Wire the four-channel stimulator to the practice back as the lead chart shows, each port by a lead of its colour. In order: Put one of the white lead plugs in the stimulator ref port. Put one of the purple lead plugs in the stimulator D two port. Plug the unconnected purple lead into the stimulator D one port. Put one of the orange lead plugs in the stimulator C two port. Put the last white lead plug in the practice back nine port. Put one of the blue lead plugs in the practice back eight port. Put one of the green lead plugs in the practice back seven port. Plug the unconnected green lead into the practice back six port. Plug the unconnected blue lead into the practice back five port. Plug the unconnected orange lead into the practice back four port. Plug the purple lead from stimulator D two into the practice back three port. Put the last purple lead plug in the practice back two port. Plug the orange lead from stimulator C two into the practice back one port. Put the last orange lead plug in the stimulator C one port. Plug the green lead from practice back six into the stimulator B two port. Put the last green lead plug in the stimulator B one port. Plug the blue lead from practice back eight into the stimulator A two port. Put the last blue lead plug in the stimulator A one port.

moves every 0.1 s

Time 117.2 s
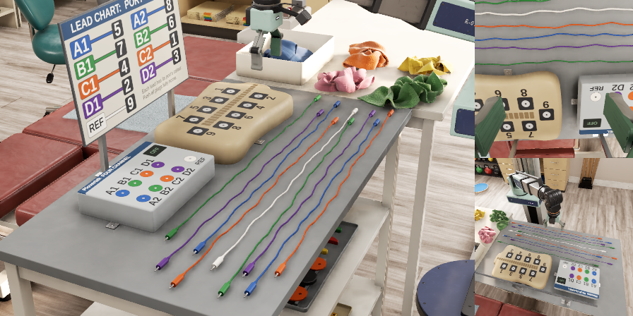C527 R507642653500600500456500410096e530593660

hold
R500498500
R500492500e500492500
R500483500e500483500
R500474500e500474500
R500467500e499467499
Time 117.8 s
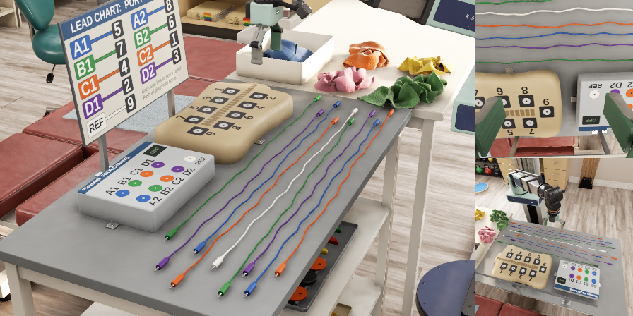C527 R507638653500600500456500410096e530589660

R500465500e499465499
R500467500e500467500
R500470500e500470500
R500473500e500473500
R500476500e500475500
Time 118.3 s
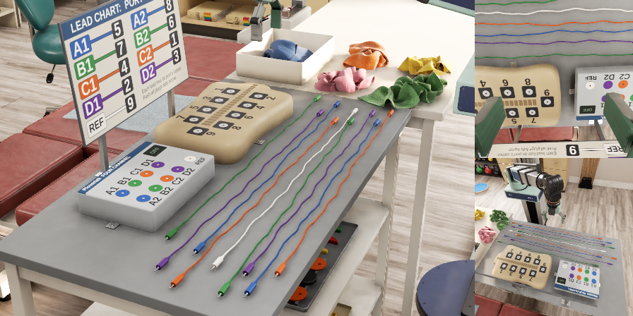C527 R507624653500600500456500410096e530576660

R500475500e500475500
R500478500e500477500
R500483500e500482501
hold
hold
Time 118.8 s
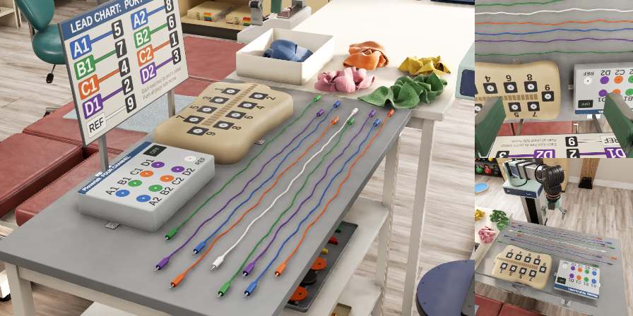C527 R508616653500600500456500410096e530567660

R500500500
hold
hold
B500502500
B500507500
B500515500
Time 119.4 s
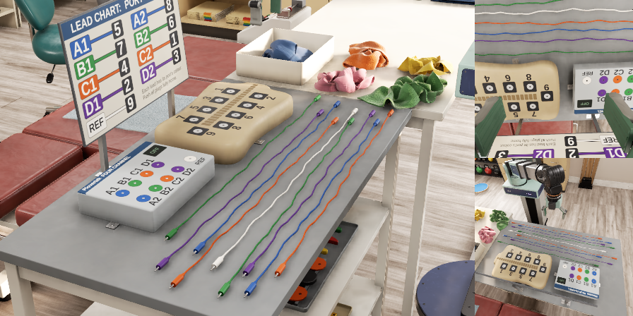C527 R507616651500600500456500410096e530567659

B500524500
B500533499
B500542499
B499549499
B499555499
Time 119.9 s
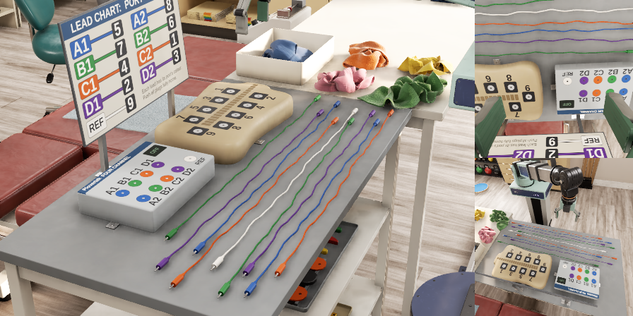C527 R498616634500600500456500410096e522567644

B500560499
B500566499
B499570499
B499572499
B499574499
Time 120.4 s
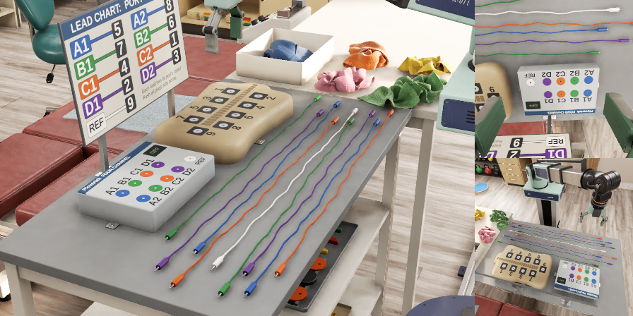C527 R483616603500600500456500410096e507567614

B499575499
B499574499
B500572499
B499570499
B499567499
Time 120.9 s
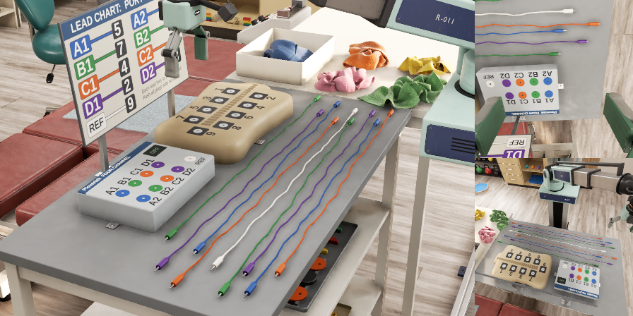C527 R466616570500600500455500411096e490567580

B499562499
B499556499
B499549499
B500542499
B500535500
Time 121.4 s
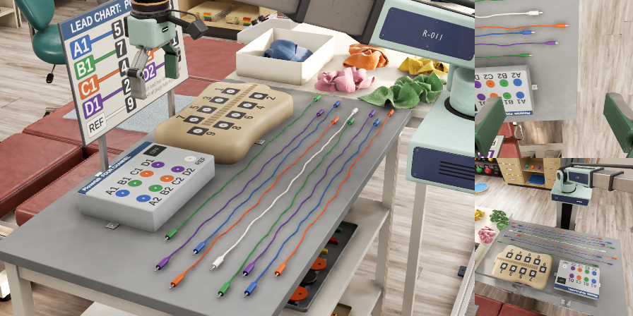C527 R454616547500600500455500411096e478567556

B499527500
B499518500
B500509500
hold
hold
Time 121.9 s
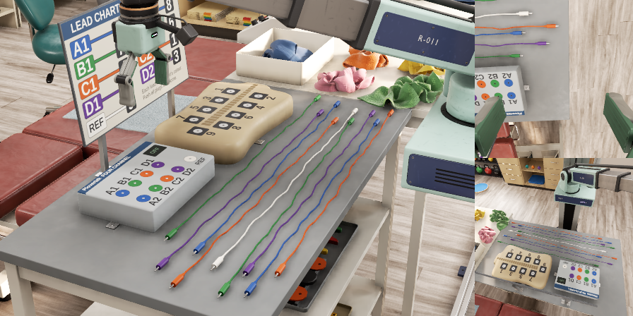C527 R452616541500600500455500411096e474567548

hold
hold
R506505504500502500460
R513511509500506500460
R521522515500511500460
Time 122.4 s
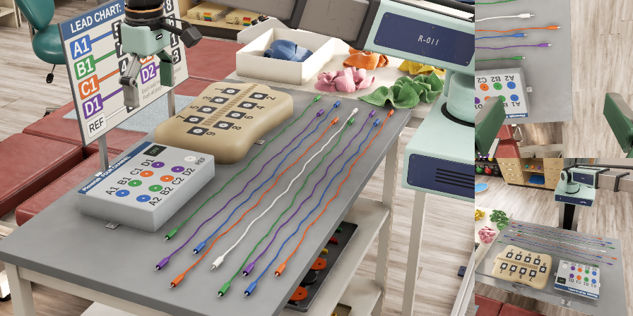C527 R454618543500600500452500412092e476568549

R526531519500516500500
R530541521500523500460
R531547522500528500461
R530551521499531499500
R528551519498533498500
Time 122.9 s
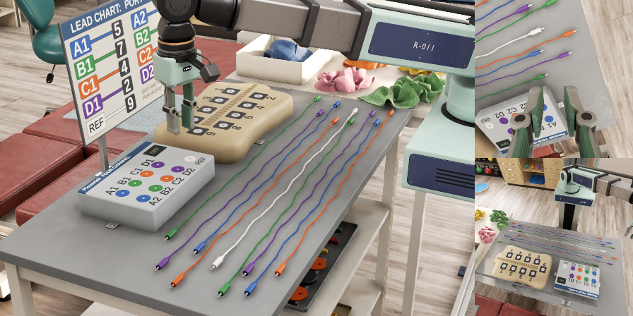C527 R466636551500600499424500435022e488583557

R524550518495533496500
R522548517491533495500
R520548517486532494500
R519547516482532494500
R518546515480531495500
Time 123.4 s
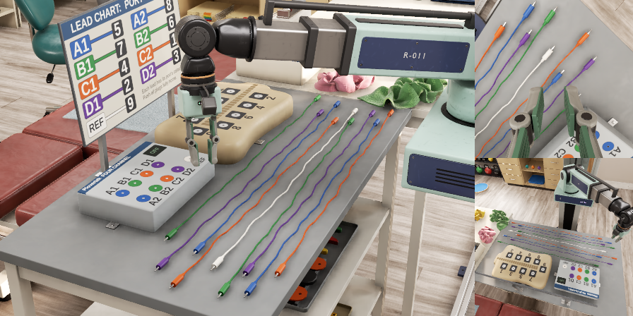C527 R475657558504598481403500476022e497602571

R517546514478530496500
R516547514477529498500
R516548513476529500500
R516550513476528502500
R516551512477527504500
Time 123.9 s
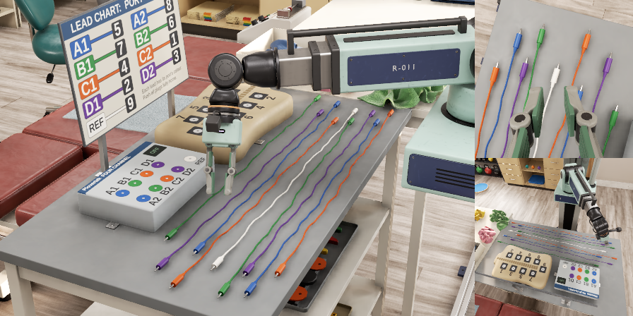C527 R482677563491586450402500518022e510623590

R514551510480525505500
R512548509483522506500
R509542506487517505500
R506534505491512504500
R503525502494508503500
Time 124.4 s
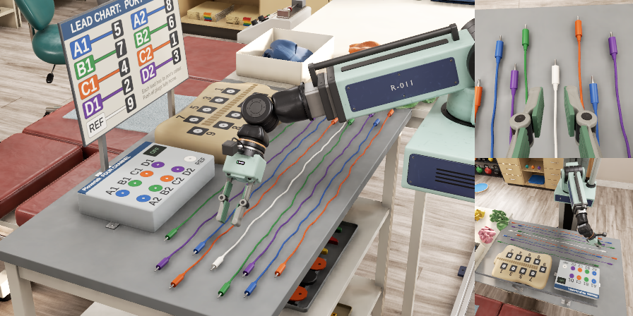C527 R486695566470572438410500544022e526645599

R501517501497505502500
R501509500
R501504500
hold
hold
R496502493497500501500
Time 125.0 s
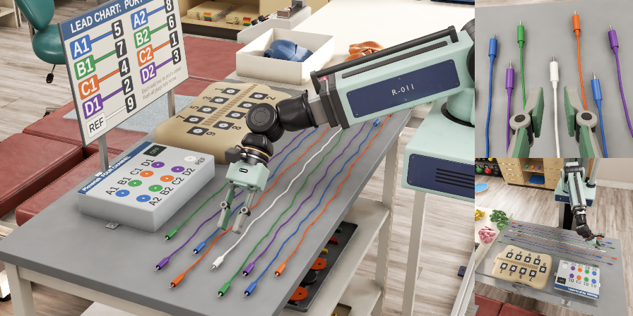C527 R487698566467571438411500547022e529649600

R493505485493499503500
R489510478488499506500
R488514476485499507500
R490519479485499508500
R492523483486500507500
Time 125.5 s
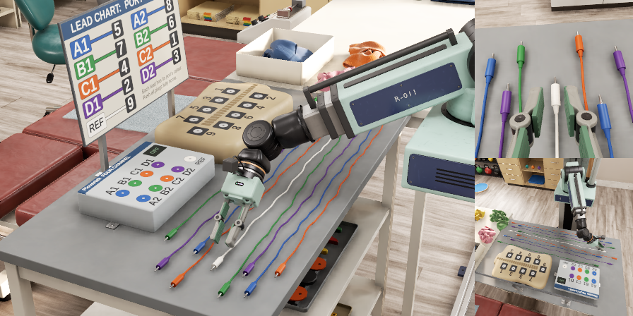C527 R483703558463558427411500546022e526659598

R495524489491500505500
R497522493
R498515497
R500509499500499500478
R500504500
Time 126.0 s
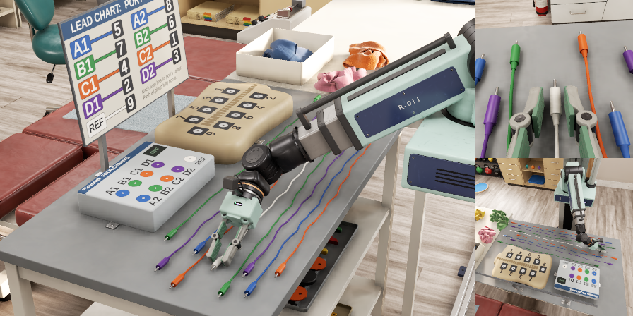C527 R481710555461550423411500545022e525669598

hold
hold
hold
hold
R499500500
R499493502
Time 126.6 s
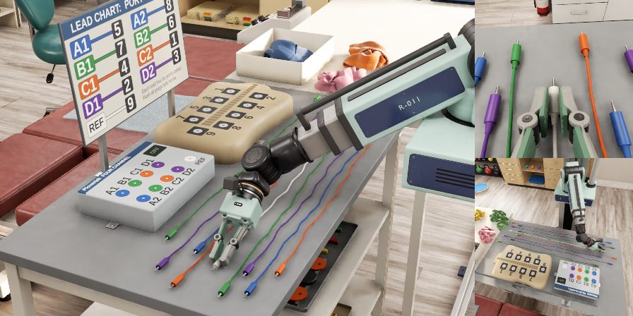C527 R481711555461550423411500545011e525670598

R498484505501500499500
R496471515505499497500
R493461526510497495500
R488457539518494492500
R485458549525492490500
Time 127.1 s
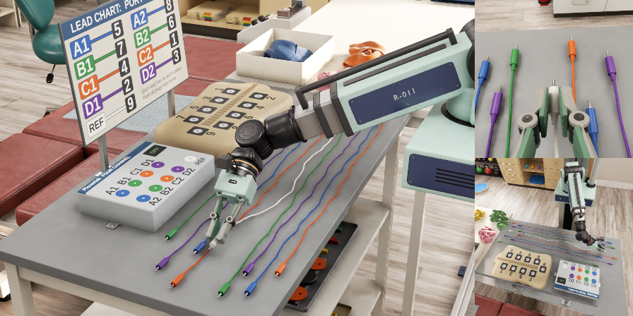C527 R479699563466559427409500542011e521656602

R483463553530491488500
R483468554533490488500
R483474552535490488500
R483478550537490489500
R483482547538490490500
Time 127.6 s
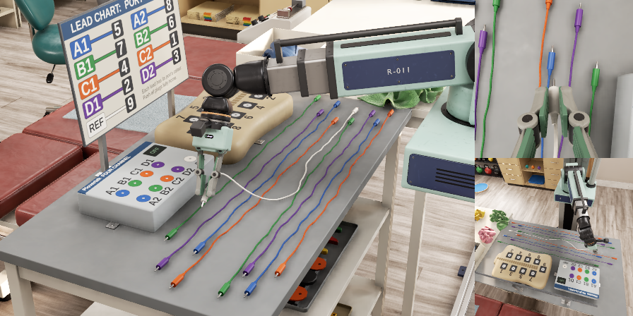C527 R473686584487590458404500529011e505632605

R483485546538489491500
R484489546538489492500
R485493546538489493500
R486497548538489494500
R486500550537489496500
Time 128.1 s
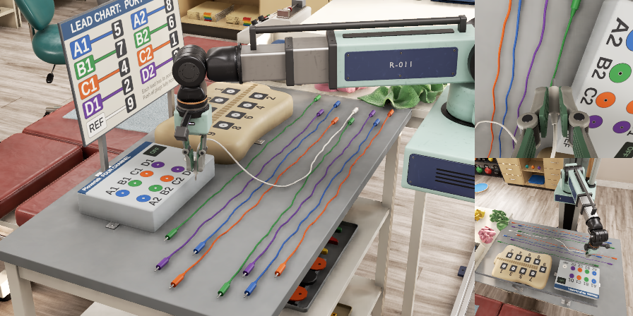C527 R467681604501600509401500514011e491623597

R487504554535490497500
R487508558532490498500
R489512560524493499500
R490514559515495499500
R494515550
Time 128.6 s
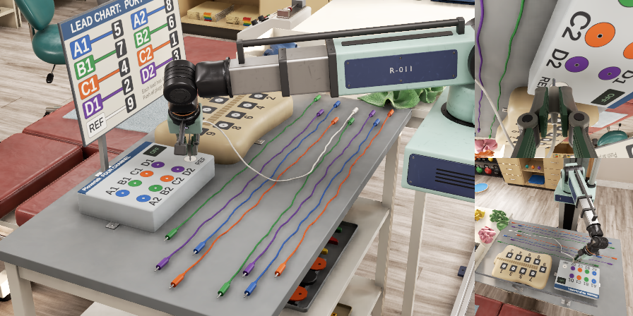C527 R462684627501588548400500502011e486631599

R496514539
R498511526501499500500
R499508516
R499505508
R500502504
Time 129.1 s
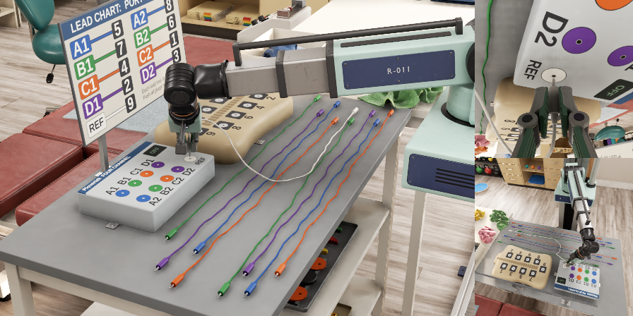C527 R461689639501587550400500501011e485636608

hold
hold
hold
hold
R500503500
R500505501
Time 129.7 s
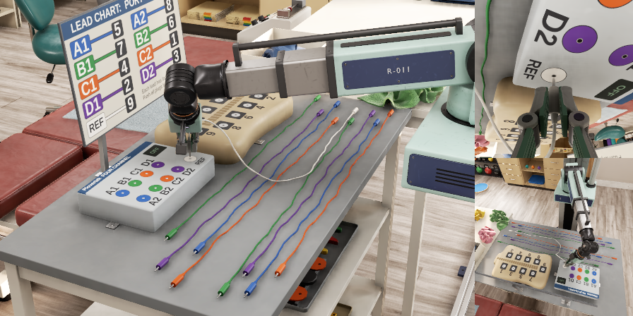C527 R461689639501587550400500501011e485636608

R500506502
R500505503
R500505503
R500506502
R500507501
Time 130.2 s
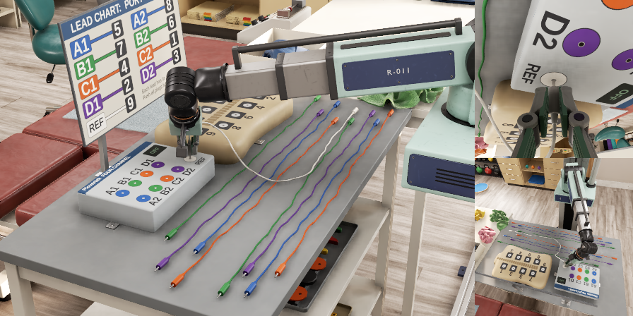C527 R461691640501587550400500501011e485638609

R500508500
R500509500
R500510500
R500509500
R500511501
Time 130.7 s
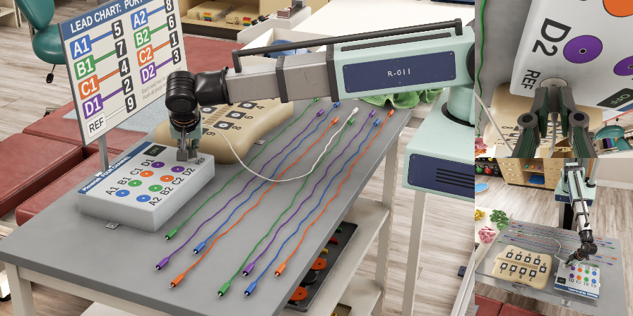C527 R461693640500586551400500501011e485640608

R500512501
R500508501
R500504500
R500501500
R500500501
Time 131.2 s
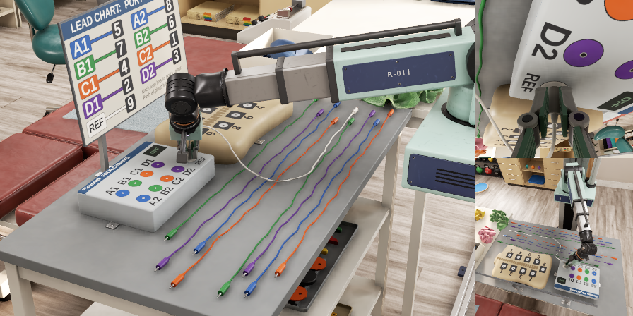C527 R461694640501586550400500501011e485641608

R500499501
hold
hold
R500499500500500500511
hold
hold
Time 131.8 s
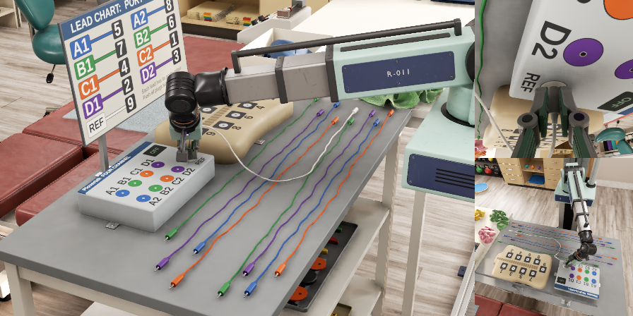C527 R461694640501587550400500501012e485640609

hold
R500499499
R500492494
R500483486
R500475472499501500500
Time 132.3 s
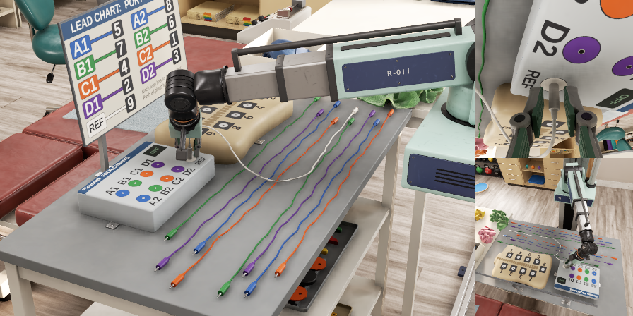C527 R461691639501587550400500501022e485638607

R502472458496502500500
R507474445489504500500
R511480437482506501500
R515487435475508502500
R518493437470510502500
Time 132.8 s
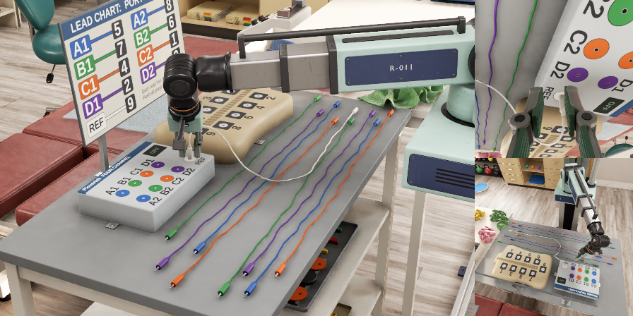C527 R464682617502594535400500507022e487627597

R520497439468511503500
R521500442466511504500
R522503444466511505500
R522505445465511507500
R523508446466511508500
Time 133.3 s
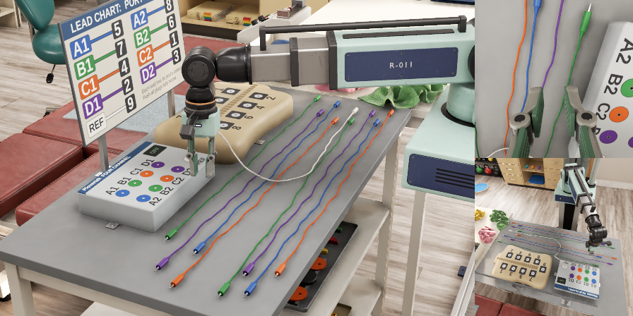C527 R472682593497599489403500522022e498624598

R525510446466511509500
R526514445467511509500
R527517445469511510500
R526521449472510510500
R525524456477509509500
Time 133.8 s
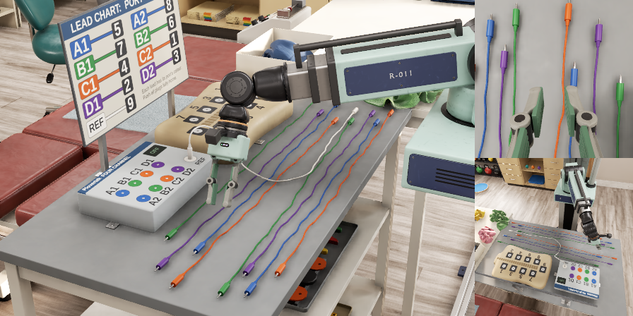C527 R482688570480584449407500537022e518635597

R520526468482507507500
R514526479488505505500
R509522490492503504500
R505516496
R503510499
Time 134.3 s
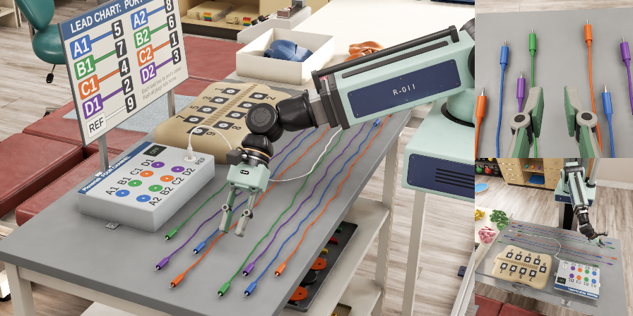C527 R488697561470571437410500543022e529648596

R501505500499500500500
hold
hold
R500500499
R501502493497500502500
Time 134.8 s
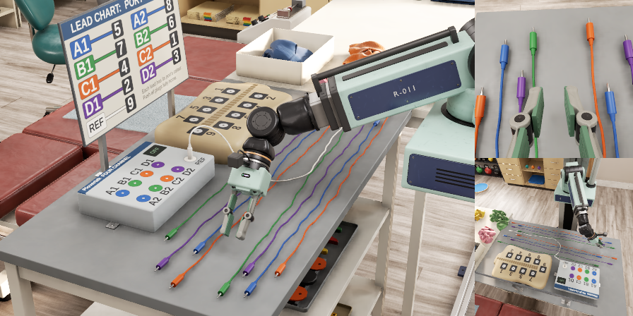C527 R488698560470571436410500543022e529649596

R503505486493500503500
R506509479488500506500
R509513477485500507500
R514518478484500507500
R518523482486500506500
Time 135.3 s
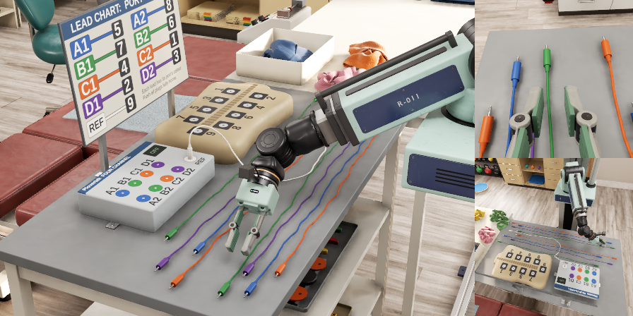C527 R492703552464556425410500543022e533658594

R518524488491500504500
R516522493
R511515497
R506509499500500500478
R502504500
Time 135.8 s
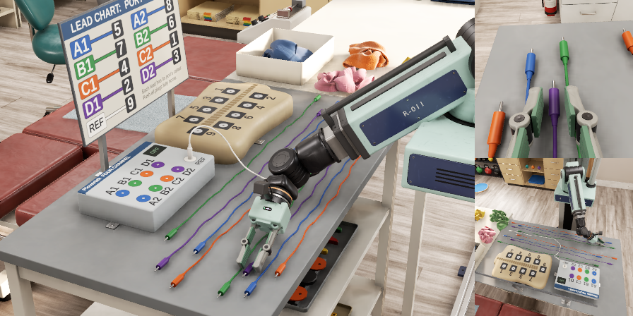C527 R496710550462549422410500543023e539668594

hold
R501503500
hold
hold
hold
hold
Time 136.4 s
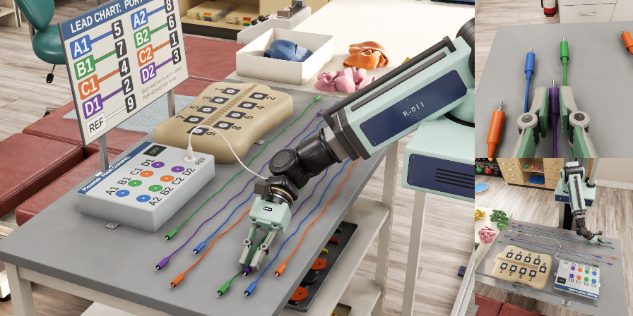C527 R496710550462549422410499544011e539668594

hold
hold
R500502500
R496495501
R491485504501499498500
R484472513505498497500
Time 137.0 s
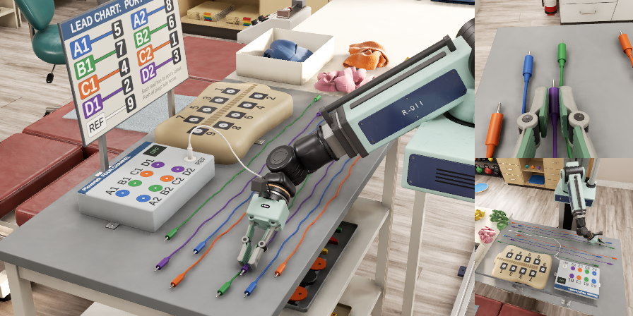C527 R495708550463551422410500543011e538667594

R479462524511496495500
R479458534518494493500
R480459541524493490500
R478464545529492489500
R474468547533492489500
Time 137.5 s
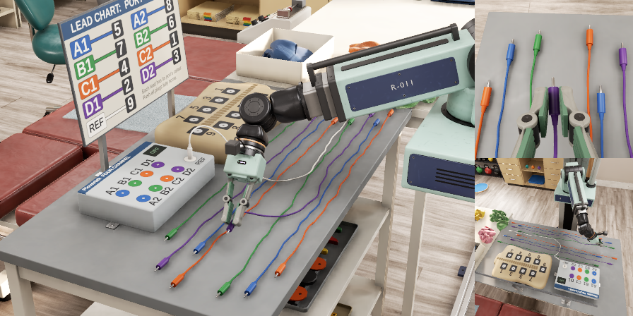C527 R487691565478575438406500534011e525645599

R470474546535491489500
R468478544537490490500
R468482542537490490500
R469485541538490491500
R470488540538490493500
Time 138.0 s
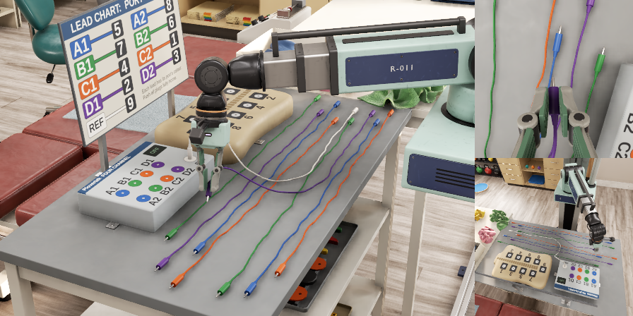C527 R474683584496598482402500521011e503626595

R471492540538490494500
R471496542538490495500
R471500544537490496500
R471504548535490497500
R472508552533490498500
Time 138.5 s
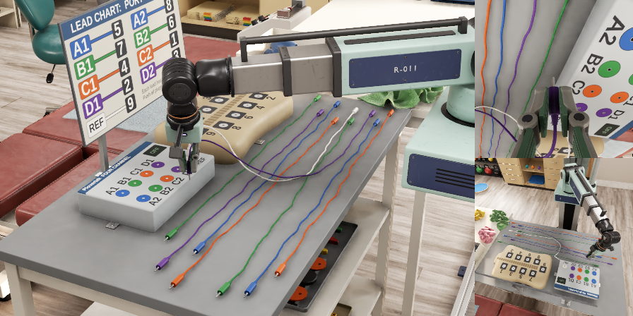C527 R462682602502594533400499507011e487625585

R474512555525492498500
R478514555516495499500
R484515548
R490515539
R494512527
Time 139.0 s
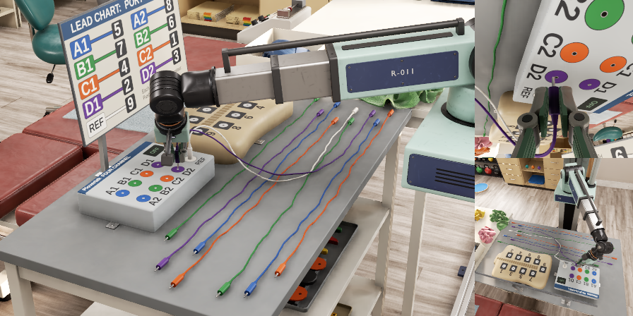C527 R455687622501587550400500502011e480634593

R497509517
R499505509
R500502504
hold
hold
hold
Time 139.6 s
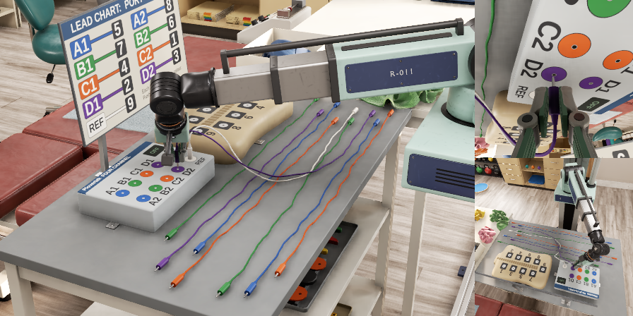C527 R455689626501587550400500501011e479636597

R500501499502500500500
R500503498507500500500
R499504497511500500500
R499505497513500500500
R499505499511500500500
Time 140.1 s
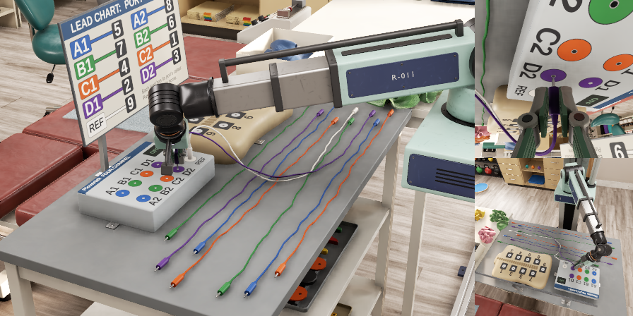C527 R454690625501581559400500501011e479639592

R500505501
R500504502
R500505502
R500506501
hold
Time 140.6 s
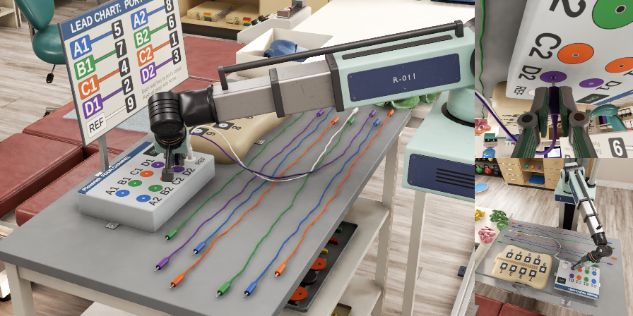C527 R455691626501577563400500501011e479642590

hold
hold
R500507500
R500509500
hold
R499509499
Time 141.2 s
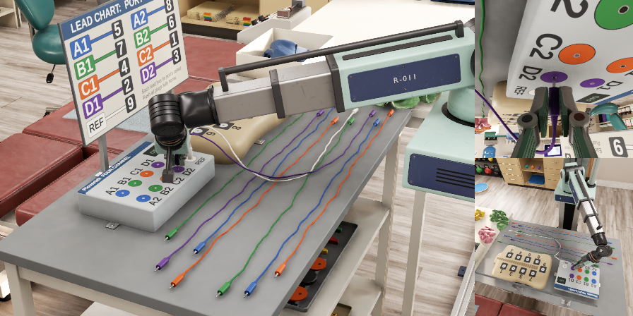C527 R455691626501577564400500501011e479643590

hold
hold
hold
hold
R499504500499500500500
R500502500501500500500
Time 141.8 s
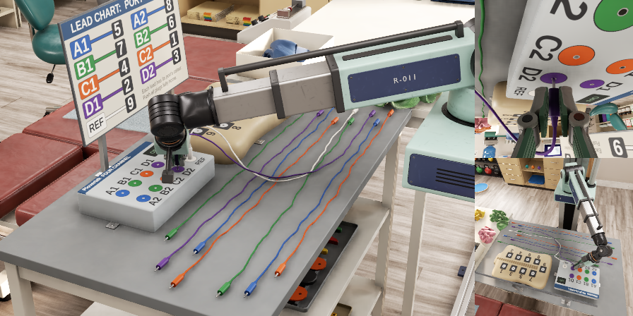C527 R455691625501577564400500501011e478643590

R500499499502500500500
R500498500503500500500
R500499501
R500502502
R500505501
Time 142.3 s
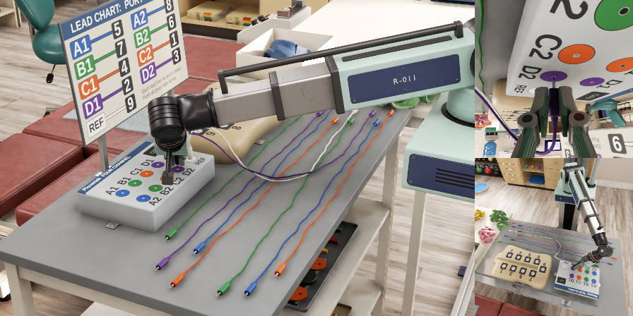C527 R455691626501575566400500501011e479644589

R500507501
R500505500
hold
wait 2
R500503500
R500505500
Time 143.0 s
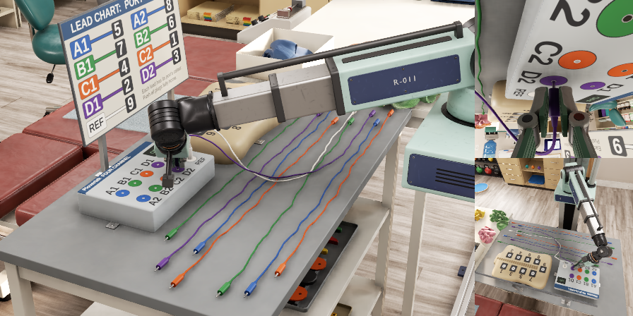C527 R455693626501574567400500501011e479645589

R500508500
R500509500
R500509500
R500511500
R500512500
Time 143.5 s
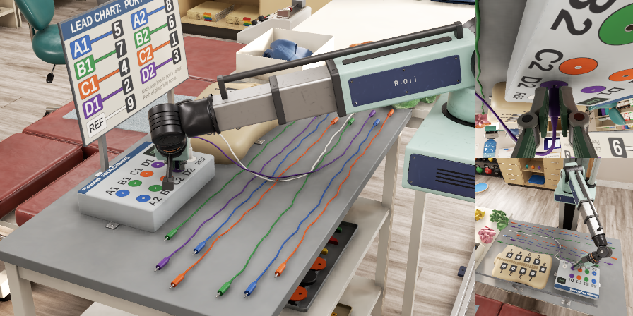C527 R455694626501574568400500501011e479647588

R499509501
R500504501
R500500501
R500498501
hold
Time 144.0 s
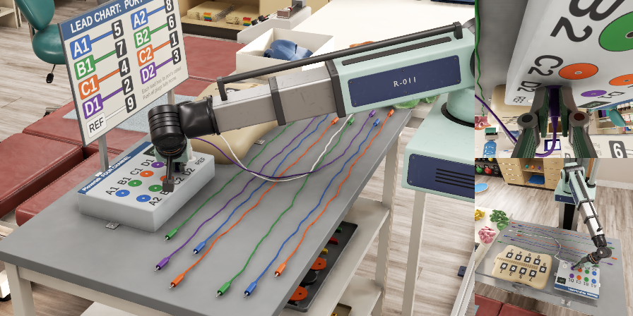C527 R455695626501575567400500501011e479647589

hold
R500500500
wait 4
R500500500500500500511
hold
hold
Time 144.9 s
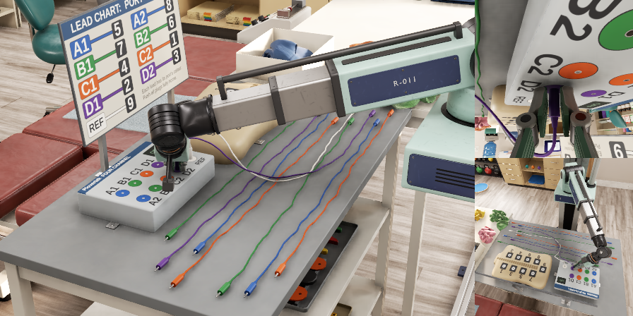C527 R455695626501575566400500501020e478647589

hold
R500497497
R500490492
R499482482499500500500
R498476470496501500500
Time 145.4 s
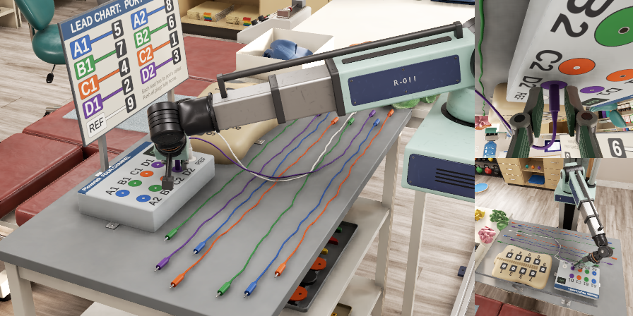C527 R455692624501575566400500501022e478645587

R496474459489503500500
R496477453480506501500
R497481451473508501500
R499487452468509502500
R500492454465510503500
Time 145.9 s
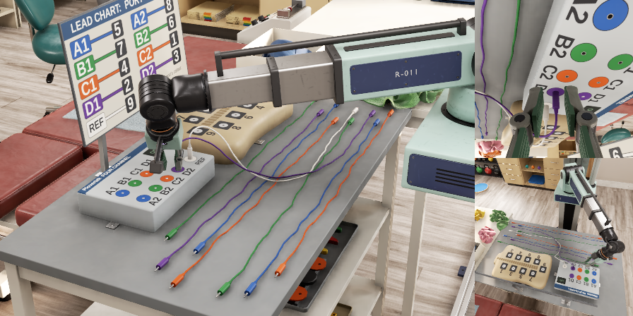C527 R453683605504590544400500509022e476630582

R501496457464510504500
R502498459463511506500
R503501460463511507500
R504503460464511508500
R505506460464511509500
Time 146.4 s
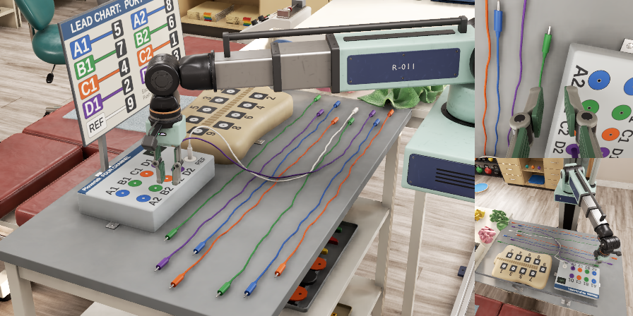C527 R454683588498600494403500524022e480624591

R506509460464511510500
R508513460465510511500
R508517461467510511500
R509523464470509511500
R507526471475508510500
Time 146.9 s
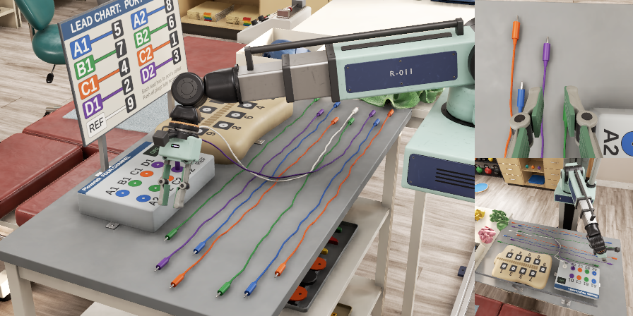C527 R456688571480585451407500538022e492636598

R506527481481506508500
R505525490487505506500
R503520497491503504500
R502513500
hold
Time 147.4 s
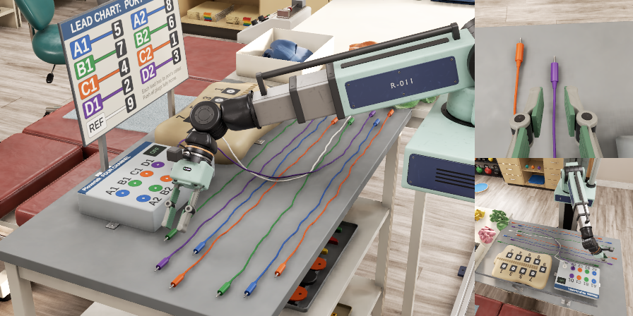C527 R458698566470571437410500543022e500650600

hold
hold
hold
R497503492496501502500
R494506485493501503500
R490510477488502506500
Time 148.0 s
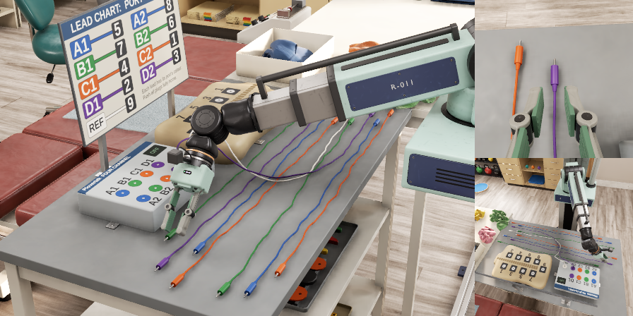C527 R458699564468568434410500544022e500653600

R489513476485501507500
R490519478485502508500
R492523483486501507500
R495524489
R497522493495500502500
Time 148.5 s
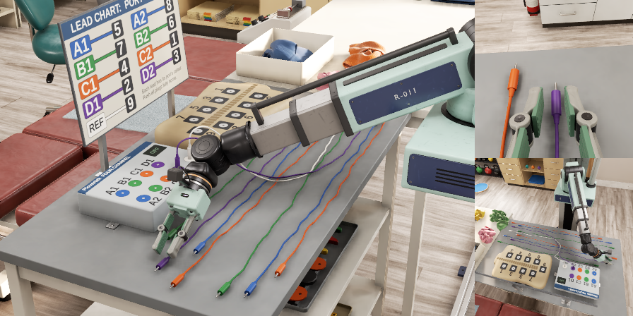C527 R454707556461551424411500546022e499667598

R498515497
R499509499499500500478
R500504500500500500500
hold
hold
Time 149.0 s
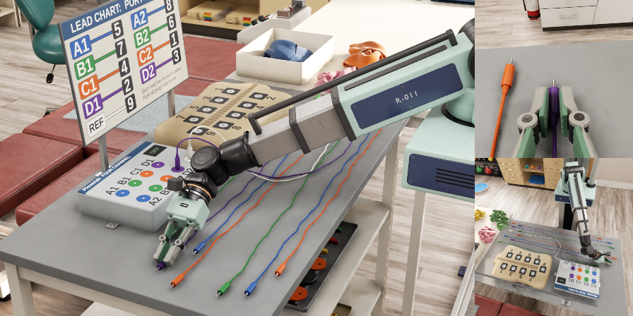C527 R453711555460550423411500546011e498672598

R500500500
R500493502
R500484505501500499500
R498471513505498498500
R496461523511496495500
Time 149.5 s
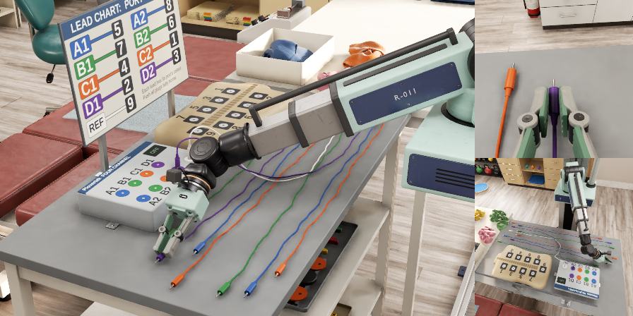C527 R453705557462553424411500545011e498667599

R493457535519493492500
R491458544525492489500
R490463548530491488500
R489468549533491487500
R489473547535490488500
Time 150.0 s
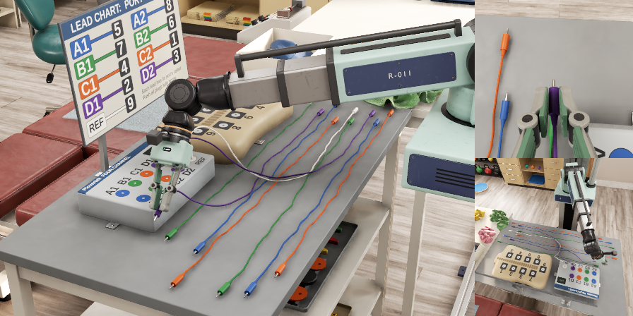C527 R450689575481582446406500533011e487641604

R489477545536490489500
R489482543537489490500
R490485542537489491500
R491489542537489492500
R491492542537489493500
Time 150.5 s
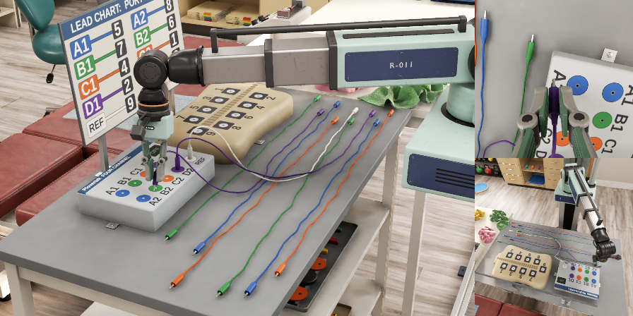C527 R446682593498600492402500519011e473624598

R492496543537489494500
R492500545537489496500
R493504550536490497500
R494508553533490498500
R495512556525493499500
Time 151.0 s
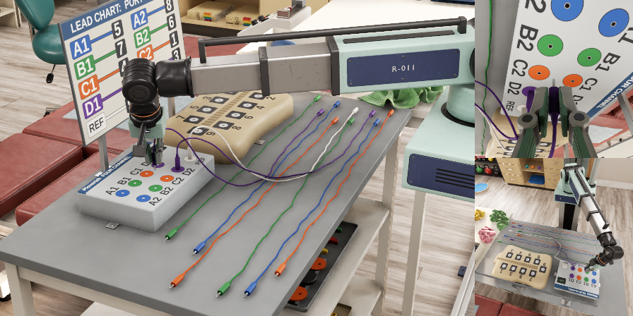C527 R443682614502591541400500504011e467627590

R496515555516495499500
R497515548
R498514537
R499511525
R500508515
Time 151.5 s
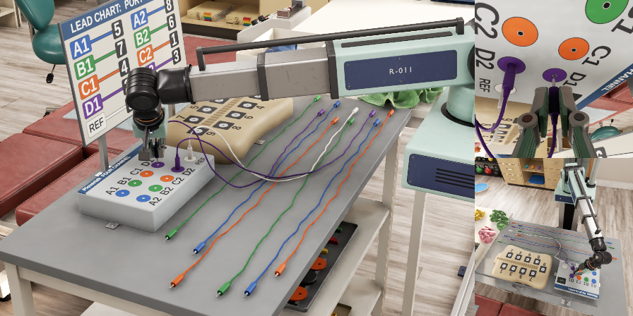C527 R442688630501587550400500501011e467635600

R500505508
R500502503
hold
hold
hold
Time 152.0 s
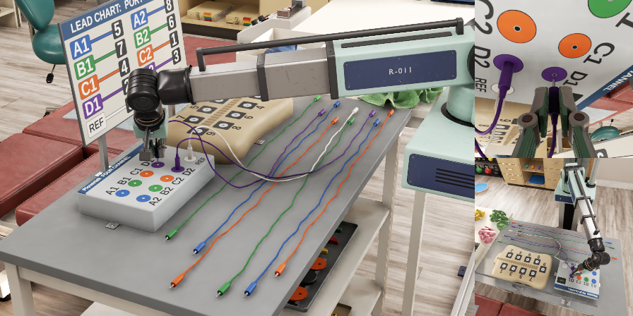C527 R442689632501587550400500501011e467636602

hold
R500502500
R499504500
R499506500
R499506502
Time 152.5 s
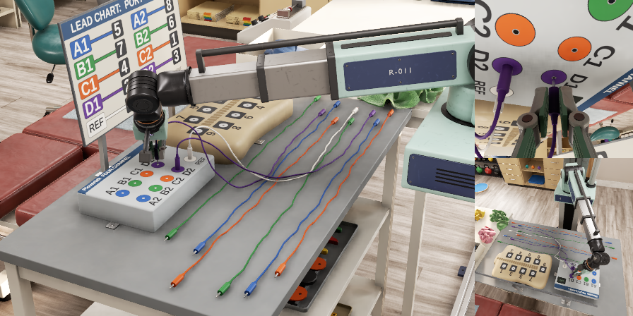C527 R442690632501587550400500501011e466637602

R500505503
R500505503
R500506501
R500507500
R500508500
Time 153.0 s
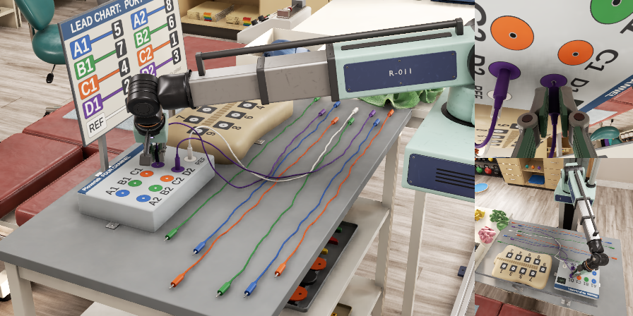C527 R442692633501586550400500501011e466639602

R500509500
R500509500
R500510500
R500512500
hold
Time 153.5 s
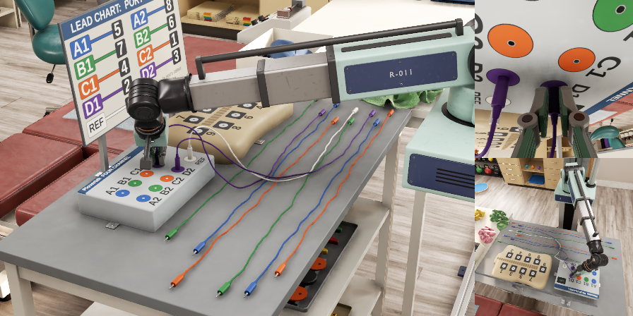C527 R442694633500586551400500501011e466641602

R500506500
R500502500
R500499500
hold
hold
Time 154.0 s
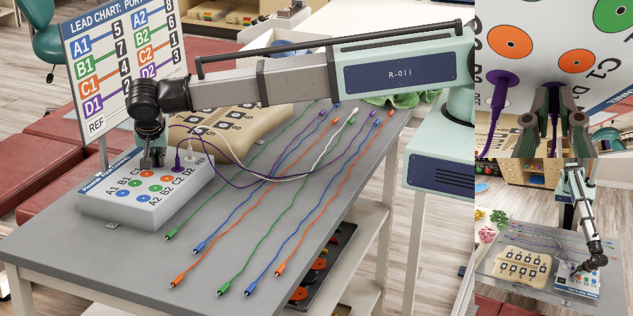C527 R442694633501587550400500501011e466641602

hold
hold
R500499500500500500511
hold
hold
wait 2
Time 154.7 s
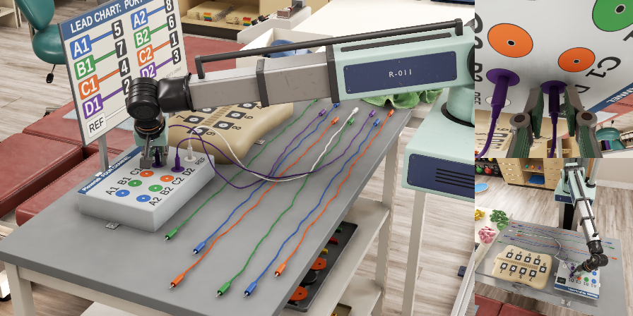C527 R442694633501587550400500501022e466641603

hold
R500497498
R500490493
R500482484
R500475471499500500500
R502472457495501500500
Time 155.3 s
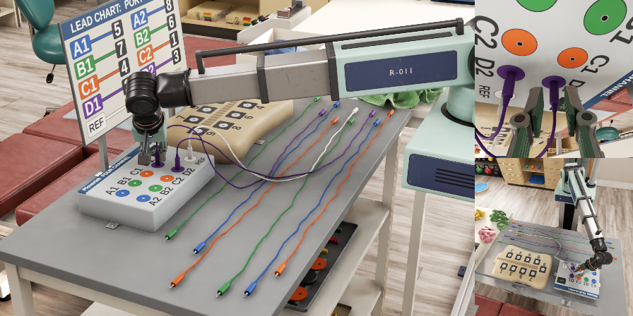C527 R442688627501587549400500501022e466636599

R506474444488504500500
R511480436481507501500
R514487435474509502500
R516493436470510502500
R518497440468510503500
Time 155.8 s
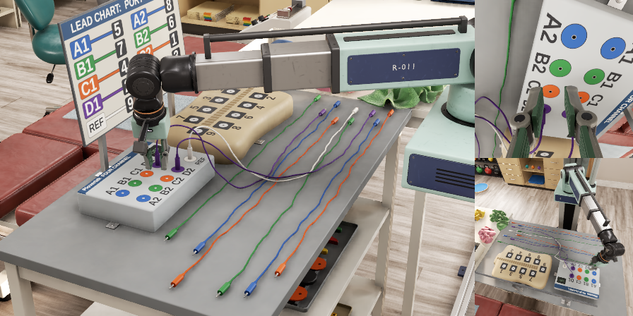C527 R447681601502598521401500512022e470625590

R519500442467511504500
R520503443466511506500
R521505444465512507500
R522508445465512508500
R523510445466511509500
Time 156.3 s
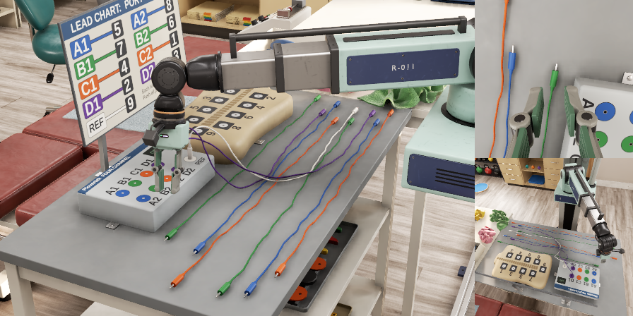C527 R455683577492596474404500527022e482625592

R525514445467511510500
R526517445469510510500
R525522449473510509500
R523525456477508508500
R518527468483507507500
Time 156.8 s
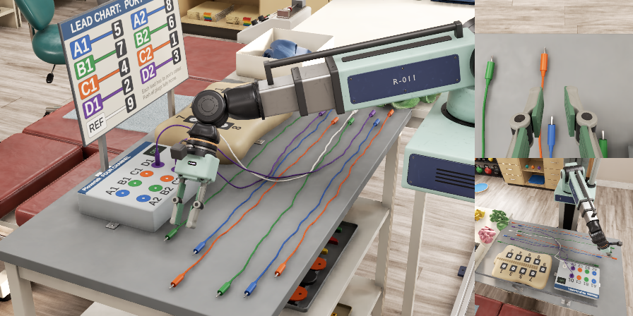C527 R465691556475578442408500540022e502640590

R513526480488505506500
R508522490493503504500
R504516496496502502500
R502509499
R501504501499500500500
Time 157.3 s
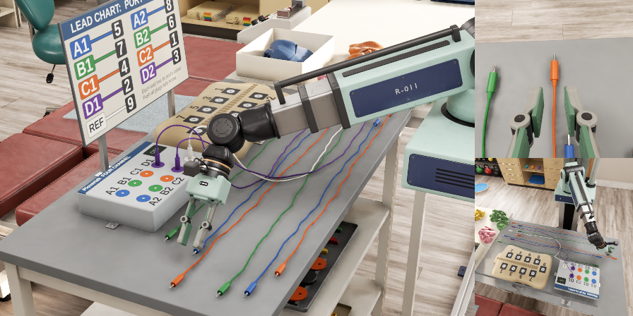C527 R467698552469571437410500543022e509650589

hold
hold
R500500500
R500500499
R498501494498500501500
R494504487494501503500
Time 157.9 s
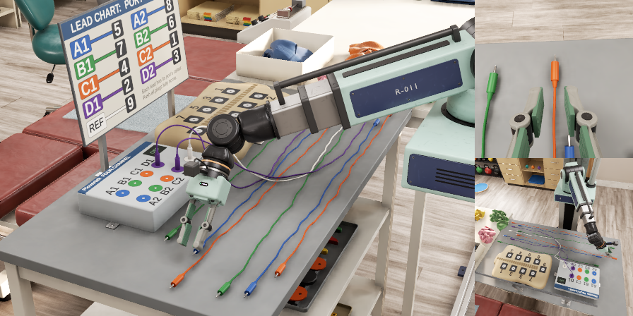C527 R467698551469570436410500543022e508651589

R491508479490501505500
R488512475486502507500
R489517476485502507500
R490522480485501507500
R493524486489501505500
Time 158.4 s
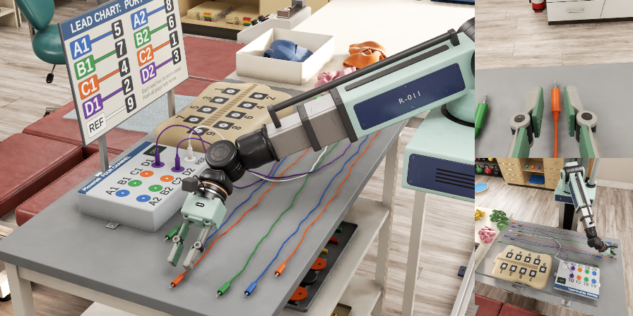C527 R463705542462553425411500545022e507662586

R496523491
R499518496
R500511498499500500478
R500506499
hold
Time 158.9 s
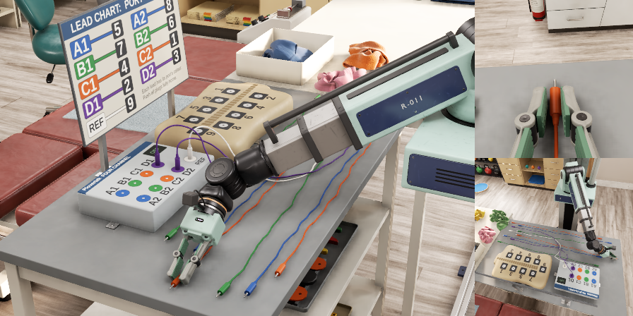C527 R462711540461550423411500545011e507671586

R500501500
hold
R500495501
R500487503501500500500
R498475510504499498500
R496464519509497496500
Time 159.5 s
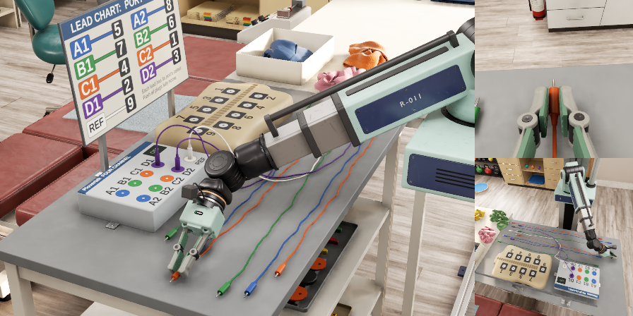C527 R462706542462552424411500545011e506668586

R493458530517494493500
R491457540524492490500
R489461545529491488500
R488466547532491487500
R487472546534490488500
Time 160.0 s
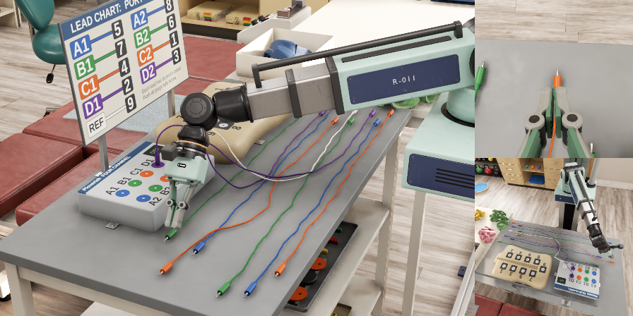C527 R458689558480580444406500534000e496642591

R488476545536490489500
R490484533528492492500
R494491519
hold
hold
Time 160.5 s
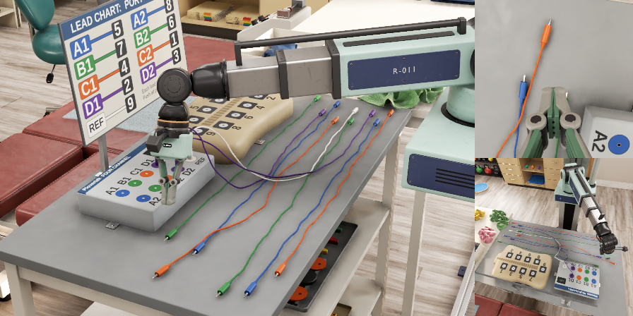C527 R455684569491594468403500526000e485628588

hold
R502503495497503501522
R505506489493506502500
R509512484486511505500
R511517481481514507500
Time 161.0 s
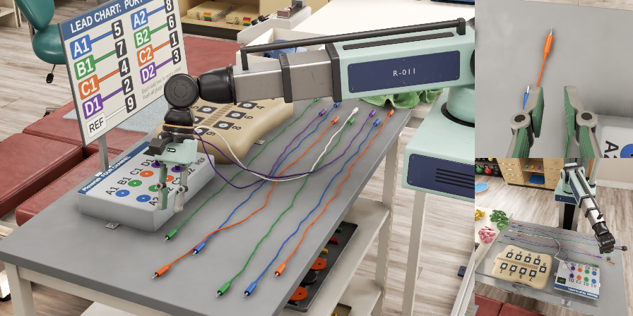C527 R457687565486591461406500533022e488631588

R511522481478517509500
R510523483477518510500
R508523487480516509500
R506520491484513508500
R504517495490509506500
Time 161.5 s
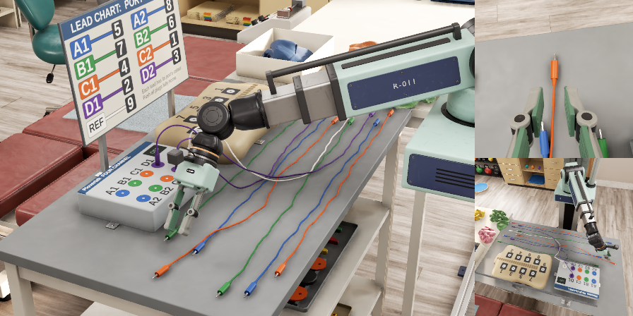C527 R460696559464574443415500553022e504646592

R502513497494506504500
hold
R500504500
hold
hold
hold
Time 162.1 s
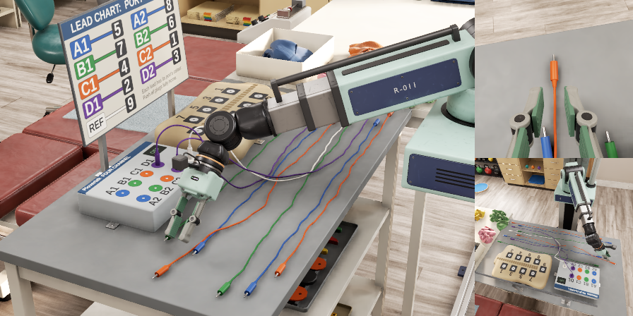C527 R461698559460571442417500556022e507651592

R496502493497500502500
R491505486493500505500
R487509479489500508500
R485513477486500509500
R487519479486500509500
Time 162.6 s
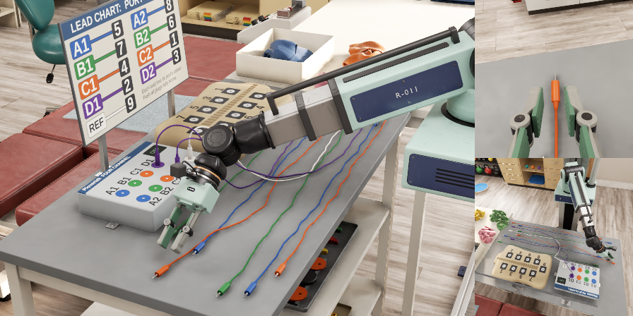C527 R456701552455560434417500556022e506657591

R489523483487500508500
R493524489491500506500
R496522494
R498516497
R499510499500500500478
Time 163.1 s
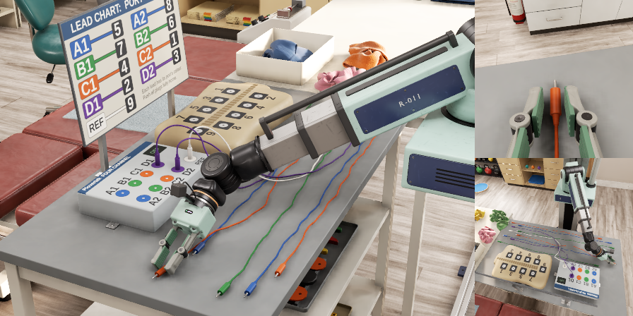C527 R454710548451549428417500556022e504671590

hold
R500501500
hold
R500499500
R500493501
R500484503501499499500
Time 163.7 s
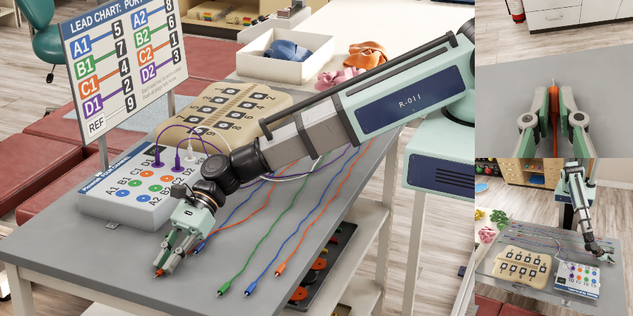C527 R454710548451550428417500556011e504671590

R499471510505497497500
R498462519511495493500
R496457529519492489500
R495458537525490486500
R494463541529488485500
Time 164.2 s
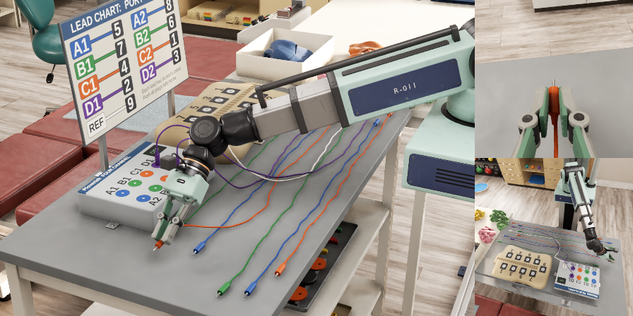C527 R453696556463566435413500549011e498651593

R493468542531488485500
R493473541533488486500
R493477539534487487500
R494482537535487488500
R494486535535487489500
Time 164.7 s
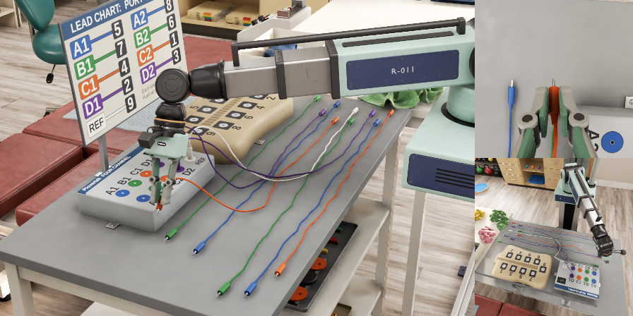C527 R451684573488594468405499533011e482629592

R495489535536487490500
R496492535536487491500
R497496536536486493500
R497499538536487494500
R498504541535487496500
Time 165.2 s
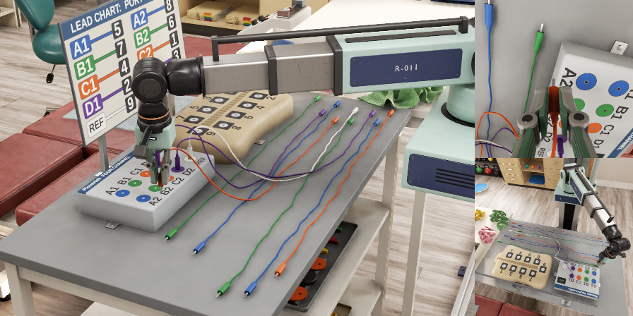C527 R449681588502599517401499514011e473624581

R499508545533488497500
R500512548525490498500
R500515549517493499500
R500515543509496499500
R500514535
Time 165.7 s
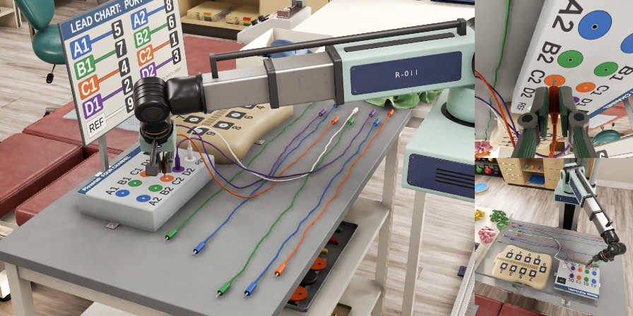C527 R449685608501587549400500502011e474633582

R500510523
R500508515
R500505508
hold
hold
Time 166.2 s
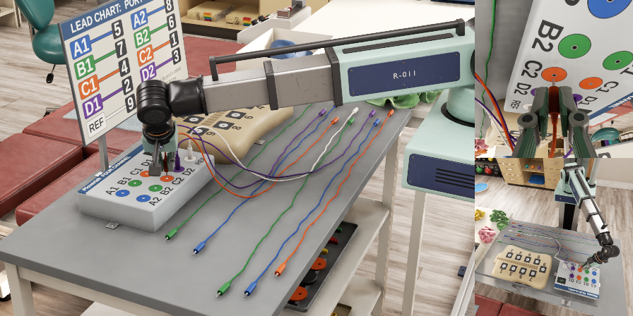C527 R449689615501587550400500501011e474636587

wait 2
R500502500
R500505500
R500506501
R499505503
R500505503
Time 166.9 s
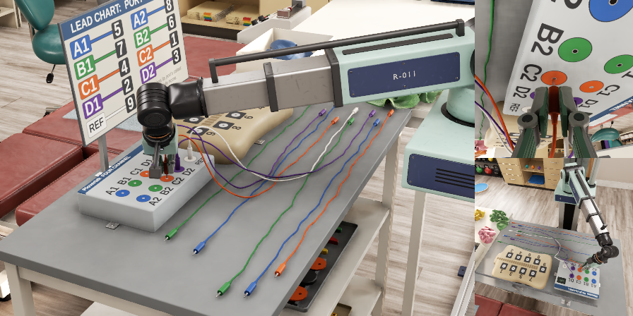C527 R449690615501587550400500501011e474637587

R500505502
R500507501
R500507500
R500508500
R500510500500500500500
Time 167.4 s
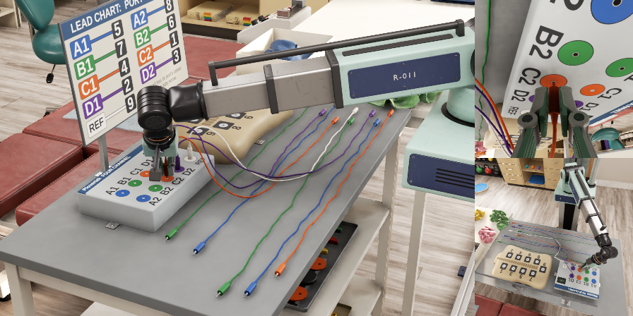C527 R449692615501587550400500501011e473639588

R500510500
R500511500
R500512500
R500510500
R500503500
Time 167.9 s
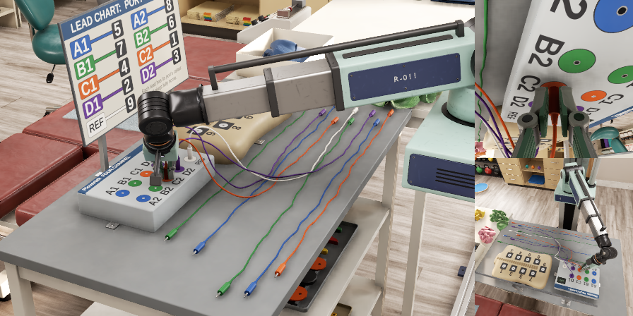C527 R449694615500586551400500501011e473641587

R500501500
R500499500
R500498500
hold
hold
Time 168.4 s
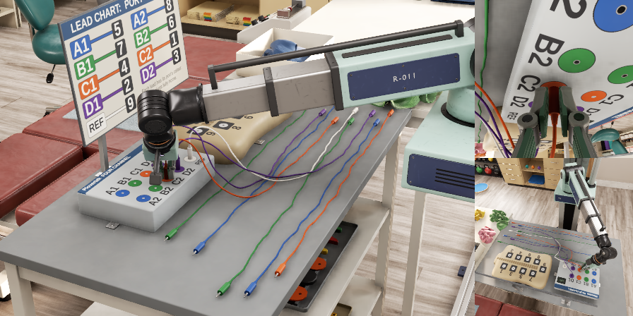C527 R449694615501587550400500501011e473641588

R500498500500500500511
hold
hold
hold
hold
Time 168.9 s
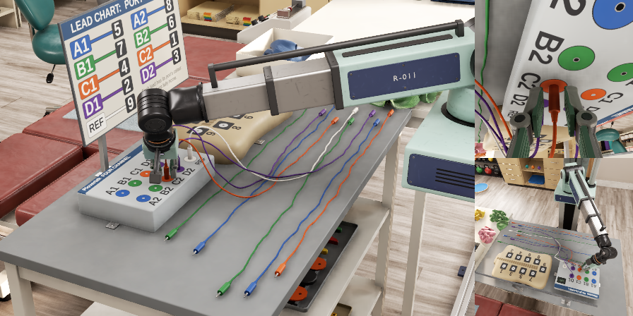C527 R449693615501587550400500501022e473640588

hold
R501496496
R503488491
R511476483
R523466477500499500500
R541460479500494500500
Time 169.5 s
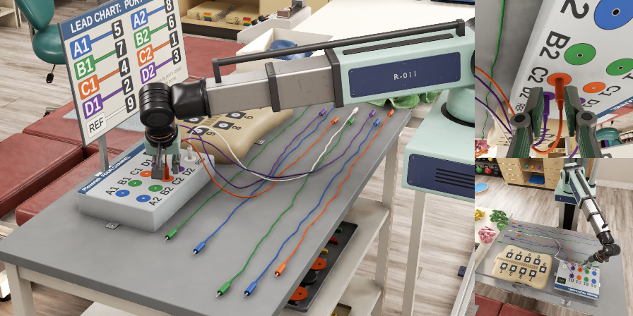C527 R452687611500587550400500501022e476635584

R558460488500486500500
R570465504500478500500
R574473520500473500500
R563480532500469500500
R542486540500466500500
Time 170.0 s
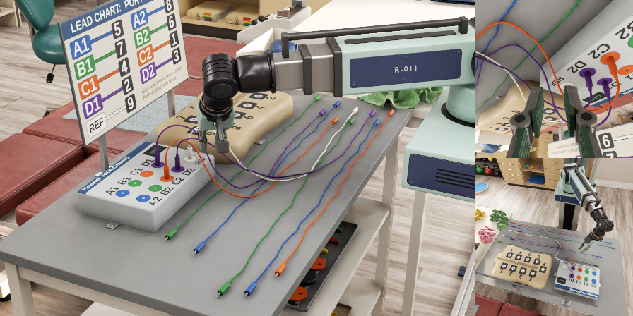C527 R478673613486587548404500472022e511623587

R519490547499465499500
R503493556497464498500
R501495564495464495500
R511496571493463493500
R526497572492462490500
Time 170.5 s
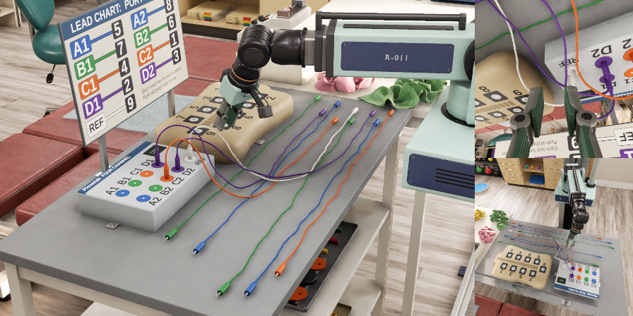C527 R484670636469590530430500428022e526619613

R542498570492462489500
R555500563493462487500
R564501554495463485500
R568502545496463483500
R569503537498463481500
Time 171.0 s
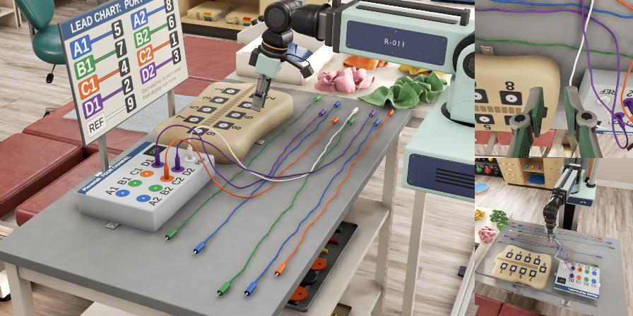C527 R506670661477597505477500403022e539615644

R568505532500463480500
R565506529502464479500
R561507530504464479500
R554508532505465478500
R548509538508465478500
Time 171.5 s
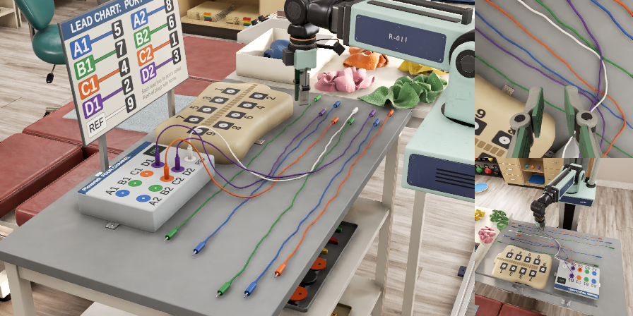C527 R532673674503600502528501404022e549616656

R541510544510466479500
R536512549512466480500
R534514552514467481500
R533516554516468482500
R534518556518469483500
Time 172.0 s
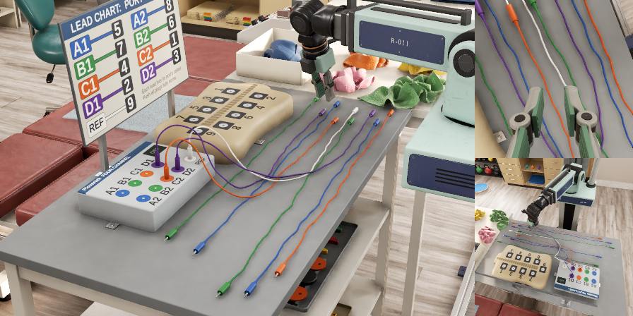C527 R548678694524594524569500428022e552623662

R535522559519471485500
R535525561520473487500
R534529561519479489500
R530531558518486491500
R525531550515493493500
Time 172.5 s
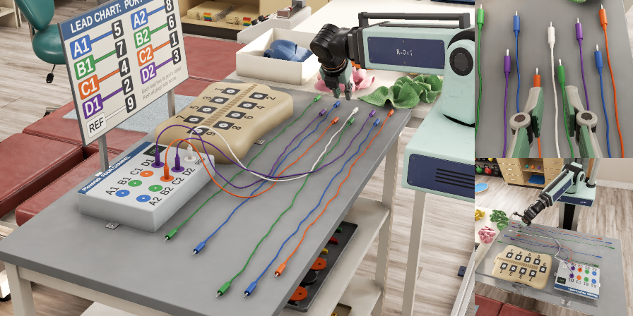C527 R564689718527579554589500455022e562638667

R518529540511497494500
R512523528508499496500
R507517519
R504510511503500499500
hold
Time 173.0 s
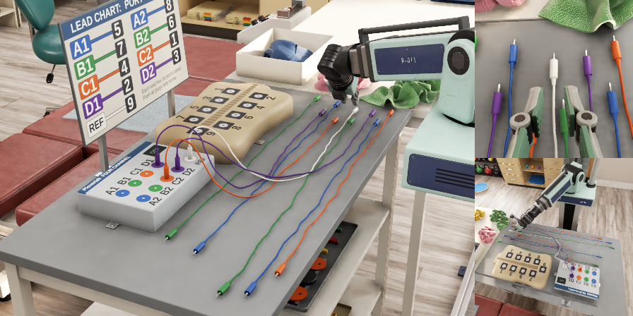C527 R569698730530571563590500457022e565649674

hold
hold
R503503507504500498500
R507506515507501497500
R510510523512501494500
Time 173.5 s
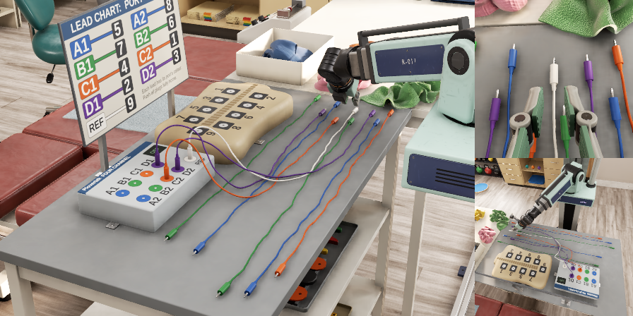C527 R570699732531568566590500457022e565652675

R511513525515502493500
R510518523516501493500
R508523518514501494500
R505524512509500496500
R503522507
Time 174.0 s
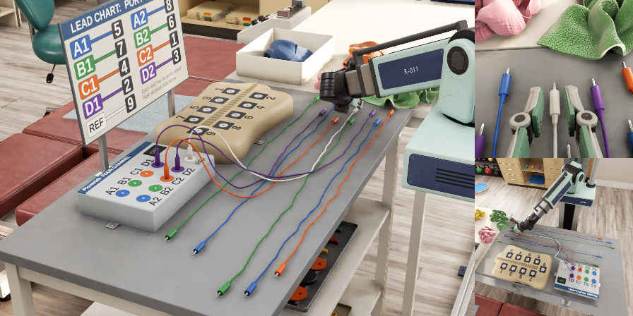C527 R575707741538552577590500455022e564666678

R501515503
R501510501500500499478
R500504500
R500502500500500500500
hold
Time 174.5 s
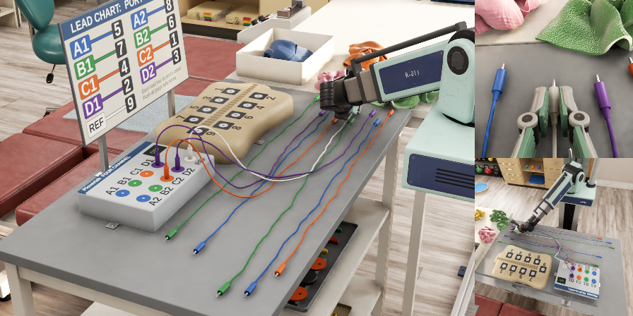C527 R575711742539550578590500456011e564671679

R500501500
R498494499
R494486497
R483474491497501501500
R471466484494502503500
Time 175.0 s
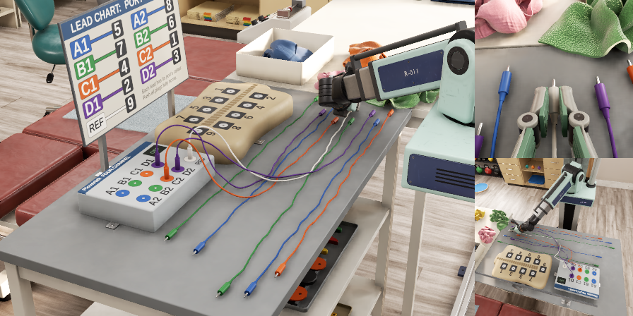C527 R573707741538551577589500455011e563667678

R457462477488504506500
R446462472482505509500
R440466470478506512500
R438470470475507514500
R440475471474508516500
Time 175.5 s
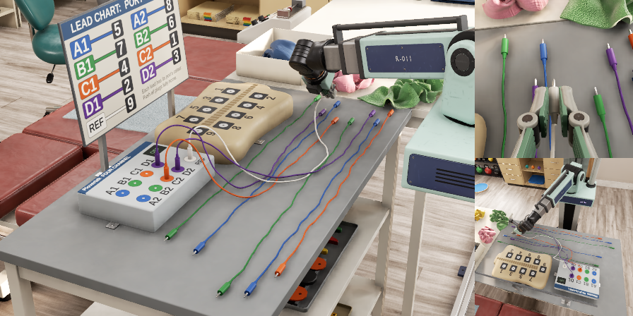C527 R552692730536572560586500449011e547645677

R441478473473508517500
R443481473472508518500
R444484474472508519500
R446486475472509520500
R446489476473509521500
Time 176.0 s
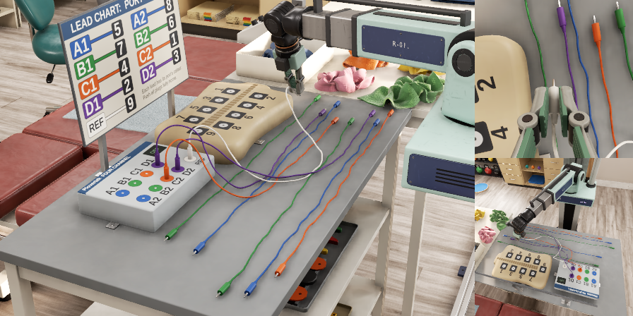C527 R528684719519595524579500439011e534628687

R447491476474509522500
R447493475474509522500
R447496473475509522500
R446498472476509522500
R444501470478509522500
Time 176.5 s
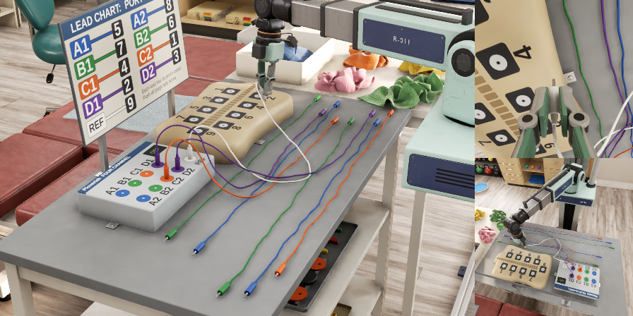C527 R506681709489599489571500429011e528624696

R442504469480508521500
R440507466483507519500
R438510464486506516500
R440512463491504511500
R445513466
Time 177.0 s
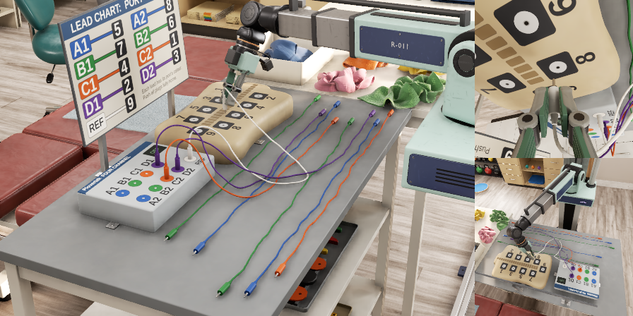C527 R481684695463588469564500423011e519631694

R456513471498501502500
R467512478
R479509485
R487507491
R493504495
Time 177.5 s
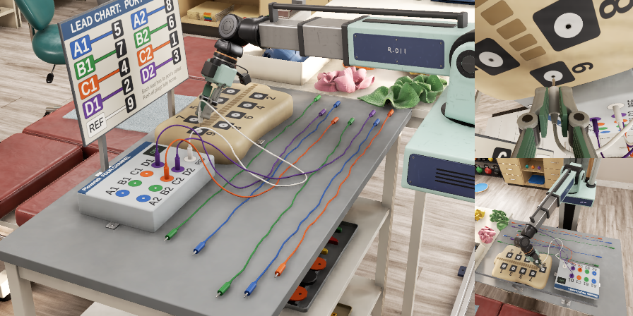C527 R467688686462587468564500423011e508636687

hold
hold
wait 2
R500501500
R499504500
R499505499
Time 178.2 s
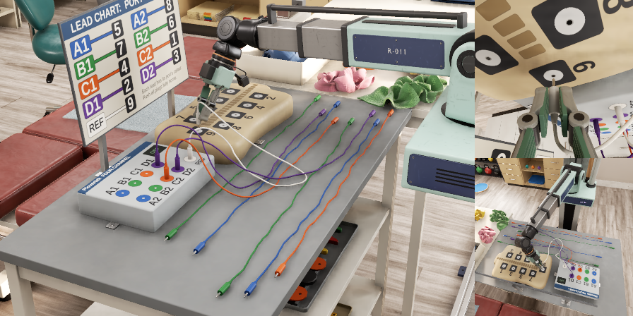C527 R467689685461587468563500423011e507636687

R498506498
R497505498
R498505498
R499506499
R500505500
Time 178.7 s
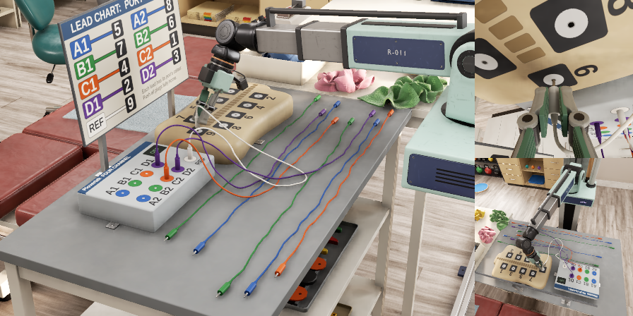C527 R466691685461587468563500423011e506638686

hold
hold
hold
R499504500
R499506500
R499509500
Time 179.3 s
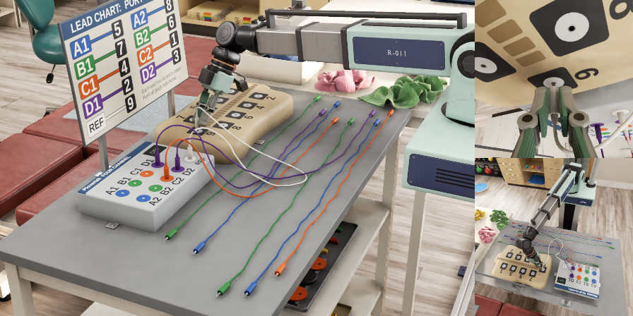C527 R466692685461587468564500423011e506639687

R500509500
R500510500
R499512500
R499512499
R499507499
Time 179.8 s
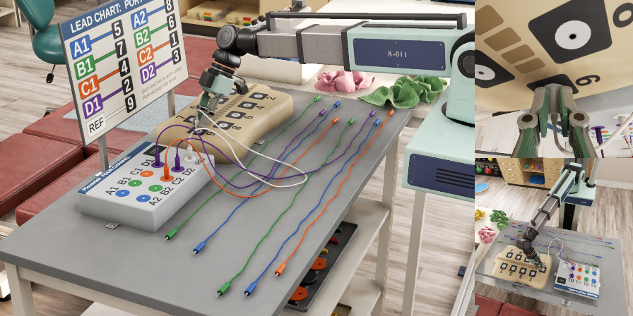C527 R466694685460586468563500423011e507641687

R499503500
R499500500
R499499500
hold
hold
R500499500500500500511
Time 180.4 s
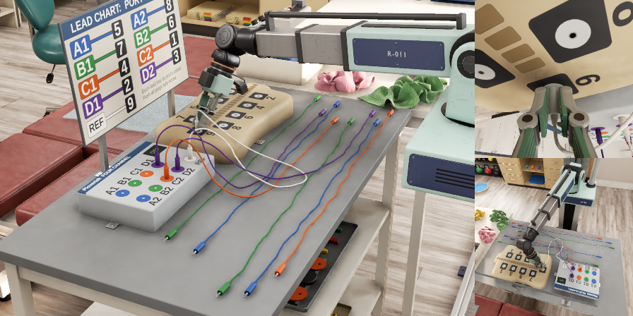C527 R466694685462587468564500423011e506641687

hold
hold
hold
R501499500
R504493503
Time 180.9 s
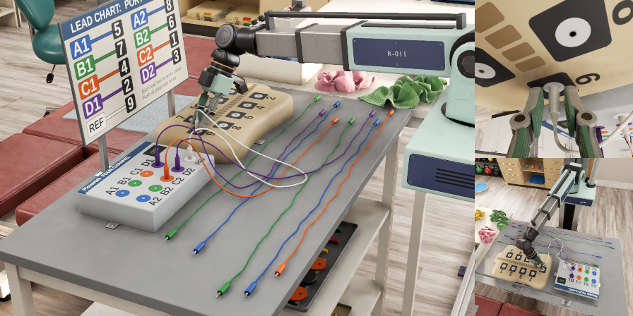C527 R466694685462587468564500423022e506640687

R509485508
R521477516
R533473523
R548475529503499497500
R558480532507497493500
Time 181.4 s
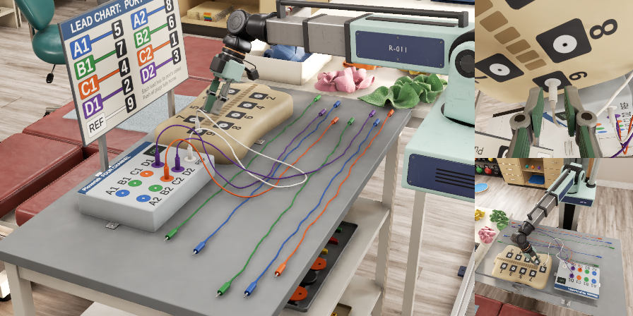C527 R475685691462587469564500423022e515633692

R565486532511495488500
R567490530513493485500
R567494528516492483500
R566497526518491481500
R564500523520491481500
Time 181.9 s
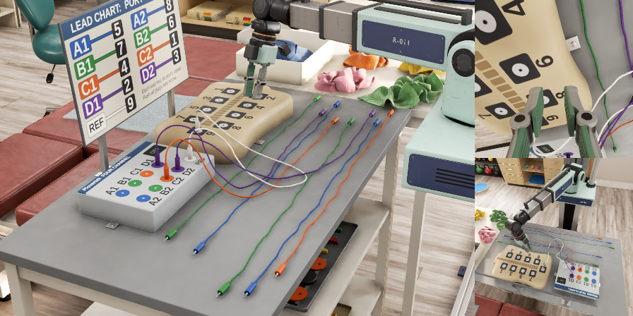C527 R503681703482597483571501429022e529624694

R563501522521491480500
R563503521522491481500
R563504521523491481500
R563506519524490482500
R564507519524490482500
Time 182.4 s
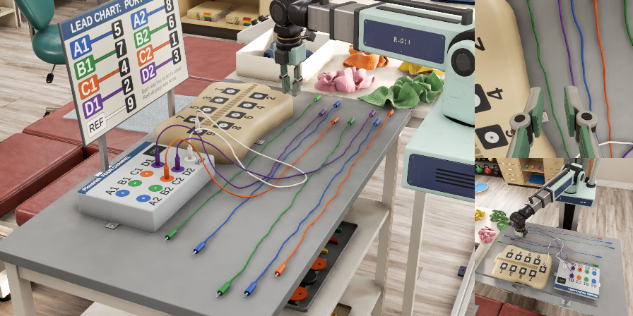C527 R529682712509599513579501439022e540624685

R564509518524490483500
R565510518524491484500
R566513517524491485500
R567516517523491486500
R562520515520492489500
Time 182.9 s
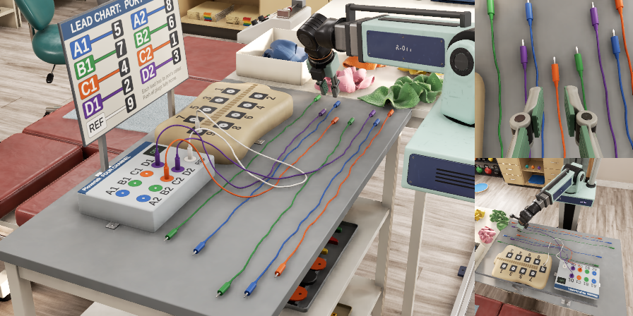C527 R556687719526585546587500450022e556634673

R556522513517493491500
R542523508513495493500
R530523505510496495500
R517520502506498497500
R509516500504499498500
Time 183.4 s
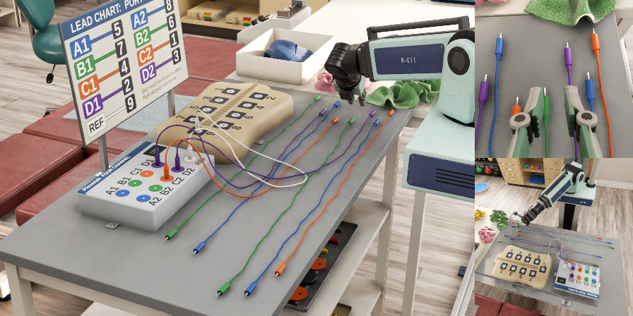C527 R574696722530572562590500456022e569647667

R503510499
hold
hold
hold
R506502501503500499494
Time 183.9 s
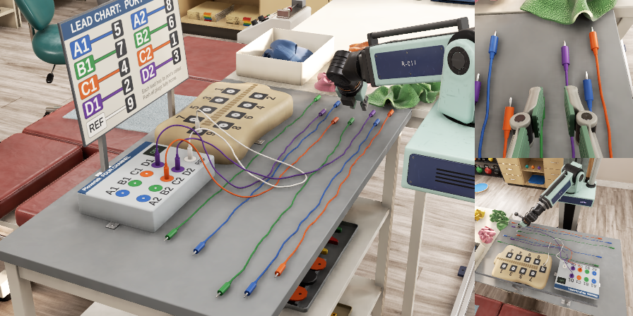C527 R575699722531571564590500457022e570650666

R513504504507500497500
R520508506511500494500
R522511507515500493500
R523516503515500493500
R522519498514500494500
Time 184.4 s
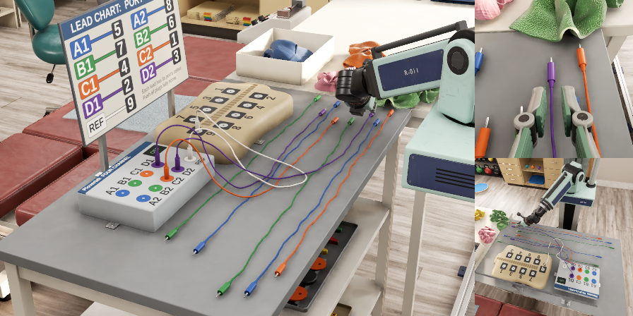C527 R583703724536556575590500456016e573658663

R518520494509500496500
R513519492
R508514493502500499500
R504509495
R500505498
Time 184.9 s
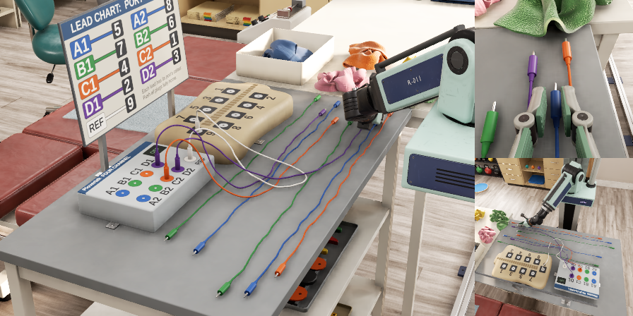C527 R587709721538550578590500457016e577667659

R497502500
R496503501
R498504501
R499504500
R500503500500499500484
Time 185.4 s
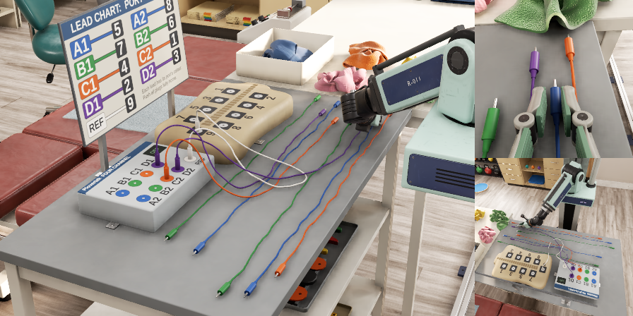C527 R586710721538550578590500457016e576668659

hold
hold
hold
R499500501
R496493502
R491484503499501501500
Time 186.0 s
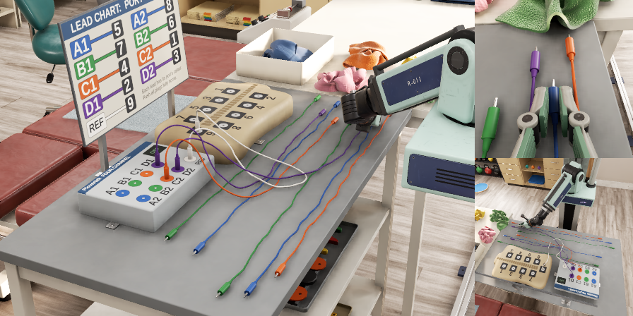C527 R586710722537550579590500457011e576668659

R479472502496502502500
R466464498492503504500
R454460489485504507500
R447461480480506510500
R443465478475507514500
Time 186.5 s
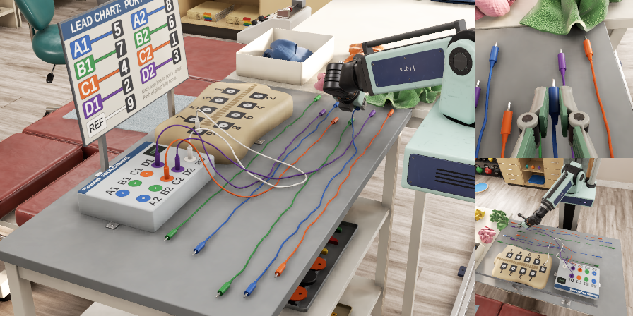C527 R572696720537563569588500453011e565651662

R440470481473508516500
R439474486471509518500
R439478488470509519500
R441481490470509520500
R443484490470510521500
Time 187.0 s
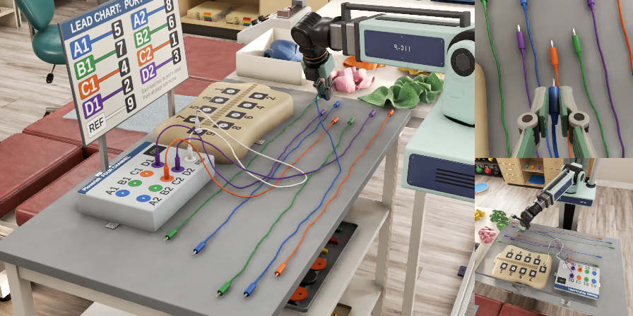C527 R547685713523591534581501442011e550630675

R445487490471510522500
R445490490472510522500
R445494489473510523500
R445497489473510523500
R444500487475510524500
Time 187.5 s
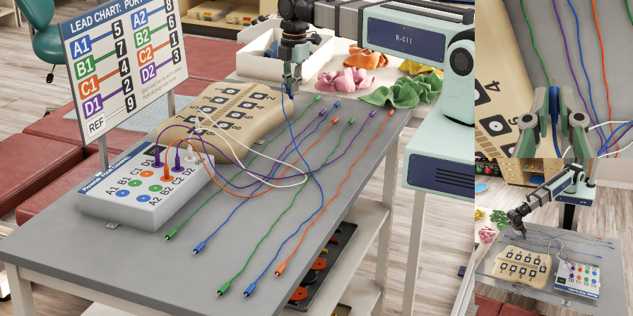C527 R524681709494600494573500431011e542623692

R442502485476509523500
R438506482479509522500
R435509479482508520500
R437512477488506514500
R442514476
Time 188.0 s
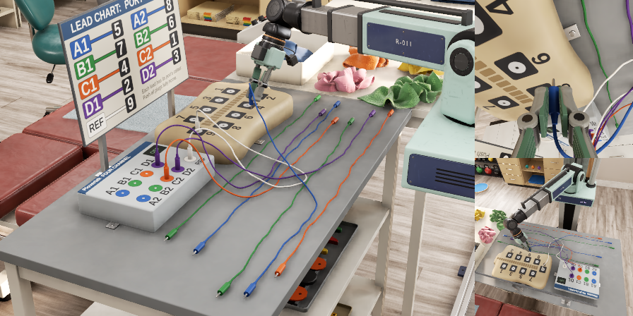C527 R498683701464588470565501424011e534630699

R453515478
R464514482
R477511487
R486508491
hold
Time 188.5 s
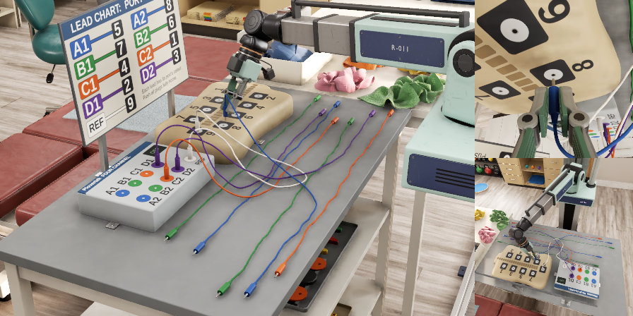C527 R484688694461587469564500423011e522635694

hold
hold
R500500500499500500500
hold
hold
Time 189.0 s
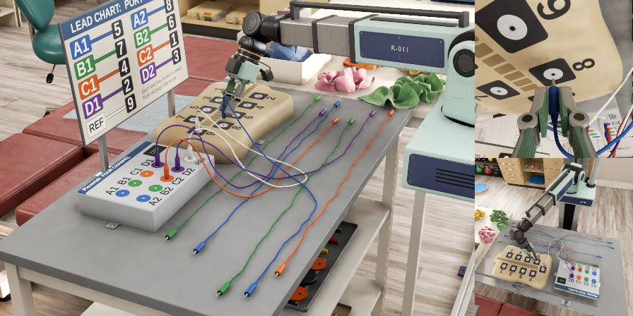C527 R483688694461587468563500423011e522636694

hold
R500501500
R500504500
R500506500
R499506499
R498505498
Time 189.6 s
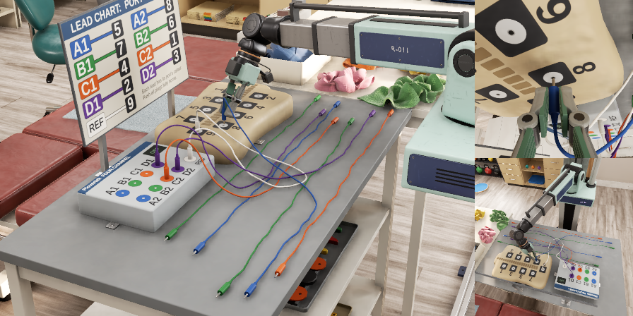C527 R483690694461586468563500423011e522637694

R498505498
R498506499
R499507500
R500508500
R500509500
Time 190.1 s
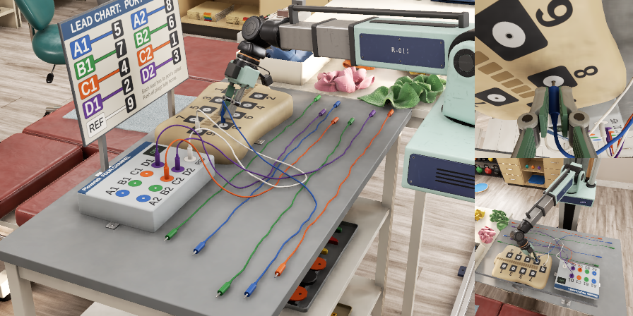C527 R483692693461586468563500423011e521639694

R500510500
R500510500
R500511500
R500511500
R500505499
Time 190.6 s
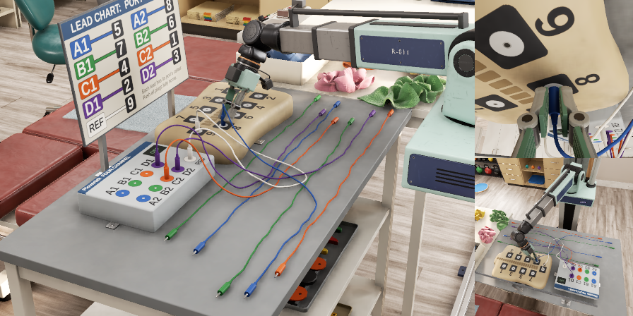C527 R483694693460586468563500423011e522641694

R500502499
R500499499
R500498500
hold
hold
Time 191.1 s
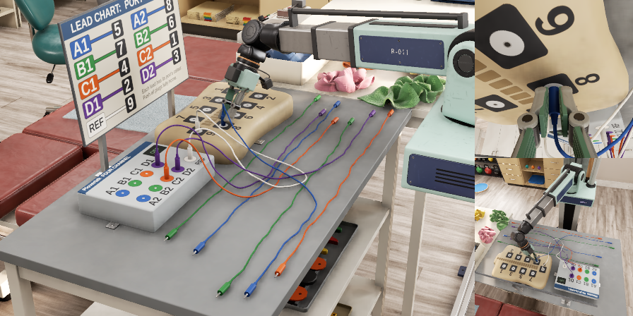C527 R483694693461587468563500423011e521640693

R500498500500500500511
hold
hold
R500500500
R501499501
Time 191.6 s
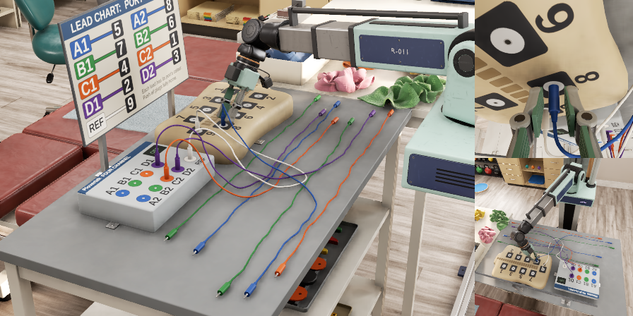C527 R483693693461587468563500423022e521640693

R505492504
R511483509
R522475517501500499500
R534472523503499497500
R547474528508496492500
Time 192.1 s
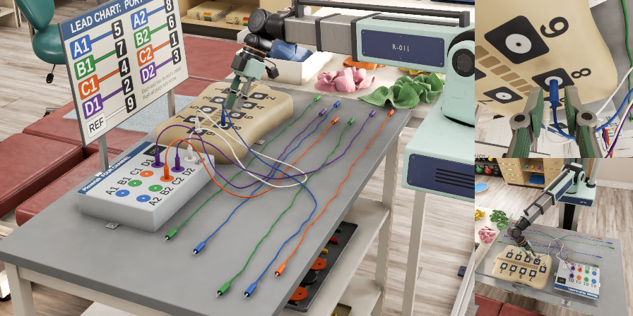C527 R489686698462587469564500423022e526634697

R557480528513493486500
R561487526517491481500
R562493522520490478500
R560497519523489478500
R559501516525488477500
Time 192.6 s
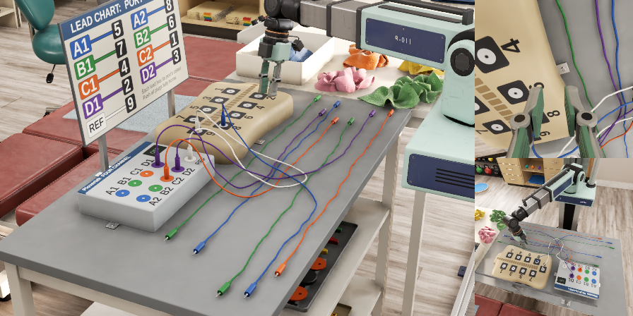C527 R513681708488598487572500431022e535624695

R558503514527488478500
R557505513528488478500
R557507512528488479500
R558510511528487480500
R560514510529488482500
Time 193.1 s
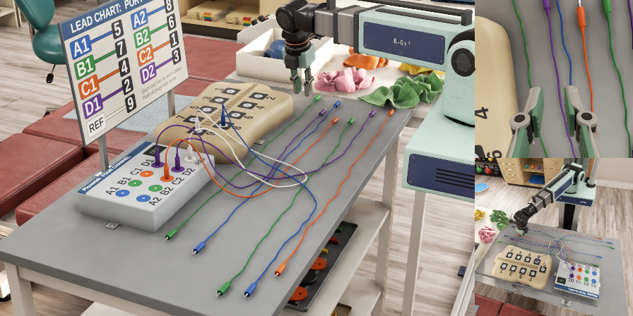C527 R537683713517595525583500444022e543627680

R560518509528488484500
R557522507526490486500
R549525505522491488500
R537526502517493491500
R525526499512494494500
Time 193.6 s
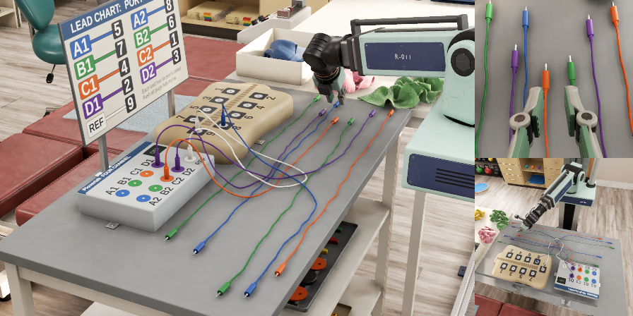C527 R559692716528576558590500457022e558642664

R514521498508496497500
R506516498505498498500
R502509498
hold
hold
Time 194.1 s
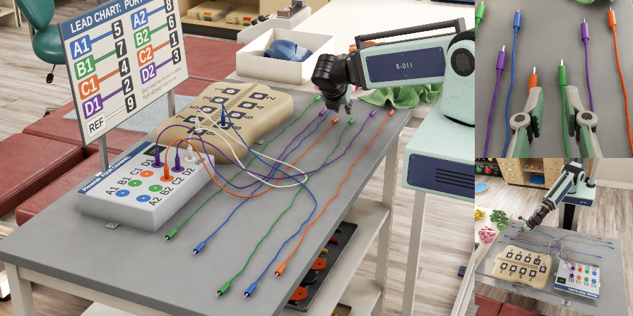C527 R563698715529571565592500460022e561649660

R500500500
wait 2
R503502504502500499500
R507504510505500498500
R512508515510500496500
R515512518514501494500
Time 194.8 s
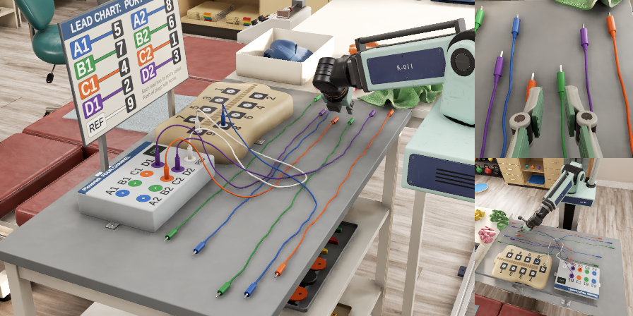C527 R565699718530567568591500460022e562652661

R515517517516501493500
R511522515515500494500
R508523510511500495500
R505522506507500497500
R503517503
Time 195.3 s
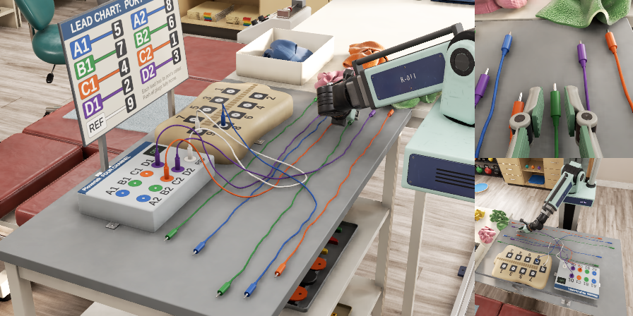C527 R569708723535551579591500459022e563666661

R501511501501500500478
R500506500
hold
hold
hold
R498496499
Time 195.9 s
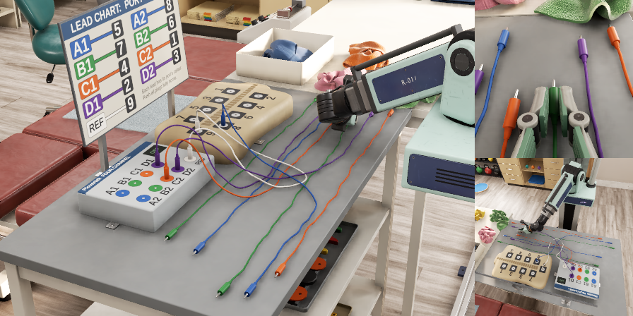C527 R570710723535550579591500459011e563669661

R496488499
R487477497497501501500
R475467495494502503500
R459461493488504505500
R446460492482506509500
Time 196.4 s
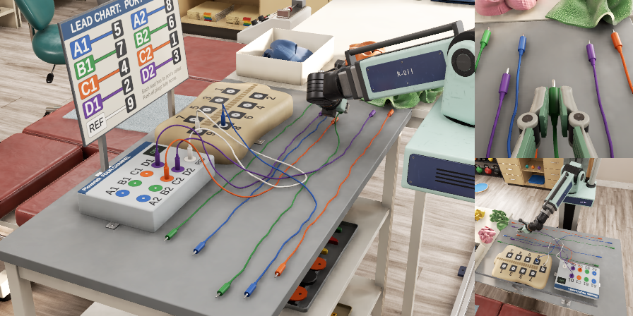C527 R561699722536558574590500456011e557659662

R437463492476508512500
R434467492473509514500
R435472492471509516500
R436476493470509518500
R438480494470509520500
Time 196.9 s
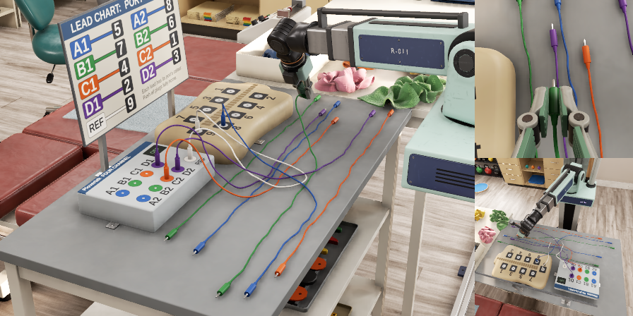C527 R534687718527587541583500445011e537635675

R440483495470510521500
R442486495471510521500
R443489495471510522500
R443492494472510523500
R443495494473511523500
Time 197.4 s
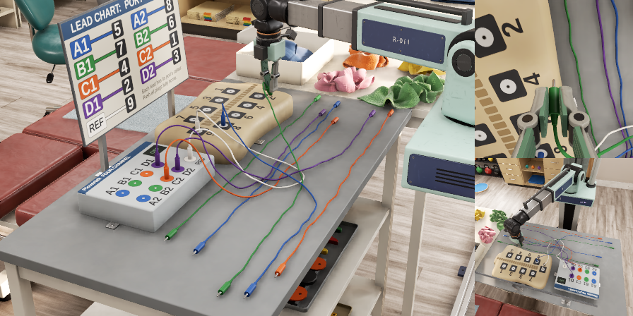C527 R510681716500600501575500434011e527624695

R441498492474511523500
R440501491476510523500
R437505488478509523500
R434508485480509521500
R434511482485507516500
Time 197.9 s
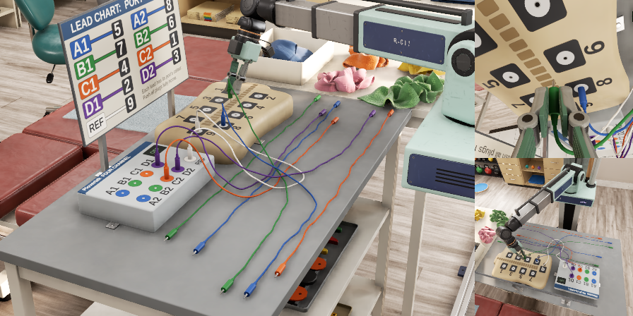C527 R484682711468590472566500425011e520628708

R436514480491505510500
R446514481
R458514482
R472512486
R483509490
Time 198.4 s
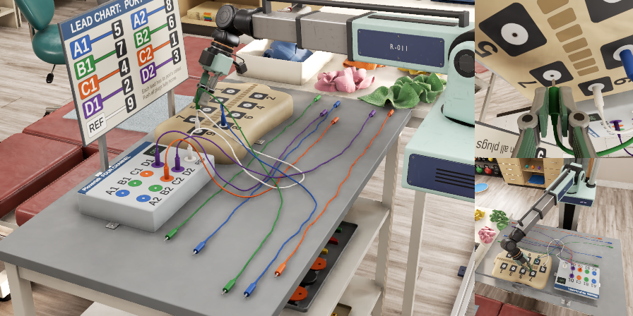C527 R465687704461587468563500423011e505635705

R491506494
hold
hold
hold
R500500500
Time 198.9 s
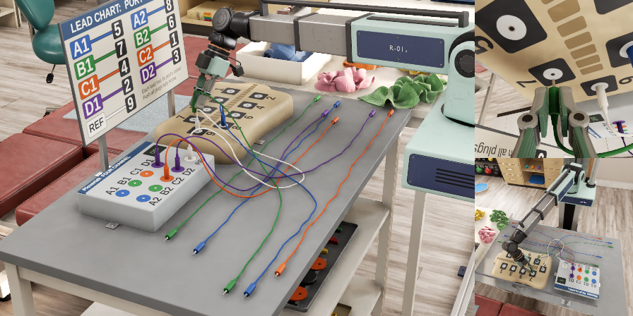C527 R463688703461587469563500422011e503636704

hold
hold
R500502500
R500504501
R499506501
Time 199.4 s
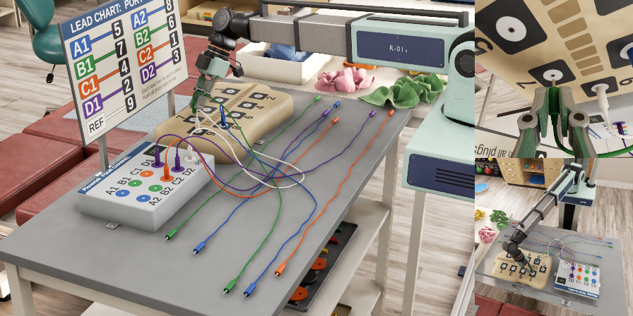C527 R463689703461587469563500422011e503636704

R498506500
R498505498
R498506498
R499506499
R500507500
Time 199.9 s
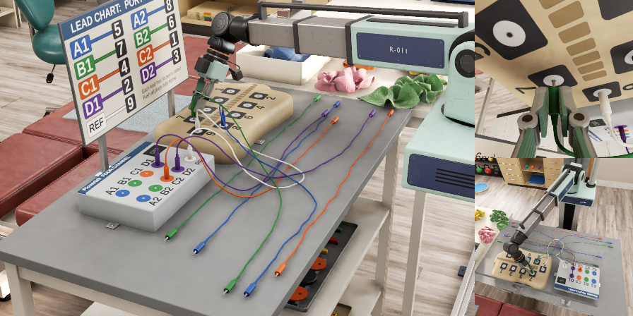C527 R462691703461587468563500422011e502639704

R500508500
R500509500
R500510500
R500510500
R500511500
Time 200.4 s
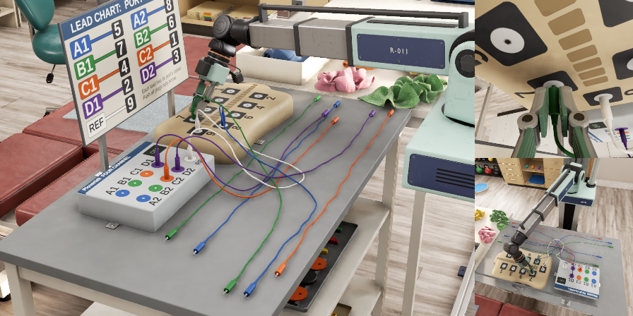C527 R462693703460586468563501422011e503641704

R499511500
R499506500
R499502500
R499499500
hold
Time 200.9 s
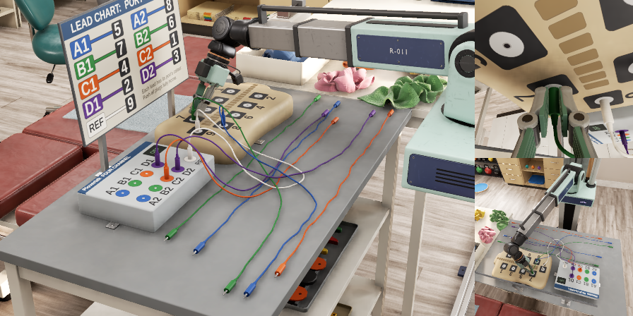C527 R462694703461586468563500423011e502641704

R500498500
hold
hold
R500498500500500500511
hold
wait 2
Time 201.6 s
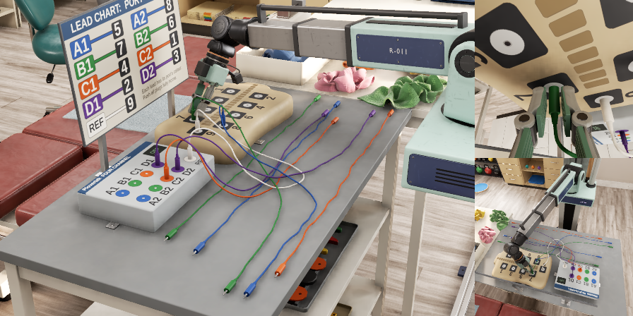C527 R462694703461587469563500423021e502640704

hold
R500501500
R501499501
R504492504
R510484510
R521476519
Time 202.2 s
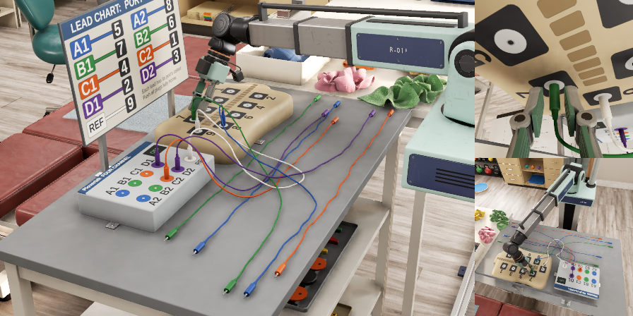C527 R463691704461587469563500422022e503639705

R531473528501499499500
R543475537505497494500
R551480542510494489500
R555486543514491484500
R556491541517490482500
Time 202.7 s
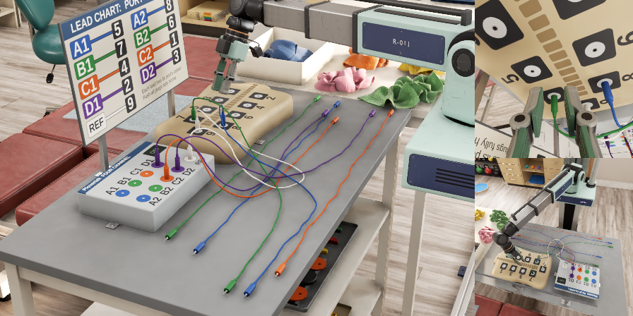C527 R481682718471592474567500426022e513628714

R555495539520489481500
R554499537522488480500
R553501535523488480500
R552503534524488480500
R552504533525488481500
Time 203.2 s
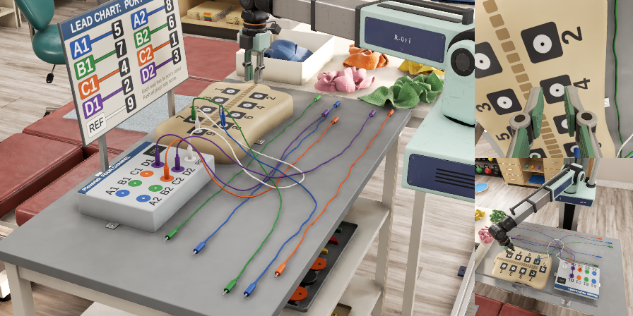C527 R503681734500600501578501438022e519623713

R553506532526487481500
R553508532527487482500
R554511531528487484500
R556514531527488485500
R556517530526488487500
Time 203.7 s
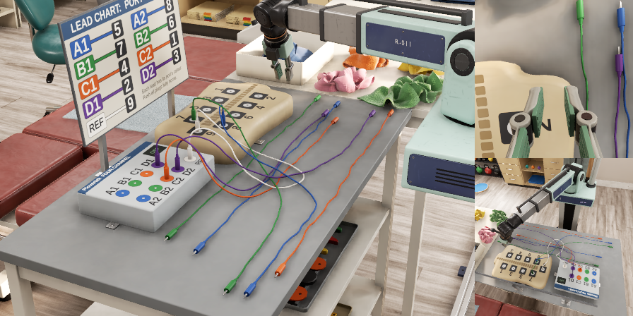C527 R526685747520590539588500453022e529631705

R553521528523489489500
R547524524520491491500
R536526517516493494500
R525525511511495496500
R513521505507497497500
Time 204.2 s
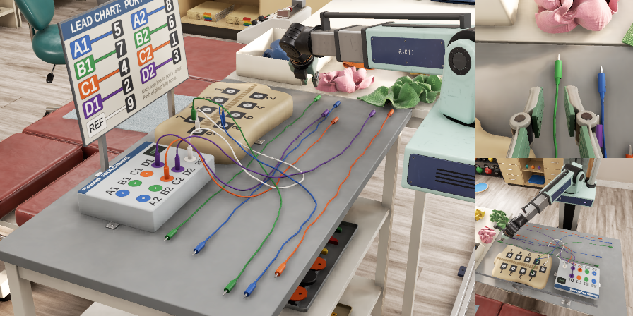C527 R544694756524574563593500464022e544647700

R506516501504498498500
hold
hold
R500501500
hold
hold
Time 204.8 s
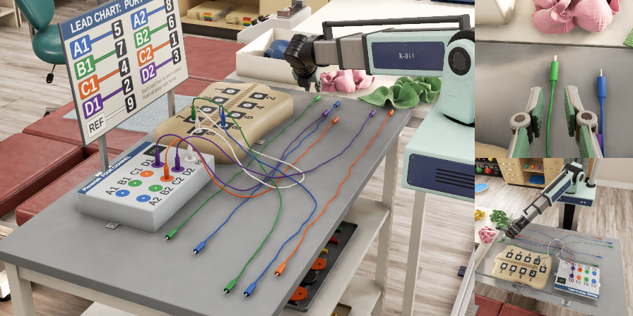C527 R546698756525571566594500465022e545651698

R502503508504500499503
R505505515508501498500
R508510523513501496500
R510513525515501494500
R509519523516500494500
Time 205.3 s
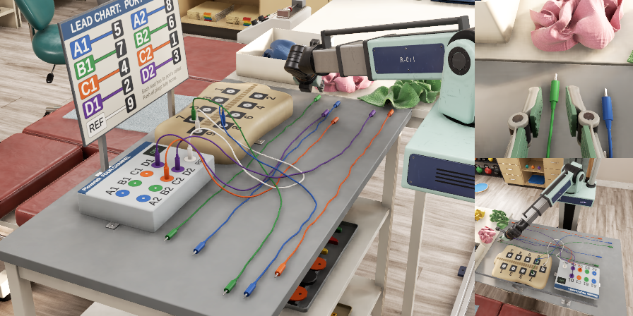C527 R548701763529560575593500464025e545658700

R506523519514500495500
R504524512510500497500
R502522507
R501515503
R501509501500500500475
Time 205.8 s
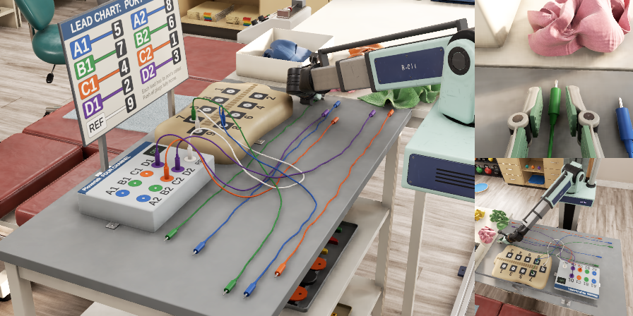C527 R550710767531550581593500464025e545672702

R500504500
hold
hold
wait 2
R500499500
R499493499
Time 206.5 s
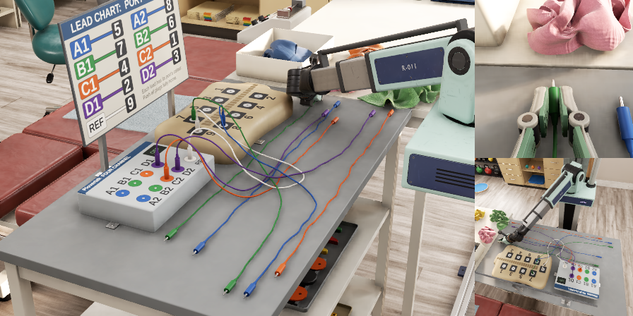C527 R550710767531550581593500464011e545672702

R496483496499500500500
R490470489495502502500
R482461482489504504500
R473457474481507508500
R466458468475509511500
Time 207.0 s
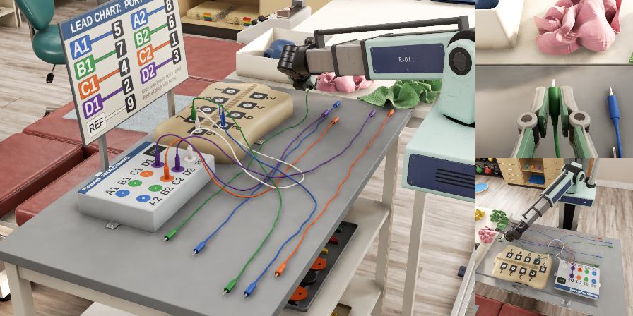C527 R544697761531562572591501460012e541658701

R462463465470511514500
R461468465468511516500
R462474466467511517500
R463478467467511519500
R465482468468512520500
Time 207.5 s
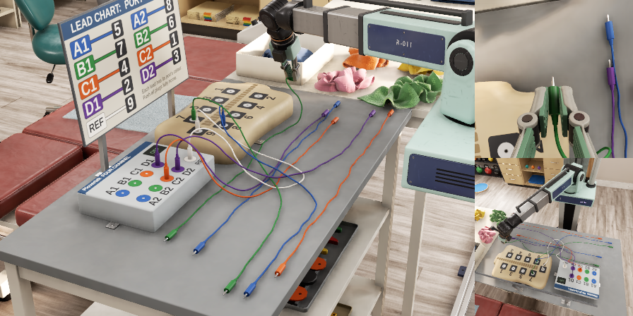C527 R528685747521592532584501445011e531632707

R467485469468513522500
R468489469469513523500
R468492469470512524500
R468496467471512524500
R466500465472512525500
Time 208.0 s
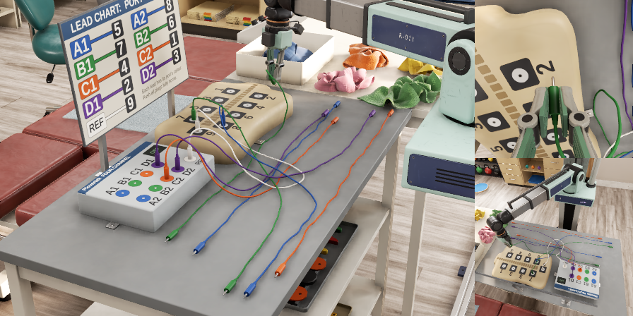C527 R514681734490599490573501431011e533623718

R464504461474512525500
R462508458477511523500
R460511457483508518500
R461514458490505511500
R465515465495503506500
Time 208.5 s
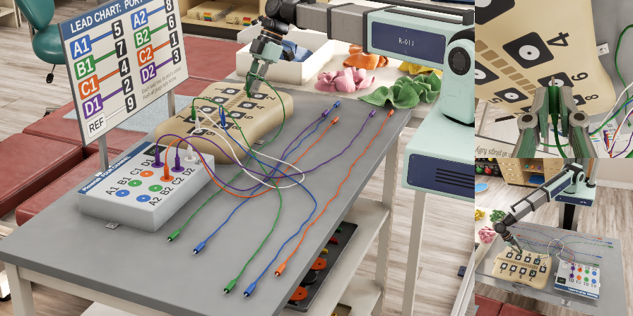C527 R498685717463587469564500423011e534631715

R473514472
R481511482
R488508489
hold
R497502498
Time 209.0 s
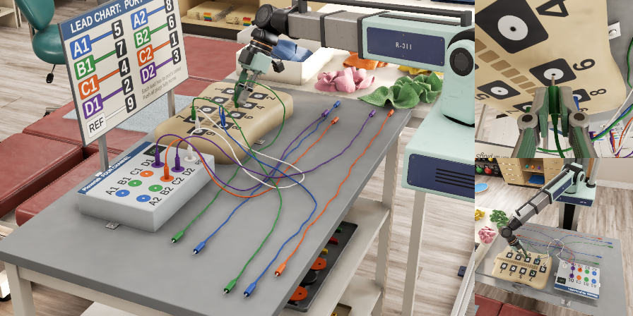C527 R491688711461586468563500423011e528636709

hold
hold
hold
hold
hold
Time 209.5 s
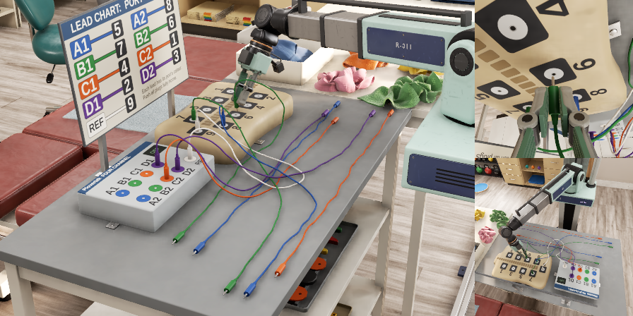C527 R491688711461586468563500423011e528636709

hold
hold
hold
hold
hold
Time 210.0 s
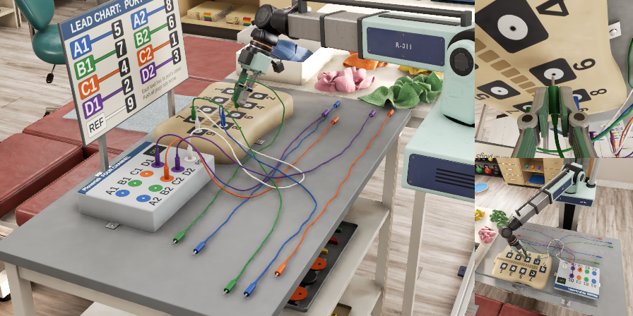C527 R491688711461586468563500423011e528636709

hold
hold
hold
hold
R500501500498500501500
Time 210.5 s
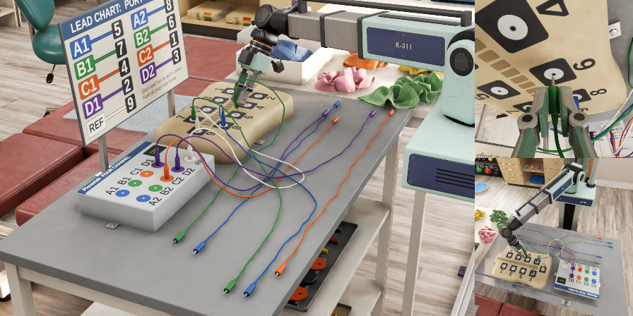C527 R491688711461586468563500423011e528636709

R501502500496500505500
R501504500493500508500
R502505501492500510500
R500505500493500509500
R499505499
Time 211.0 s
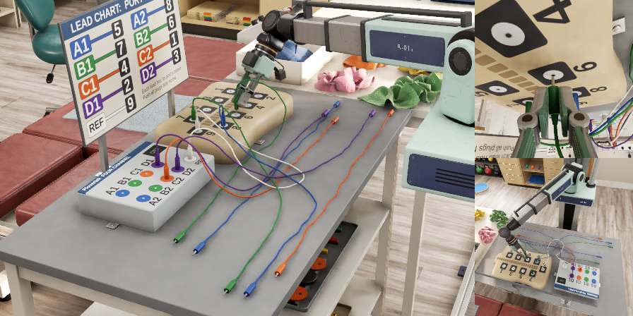C527 R491690711452578461563500423011e532641712

R498505498
R498506498
R499506499
R500505500
hold
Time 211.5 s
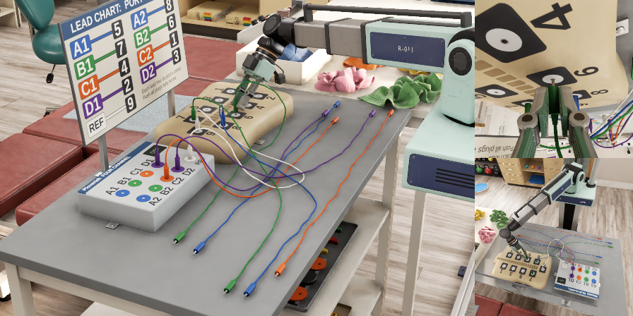C527 R491692710451577460563501422011e533643713

hold
hold
hold
hold
R500503500
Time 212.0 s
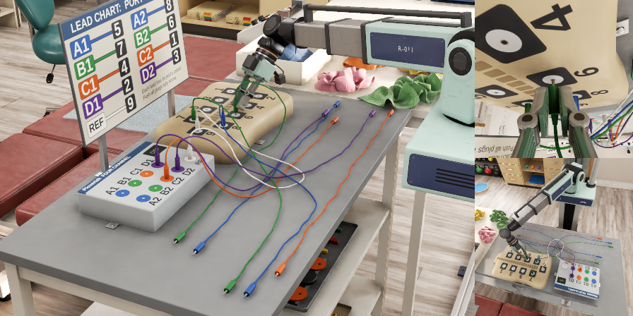C527 R491692710451577460563501422011e533644713

R500505500
R500507500
R500509500
R500509500
R500511500
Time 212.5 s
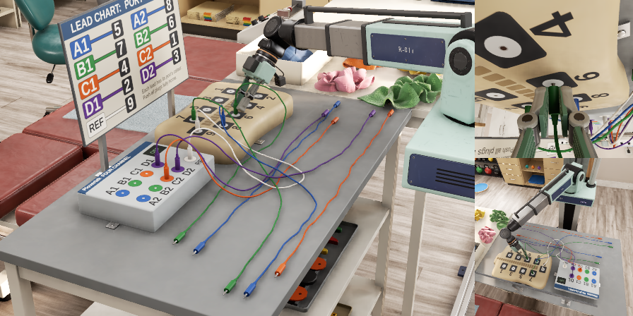C527 R491693710450577460563501422011e533645713

R500512500
R500510500
R500503500
R500501500
R500499500
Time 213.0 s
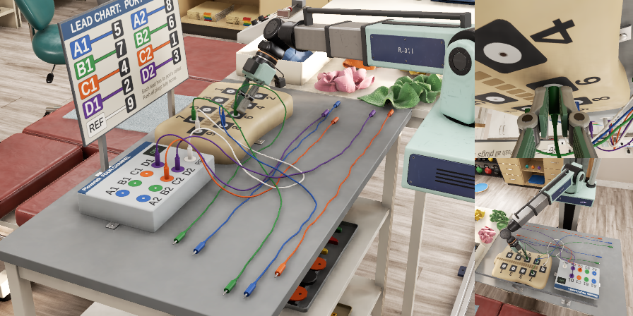C527 R491694710450577460563501422011e533646713

R500498500
hold
hold
R500500500
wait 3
R500500500500500500511
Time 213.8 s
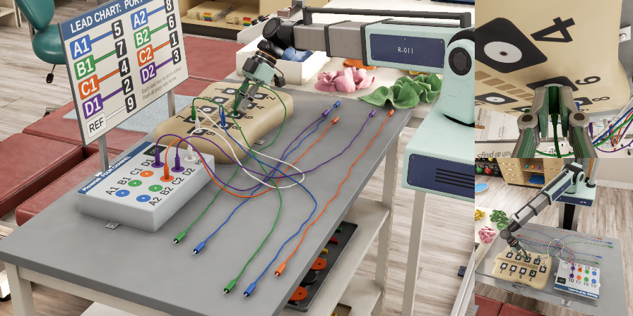C527 R491694710451578460563500423011e533645713

hold
hold
hold
R501499500
R505493504
R510485509
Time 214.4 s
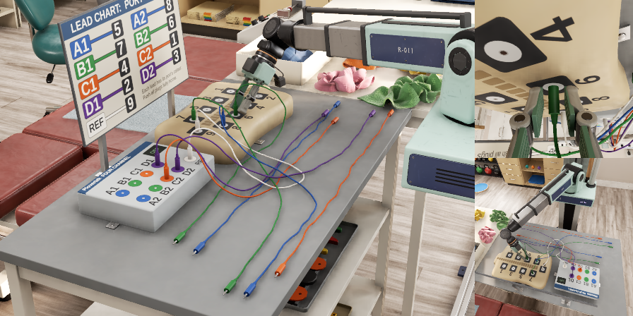C527 R491694710451578460563500423022e533645713

R520478518501499498500
R530474526503498496500
R540475533508496490500
R547479536514494485500
R549485534519492480500
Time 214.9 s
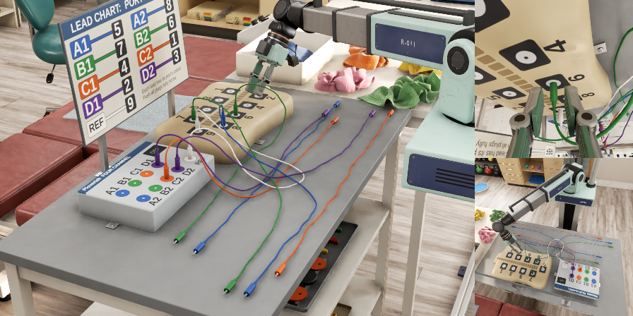C527 R504684721460584465566500425022e540633720

R550490532523491477500
R548494528525491475500
R547497526527490475500
R546500523528490475500
R546503522529490476500
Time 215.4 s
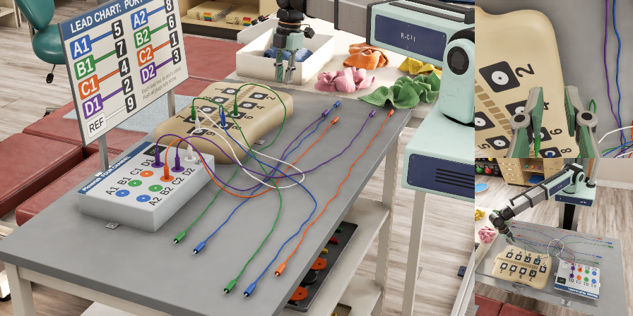C527 R524682732494600494575501434022e541624715

R546505521530490477500
R546508520530490478500
R547511520531490479500
R549515519531490480500
R548520518528491482500
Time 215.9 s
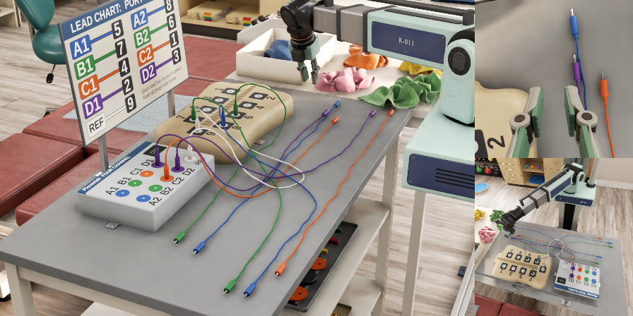C527 R544685741522591536584501446022e545631700

R543524515525492485500
R533527510520493489500
R523527505515495492500
R513523501510496495500
R506517499506498497500
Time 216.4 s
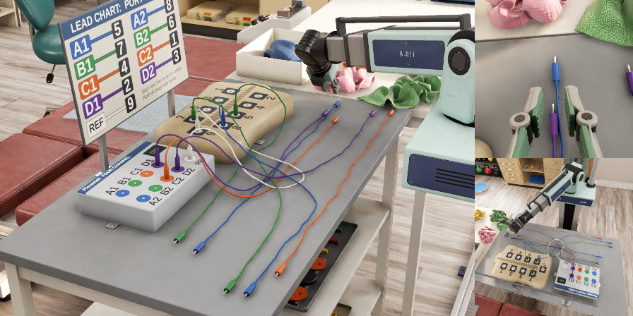C527 R557696745532573561589500453022e553648690

R501510499503499498500
R500505499
hold
hold
hold
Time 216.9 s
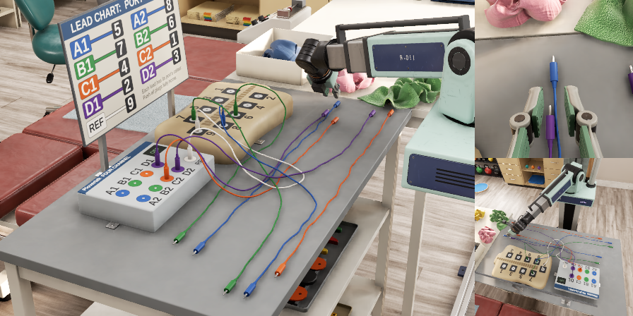C527 R558698744532571563589500454022e552651689

R504502507503500499500
R507505515507500497500
R511510522512500494500
R512513524515500492500
R511519521516500492500
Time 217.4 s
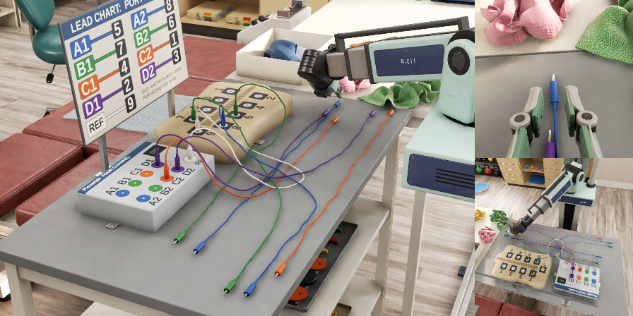C527 R562701751537560571589500454022e553657691

R508523517514500493500
R505524511509500496500
R503522507
R502515503
R501509501500500500478
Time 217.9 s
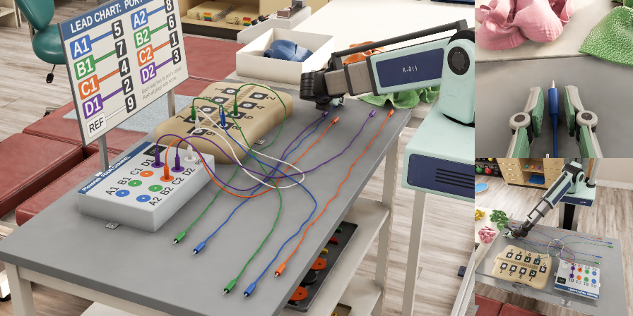C527 R564710755540550577589500454022e553671692

R500504500
R500502500500500500500
hold
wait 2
R499499500
R498492499
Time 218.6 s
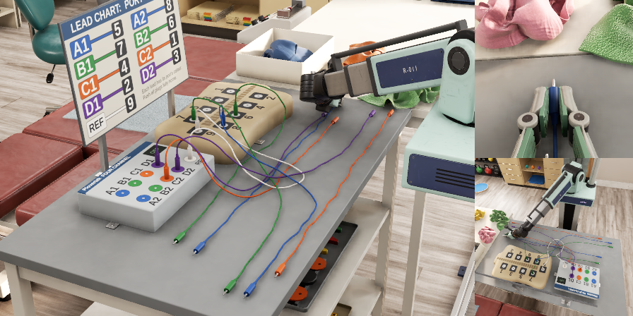C527 R564711755540550577589500454011e553672692

R495484498
R485472494496501502500
R474464490492502504500
R460460486485505508500
R450460483480506511500
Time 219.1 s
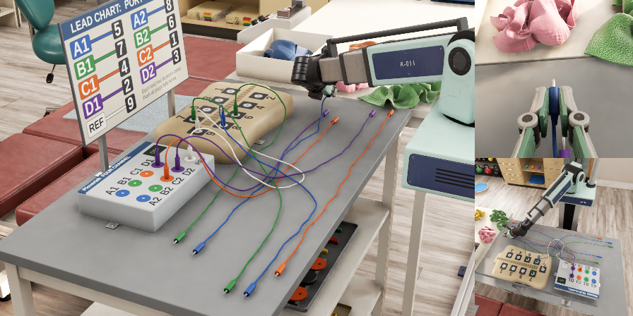C527 R556700753539557572588500452011e547659692

R444464481475507514500
R443469481473508516500
R445474482471508518500
R446478484471509519500
R448481485471509521500
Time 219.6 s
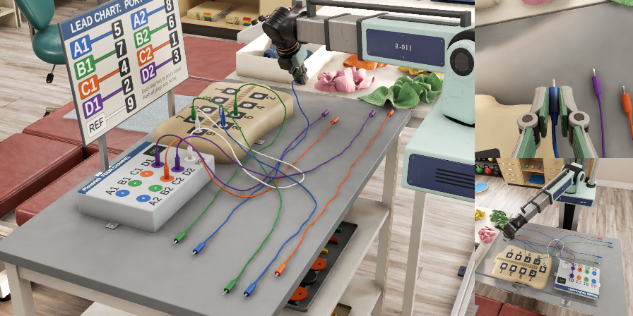C527 R533687745529587541582500442011e532634702

R449484486471509521500
R451487486472509522500
R452490486472509523500
R452494485473509524500
R451496484474509524500
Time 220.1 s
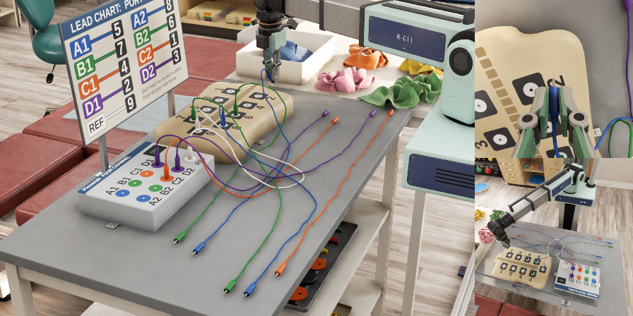C527 R513681739501600502574500432011e526623718

R449499482475509524500
R447502481477509523500
R445506478479508522500
R442509475482507520500
R443513472487505514500
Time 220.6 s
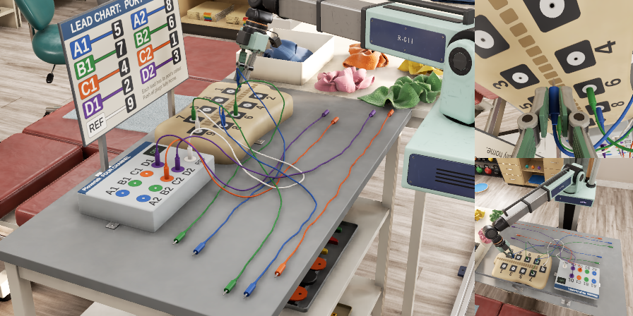C527 R490682731468591473566500425011e522628726

R447515472
R456514476497502503500
R467513480
R479510486
R487507491
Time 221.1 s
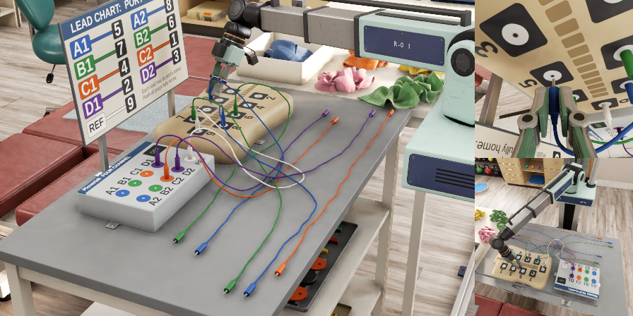C527 R473687721462587468563500423011e510635720

hold
R497502498
hold
hold
hold
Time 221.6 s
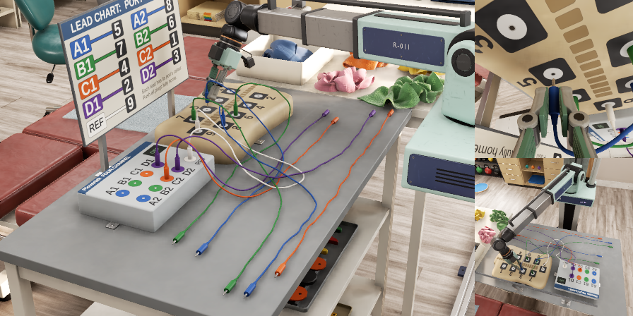C527 R471688720461587468563500423011e509636719

hold
hold
hold
R500502500
R500504500
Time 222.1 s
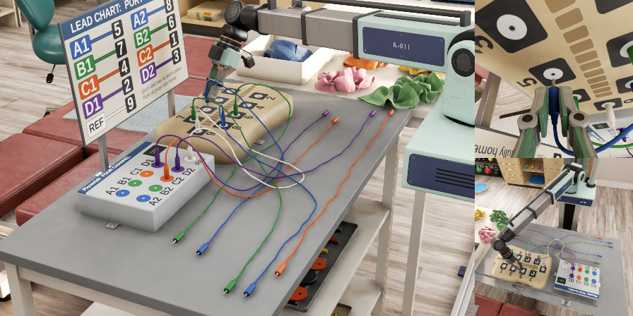C527 R471688720461587468563500423011e509636719

R500506500
R498506499
R498506499
R498506499
R499506499
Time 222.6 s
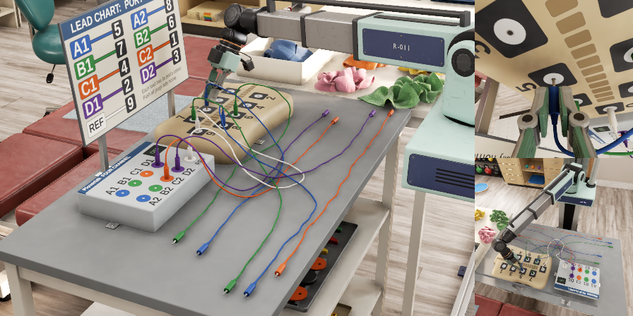C527 R470691720461587468563500423011e508638719

R500507500
R500508500
R500509500
R500510500
R500510500
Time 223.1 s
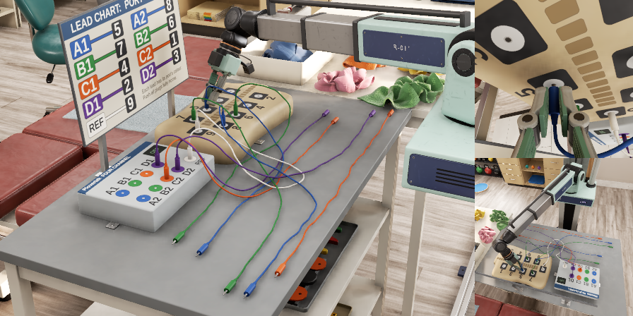C527 R470693720461586468563500422011e509640719

R500512500
R500510500
R500505500
R500501500
R500499500
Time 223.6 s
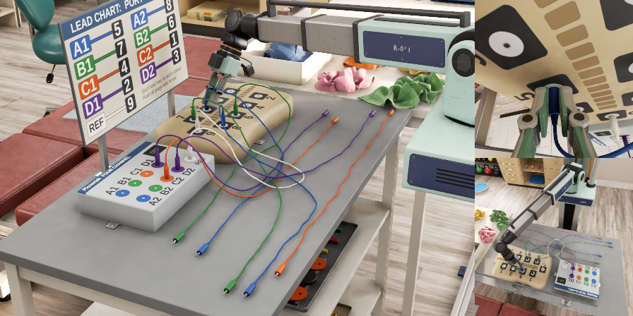C527 R470694720461586468563500422011e509641719

R500498500
hold
hold
R500498500500500500511
hold
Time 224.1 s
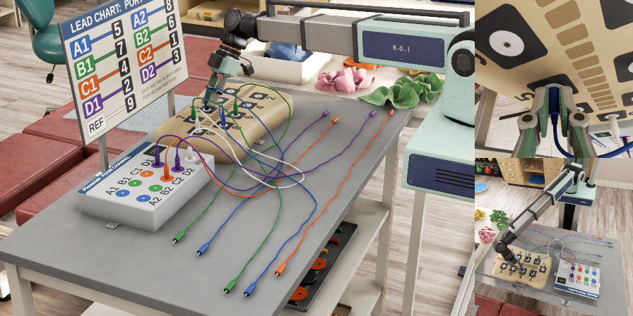C527 R470694720461587468563500423012e508641719

hold
hold
R501498501
R505490505
R514482510
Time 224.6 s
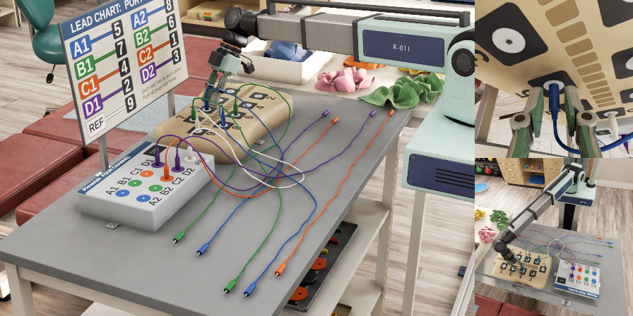C527 R471692721461587468563500423022e509640719

R528475516
R543473520501499499500
R559476521504498496500
R570481520508496492500
R576488517511494487500
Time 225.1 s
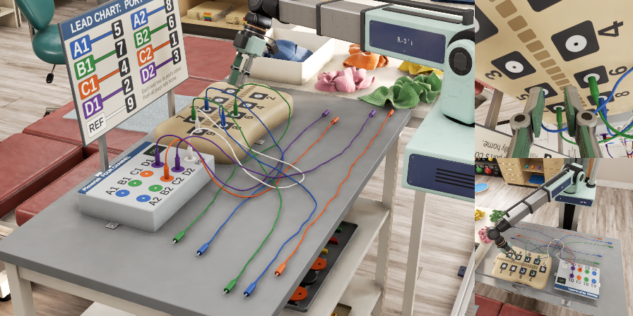C527 R492682728467590472565501424022e523630724

R577493514514493484500
R576496511516492482500
R575499509518491481500
R574500507520491481500
R572501506522490481500
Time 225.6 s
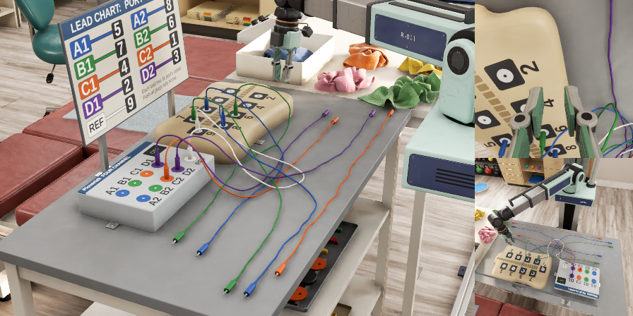C527 R523681732492599492574500432022e539623717

R572503505523490481500
R572504504523490481500
R572506503524490481500
R572508502524490482500
R572510501525490483500
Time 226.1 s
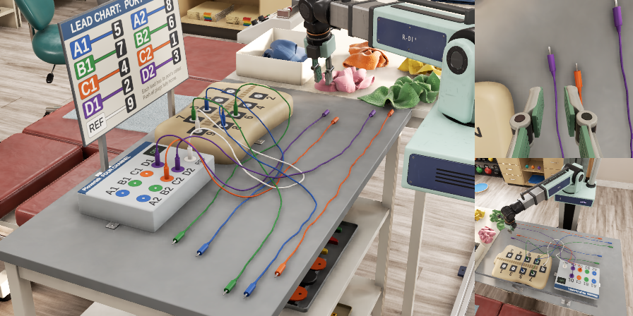C527 R553683733517595525583500444022e554626699

R573512501524491485500
R575514501524491486500
R573517500522492487500
R568520499520492489500
R558522497516494492500
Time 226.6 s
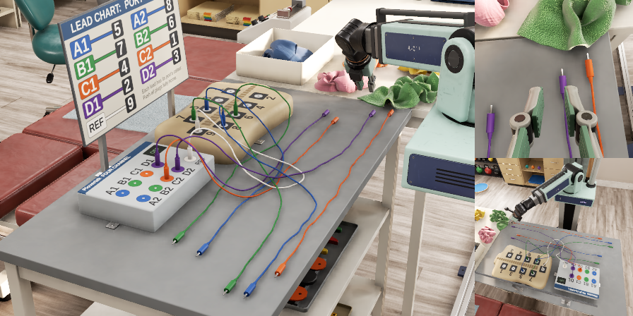C527 R583690733529578555589500454022e575638681

R544523496512495494500
R530522496508497496500
R516519497505498497500
R507514498
hold
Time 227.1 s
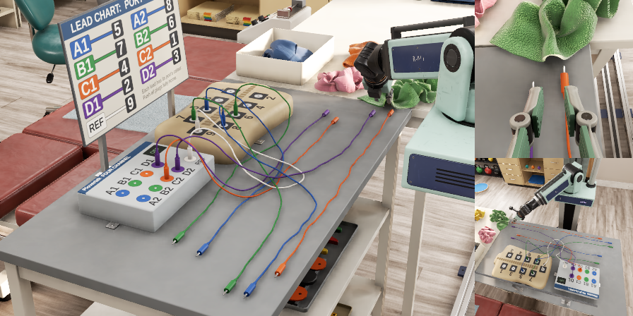C527 R594698732530571564590500457022e585648674

R500504499501500500500
R500501500
hold
hold
R505502505503501499500
R510506510506503497500
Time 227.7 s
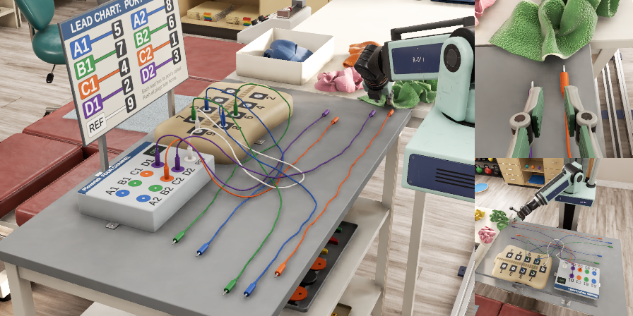C527 R594698732530570565590500457022e585650673

R515511513511505494500
R515515514514506493500
R513519512515505492500
R509522509514503493500
R506523506
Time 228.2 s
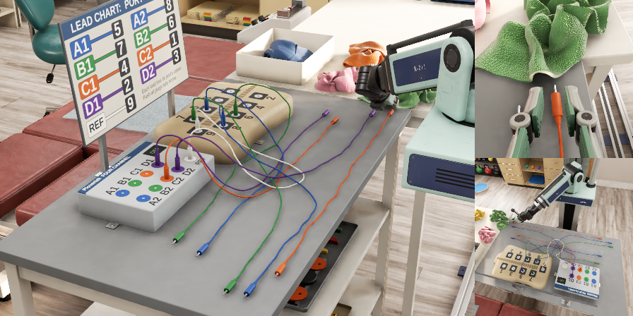C527 R600705737541554573587500451022e584662675

R503521503505501497500
R501515501
R500509500501500500478
R500504500500500500500
hold
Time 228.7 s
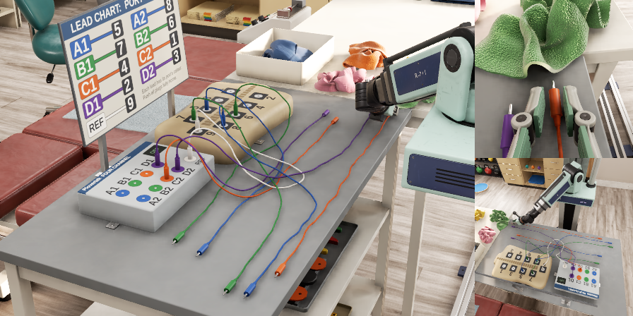C527 R600710738543550576587500451012e584669675

hold
R500499500
R498493500
R494484499
R483473498496501502500
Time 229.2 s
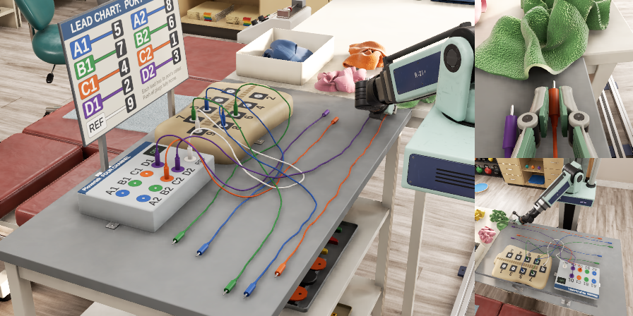C527 R600709738543550575587500451011e583668675

R471464497492502505500
R457460497486504509500
R446460497480505512500
R440464497476506515500
R438469498473507517500
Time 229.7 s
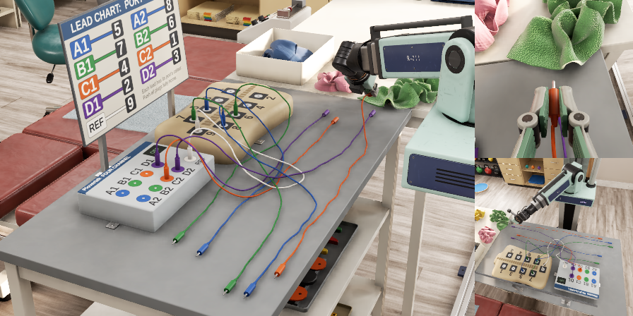C527 R583693737539569561584500446011e571647681

R439475498472507519500
R441478499472508520500
R443482500472508521500
R444484501472508522500
R446488501472508523500
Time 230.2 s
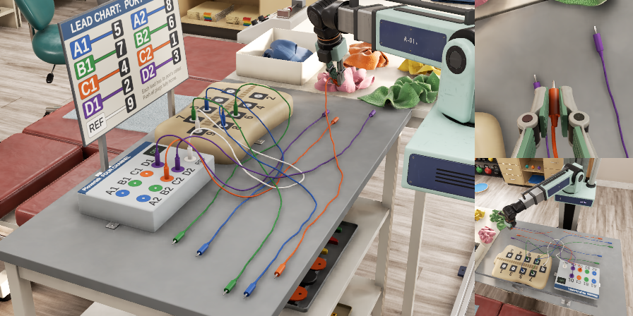C527 R558684736520595525577500437011e559628700

R447490500472508523500
R447493500473508524500
R446496499474508524500
R444499498476508524500
R442502496477508523500
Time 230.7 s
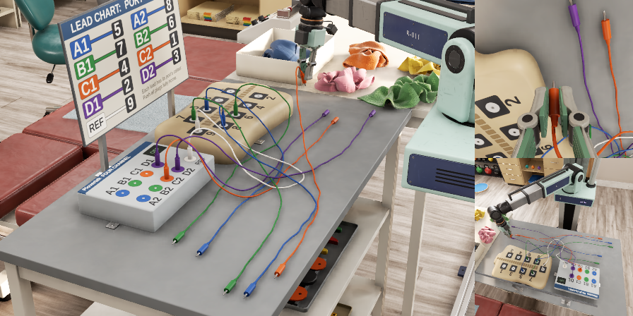C527 R536681736487598488570500429011e554624720

R439506493479508522500
R436510490481507520500
R438513487487505514500
R442515485
R453515484
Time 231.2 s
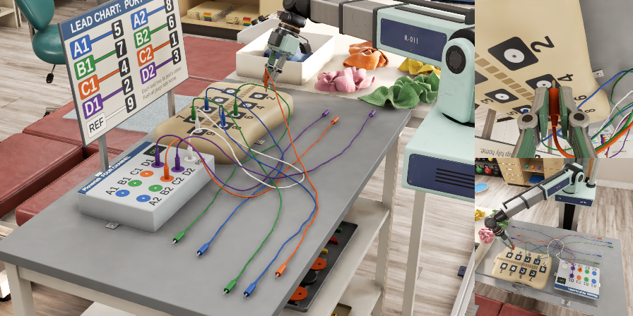C527 R510684732462587468564500423011e543632728

R464514485
R477510489
R486507492
hold
hold
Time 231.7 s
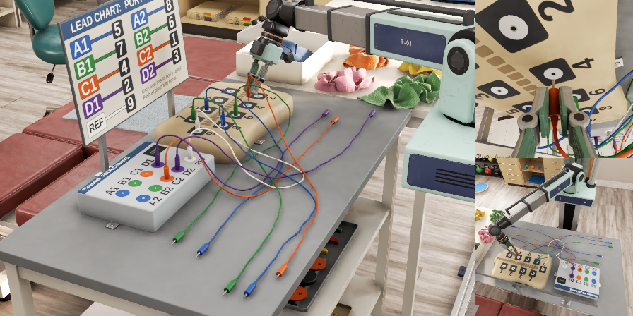C527 R499688728462587468564500423011e534636724

R500501500
hold
hold
hold
hold
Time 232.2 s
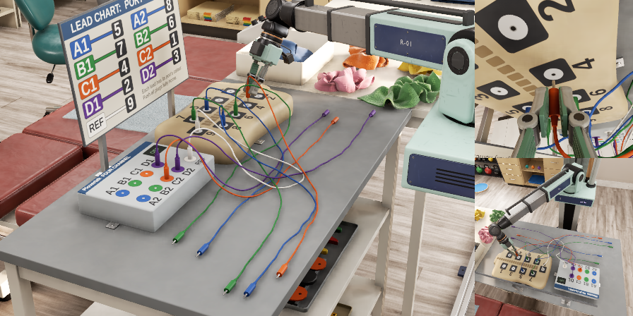C527 R499688728462587468564500423011e534636724

R500502500
R500504500
R500506500
R500507500
R498506499
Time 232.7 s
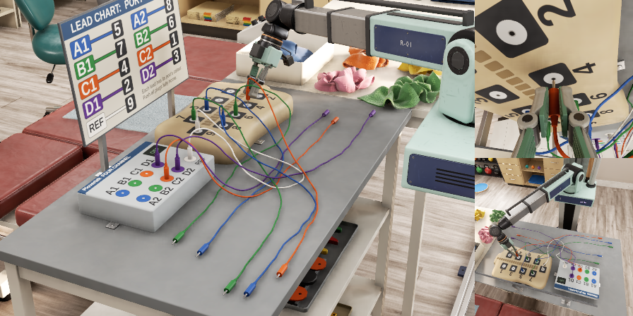C527 R499690727462587468564500423011e534637724

R498505498
R498505498
R499506499
R500505500
hold
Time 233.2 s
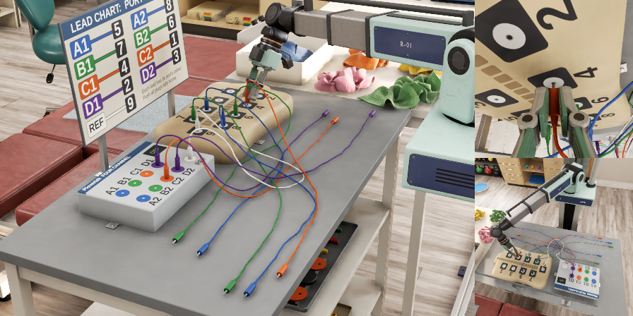C527 R499692727461587468564500423011e534639724

hold
hold
R500503500
R500505500
R500508500
R500509500
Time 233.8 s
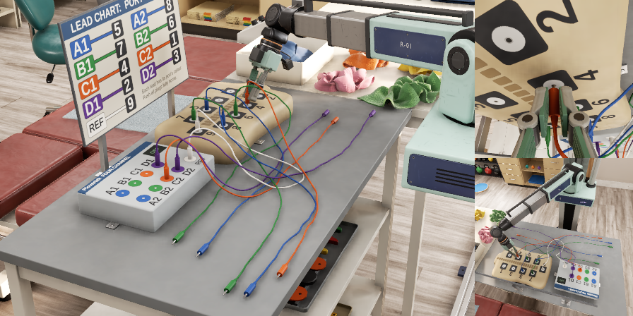C527 R499693727461587468564500423011e534640724

R500510500
R500511500
R500512500
R499507500
R500503500
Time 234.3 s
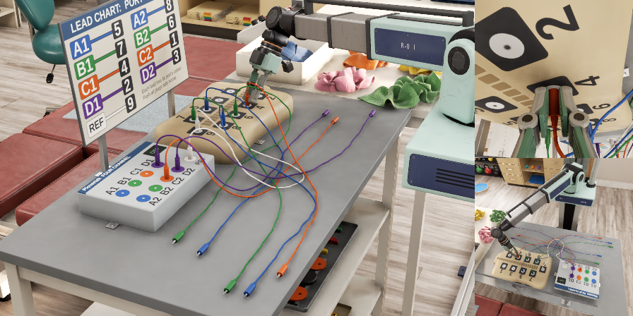C527 R499694727461586468564500423011e534642725

R500500500
R500499500
hold
R500498500500501500500
hold
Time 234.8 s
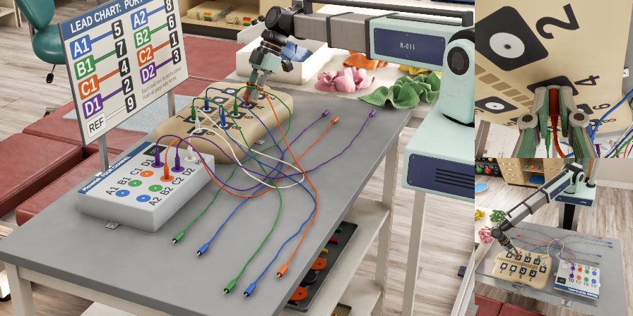C527 R499694727462587468564500423011e534641724

hold
hold
R500500500500500500500
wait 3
R500500500500500500511
hold
hold
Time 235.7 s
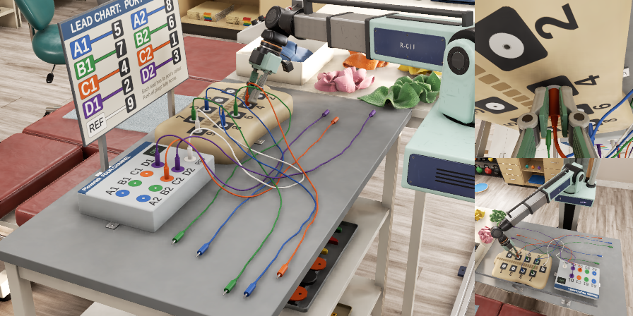C527 R499694727462587469563500422011e534641724

hold
hold
hold
R501497501
R505490504
R512481509
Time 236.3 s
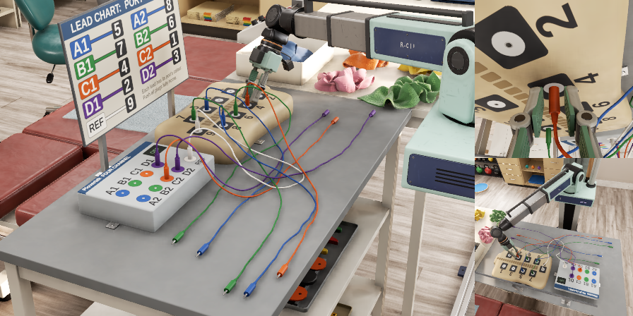C527 R500693728462587469563500422022e534640724

R524473515501499499500
R537470519503498497500
R552474518508496491500
R561480514513494486500
R565487508518491481500
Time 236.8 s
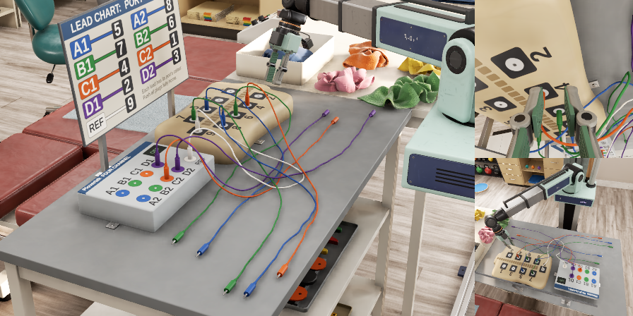C527 R518682734472593476567501426022e544629727

R565492504521490479500
R564497500523490477500
R562501498524490477500
R560503496526489477500
R559505495527488478500
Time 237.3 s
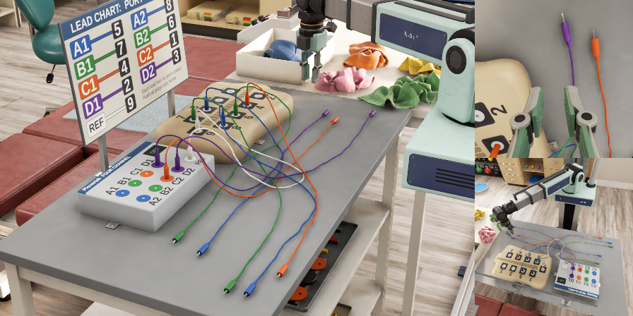C527 R544682734504600506577500436022e552623711

R559507493528488479500
R560510492528489480500
R561515491528489481500
R561518490528490483500
R557521489525490485500
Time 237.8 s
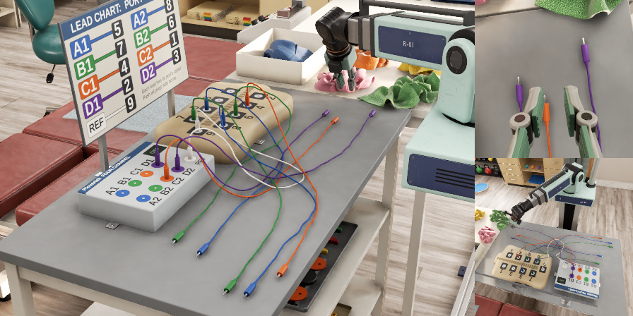C527 R569687730526585545586500449022e564633686

R548523488521492488500
R535525489516493491500
R523525490512495494500
R513521493
R506515496504499498500
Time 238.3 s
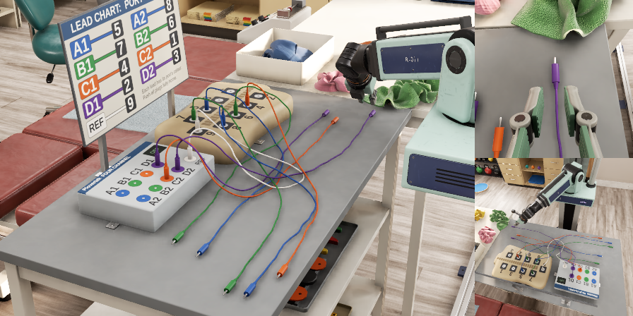C527 R581697726531572563590500456022e575647670

R502508498
R500504499501500500500
hold
hold
hold
R504502507503500498500
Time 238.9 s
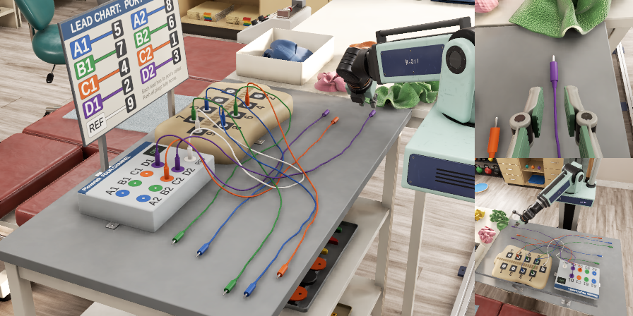C527 R582698726531571564590500456022e575649669

R507505515507500496500
R511510522512500494500
R511514525515500493500
R510519522515500493500
R508523518514499494500
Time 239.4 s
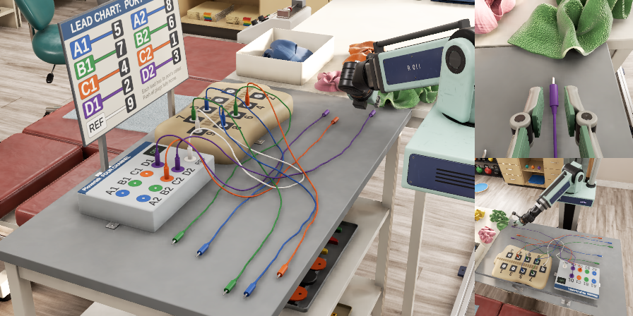C527 R586702734536558573590500456022e575659672

R505524511509499496500
R503522506
R501515503
R501509501500500500478
R500504500
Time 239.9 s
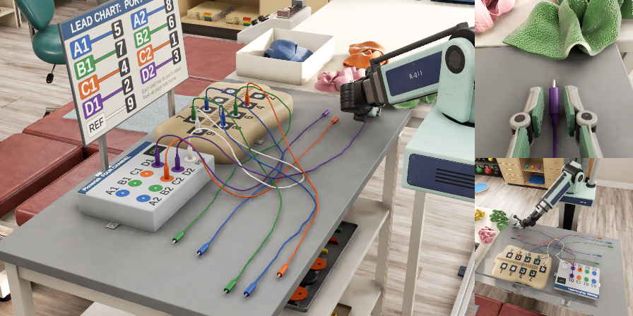C527 R587710737537550578590500457021e575669673

hold
R500501500
R500500500
R498493500
R493484500
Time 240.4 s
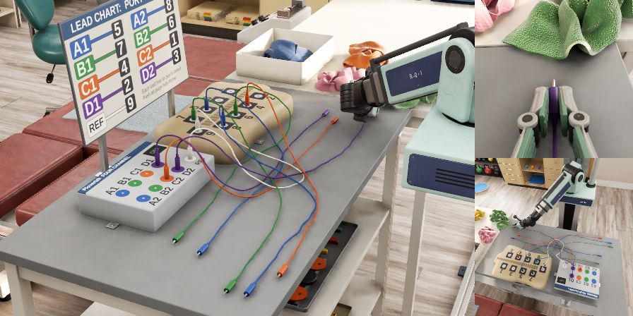C527 R587710737537550578590500457011e575669673

R482472500496502501500
R469464500492503504500
R453460502486505507500
R442461503480506511500
R435465504475507513500
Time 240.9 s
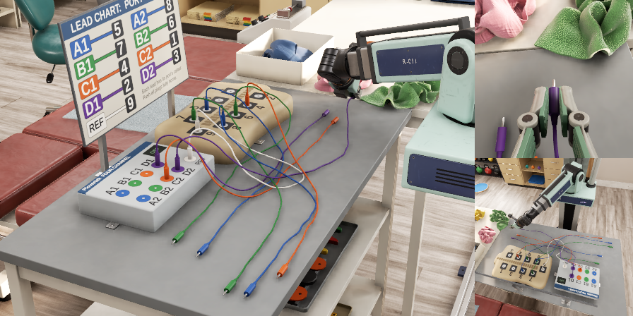C527 R571695738537566566587500451011e564652678

R433470505472508516500
R435474505471509518500
R436478506471509519500
R439481506471509520500
R440484507471509521500
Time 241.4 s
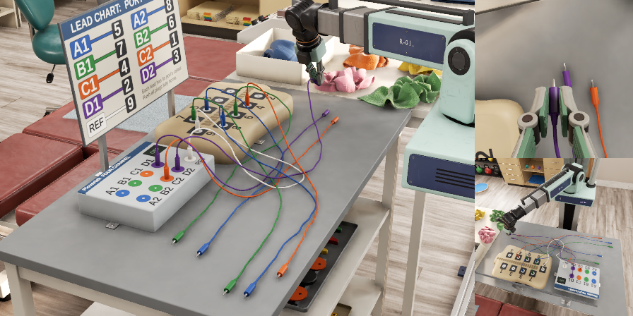C527 R544685740522593530580500440011e547631700

R442487507471510522500
R443490507472510523500
R443493507473510523500
R442496506474510524500
R440499504475509524500
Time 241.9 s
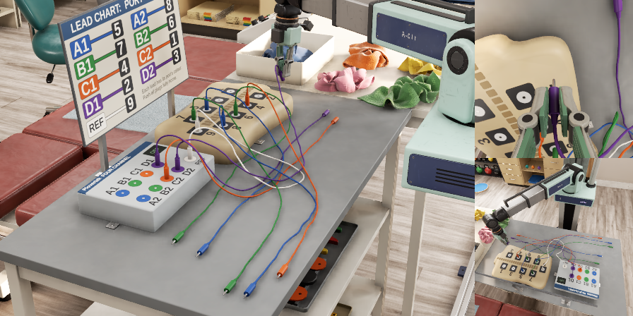C527 R520681743491599491571501430011e538623724

R438503502476509523500
R435507500479509522500
R433510497482508520500
R434513493487506514500
R438515489
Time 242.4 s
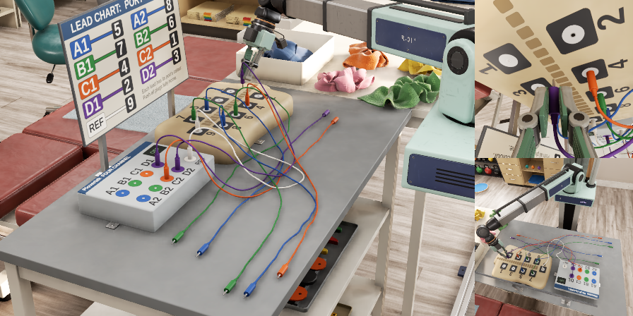C527 R493683742463587469564500423011e529631738

R449515488
R462514488
R477511490
R486508493
R493504495
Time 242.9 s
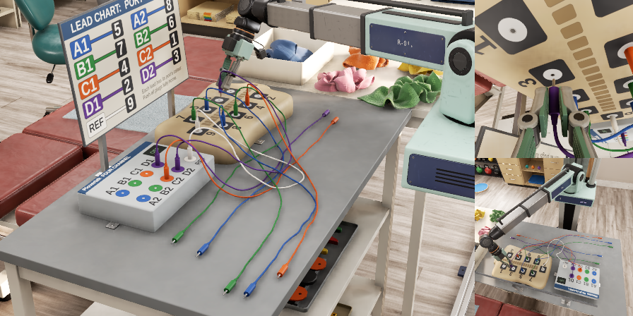C527 R480688737461587468563500423011e516636735

hold
hold
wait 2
R500503501
R500505501
R500506501
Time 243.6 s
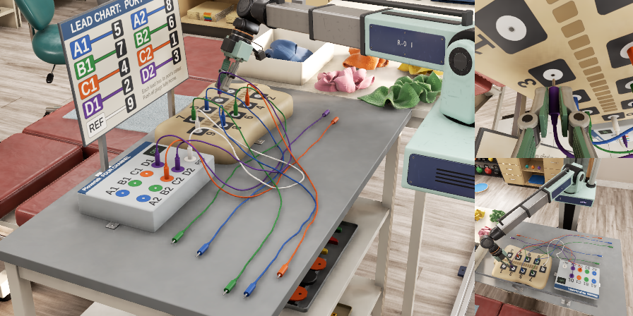C527 R479689737461587468563500423011e515637735

R499505500
R498505499
R498506499
R499507499
R500508499
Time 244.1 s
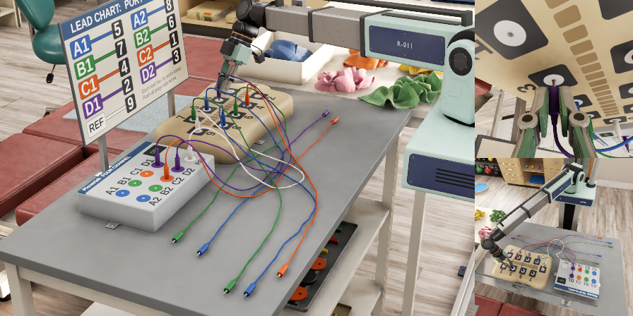C527 R479691737461587468563500423011e515639735

R500509500
R500510500
R500509500
R500510500
R500512500
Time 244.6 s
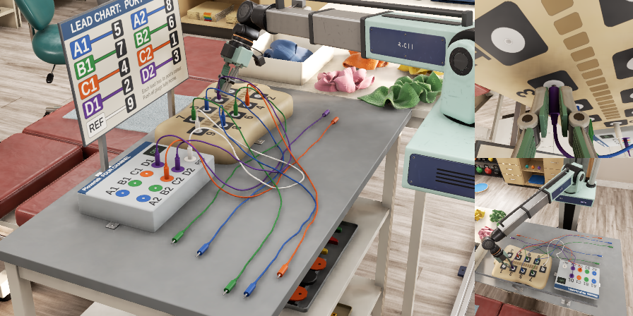C527 R479693737460586468563500423011e515641735

R499510500
R499505500
R499501500
R499499500
R500498500
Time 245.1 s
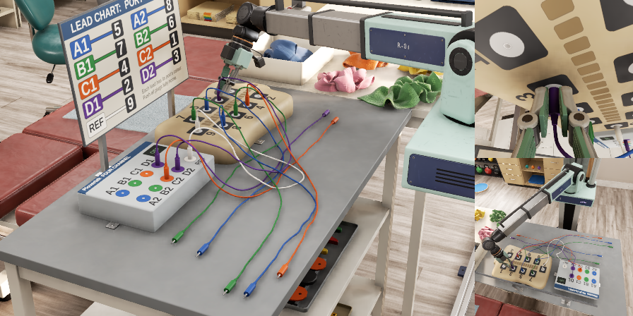C527 R479694737461586468563500423011e515641735

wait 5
R500500500
hold
hold
hold
R500500500500500500511
hold
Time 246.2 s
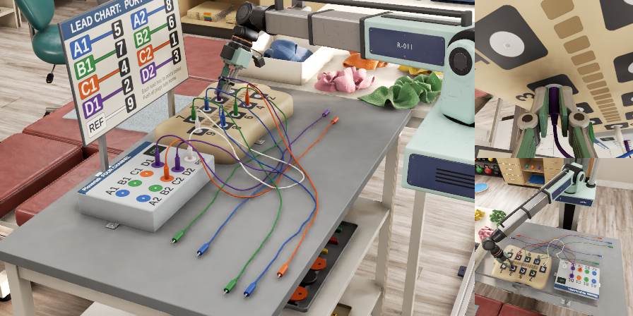C527 R479694737461587468563500423011e515641735

hold
hold
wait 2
R502497501
R506488505
R514479510501500499500
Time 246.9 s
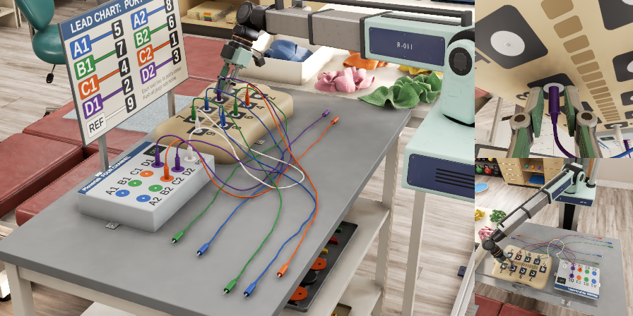C527 R479693737461587468563500423022e515640735

R526471515502499497500
R540470516506497493500
R552473513512494487500
R560481506518492481500
R563489500522491477500
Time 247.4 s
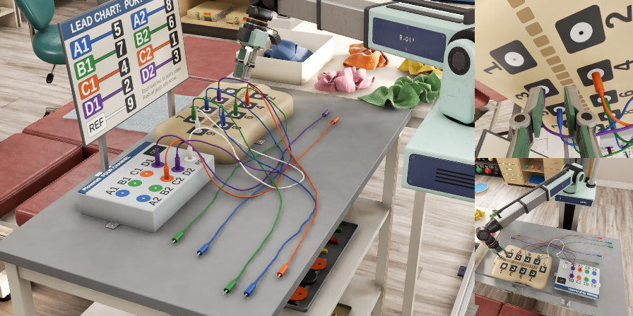C527 R496682743474594477567500426022e524627735

R561496494525490475500
R559500491527489475500
R557504488528488475500
R556507486530488476500
R556511484530489476500
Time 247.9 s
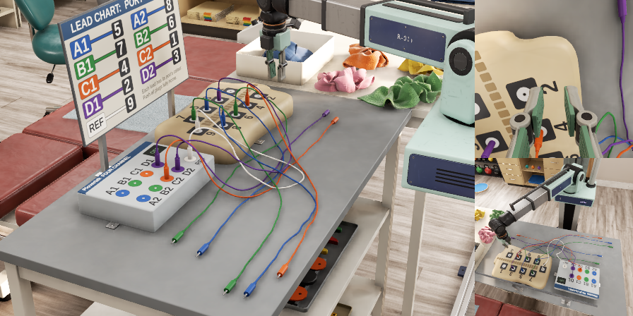C527 R520682739509599512578500437022e530624712

R556515482531489478500
R555519481530490479500
R551523481528490482500
R543525482523491486500
R531527484518493490500
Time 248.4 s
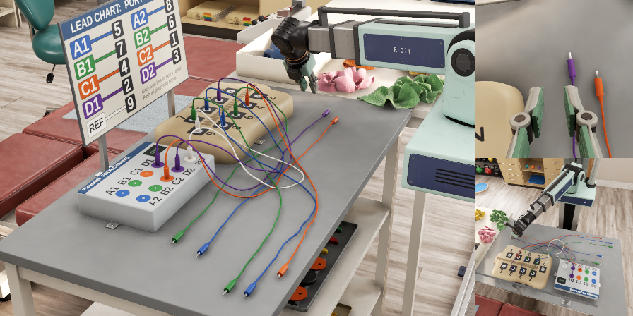C527 R542690731531580551586500449022e540640683

R520525488513495493500
R510521491508497496500
R504515495504499497500
R501508497502499499500
R500504499
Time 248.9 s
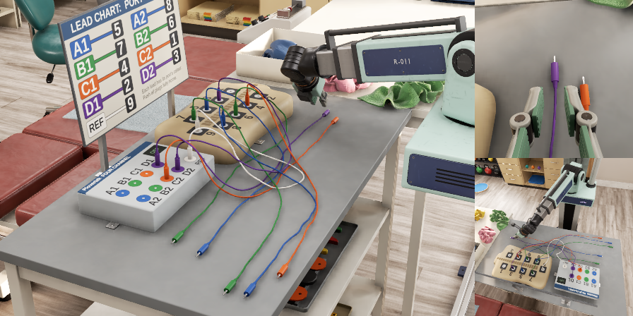C527 R547698728533571562588500453022e544650674

hold
hold
R504502507503500498500
R508505515507500496500
R512510522511501494500
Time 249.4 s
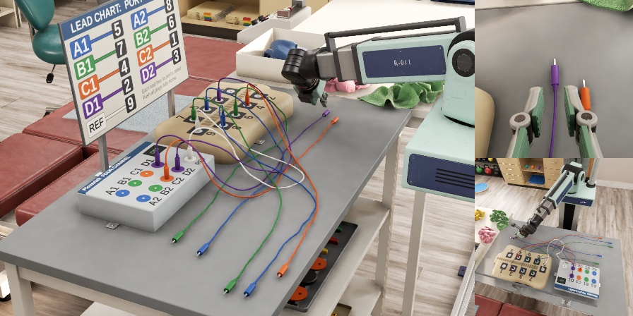C527 R548699729534568565589500453022e544652675

R513514524514500493500
R512519521515500492500
R510523517514500493500
R506524511510500495500
R503521507
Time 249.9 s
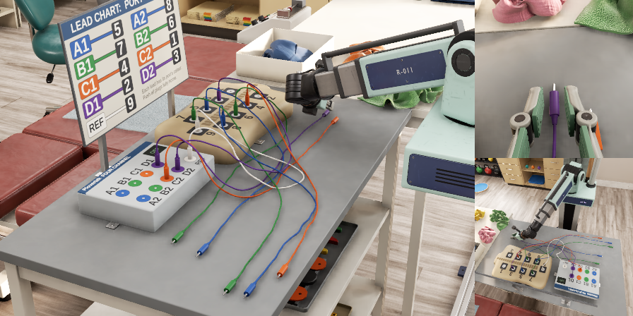C527 R553706738540551576588500453022e545667677

R501515503
R501509501500500500478
hold
hold
hold
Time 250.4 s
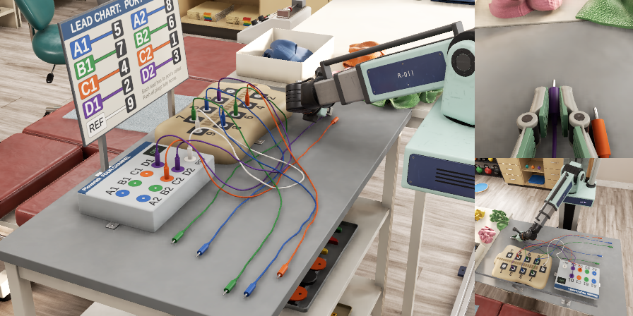C527 R553711738540550577588500453011e545671678

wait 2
R500499500
R499493500499500500500
R497484500498501501500
R493472502492502504500
R489463503486504508500
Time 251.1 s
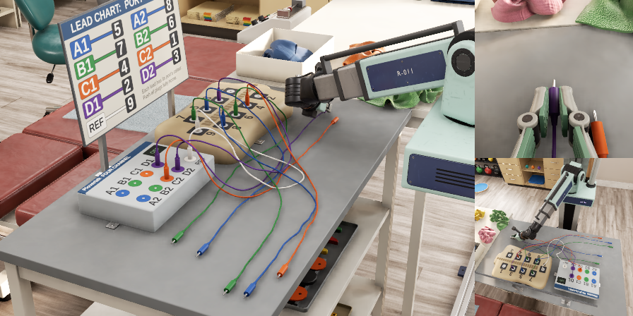C527 R553706738541552575588500452011e544666678

R482457507478507513500
R476457508473508516500
R471461510469509519500
R470466511468509521500
R469471512468509522500
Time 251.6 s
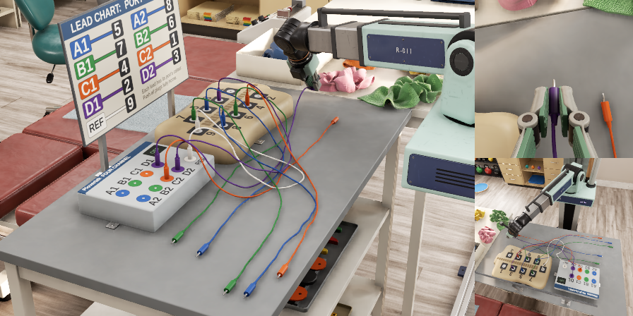C527 R543690742532583545582500443011e540638696

R470476512469509523500
R470481512469509524500
R470486512470510525500
R470490511470510526500
R469495510471510527500
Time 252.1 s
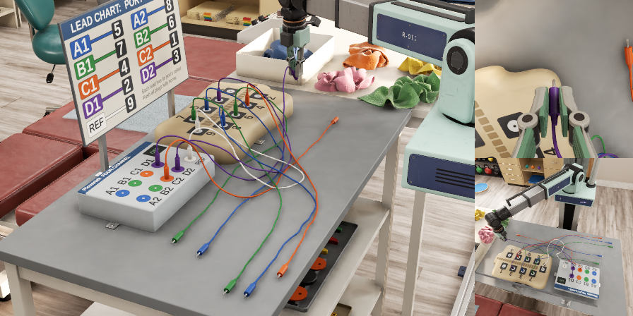C527 R531682747502600502574500432011e542624723

R468501508472510527500
R465506505474509527500
R463512500478508523500
R463515495483507518500
R467517490
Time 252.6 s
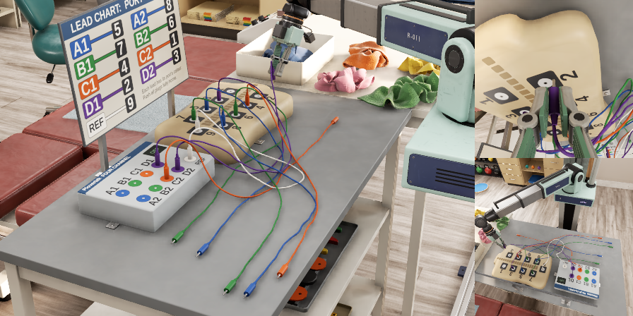C527 R516683748466589471565500424011e546630742

R472516489495502505500
R481513490
R488509492
R494505496
hold
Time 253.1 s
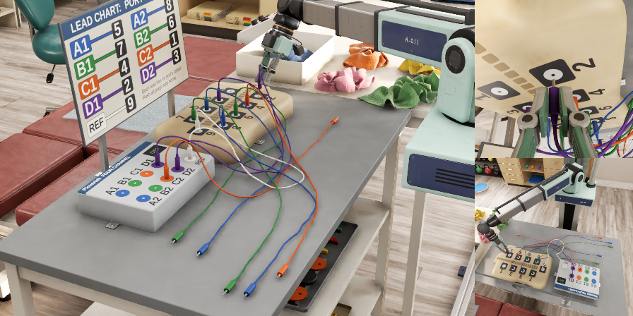C527 R508688745461587468564500423011e541636741

hold
R500500500
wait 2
R500501500
R500503500
R500506500
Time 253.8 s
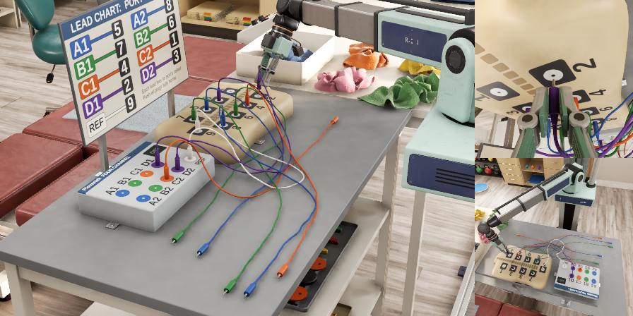C527 R508689744461587468564500423011e541636740

R499506500
R497506499
R497505498
R498506498
R500507499
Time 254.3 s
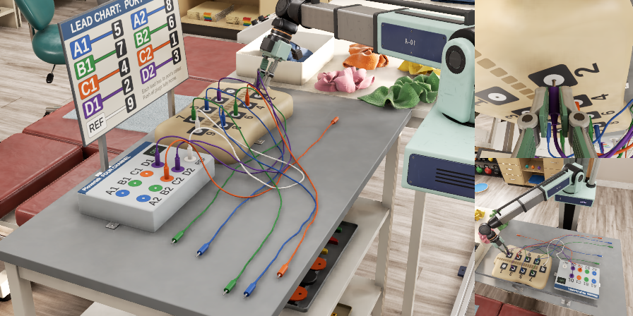C527 R507691744461587468563500423011e540639740

R500508500
R500509500
R500510500
R500509500
R500511500
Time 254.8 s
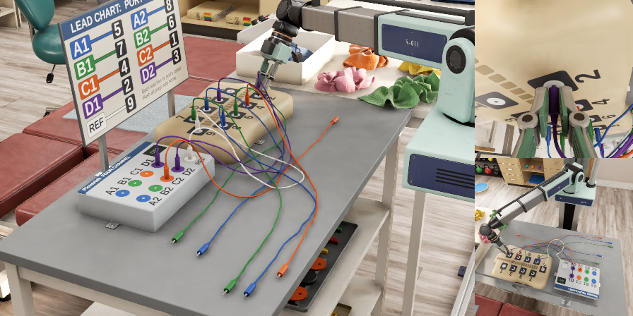C527 R507693744461586468563500423011e540641740

R500511500
R500508500
R500503500
R500500500
R500498500
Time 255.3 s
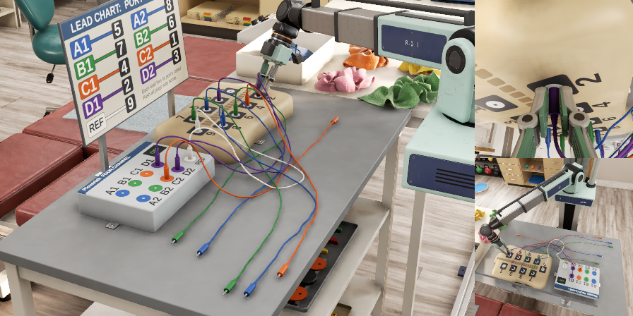C527 R507694744461586468564500423011e541641740

hold
hold
R500498500500500500511
hold
hold
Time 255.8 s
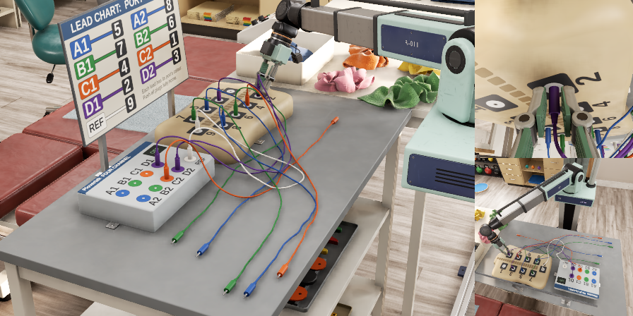C527 R507694744461587468564500423021e540641740

hold
hold
R503494503
R507486506
R517476510502499498500
R527470511505498495500
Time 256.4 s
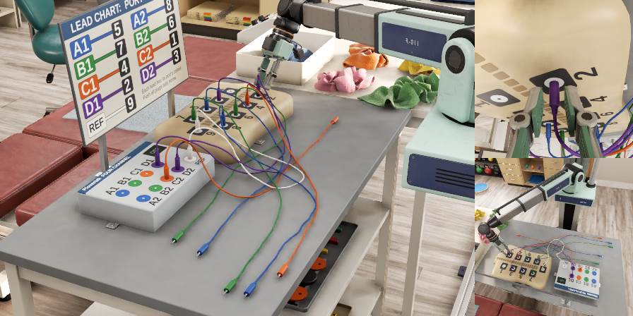C527 R509690746462587468564500423022e542637741

R539471504510496489500
R546476494516493483500
R548486483521491478500
R545493476524490476500
R542500471526489475500
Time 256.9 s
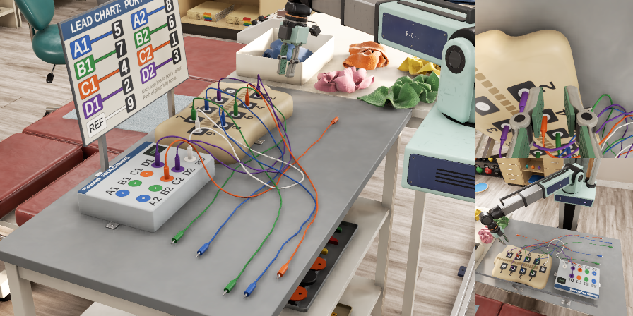C527 R527681743485598486571501429022e546624729

R539503469527489475500
R537506467528489476500
R535509466529489477500
R534514464530489478500
R533518463530489479500
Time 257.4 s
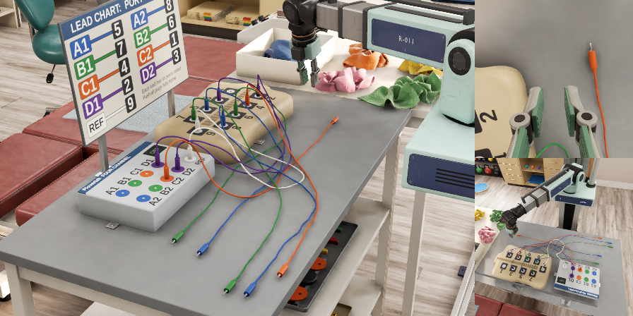C527 R542684729518595525581500441022e546628694

R530522464528489482500
R527524467525490485500
R520525473520492489500
R513525479515494492500
R506521486510496494500
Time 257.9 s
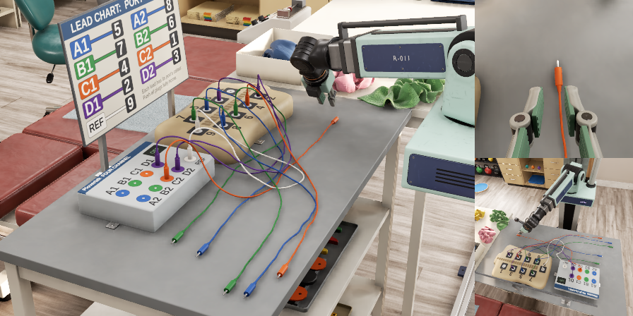C527 R552694716531575558588500452022e550644666

R502517492506498496500
R501510496503499498500
hold
hold
hold
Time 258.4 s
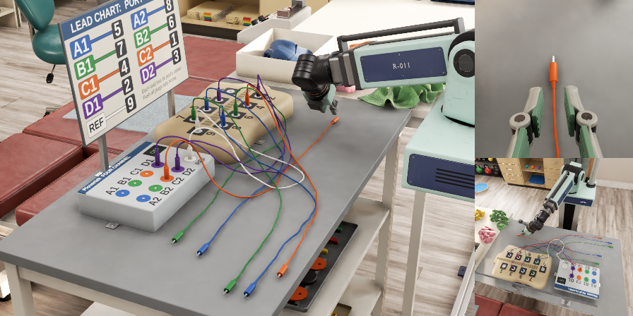C527 R553698714533571563589500454022e550650661

R503503507503500499500
R507505515507501497500
R511510522512501494500
R512514524515501492500
R511519521515500492500
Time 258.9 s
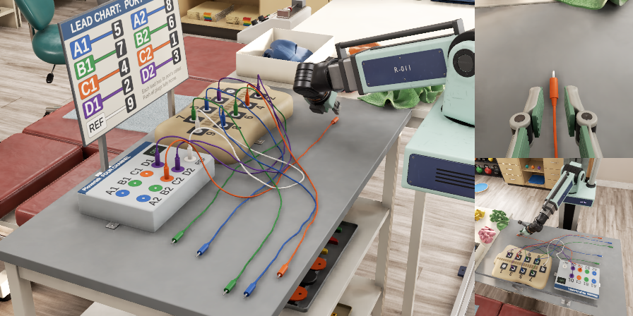C527 R556701720537562570588500453022e550656663

R508523517514500493500
R505524511
R503521507
R502515503
R501509501500500500478
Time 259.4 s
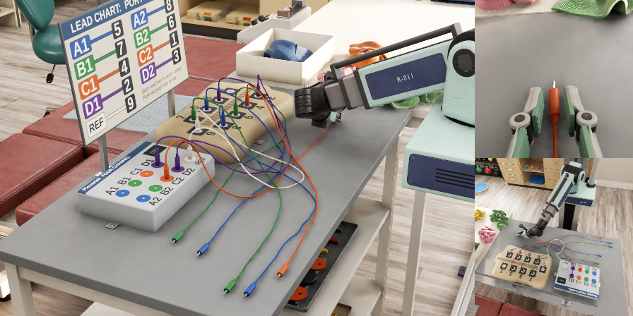C527 R558710725540550577588500453022e550669665

hold
R500502500
hold
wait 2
R500499500
R499493501
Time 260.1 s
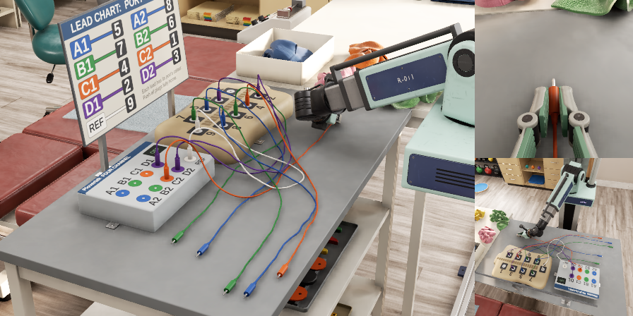C527 R558710725540550577588500453011e550670665

R496484502499501500500
R488471506495502502500
R479462510490503506500
R469458516482505510500
R461459521476507514500
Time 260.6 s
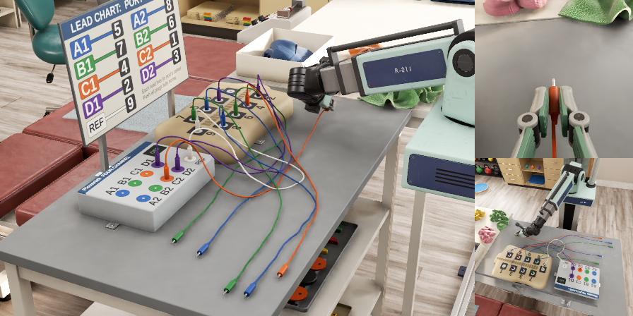C527 R553699728540560570587500450011e546657671

R456463524472508517500
R455468525471508519500
R457473526471509520500
R458477526471509521500
R459481526470509522500
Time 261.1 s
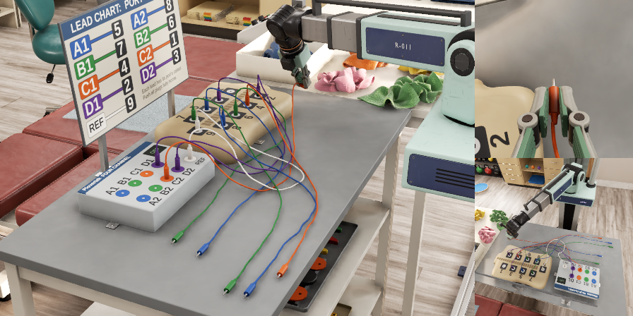C527 R535686738526590535580500440011e535632699

R459485526471509523500
R460489526471509524500
R460492525472509525500
R459496525473509525500
R457499524474509525500
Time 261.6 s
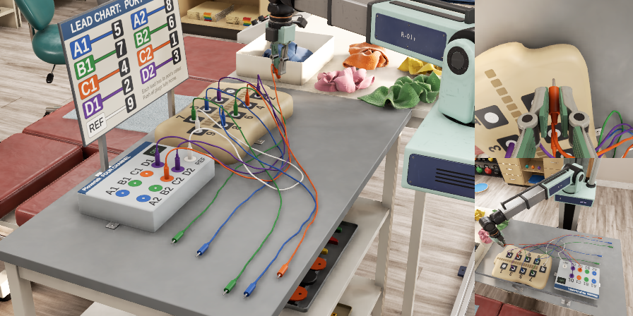C527 R518681749494600494572500430011e534623731

R453504522476509525500
R450508519478509524500
R448513513483507518500
R449516507489505512500
R456518499
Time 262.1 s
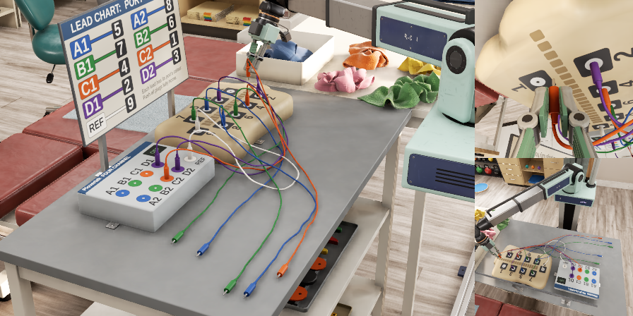C527 R498684756464588470564500423011e530631752

R465515494498501503500
R477511492
R486508494
R494505496
hold
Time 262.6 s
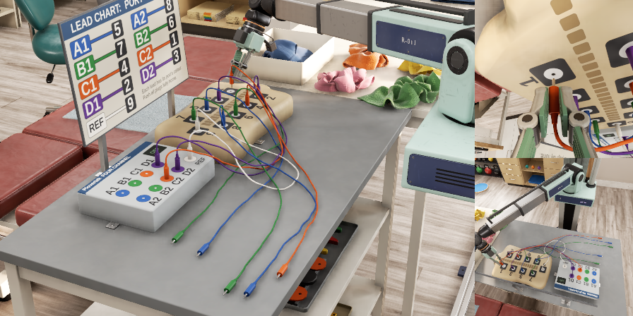C527 R488688754461586468563500423011e522636751

hold
hold
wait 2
R499502500
R499505501
R498506500
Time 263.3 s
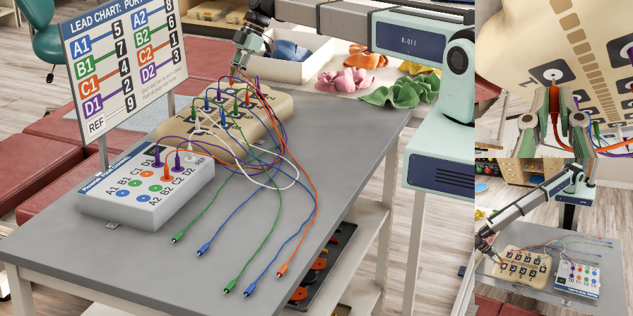C527 R487689754461587468563500423011e522637751

R498506499
R498505498
R498506498
R499506499
R500507500
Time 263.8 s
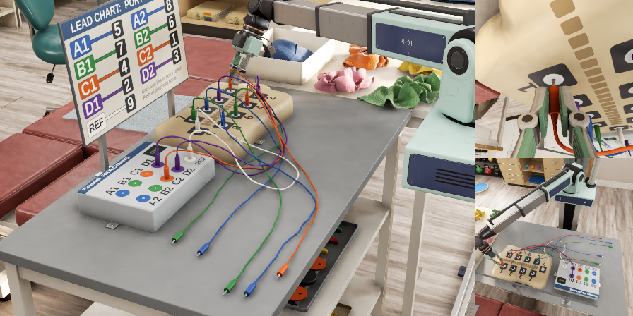C527 R487691754461587468563500423011e521639750

R500509500
R500510500
R499511500
R499511500
R499512500
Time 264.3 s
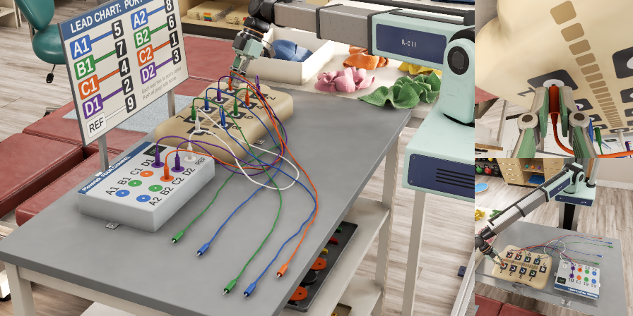C527 R487693754460586468563501423011e522641751

R499510500
R499505500
R499501500
R499499500
hold
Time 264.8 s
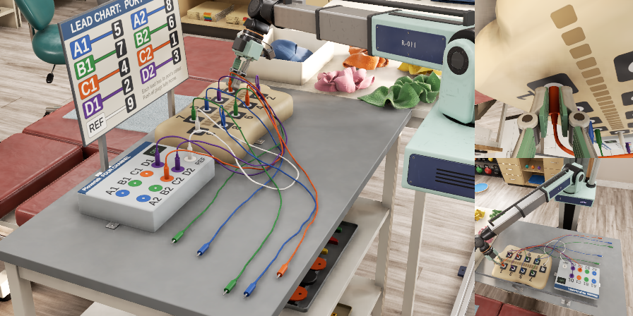C527 R487694754461586468563500423011e522641751

hold
R500499500500500500511
hold
hold
R500499500
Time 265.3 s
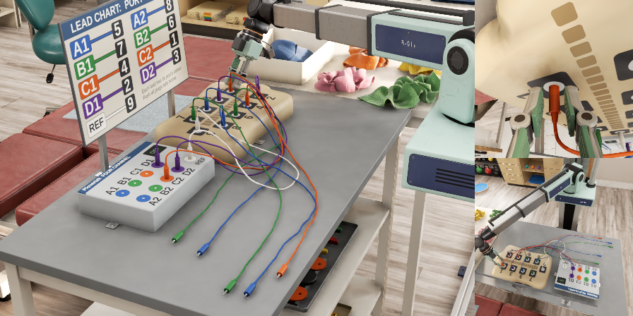C527 R487693754461587468563500423022e521641751

R501499500
R506491502
R514482503
R527469500
R540461493500501500500
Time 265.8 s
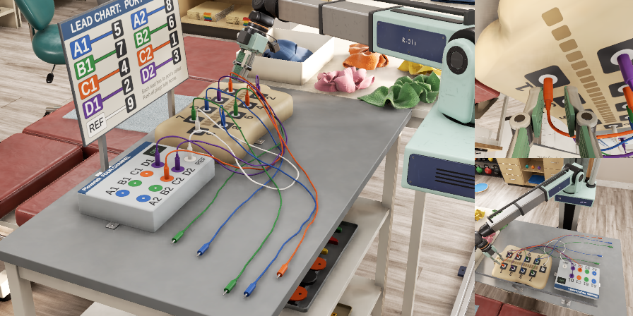C527 R492687754461587468563500423022e525637751

R551454479500506500500
R558453464500512500500
R557455449500518500500
R553459439500522500500
R545465431500525500500
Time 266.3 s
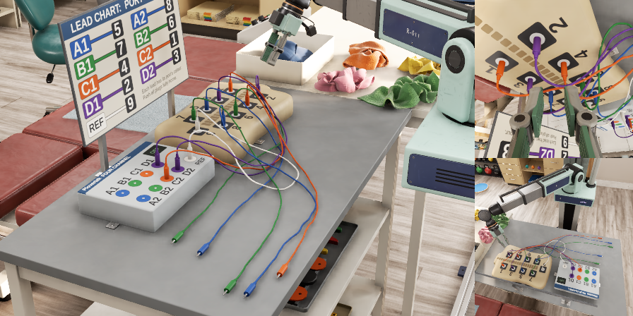C527 R514668736455587477546500411022e548620731

R538470427500527500500
R530476423500529499500
R524480421500531498500
R518483420500532494500
R512486422500532491500
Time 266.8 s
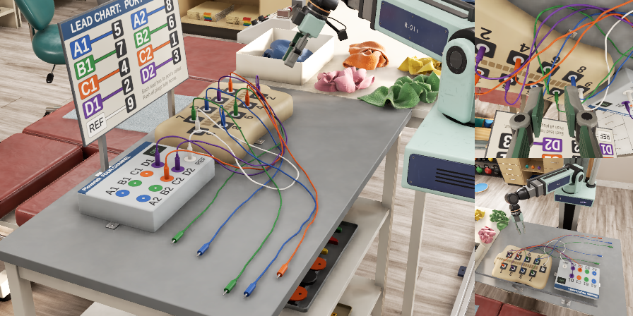C527 R525659704454589498504500400022e564611688

R498489433499532488500
R485492445498532487500
R475495449497533486500
R472496446495533485500
R475498436493533484500
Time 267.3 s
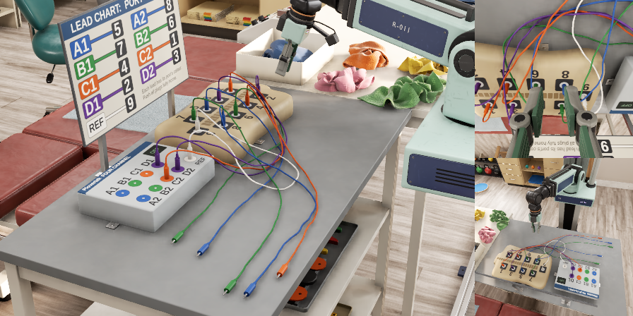C527 R518656680475596512459500409022e552605658

R479500429491533485500
R486503423489533485500
R491505419487533486500
R495507418485532486500
R497509419483532487500
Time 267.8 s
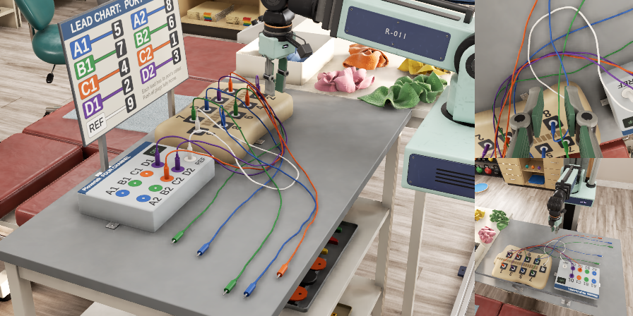C527 R512657647499600502422500437022e536604637

R497511420481531488500
R495513422480531490500
R491516424479530491500
R487518426478529493500
R482522427478528495500
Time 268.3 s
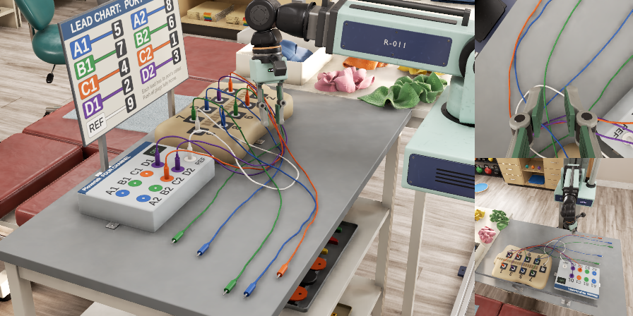C527 R509664616507596473403500476022e529610624

R478525427477527497500
R475529427477526498500
R473533427477524500500
R474539427478521501500
R479544428480517502500
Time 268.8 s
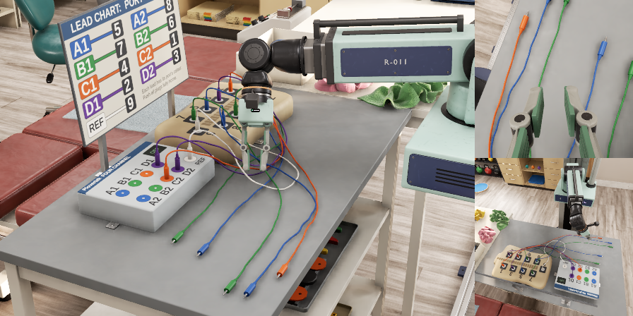C527 R498677585495584445400500510022e526625613

R488547433482511502500
R498547442485506502500
R505542455488503502500
R507535468492502502500
R507525479495501502500
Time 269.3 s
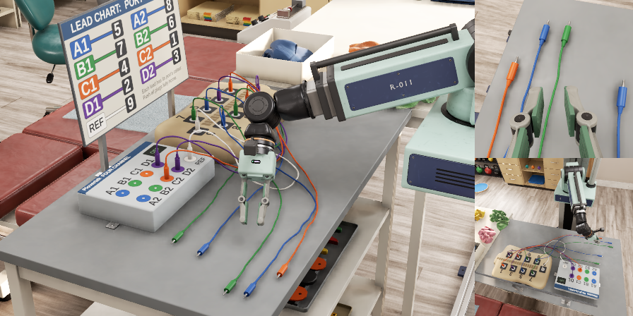C527 R498695564489573432401501517022e528645601

R505517488497500502500
R503510494498500501500
hold
hold
hold
hold
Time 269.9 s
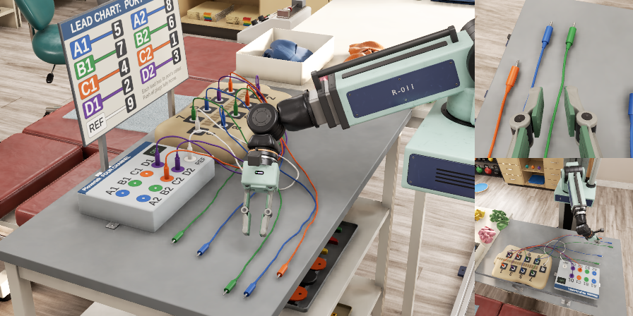C527 R499698562488571430401500517022e529649600

R505502494497500500505
R506502492496500500500
R505502493
hold
hold
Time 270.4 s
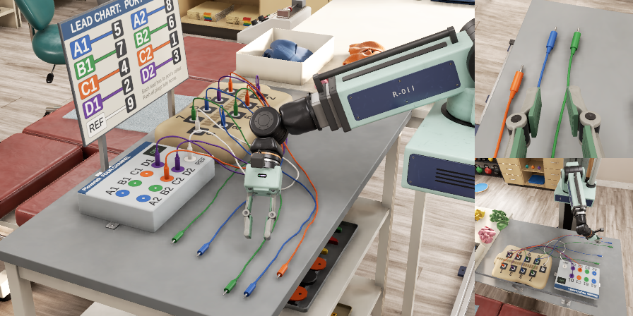C527 R500699560488568428401501517027e530651599

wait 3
R505502494497498501503
R511505487494495502500
R520508480489493502500
R526511477486491502500
R528516477485493501500
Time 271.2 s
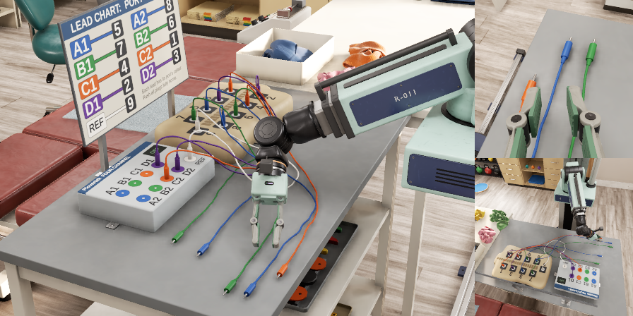C527 R505701555491561421401500511027e533656598

R526521480486495501500
R518523486
R511522491
R505516496
R502510499500500500470
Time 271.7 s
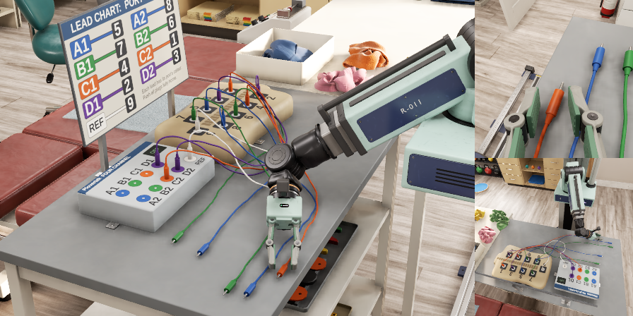C527 R513710548494550414400500506030e537668597

R500505500
hold
hold
hold
hold
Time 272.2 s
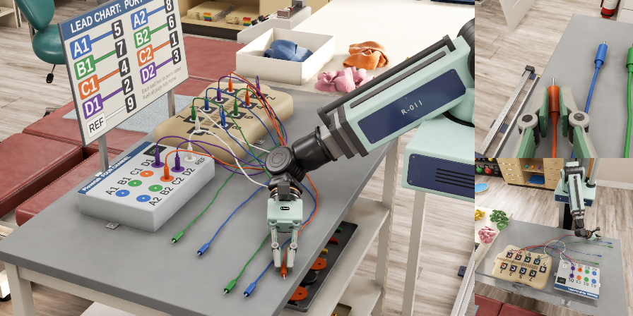C527 R513711549494550414400500506011e537668597

R499500500
R498493501
R495485504501500500500
R487473511504500500500
R478465519509500500500
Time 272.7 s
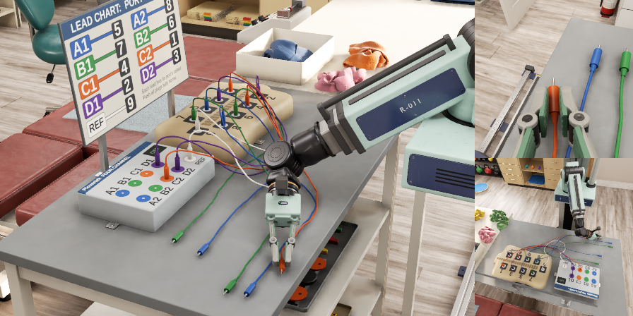C527 R512707550494551414400500506011e536665597

R466461528516500499500
R458461534522499499500
R453465538527499499500
R451468538530499499500
R451473537533500499500
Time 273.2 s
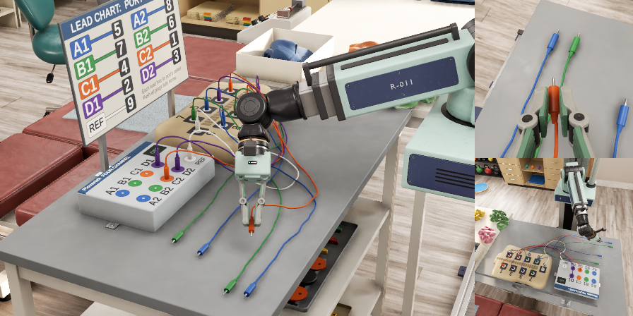C527 R495691563497575434400500505011e521642599

R452477535534500499500
R453481534536499499500
R453484533536499499500
R453487533536499499500
R453489533536499500500
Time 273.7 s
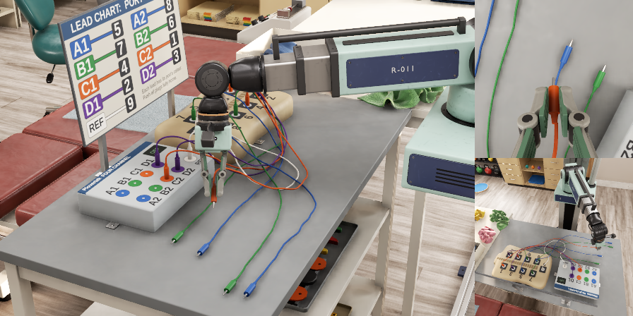C527 R476683578499597477400500503011e501626591

R453492533536499500500
R453495534536499500500
R452499536535499500500
R451502539534499500500
R451505544531499500500
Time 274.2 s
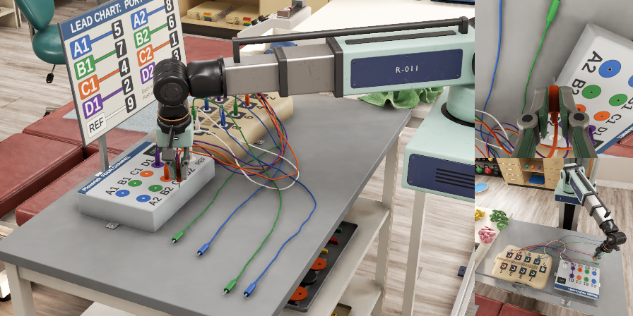C527 R457681593500596526400499502011e482625580

R451509548527499500500
R455512550519499500500
R461514550
R471514544
R481514536
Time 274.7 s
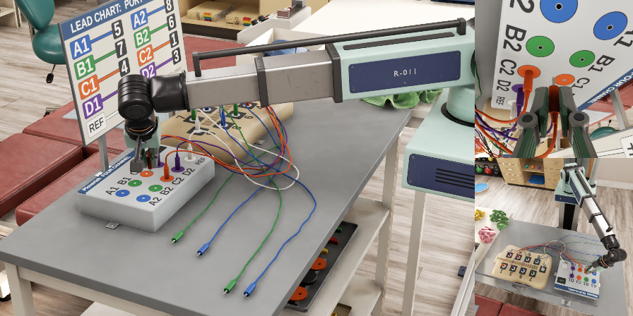C527 R439685613500587550400499502011e464633586

R490511525501499500500
R496508516
hold
R500502504
hold
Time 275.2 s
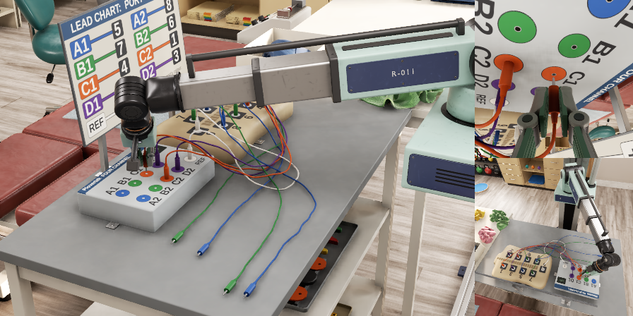C527 R437688620500586550400499501011e462636592

hold
hold
R499501500
R499503501
R499505502
R500506503
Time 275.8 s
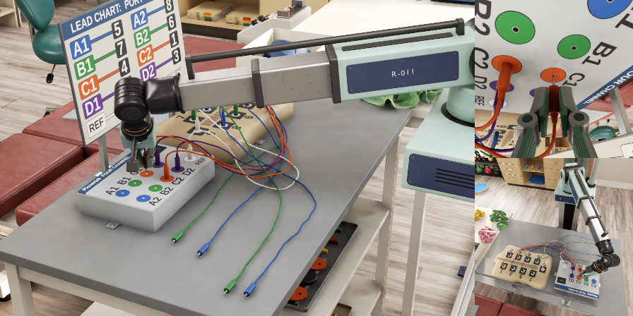C527 R437689621500586550400500501011e462637592

R500505503
R500505502
R500506501
R500505500
hold
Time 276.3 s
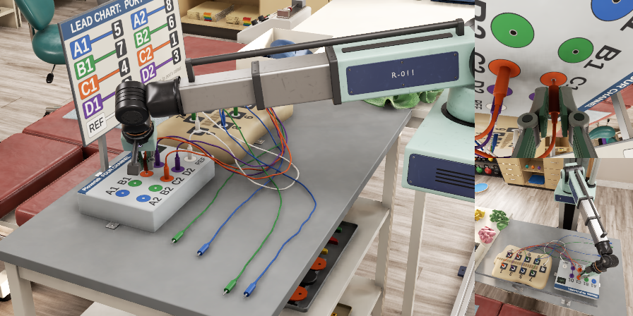C527 R437691622500586551400499501011e462639593

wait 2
R500503500
R500506500
R500508500
R499509500
R499509499
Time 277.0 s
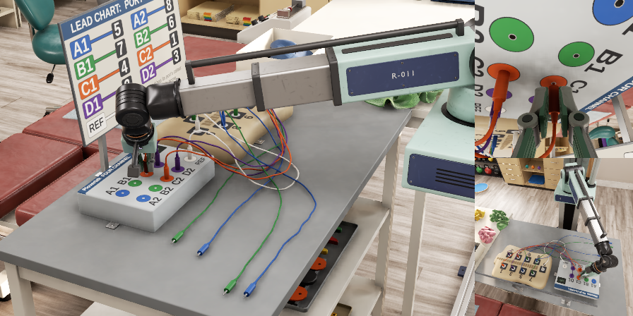C527 R437692622500586551400499501011e462640593

R499511499
R499512500
R500509500
R500503500
R500500500
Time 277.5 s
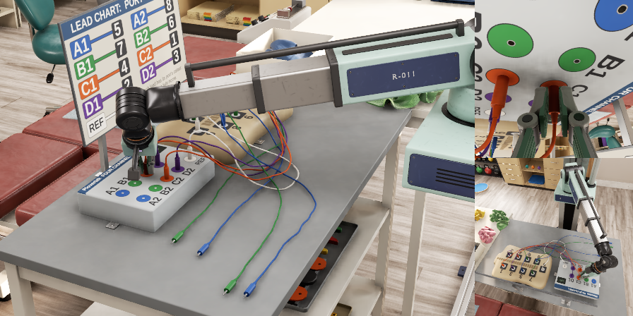C527 R437694621500586551400499501011e461641592

R500499500
hold
hold
hold
R500499500500500500511
hold
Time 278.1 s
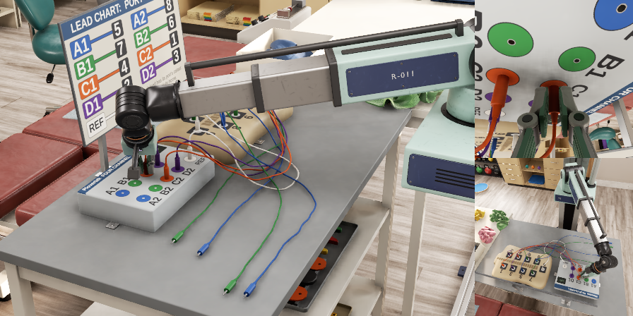C527 R437694622500586550400500501011e462641593

hold
hold
R500499499
R500493495
R499485489499500500500
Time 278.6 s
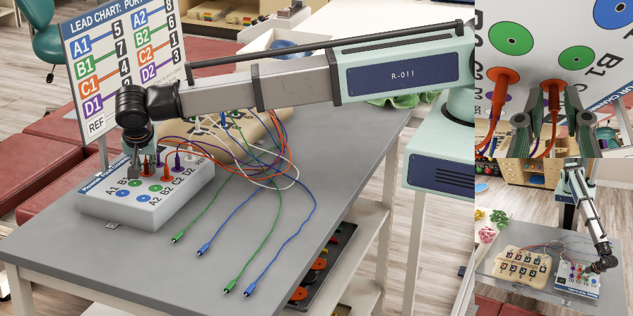C527 R437693621500586550400500501022e462640592

R500475479494502500500
R502469470488504500500
R509471464479507501500
R515477461470510502500
R523487462464512503500
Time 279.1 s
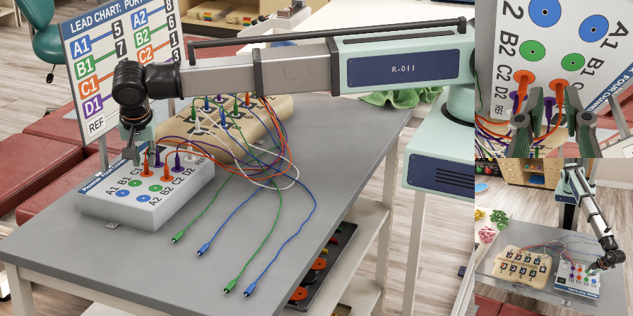C527 R439682609501595532400499507022e463627591

R527494466461512504500
R531501470460513506500
R533507473459513507500
R536513476459513509500
R536518478460513511500
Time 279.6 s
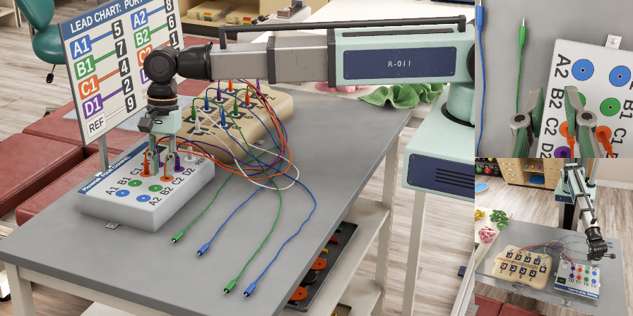C527 R451683596494597477403500526022e479626606

R535524483463512511500
R532527487467511511500
R525529493474509510500
R518528498480507508500
R511523501487505506500
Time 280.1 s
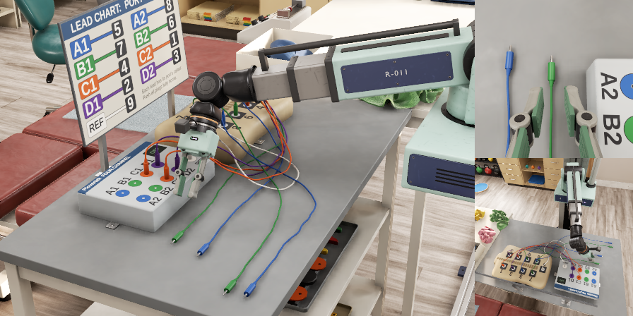C527 R463693591474576441408499540022e501644619

R506518502492503503500
R503511501496502502500
hold
R500502500
hold
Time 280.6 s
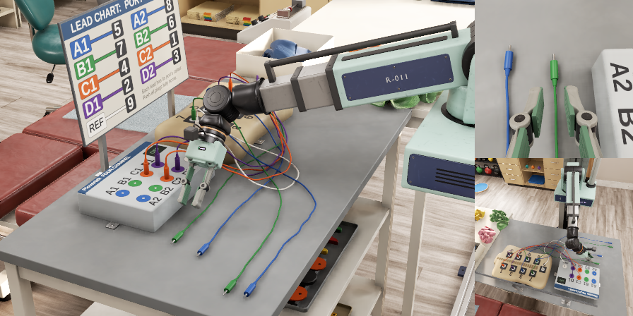C527 R464698591469571436410499543022e505651621

hold
R497502492497500501500
R493505484493499503500
R490509476488499505500
R488513474485499507500
R489519476484500507500
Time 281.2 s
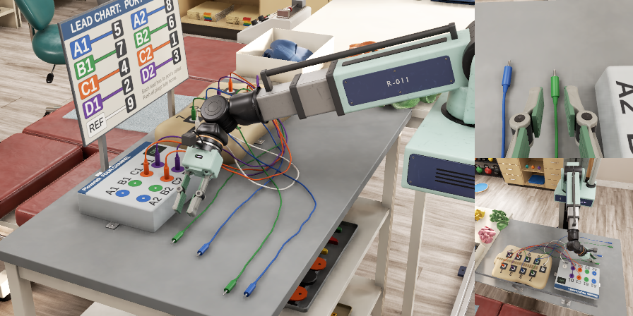C527 R462701585467562429409500542022e503657620

R491523480486500506500
R494524487491500504500
R497522492
R499516497
R499510499499500500478
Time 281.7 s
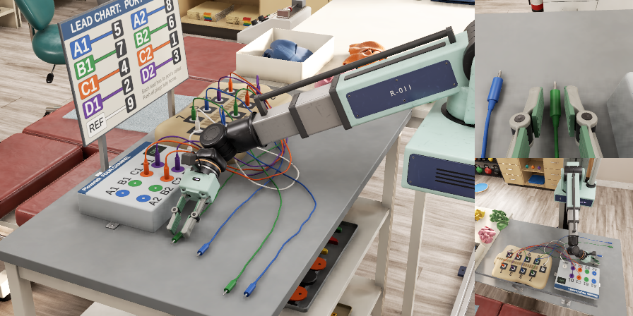C527 R459709579464550422409500542022e502670619

hold
hold
hold
R500499500501500500500
R500493500
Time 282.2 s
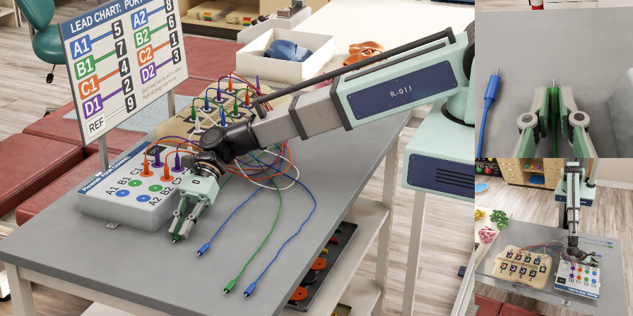C527 R459710579464550421409500542011e501672619

R500485501503499499500
R498474502509497496500
R495466503516495493500
R492461504524493490500
R490460505530492489500
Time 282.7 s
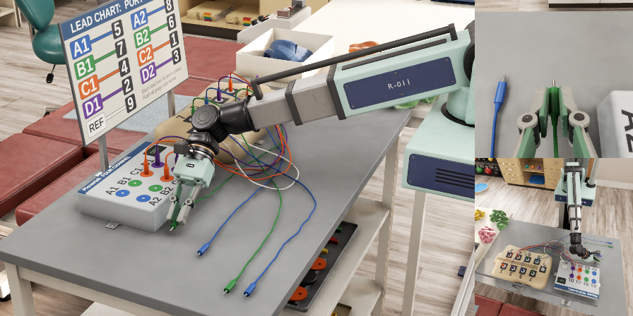C527 R458700580471564428407500537011e497656616

R488461507534491489500
R487464508535491489500
R486469510536491490500
R486473511536491491500
R485478512537490492500
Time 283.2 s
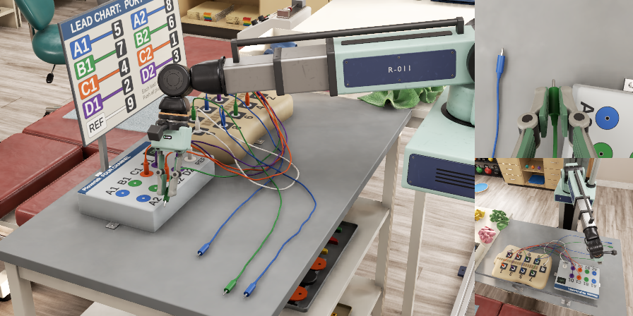C527 R453686584491594466403500525011e482630601

R486483512537490493500
R486489514537490494500
R487494515537490495500
R487500517537490496500
R488505519537491497500
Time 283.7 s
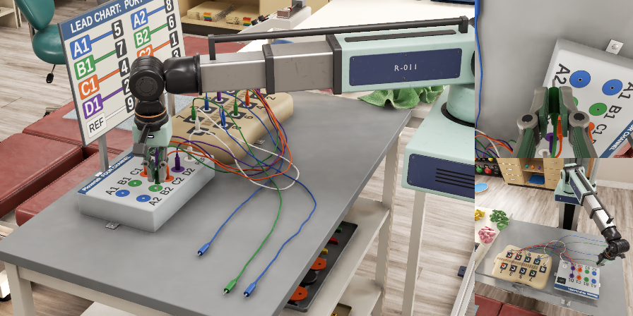C527 R447681590501599517401499510011e471624582

R490511522533492498500
R493514524527493499500
R496516526517495499500
R497515525
R498512520
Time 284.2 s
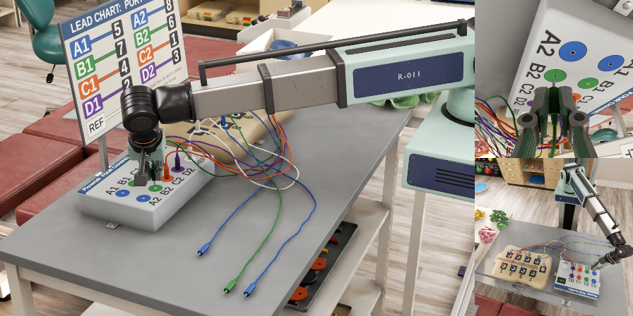C527 R444686599501587550400500501011e468634574

R499508514
R500505507
hold
R500501501
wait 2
R500501500
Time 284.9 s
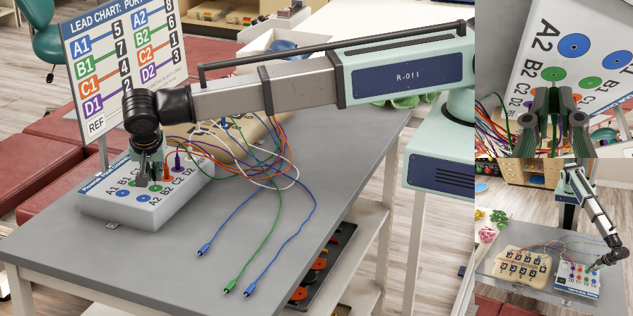C527 R444688603500587550400500501011e468636577

R500504500
R500506501
R500506502
R500505503
R500505503
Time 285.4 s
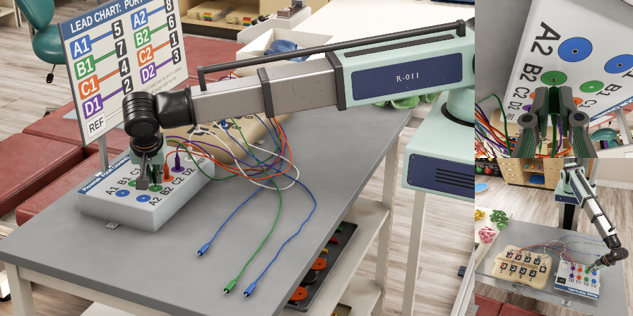C527 R444690604500587550400500501011e468637578

R500506502
R500507501
R500507500
R500508499
R500509499
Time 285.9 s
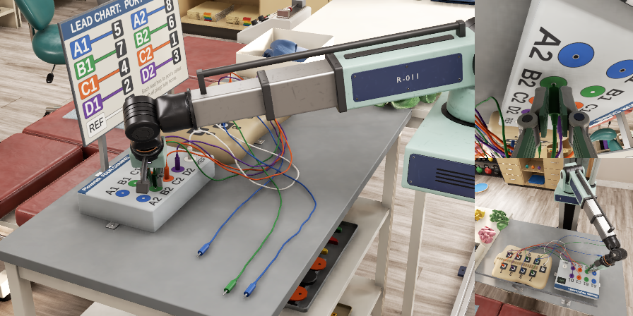C527 R444693604500586550400500501011e468639578

R500509500
R500511500
R500512500
R500509500
R500503500
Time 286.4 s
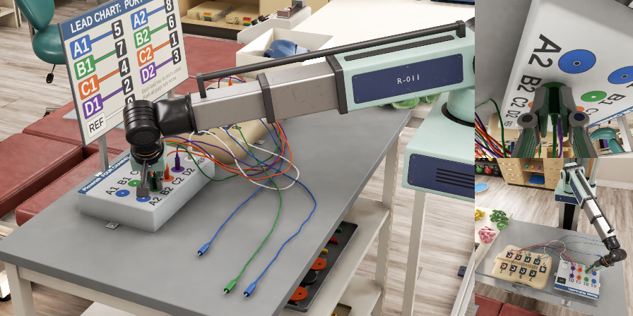C527 R444694604500586551400500501011e468641578

R500500500
R500498500
hold
hold
R500498499500500500511
hold
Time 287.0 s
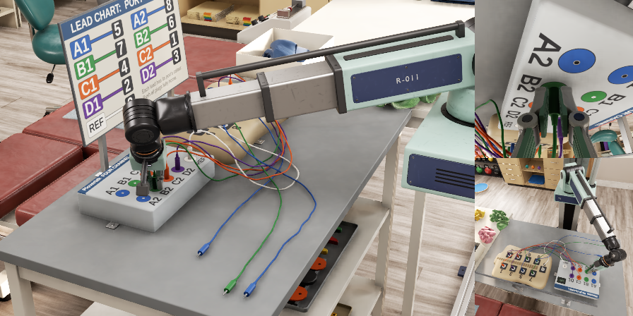C527 R444694604501587550400500501011e468641578

hold
hold
hold
R500495497
R500487491
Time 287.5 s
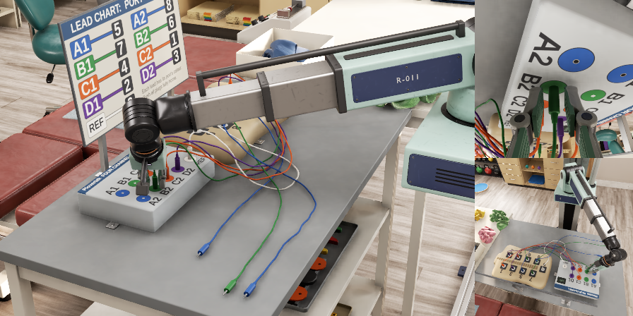C527 R444693604500587550400500501022e468640578

R502478480499500500500
R505472468497501500500
R512472457491503500500
R520477450484506500500
R526483449477508501500
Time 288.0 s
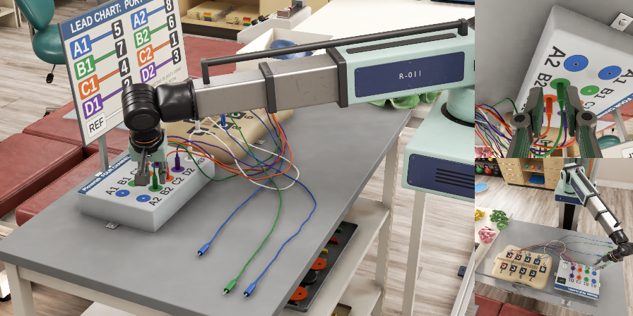C527 R447683590501590543400500504022e470630570

R531490450472509502500
R533495453469510503500
R535500457467511504500
R535503460466511505500
R536505462466511506500
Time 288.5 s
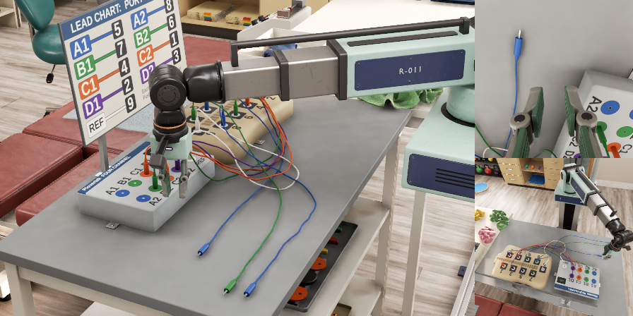C527 R460681571500600502402499518022e485623574

R537507463466511507500
R539509463467511508500
R540512464468511509500
R542516464468511510500
R540520467471510510500
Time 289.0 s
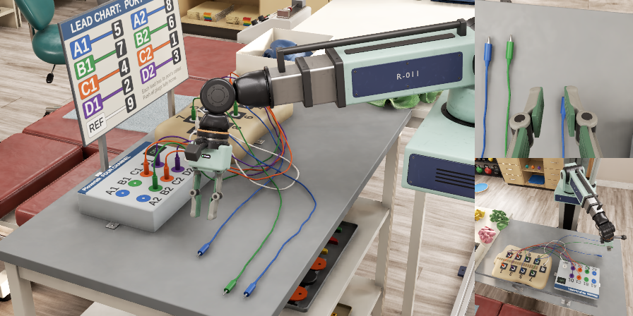C527 R475685555485590459406500533022e509631581

R538524471475509509500
R531525478481507508500
R524526486485506506500
R515522494490504504500
R508518499494503503500
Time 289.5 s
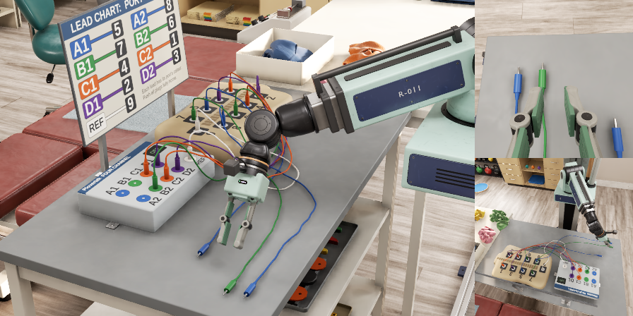C527 R488695546471573438409500542022e528646584

R503511500
hold
hold
hold
R500503493496500501500
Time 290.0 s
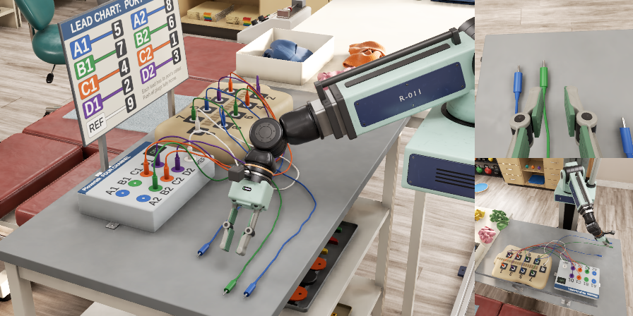C527 R488698546469571437410499544022e530649584

R499506485493500503500
R499510477488500505500
R499514475485500507500
R499519478484500507500
R499523484486500507500
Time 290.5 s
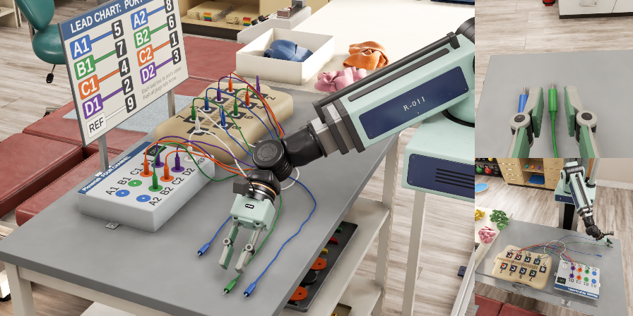C527 R488703538464556425410500544022e531659583

R499523490491500504500
R500521494
R500515497
R500510499500500500478
hold
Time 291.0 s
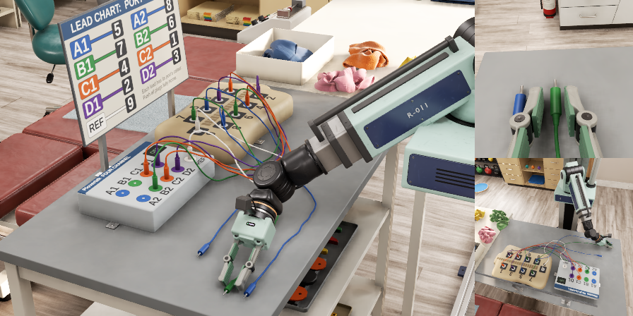C527 R488710535462550422410500544022e531669582

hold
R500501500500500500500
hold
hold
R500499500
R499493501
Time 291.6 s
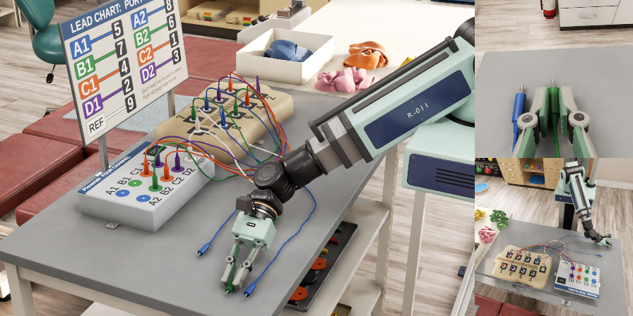C527 R488711536462550422410500544011e531669582

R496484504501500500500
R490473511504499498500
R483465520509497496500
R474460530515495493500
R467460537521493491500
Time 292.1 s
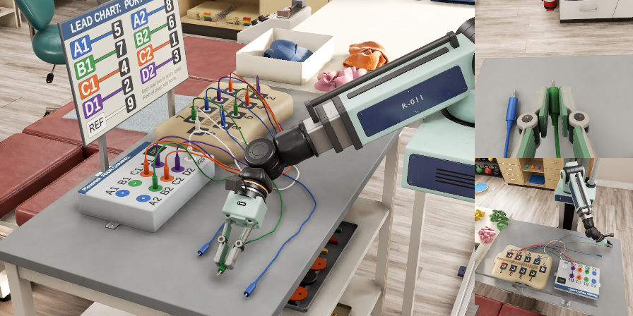C527 R483700541466558426409500541011e525657585

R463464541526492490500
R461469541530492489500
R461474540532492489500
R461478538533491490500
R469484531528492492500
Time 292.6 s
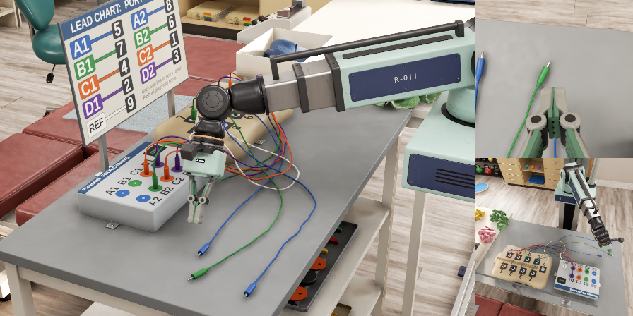C527 R468687558485587453405500530000e501634586

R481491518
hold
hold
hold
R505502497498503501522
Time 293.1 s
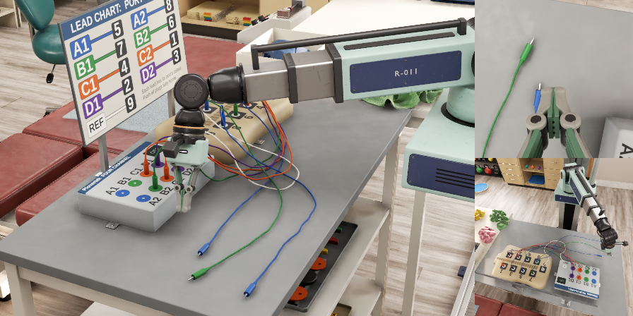C527 R463684562491593466403500525000e493629584

R510503494495506501500
R516507491491512503500
R520510489488516505500
R522514488484522507500
R524517487482525509500
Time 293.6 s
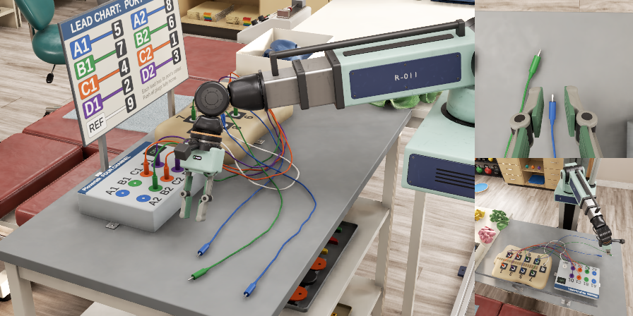C527 R469688559480588457409500541022e505634585

R522518488483525510500
R519519490485523510500
R514518493488519509500
R510517495491514507500
R506514497494510505500
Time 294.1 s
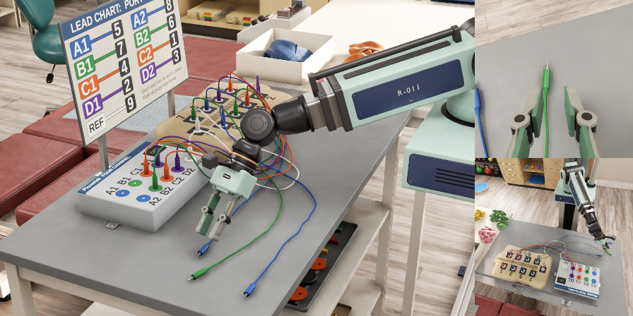C527 R477695555454574450426500567022e526646585

R503511498497506503500
hold
R501503500
hold
hold
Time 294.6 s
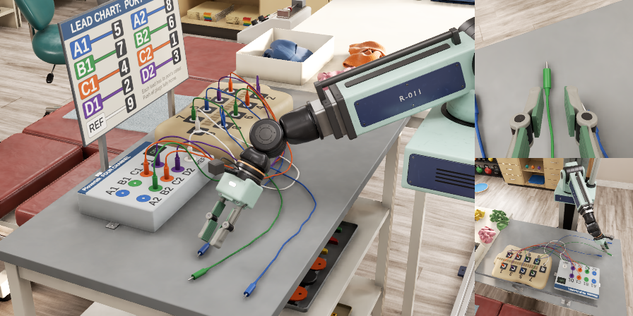C527 R477698554450571451430500571022e529649584

R497503494497500503500
R493506487494500506500
R490511481490499509500
R489514480488499511500
R491519483488499512500
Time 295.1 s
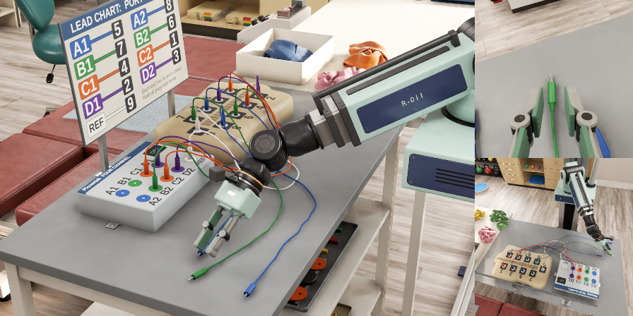C527 R475701549444562444429500571022e529656583

R493523487489500511500
R496524492
R497521496496501504500
R499514498
R500508499500500500478
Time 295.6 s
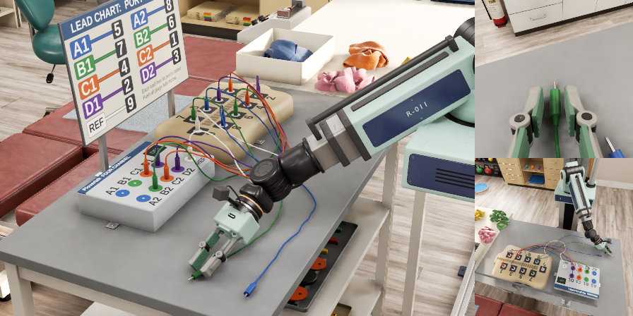C527 R473710545438550439430500571022e529669583

R500504500
hold
R500501500500500500500
hold
hold
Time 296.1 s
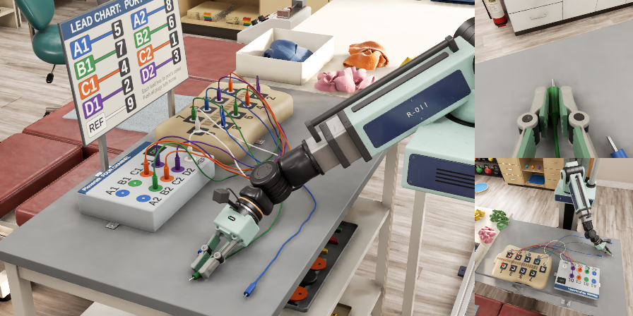C527 R473711545438550439430500571011e529669583

R500499500
R499492501
R497483504501499499500
R492471511504497496500
R486462518509493492500
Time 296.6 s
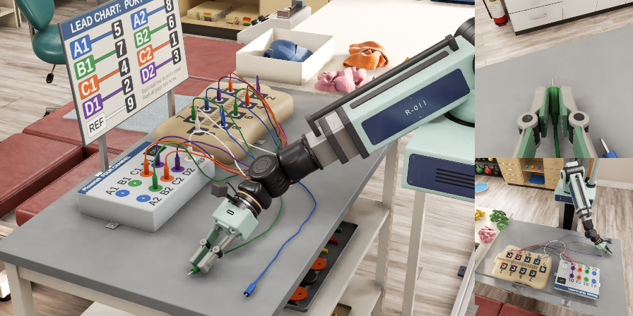C527 R472706547440551439429500570011e528665583

R479459527515490487500
R474460533520487484500
R470465538525486482500
R468470540528485481500
R468474539531484481500
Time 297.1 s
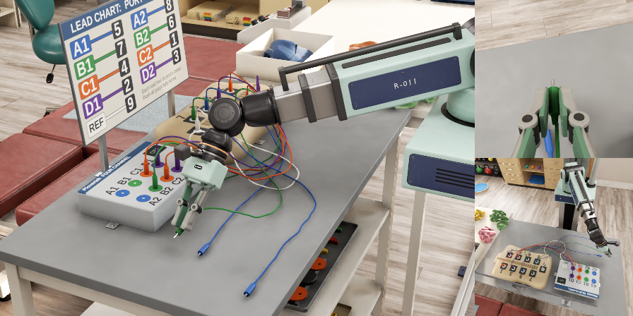C527 R462690560464578448417499556011e506641590

R468478537532483482500
R469481535533483483500
R469484533534482485500
R470488531534482487500
R471492531535482489500
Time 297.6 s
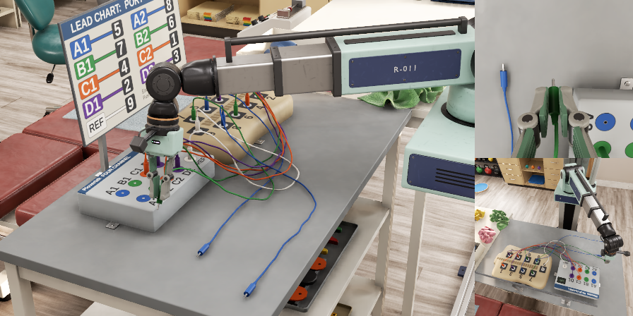C527 R449682575494599486406499534011e478624584

R472496532535482490500
R472499533535482492500
R473503537535482494500
R474507540534483496500
R476511545527486498500
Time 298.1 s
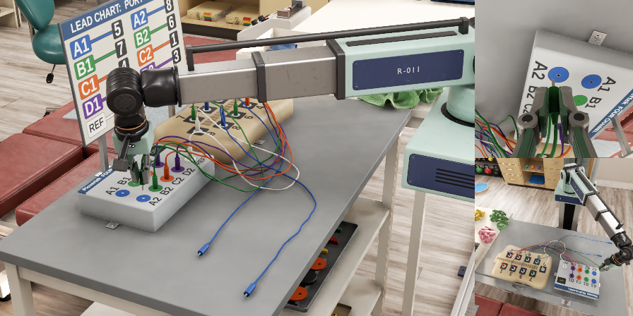C527 R438681590503594534401499510011e461626574

R479515547519490499500
R484517543510494499500
R489516536
R494513526
R497509517
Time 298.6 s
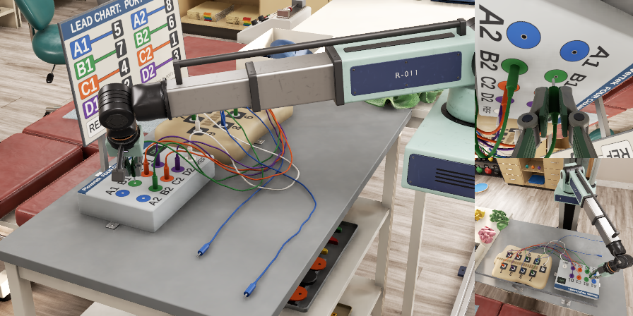C527 R432687607501587550400500501011e456635580

R499505510
hold
hold
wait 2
R500502500
R500504500
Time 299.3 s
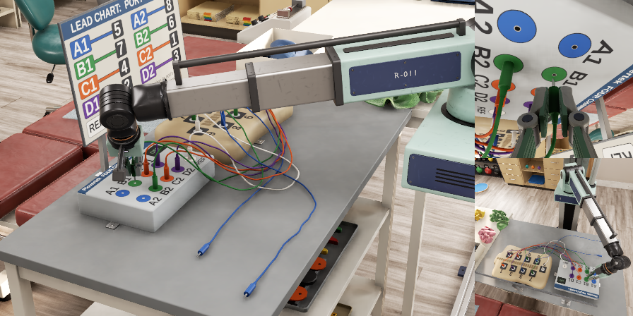C527 R432689609501587550400500501011e456636583

R499506500
R499506502
R499505503
R500505503
R500506501
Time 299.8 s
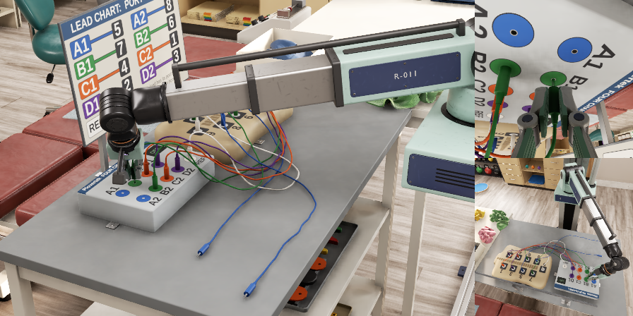C527 R431691610501587550400500501011e456638583

R500507500
R500508499
R500509499500500500500
R500510500
R500510500
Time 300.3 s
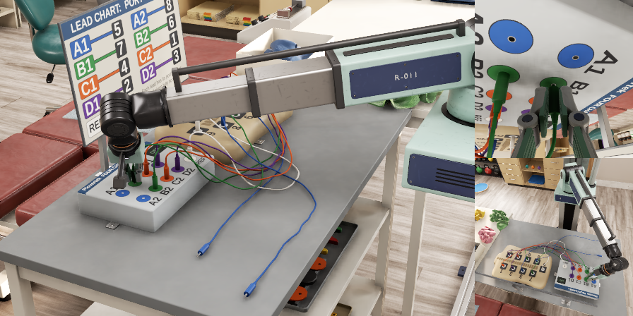C527 R431693610500586551400500501011e456640583

R500512500
R500510500
R500505500
R500501500
R500499500
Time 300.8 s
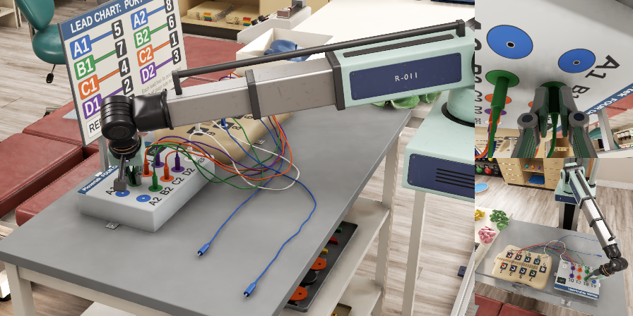C527 R431694610500586551400499501011e456641583

R500498500
hold
hold
R500498499500500500511
hold
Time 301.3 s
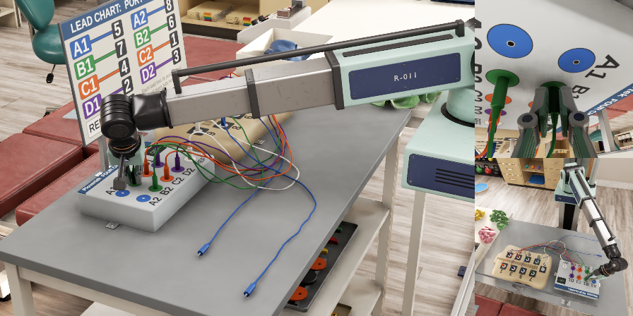C527 R431694610500587550400500501012e456641583

hold
hold
R500498499
R500491494
R502482485
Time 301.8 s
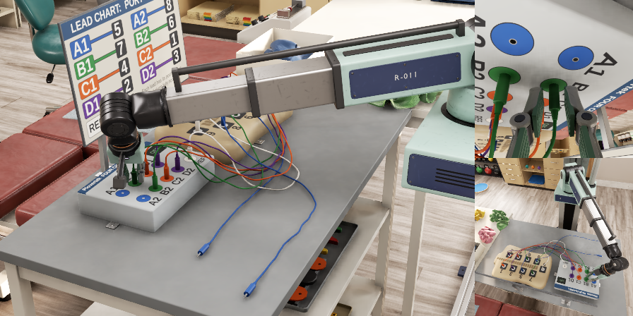C527 R431692609500587550400500501022e456640583

R506474470499500500500
R513471457496501500500
R524474447488504500500
R534480442481506500500
R541488443474507501500
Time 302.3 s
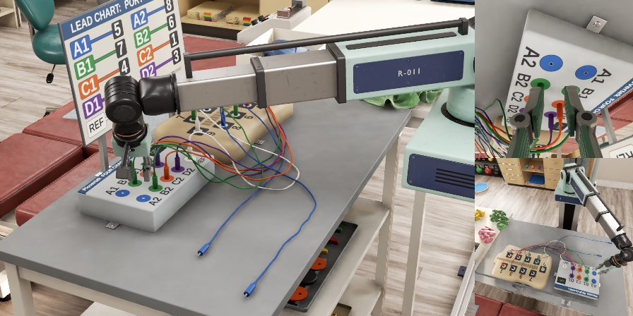C527 R439682590502593538400500505022e461628572

R545494445470508502500
R546499449468509503500
R547501452466510504500
R548503454465510504500
R548506456465510505500
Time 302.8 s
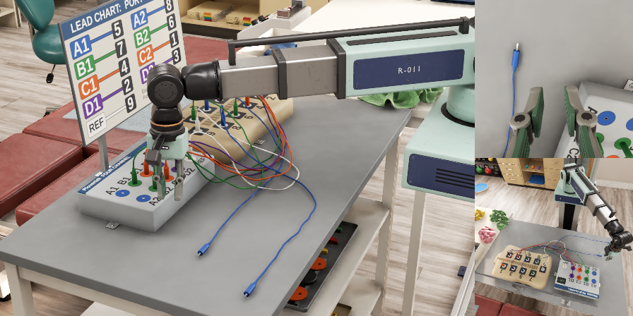C527 R458681569498600493402499518022e481623575

R549508457465510507500
R550511457466510508500
R552515457466509508500
R552518459468509509500
R550522463472508508500
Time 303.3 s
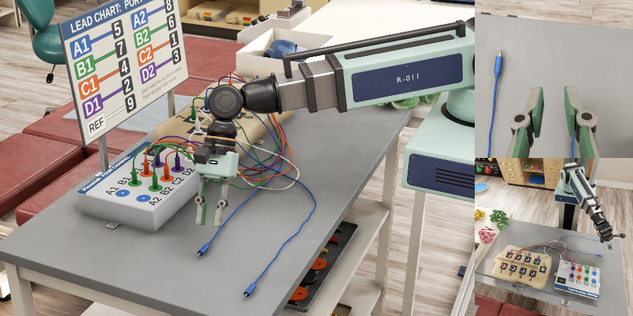C527 R479687551484585450405500531022e509633581

R545524469477507507500
R535525478483505506500
R524525487488504504500
R514520494493503503500
R508515498496502501500
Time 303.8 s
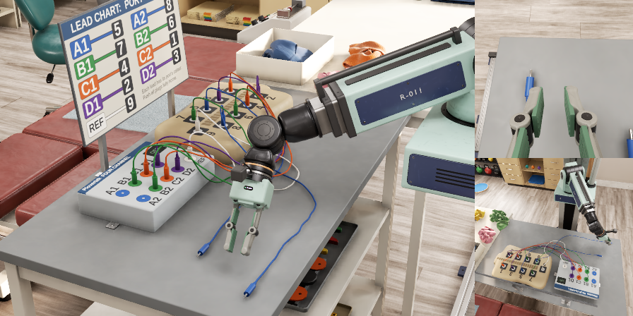C527 R491697543474572435407500537022e528647582

R503509500498501501500
hold
hold
R500500500
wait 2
R501501495498500501500
R501504487494501502500
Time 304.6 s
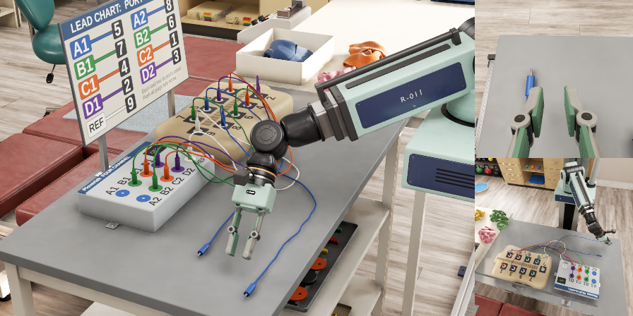C527 R491698543473570434407500538022e530649583

R503508480489503504500
R504512476485504506500
R509517478485504507500
R514522483485503506500
R516524490489501505500
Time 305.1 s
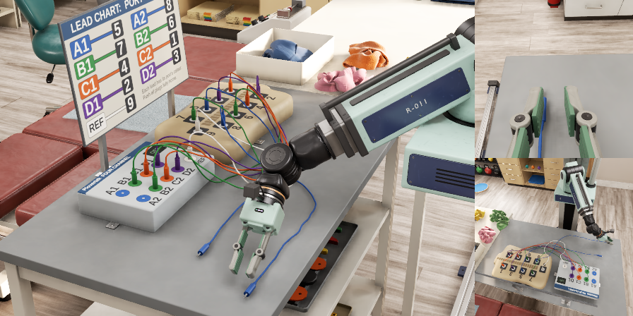C527 R494704534465555424409500542022e535661580

R514523495
R509517498498500501500
R504511499500500500478
hold
hold
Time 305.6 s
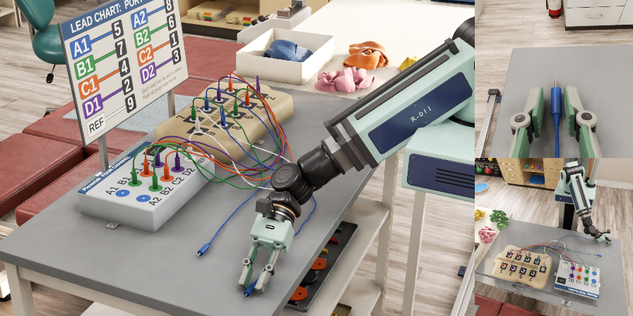C527 R497710533463550421409500542017e539668581

R500501500
hold
R498495501
R495487502
R488474507504499498500
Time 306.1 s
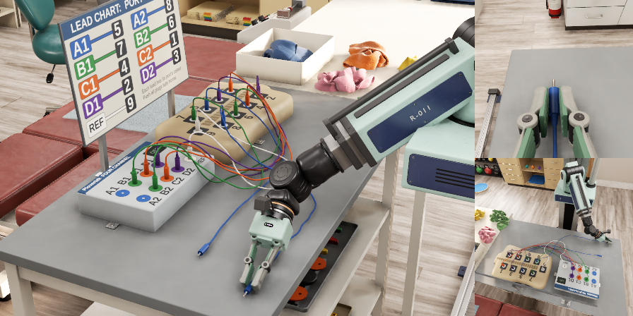C527 R496708533463550422409500542011e538667581

R481464514509497496500
R474460521515495493500
R469460528521494492500
R465464531526493490500
R462468533530492490500
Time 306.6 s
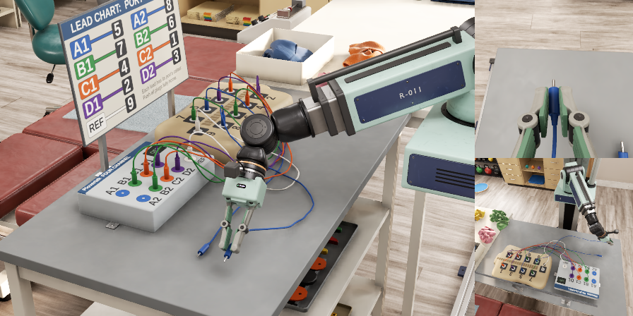C527 R485692543476572435406500534011e525647582

R459472533533492489500
R457476532535491490500
R457479531537491491500
R458483530537490491500
R459487529538490492500
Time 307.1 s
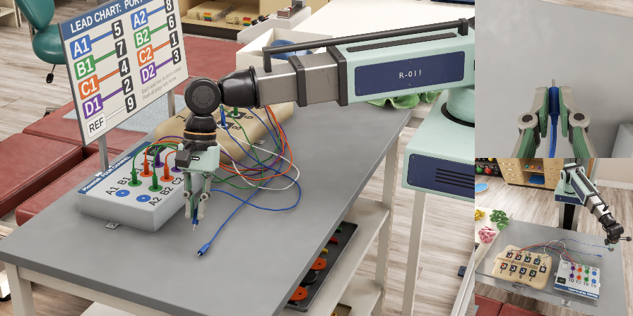C527 R468683556494597477402500522011e499627575

R460491528538490493500
R460494529537490494500
R460497530537490496500
R460501534536490497500
R459506538534490497500
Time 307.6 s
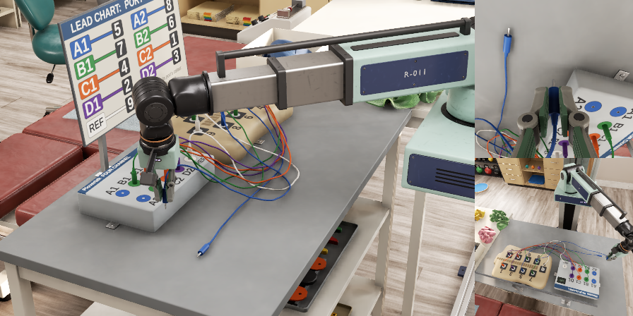C527 R452681570501596528400499508011e477624561

R461511542529492498500
R465515546521494499500
R472516545512496499500
R481516539
R488514530
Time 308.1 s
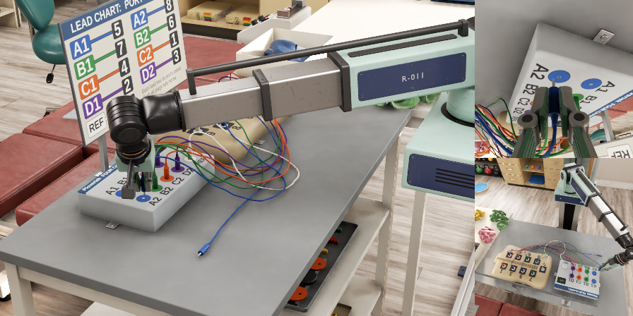C527 R439686588501587550400500502011e464633563

R494511520
R498507512
hold
hold
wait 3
R499501500
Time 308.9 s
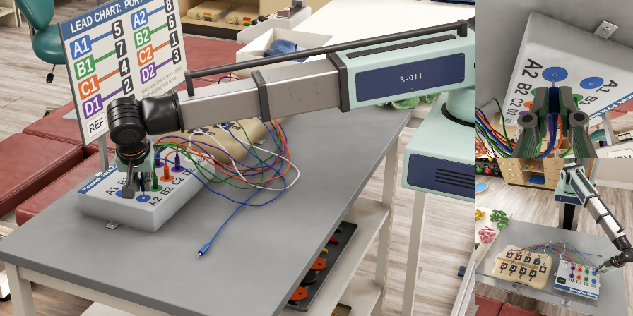C527 R439688592501587550400500501011e463636568

R499503500
R498505500
R499506501
R499505502
R500505503
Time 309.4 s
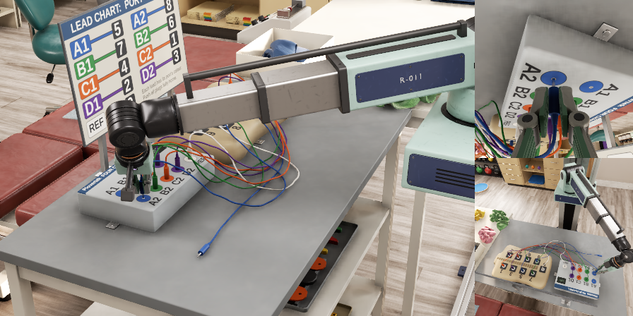C527 R438690592501587550400500501011e462638568

R500506502
R500506501
R500505500
hold
R500502500500500500500
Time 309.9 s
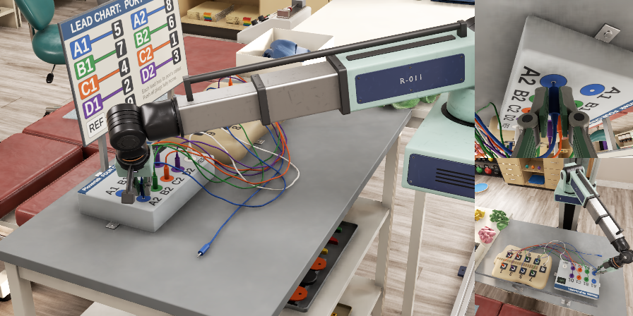C527 R438692593501586550400500501011e462639568

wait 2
R500502500
R500505500
R500507500
R500509500
R500509500
R500511500
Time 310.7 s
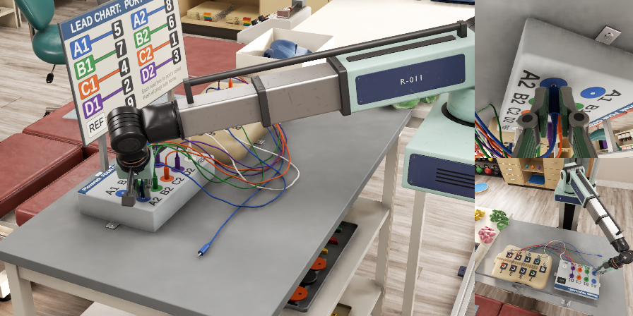C527 R438693593500586551400500501011e462640568

R500512500
R500509500
R500503500
R500501500
R500499500
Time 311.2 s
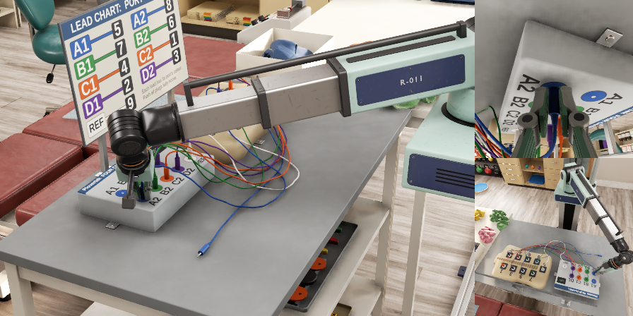C527 R438694593500586551400500501011e462641568

R500498500
hold
hold
R500498499500500500511
hold
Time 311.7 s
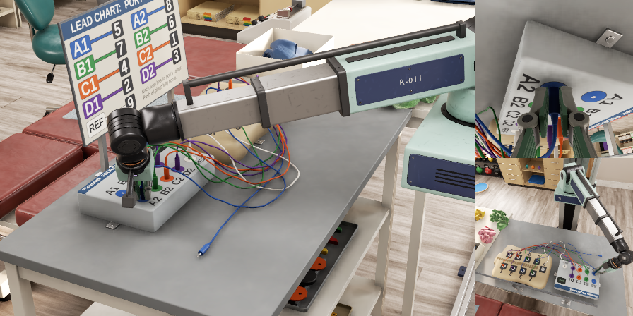C527 R438694593501587550400500501013e462641568

hold
hold
R500499499
R500493495
R500484489499500500500
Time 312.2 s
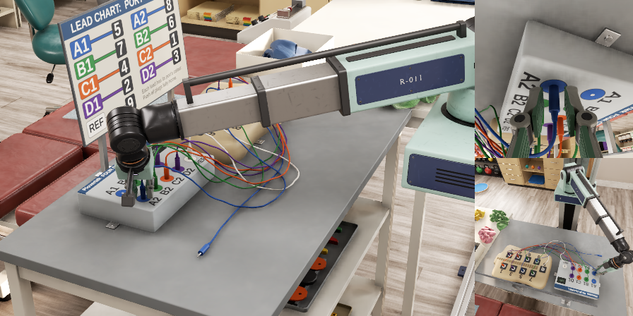C527 R438692592501587550400500501022e462640568

R502475480495501500500
R507469473490503500500
R517472471481506501500
R527478473474509502500
R535487479468510503500
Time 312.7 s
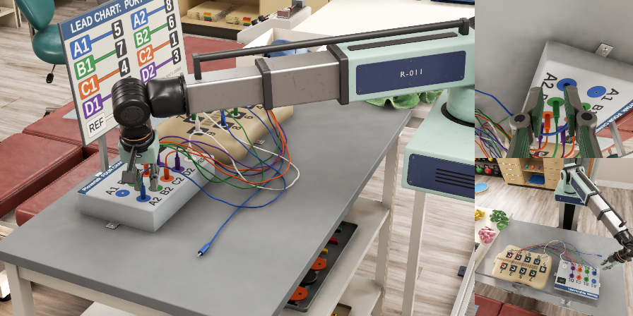C527 R444682581502595530400499508022e466627567

R539494485466511503500
R541501490465511504500
R541505494465512505500
R541508496465512507500
R540511498465511508500
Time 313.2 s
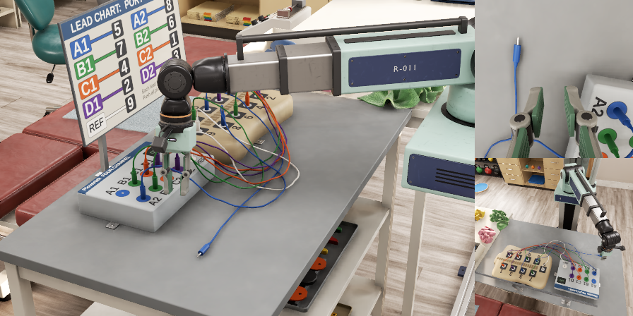C527 R460683577495598481403500524022e485624586

R541516500465511510500
R540520501466511510500
R537523503470510510500
R531525504474509509500
R523526505480507508500
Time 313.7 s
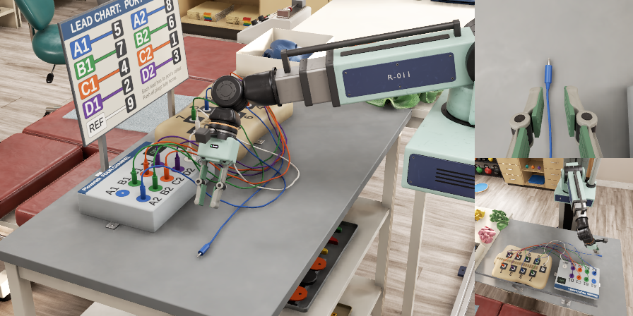C527 R476692578477579443408500538022e511639605

R516524505485506506500
R509519504491504504500
R505513502495502502500
R502507501
hold
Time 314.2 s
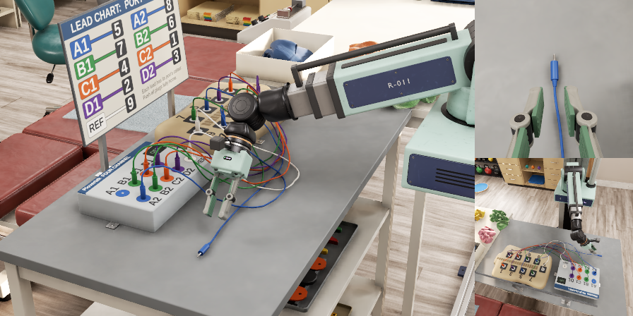C527 R479698579470571436409500542022e519650611

R500501500500500500500
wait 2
R497503493497500502500
R493505485493500503500
R490509477488500505500
R489513474485500507500
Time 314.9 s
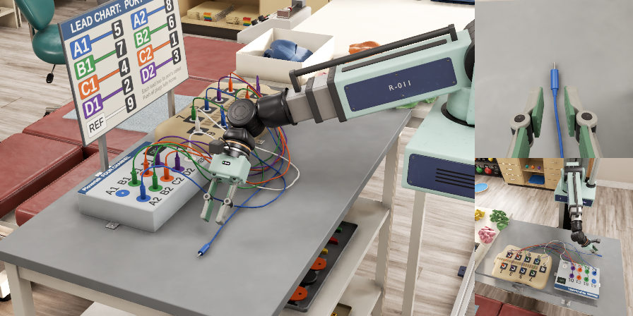C527 R477699575468566432409500542022e518653610

R490519476484500507500
R491523480486500507500
R494524487490500504500
R497522492
R499516497
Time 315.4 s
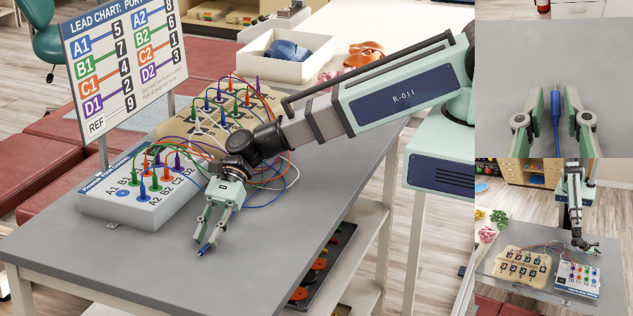C527 R474708567464550421409500542022e516668608

R500510499500500500478
hold
hold
hold
R500499500
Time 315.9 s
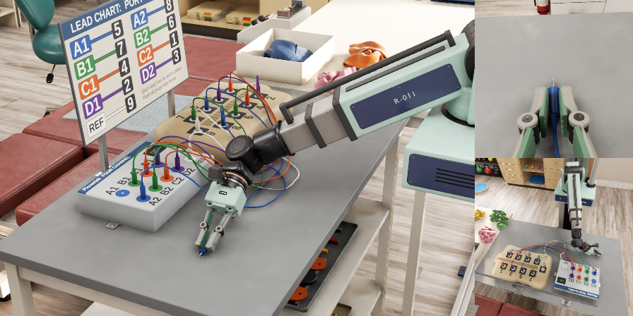C527 R474711567463550421409500542011e516670608

R499492500
R497483501502500499500
R491470504508498497500
R484462507515496494500
R475457510523493491500
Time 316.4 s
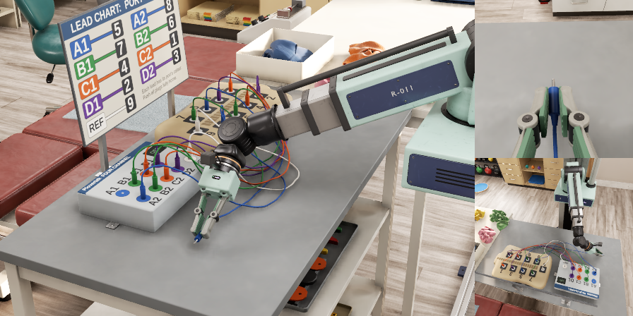C527 R470701568468559426408500539011e513661608

R468457513530491489500
R463461515534490488500
R461466515537490488500
R461472515538490489500
R461477514538490490500
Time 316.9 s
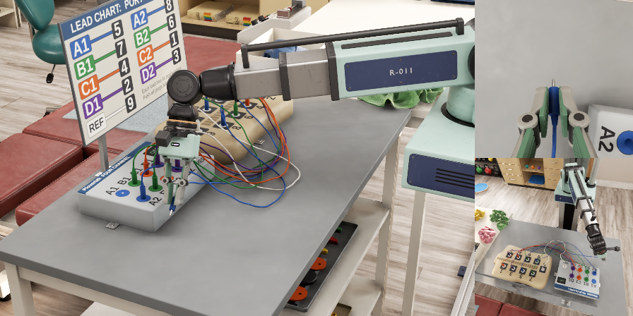C527 R456686575490592461403500526011e489633598

R462482513539490492500
R462486513539490493500
R462490513539490494500
R462495515539490495500
R462501518539490496500
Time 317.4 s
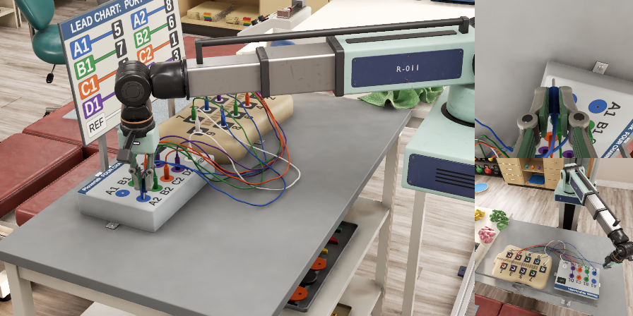C527 R440681581501599515401499512011e466623577

R463506522537490497500
R466511527531491498500
R469515532523493499500
R478518532514496499500
R485517529
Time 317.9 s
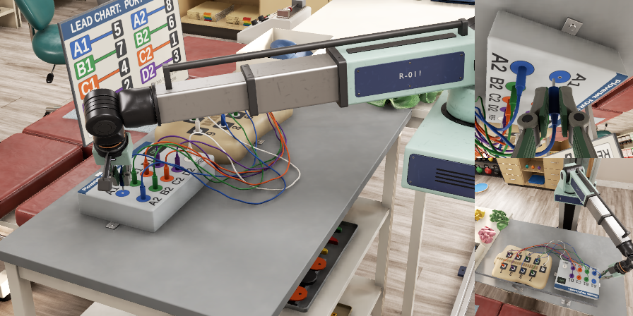C527 R427685593501587549400500502011e452632568

R493513522
R497509515
R499504508
R500502503
hold
hold
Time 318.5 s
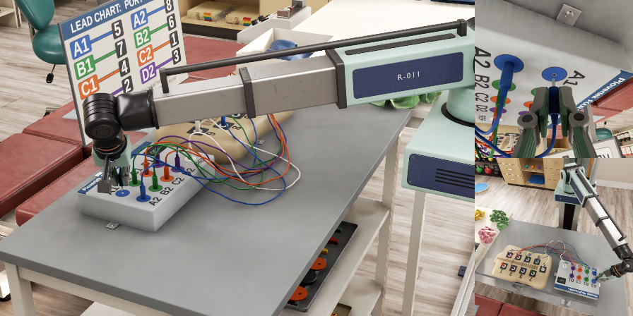C527 R426688598501587550400500501011e450636572

R500501500
R499503501
R499505501
R499506502
R499505503
R500505504
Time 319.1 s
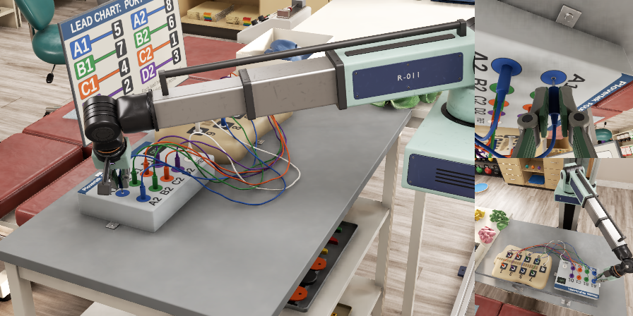C527 R426690598501587550400500502011e450638573

R500505503
R500507501
R500507500
R500508500
R500509500
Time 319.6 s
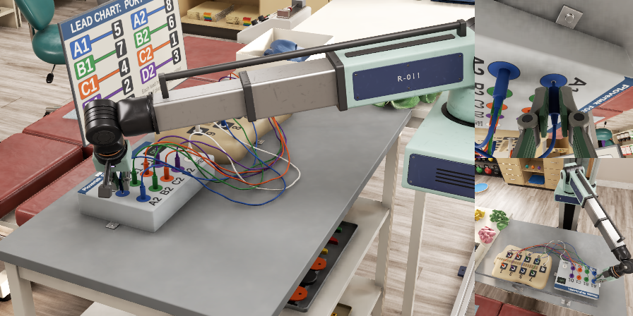C527 R426692599501586550400500501011e450640573

R500510500
R500510500
R500512500
R500510500
R500505500
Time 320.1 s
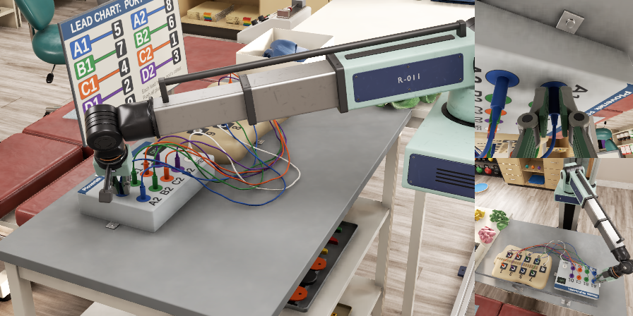C527 R426694599500586551400500501011e450642573

R500501500
R500499500
R500498500
hold
hold
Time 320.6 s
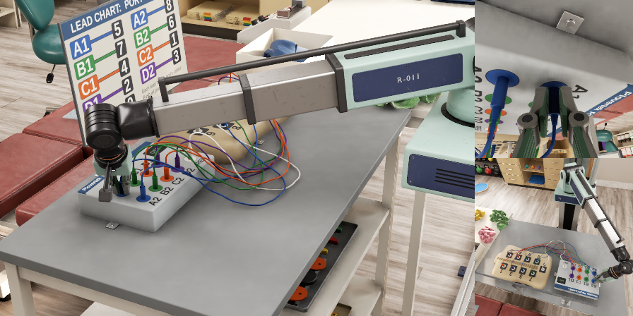C527 R426694599501587550400500502011e450641573

R500498500500500500511
hold
hold
hold
R500498498
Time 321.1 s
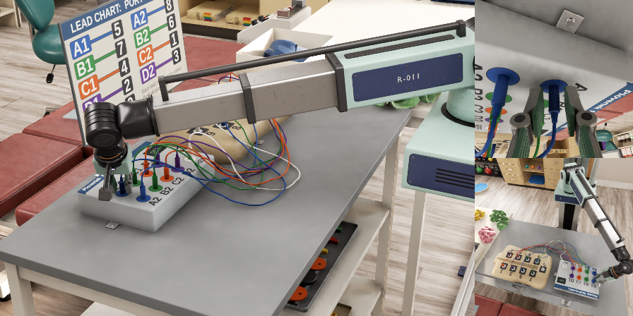C527 R426694599501587550400500502022e450641573

R500492495
R500482490
R500471484
R500461478497500500500
R501452475491500500500
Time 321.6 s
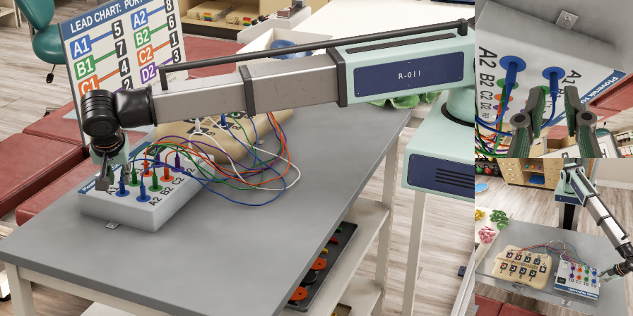C527 R426683593501587549400500501022e450634570

R501448475486500500500
R501450477483500500500
R500456480484500500538
R500465484487500500500
R500473488491500500500
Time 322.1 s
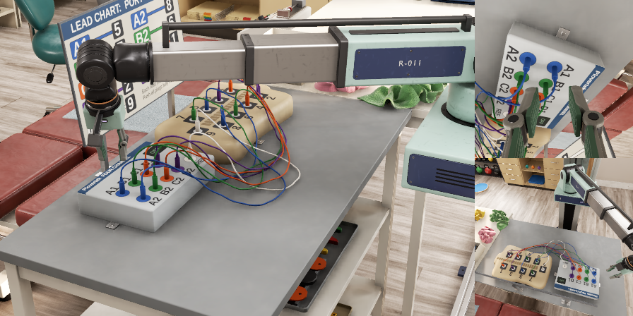C527 R426665585500596529400500502042e451612571

R500481491
R500488494497500500500
hold
hold
hold
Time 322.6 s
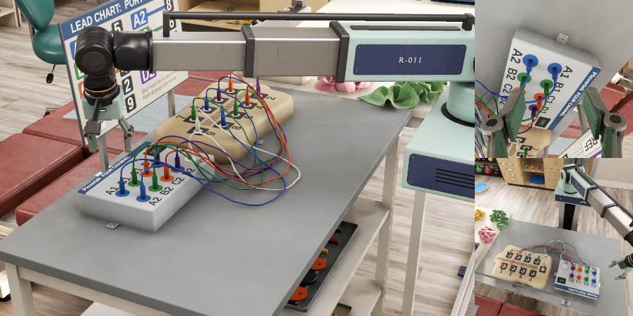C527 R426661583500597526400500501060e451607571

hold
hold
hold
hold
hold
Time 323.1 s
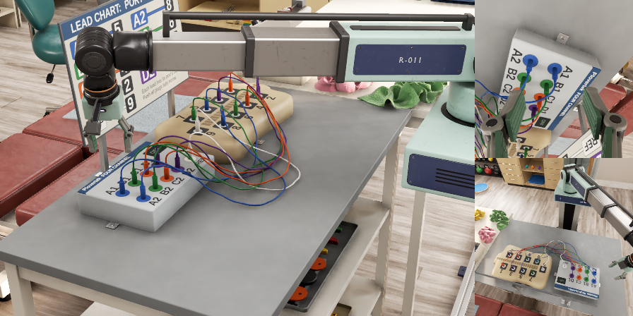C527 R426661583500597526400500501060e451607571

hold
hold
hold
hold
hold
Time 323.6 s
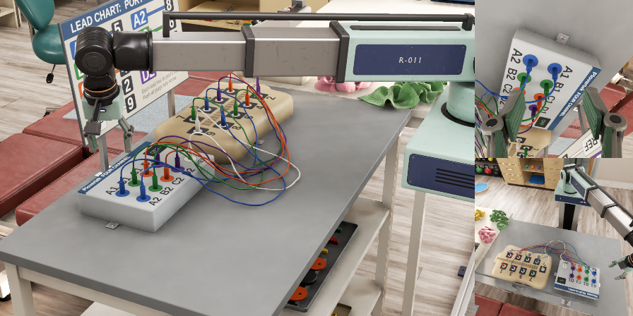C527 R426661583500597526400500501060e451607571

done
